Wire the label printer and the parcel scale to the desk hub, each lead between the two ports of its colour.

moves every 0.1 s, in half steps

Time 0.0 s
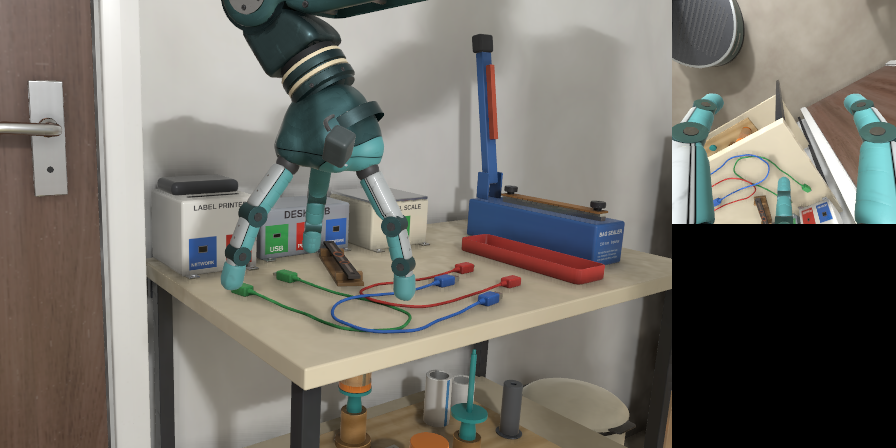C512 R495540396494600503410493543148t500416652i573542653m427542653e543460371

R519484489501500503500t500501500
R502474492504500506500t500506500i495497500m505497500
R471454496510502516500t500512500i490494500m510494500
R489470483506502510500t500512500i490494500m510494500
R549514462495502488500t500509500i491495500m509495500
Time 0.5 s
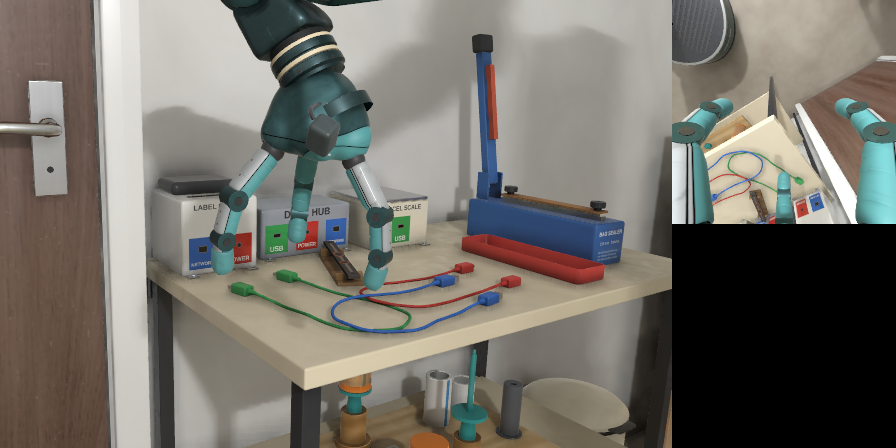C512 R492538394491599505410490543128t500428653i563536653m437536653e544462369

Rt500506500i491495500m509495500
Rt500505500i491495500m509495500
Rt500505500i491495500m509495500
Rt500506500i491495500m509495500
Rt500507500i490494500m510494500
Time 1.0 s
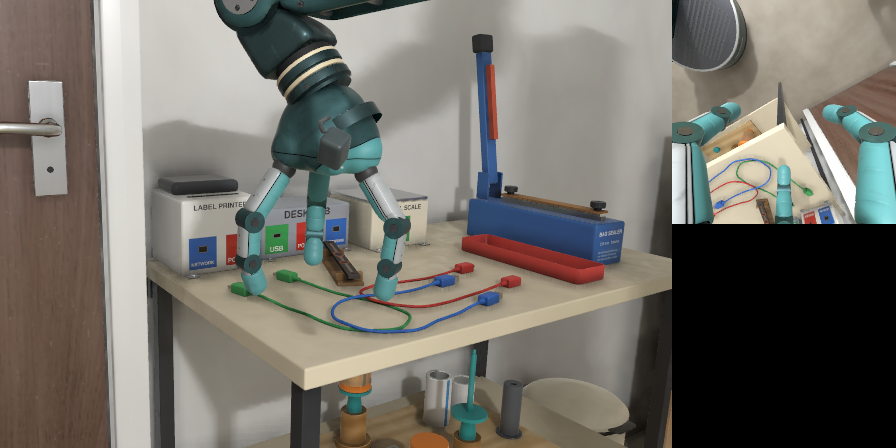C512 R495540393496600503410495544102t500437653i550529653m450529653e543461369

Rt500508500i490494500m510494500
Rt500508500i490494500m510494500
Rt500508500i491495500m509495500
Rt500508500i496497500m504497500
R522488487t500508500i496498500m504498500
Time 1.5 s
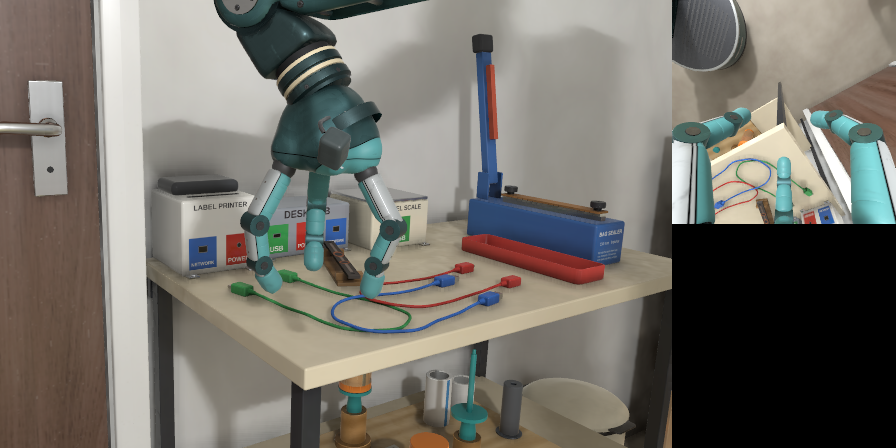C512 R495540393496600503410495544076t500449653i538522653m462522653e543461369

Rt500511500
Rt500506499i489494498m511494498
R520488488t500501500i499499500m501499500
Rt500502500
hold
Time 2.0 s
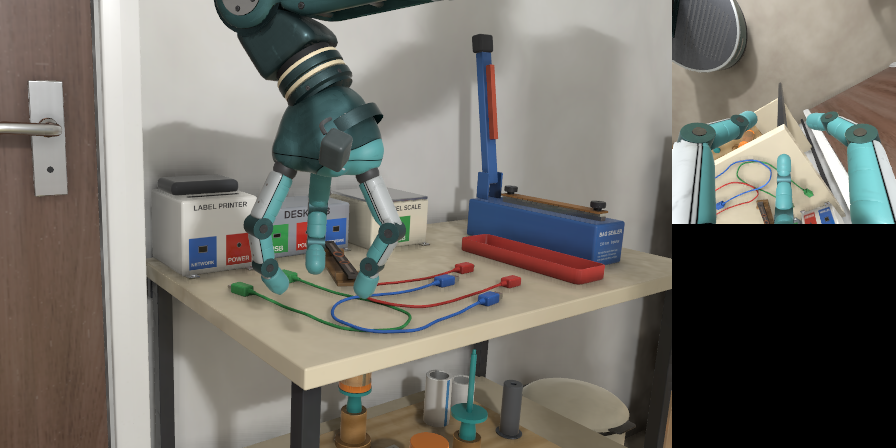C512 R495540392496600503410495544065t500457653i534520653m466520653e543461369

R514488489i502501500m498501500
R501488485507502508500
R487486473512506515500
R480498451514510521500
R468498436517512529500
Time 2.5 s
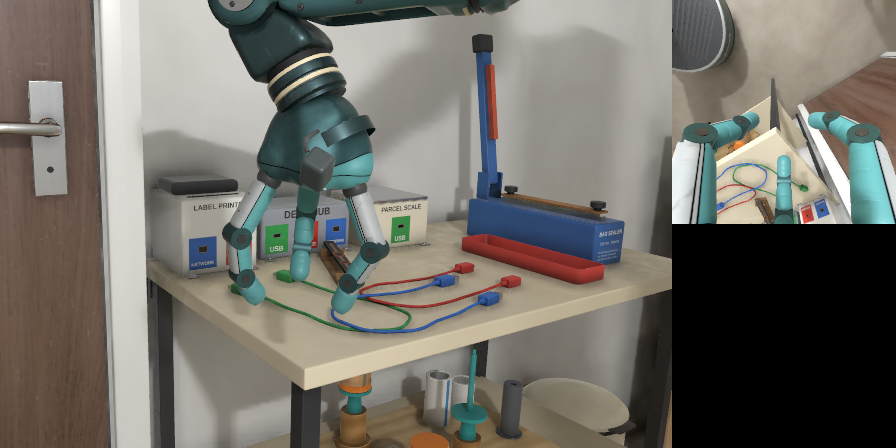C512 R490542386488599510413485547066t500458653i535520653m465520653e545466364

R464498416516516531500
R462502404514520530500
R460498399510522530500
R468494396505522530500
R473484394501524532500
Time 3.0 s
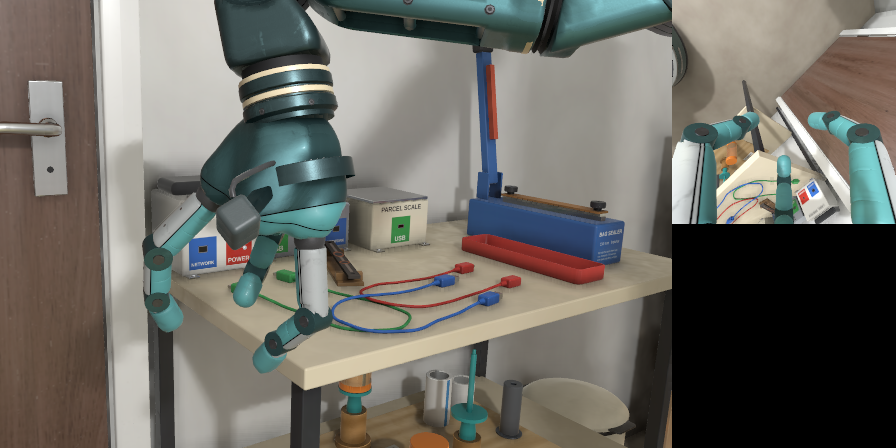C512 R479541362466591524431459559066t500458653i535520653m465520653e555479348

R480478393499524533500
R489472395494522533500
R493466395490522533500
R497462395483522534500
R501460397478520534500
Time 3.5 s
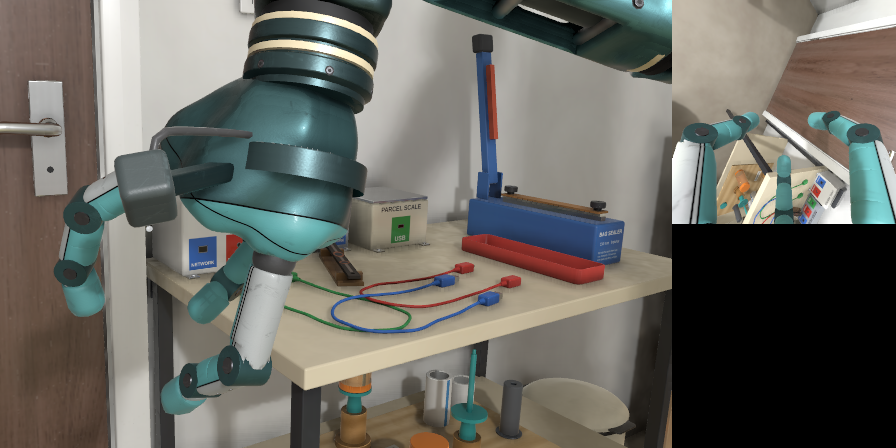C512 R474532334446580526460448575066t500458653i535520653m465520653e566486337

R505458399476520533500
R506456404474520529500
R509458417474516525500
R510464433477512519500
R509476453484508514500
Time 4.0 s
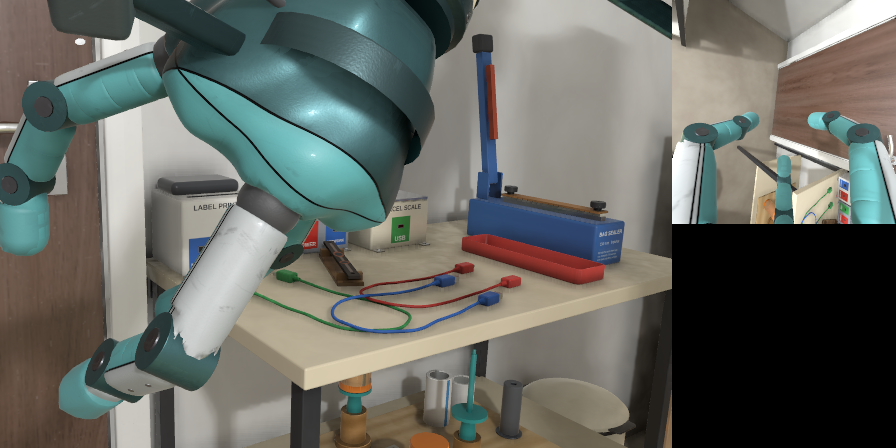C512 R475521313433571519483460590066t500458653i535520653m465520653e576490332

R507486470489504508500
R503494486
hold
hold
R504502497
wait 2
R505502496
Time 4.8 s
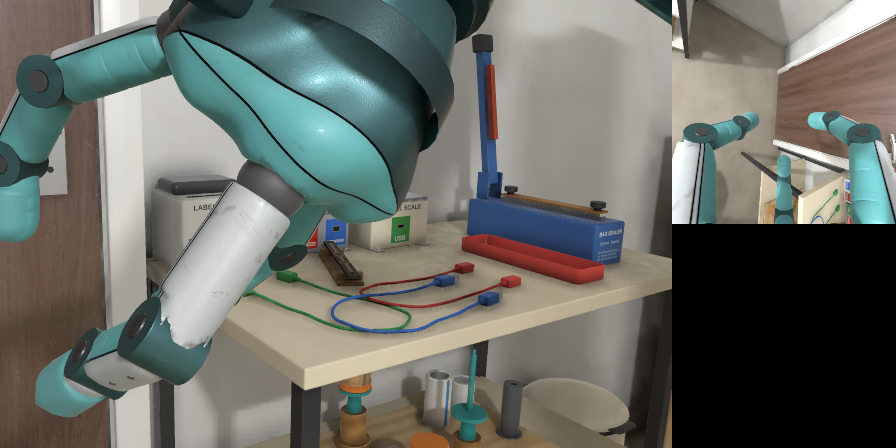C512 R475520310431570518485462591066t500458653i535520653m465520653e577491331

R506502496
R506502496
hold
hold
hold
B501500498
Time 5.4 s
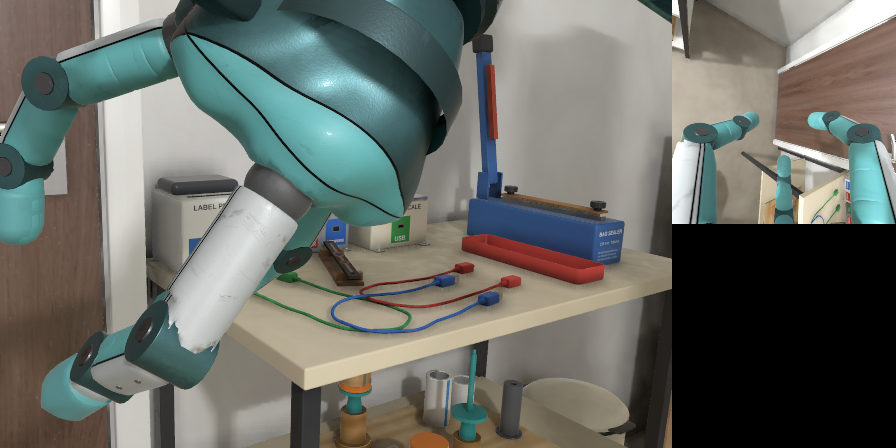C512 R476520310431570518485462591066t500458653i535520653m465520653e578491331

B503500492
B506500483
B510500473
R500502500500502500500 B514500464
R499502502 B517499455
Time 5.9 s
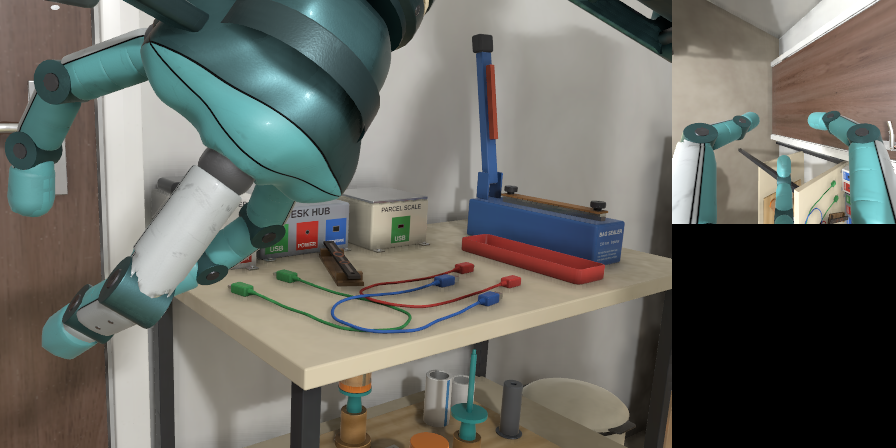C512 R470520325433570524494462592066t500458653i535520653m465520653e574491336

B519499448
B522499441
B525498436
B528498428
R489508512 B530498425
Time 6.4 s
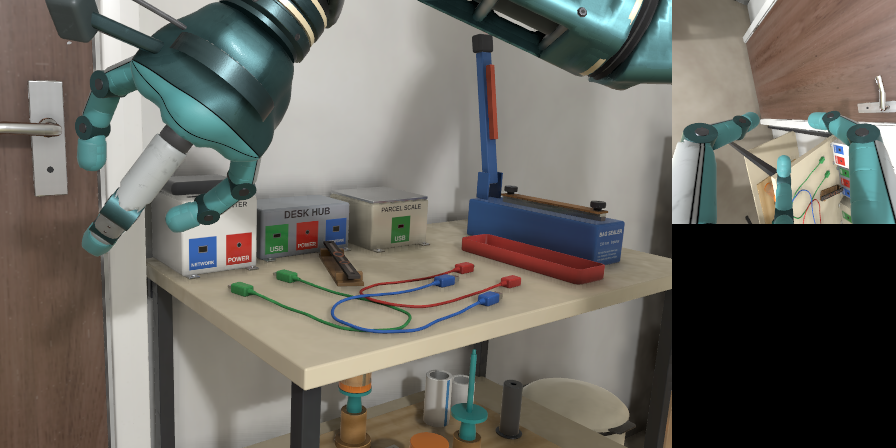C512 R461521368441570539515462591066t500458653i535520653m465520653e564490354

B531498422
B532498418
B532497415
B532497415
B532497417
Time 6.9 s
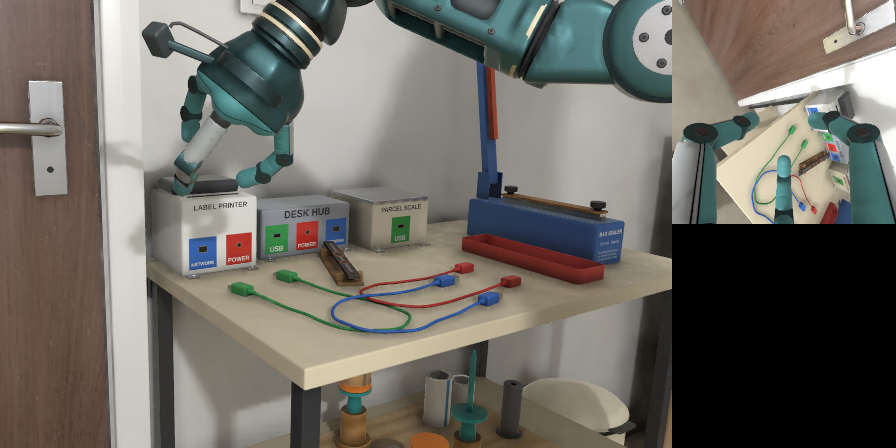C512 R467520424455570555542462582066t500458653i535520653m465520653e560490380

B532497419
R502498500 B532497420
B530498424
B528498428
B526498432
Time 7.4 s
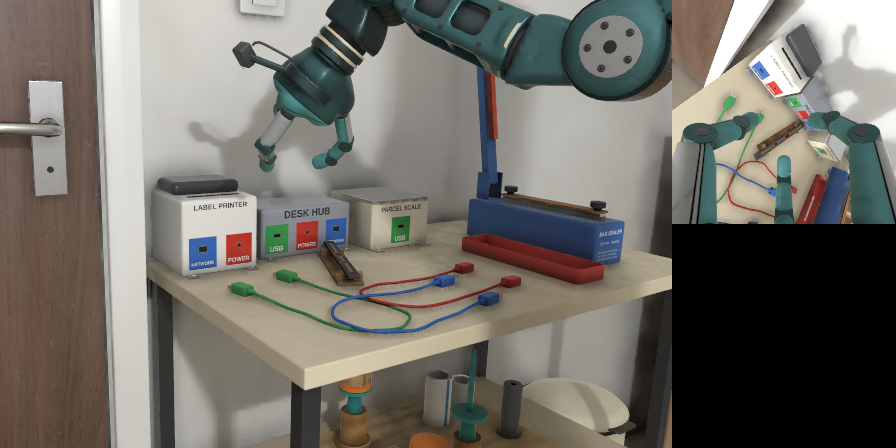C512 R487520473473570566564462567066t500458653i535520653m465520653e563490405

B524498437
B522498445
B518499453
R501498497 B515499461
R499498496 B512499468
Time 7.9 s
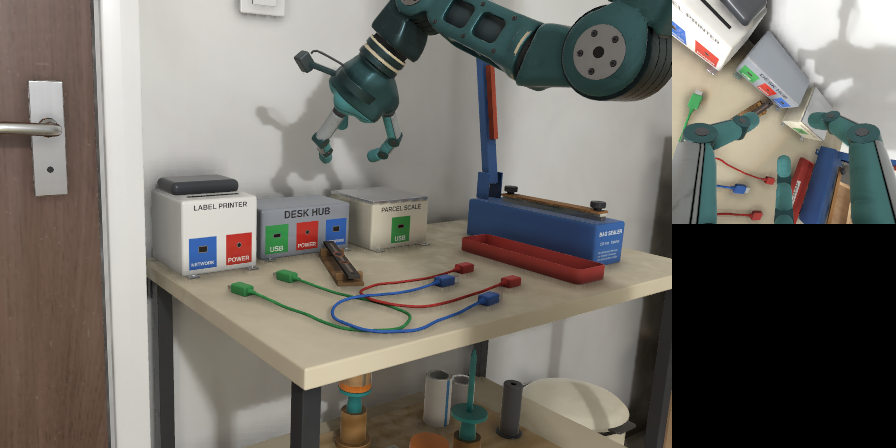C512 R506520500485570569575462555066t500458653i535520653m465520653e569490421

B509499476
B505499486
R496500498
hold
hold
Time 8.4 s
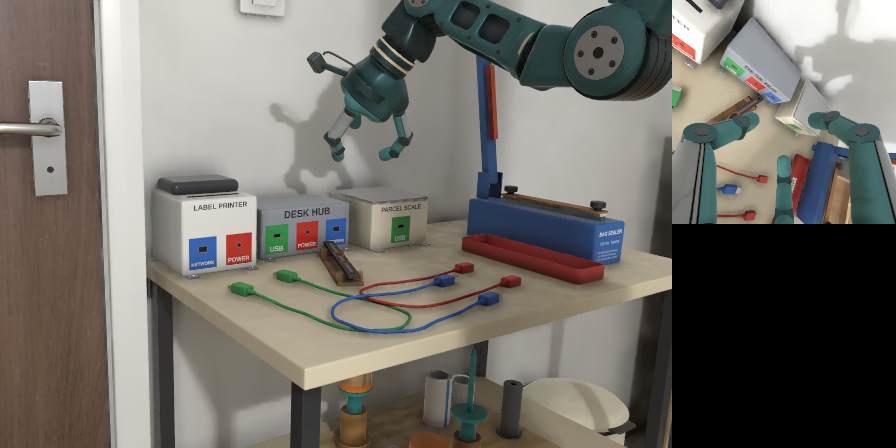C512 R509520504487570570576462552066t500458653i535520653m465520653e571490424

hold
hold
hold
hold
hold
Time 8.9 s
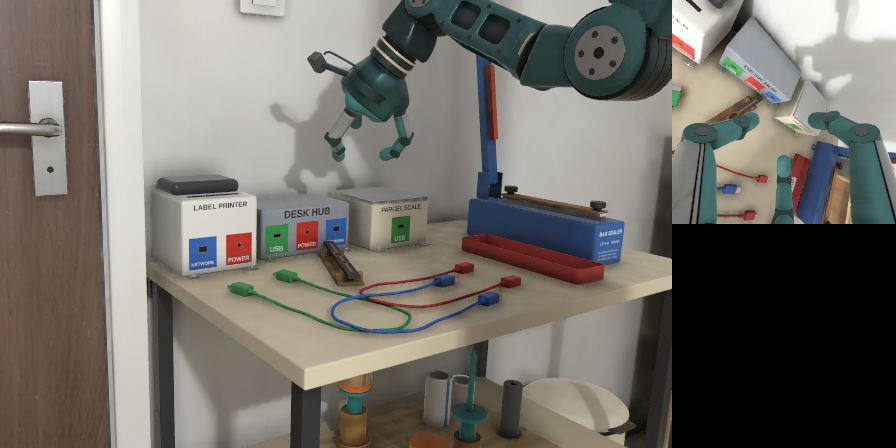C512 R509520505487570570576462552066t500458653i535520653m465520653e571490424

hold
R500502500 B500500500
R500510500e500510500
R500524500e500524500
R500538500e500538500
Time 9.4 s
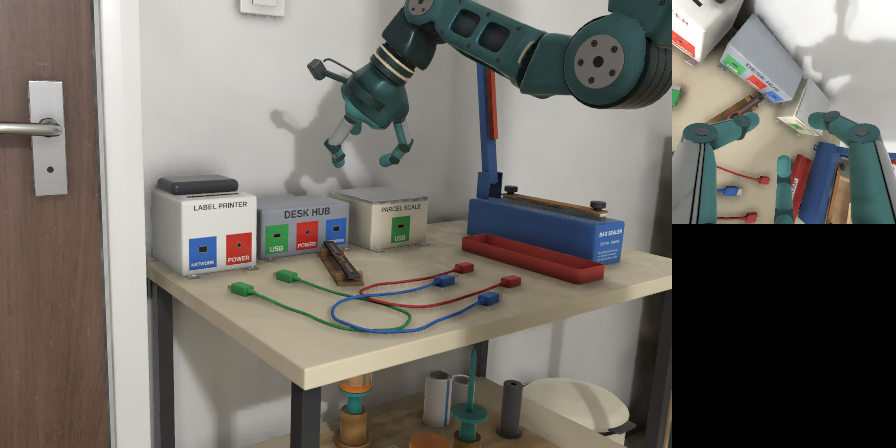C512 R509524505487570570577462552066t500458653i535520653m465520653e571492424

R500550500e502544499
R500552500e502546499
R500550500e502544499
R500544500e500542500
R500540500e500542500
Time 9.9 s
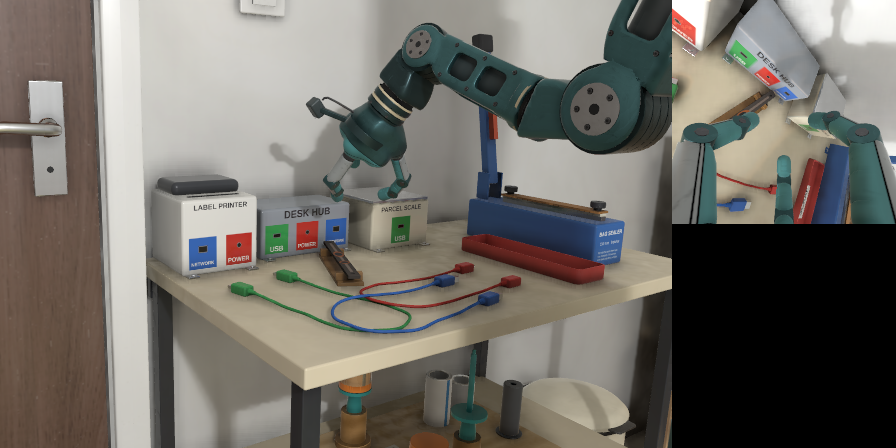C512 R509537505487570570576462552066t500458653i535520653m465520653e571503424

R500540500e500542500
R500540500e500542500
R500542500e500542500
R500540500e500542500
R500538500e500542500
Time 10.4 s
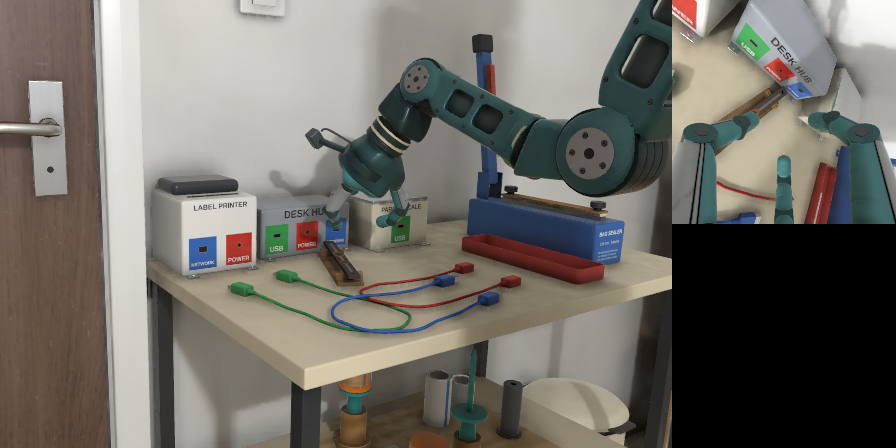C512 R509548505487570570576462552066t500458653i535520653m465520653e571514424

R500526500e498540501
R500512500e498524501
hold
hold
hold
hold
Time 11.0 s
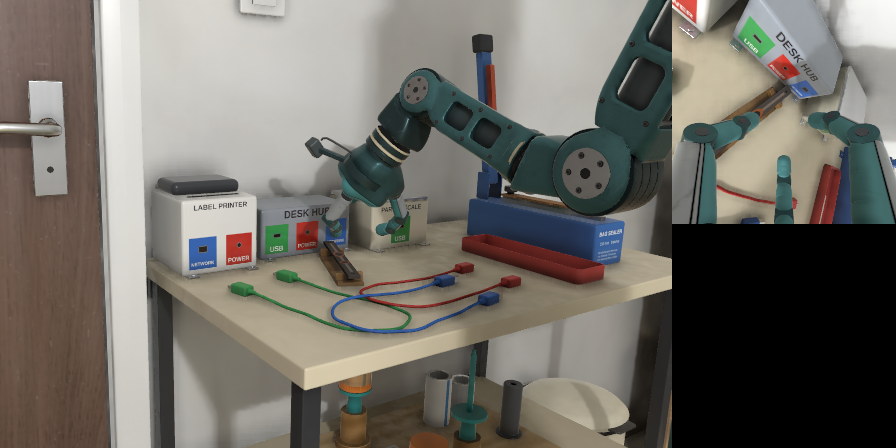C512 R509550505487570570577462552066t500458653i535520653m465520653e571519424

R492504493499492498500
R482506486499484498500
R465508474499470498500
R449510463498458497500
R435512452496446498500
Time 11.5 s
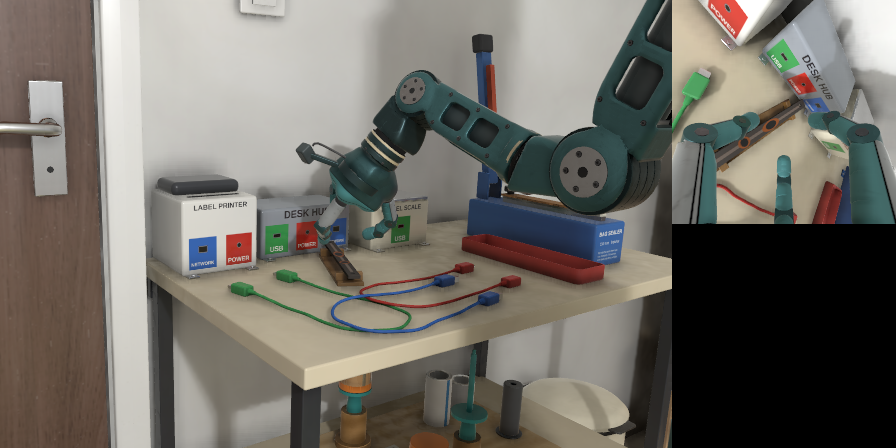C512 R502551499475571566564461566066t500458653i535520653m465520653e570519425

R429514444496438501500
R435516444496442505500
R445520451498452507500
R463524465498466504500
R477524477500478503500
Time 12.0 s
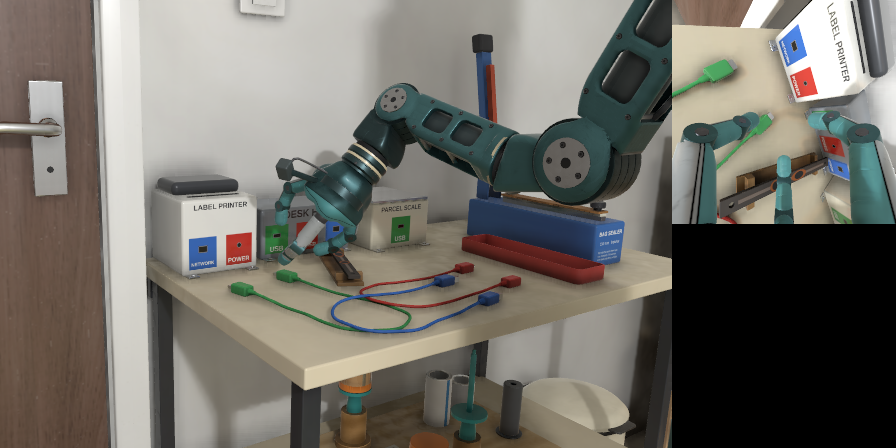C512 R486556486447571546529464589066t500458653i535520653m465520653e566517427

R489520489500488503500
R496516495498496501500
R501508502
R501504502
hold
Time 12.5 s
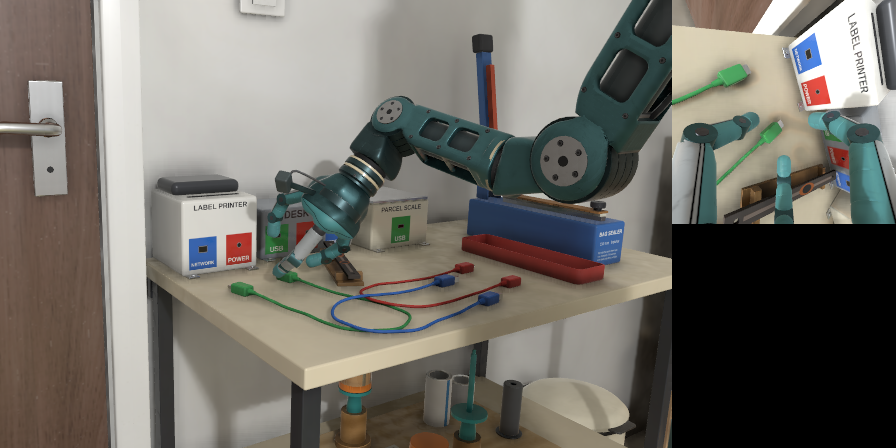C512 R484560485444571543525465590066t500458653i535520653m465520653e566517428

hold
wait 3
R502500503
hold
R500498503
hold
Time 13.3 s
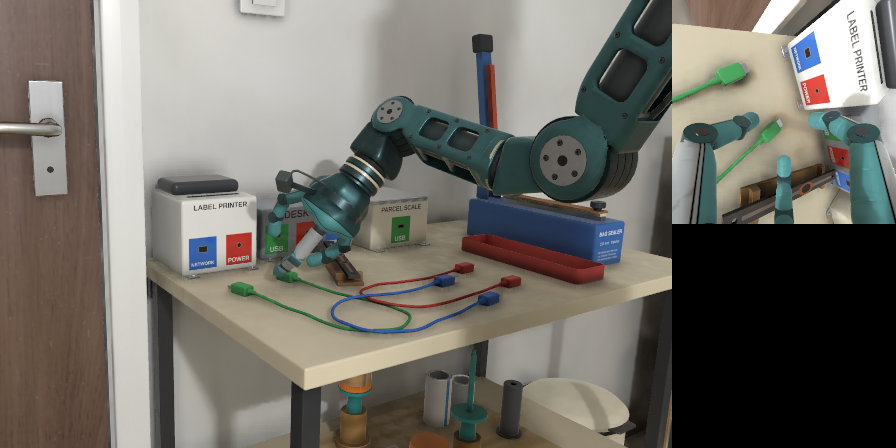C512 R484559485444571543525465590066t500458653i535520653m465520653e566517428

R500500500
hold
R500500500500506500500
R497500500502514499500
R492502496500526497500
R488504494500536497500
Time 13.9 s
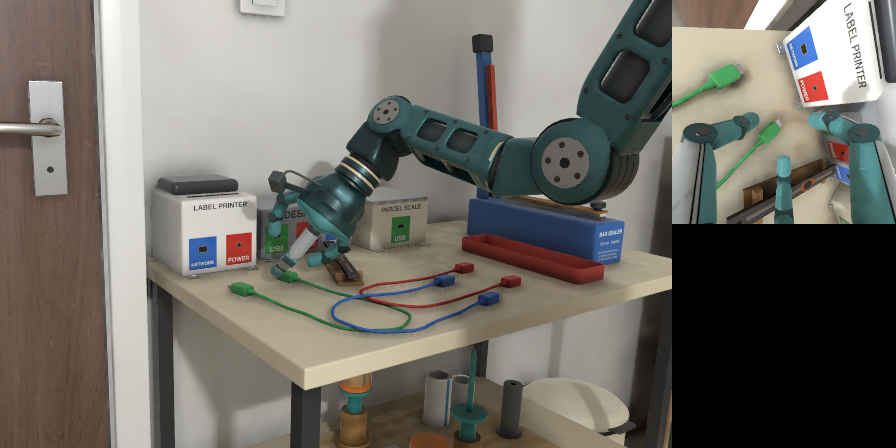C512 R484560485450571548533464587066t500458653i535520653m465520653e565517426

R485502494500542500500
R485498491501544502500
R488496491501536502500
R492498493500526503500
R496498498500514503500
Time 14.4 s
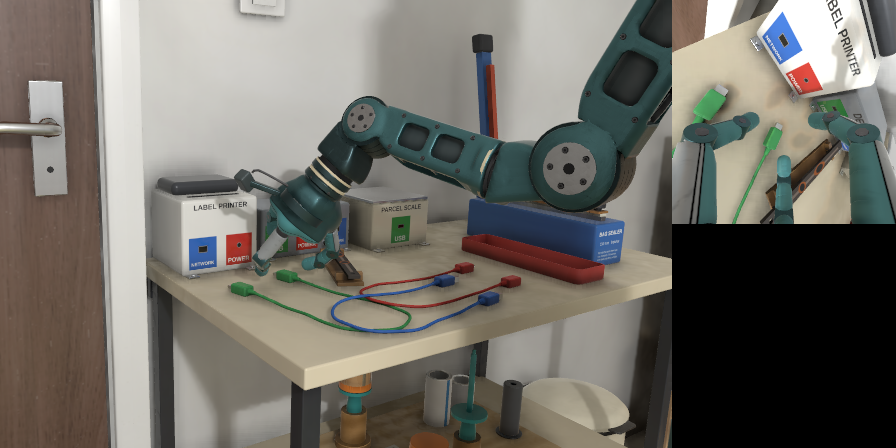C512 R481560484468571563560464571066t500458653i535520653m465520653e563518421

hold
hold
R499500498500500500500
hold
R500500500
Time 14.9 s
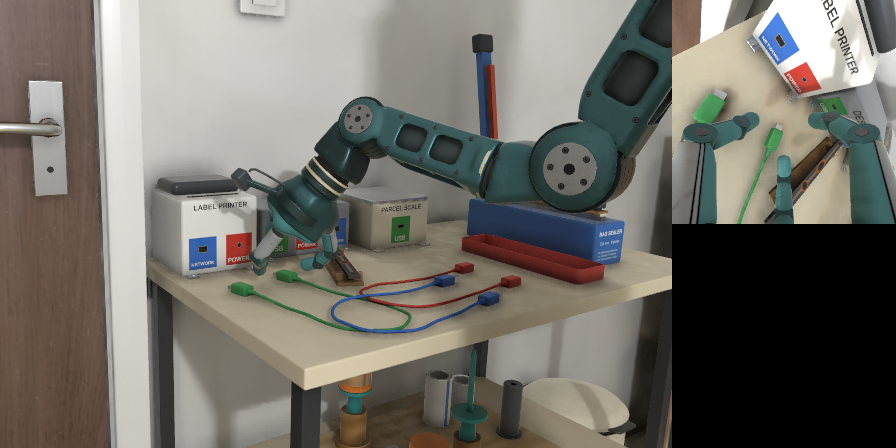C512 R481560484469571563562465570066t500458653i535520653m465520653e563518421

hold
hold
R504514502t500502500i499499500m501499500
R508528501t500507500i494497500m506497500
R511534504t500512500i489494500m511494500
R511528504t500513500i489494500m511494500
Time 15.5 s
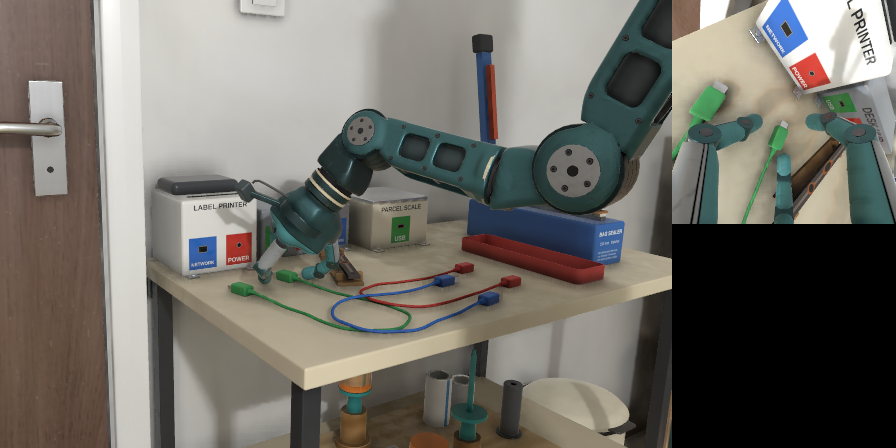C512 R482564484469571563562465570055t500465653i531518653m469518653e564518421

R509518505t500513500i489494500m511494500
R512516506502500499500t500512500i489494500m511494500
Rt500511500i489494500m510494500
Rt500510500i489494499m510494500
R503508500t500505497i492495495m508495495
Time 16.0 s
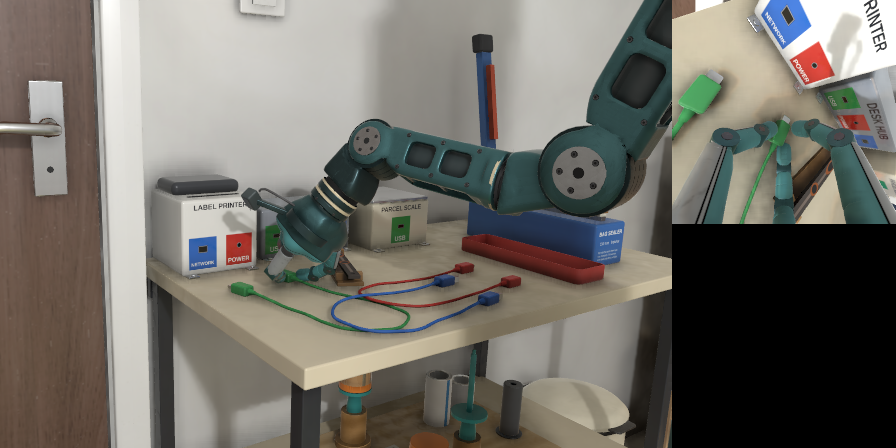C512 R484566485468570564562464570020t500482653i515509653m483510653e565519420

Rt500512492i485491489m518490488
R501506502t500519487i480488483m525485480
R503500500t500518489i484491488m524486483
R503492500t500520490i491495495m525486484
R502482499t500518491i497498500m522487487
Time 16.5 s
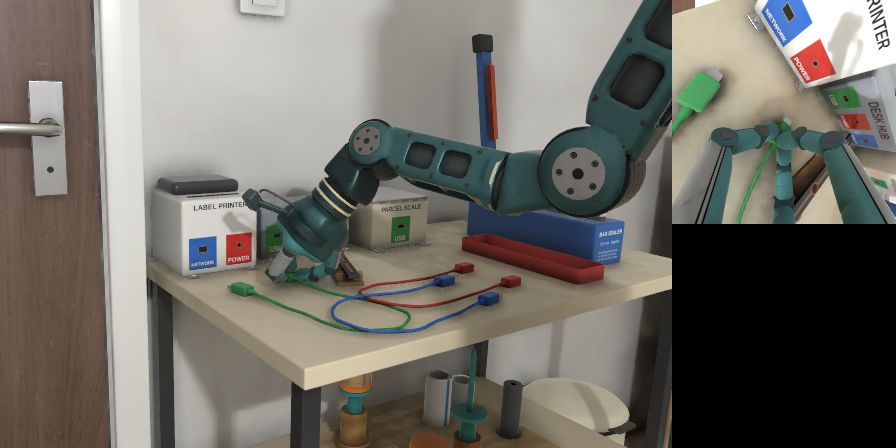C512 R484566485469570564562464570006t500484651i500500641m485509651e565519420

R498472501t500514494i503501504m517490491
R499470498t500514493m517489490
R498476501m518489490
R500484500i500500501m518488490
R500490500i498499499m517488490
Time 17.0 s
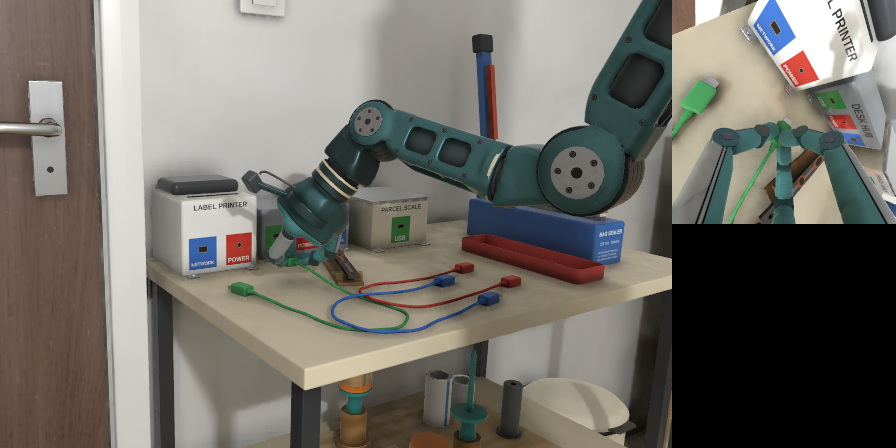C512 R484560485469570564562464570008t500484652i503501645m484509651e565519421

R500496500m517488490
Rm517488490
Rm517488490
R501498502m517488490
R507494510m517488490
R516488521m517488490
R529482538502498499500m517488490
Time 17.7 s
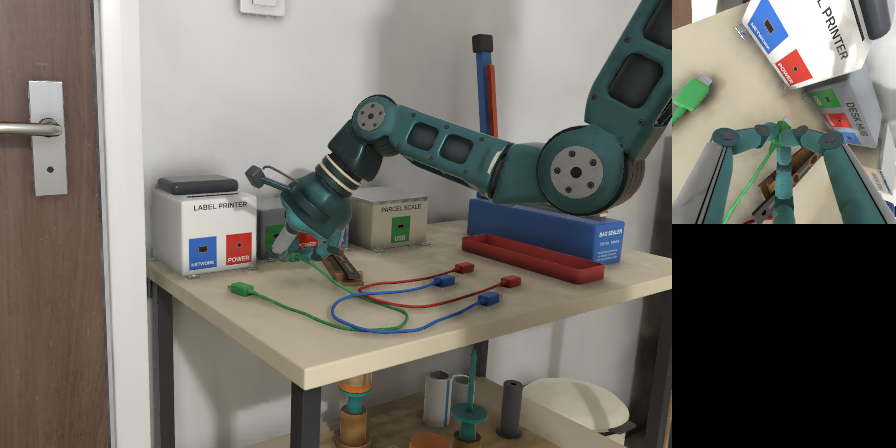C512 R485558487469570564562464570008t500484652i502501645m484509652e565519421

R546478553502498496500m517488490
R563478565m517487490
R574480574500500497500m516487490
R584488574m516487490
R589496573502502499500m516487490
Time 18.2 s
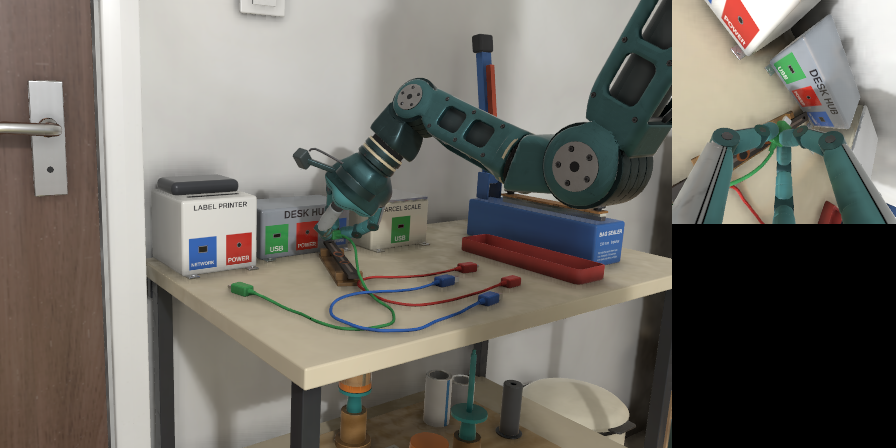C512 R502553504470570564560462570008t500484652i502501645m484509652e570518428

R594504569500504500500i498498498m516487490
R594508567i498498498m516487490
R594508564500504500500i498498498m516487490
R595510561500506500500i498498499m516487490
R588510559501506502500i498498499m516487490
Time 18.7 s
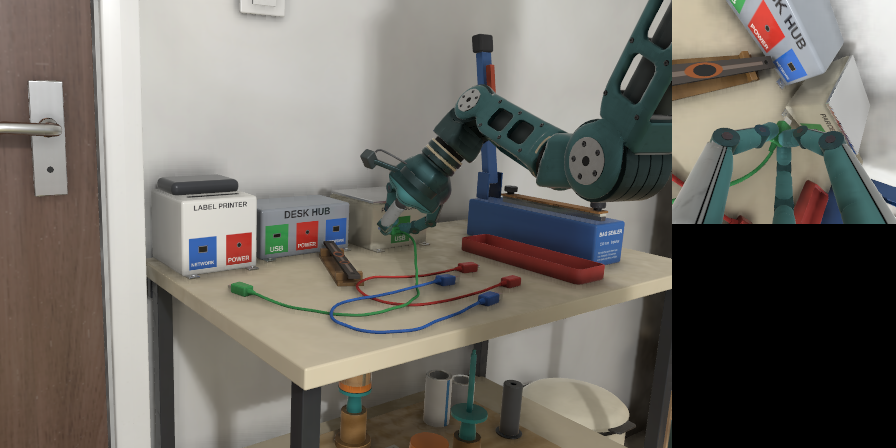C512 R527555521471570565563463568008t500484652i502501644m484509652e578517434

R574510554502504503500i499498499m516486490
R554510544501504502500t499514493i499498499m516486490
R533508533t499514493i499498499m516486490
R514506522500502500500t499514493i499498499m516486490
R503506513t499514493i499498499m515486490
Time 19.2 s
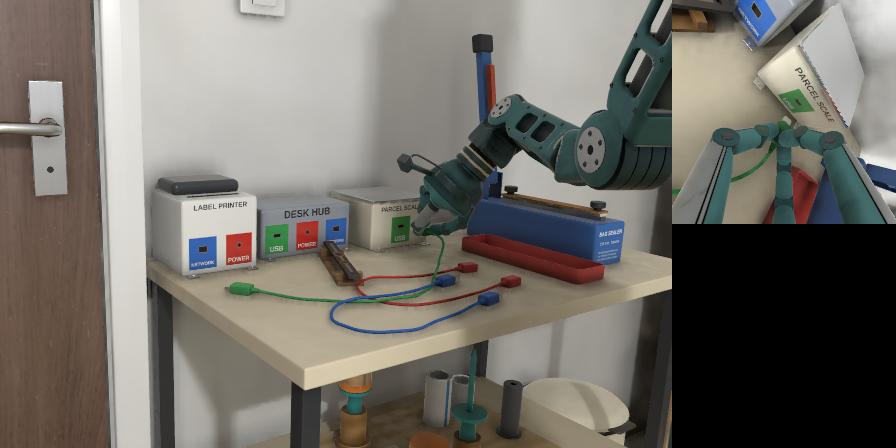C512 R540557531472569566565463566008t500484652i502501644m484509652e582515440

Rt499514493i499498499m515486490
R497500502t499514493i499498499m515486490
Rt499514493i499498499m515486490
Rt499514493i499498499m515485490
Rt499514493i499498499m515485490
Rt499514493i499498499m515485490
Rt499514492i499498499m515485489
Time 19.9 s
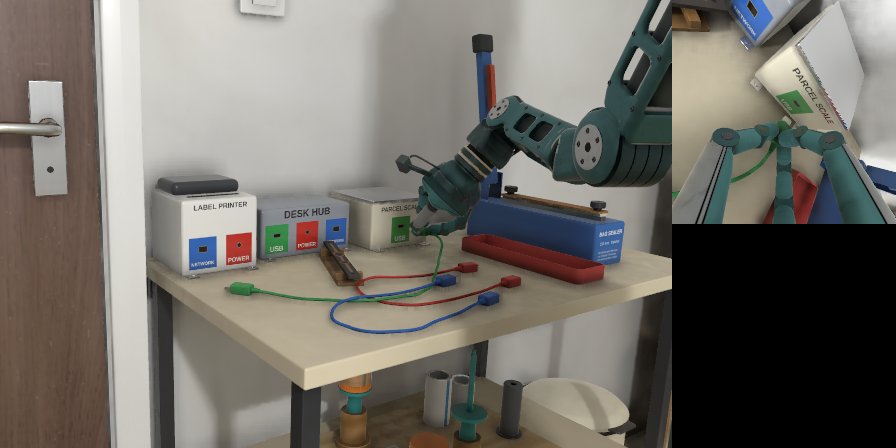C512 R540558532472569566565463566008t500484652i502501644m484509652e582514441

Rt499514492i499498499m515485489
Rt499515492i499498499m515485489
R493500508t499514493m515485490
R486502518501498502500t499514493i499498500m515485490
R483500523t499515493i499498500m515485490
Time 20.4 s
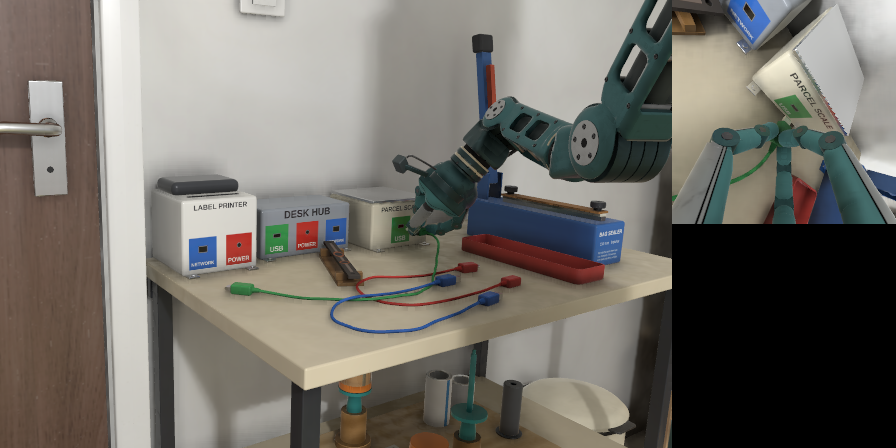C512 R538558535471569567565463566008t500484651i502501645m484509651e581513443

R486498521t499515493i499498500m515485490
R488500514t499515492i499498499m515485490
R493500510t499515492i499498499m515485490
R495500509t499515492i500499499m515485490
R493498510t499515492i500499499m515484490
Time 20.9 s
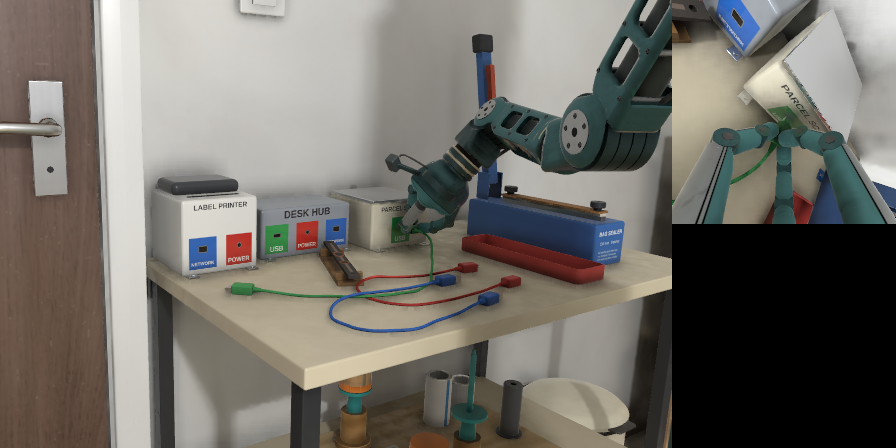C512 R536558538471569566565463566008t500484652i502501644m484509651e580511447

R491498512t499515492i500499500m515484490
R489500516t499517490i497497498m518483487
Rt499519489i495496497m520481485
Rt499521488i490494493m523481483
Rt499521488i492496495m521481484
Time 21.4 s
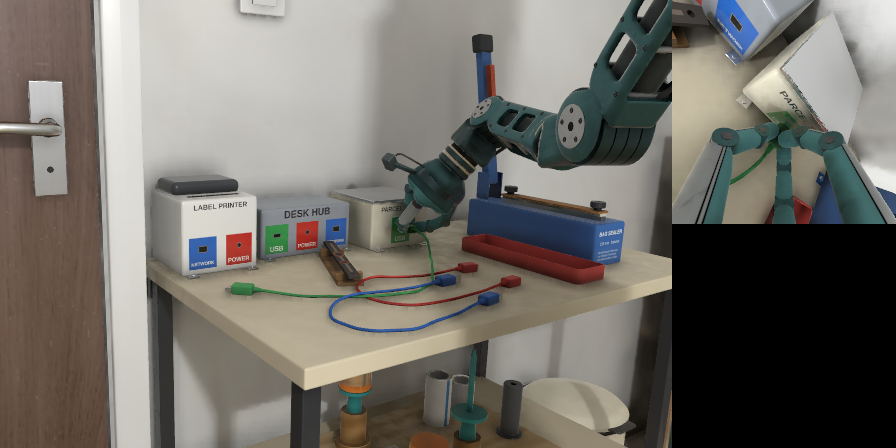C512 R534558539471569566565464567006t500484651i502501644m486508651e579509449

Rt499521488m521481484
Rt499524485i489493491m525479480
R496500511t499527482i485491487m528478476
R493500510t499528482m529477475
Rt499528482m529477475
Rt499527482i487492490m529477475
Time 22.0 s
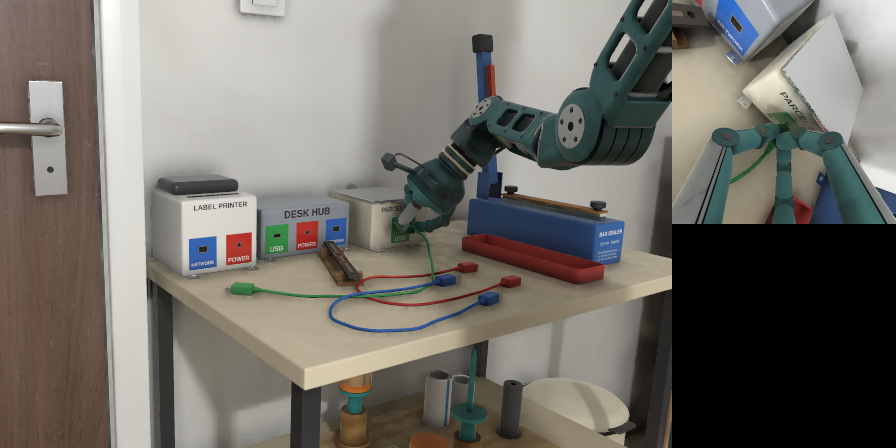C512 R534558539471569566565464567006t500484651i499500641m486508651e579509449

Rt499528482i489493492m529477475
Rt499528482i491494494m529477474
Rt499528482i493495496m529476474
Ri507504508
Ri509505509
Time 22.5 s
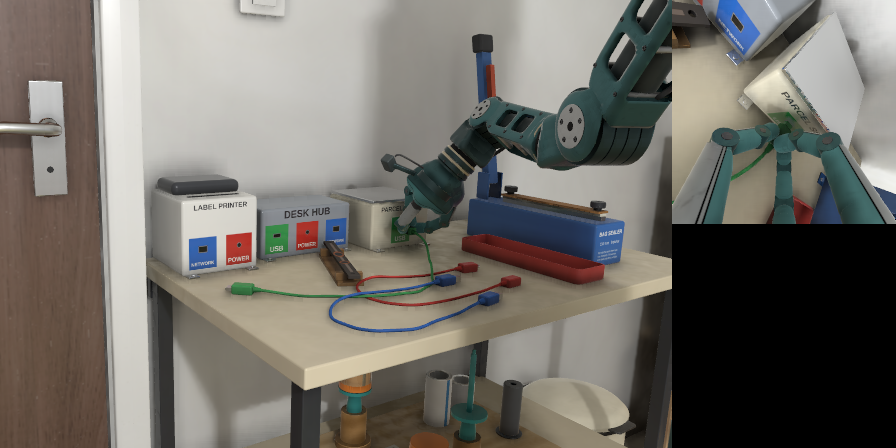C512 R534558539471570566565464567007t500484651i497498639m486508651e579509449

Ri511507510
Ri512507509
Ri509505507m525485483
Ri500500501m521488487
hold
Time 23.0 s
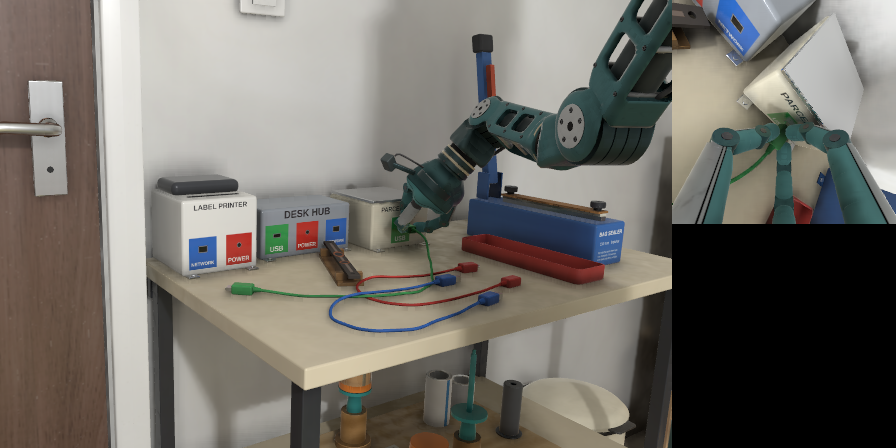C512 R534558539471570566565464567013t500485650i510506650m485509651e578509449

hold
hold
hold
R493498518
R487498523
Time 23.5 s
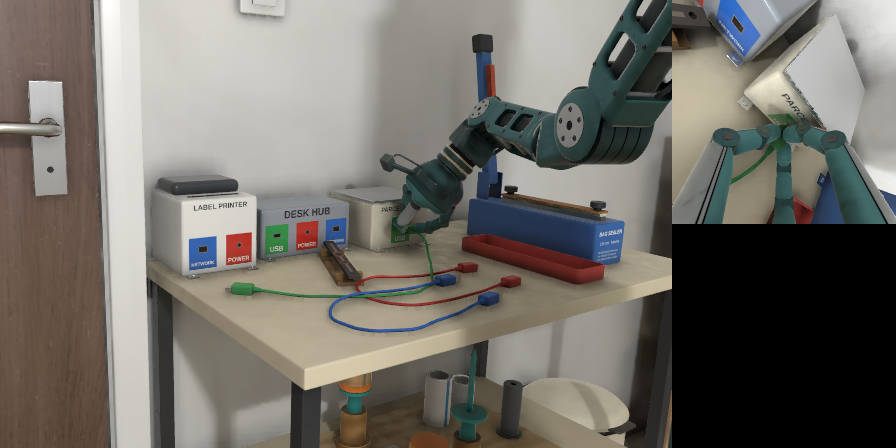C512 R533558539471570565565464567010t500486650i507504649m484509651e578509449

R485496527i493496495m519489490
R485498529i489494491m515491492
R485498529i487492489
Ri489494491m518490491
R500502513i489494493
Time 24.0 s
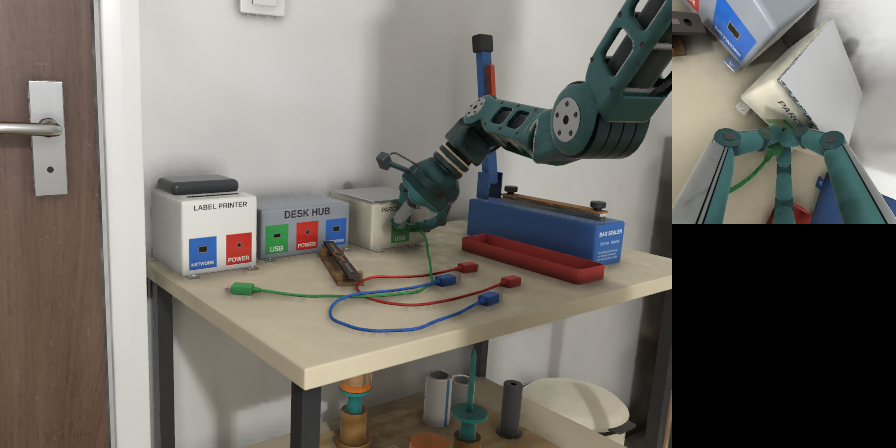C512 R532558540471569566565464567007t500489648i503501645m481511652e577508451

R506502505i489494494m518490491
R505502504
hold
Ri500500501
hold
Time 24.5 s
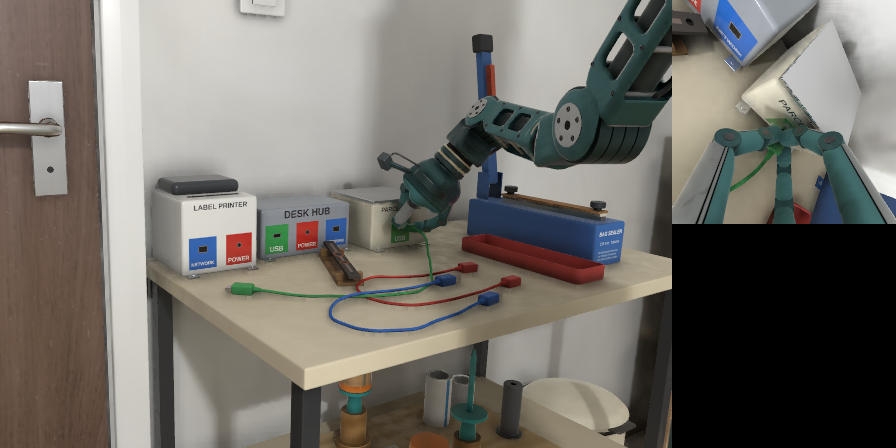C512 R532558539470569566565463567007t500489648i503502646m481511652e578509450

hold
R507502502
R510502500i498499499
Ri497498498
Ri496497497
R509500498i494497497
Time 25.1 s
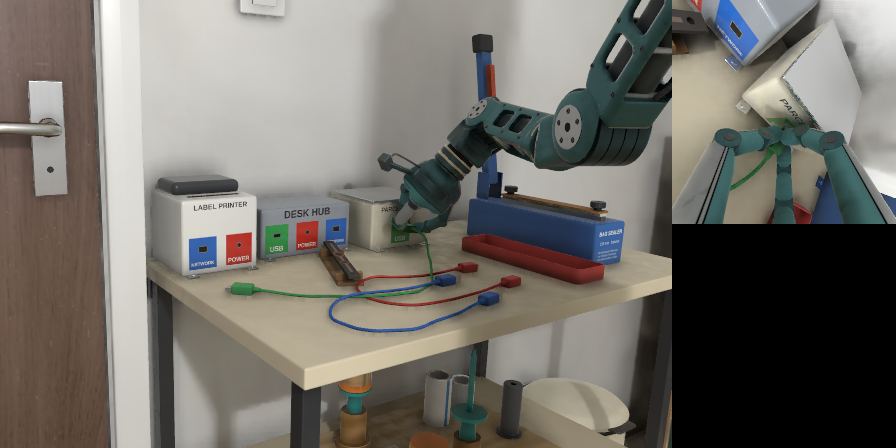C512 R533558539470568567565463567008t500489648i504502646m481511652e578509449

hold
hold
R504500499t500518489i499499500m514492494
R500500500t500506497i499500500m505497498
Rt500499500i501500500m499500500
Rt500499500i501501500
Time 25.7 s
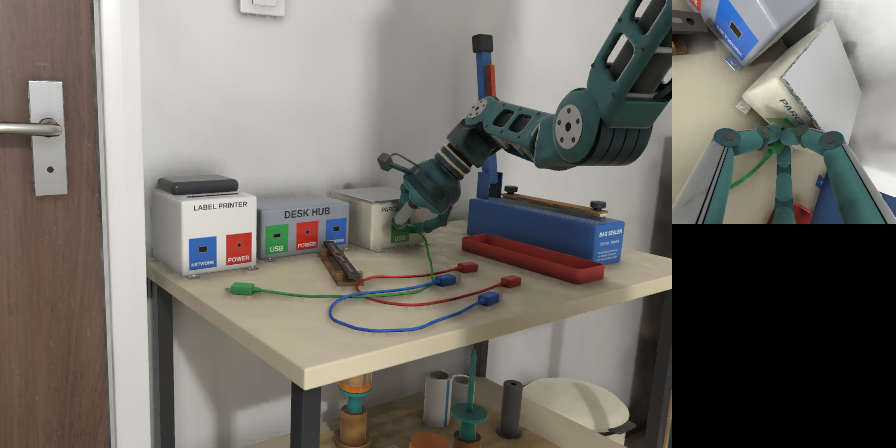C512 R533558539471569567565463566010t500487649i504502647m480511653e578509449

R502502499t500499500i502501500m499501500
R505502496498498501500t500499499i503502500m498501499
R515502486497488500500t500498499
R524502479497480500500m498501499
R527502476497476500500m499500500
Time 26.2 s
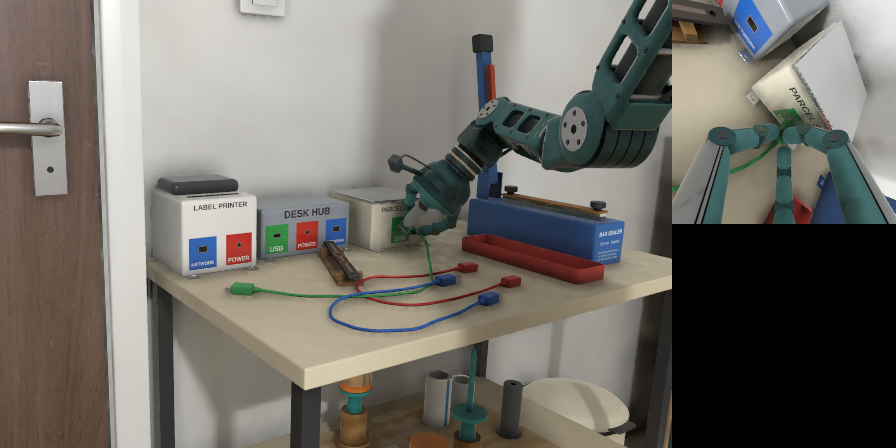C512 R536558536465570562558464573016t500484649i507504647m478513652e580510449

R526504478497478500500m501499500
R515502486497486500500t500500501i503502502m502499501
R504502495499494498500t500496503i509505504
Rt500495503i511506505
Rt500494502i509505504
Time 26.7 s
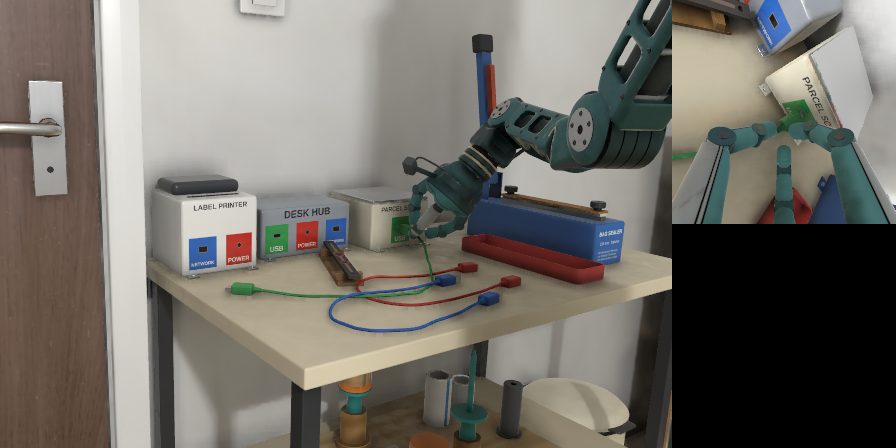C512 R538559534460571558551465578024t500480651i515509651m479512653e582510449

Rt500495501i507504502m499501500
R494500505t500495501i506503501m498501500
R485502509
R481500515
R483496518
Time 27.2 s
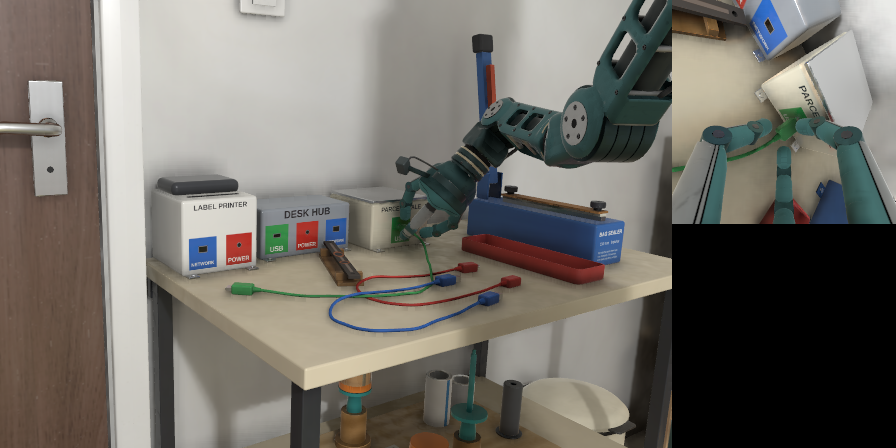C512 R535559536460571558551465578034t500475652i522513652m478513653e581508451

hold
R498498504
hold
hold
Rt500505500i496498500m505497500
Rt500511500i491495500m510494500
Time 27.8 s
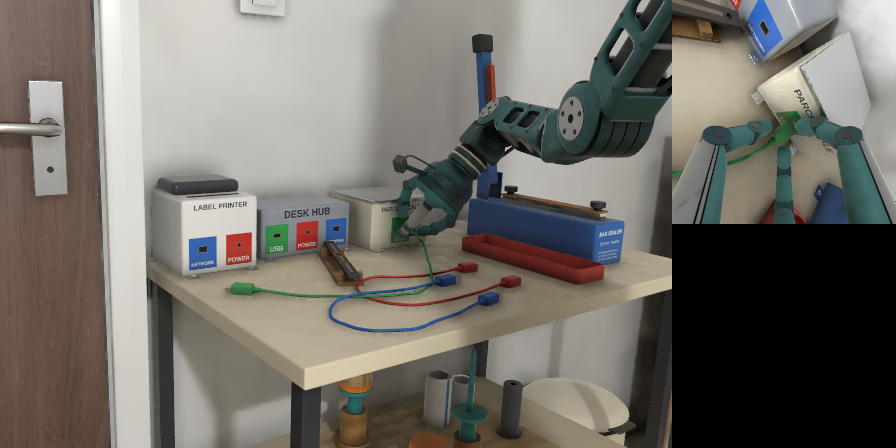C512 R534558537460571558551465578033t500475652i522512652m478513653e580507452

Rt500512500i490494500m511494500
Rt500503500i498499500m502499499
Rt500505496i494496496m509495494
Rt500513492i485491490m519489487
Rt500521488i477486483m527484481
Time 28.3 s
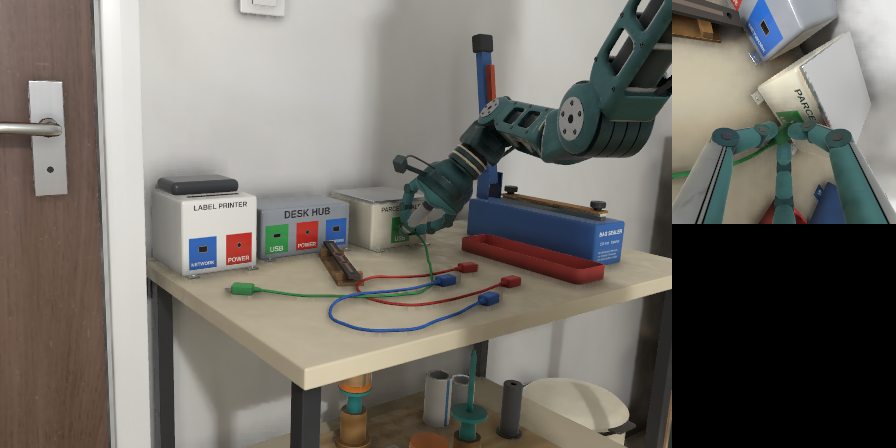C512 R535558537460571558551465578014t500483652i510506649m485509652e580507452

Ri482489487m525485483
Rt500521488i490494493m526485482
Rt500518490i497498500m524486485
Rt500515493i504502505m519488489
Rm519488489
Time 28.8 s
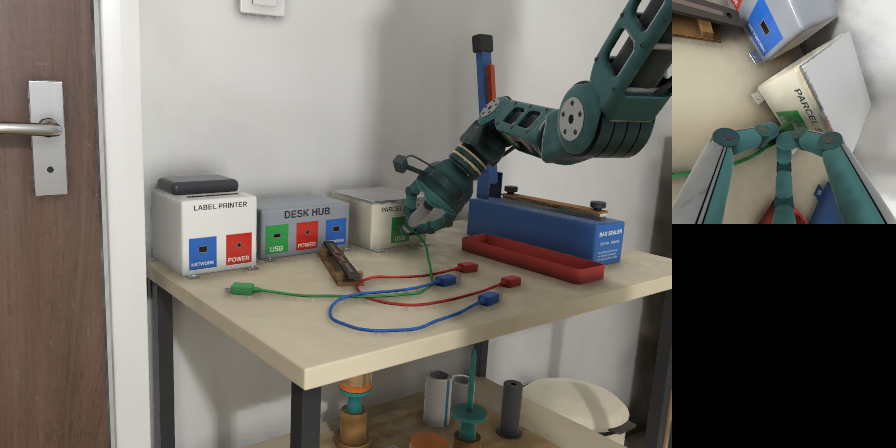C512 R535558537460571558551465578006t500484651i500500642m485509652e580507452

Rt500517491i502501503m522486485
Rt500519489i498499500m524484483
Rt500521488i494497497m526482481
Rm526482481
R500500503m526482481
R504498505m526482480
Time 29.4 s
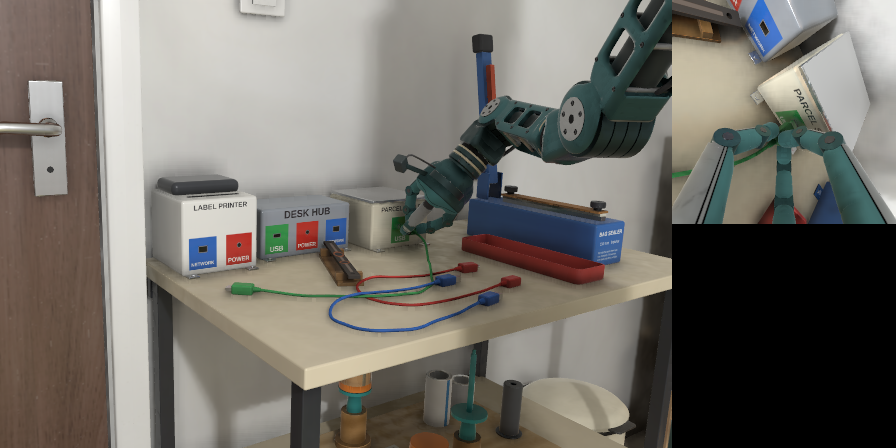C512 R535558537460571558551465578006t500484652i501501644m485508652e580507452

R507496502m526482480
R511498494m526482480
R515500481t499519489i497499499m523483483
R522500470t499515492i502501502m518485487
R521500471t499515492m518485487
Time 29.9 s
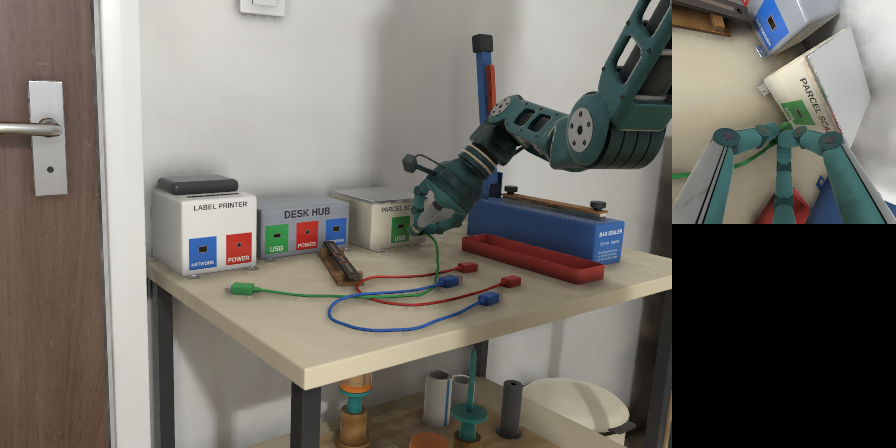C512 R539558533460571558551465578007t500484652i502501644m485509652e582510449

R511500481t499515492m518484487
R504500492t499515492m518484487
Rt499515492m518484487
Rt499515492m518484487
Rt499516492m518484487
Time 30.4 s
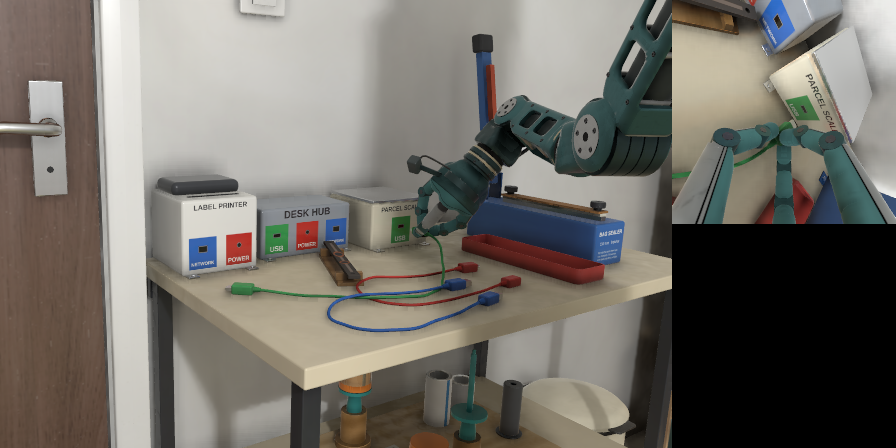C512 R540558531460571558551465578008t500484652i503502646m485509652e583512446

Rt499516491i499499499m519484486
R496500505500496500500t499517491i498499499m519483486
R491500517500488500500t499517491m520483485
R487500525500486500500t499518491i497498499m520482485
R484500525t499518490i497498498m521482484
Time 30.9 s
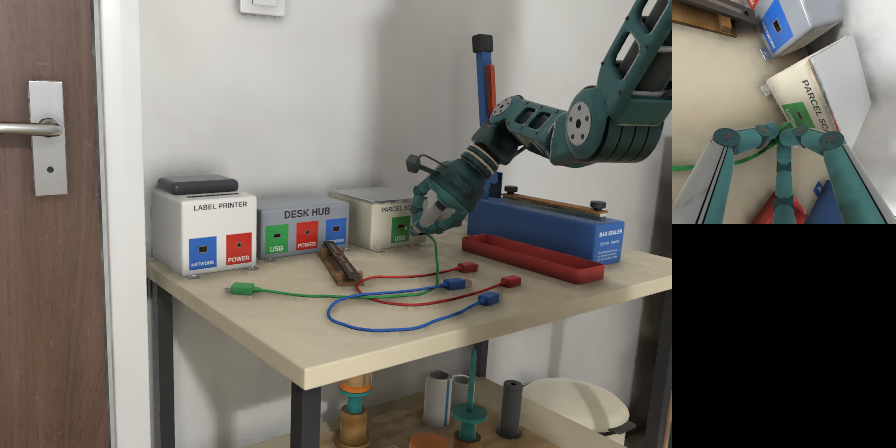C512 R537558535456571555546465582008t500484652i503502646m485509652e582508451

R486500518500496500500t499518490m521482484
R491498512t499519489m522481483
R495498509500500500500t499519489m522481483
R493500510t499519489m522481483
R491502512t499519489m522481483
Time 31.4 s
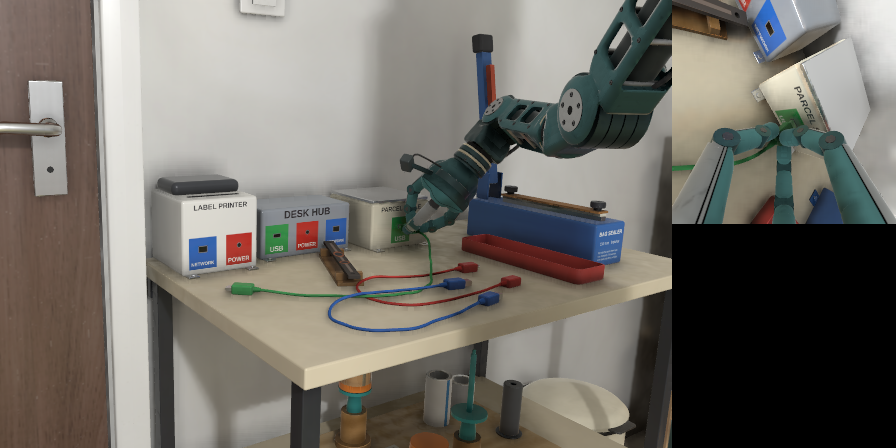C512 R535558537455571555545465582007t500484651i503502645m485509652e581505456

R490500513t499520489i496498498m523480482
R489498516t499522487i494497496m525479479
Rt499522487i494497497m525479479
Rt499522487m524480480
Rt499521488m524480481
Rt499521488m524480481
Rt499527482i488493492m531476472
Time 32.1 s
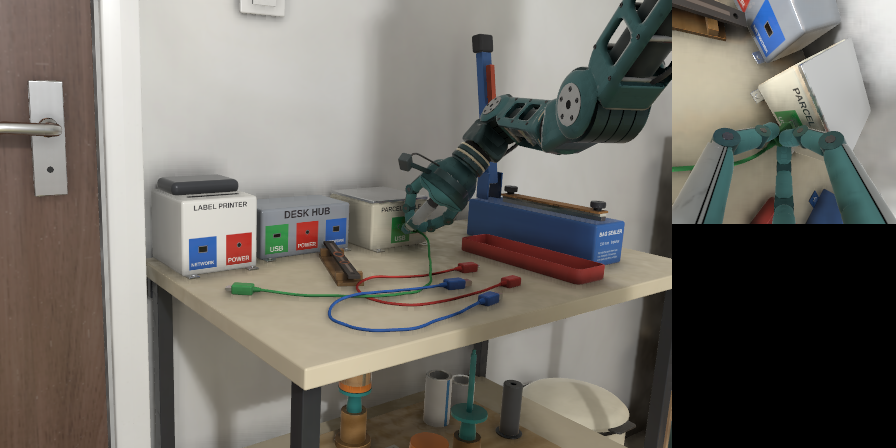C512 R535558538456571554545466582007t500484651i502501645m485508651e580503457

R494500512t499528481i487493491m533475470
Rt499529481m533475470
R494500512t499528481m533475469
Rt499528481m533475470
Rt499528481m533475470
Rt499528481m533475470
Ri508504506
Ri510506507
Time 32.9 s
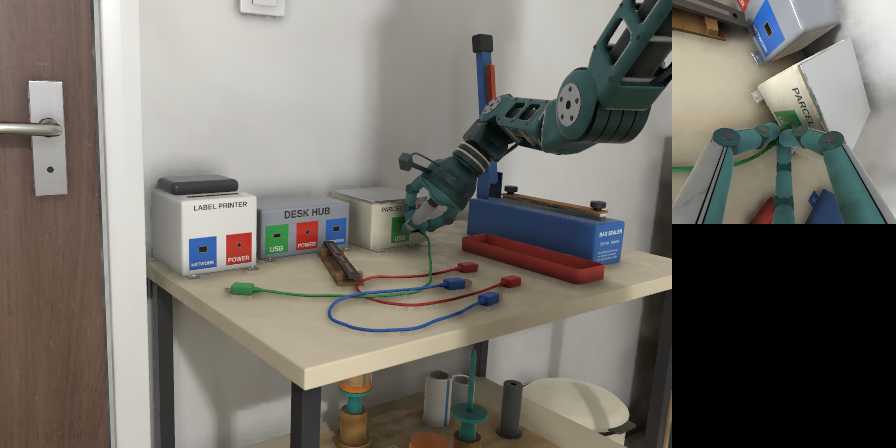C512 R535558538455571554545465582007t500485651i503502646m486508651e580503457

Ri512507507
Ri510506506
Rt500524485i501501501
Ri496498499
hold
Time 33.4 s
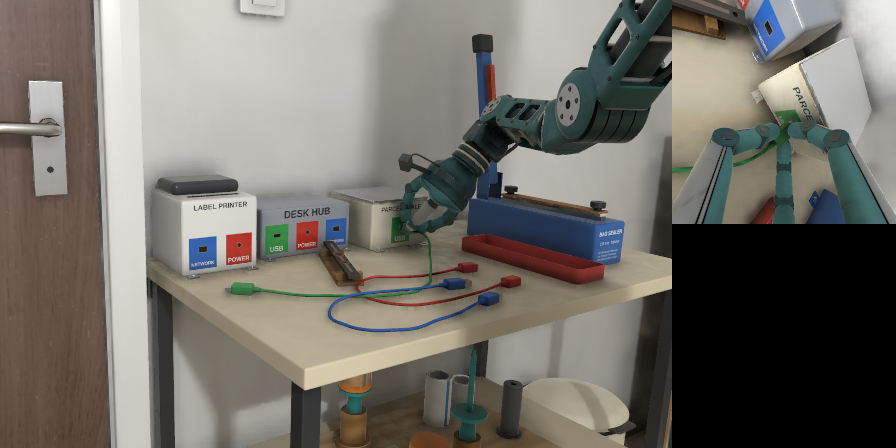C512 R535558538456571554545466582013t500485650i512507652m486508651e580503457

hold
hold
hold
R487496520
R481496527
R478494534
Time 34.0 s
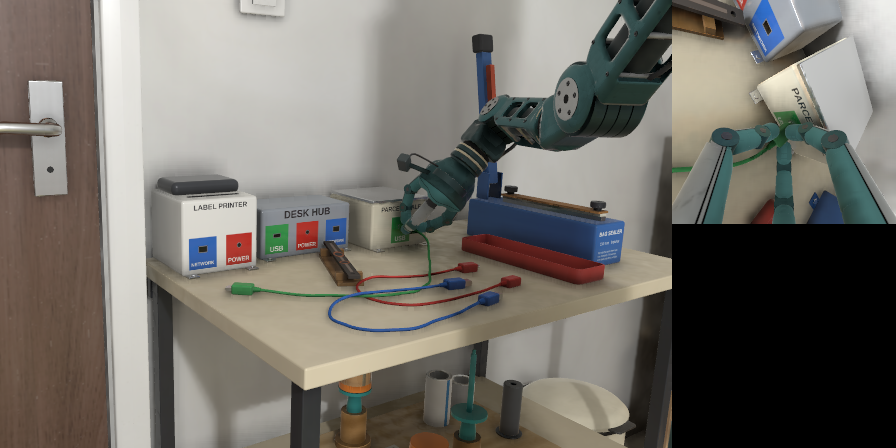C512 R535558539456572553545466583012t500484650i509505651m486508651e580501459

R475494537
R478498530i499499500
R486504518i507504505m523487485
R495506506i515508508
R502506496i518510509
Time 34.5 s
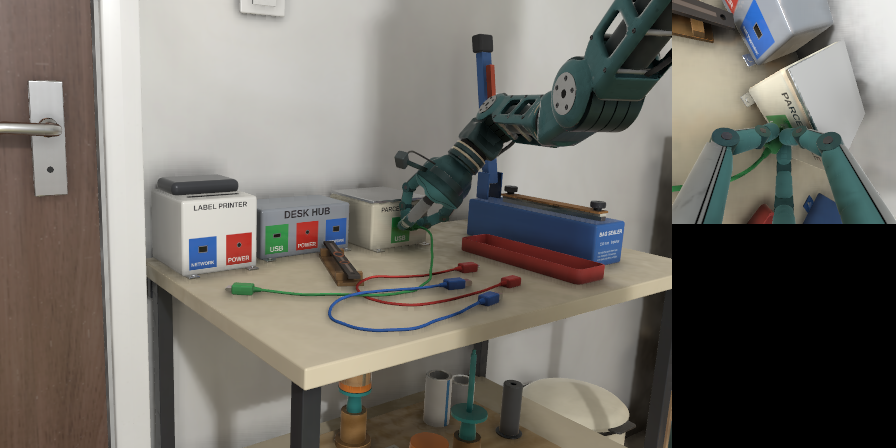C512 R534557541455570555545465582007t500485650i504502648m486508651e579500460

R502504493i518510508
Ri518510507m524486484
hold
hold
hold
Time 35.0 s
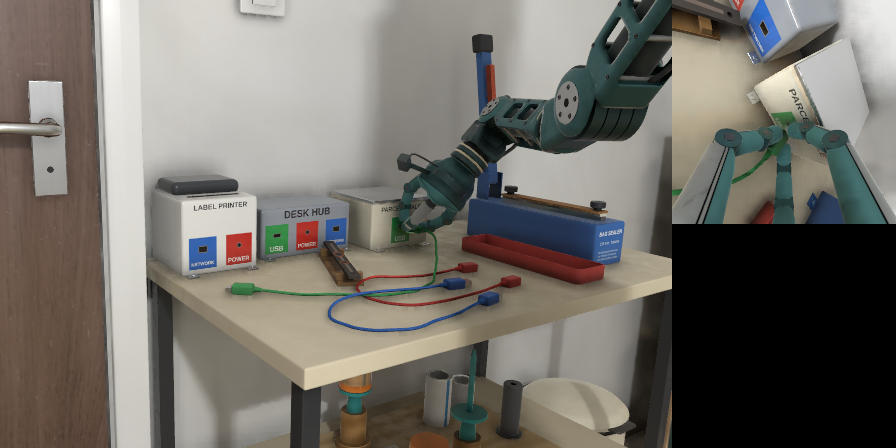C512 R534558539455571555545465582013t500489648i512507653m482510653e580502458

R500496500i493496495
R504496495i490494493
R504498495i487492491
Ri496498498
Ri501501502
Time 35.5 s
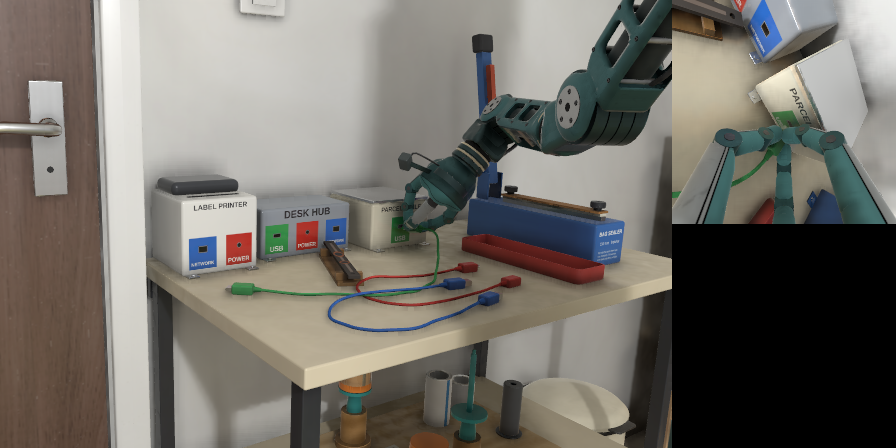C512 R535558538455571555545465582008t500489648i505503648m482510653e581504457

Ri505503504
hold
Ri502501501
R500500497t500498502i502501501m508496497
R505500491t500500501i491495495m513493494
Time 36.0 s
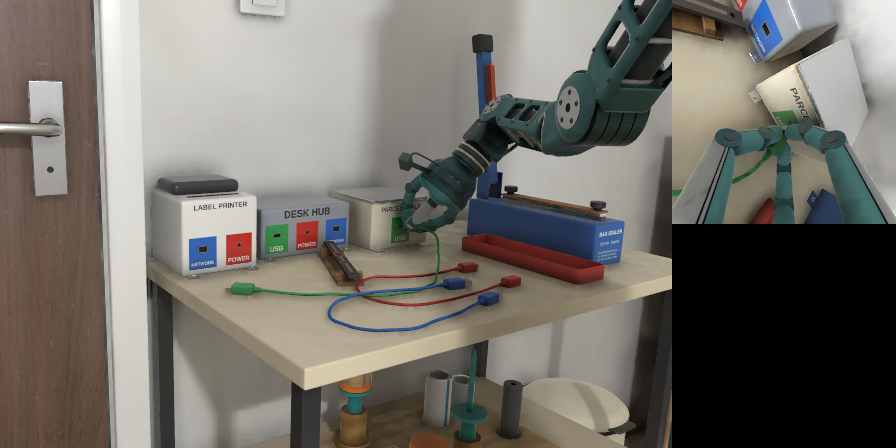C512 R535558538455571555545465582013t500487650i509505651m482510653e581504456

R511500484t500508496i482489488m523487487
R515500481t500519489i476486482m528484481
R516500478t500520488i483490487m526485483
R516500478t500522487i488493491m525485483
R514500479t500517490i496496497m518488489
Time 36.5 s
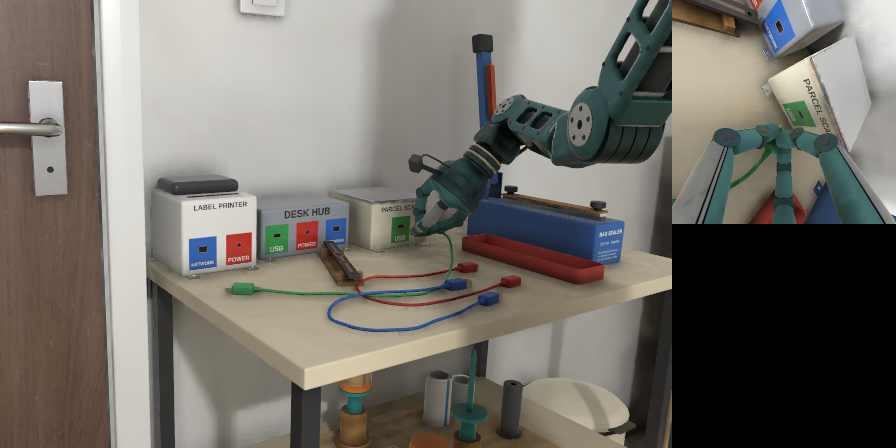C512 R539558533455571555545465582006t500485651i499499645m485509652e583509451

R510500487t500516491i497497498m517489490
R505500494i497496498m516488490
Ri498496498m516488490
Rt500517490i498496498m516487490
Ri498495498m516487490
Ri499495499m516487490
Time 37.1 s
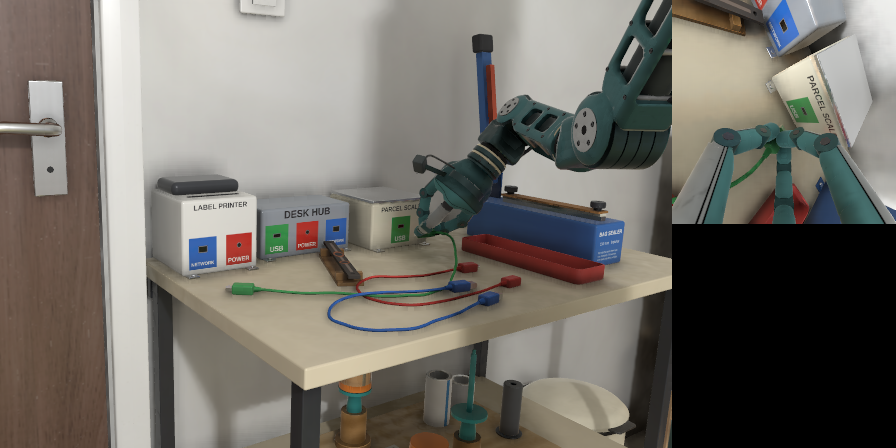C512 R540558531455571555545465582006t500485651i499500645m485509652e584510449

R500500500i499495499m515486490
Rt500517490i499495499m515486490
Ri499494499m515486490
R497502500502504499500t500518490i500494499m515485490
R489504496504510499500i500494499m515485490
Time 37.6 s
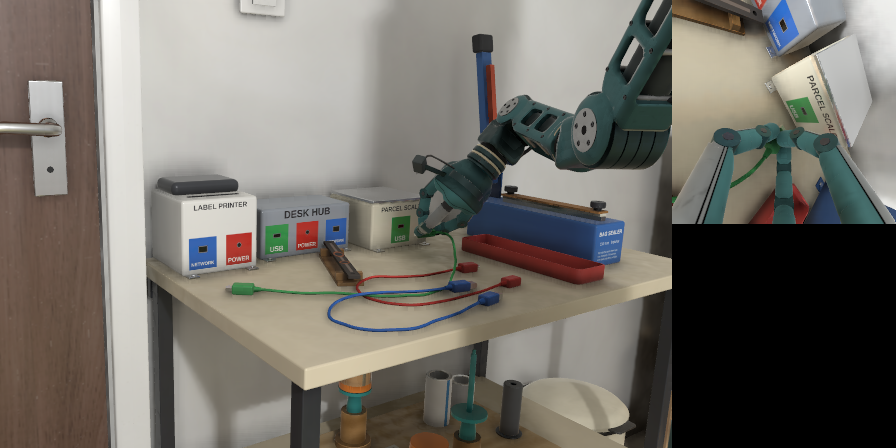C512 R540558532456570556546464581006t500485651i500500646m484509652e583510449

R477508490509518498500i500493498m514485490
R463512485514530499500t500518489i500493498m514485490
R455512477520540503500i501493499m514485491
R453506465525548509500t500520488i500492498m515484490
R458502462525544513500i500492499m515484490
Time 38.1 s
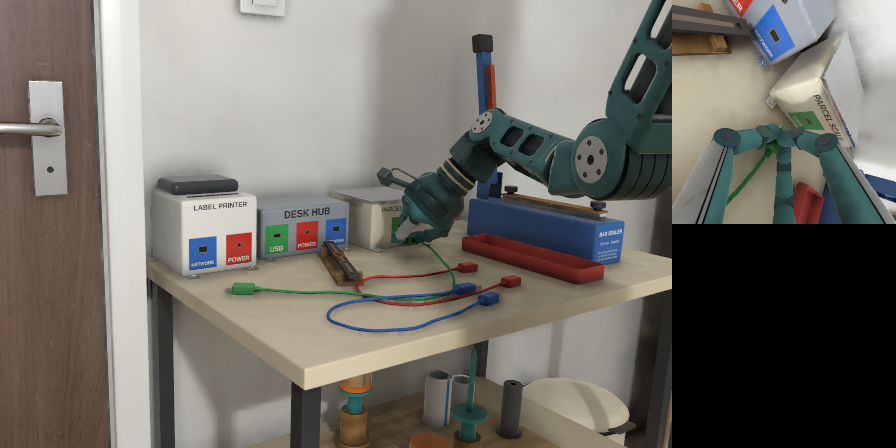C512 R531560527474561575567455559005t500486651i500500647m484509653e580518432

R468504464521534514500t500521487i497491496m518482487
R479510473514522512500i498491497m517482488
R489518486509512508500t500519488i501492498m514484490
R496522495t500519489i502493499m513484491
R499522498i502493499m513484491
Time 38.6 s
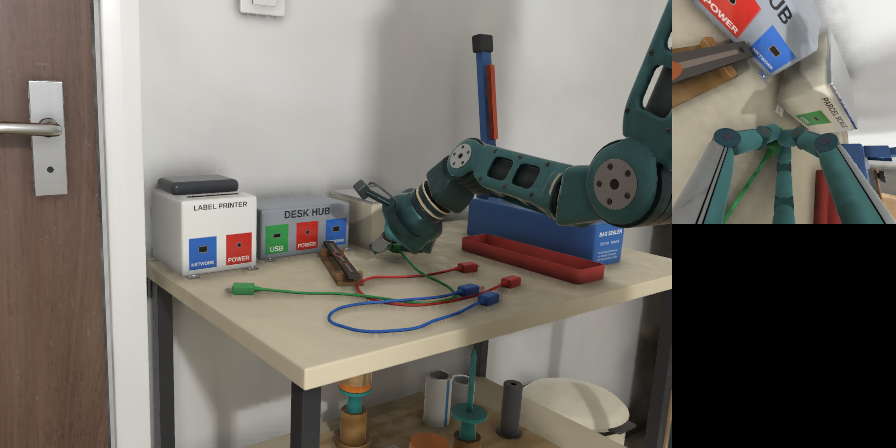C512 R526563522485550585580456540006t500486650i501500647m483510653e580522422

R500518500i501492498m514484490
R500512500i500492498m514483490
R500508500i499492498m515483490
Ri499492498m515483490
Rt500520488i497490496m517481488
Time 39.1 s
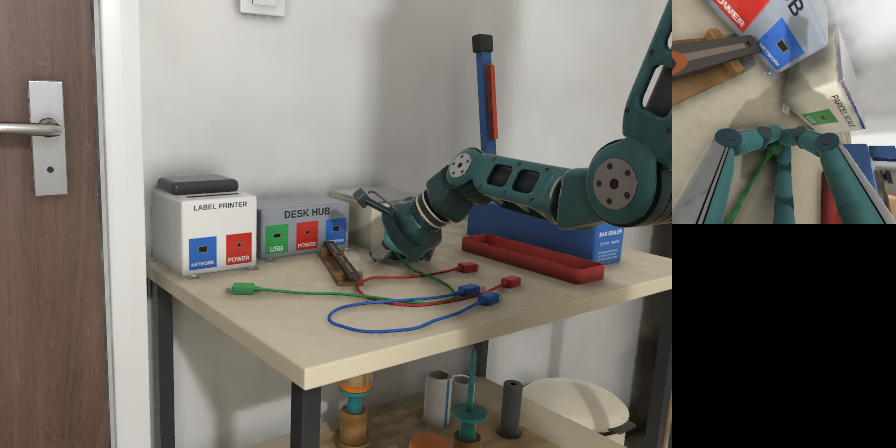C512 R526565522485549586580456540006t500488650i502501648m483510653e580522422

Rt500522486i494489494m520480486
Rt500523484i492488492m523479483
Rt500513492i495494496m514488492
Rt500501500i500499500m501499500
R502502499t500499500i501501500m499500500
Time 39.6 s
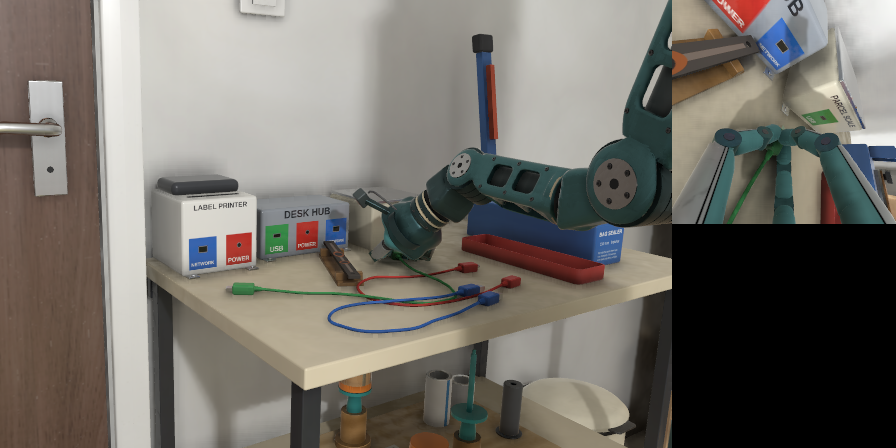C512 R526565522485549586580456540007t500487650i501501648m482510654e580522422

Rt500499500i502501500m499501500
R500500500497500500500t500498499i503502500m498501499
R500496497494500499500t500498500
R500490493489500499500t500490501i513507503m494504499
R500482490482502499500t500484502i521512504m490506499
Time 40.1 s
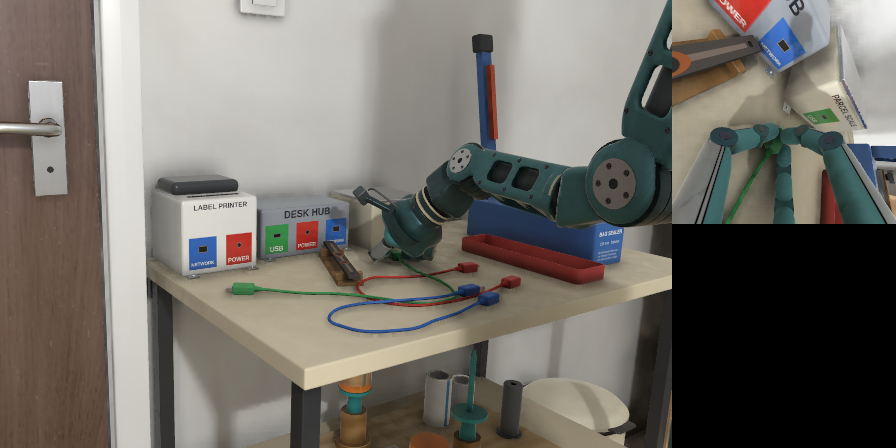C512 R526565521485553583580457542016t500482650i506503648m479512653e580522422

R500478487478502497500t500480502i525514504m487507500
R503478485474502495500t500481501i523513503m487508500
R505480486476502495500t500489500m492505500
R505486491482502496500t500495500
R504492495
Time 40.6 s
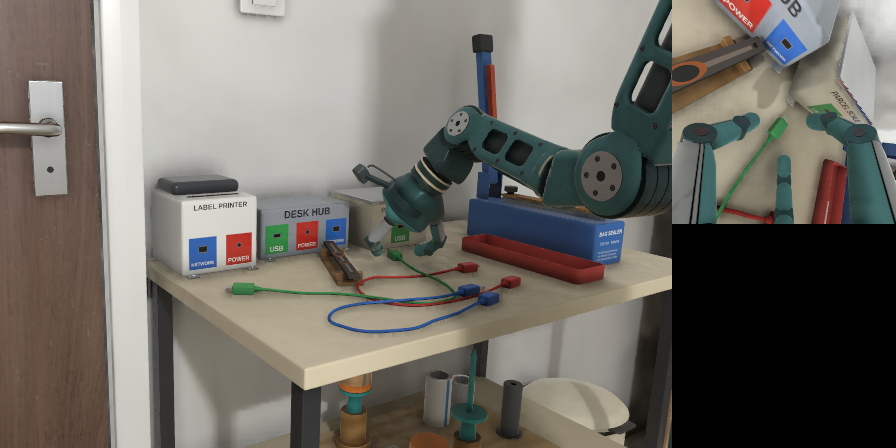C512 R527560517488569571580464548064t500459652i534520653m464521653e578520426

R500496497496500498500i502501500
R499500498497500500500
hold
R500500500
hold
hold
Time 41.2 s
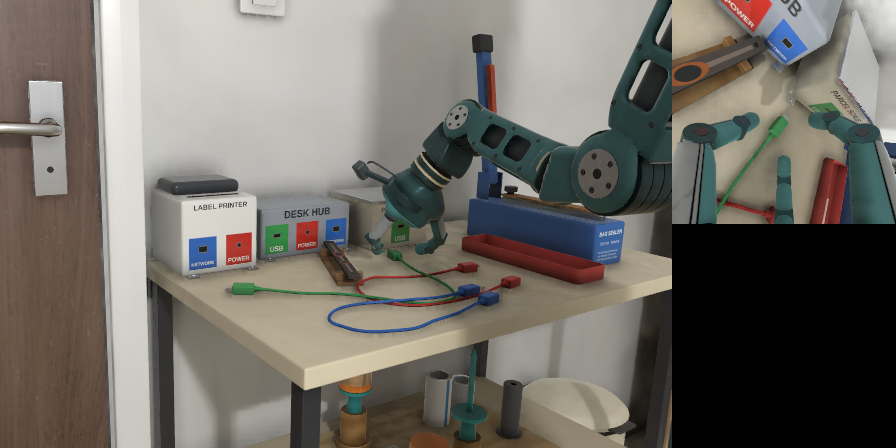C512 R527560517489571570580465549066t500459652i536521653m464521653e577520427

R506516501500488500500t500502500i498499500m502499500
R510530503501478502500t500508500i493496500m507496500
R510532503501482502500t500512500i489494500m511494500
R504528502500492500500t500512500i489494500m511494500
R500520500t500512500i489494500m511494500
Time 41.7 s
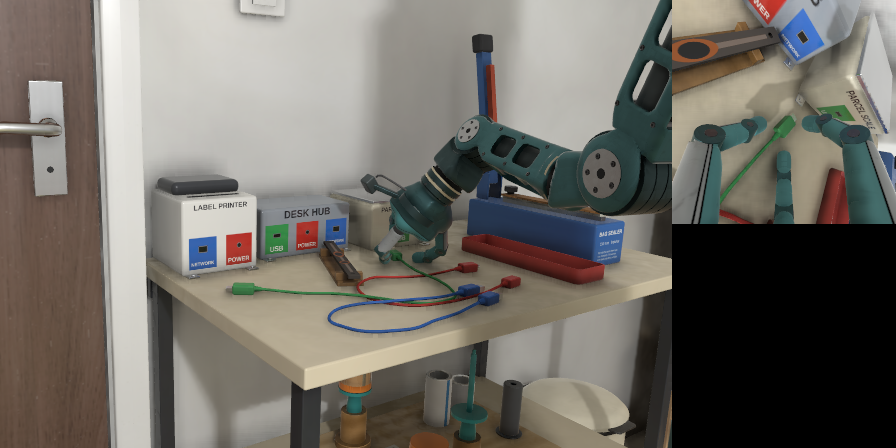C512 R528565517480570569574465557044t500470652i527516653m474515652e579520428

R502518499t500511500i489494499m510494500
Rt500510501i490494500m510494501
Rt500506498i489494495m510494496
Rt500514493i479488488m519489489
R500506500t500520489i473484481m526485481
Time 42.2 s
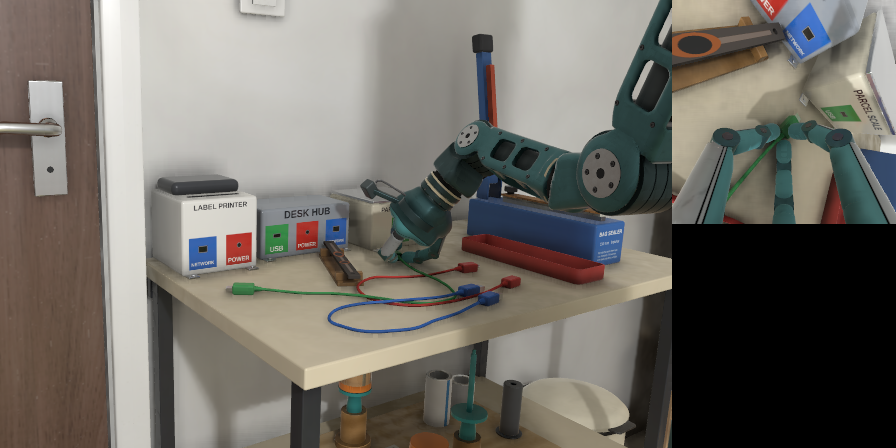C512 R528567517480570568574465558007t500487649i510506648m491505649e579520428

Rt500517492i479488486m520488486
Rt500499504i485491491m506496500
Rt500497505m504498500
Rt500495505
Rt500497502
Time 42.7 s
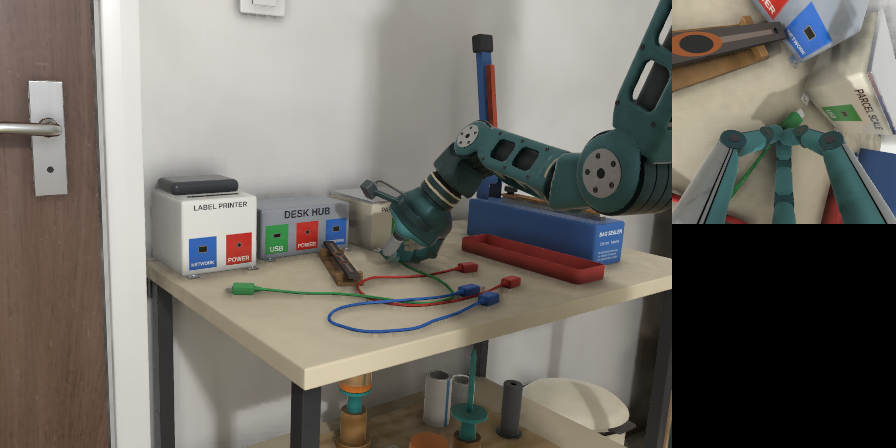C512 R528567517480570568574465558000t500490652i503502646m492505650e579520428

Rt500497502
Rt500496502
Rt500495502
hold
Rt500494503
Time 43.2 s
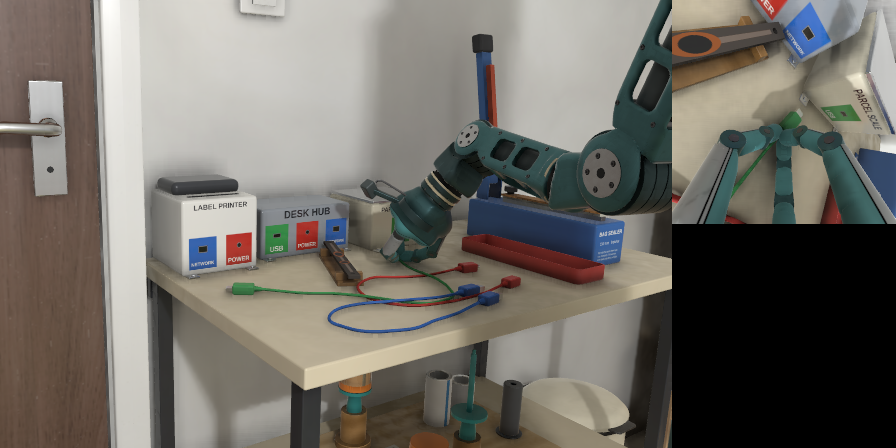C512 R528567517480570568574465558000t500488652i502501646m491505651e579520428

hold
hold
hold
Rt500496502
hold
Rt500496501i507504505
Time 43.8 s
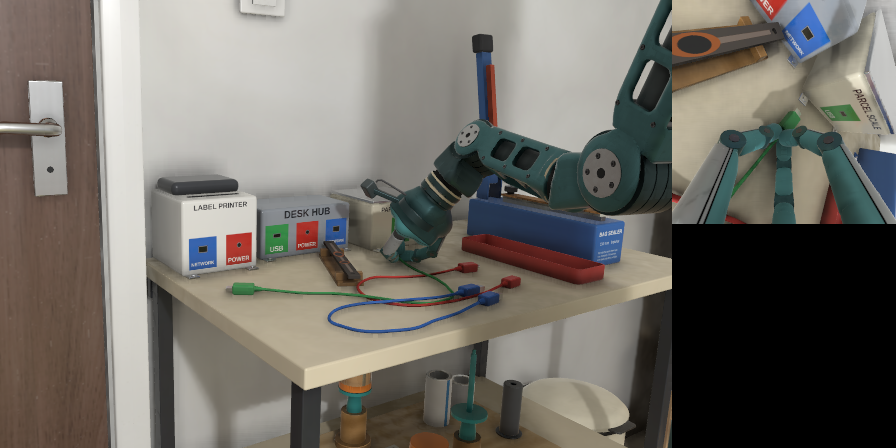C512 R528566517480570568574465558000t500488653i502501646m491505651e579520428

Rt500497501i510506506
hold
Rt500497501i506504504
hold
hold
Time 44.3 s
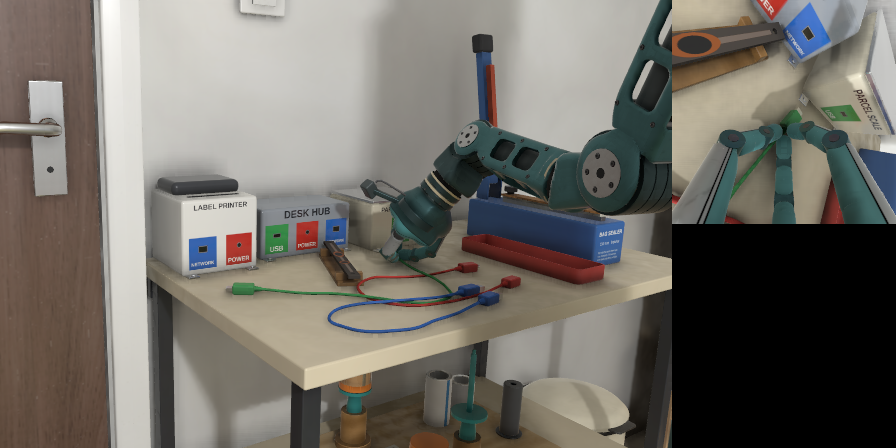C512 R528567517480570568574465558004t500488652i512507652m495503649e579520428

Rt500497502m503498499
hold
hold
Rt500497503
hold
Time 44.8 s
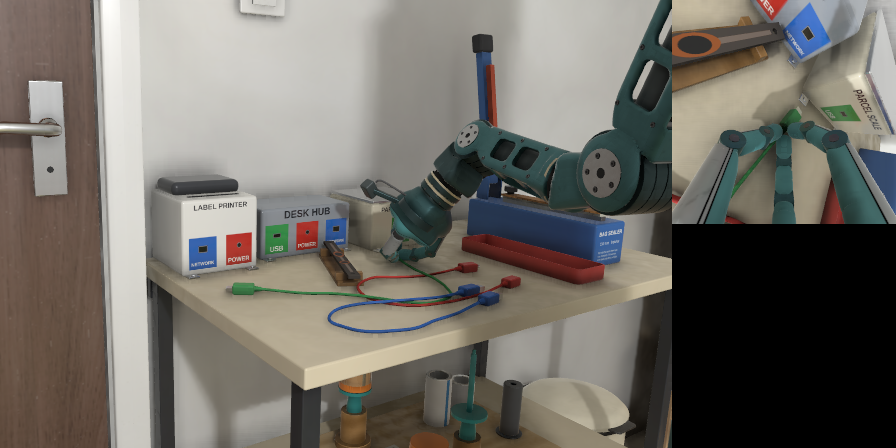C512 R528566517480570568574465558004t500489652i512507653m495503650e579520428

hold
hold
hold
R501502502
R501498502
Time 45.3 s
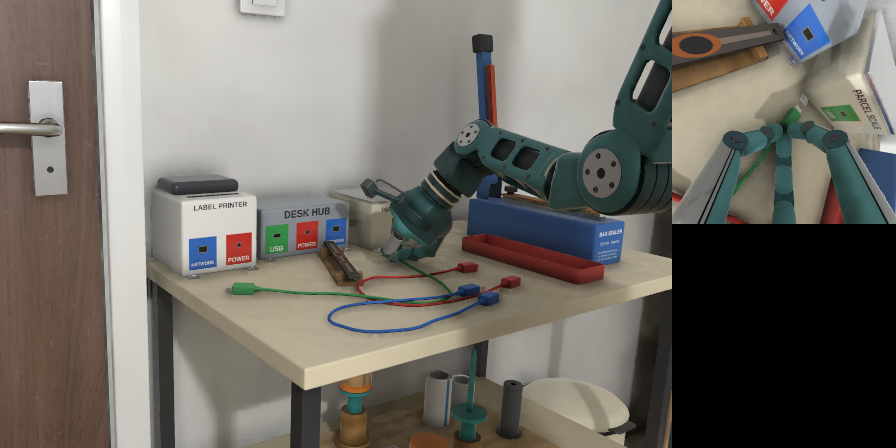C512 R528566517480570568574465558004t500489654i512507653m496502649e579520428

R498488501
R498478501t500499498
R498470501t500501497
R500470500
R500476500t500501500
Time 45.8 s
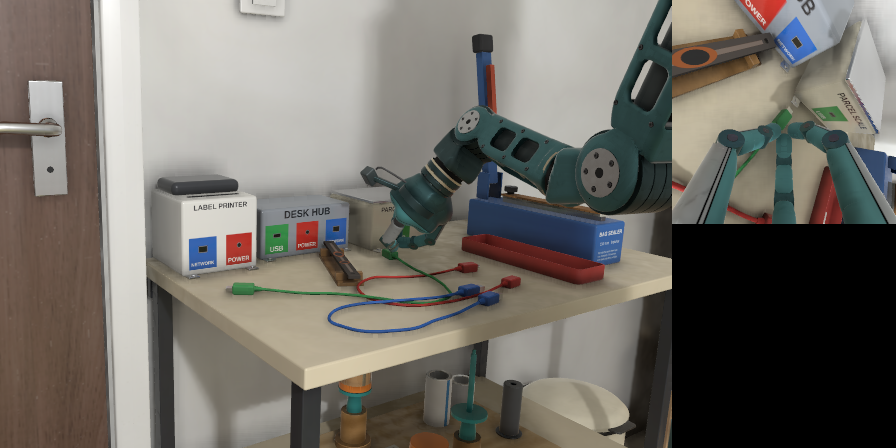C512 R528561517481571568574465558004t500487652i512507653m497502648e579520428

R500482500
R500490500
R500496500
hold
hold
R500498503496500498500t500495500i503502500m487507505
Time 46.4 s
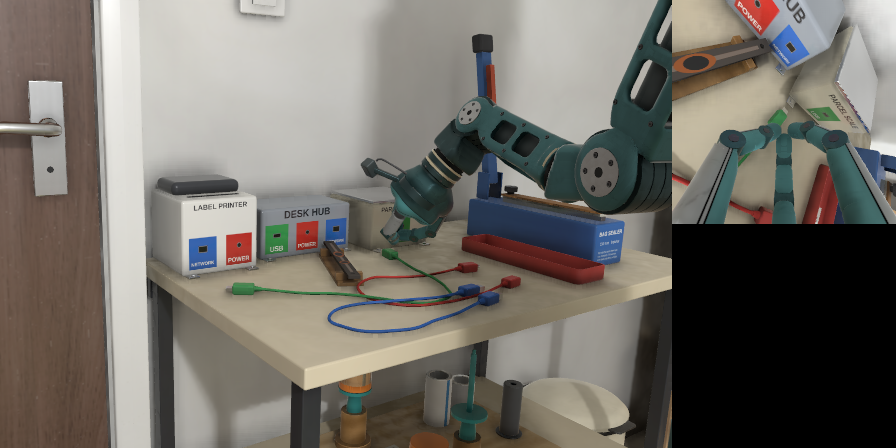C512 R528558517481571568574465558003t500487653i512507653m497502648e579520428

R498496504490502497500t500490500i508505500m482510505
R496496505484502495500t500485500i512507500m479512504
R494498505481502495500t500483500i515509500m481511501
R492494506481502495500t500482500i516509500m483510500
R494496505480502493500t500486500i513508500m487508500
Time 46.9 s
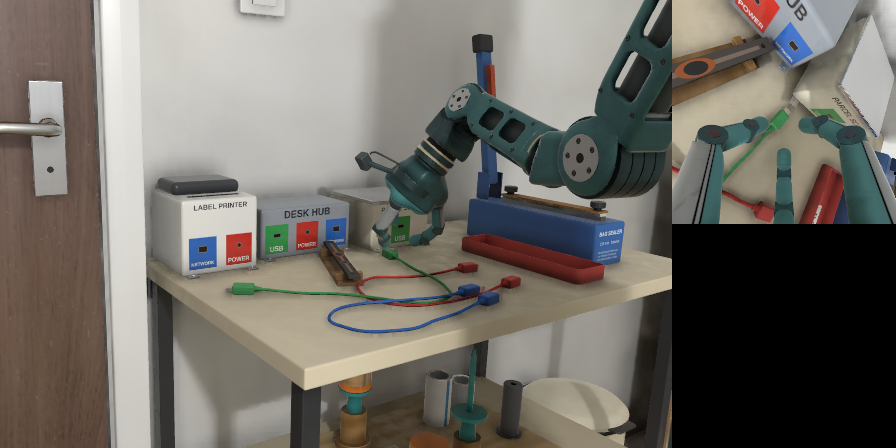C512 R527558518484580558573470561048t500467653i527516653m472516653e575516436

R496496505481502495500
R496496505482502496500
R498496504485502497500
R497496502489502496500
R497498502493500498500
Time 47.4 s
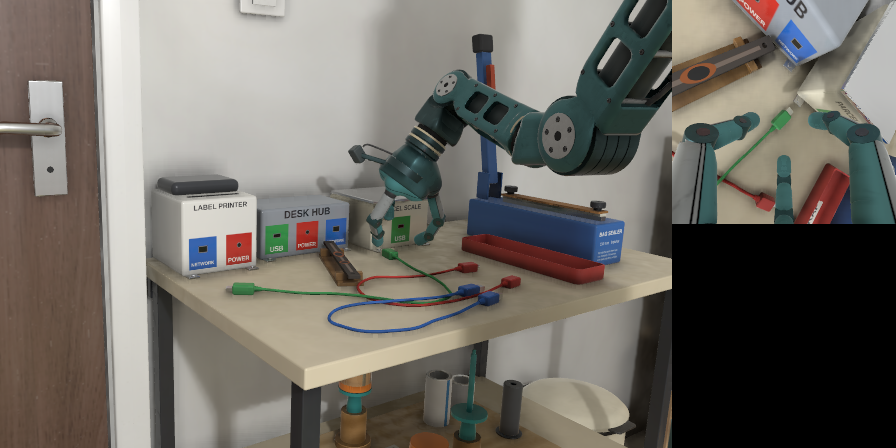C512 R526557519489588546574476563066t500459653i536521653m464521653e572511444

hold
hold
hold
hold
R501504502508496504500
R500508503518492507500
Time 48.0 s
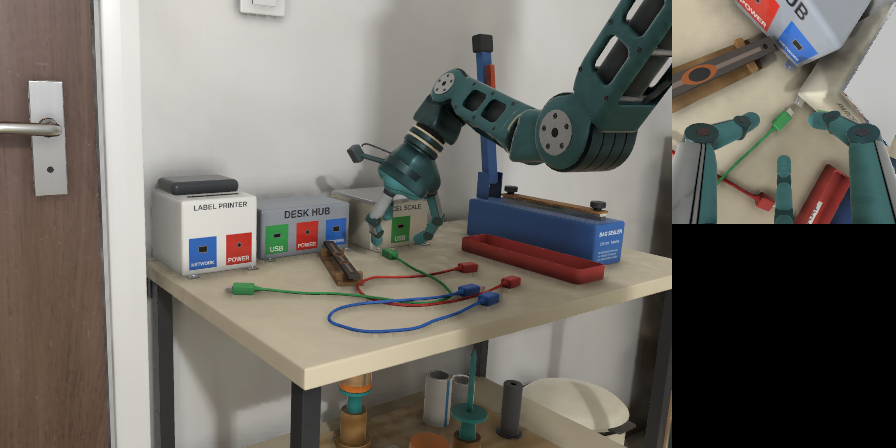C512 R526557519488588547573476564066t500459653i536521653m464521653e572511444

R502510503527486509500
R502510503531484511500
R504510502529486511500
R502506503523488507500
R501502502514494505500
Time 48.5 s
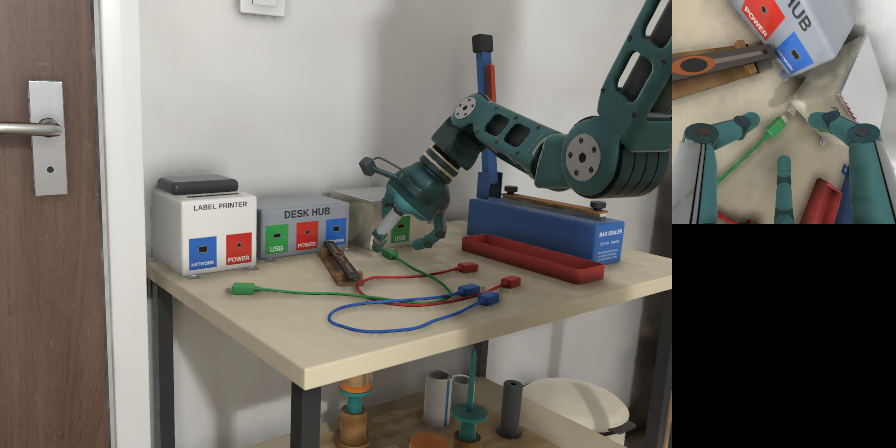C512 R526559521474573564567466566066t500459653i536521653m464521653e577517435

R500500500507498502500
hold
hold
hold
R500518500t500507500i495497500m505497500
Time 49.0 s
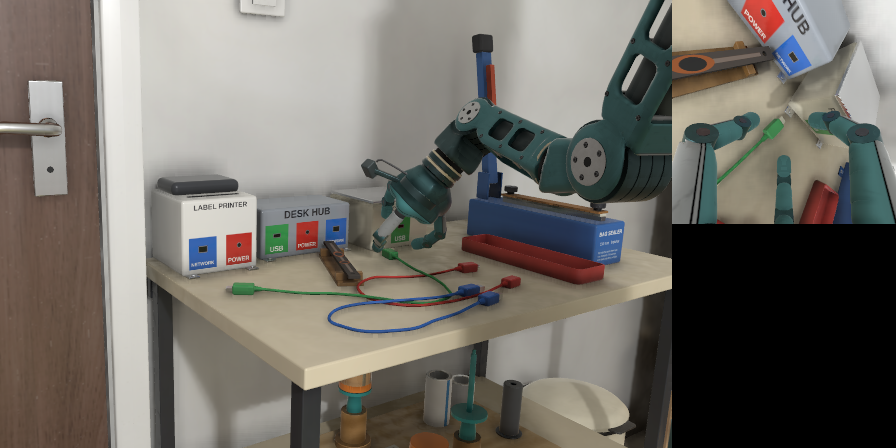C512 R526559521473571566567465565066t500459653i536521653m464521653e578518433

R500534500t500512500i490494500m510494500
R500536500t500513500i489494500m511494500
R502528499t500514500i489494500m511494500
R502520499t500514500i489494500m511493500
R502516499t500513500i489494500m511494500
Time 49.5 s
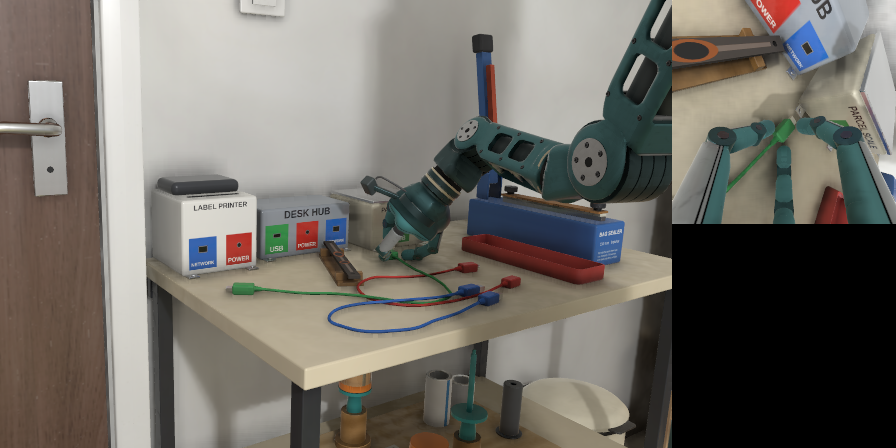C512 R526566521473570566567465565027t500481653i521512653m481511652e578518433

Rt500506500i489493500m510494500
Rt500503500i494497499m501499500
Rt500499500i494497500m499501500
Rt500507497i492496495m507496496
Rt500512494i485491491m515491492
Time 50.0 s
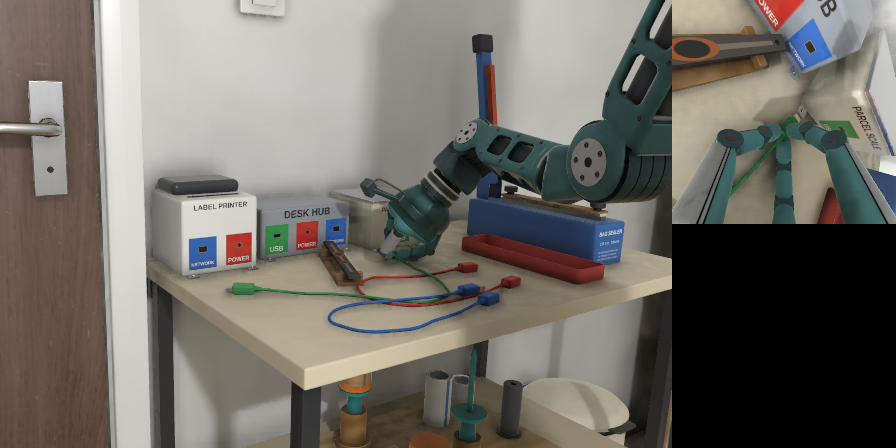C512 R526567521473570566567465565007t500489651i509505651m488507651e578518433

R503500500t500517491i481489486m521488487
R500490500t500508496i489494493m513493493
R500484500t500502500i497498499m505497498
R498474501t500503499i496498498m505497497
R500472500t500502499i497498498m504498498
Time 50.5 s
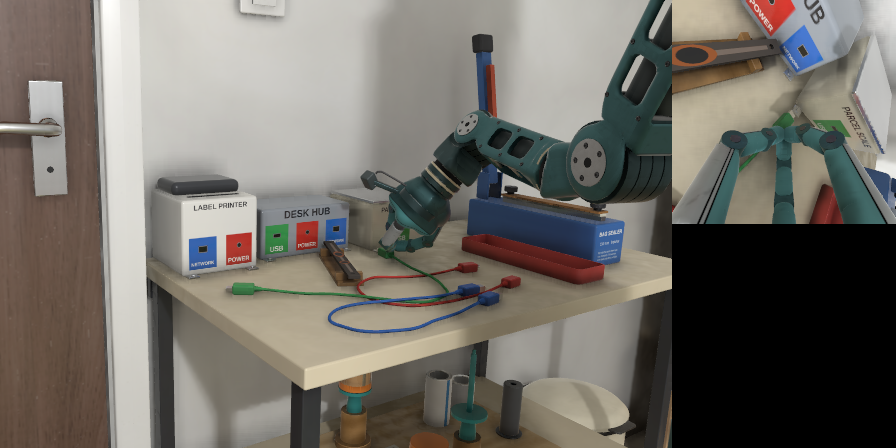C512 R526563521473571565567465566000t500492650i507504649m493504649e578518433

R500476500t500505498i494497497m506497497
R500482500t500497502i504502503m496502503
R500490500t500501500i499499500m501499500
Rt500496502i503502503m497502503
Rm498501502
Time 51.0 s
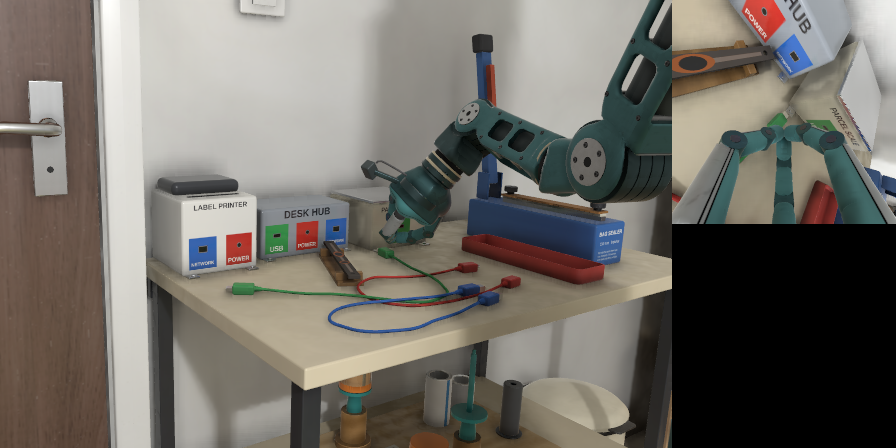C512 R526560521473571565567465565003t500490652i509505651m491505651e578518433

hold
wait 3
R498500501t500496500i504502500m496502500
R496500505t500490500i509505500m491505500
R496500508500498500500t500485500i513508500m487507500
R495498509t500483500i516509500m485509500
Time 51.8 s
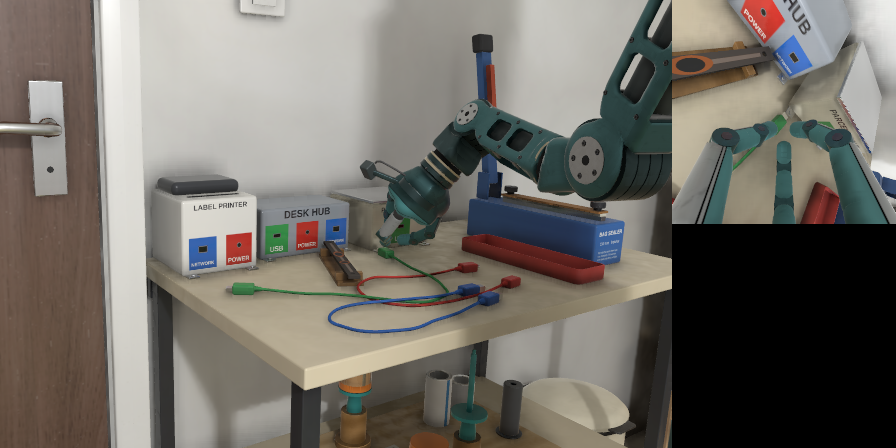C512 R525560521473571565566465566023t500479652i517510653m483510652e577517434

R495498509500498500500t500482500i517510500m484509500
R493500510t500485500i514508500m485508500
R495500509500498500500
R496500508i505503500
R498500507
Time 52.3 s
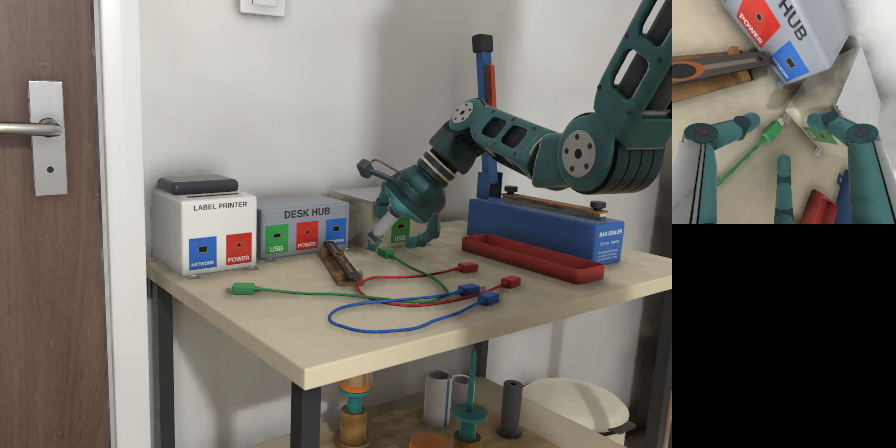C512 R524559524472571565565465567065t500459653i535520653m465520653e576516437

hold
hold
hold
hold
R500516497500498500500t500506500i495497500m505497500
R500530497500496500500t500511500i490494500m510494500
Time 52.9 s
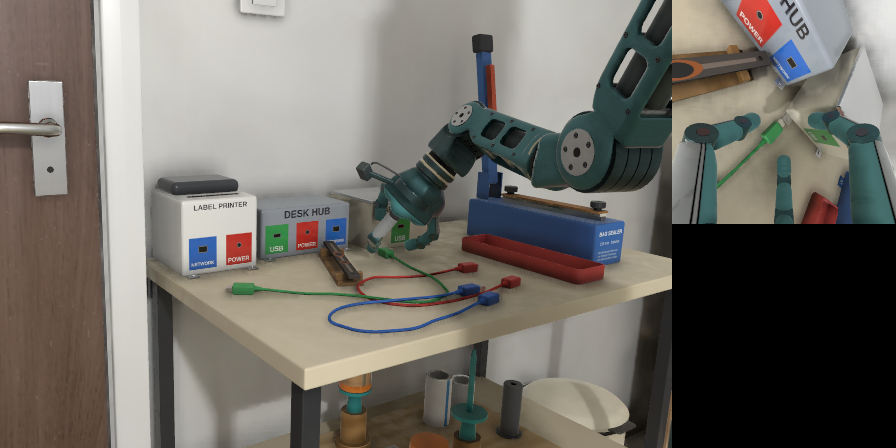C512 R524562524471571565565465568061t500462653i534520653m466520653e576516437

R502534499t500512500i489494500m511494500
R501526502t500512500i489494500m511494500
R500518500t500512500i489494500m511494500
R502514499t500511500i489494500m511494500
R500512500t500511500i489494499m510494500
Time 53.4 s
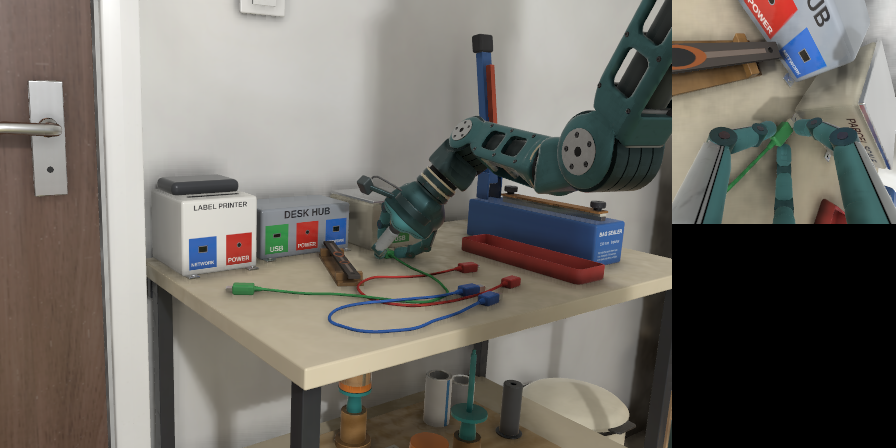C512 R524566524470570565564465568022t500482652i518510653m483510652e576515438

Rt500503499i494496497m505497498
R500508500t500510494i486492491m514492491
Rt500517489i479488484m523487483
R500504500t500519489i479488485m525485482
R502500499t500519490i488493492
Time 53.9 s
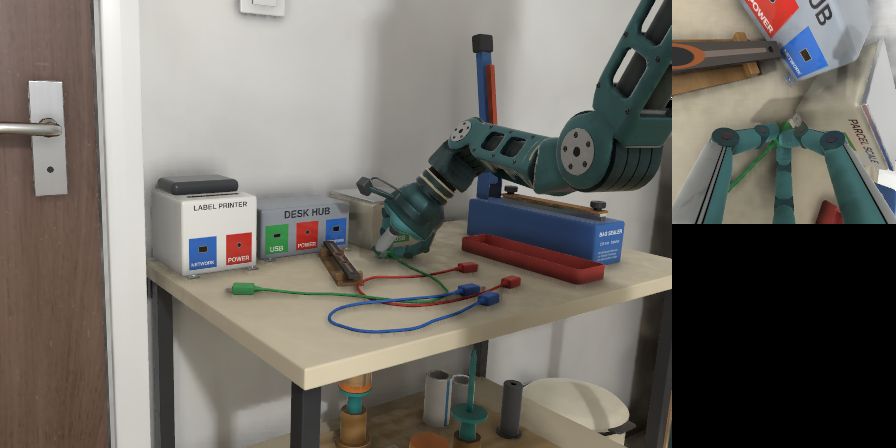C512 R524566524471570565564465568007t500484651i502501643m485509651e576515438

R502492499i491495495
R502484499i493496496m525485483
R500476500t500514493i500500501m518489489
R498472501t500513493i501500502m517489490
R497474500m517489489
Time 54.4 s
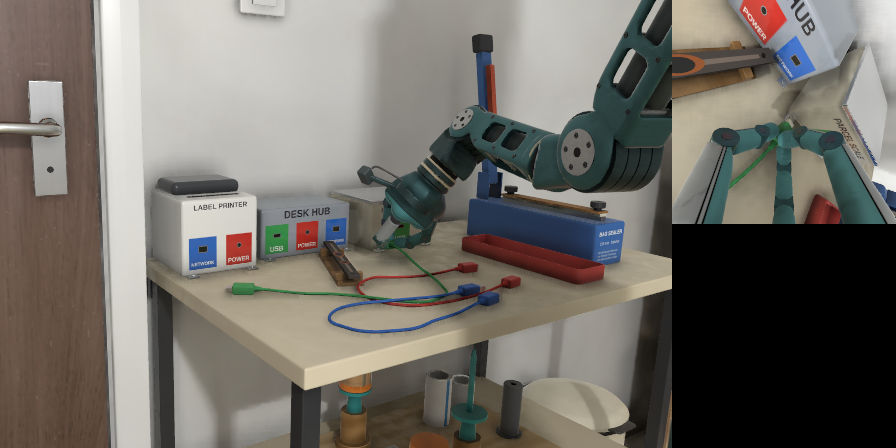C512 R524561524471571564564465568007t500484651i502501644m485509651e576516438

R500480500m517488489
Rm517488489
Ri499499500m517488489
R500500500m517488489
Rm517488489
Rm517488489
R510498500502498499500m517487489
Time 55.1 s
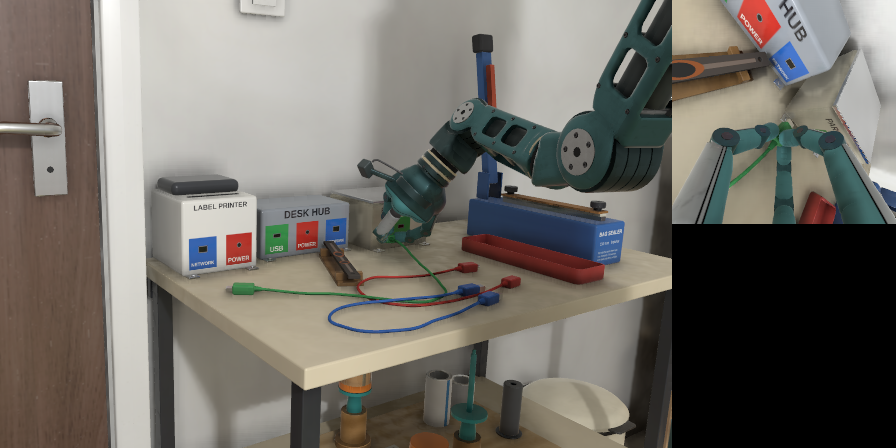C512 R524559524471571564564465568007t500484651i502501645m485509651e576515438

R523496500503494500500m517487489
R539494505501490502500m516487489
R551490514501486502500m516487489
R557490522504484502500m516487489
R552494525504482502500m516487489
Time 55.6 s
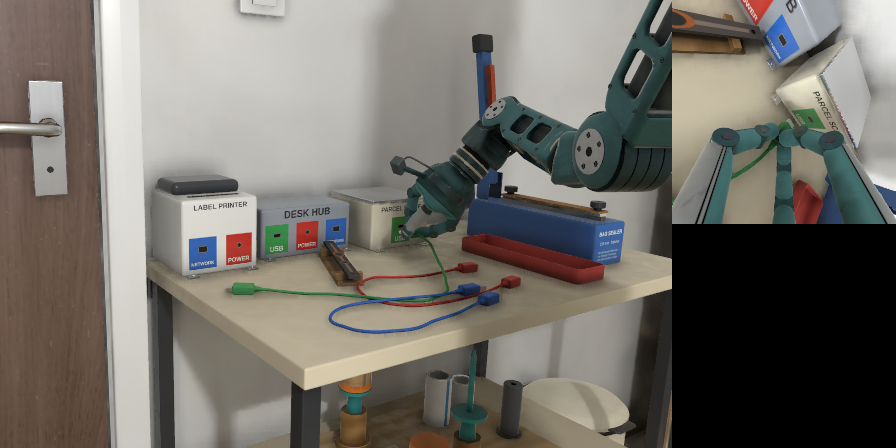C512 R535558527463568563557463574007t500484651i502501645m485509651e581516439

R539498525504486502500m516487489
R524498525503490500500m516486489
R509502515m516486489
R501500512t499514493m516486489
R498502504t499514493i498498499m516486489
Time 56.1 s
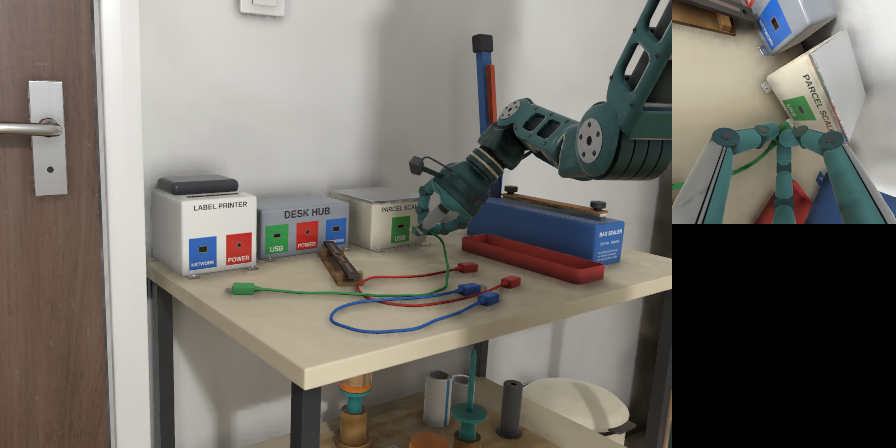C512 R540557531458567561552463577007t500484651i502501645m485509651e584513445

Rt499514493m516486489
Rt499513493m515486489
R500500500t499514493m515486489
Rt499514493m515485489
Rt499514493m515485489
Rt499514493i498499499m515485489
Rt499514493m515485489
R500500503t499514493m515485489
R493500510501498502500t499514493m515485489
R486498518t499514493i499499499m515485489
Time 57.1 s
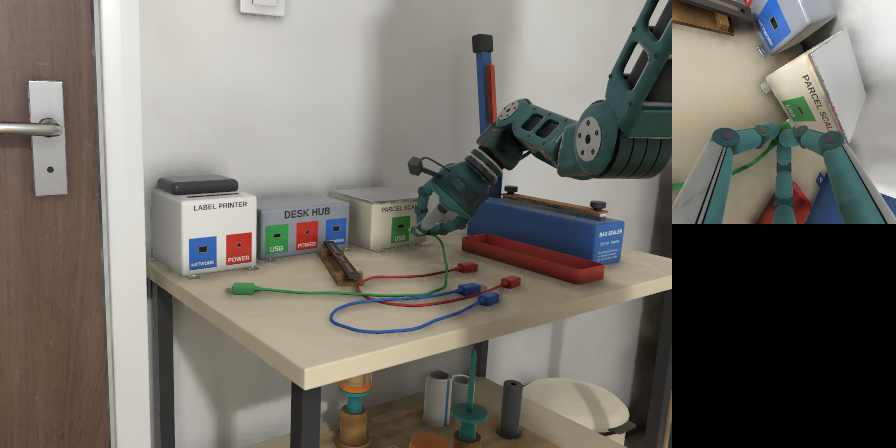C512 R539558532458567561552462577007t500484651i502501645m485509651e583512446

R484498522t499514493i499499499m515485489
R486500521t499514492m515485489
R489500516t499514493m515485489
R492500509t499514493i499499500m515484489
R492498509t499514493i499499500m515484489
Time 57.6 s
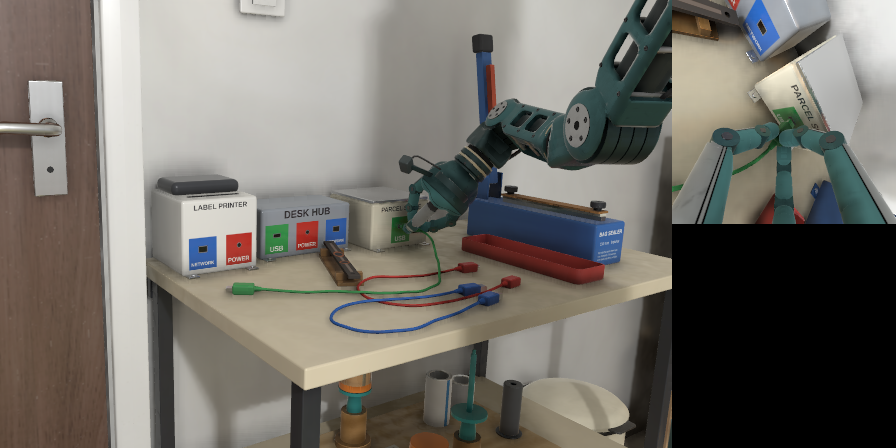C512 R536557537458567561552462577008t500484651i503502645m485509651e582509451

R493500510t499514493i499499500m515484489
R493498513t499512494m514487491
R491498515t499510495i504502502m510488493
R491500512t499513493i499499499m514487491
Rt499515492i496498497m516485489
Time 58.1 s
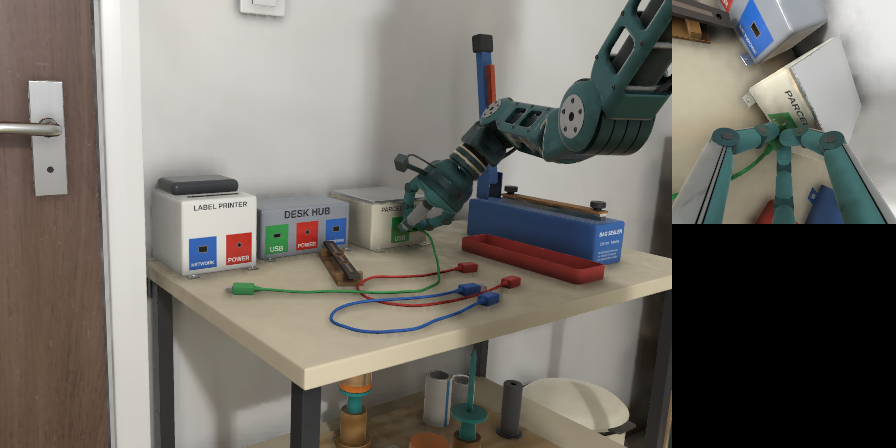C512 R534557539458567561551463577008t500484651i503502646m485509651e580506453

Rt499517491i493496495m519484487
R498498504t499518490i492495494m521482485
Rt499520489m523481483
Rt499520488i495497497m522481483
Rt499520488m522481483
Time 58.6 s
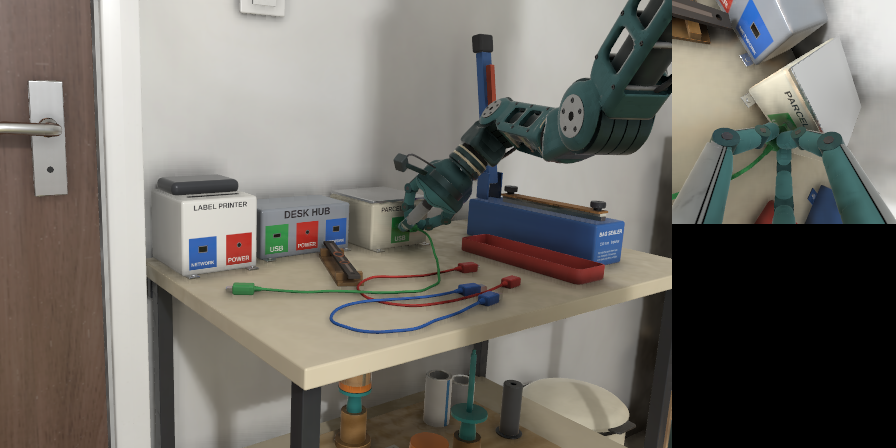C512 R534557539458567561551463577005t500484651i500500643m485508651e580506453

Ri506504505
Ri508505506
Ri510506507
Ri506504505
Ri501500502
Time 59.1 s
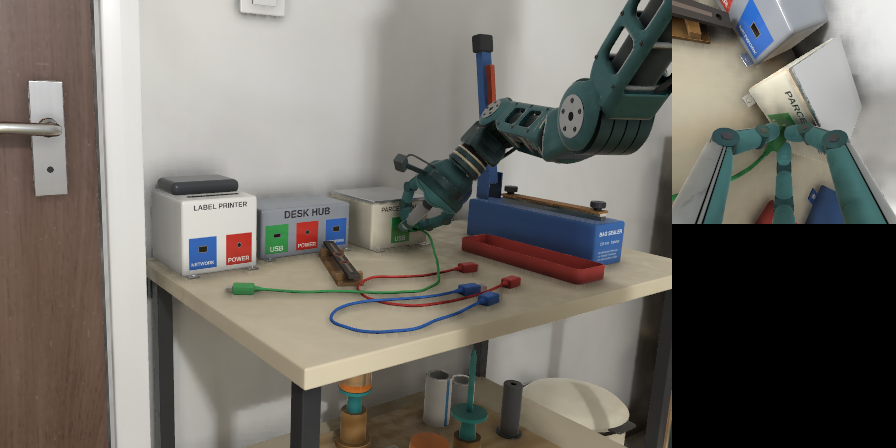C512 R534557539458567561551463577012t500485650i509505650m485509651e580506453

Rt500519489i498499500
hold
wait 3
R495502509
R493502513
R489500516501500502500
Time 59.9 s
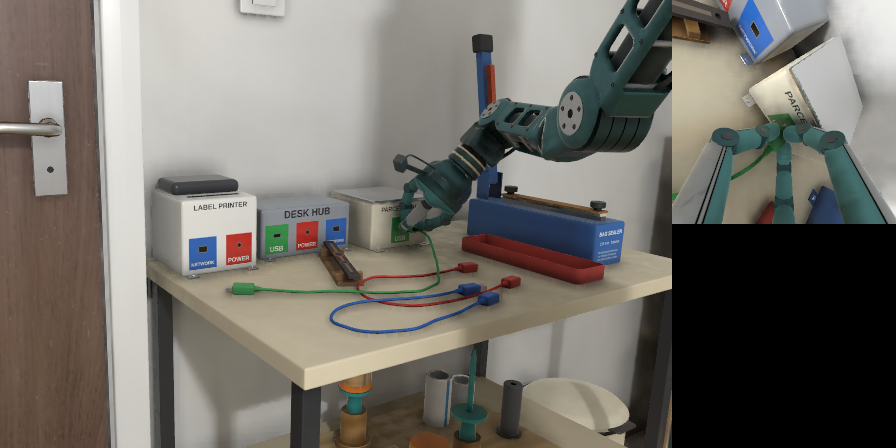C512 R534558539458567560551463577010t500485650i507504649m485509651e580506454

R489500519
hold
hold
R493500510
R496500505
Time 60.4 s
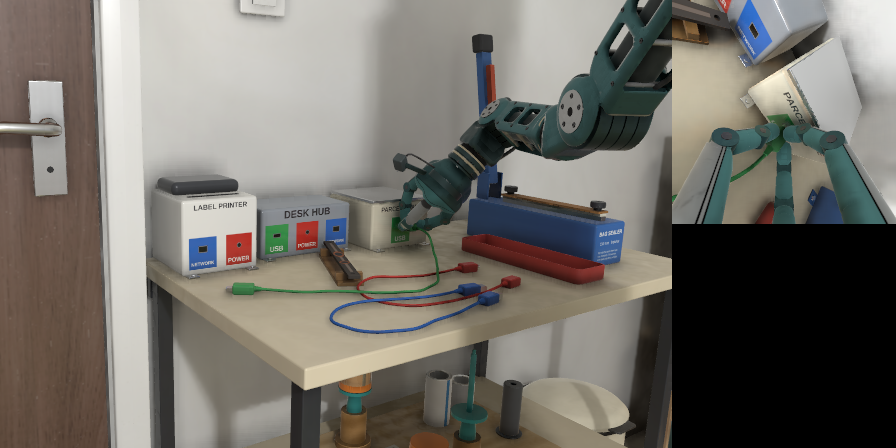C512 R534557540458567561552463577010t500485650i507504649m485508650e580505455

R498502504
hold
hold
R500500503t500515492i499499499m519489488
R500500500t500505498i499500500m507496497
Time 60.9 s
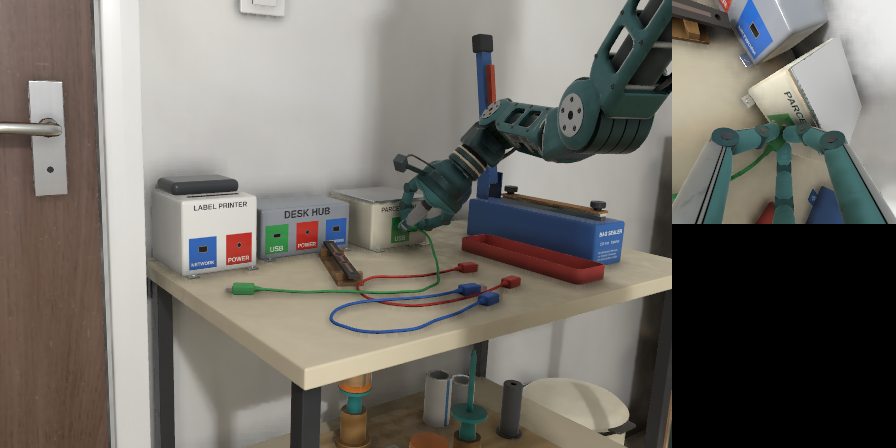C512 R534557539457567561552463577010t500484650i507504649m485509651e580506454

Rt500499500i501500500m500500501
Rt500499500i502501501m499500500
R502500499t500499499i503502500m499501499
R505500494497500500500t500498499i503502500m499501499
R511502484496500498500t500494500i508504501m495503500
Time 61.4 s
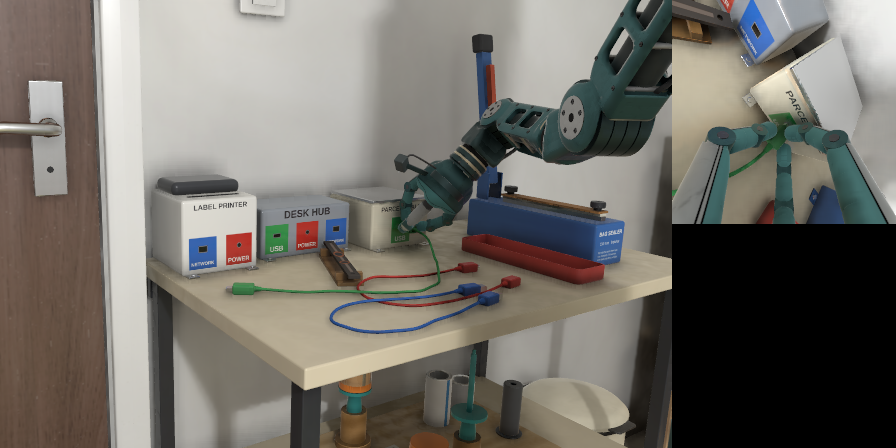C512 R534557539457568560552463577017t500481650i509505649m483510651e581507453

R517502477495500496500t500491501i512507502m493504501
R521502474495502496500i511507502m495503501
R519498478496502498500t500496501i508505502m498501501
R511500484t500500501
hold
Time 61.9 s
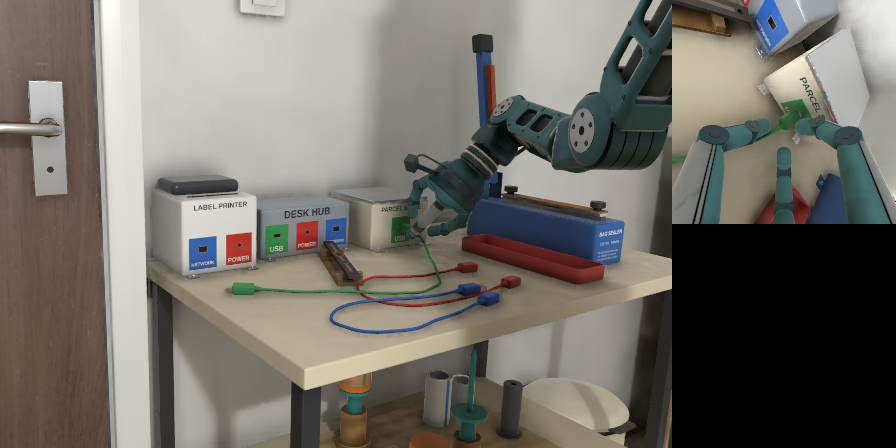C512 R538558533459570558551465578035t500473652i522513652m477513652e582510448

hold
Ri501501500
R498500501
R493504498
R486508495
R488508497
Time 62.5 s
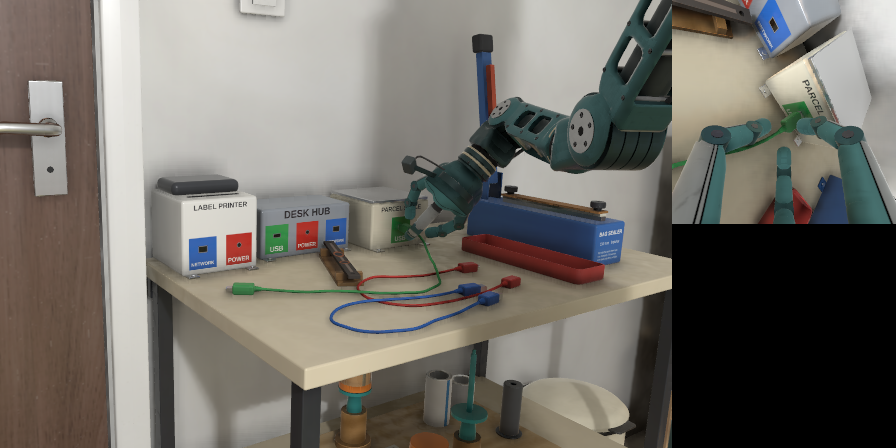C512 R537559533459570558552465578036t500474652i523513652m477513652e582510448

R490504500
R494502502
hold
hold
hold
Rt500510500i494497500m509495500
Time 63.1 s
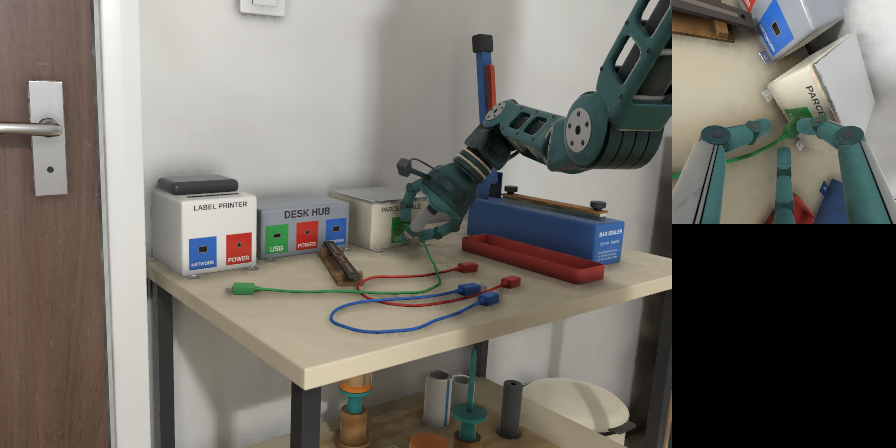C512 R536559533459570558551465578035t500474652i523513652m478513652e581510448

hold
hold
hold
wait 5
Rt500502500m503498500
hold
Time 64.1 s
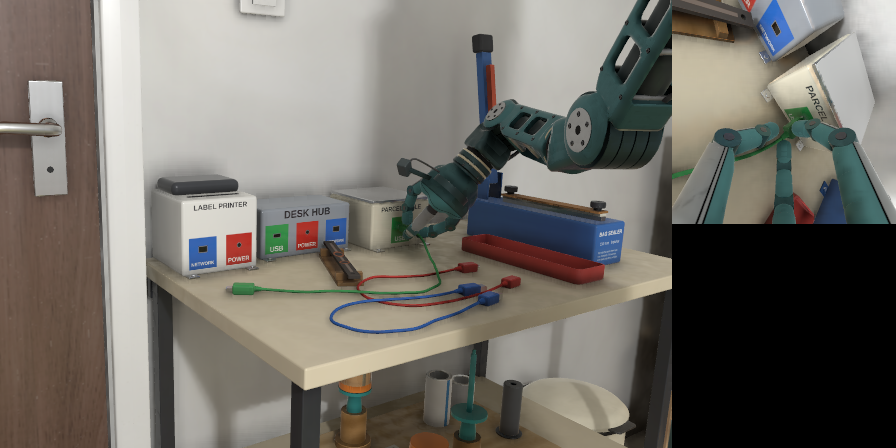C512 R536559533459570558552465578017t500485652i517510652m487507652e581510448

hold
hold
hold
hold
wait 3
R499500506
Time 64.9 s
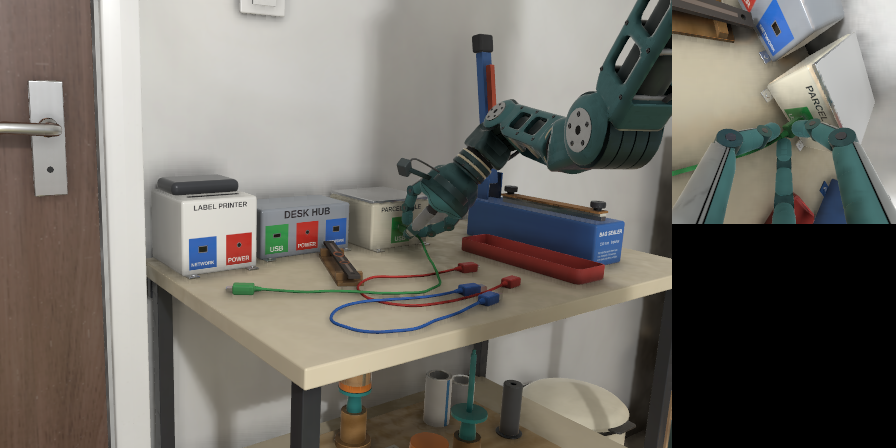C512 R536559533459570558552465578014t500486652i517510652m489506652e581510448

R496500511
R498498514
R499496516
R499496518m502499500
R496496521m504498500
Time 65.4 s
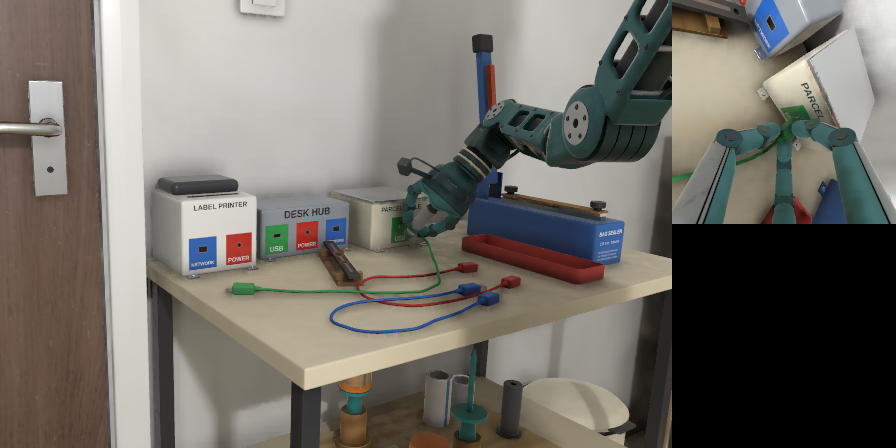C512 R536559535460571558552465578016t500486652i517510652m487508653e581508451

R488496527m506496500
R480494533m510494498
R472494532m516491494
R469494529m520488491
R468490527
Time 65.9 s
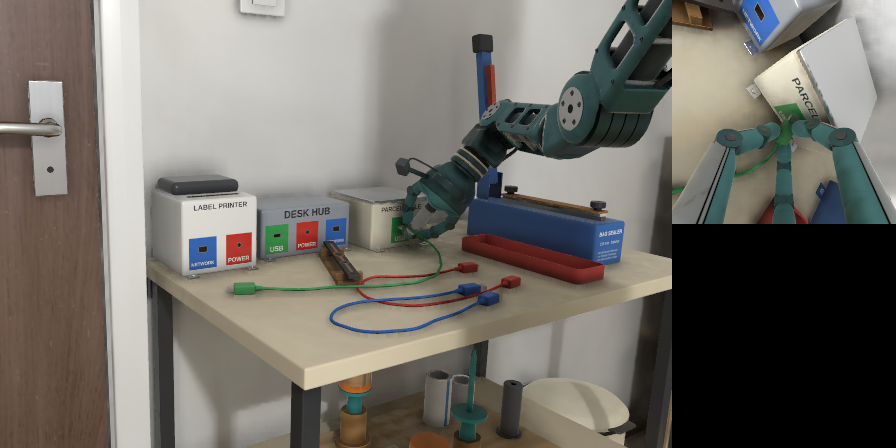C512 R537560539461572557552466578021t500486652i517510652m481511657e580504456

R469490522
R490500497t500508498i511507506
R507500480t500515495i521512508m514492493
R516498475t500520493i522513508m515491493
R517496477t500526488i522513505m515491492
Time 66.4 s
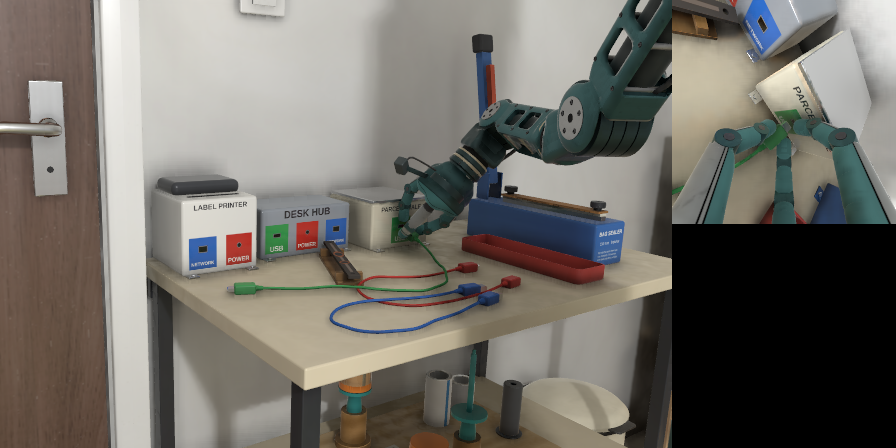C512 R535559537459570558552465578023t500481655i523513655m488507655e581507452

R511496484t500529485i510506502m517490491
R506500495
R503502500
hold
Rt500489503i484491495
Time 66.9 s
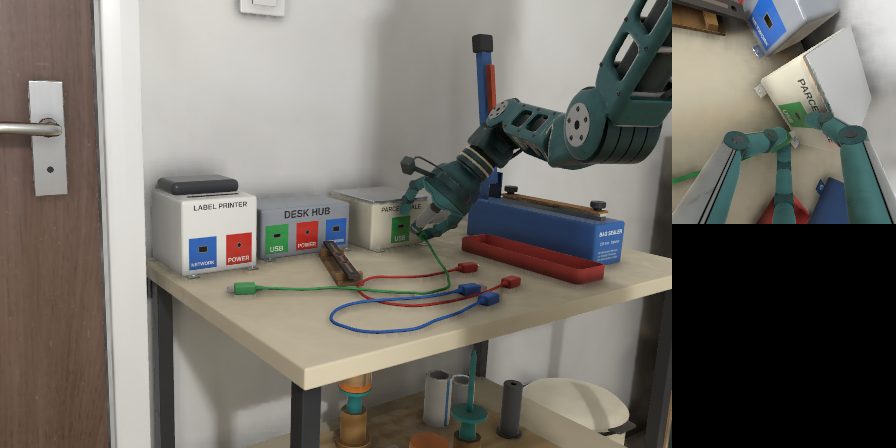C512 R537559535459570558551465578029t500495649i533519657m478513659e582509451

R499500498t500480506
Rt500474506m525485488
Rt500485503m517490492
Rt500504499i498499500m509495495
Rt500517496m503499499
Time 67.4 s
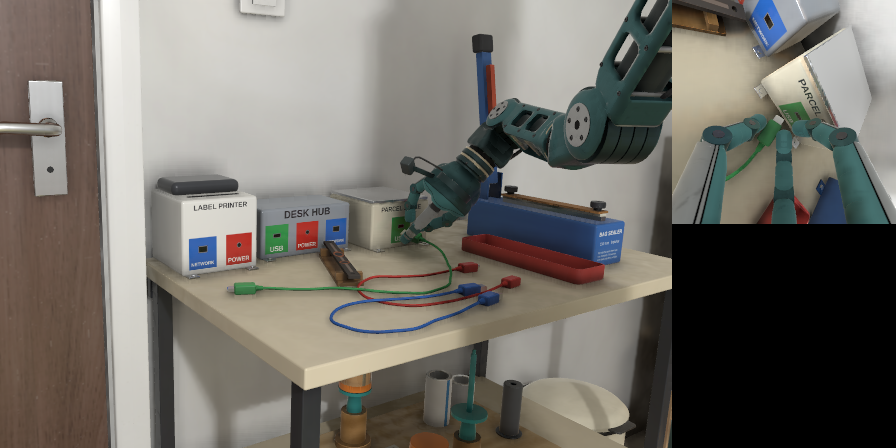C512 R537559535459570558552465578020t500467657i518510652m502499649e582509450

hold
Rt500514496m503498498
Rt500509498m509494494
Rt500505499m513493491
R501498494498500501500m514493491
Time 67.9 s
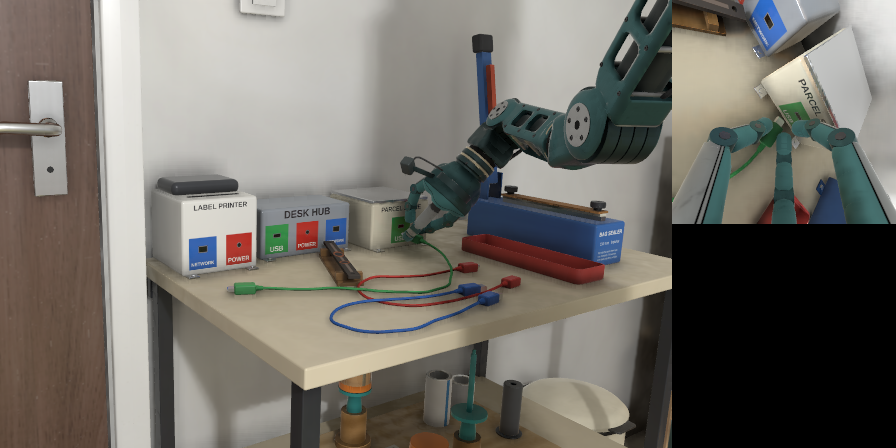C512 R537559535459570558552465578016t500474656i517510653m496502653e582509450

R504498489495502504500m514494491
R504498479489506506500m513495492
R501496469483510508500
R491496462475514509500
R478496461467522510500
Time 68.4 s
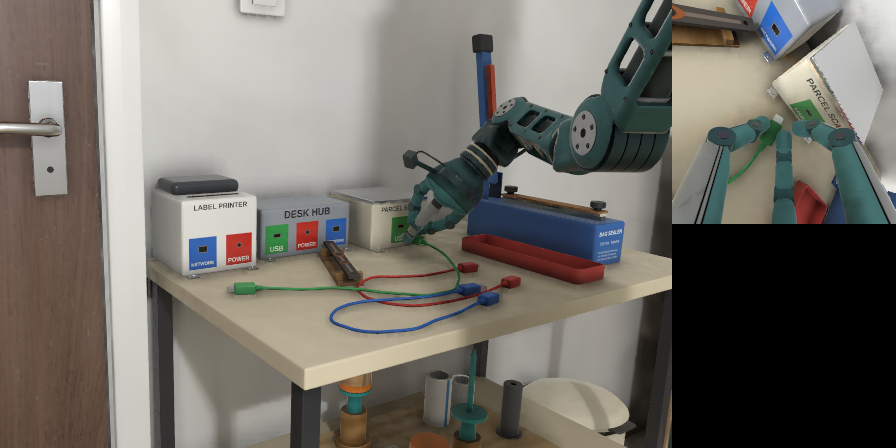C512 R537558529459575552559478578016t500471657i517510653m500500651e583511447

R466498468465526510500
R456502476465528507500
R458508484471524505500
R467512490477518503500
R481520495486512501500
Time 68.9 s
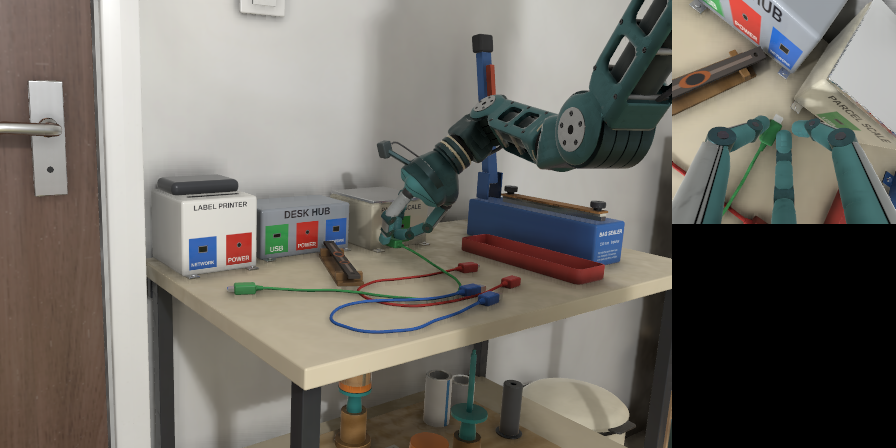C512 R527560523464585538575502566016t500471657i517510653m501500651e578510448

R492524499
R497524500
R500518500
R500514500
R500510500
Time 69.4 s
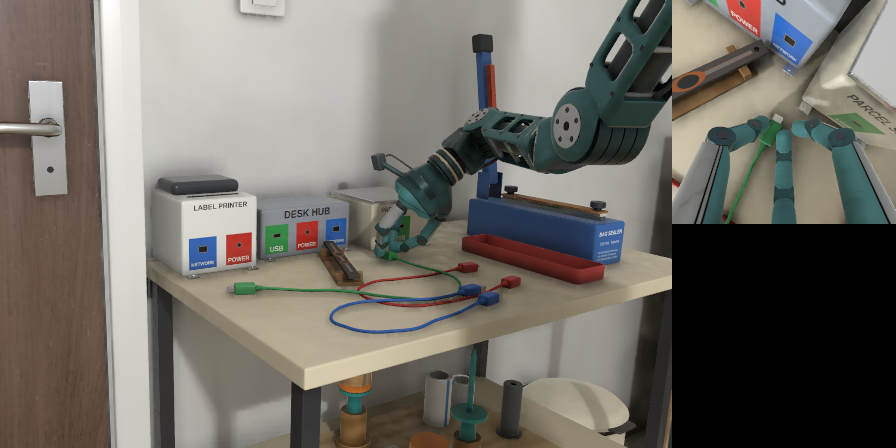C512 R526565522465586537577504564017t500471657i517510653m501500650e578509449

R500506500
hold
hold
R500500500t500509498m506496495
Rt500504499m503498498
R500498500t500499500m499500500
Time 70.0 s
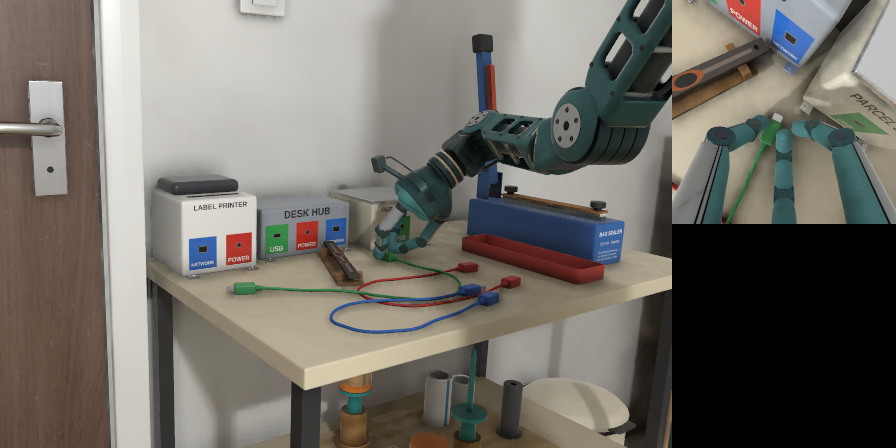C512 R526566522465586537577504564019t500469657i517510653m502499649e578509449

Ri501501500
R498496497506496498500t500499500i502501500m498501500
R498494494515488496500t500498499i503502500m497501500
R495490491527480492500t500496499i504502500m496502500
R495484486536474488500t500497497i508505500m485509502
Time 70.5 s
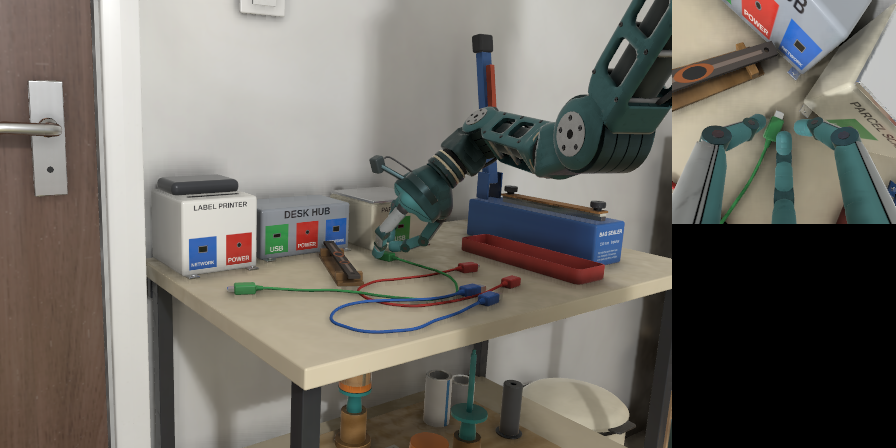C512 R526564521464582545570491571023t500466656i520512653m499501649e578511446

R494480482540470487500t500496497i512507500m475515503
R495480484539470488500t500494497i515509500m472516503
R496484488530476492500t500491498i515509500m475514502
R498490491521484494500t500494499i509505500
R499496496510492497500t500499500i504502500
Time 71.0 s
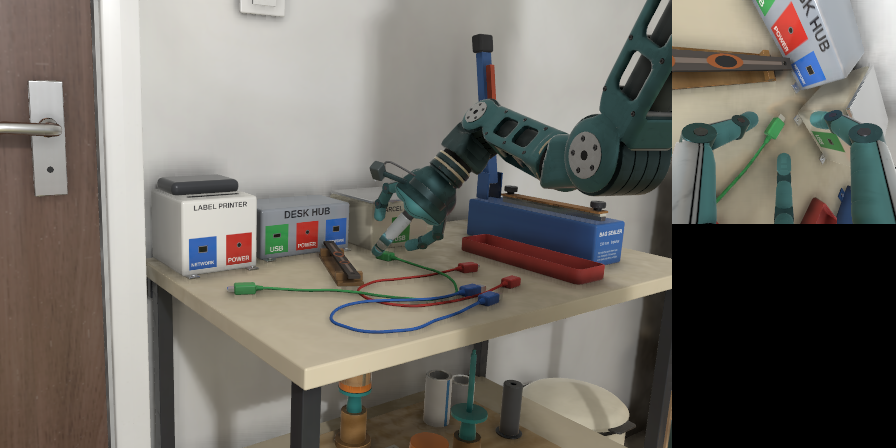C512 R524560518460571558552465578067t500457653i538522653m466519653e578516437

R499498498t500501500i499499500
Ri498499500
hold
Rt500501500
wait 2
R499516508500476500500t500506500i495497500m505497500
R497530515502456499500t500511500i490494500m510494500
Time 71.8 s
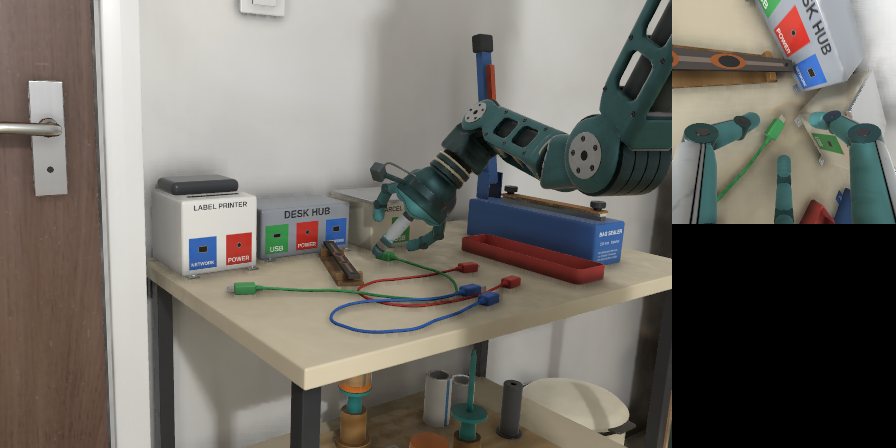C512 R524561518457571556547465581064t500460653i536521653m465520653e578516438

R498532514500466500500t500513500i489494500m511494500
R499528506t500513500i489494500m511494500
R502518499500498500500t500513500i489494500m511494500
R502514496t500512500i489494500m511494500
R502512499t500511500i489494500m511494500
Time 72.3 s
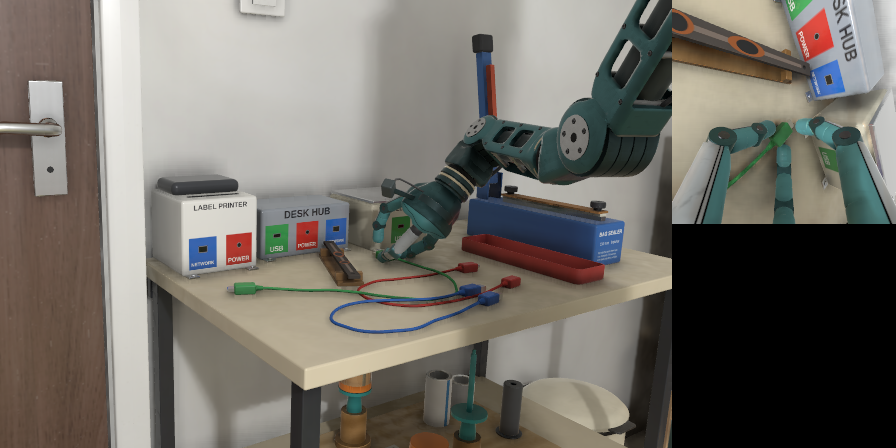C512 R523566520448570549534464587025t500481652i520512653m482510653e578512444

Rt500505500m505497500
Rt500498500i494497500m499500500
Rt500508496i492495495m510494494
Rt500521489i478487484m526485483
R500506500t500531481i468482471m537478470
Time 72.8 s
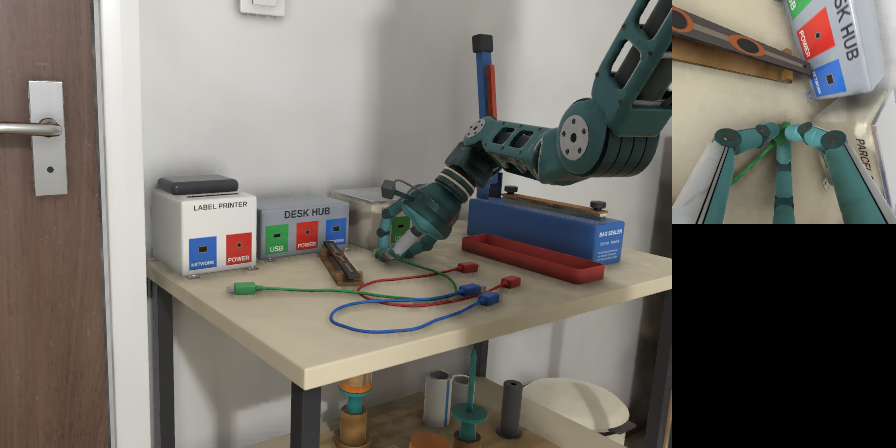C512 R523566520448570549534464587010t500485652i505503648m484509652e578512444

R500504500t500535475i470483469m542476461
Ri475486476
Rt500535474i480488483m542476460
Rt500536474i485492491m542475459
Rt500531479i501501505m539477466
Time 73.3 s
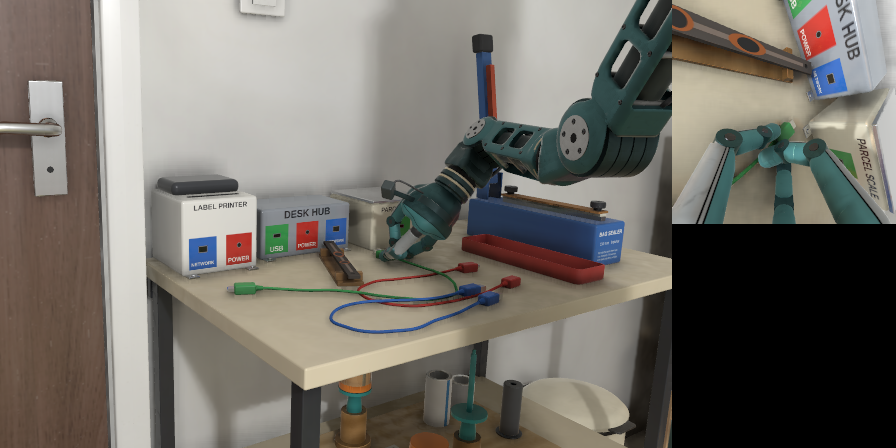C512 R524566520448571549534464587019t500486651i481489627m485509652e578512444

Rt500532478i503502506m540476464
Rt500531480i503502505m539478467
Ri517510516
Ri518510517
Ri518511516
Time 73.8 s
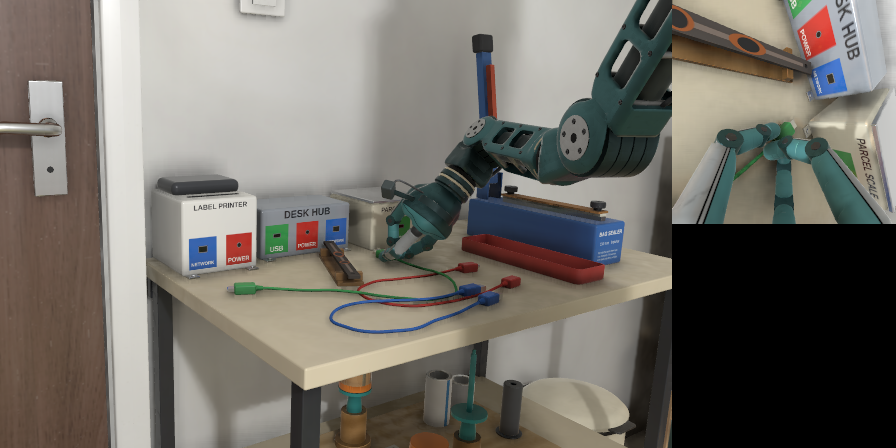C512 R524566520449571549533464587014t500486653i487492635m485509652e578512444

Rt500532478i519511515
Ri519511515
hold
Ri519511515
hold
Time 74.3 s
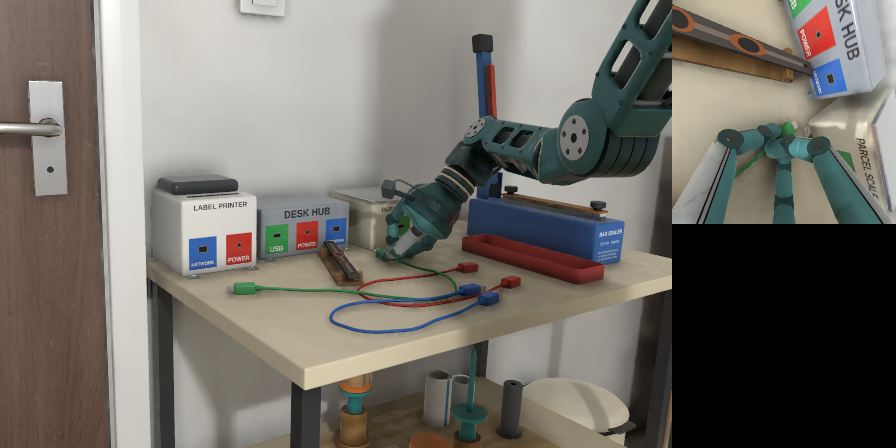C512 R524566520449571549533464587011t500486652i491495638m485509652e578512444

hold
Ri513507511
Ri518511512
Ri520512513
hold
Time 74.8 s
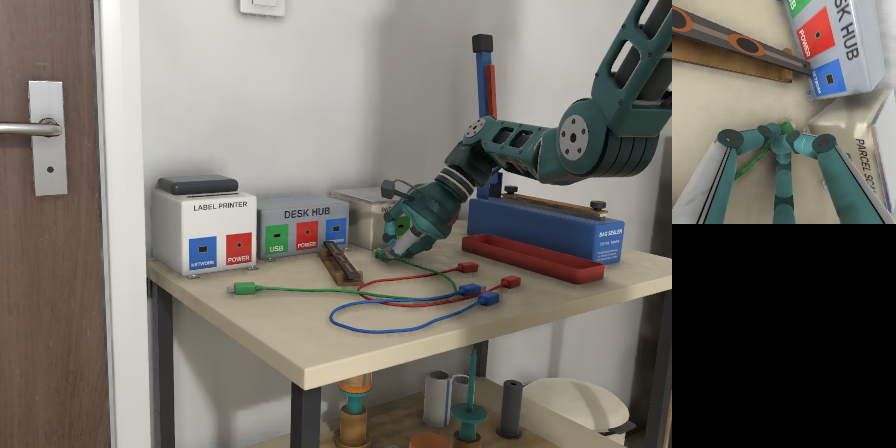C512 R524566520449570549534464587009t500486652i494497639m485509653e578512444

Ri520512513
hold
hold
hold
R500498500499500498500
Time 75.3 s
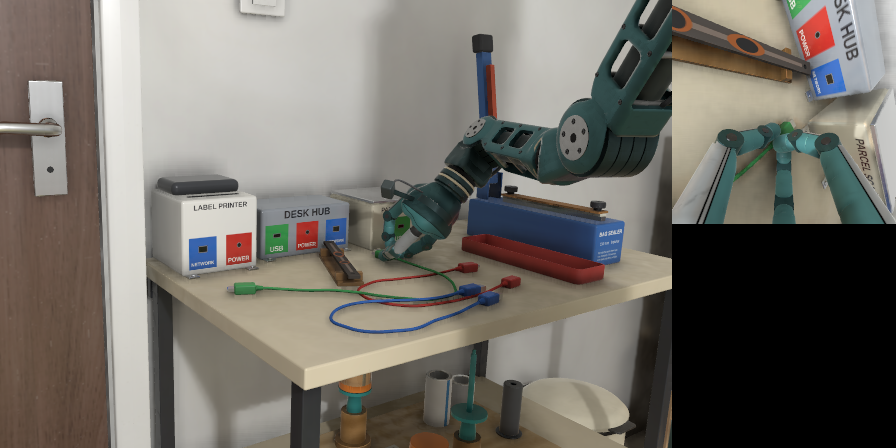C512 R524566520448570549534464587007t500486652i496498639m485509653e578512444

R502490499
R501478502
R508472504500502500500
R521468511503506500500
R539470518503512500500
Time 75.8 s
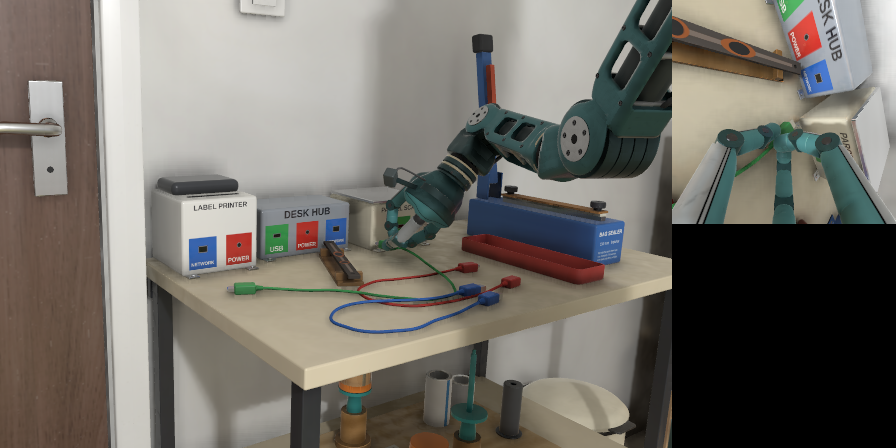C512 R526561521450571550535464586007t500486652i497498640m485509653e579513444

R555478529502516499500
R562486535502520499500
R552494535502518499500
R537500532502514499500
R518502524
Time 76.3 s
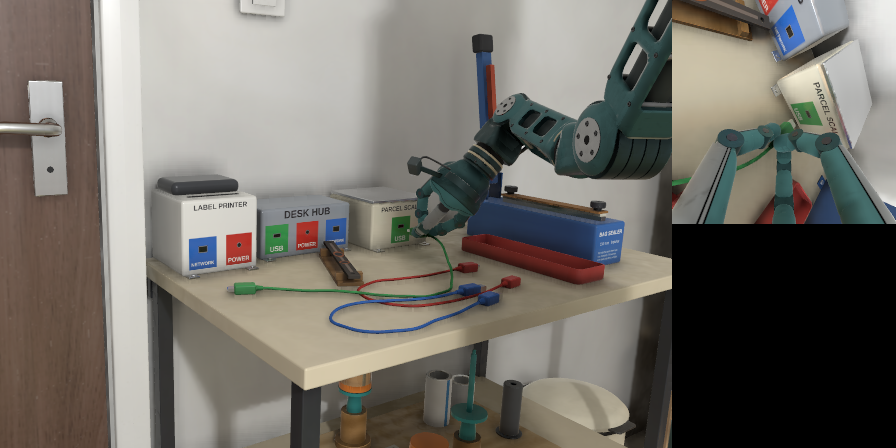C512 R539557529458570558547462580007t500486652i497498640m485509653e583512445

R503502513
R498502504502500499500
R498502501
hold
hold
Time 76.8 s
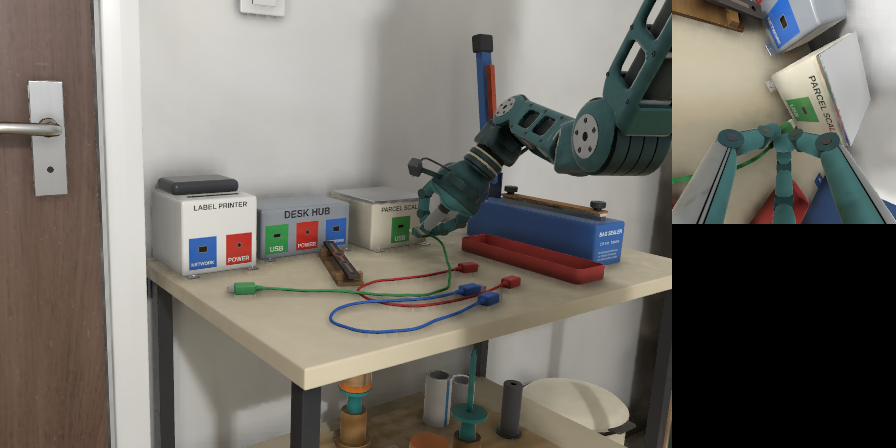C512 R540558531459570559547461579007t500486652i497498640m485509653e583512446

hold
hold
R493498510500500503500
R485496519501500504500
R483498523
R485500519
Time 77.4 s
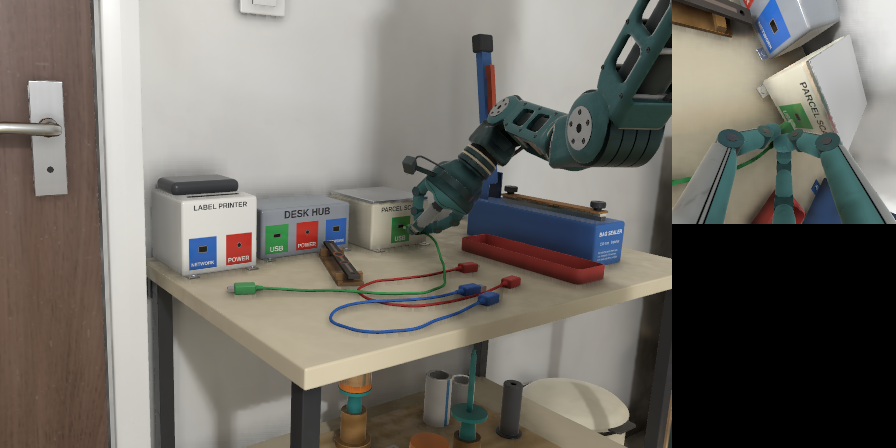C512 R537558535458569559548462579007t500486652i497498640m484509653e582510449

R489500516
R493498510
R495500509
R493498510
R491498512
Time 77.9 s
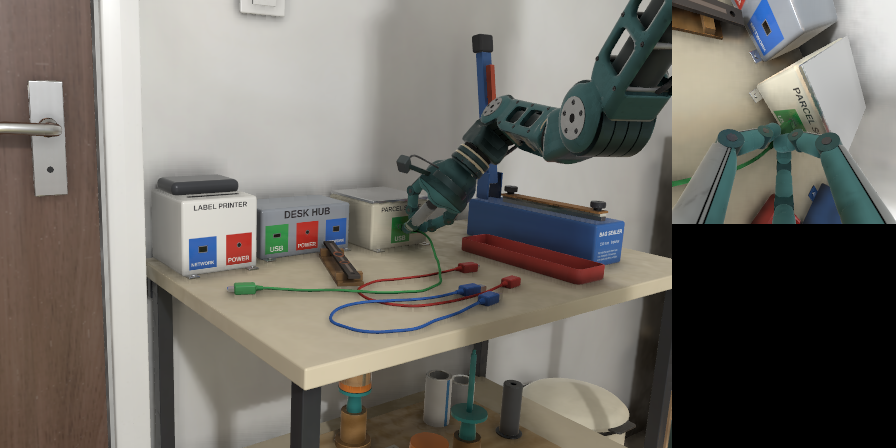C512 R535557537458569559548462579007t500487652i496498639m484509653e581507453

R489498516
R489500516
hold
hold
hold
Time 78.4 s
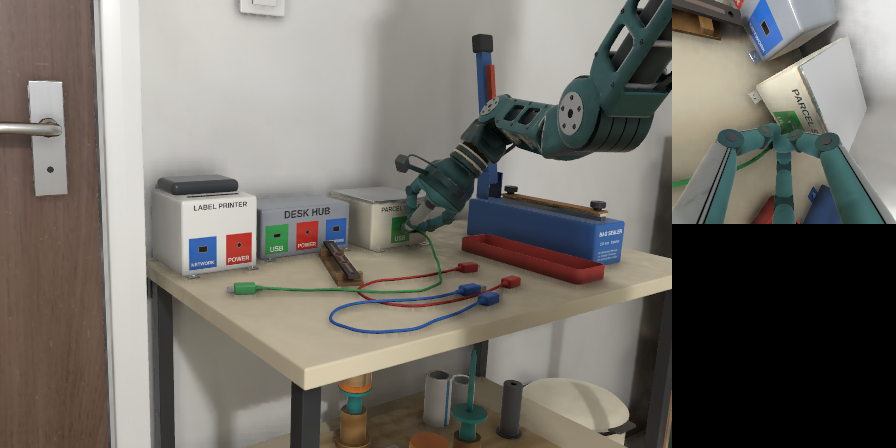C512 R535558538458570558548463579007t500487652i496498639m484509653e580506454

R485500524
R479502531
R475500539
R471498545
R470498543
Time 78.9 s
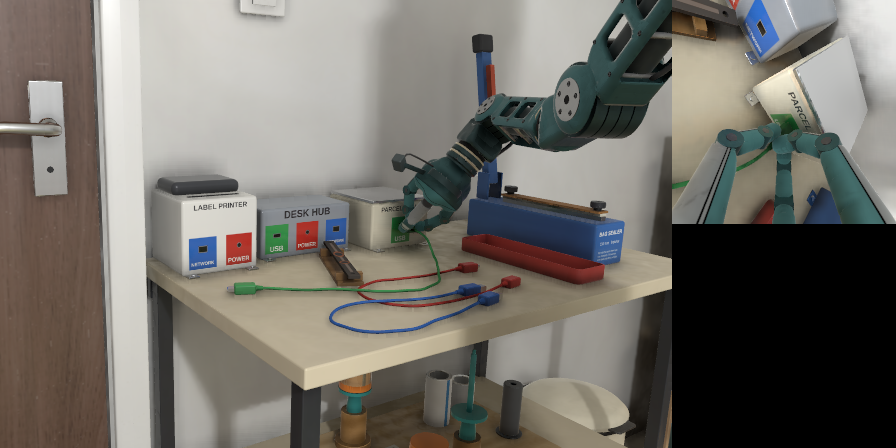C512 R534558539459571557547463580008t500487652i496497638m484509653e579502458

R478502534
R486502521
R496500508
R496500505
hold
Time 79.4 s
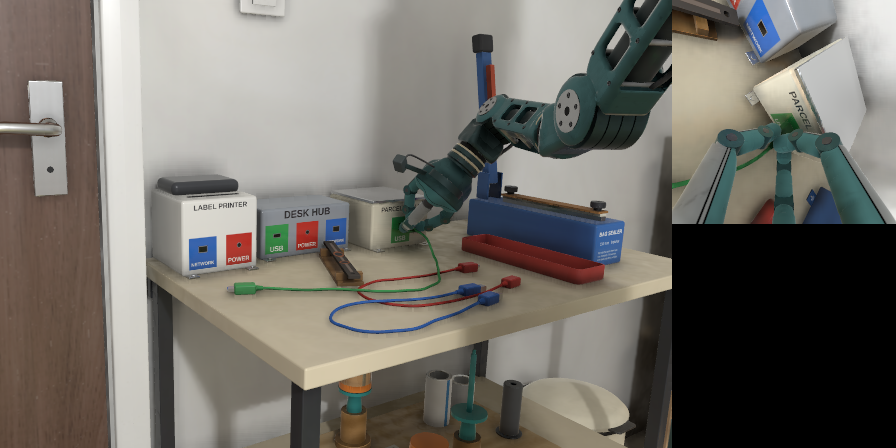C512 R534558539458570558547462580007t500487652i496498639m484509653e580505455

hold
R498498501i502501503
R504498495t500520489i503502504m526485483
R504498495
Ri504502504
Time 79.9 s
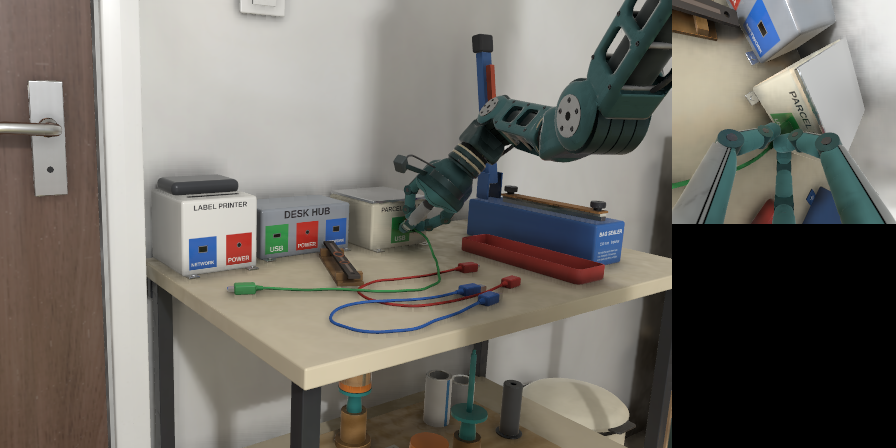C512 R534558539458569559548462579008t500486653i496498640m484509653e580506454

Ri505503504
Ri506503505
hold
hold
R503500498t500511495i501501502m514492493
R500500500t500500499i500500499m501500500
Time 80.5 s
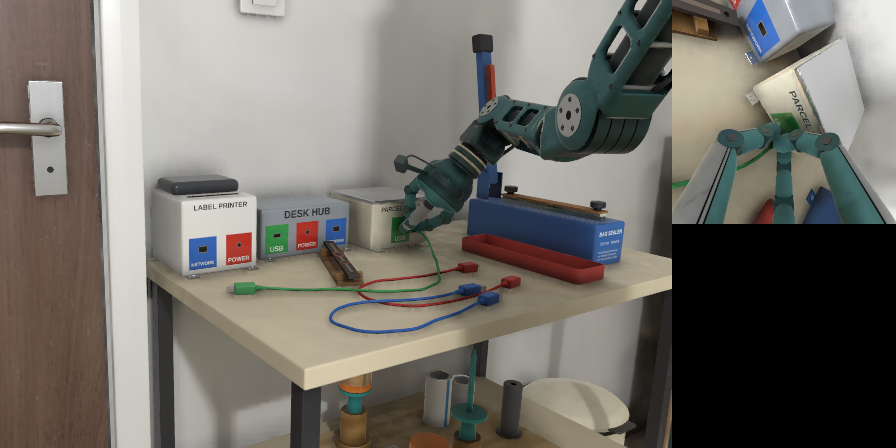C512 R534558539458569559548462579008t500486653i496498640m484509654e580506454

R500498500500500500500t500499500i501501500m499500500
R502498499t500499500i502501501m499501500
R502496496t500499499i503502501m499501499
R505490494t500498499i503502501m499501499
R505478486502500499500t500490499i514508506m494503498
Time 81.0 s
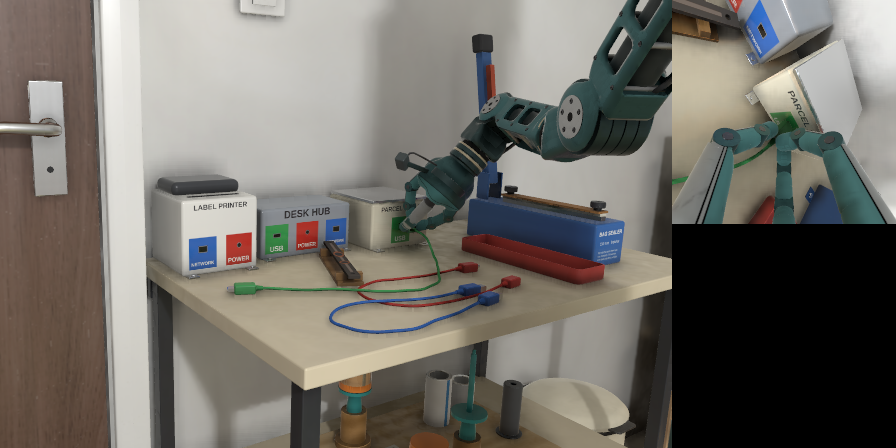C512 R535556538458569559548462579010t500482652i499500640m481511653e580506453

R500468477503496498500t500486500i522513510m490506499
R485460464505492494500t500483500i528516510m487508499
R466456453506490488500t500483500i527516507m485508500
R444462440507488487500t500483500i524514503m485509500
R429470431507488487500t500482500i521512501m484509500
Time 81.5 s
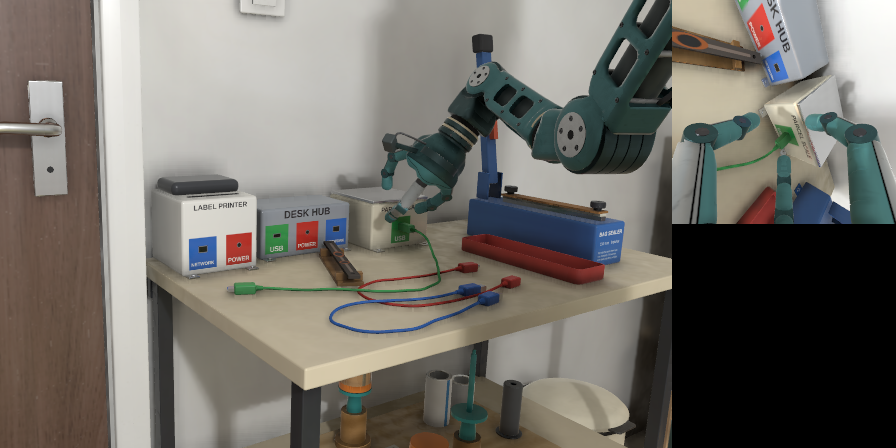C512 R526546526459569559538454580069t500457652i535520652m462522653e578511446

R420484423504488492500t500482500i519511501m484509500
R418494417500490497500t500484500i516509500m486508500
R419502414498492501500
R421504414497494502500
R422508411495494504500i502501500
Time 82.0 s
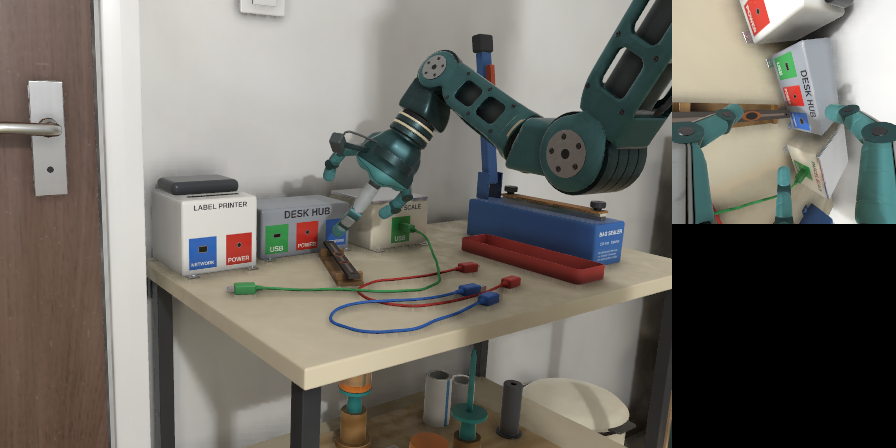C512 R505545504456570556531453583107t500438653i554531652m447531653e570516434

R423508410494494505500
R425508409492494506500
R428508406493494508500
R428508406493494508500
R432508408493494508500
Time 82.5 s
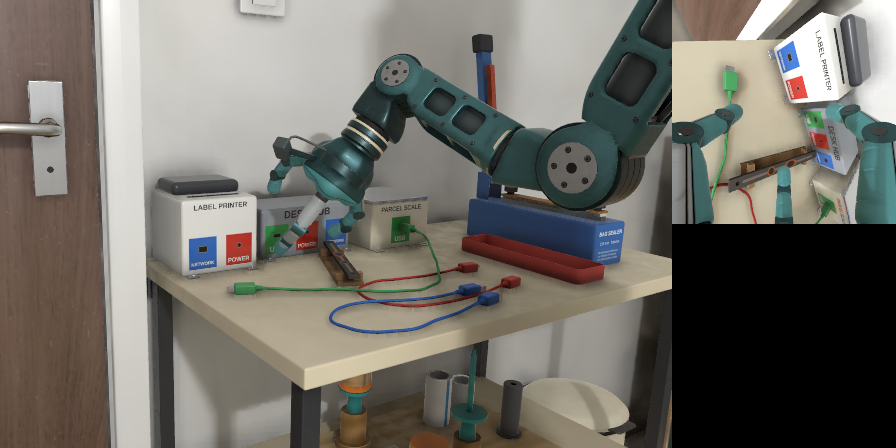C512 R485547480450571550529460587108t500438653i554531652m446531653e566518424

R439512414493496508500
R447518425495496506500
R463522445495496504500
R478526464495498504500
R489522483
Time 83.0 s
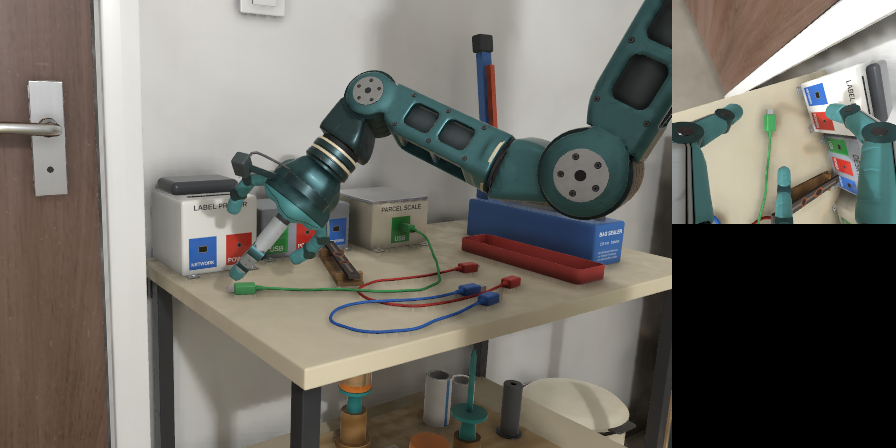C512 R474553464446571546529465589108t500438653i554531652m446531653e564519418

R498518494
R500510500500498500500
hold
hold
hold
hold
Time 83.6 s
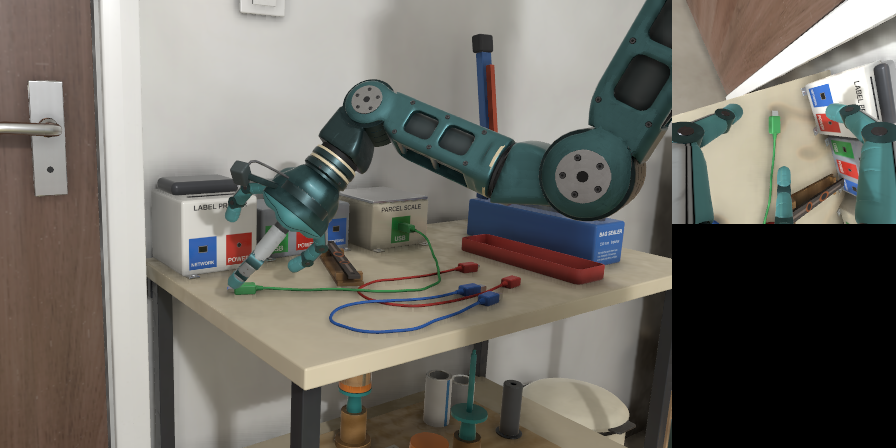C512 R474554464446571545529465589108t500438653i554531652m446531653e565519418

R495506514500456500500t500507500i495497500m504497500
R491514525502414499500t500512500i490494500m509495500
R490514530500402500500t500512500i489494500m510494500
R490514526498416501500i489494500m510494500
R492512516498438501500i490494500m510494500
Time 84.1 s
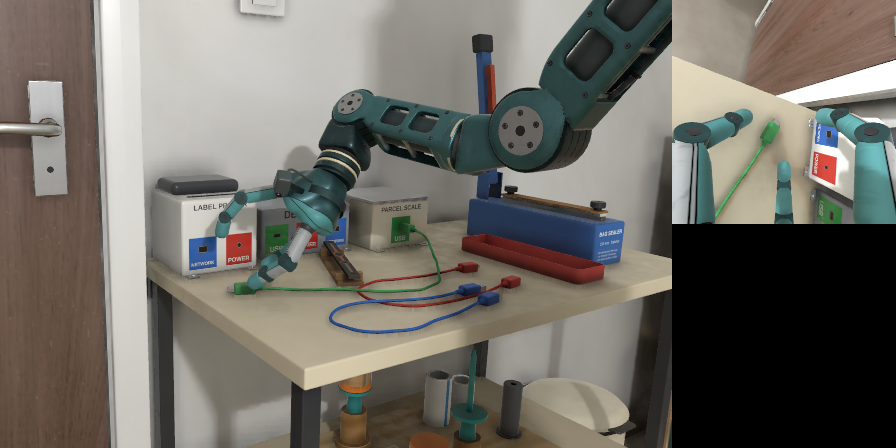C512 R471558469429570502468464588082t500451653i542524652m457525653e555510435

R496514508500460500500t500503500i490494500m510494500
R500524503500480497500t500508500i490494500m510494500
R500532503t500512500i490494500m511494500
R498532501t500512500i490494500m511494500
R500528503t500512500i490494500m511494500
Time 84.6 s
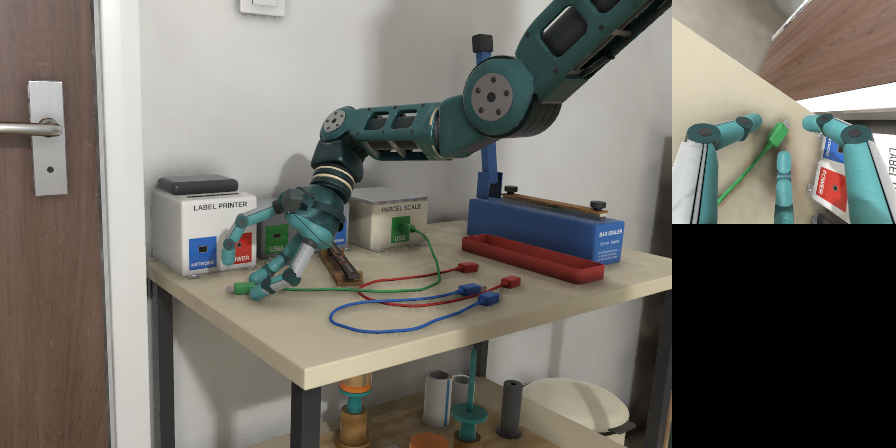C512 R471564469429570492456465583050t500464652i528516653m472516653e549501443

R500520503t500512500i490494500m511494500
R502516503t500511500i489494500m511494500
Rt500511501i489494500m511493500
Rt500510501i490494500m507496500
Rt500510501i495497500m506497500
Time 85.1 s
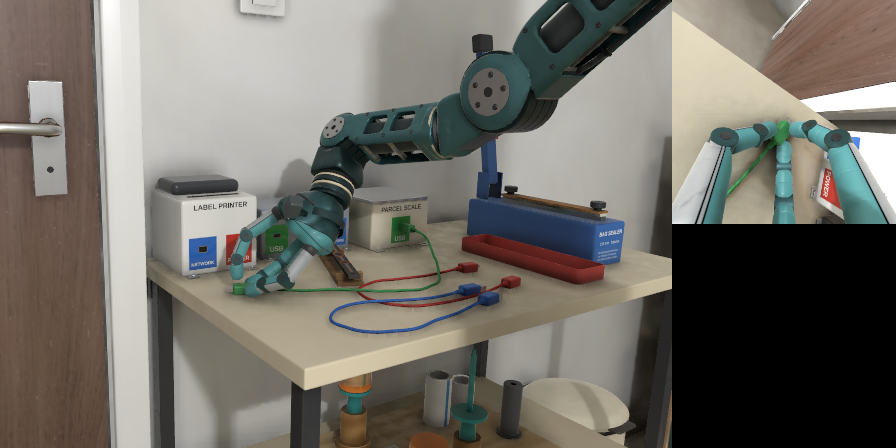C512 R471566470429570492456465583017t500482653i513508653m485509654e548500444

Rt500504498i492496496m510494495
Rt500517489i478487483m527484481
R498504501t500528480i467481469m539478465
Rt500529481i473484474m538478465
Rt500532478i477487479m540477461
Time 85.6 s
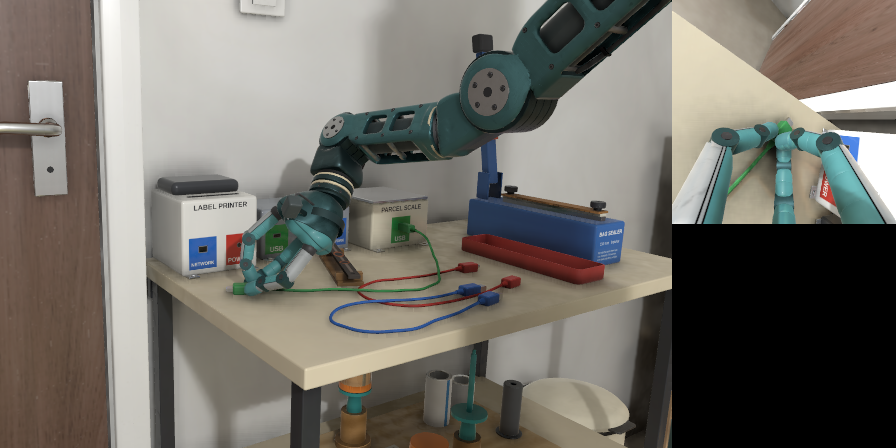C512 R471566470430571493456465583007t500483651i497498640m487508652e548500444

Rt500533476i482490486m541476458
Rt500532477i487492489m540476460
Rt500527482i503502506m536479467
Rt500521488i511506513m531482476
Rt500519490i511506508m528484480
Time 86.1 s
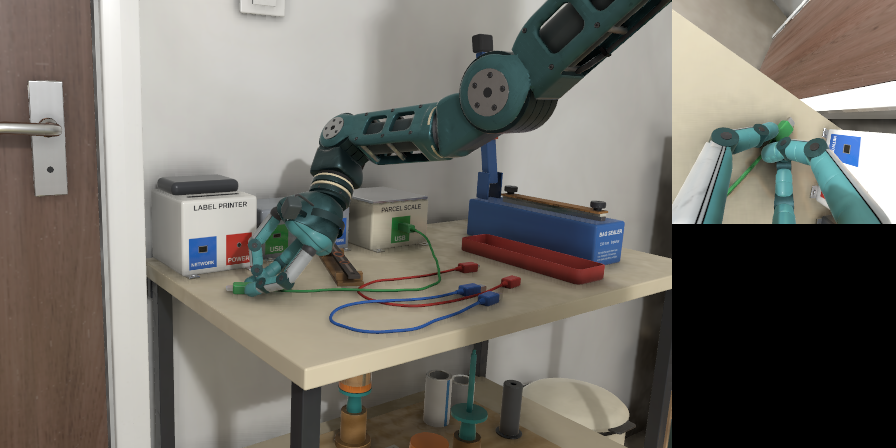C512 R471566470430571493456465583015t500483651i486492634m487507652e548500444

Rt500519489i518511516
Rt500520488i519511515
Rt500521488i519511514m527484480
Ri520511514
Ri520511513
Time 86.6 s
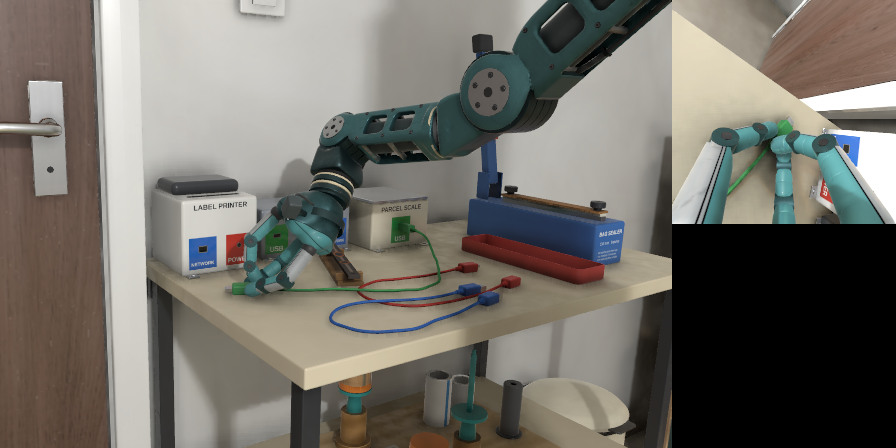C512 R471566470430571493456465583010t500482652i494496639m487507652e548500444

Ri520511513m527484480
hold
hold
hold
R500496500
R501488502
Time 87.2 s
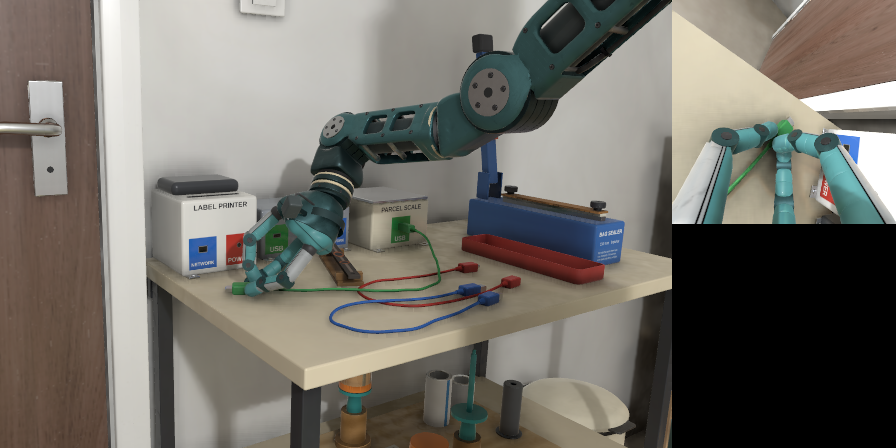C512 R471566470430571493456465583008t500482652i496498639m487507652e548500444

R500478503500502500500
R502472509502506499500
R506474521502518496500i499500503
R514478537504532495500
R523486556505550494500
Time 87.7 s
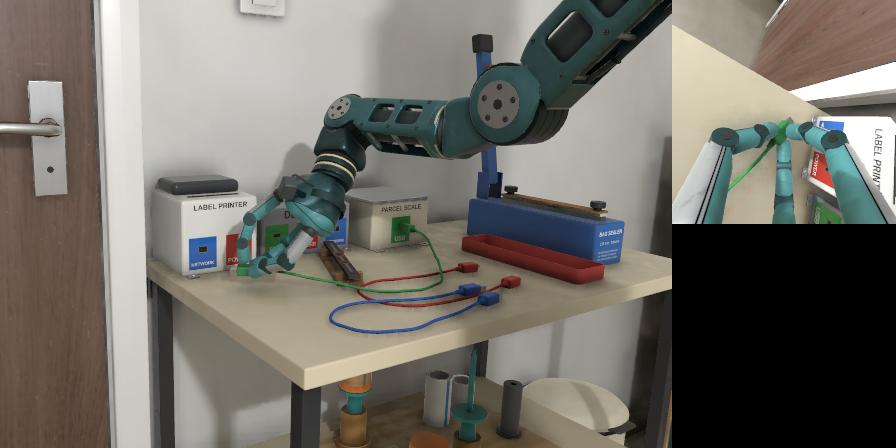C512 R472560475431573503466465587012t500483652i509505652m487507652e552504441

R529492571505566491500
R536496576504578495500i497498499
R538494576503582500500i496497498
R539492571502578506500
R534490564502570509500
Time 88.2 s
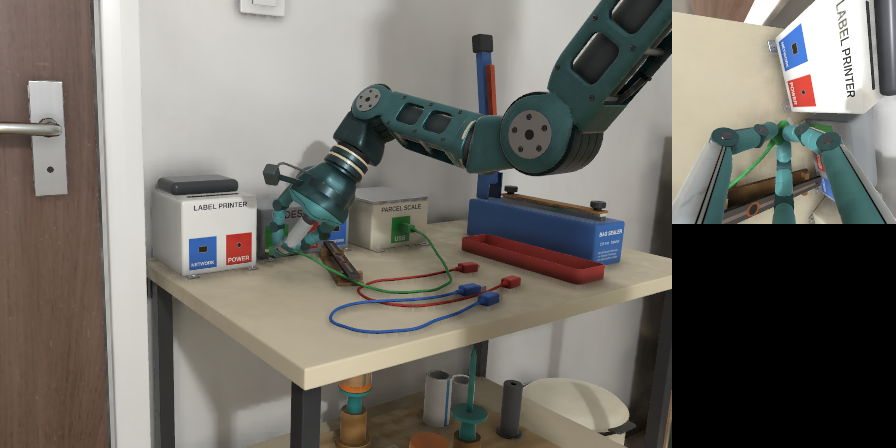C512 R482558495450574545526463589010t500483652i506504652m487507652e560511435

R525496552500556510500
R513500540499538508500
R504502528499520506500
R498502517501508502500
R498502507
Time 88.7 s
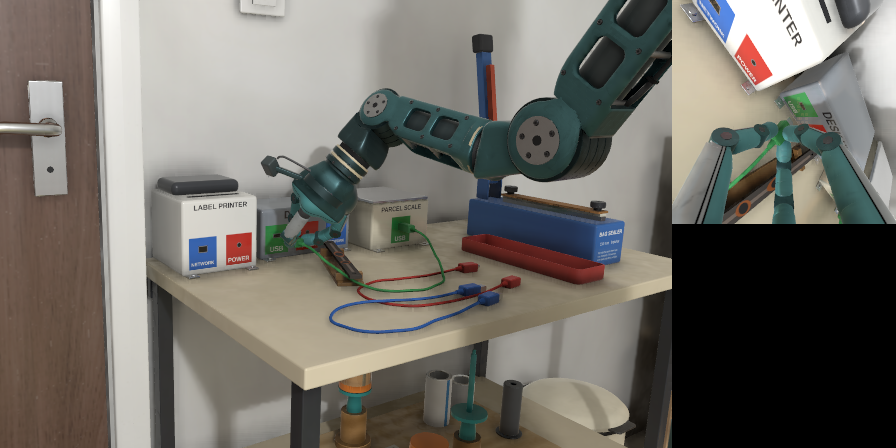C512 R486557505462572559554465577010t500483652i506504652m487507652e561512435

R498500501
hold
R500500500
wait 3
R492500509504502502500
R485502519508502504500
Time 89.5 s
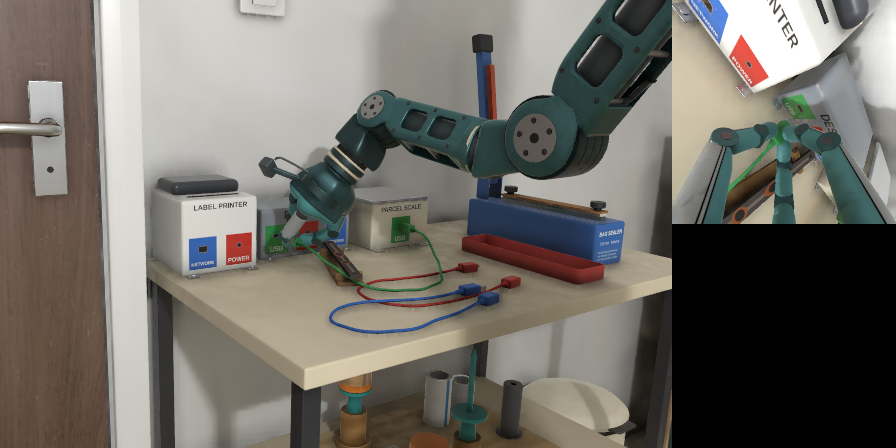C512 R485558506462570561555464575010t500483652i506504652m487507652e560512435

R483502523
R486500521
R489498516
R493500510
R493500510501500502500
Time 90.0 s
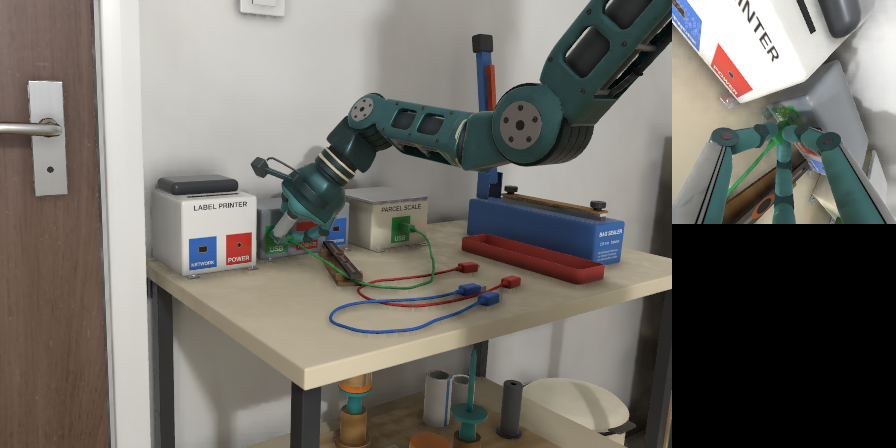C512 R481558511462569562555463575010t500483652i506504651m487507652e557508439

R493500510
R491500512i499499500
R489500516
R489500516
Ri498499499
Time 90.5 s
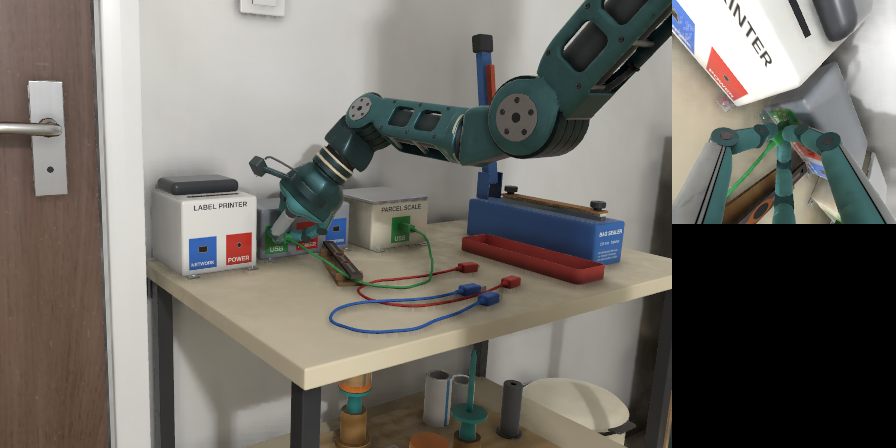C512 R481558512462569562555463575009t500483651i506503651m487508652e556507441

Ri497499499
hold
R491502515
R484504522
R479504531i499500500
R474506538
R475506537i498499499
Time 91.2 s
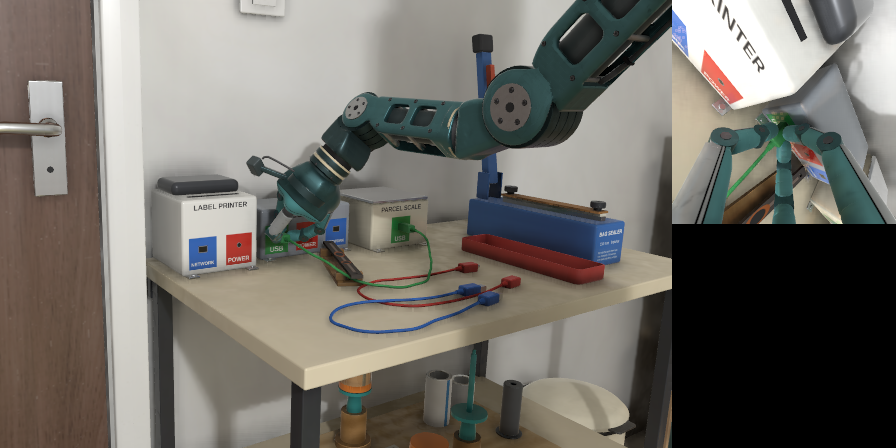C512 R480558513462569561555464575010t500483651i507504651m487508652e554504443

R475506537i497498499
R492512509499500498500i497498499
hold
hold
Ri499499500
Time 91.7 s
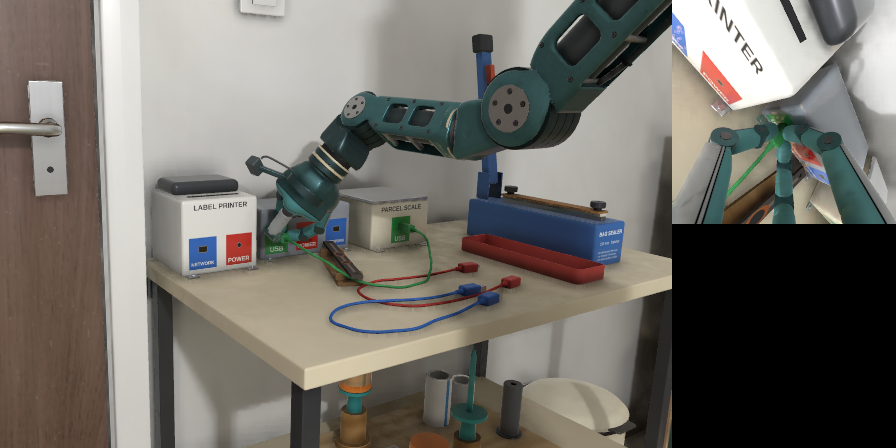C512 R479558513462570561555464575010t500483651i507504651m487508652e554504443

Ri498499500
Ri497498499
Ri496497499
Ri495497499
Ri494497498
hold
R491512512i499500499
R495512509t500514494m518490490
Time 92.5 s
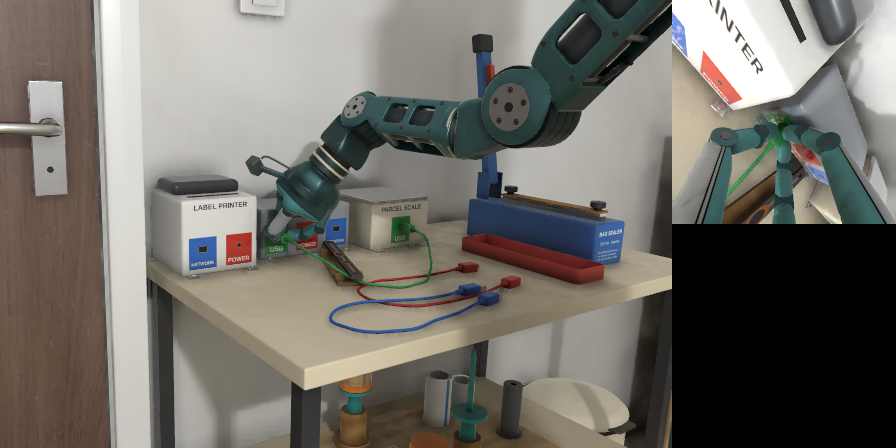C512 R479558513462569561555464575010t500483651i506504652m487508652e554504443

R498512507500500500500i499500500
Rt500514493
hold
hold
R495512509t500510495m513493493
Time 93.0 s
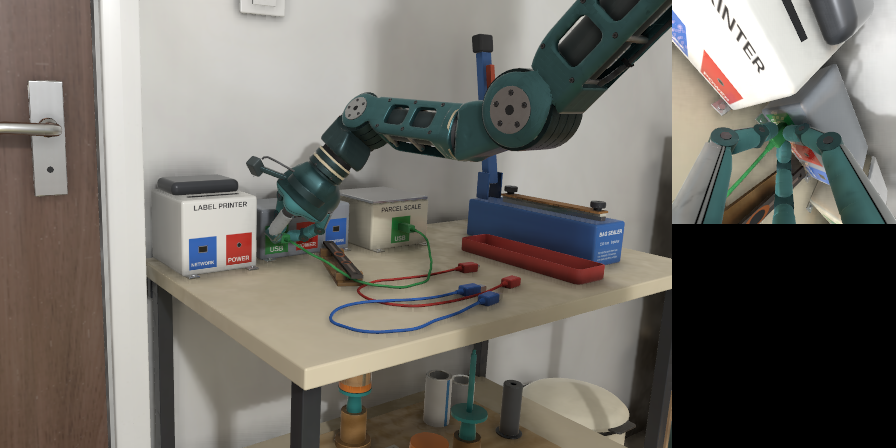C512 R480558513462569561555463575010t500483651i507504652m486508652e554505442

R493512510t500503499i499500500m504498498
Rt500499500i501500500m499500500
R492510509t500499500i502501500
R495506506t500498500i503502501m499501500
R498502501t500498500i505503501m499501500
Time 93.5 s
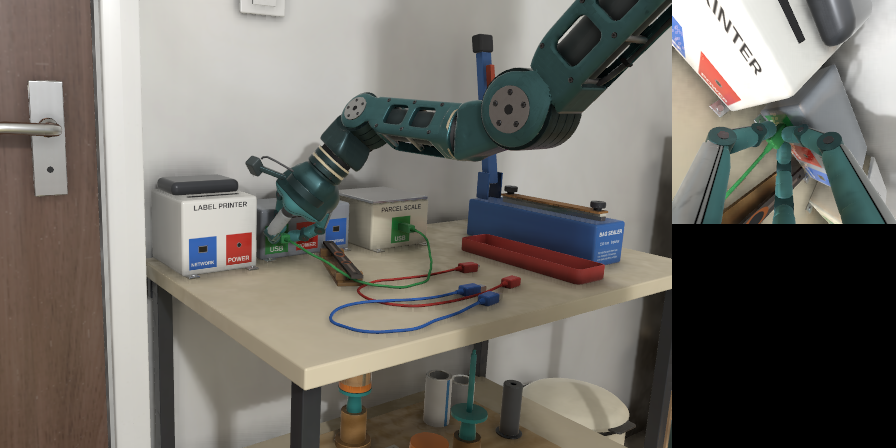C512 R479558514462569562555463575013t500480651i505503650m484509653e554505442

R504490489496502498500t500493500i512507502m494503500
R515478476496504498500t500487501i524514502m488507500
R528472458494512495500t500483501i531518501m486508500
R545474440491522492500t500482501i525514500m485509500
R561480428490534490500t500488500i512507500m489506500
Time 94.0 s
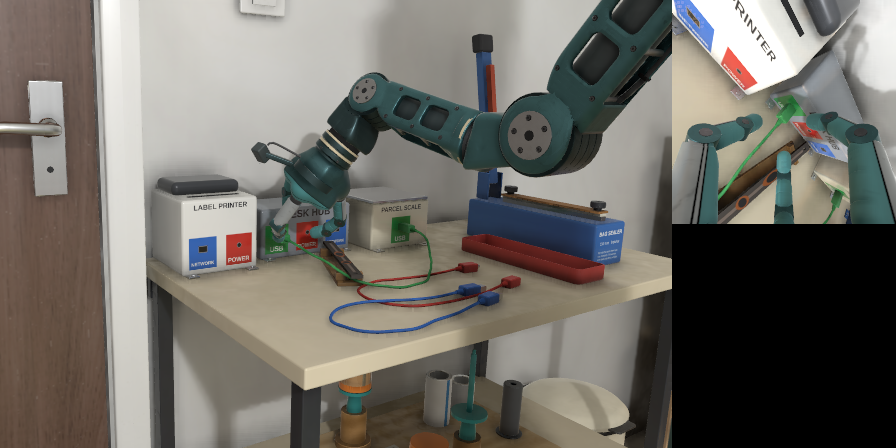C512 R487552504472574561562465570062t500460653i536521652m469518653e558511435

R574490426491544489500t500495500
R586498429493552490500t500501500i499499501
R596504434495556491500t500502500
R601506440498558491500
R603508444501560494500
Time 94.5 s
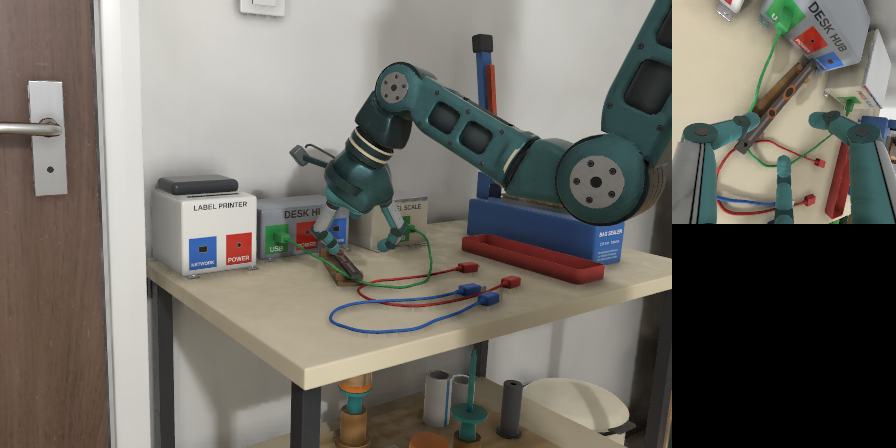C512 R511552486508578563585462536066t500459653i536521653m464521653e569521418

R604508445505560496500
R603510446506560498500
R604510448507560500500
R602510449511558501500
R593512454512552503500
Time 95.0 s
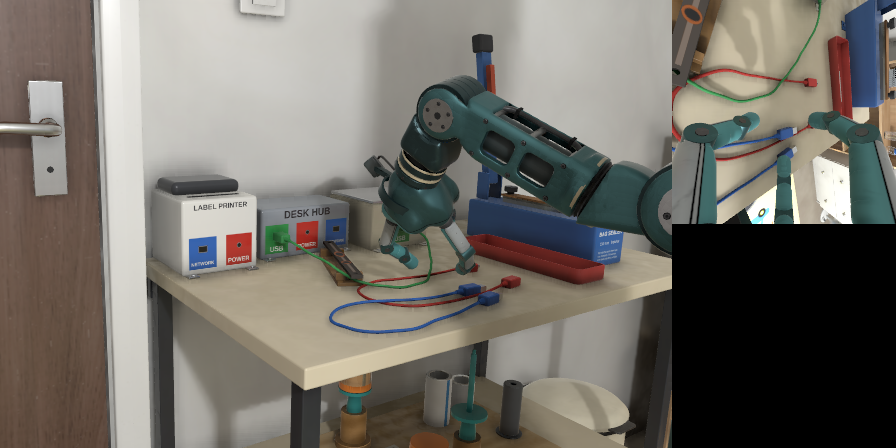C512 R539555472539573555591462486066t500459653i536521653m464521653e584525405

R579516462511542504500
R559524472508532501500
R538526484506520501500
R517524492503510500500
R508518497
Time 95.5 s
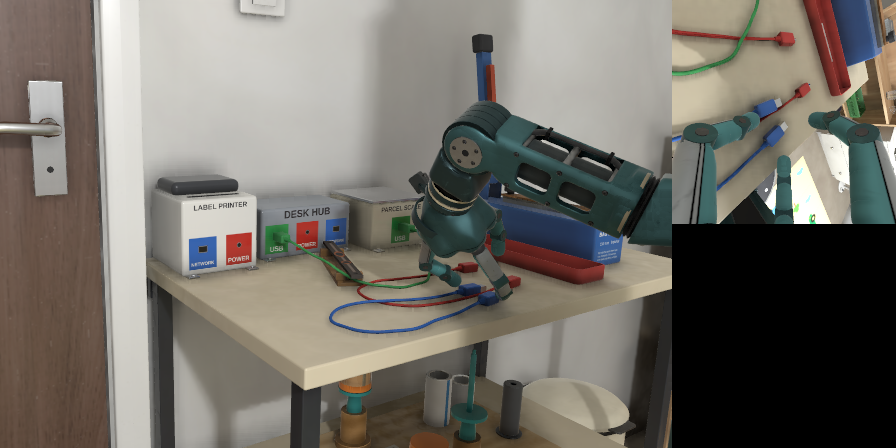C512 R551560466549571550587465465066t500459653i536521653m464521653e594525399

R500510500
hold
hold
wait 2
R507510492502492499500t500506500i495497500m505497500
R513520487502486499500t500511500i490494500m510494500
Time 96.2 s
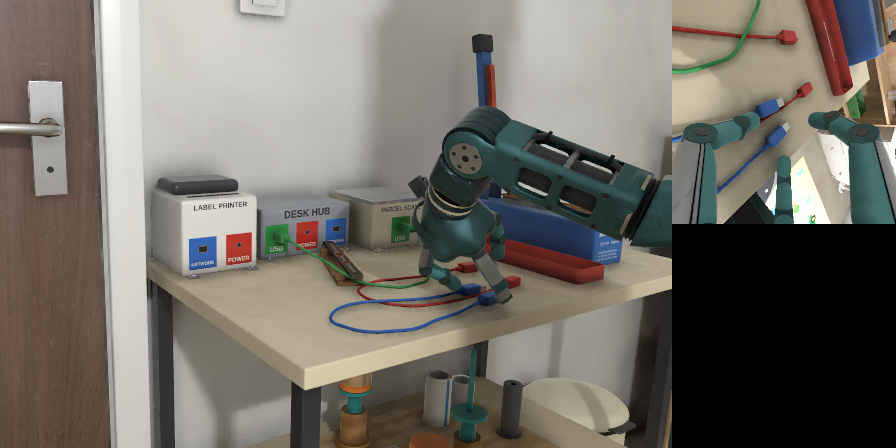C512 R551562466548571551587465466064t500460653i535520653m465520653e595525398

R510526490502488499500t500512500i489494500m511494500
R502524499t500512500i489493500m511494500
R497518502t500512500i488493500m511493500
R498516501t500511500i488493499m511494500
Rt500511500i488493499m510494500
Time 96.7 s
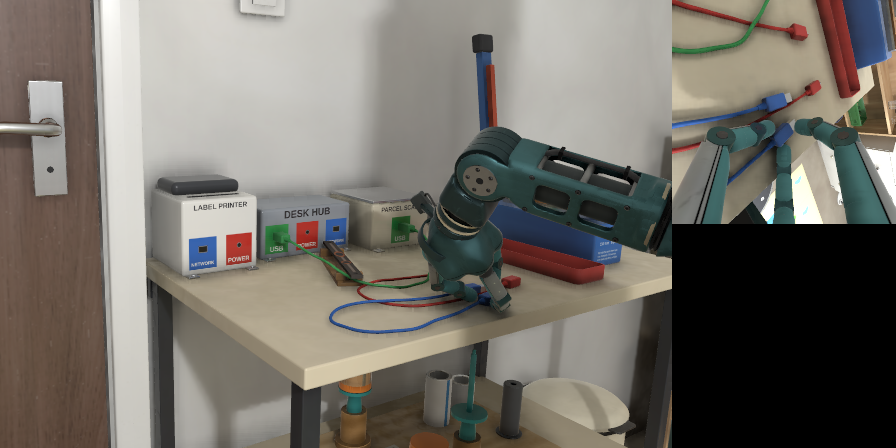C512 R551566465546570555589465471024t500481652i518511653m482510652e599525396

Rt500505498i490494495m508495496
Rt500517490i477487484m524486484
Rt500529479i467481469m536479467
R503504500t500531478i470483470m539478463
Rt500531478i476486477m538478464
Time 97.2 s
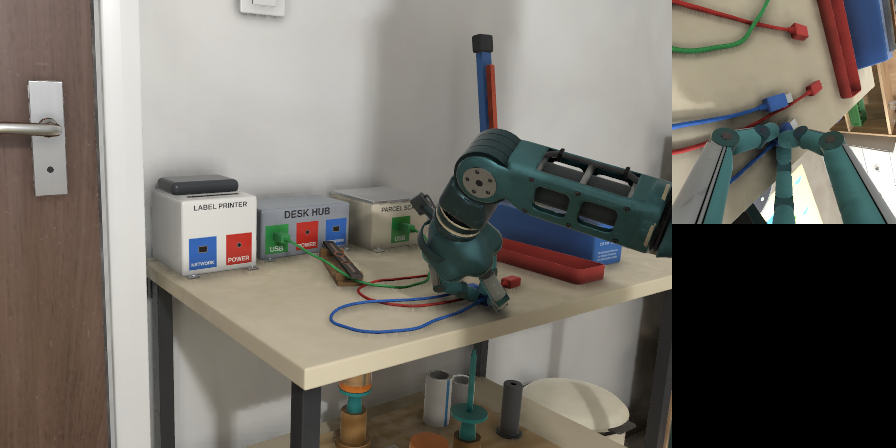C512 R552566465546570555589465471005t500484651i500500641m486508651e599525396

Ri482489486
Rt500531478i487493493m538477463
Rt500529480m538478465
hold
Rt500532478i498499500m540477463
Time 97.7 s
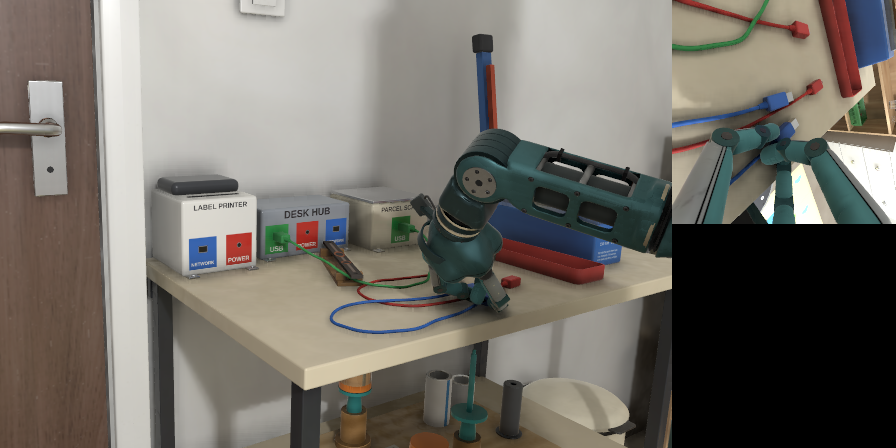C512 R552567465546570554589465471017t500485650i484491630m486508651e599525396

hold
Rt500533478i511506509
Rt500533477i518510517
hold
Ri519511515m541477463
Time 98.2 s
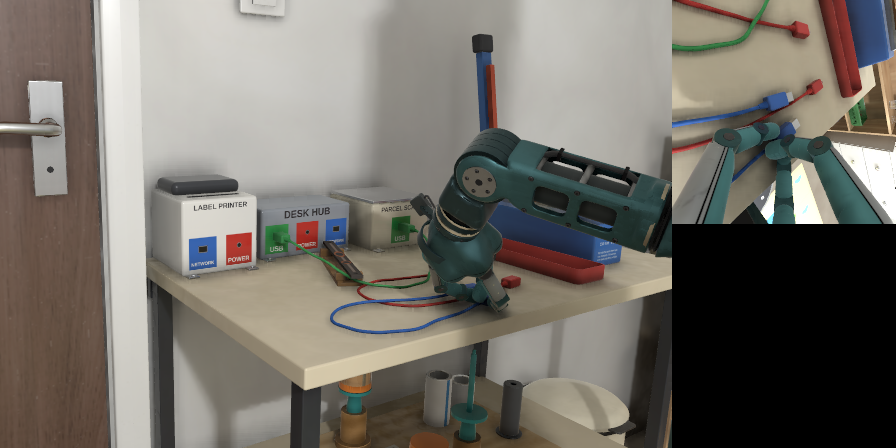C512 R552566464546570554589465471014t500485652i488493635m486508651e598525396

Ri519511515
hold
Ri519511514
hold
hold
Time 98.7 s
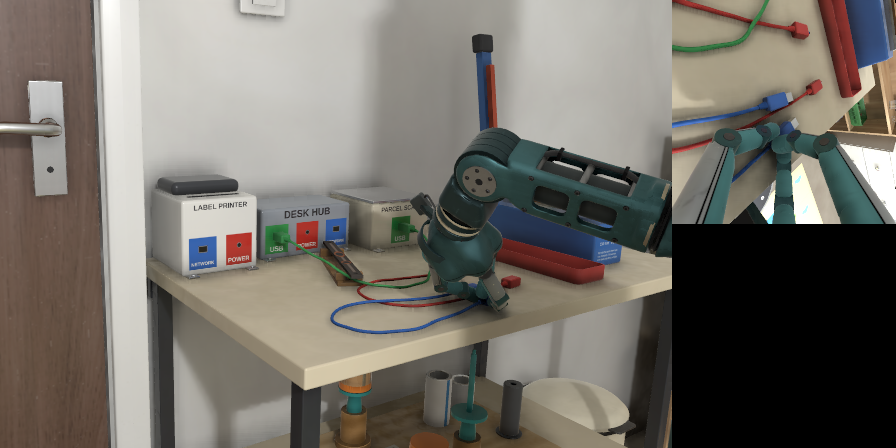C512 R552566465546570554589465471008t500485652i495497639m486508652e598525396

hold
R500498500
R500490500
R498480501
R493474500500498500500
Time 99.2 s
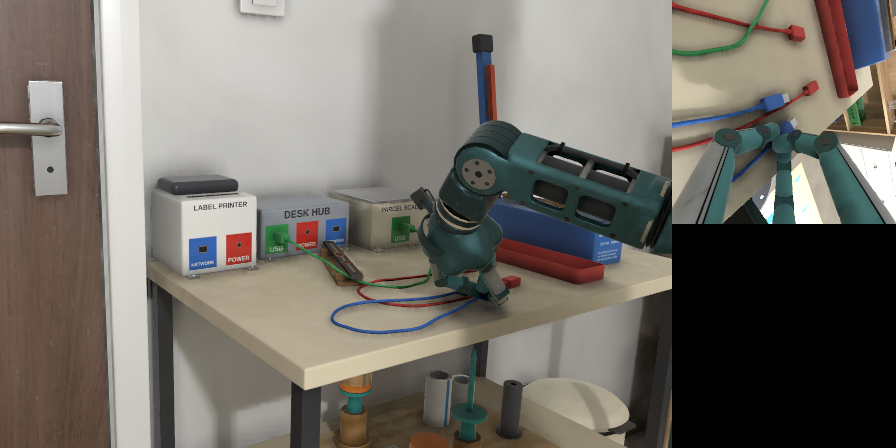C512 R551564465546570554589465471008t500485652i495497640m486508652e598525397

R480474503499490498500
R462478504496480498500
R438484508495470496500
R416490512494460495500
R401498513494452495500
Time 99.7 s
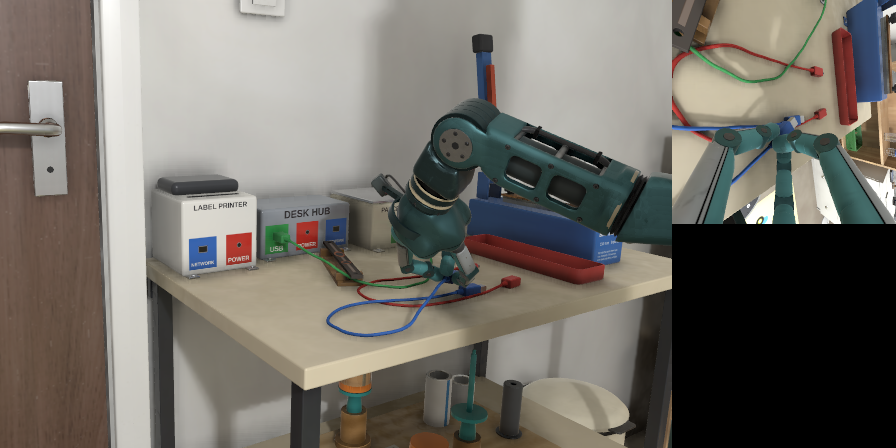C512 R536559467533571561592461495008t500485652i495497640m486508652e592525400

R391502513493448498500
R387502511493446498500
R387500511496446498500
R389498510497448500500
R390498511498448501500
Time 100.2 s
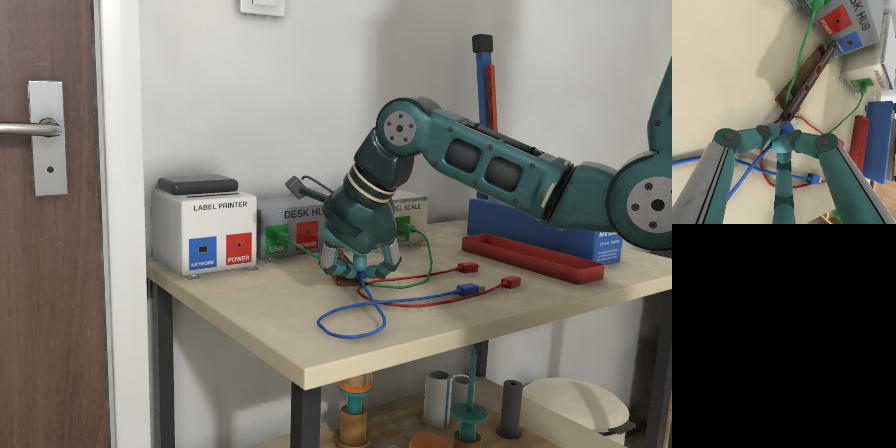C512 R506559470504573568582459539008t500485652i495497640m486508652e577524408

R389498510501448504500
R389496510502448506500
R389494510503448508500
R392494510503450508500
R399494510505456509500
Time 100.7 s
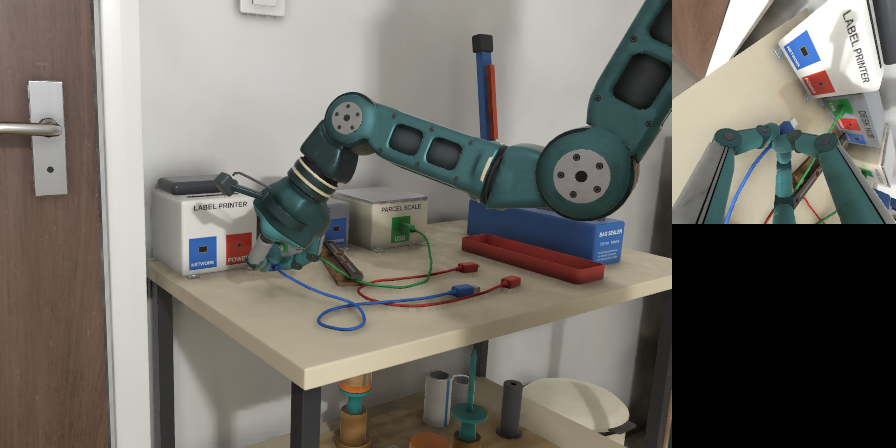C512 R476558473470571564559461571008t500485652i495497640m486508652e563519416

R407494511505462509500
R427496513503472508500
R448498515500480507500
R471500512501490504500
R486502508
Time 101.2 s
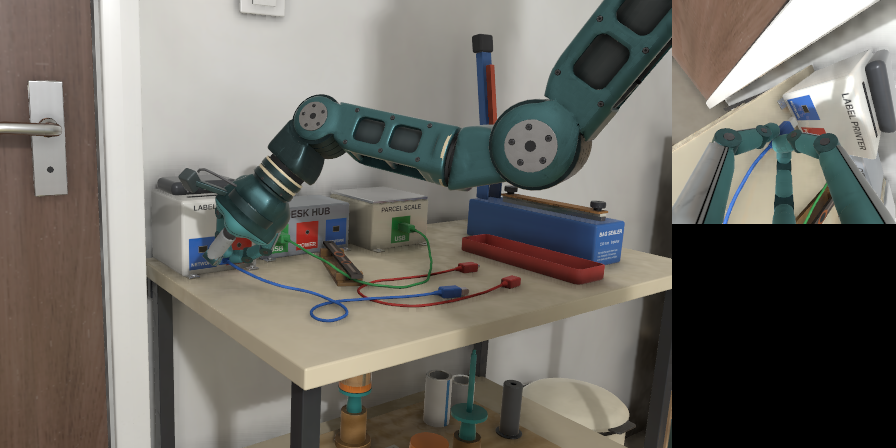C512 R461558476454567558546462580008t500485652i495497640m486508652e552513423

R495502504500498500500
hold
hold
hold
hold
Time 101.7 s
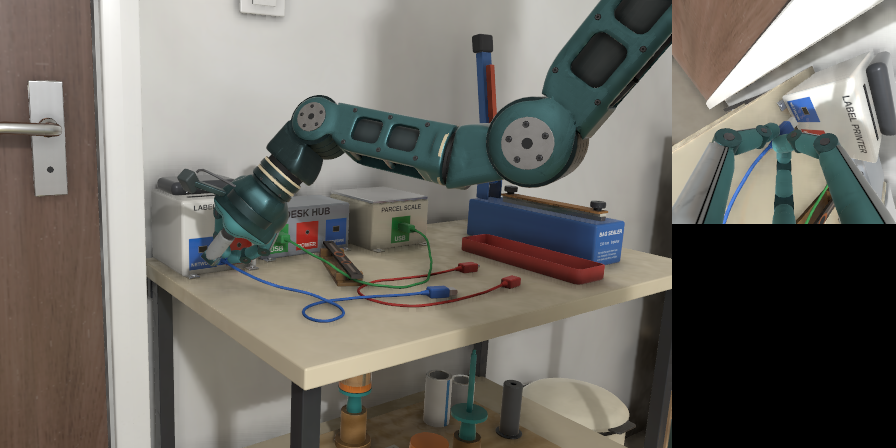C512 R460558477454567558546462580008t500485652i495497640m486508652e552512424

hold
R493500510499504498500
R486500521499508496500
R484498525499506496500
R486500521
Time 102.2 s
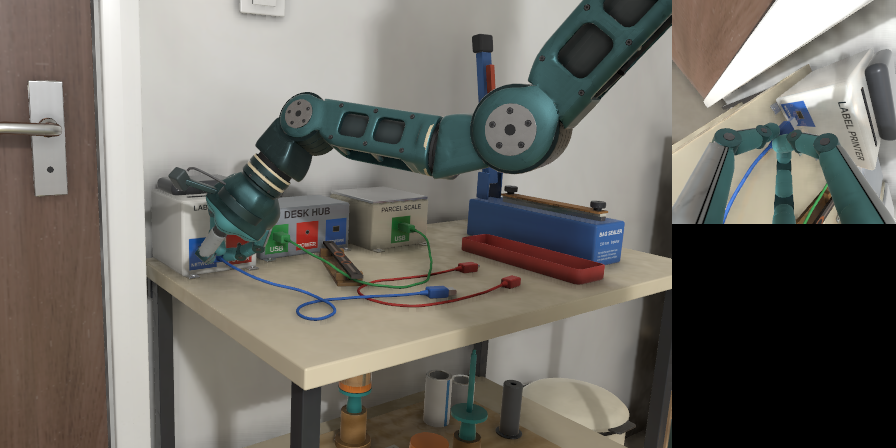C512 R458558481458569559548462579008t500485652i495497640m486508652e548509426

R489498516
R493500510
R495498509
R495500509
R491500512
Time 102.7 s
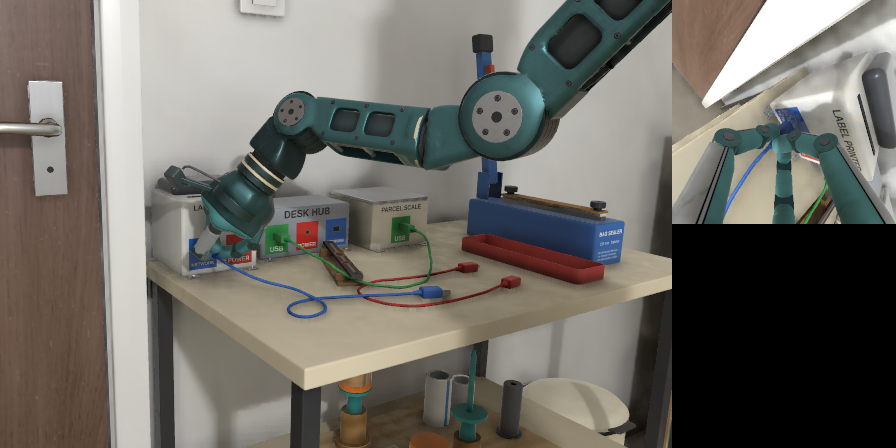C512 R456558483458569559548462579008t500485651i495497639m486508652e545506429

R491500515
hold
R496498508
hold
hold
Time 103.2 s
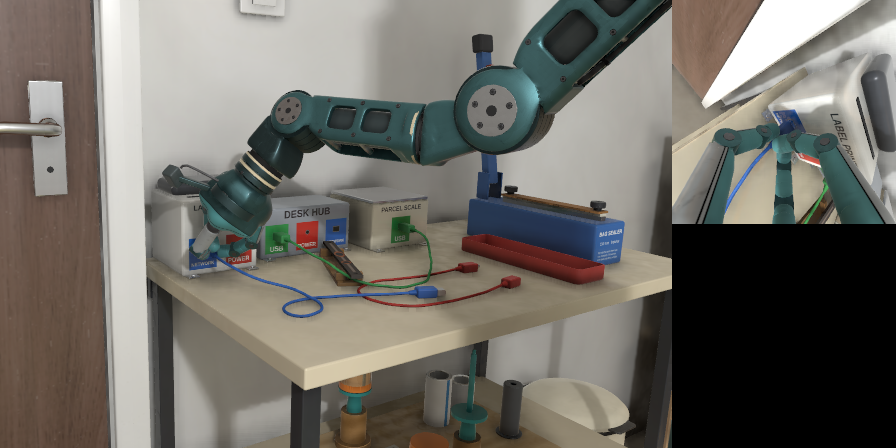C512 R455558484458569559548462579008t500485651i495497639m486508652e544505430

R489502519
R482502526
R478500534
R477504535
R478504534
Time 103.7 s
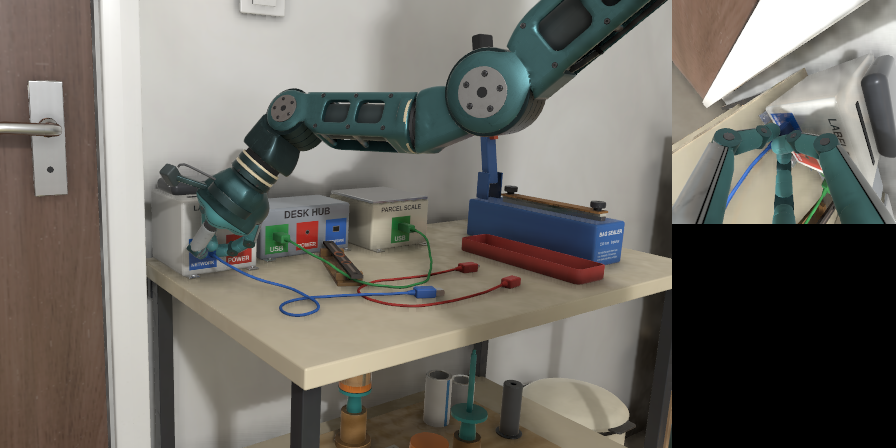C512 R454558485458570558547463580009t500485651i494497638m486508652e540501433

R479504531
R487504520
R496502508
R498502507
R496502508
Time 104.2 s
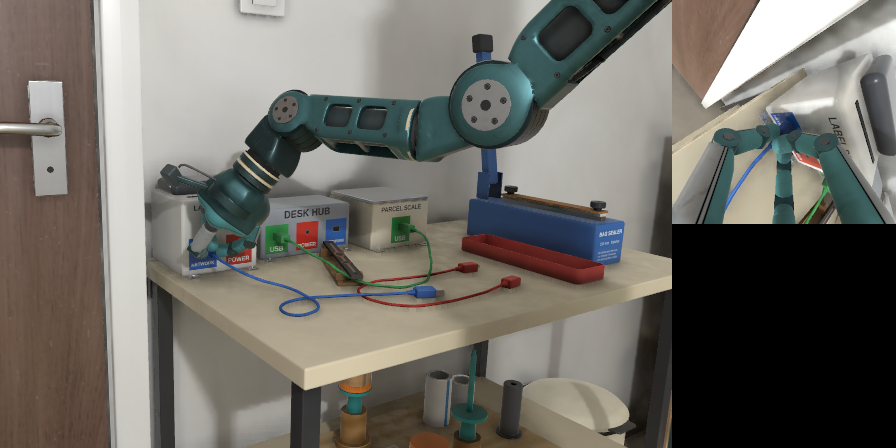C512 R454558485458569558548462579008t500485651i495497639m486508652e542503431

hold
hold
R501500504t500521488i506504506m529483479
R506500498i508505506m528484480
hold
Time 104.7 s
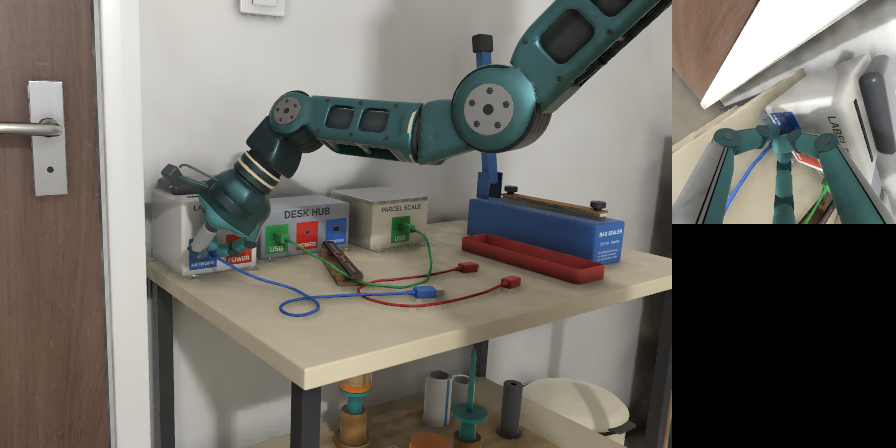C512 R454558485457569559548462579008t500485651i496497639m485508653e543504430

R505500496m528484480
Rt500522487
Rt500514493i508505506m518490489
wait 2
R503502500t500507496i501500501m510494495
R501502502t500501500i499500500m501500500
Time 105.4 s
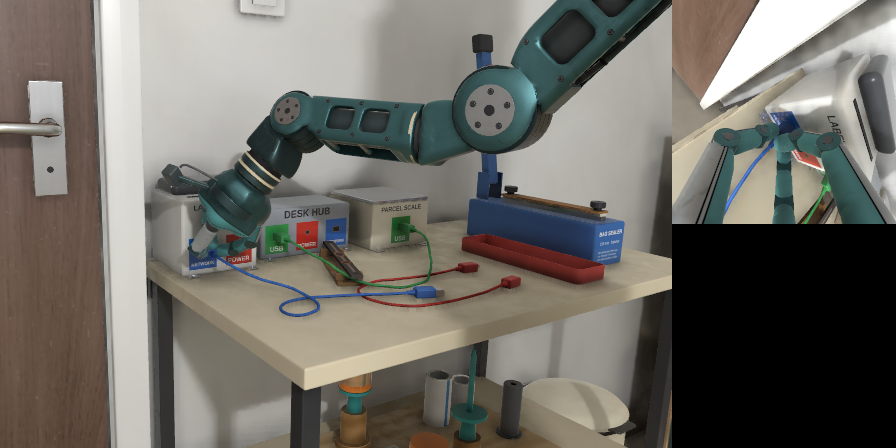C512 R455558485457569559548462579008t500484652i497498639m485509653e543504430

R500500500t500499500i501500500m499500500
R502498499t500499500m499501500
R503496498t500499499i503502500m499501499
R507492492t500498499i503502501m498501499
R513482485500502500500t500491499i514508507m493504499
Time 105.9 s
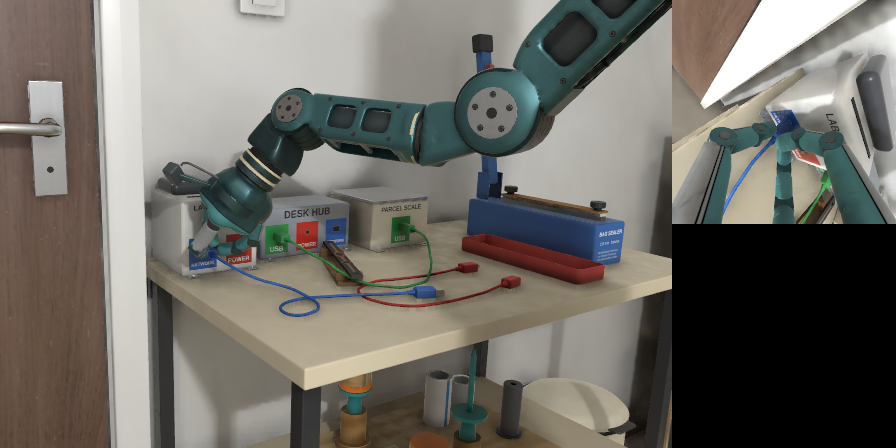C512 R455557484458569559548462579010t500480652i500500640m482510653e544505430

R524476479499506498500t500484500i523513510m489507500
R543478474498514494500t500482501i528516510m485508500
R565484473496526488500t500482501i527516507m484509500
R588492473496538485500t500483500i524514504m484509500
R604496478495550484500t500483500i521512502m484509500
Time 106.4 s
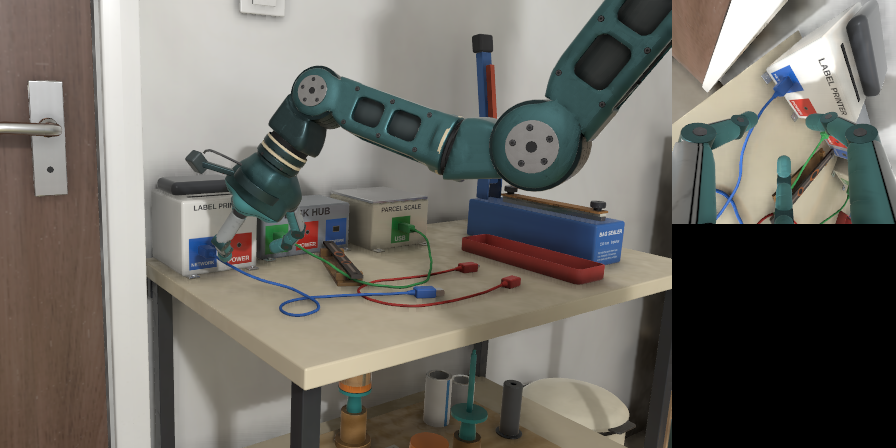C512 R472553477477573564561459568071t500454653i536521652m462522653e552513422

R613498483495560486500t500482500i519511501m483510500
R615496489496566488500t500487500i515509500m487508500
R616496494498568491500t500492500
R618496495501570494500
R618494495503574498500
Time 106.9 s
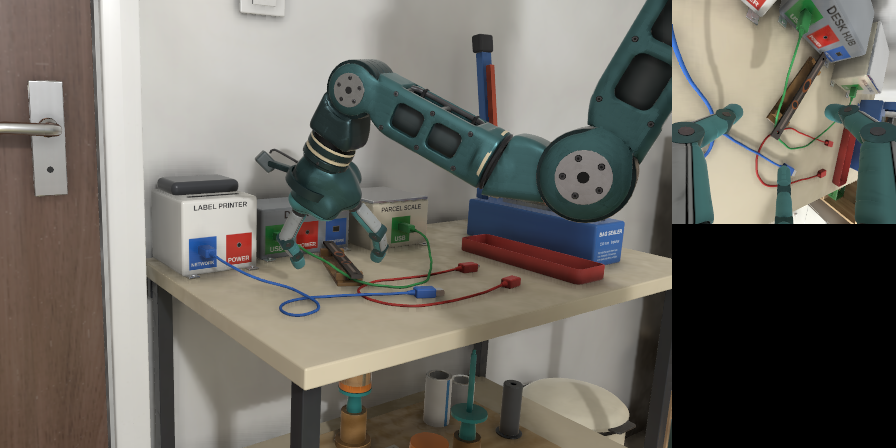C512 R504552475521576562586456525107t500438653i553531653m447531653e562519415

R618492495507576500500
R616492497510576503500
R614494498514576505500
R606498497516570505500
R592506495516562505500
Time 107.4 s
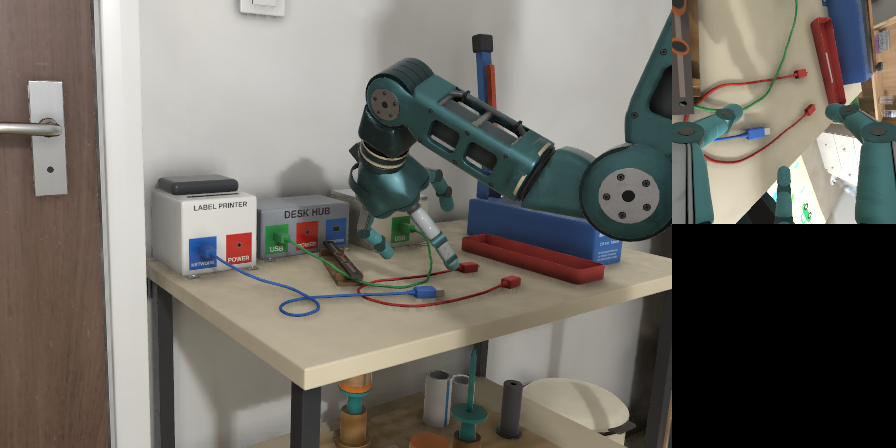C512 R534550472554572544584461462107t500438653i554531653m447531653e572523411

R568514496512546503500
R543518497510530503500
R520520500506516501500
R506518501
R500510500
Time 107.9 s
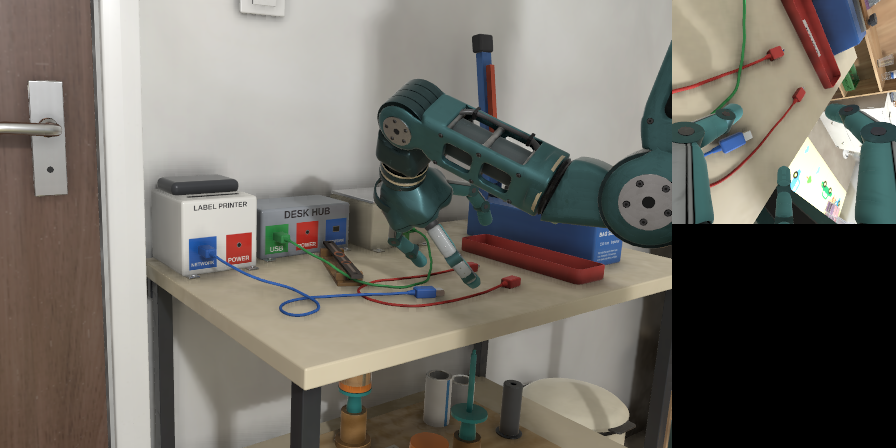C512 R542554472561571537575465444107t500438653i554531653m447531653e576524409

R500504500
hold
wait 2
R477508503500530500500t500508500i496497500m504498500
R460510508500550500500t500514500i491495500m509495500
R466504508500538500500t500513500i490494500m510494500
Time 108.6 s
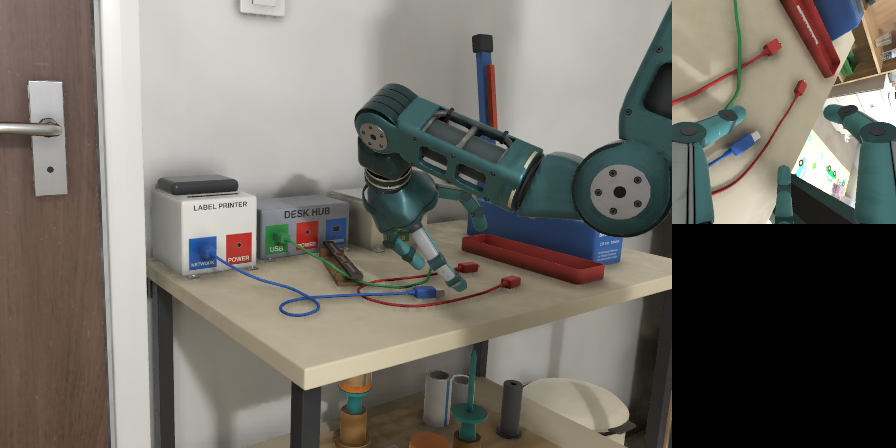C512 R539556472566570525563465431098t500445653i550529653m450529653e568521414

Rt500507500i490494500m510494500
R502500499498502501500i490494500m510494500
Rt500505500i490494500m510494500
Rt500510500i490494500m511494500
Rt500512500i489494500m511494500
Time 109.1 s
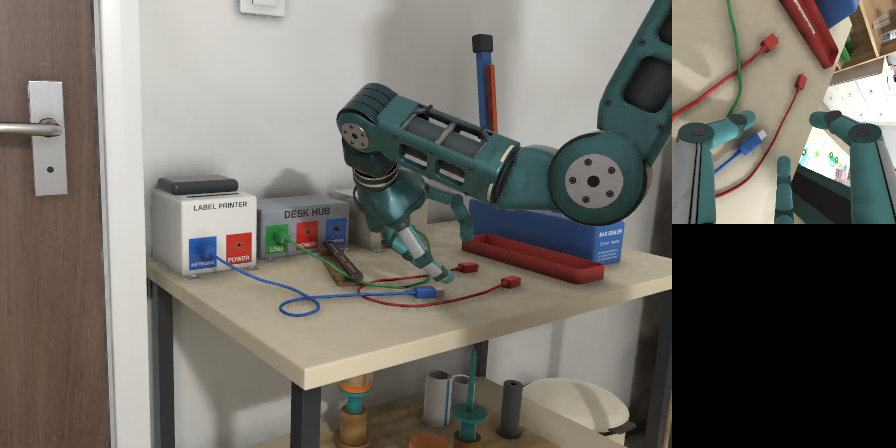C512 R538556472568571521559465428067t500456653i536521653m465520653e565520415

Ri511506500
hold
hold
hold
hold
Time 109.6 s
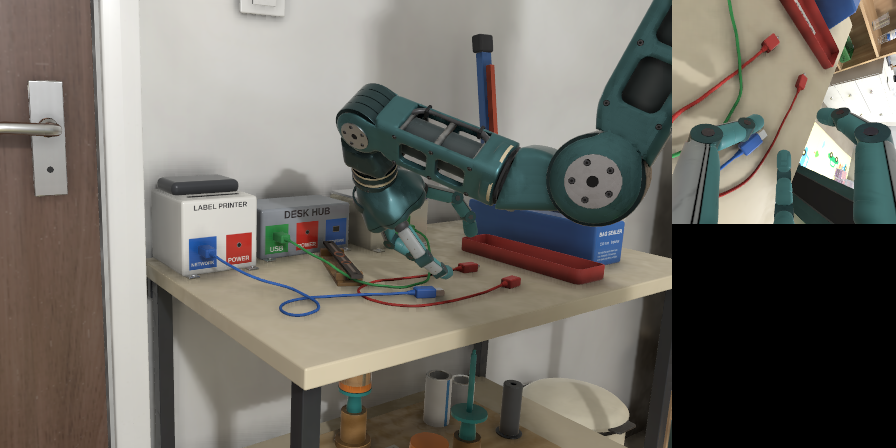C512 R537556472568571521559464428063t500464653i545526653m472516653e565520415

hold
hold
hold
hold
hold
R493504500500492500500t500494500i490494500m492505500
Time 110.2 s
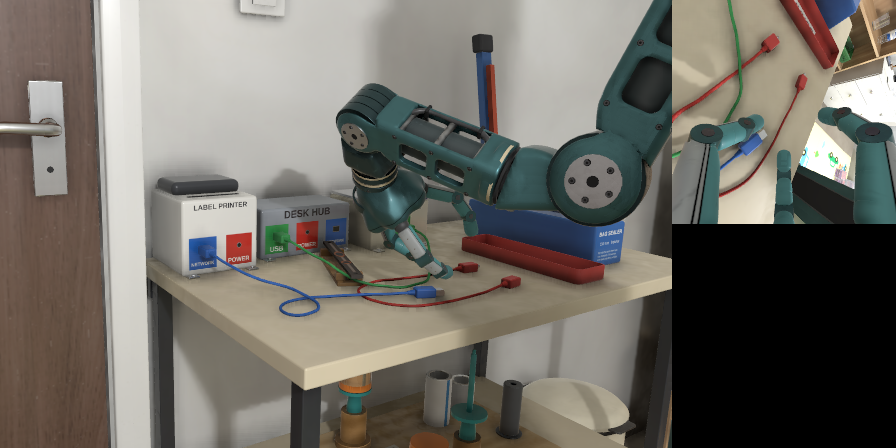C512 R537556472568571521560464428064t500464653i546527653m472516653e565520415

R486508498500484500500
R478512497500476500500
R475512497500472500500
R476512498501474502500
R483510498501482502500
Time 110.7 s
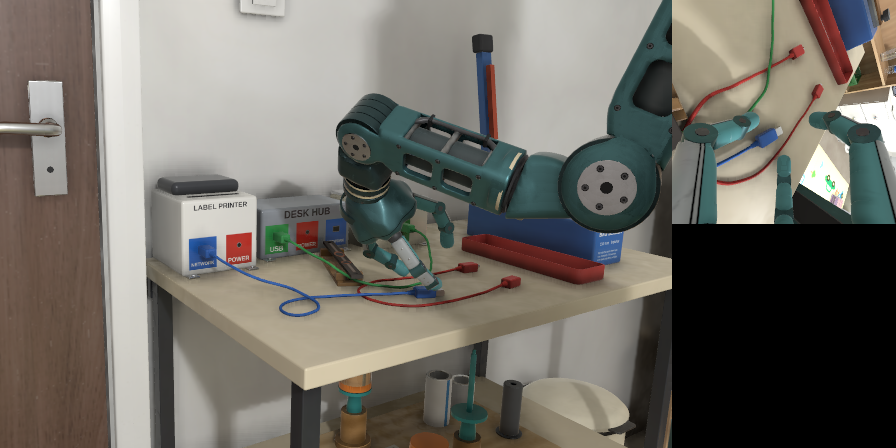C512 R531559472561571535574465442066t500458653i536521653m465520653e567521413

R492506499500490500500
hold
R498500501
hold
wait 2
R502516499t500506500i495497500m506497500
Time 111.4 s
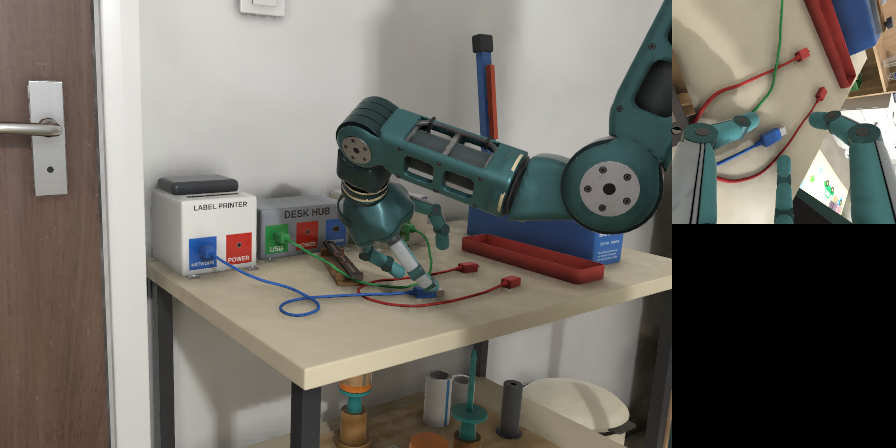C512 R531560472561571536575465444066t500458653i536521653m464521653e567521412

R503530498500498500500t500512500i490494500m510494500
R505534496t500513500i489494500m511494500
R502526496t500513500i489494500m511493500
R500518497t500513500i489494500m512493500
R503514498500500500500t500512500i489494500m511493500
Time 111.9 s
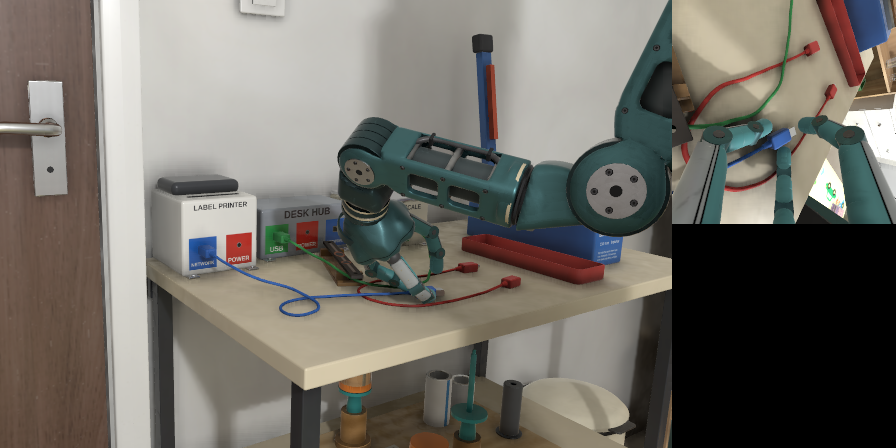C512 R531565472560571537576465445032t500477652i523513653m479512653e569522411

R503512498t500511500i489493499m510494499
Rt500500499i497498499m501499499
Rt500512493i484491490m518490489
Rt500525483i472484476m532481474
R503506500t500533477i465480466m540477462
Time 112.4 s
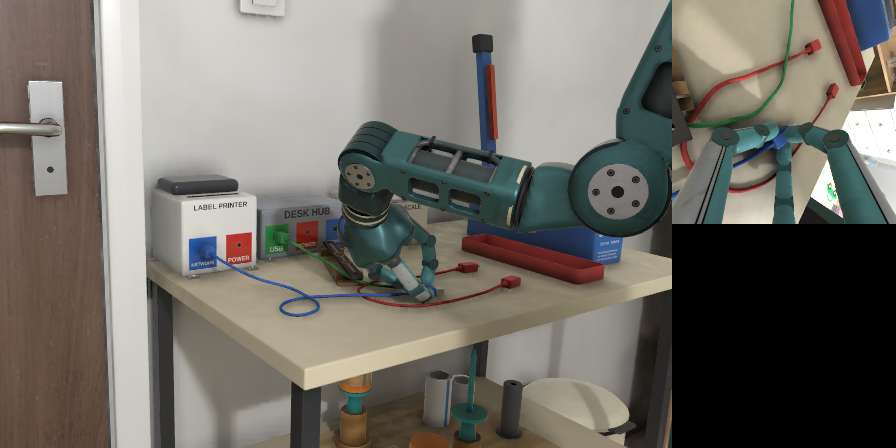C512 R531566472560570538576465445008t500484651i503502645m485509652e569522411

Ri477487478
Ri485491489
R503502500i495497499
Rt500530479i504502508m539477464
Ri503501505m539477464
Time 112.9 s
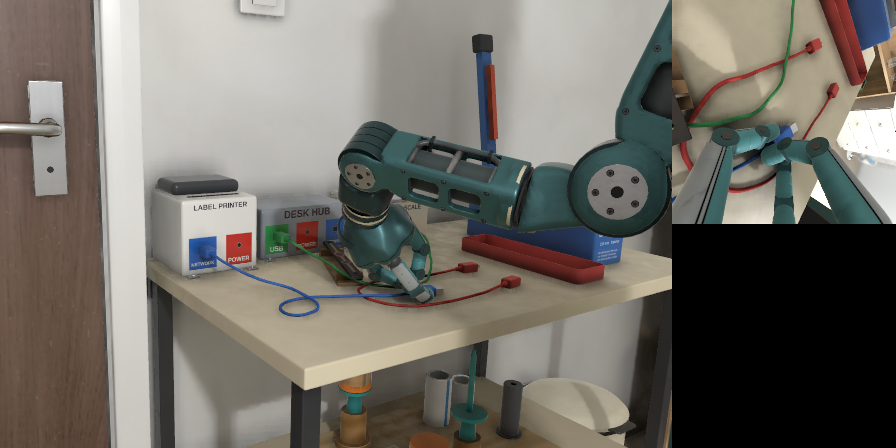C512 R531566471560571537576465445016t500485650i485491630m485508651e569522411

Rt500530481m538478467
Rt500534478i497498499m541476462
Ri506504510
Ri513508514
Ri518510516
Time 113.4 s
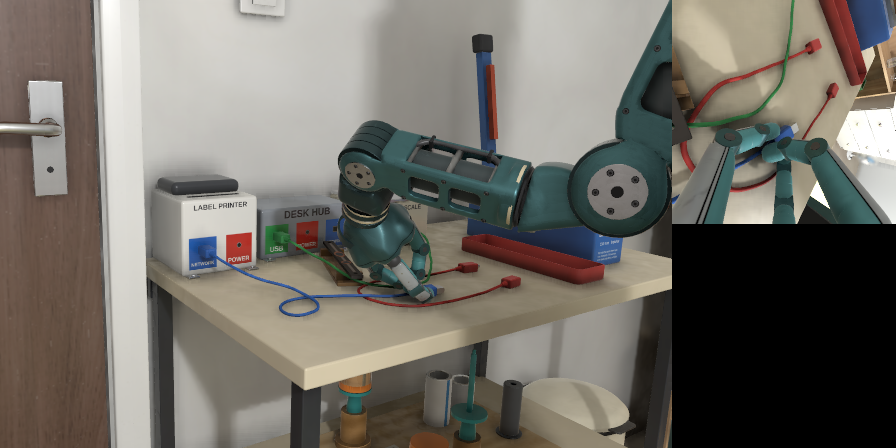C512 R531566471560571537576465445016t500485652i485491633m485509652e569522411

Ri518511516
Ri519511515
R504506502i519511514
Ri519511514
hold
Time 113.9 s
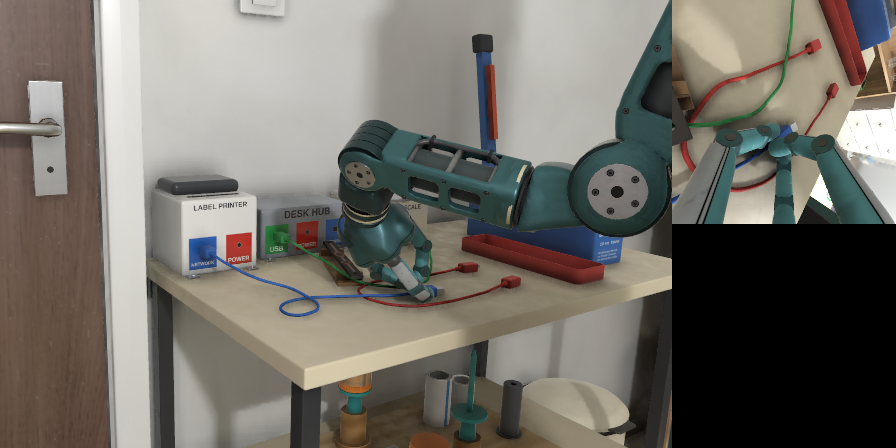C512 R531566471560571537576465445011t500485652i492495636m485509652e569522411

hold
hold
hold
R503498500
R500490500
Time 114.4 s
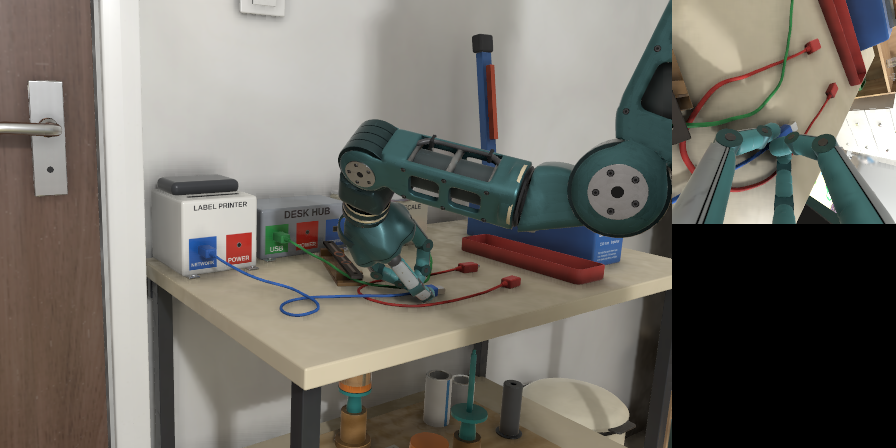C512 R531566471560571537575465445010t500486652i493496637m485509653e569522411

R498480501500498500500
R496472505500494500500
R495470514493486498500
R491470525484476492500
R484476542477458490500
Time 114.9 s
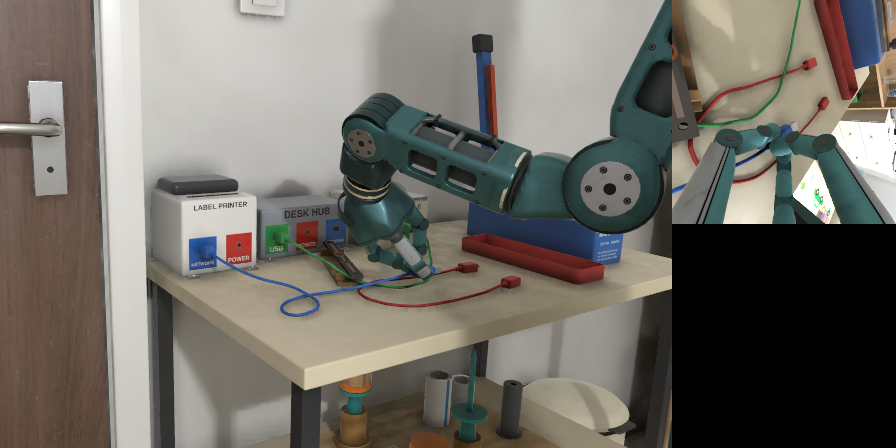C512 R529559475557572540581459458010t500486652i493496637m485509653e568521413

R477484555473444488500
R474492565474432489500
R474496571475426494500
R474500571480420497500
R474500571486418501500
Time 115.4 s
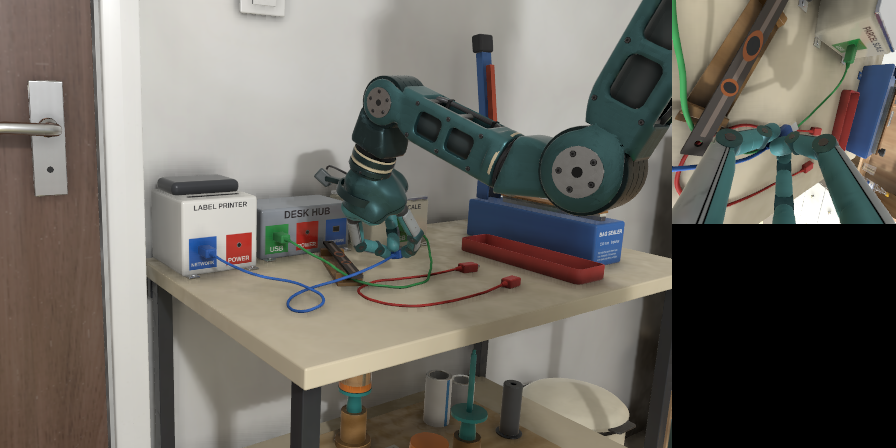C512 R522558493532578553584451523010t500486652i493496637m485509653e566519422

R475500569490418507500
R475500572497418512500
R477502568503420518500
R477500565507422522500
R478498560511432527500
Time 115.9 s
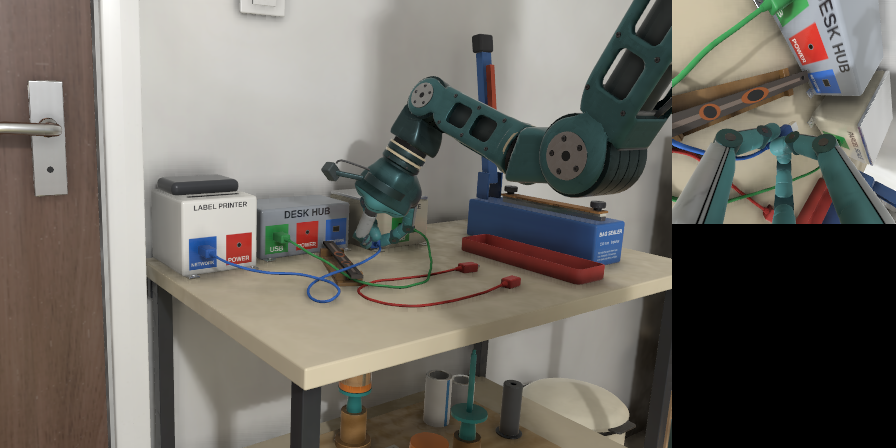C512 R515558511479578558554460574010t500486652i493496637m485509653e570516433

R479496554514442527500
R483498543514458525500
R486500534512472519500
R490502523507484510500
R493502513
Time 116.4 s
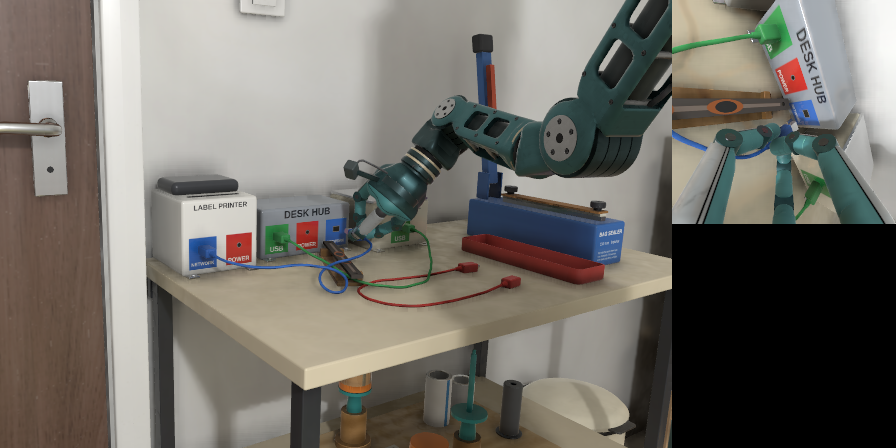C512 R510558520450567555538460583010t500486652i493496637m485509653e572512442

R495502506
hold
hold
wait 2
R492498509498500497500
R485498519498502494500
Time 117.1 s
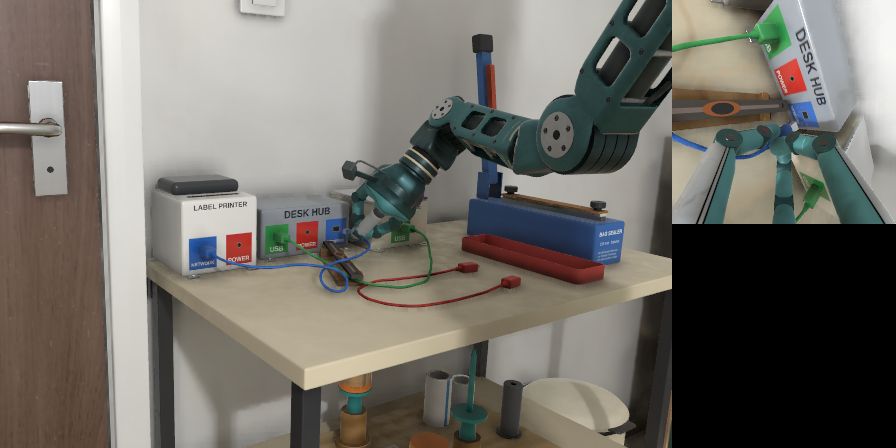C512 R509558521451568555538460584010t500486652i493496637m485509653e571511444

R481498525
R485500519
R488500514
R493498510
R495500509
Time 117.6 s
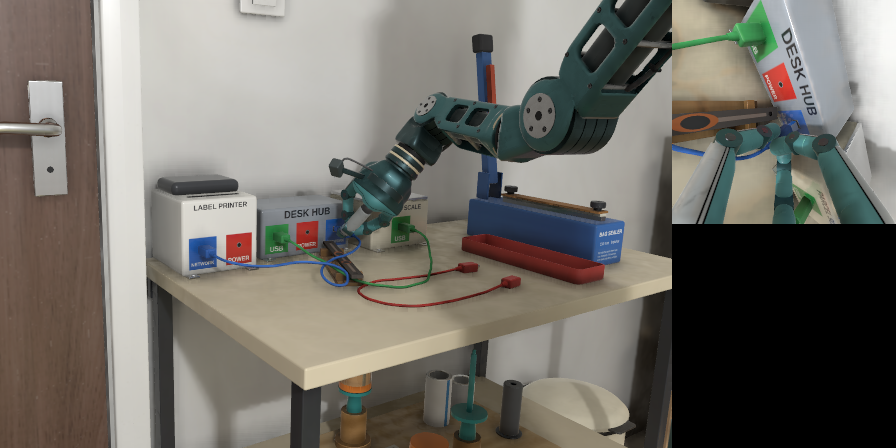C512 R506558526453569555538459583010t500486652i493496637m485509653e568506450

R493500510
R491500512
R490498513500500500500
R490496513i501501506
Ri500500505
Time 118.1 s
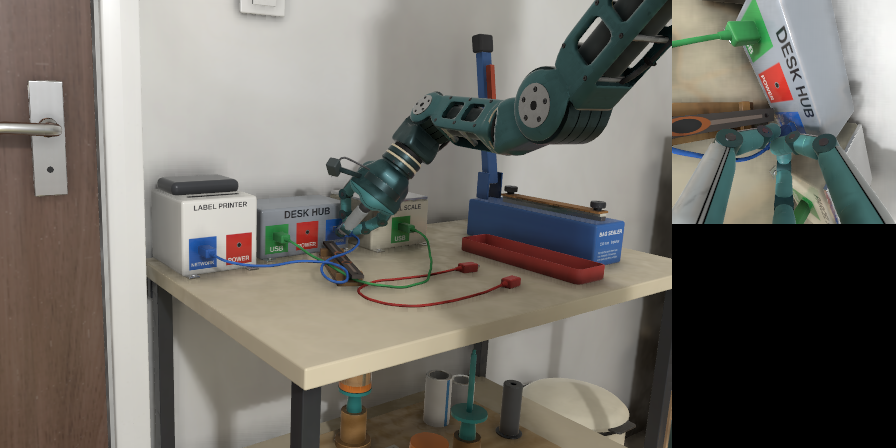C512 R505558528454570554538460584010t500486652i493496637m484509653e566503452

Ri499500504
Ri503502506
Ri506504508
Ri510506510
hold
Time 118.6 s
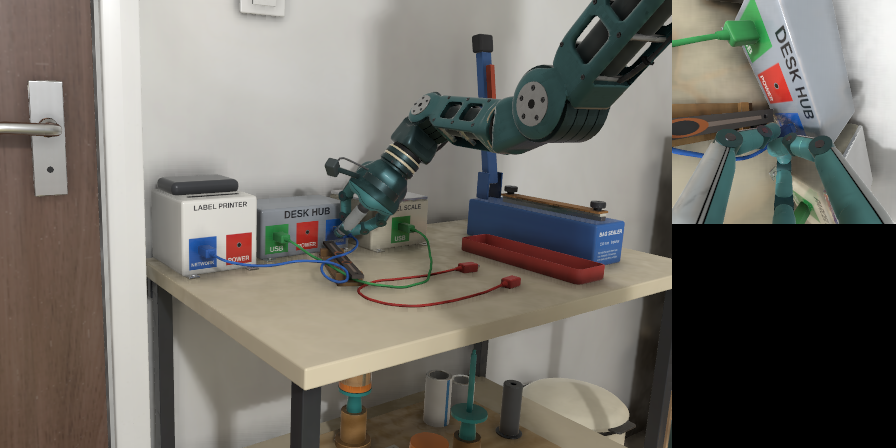C512 R505558528454570554537460584012t500486652i490494637m485509653e566503453

hold
hold
R488498517
R481500525
R477498533
R474498538
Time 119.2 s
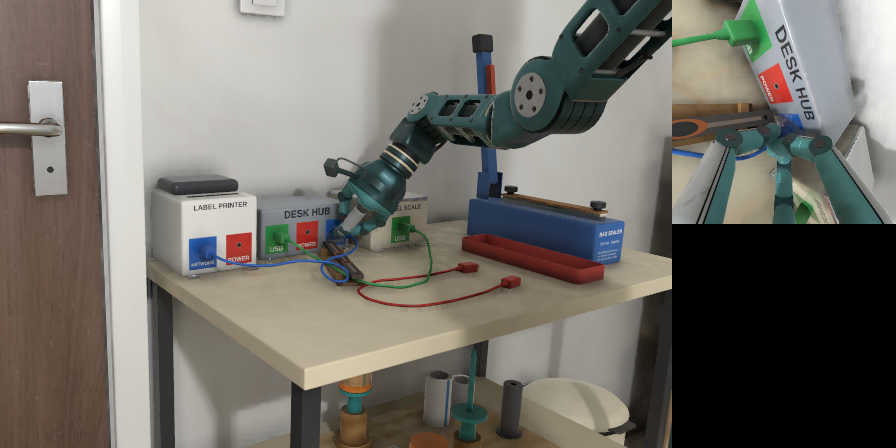C512 R504559528454571553537461584013t500486652i489494636m485509652e565500455

R474498538
hold
R488502517i509505511
R495500506i512507512
R495500504i515509513
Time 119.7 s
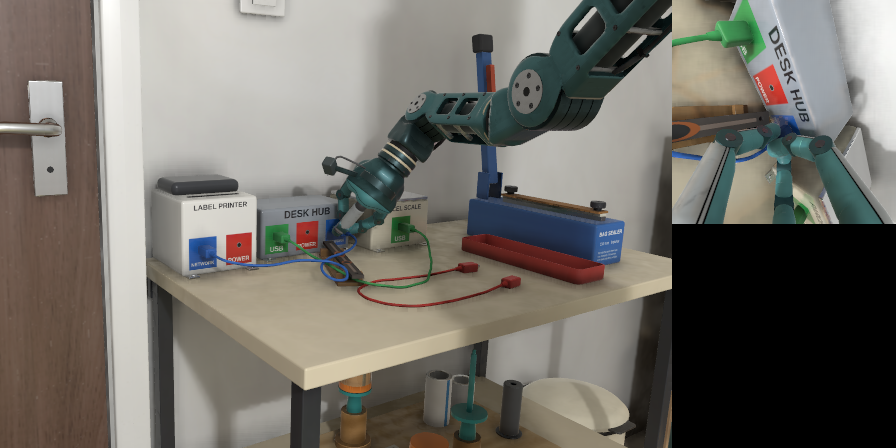C512 R504558530454571554537460584012t500486652i490494636m485509652e565501455

Ri518510514
Ri519511515
Ri519511514
R495500506i504502505
R498498501t500521488i505503505m529483480
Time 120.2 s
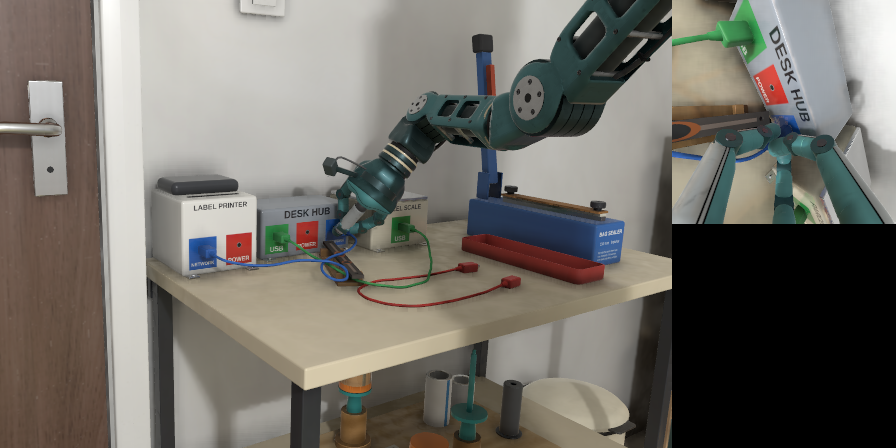C512 R504558529454570554537460584011t500486652i491495636m485509652e565501454

R504498495i506503506
R504498492i507504507
Ri508504506
Ri508504506
hold
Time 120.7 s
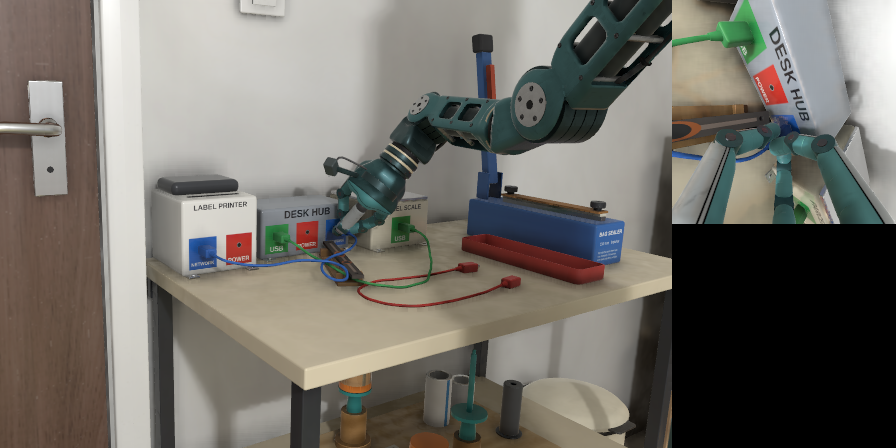C512 R504558529453569555538459583011t500486652i492496637m484509653e566503453

hold
R500500497t500511494i500500501m516491491
R500500500t500499500i499500500m501500500
R502498499i501500500m499500500
Rt500499500i502501501m499501500
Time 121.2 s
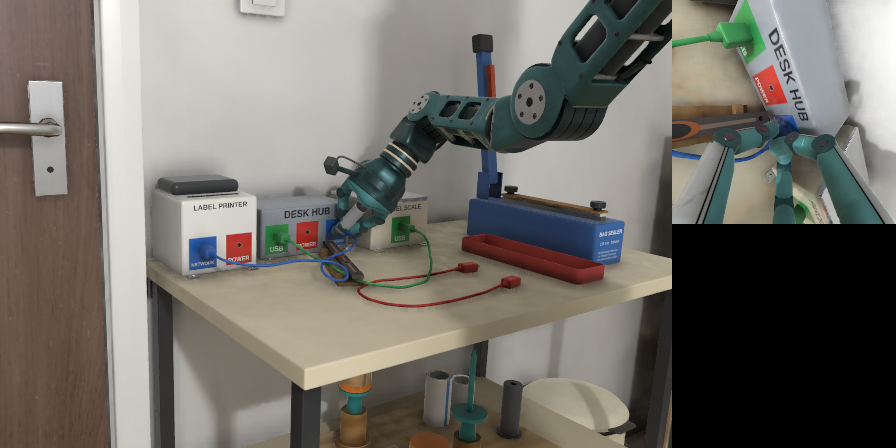C512 R504557529453569555538459583014t500483653i492496637m482510654e566502453

R502496496t500499499i503502501m499501499
R505490494t500498499i503502501m499501499
R512480486500502500500t500491500i515509508m494503499
R516472478496506498500t500486501i525514512m489506499
R524468469492518493500t500483500i531518512m487508499
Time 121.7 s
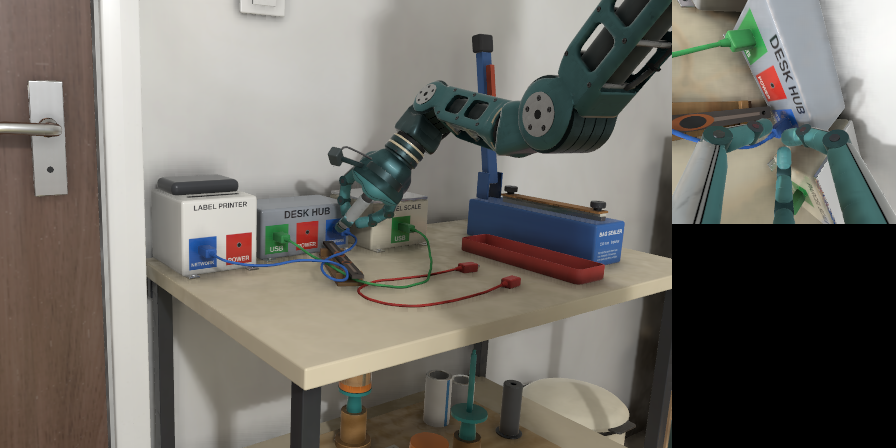C512 R507553526456571555540461583029t500472653i510506646m475514653e568506450

R534466462489530489500t500483500i529516508m486508500
R546474457486546485500t500489500i520511504m491505500
R552482460487562483500i512507502
R559494465488572481500
R559500472491578485500
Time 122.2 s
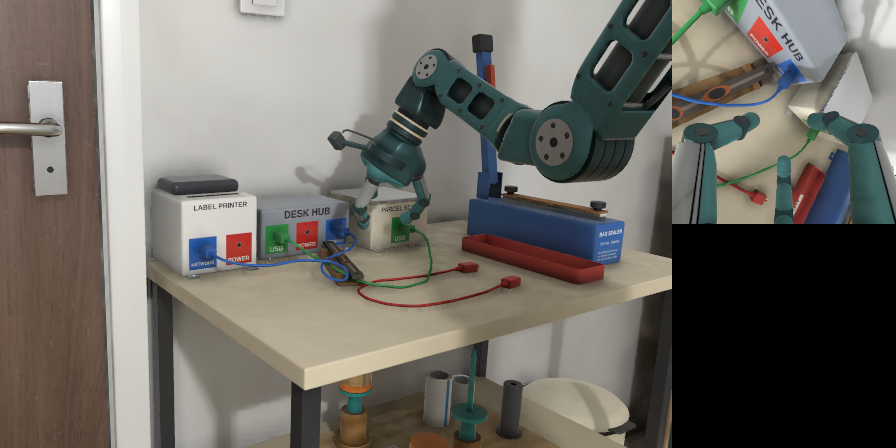C512 R521548516496581559571461559065t500459653i535520652m464521653e569513439

R560506477496580488500
R561510478501582492500
R563512480506582495500
R563512480512580496500
R564514478517578499500
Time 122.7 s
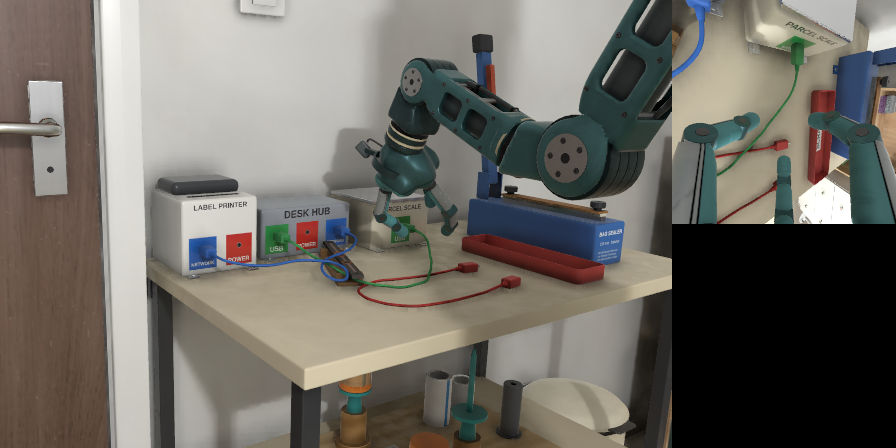C512 R538551510541578548590456495066t500459653i535520652m464521653e569516431

R563514480521576501500
R558518483522568503500
R549522485522556503500
R537528489520540503500
R524528492514526502500
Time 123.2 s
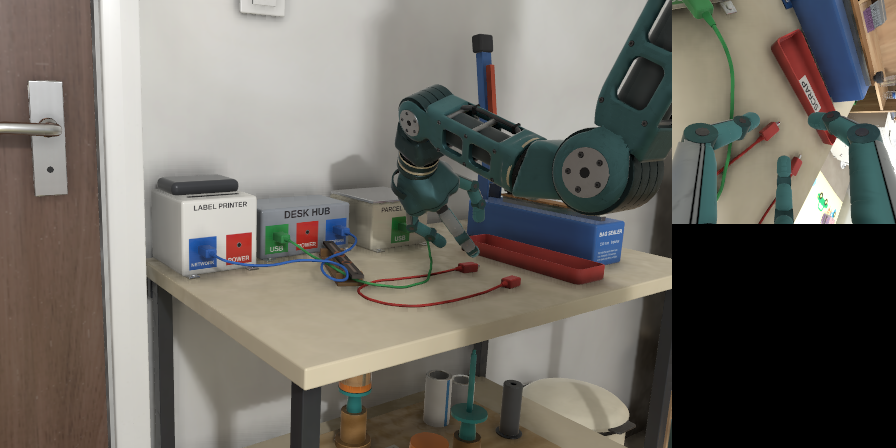C512 R552556505560571536575464445066t500459653i535520652m464521653e571519425

R512524496506512501500
R503518498
R500510500500500500500
hold
hold
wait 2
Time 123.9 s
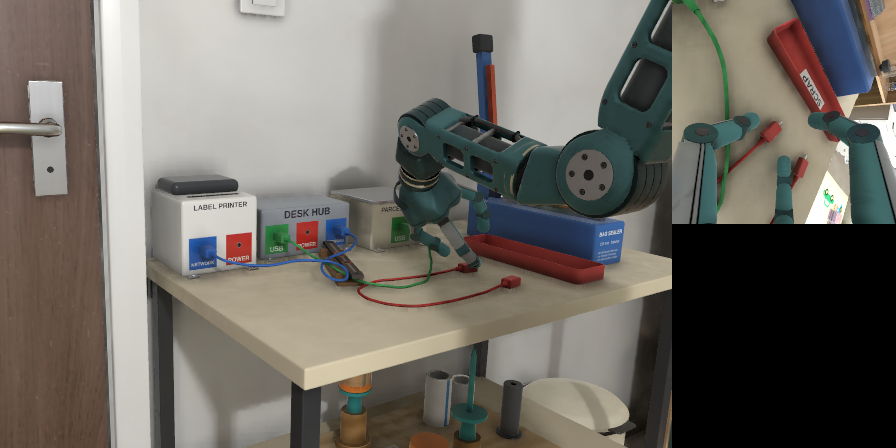C512 R553559505562571535573465442066t500459653i535520652m464521653e572520424

R505494494
R514486482500496500500
R526480462500490500500
R537478444502484499500
R544486433502480499500
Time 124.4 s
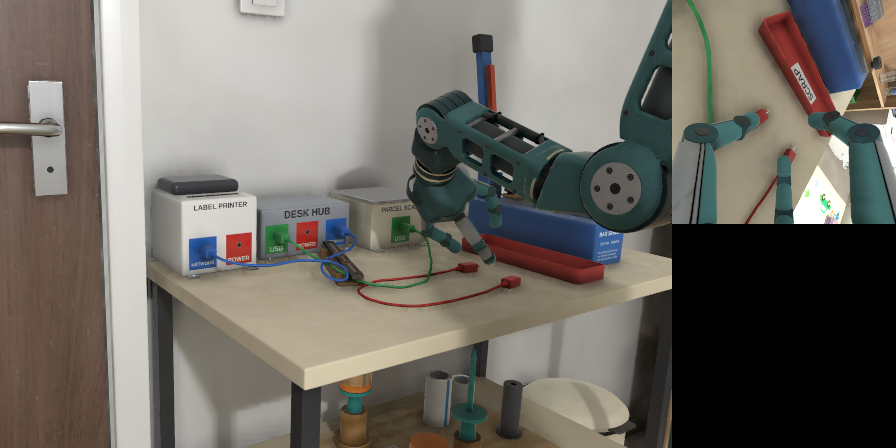C512 R557556498559571539577465447066t500459653i535520652m464521653e578523416

R546498432500480500500
R537510446497484500500
R525518463499490498500
R512520483
R504518495
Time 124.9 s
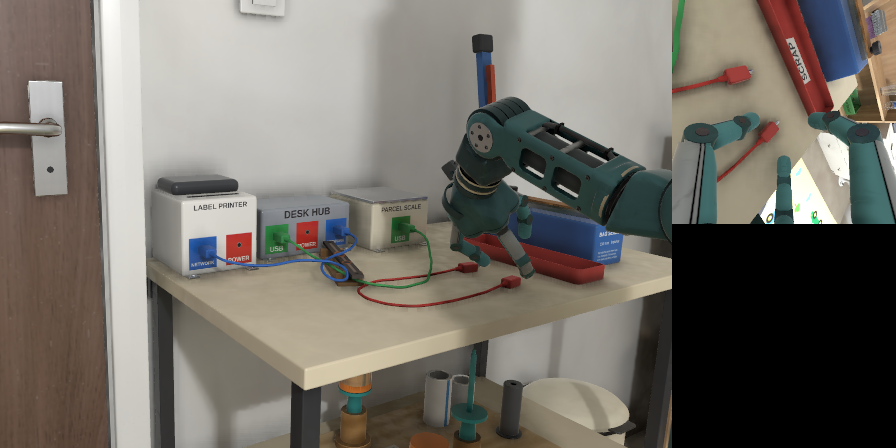C512 R565558486554571546583465457066t500459653i535520652m464521653e590525402

R500512500
hold
hold
hold
hold
R500514500500494500500t500506500i495497500m505497500
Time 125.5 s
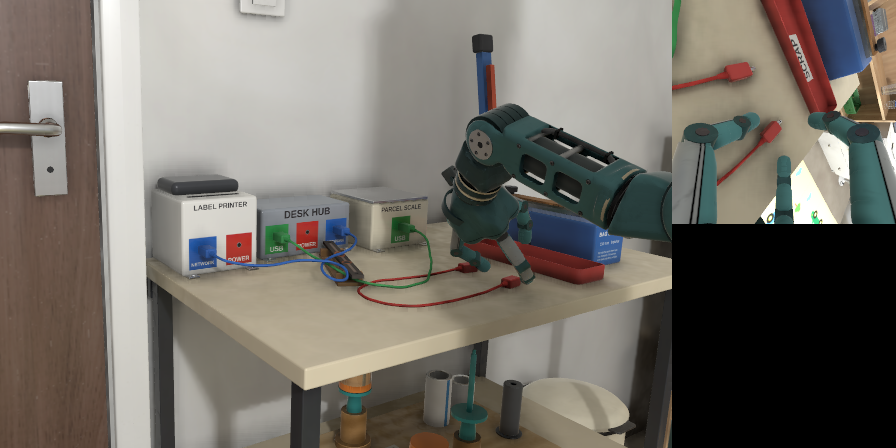C512 R565560486554571546583465457066t500459653i535520652m464521653e590525402

R500530500497490500500t500512500i490494500m510494500
R502534499497492500500t500512500i490494500m510494500
R502528499t500513500i489494500m511494500
R500518500t500513500i489494500m511494500
R502516499500500500500t500512500i489494500m510494500
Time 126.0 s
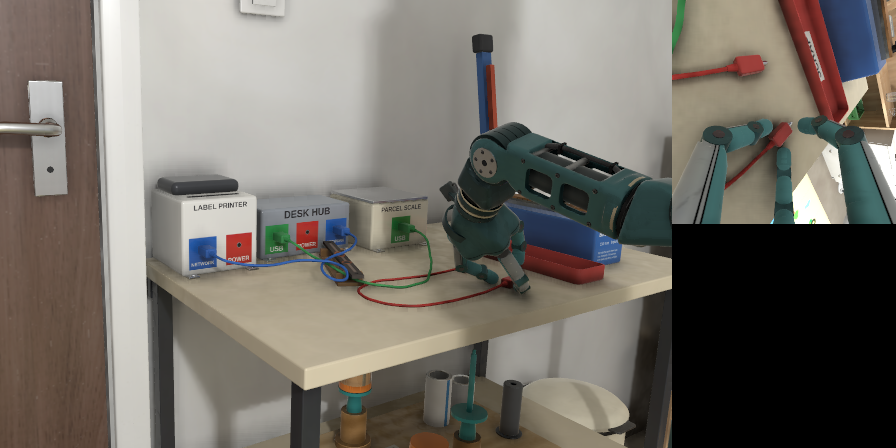C512 R565566486552571548585465461032t500478652i522513653m478513652e591525400

Rt500510500i489494499m510494500
Rt500504501i495497500m508496501
Rt500498500i495497500m498501500
R503508500t500507496i492496496m509495495
R503508500t500521488i477487483m524486483
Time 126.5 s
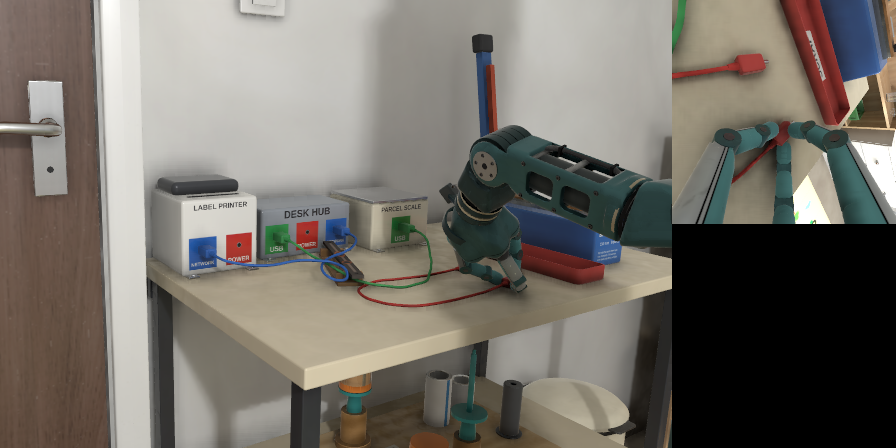C512 R565566486551570549585465461016t500484652i511507652m484509652e592525400

Rt500532480i467481469m537479470
R502504499t500535475i470483469m541476462
R502504499i474485476
Ri480489485m541476462
Ri486492492m541476461
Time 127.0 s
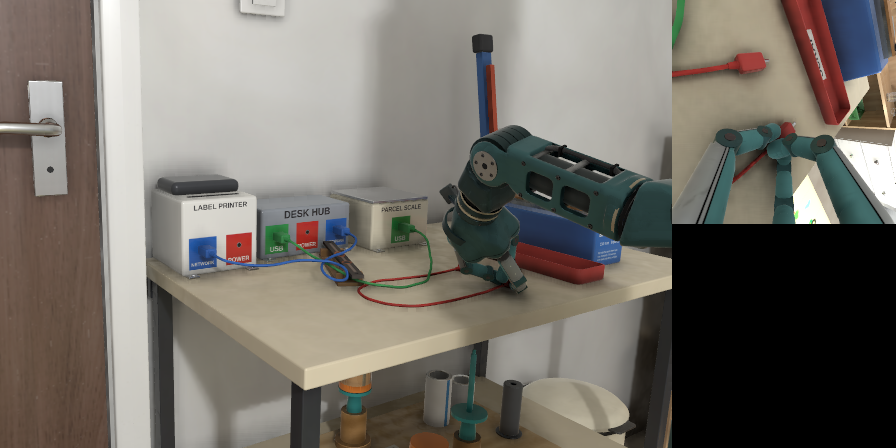C512 R565566486552571548585464461016t500486651i485491630m485509651e592525400

Rt500533476i497498500m540476462
Ri500500502m541477463
Rt500533477i511506508m540477464
Ri517510517
Ri518510516
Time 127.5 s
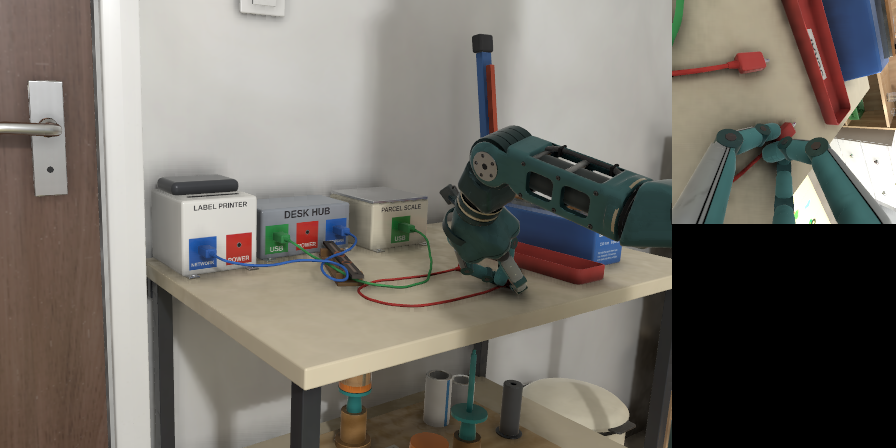C512 R565566486552571548585464461014t500486652i488493635m485509651e592525400

Ri517510514
Ri519511515
Ri519511514
Ri520511513
hold
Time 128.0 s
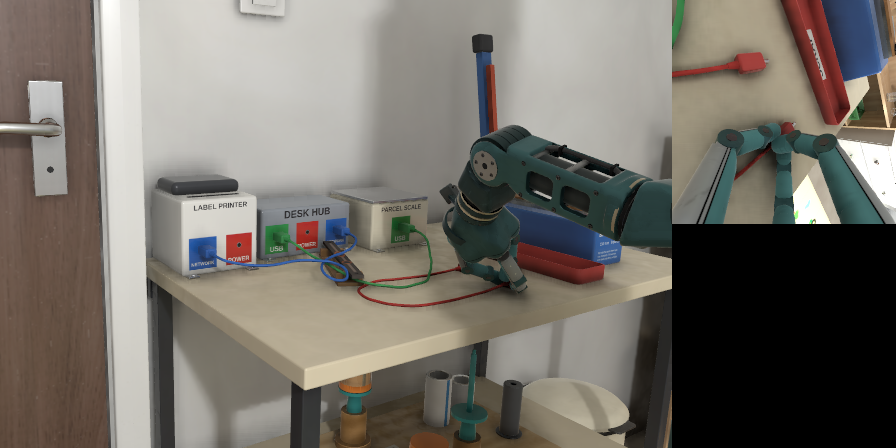C512 R565566486551571548585465461008t500486652i495497639m485509652e592525400

hold
hold
hold
hold
hold
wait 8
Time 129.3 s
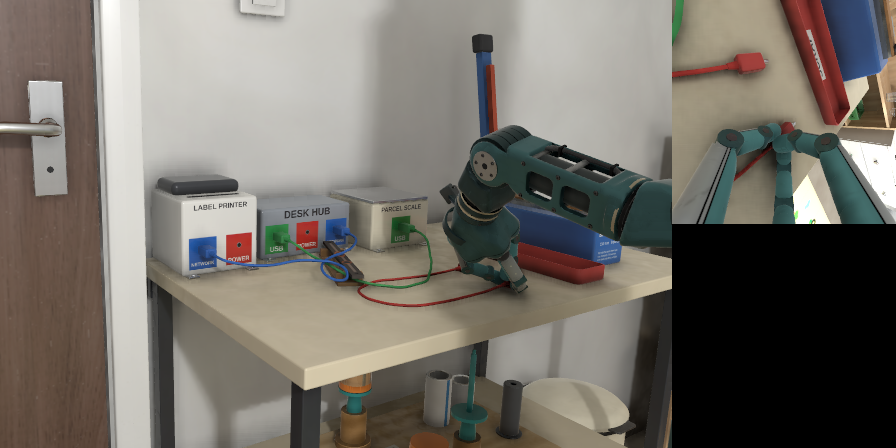C512 R565566486552571549585464461007t500487652i496498639m484509652e592525400

hold
hold
R500498500
R499490498
R497480500500498500500
R494474502500496500500
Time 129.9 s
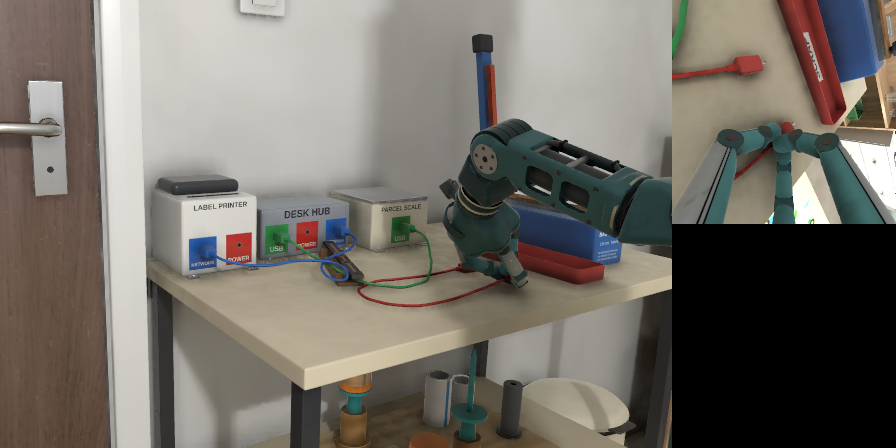C512 R565564486551571549585464462007t500487652i496498640m484509652e592525400

R481472502497492500500
R466472501494484499500
R441476502493472500500
R422482504493462500500
R404486503492454499500
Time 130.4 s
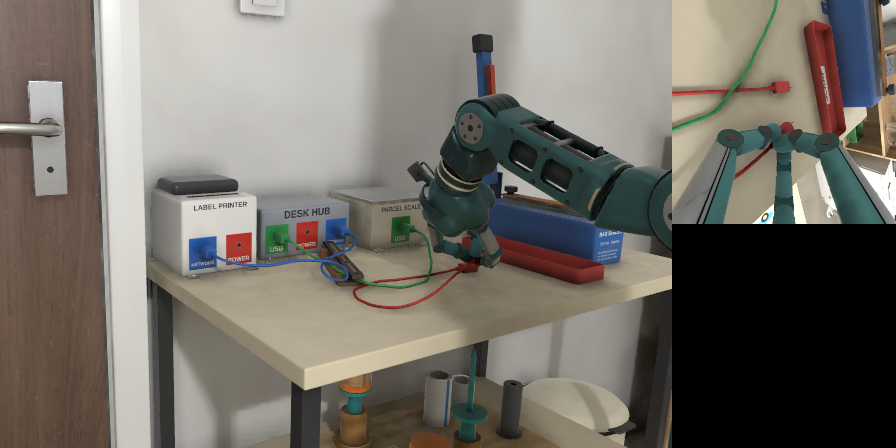C512 R551558487539573556591463485007t500487652i496498640m484509652e588525404

R396490502492450499500
R392490500493446500500
R392488500494446502500
R392488497496446501500
R392490497498446501500
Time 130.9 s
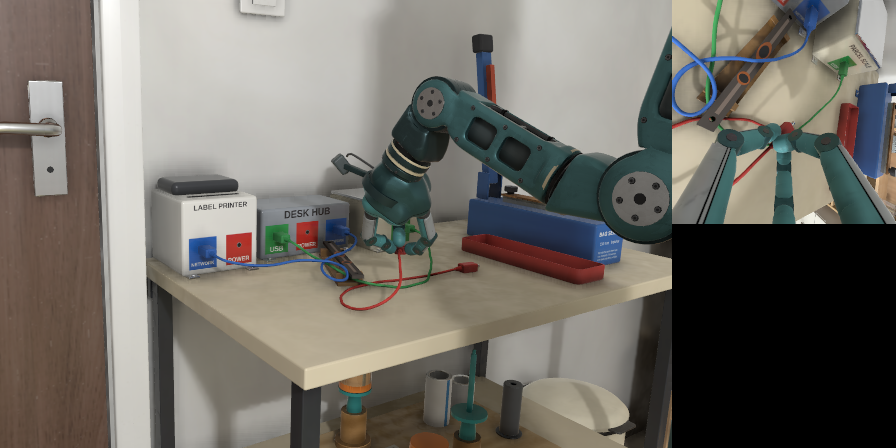C512 R521555487510576564587462531007t500487652i496498640m484509652e578524412

R391492496498446501500
R392492494500446503500
R391494493501446504500
R393496492501446504500
R396496492500448507500
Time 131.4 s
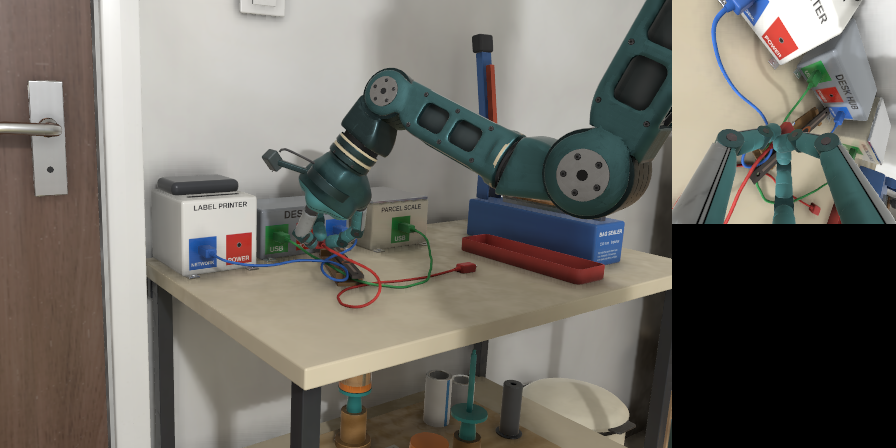C512 R491553486477575562563464568007t500487652i496498640m484509652e567519421

R401498493502452509500
R418504495502460509500
R435510497502470506500
R457516503501482504500
R475518507500492503500
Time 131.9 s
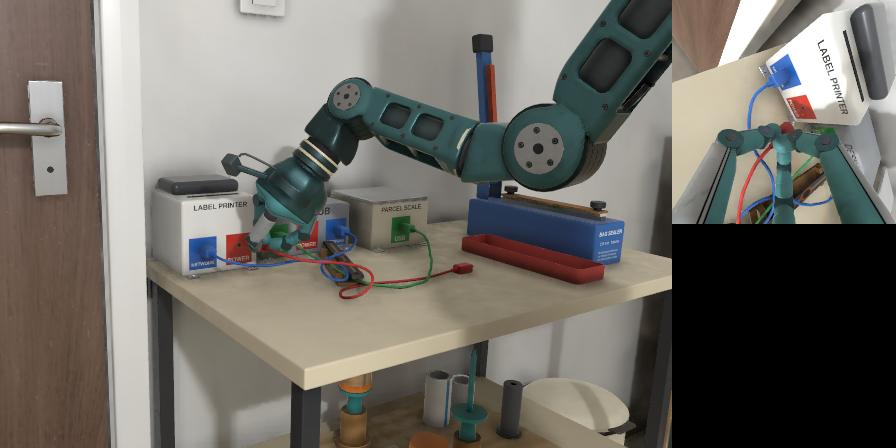C512 R473556485457573553544466583007t500487652i496498640m484509652e557514427

R489518506501496502500
R496512505
R500506503500500500500
hold
hold
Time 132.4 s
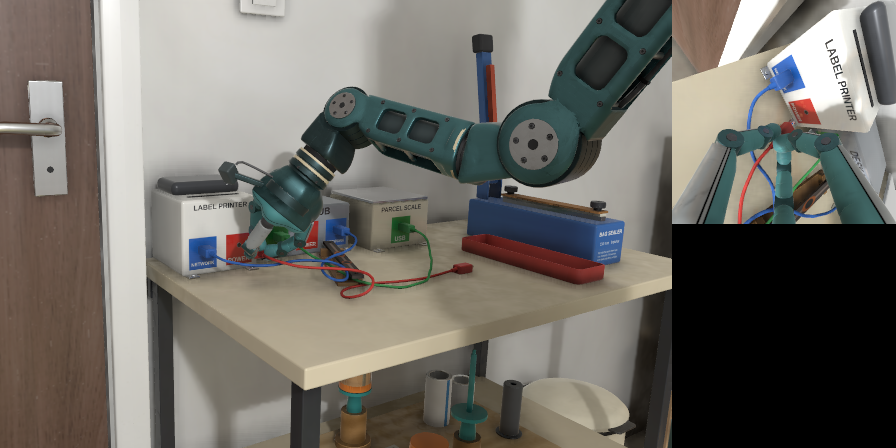C512 R472558486456572553544465583007t500487652i496498640m484509652e556513429

hold
hold
R495502509504506505500
R488502517508510507500
R485502519
R485498519
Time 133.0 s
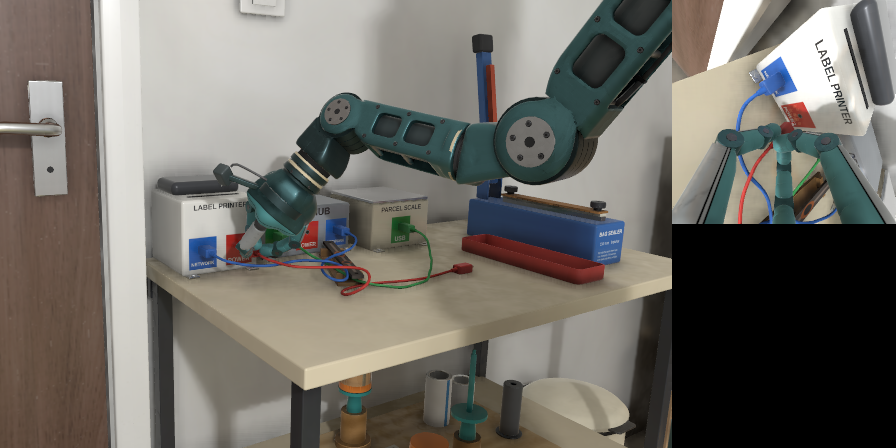C512 R469558489457569558548464580007t500487652i496498640m484509652e555512429

R488498517
R493500510
R495500509
R493498510
R493500513
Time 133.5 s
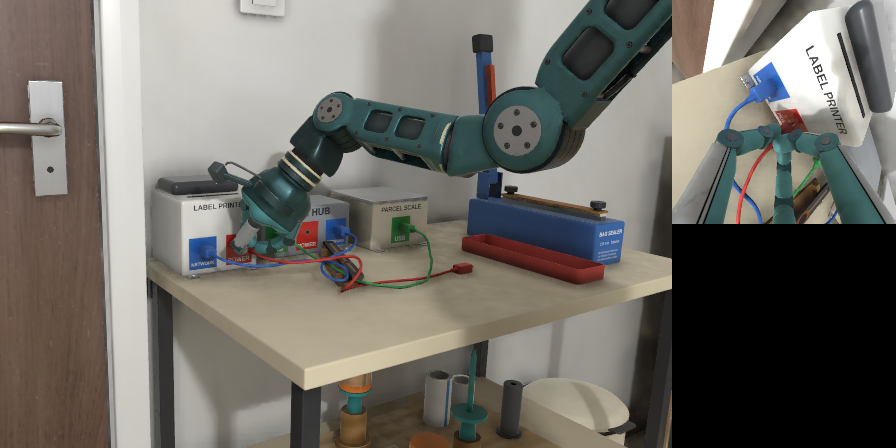C512 R467558492457570557548464580007t500487652i496498639m484509652e552510432

R491500515
R491500515501502502500
hold
hold
R487500520
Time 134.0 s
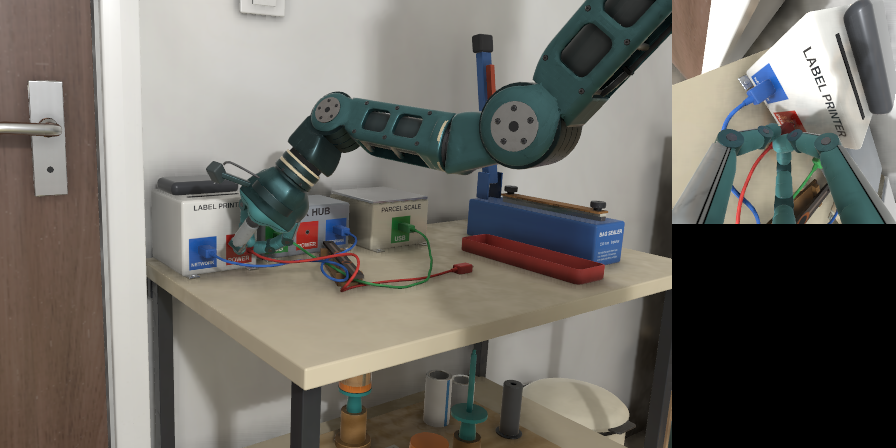C512 R467558493457570557549464580008t500487652i496497639m484509652e551509432

R482502529
R478500534
R478502534
R478502534
R479502531
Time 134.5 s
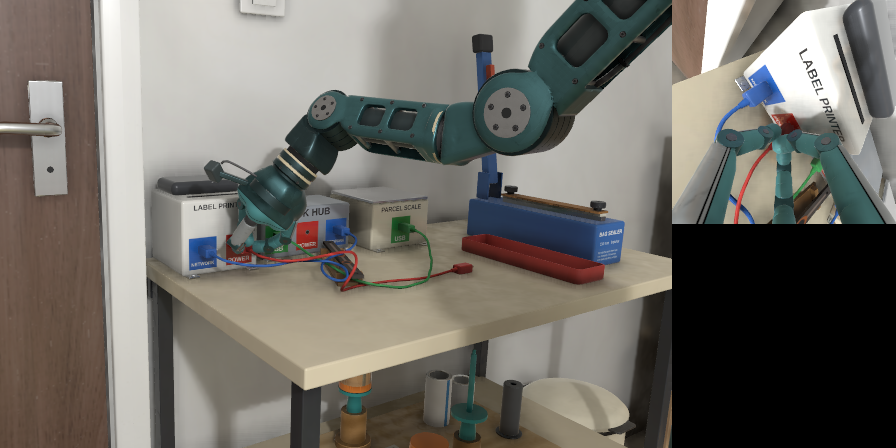C512 R466558494458571556548465580008t500487652i495497638m484509652e549506435

R487502520
R496500508
R496502505
hold
hold
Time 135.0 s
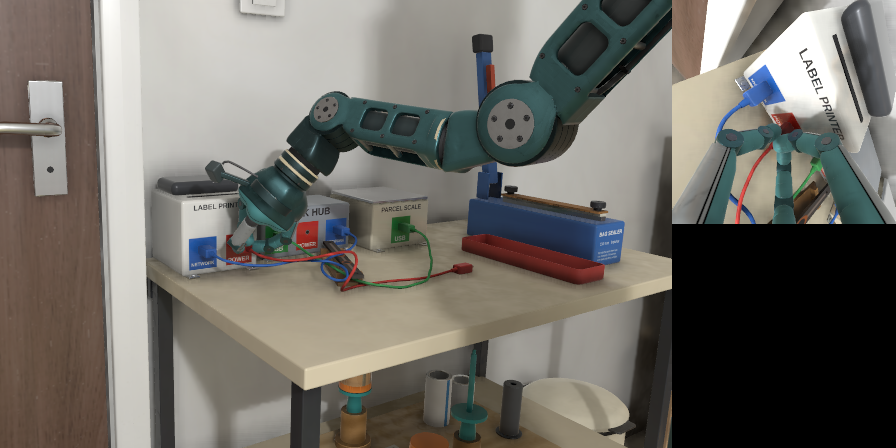C512 R466558494457570557548464580007t500487652i496498639m484509652e551508433

R501500502i503502504
R506500495t500521487i504502504m528484481
R506500495i505503504
Ri506503505
Ri507504505
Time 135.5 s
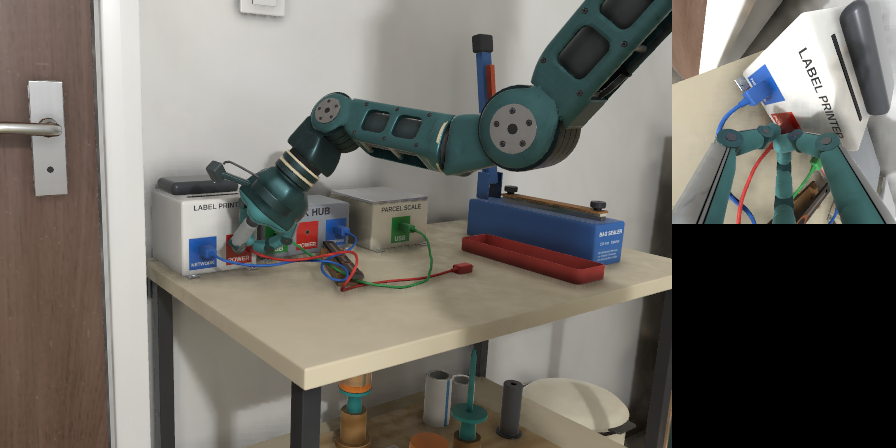C512 R467558494456569558549464579008t500486652i496498639m484509652e552509432

Ri508504506
hold
hold
R503500498t500511494i501501502m515491492
R502500499t500499500i499500500m501500500
Ri501501500m499500500
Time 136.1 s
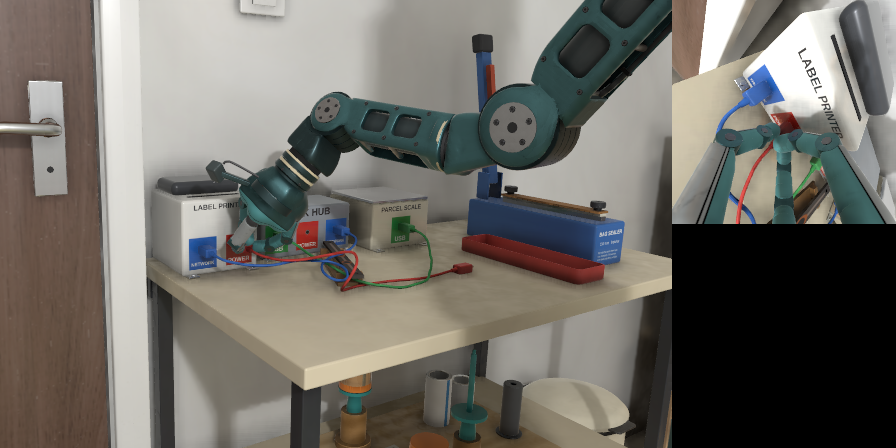C512 R467558494457569558549464579010t500485652i496498639m483510653e552509432

R502498499t500499500i502501501m499501500
R502496496t500499499i503502500m499501499
R505490494t500498499i503502500m498501499
R513482487t500490500i514508507m493504499
R524476482500504500500t500485500i523513510m488507499
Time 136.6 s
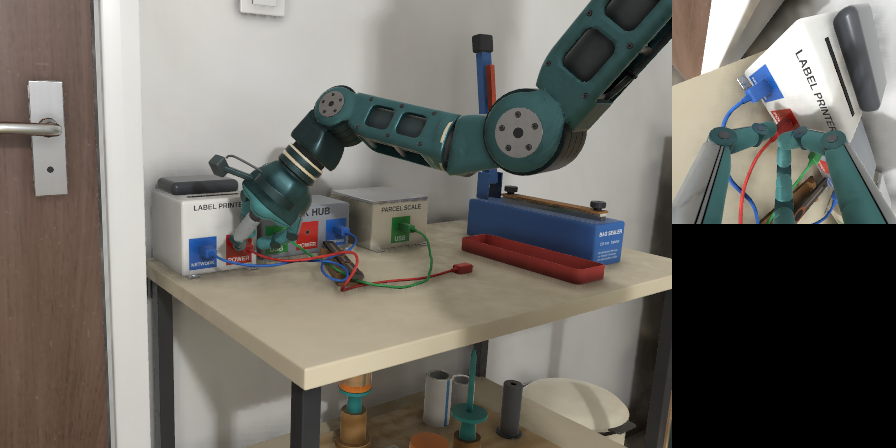C512 R469555492457569558549464579018t500478652i504503643m478513652e553510431

R541476478498512494500t500482501i528516511m486508500
R560478479497522490500t500482500i527516507m485509500
R583484487495536486500t500482500i524514503m485509500
R598490496492548486500t500482500i521512501m484509500
R606492507492560486500t500482500i519511501m484510500
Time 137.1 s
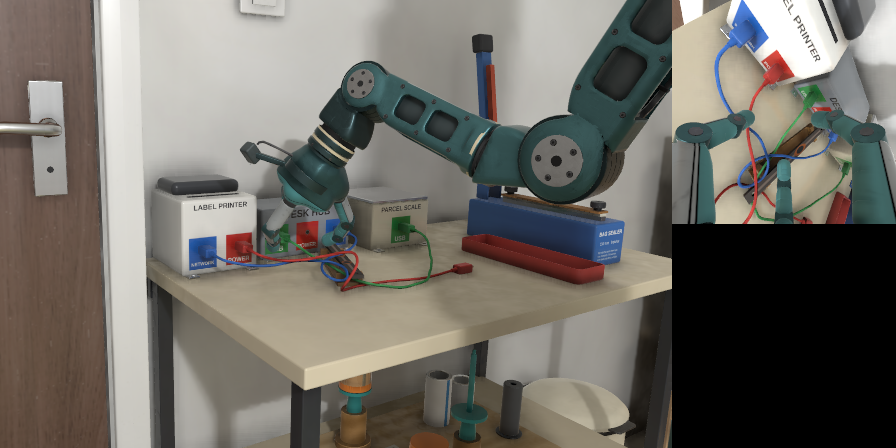C512 R489551488482575563567462564083t500450652i541524652m456526652e561516424

R609492517493570488500t500485500i515509500m487507500
R609492527495576491500m493504500
R607492534499578496500i505503500
R607494534502580499500
R607496534504582499500
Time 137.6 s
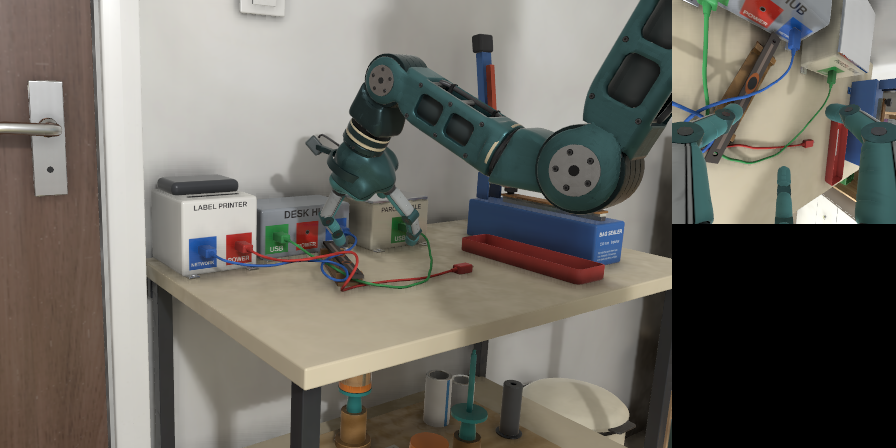C512 R519549495529577557591460508107t500438652i554531653m447531653e565518422

R607498534510580500500
R604500534513578500500
R595506528516570501500
R581512523516558501500
R558520516513542500500
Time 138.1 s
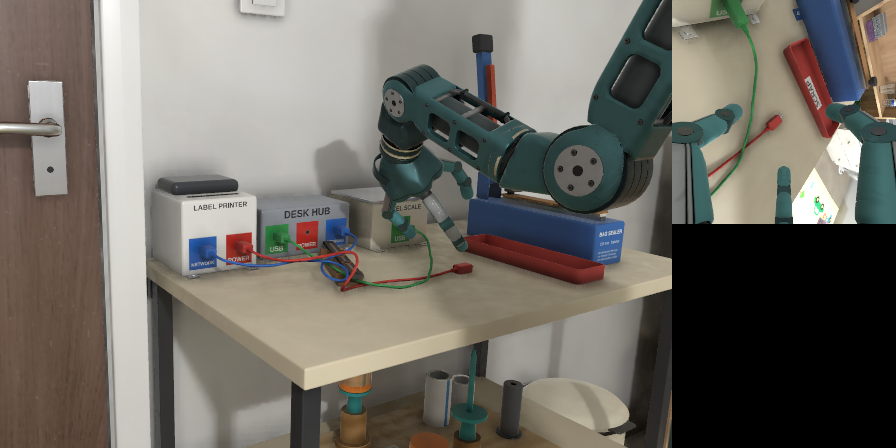C512 R545550502558572538578463449108t500438652i554531653m447531653e568519424

R539524511509526498500
R519522505504512499500
R506518501
hold
R500504500500500500500
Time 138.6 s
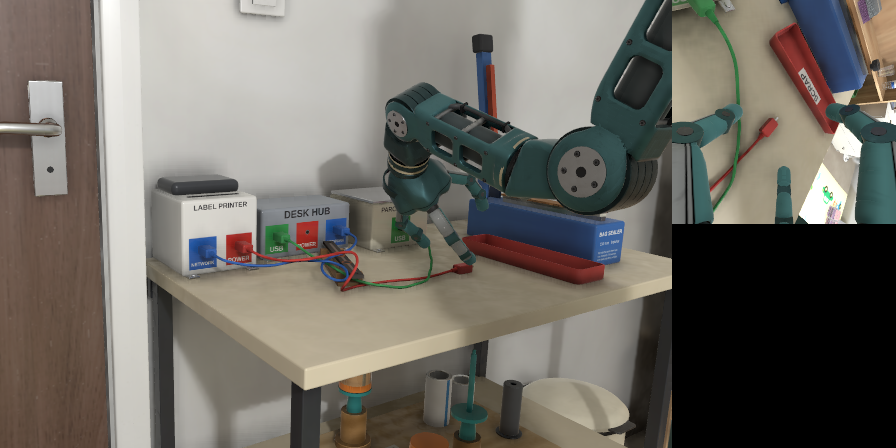C512 R548555502562571534573465441108t500438652i554531653m447531653e569519424

hold
hold
hold
R503506500500494500500t500509500i495497500m505497500
R508512501500490500500t500514500i491495500m510494500
R511516501500488500500t500513500i490494500m510494500
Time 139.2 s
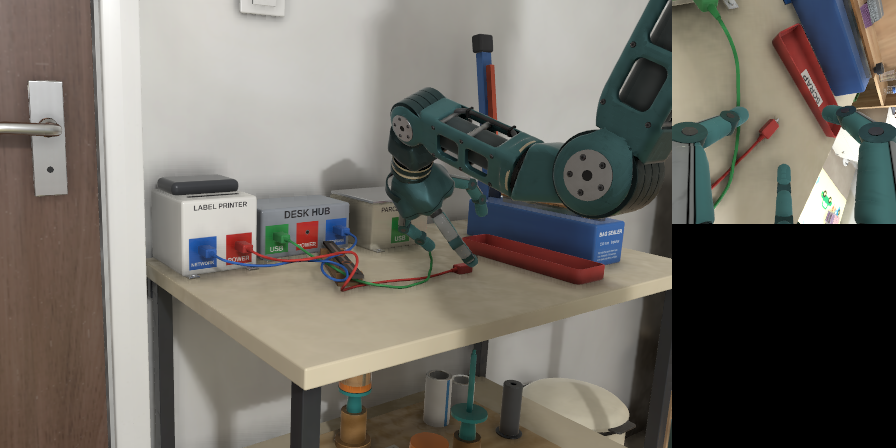C512 R549556503560571537575465445092t500448652i549528653m453527653e571520423

R508514504500490500500i490494500m510494500
R507516502500492500500t500502500i490494500m510494500
R504518502t500505500i490494500m510494500
R502526499500498500500t500510500i490494500m510494500
R500532500t500512500i489494500m511494500
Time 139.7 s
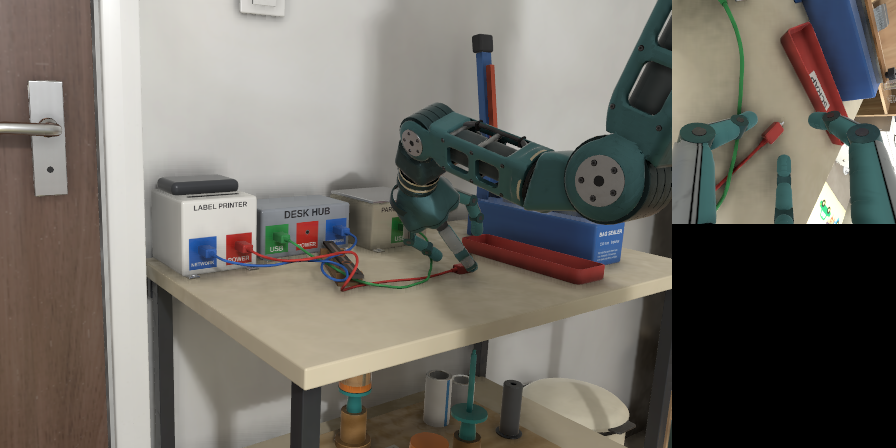C512 R550562503558571540578465449063t500458652i534520653m467519653e573521421

R500532500t500512500i489494500m511494500
R500526500t500512500i489494500m511494500
R500518500t500512500i489494500m511494500
R503518498t500511501i489494500m511494500
R505514496t500510501i489494500m511494500
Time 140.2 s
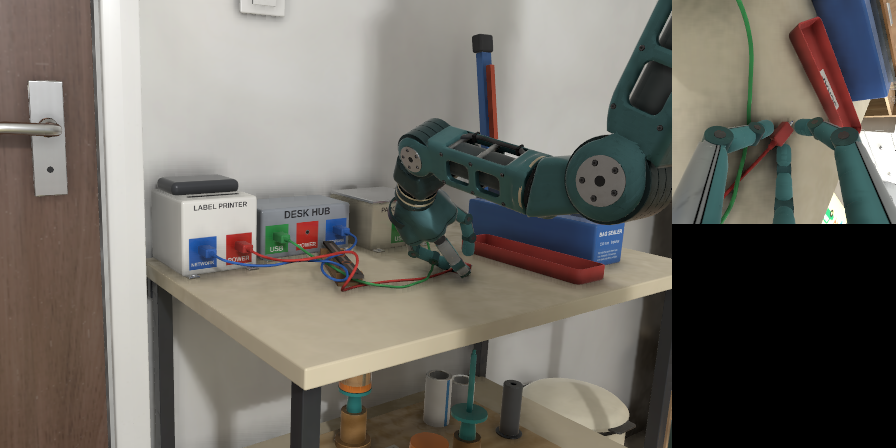C512 R550566504558570541579466448025t500479652i519511653m483510653e573521421

Rt500510501i490494500m505497500
Rt500498501i494497500m501500500
Rt500507497i491495495m511494495
R506508498t500521488i475486481m529483481
Rt500532480i465480467m541477465
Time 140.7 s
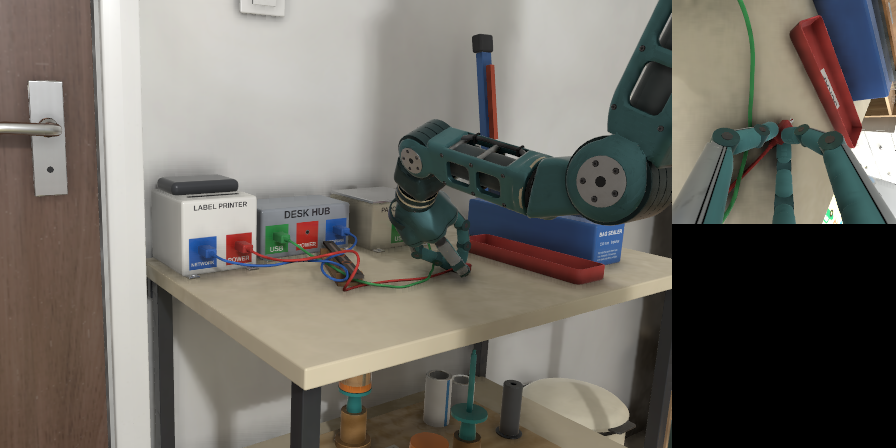C512 R550566504558570541578466449008t500483652i504502647m486508653e573521421

Rt500536476i468481467m543475458
R503506498t500536475i470483470
Ri473485474
Ri476486478m543475458
Ri485491487
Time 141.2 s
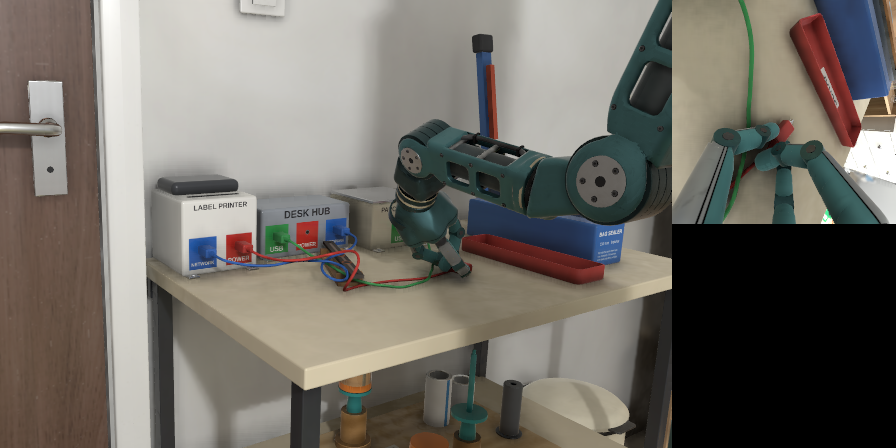C512 R550566503558571540578465449022t500484651i477487623m487508652e573521421

Rt500530480i507504511m539478466
Rt500531480i510506506m539477465
Ri516510518
Ri518510517
Ri516509515
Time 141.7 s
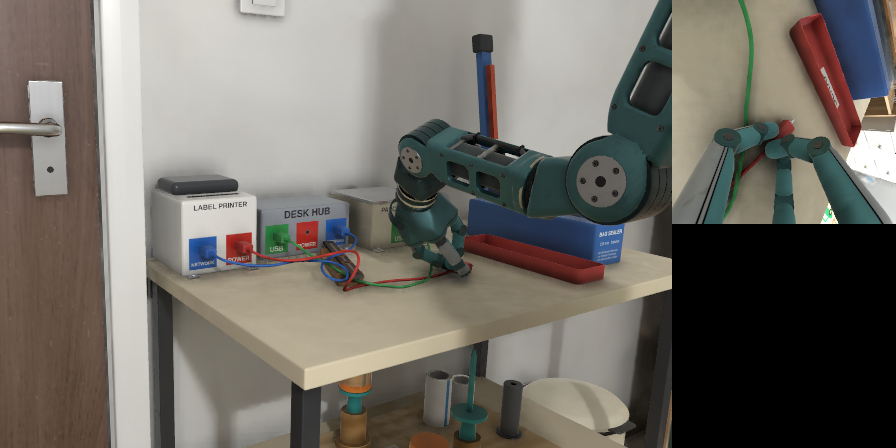C512 R550566503558571540578465449013t500484652i488493636m487508653e573521421

Ri519511515
Ri519511515
Ri520511514
Ri520512513m539477465
hold
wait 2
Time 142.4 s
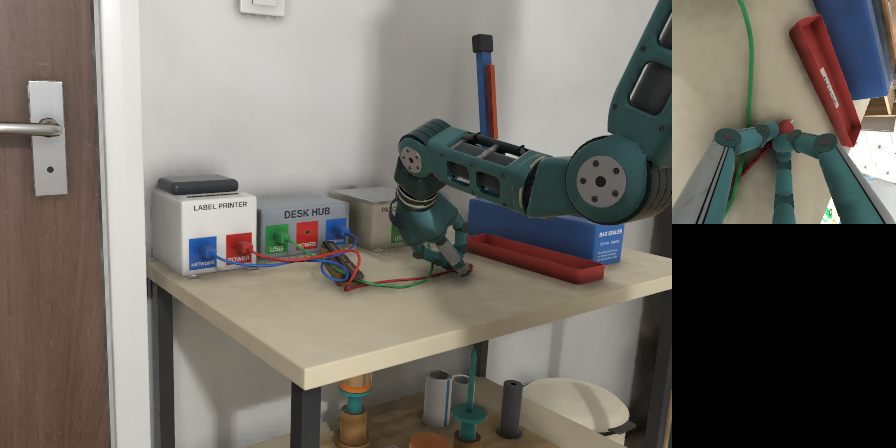C512 R550566503558571541578465449008t500484652i495497640m487508653e573521421

hold
R500498500
R499490498
R497480500500498500500
R496474501500496500500
R487472503496488498500
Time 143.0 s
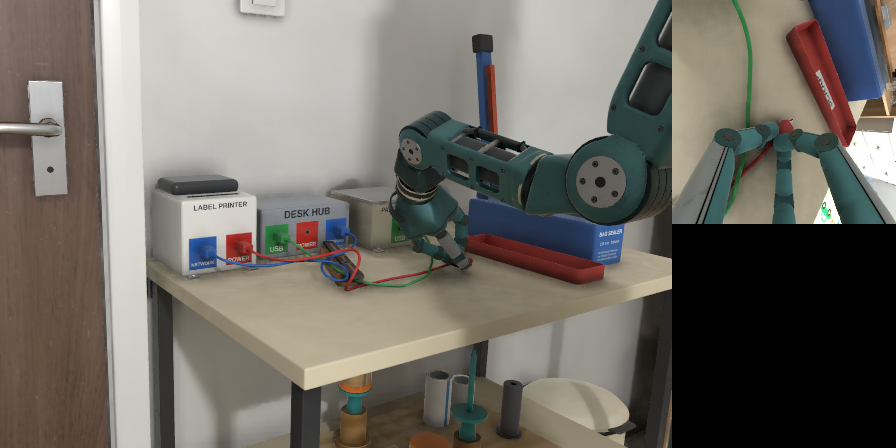C512 R550563503558571541579465450007t500484652i497498641m487508653e573521421

R475474504492478496500
R458478507488464497500
R445484510485450497500
R431486512485438497500
R424490513485430497500
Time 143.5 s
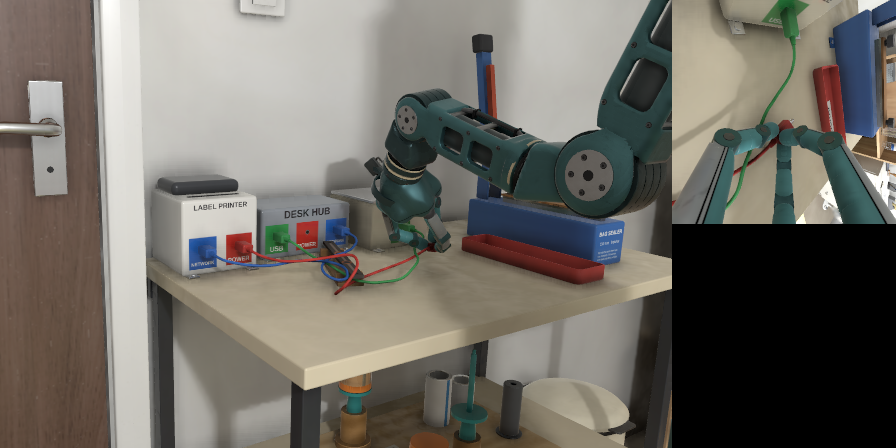C512 R537558506543574552590458485010t500484652i508505650m487508653e571520424

R419490512487426500500i498499501
R419492512492424503500
R419490512498422507500
R422490510502424509500
R425488510506428511500
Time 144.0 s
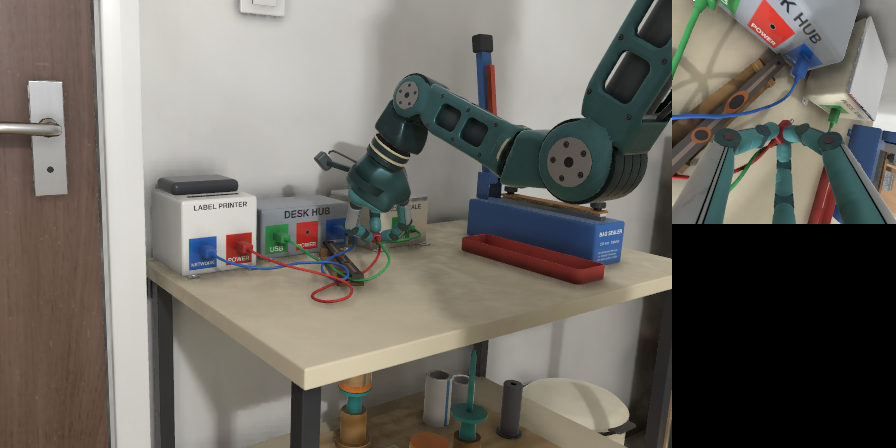C512 R515555509500577563579461547009t500484652i507504651m487508653e568517430

R429490509508432514500i498499500
R439498509509444515500
R452506509508458514500
R467512510505476509500
R482516509502488506500
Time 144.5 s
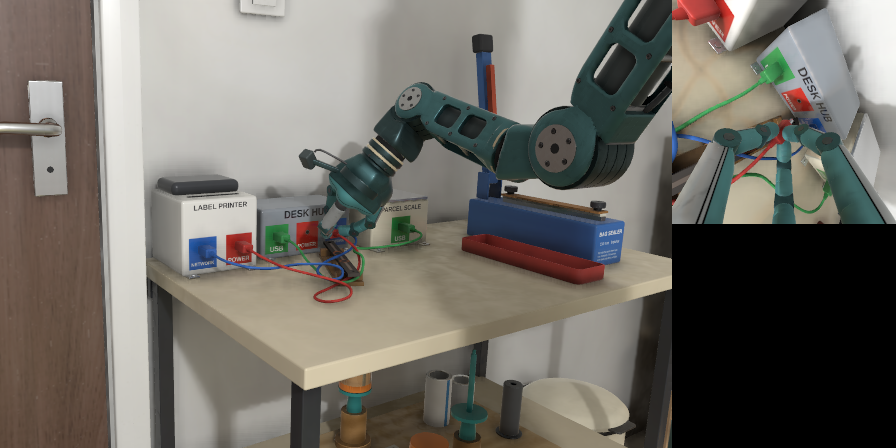C512 R499555512464571561556464575009t500484652i506504652m487508653e567514436

R492516506
R496510505500498500500i498499498
R498506504
Ri498499497
Ri497498498
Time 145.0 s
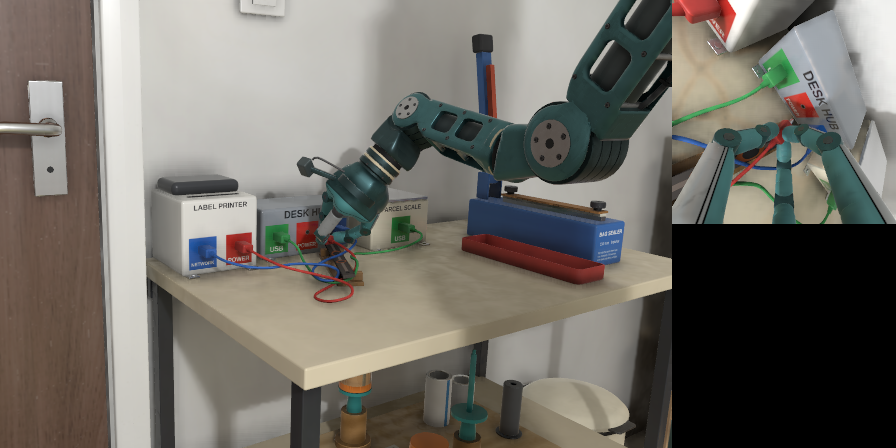C512 R498558513462571560554465576009t500484652i506503651m487508653e566513437

hold
hold
R492500509501498502500
R485498519
R483498523501498502500
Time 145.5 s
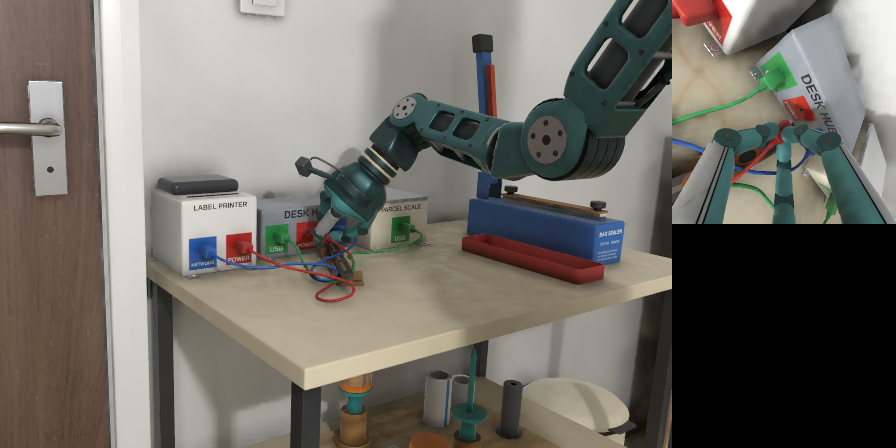C512 R497558515461570560554464576008t500484652i505503650m487508653e565512439

R486498521
R491500515
R493500510
R493500510
R493498510
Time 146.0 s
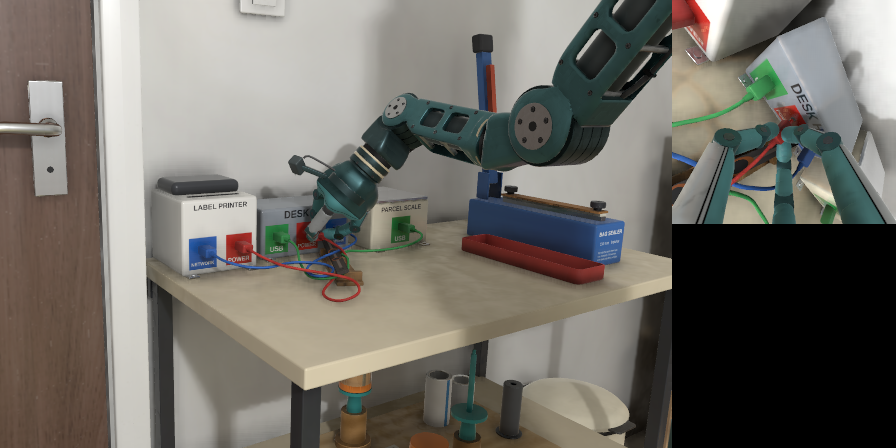C512 R494558519460570560554464577008t500484652i505503650m487508653e563509443

R491500512
R491502515i501500502
R491500512i501501503
R493500510i502501504
hold
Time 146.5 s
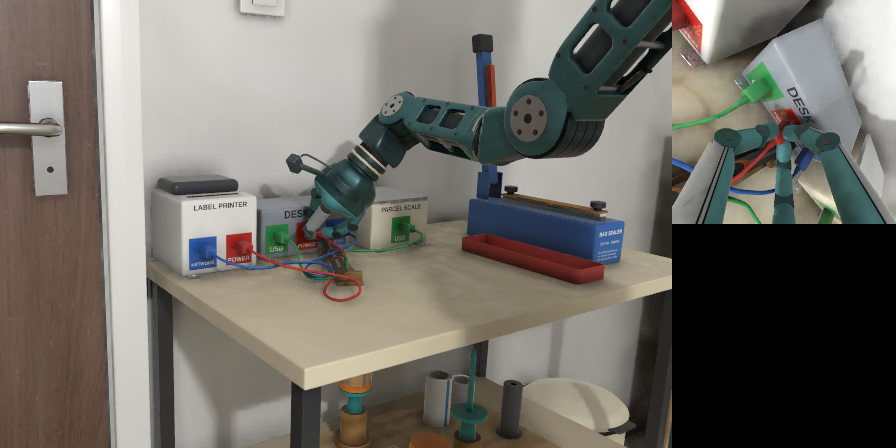C512 R493558520461570559553465577010t500484652i507504653m487508653e562507445

Ri499499500
R493502510i497498497
R486504518
R481504527
R477504533
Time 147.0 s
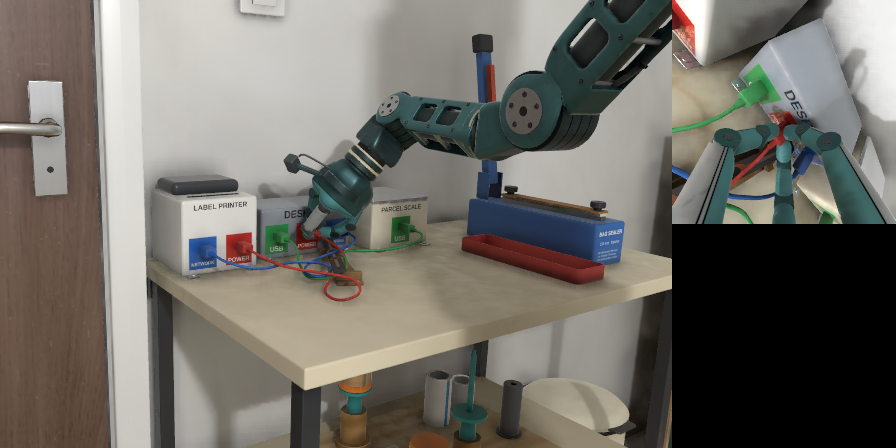C512 R492558521461571559553465577010t500484652i507504652m486508653e560505446

R477504533i496498497
R477504533i494497496
R479504531i493496495
R486502518i491495495
R496502505i490494495
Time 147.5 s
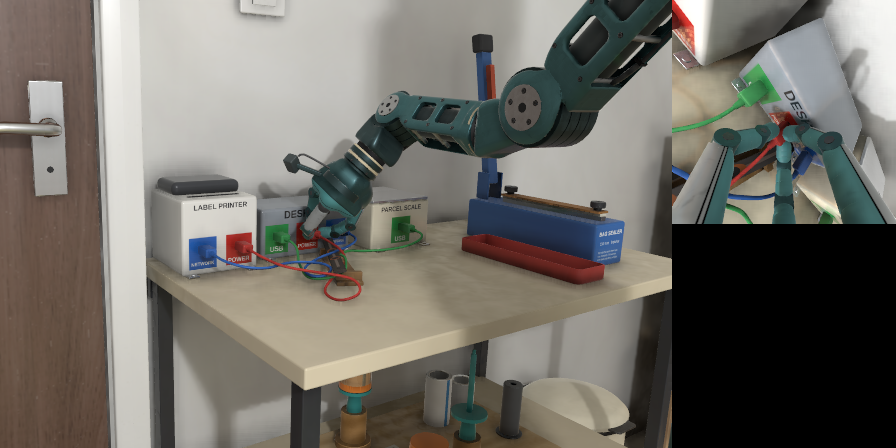C512 R492558521461571559553465577009t500484652i506504651m486508653e560504447

R498502504504500502500
R496502505
Ri499500500
Ri499499500
R496502505
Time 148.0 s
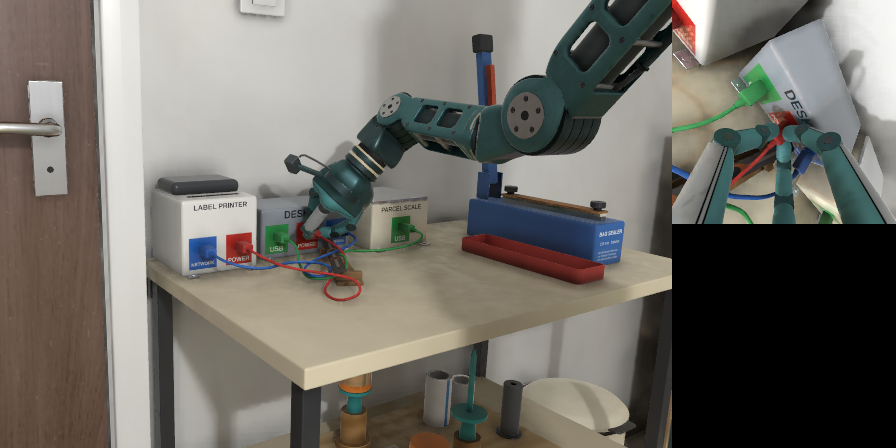C512 R492558521461570560553464577009t500484652i506504651m487508653e561506445

R500500500t500520489i498499500m527485482
R505500494
R505500494
hold
hold
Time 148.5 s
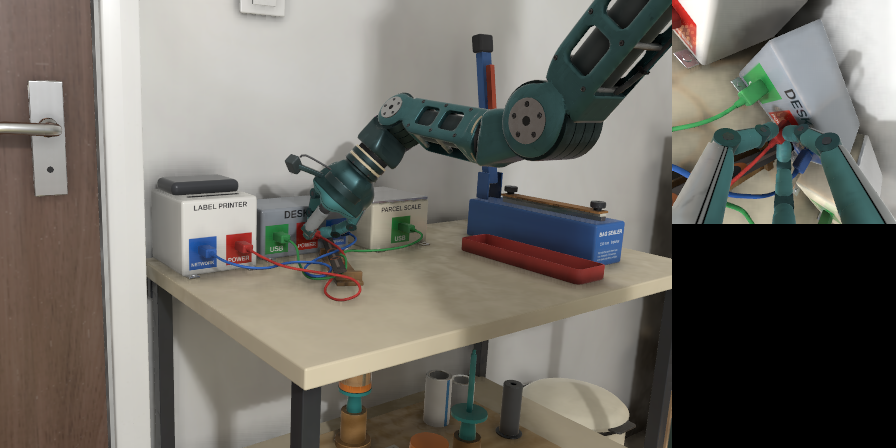C512 R493558521460569560554464576009t500484652i506503652m486508653e562507444

R502500496t500511495i499499499m515492492
R499500498t500501500i500500499m501500500
Rt500499500i501501500m499500500
R500498497t500499500i502501501m499501500
R502496496t500498499i503502501m499501499
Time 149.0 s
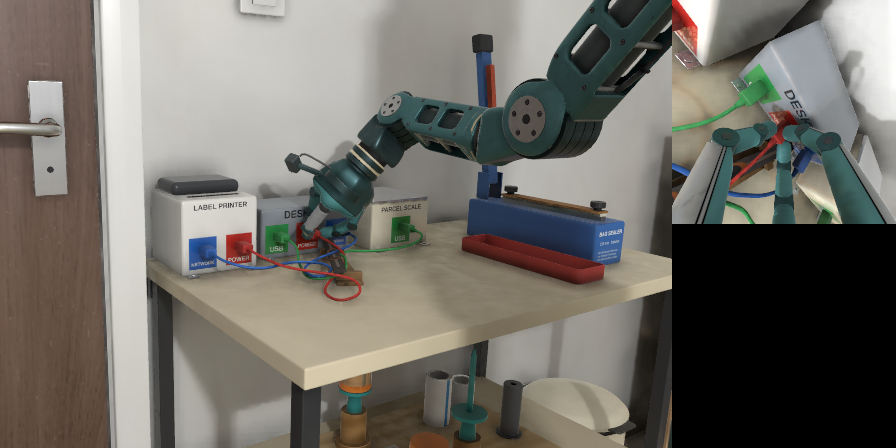C512 R493557520461569560553464577014t500481653i507504652m484510654e562507444

R504492495501500502500t500498499i503502500m499501499
R509484488t500491499i512507500m494503498
R514472482t500487500i517510500m489507498
R519462473t500483500i520512500m486508499
R524454466t500482500i520511500m485509500
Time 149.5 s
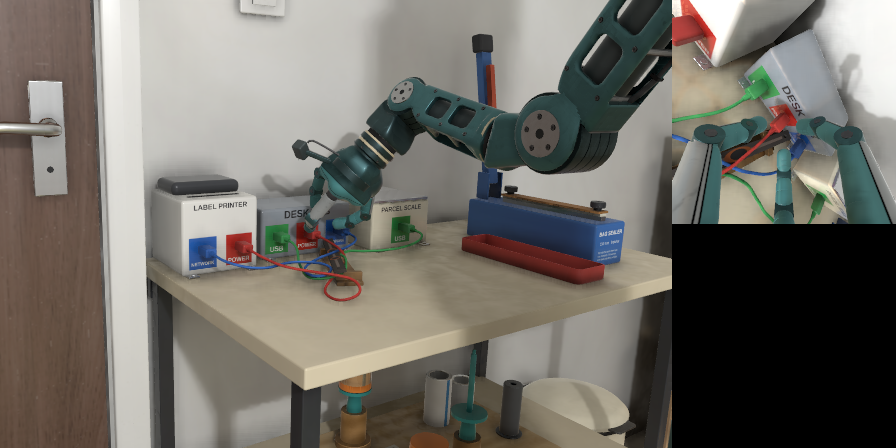C512 R496551515460569561554464576047t500465652i525514652m472516652e564511440

R528450458t500482500i518511500m485509500
R531446456t500482500i518510500m485509500
R531450456t500482500i517510500m484509500
R528458461t500483500i516509500m485509500
R519472473t500490500
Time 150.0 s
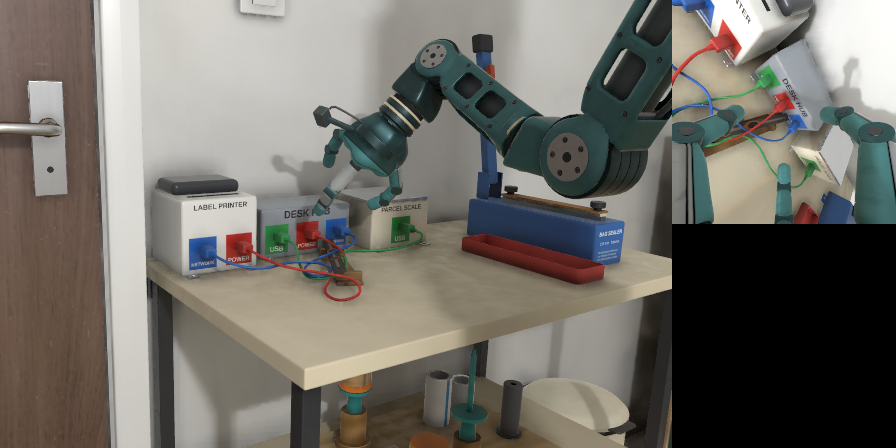C512 R503538504460569561554464576102t500438652i550529652m450529653e570516432

R511482484t500497500
R505492494t500501500
hold
hold
R500500500
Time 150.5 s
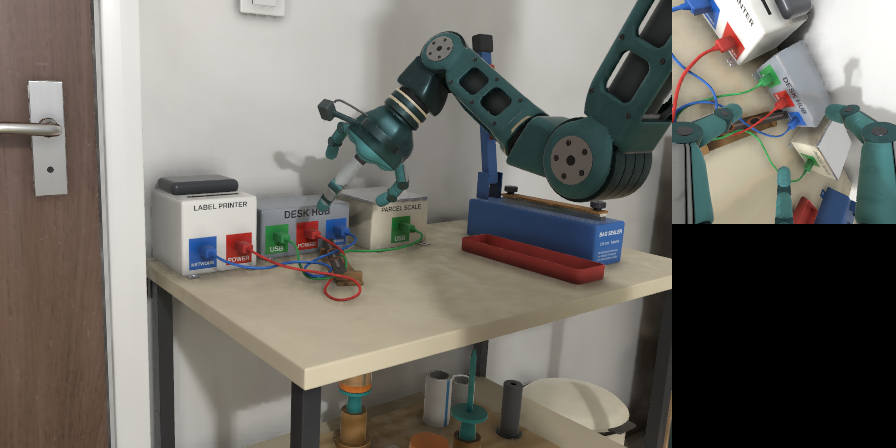C512 R504537503460569561554464576108t500437652i554531652m446531652e571517431

hold
hold
hold
hold
hold
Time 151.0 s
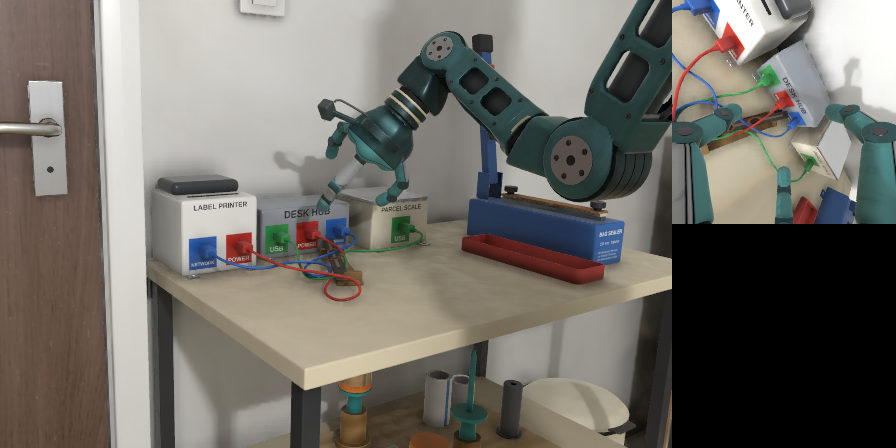C512 R504536503460569561554464576108t500437652i554531652m446531652e571517431

done
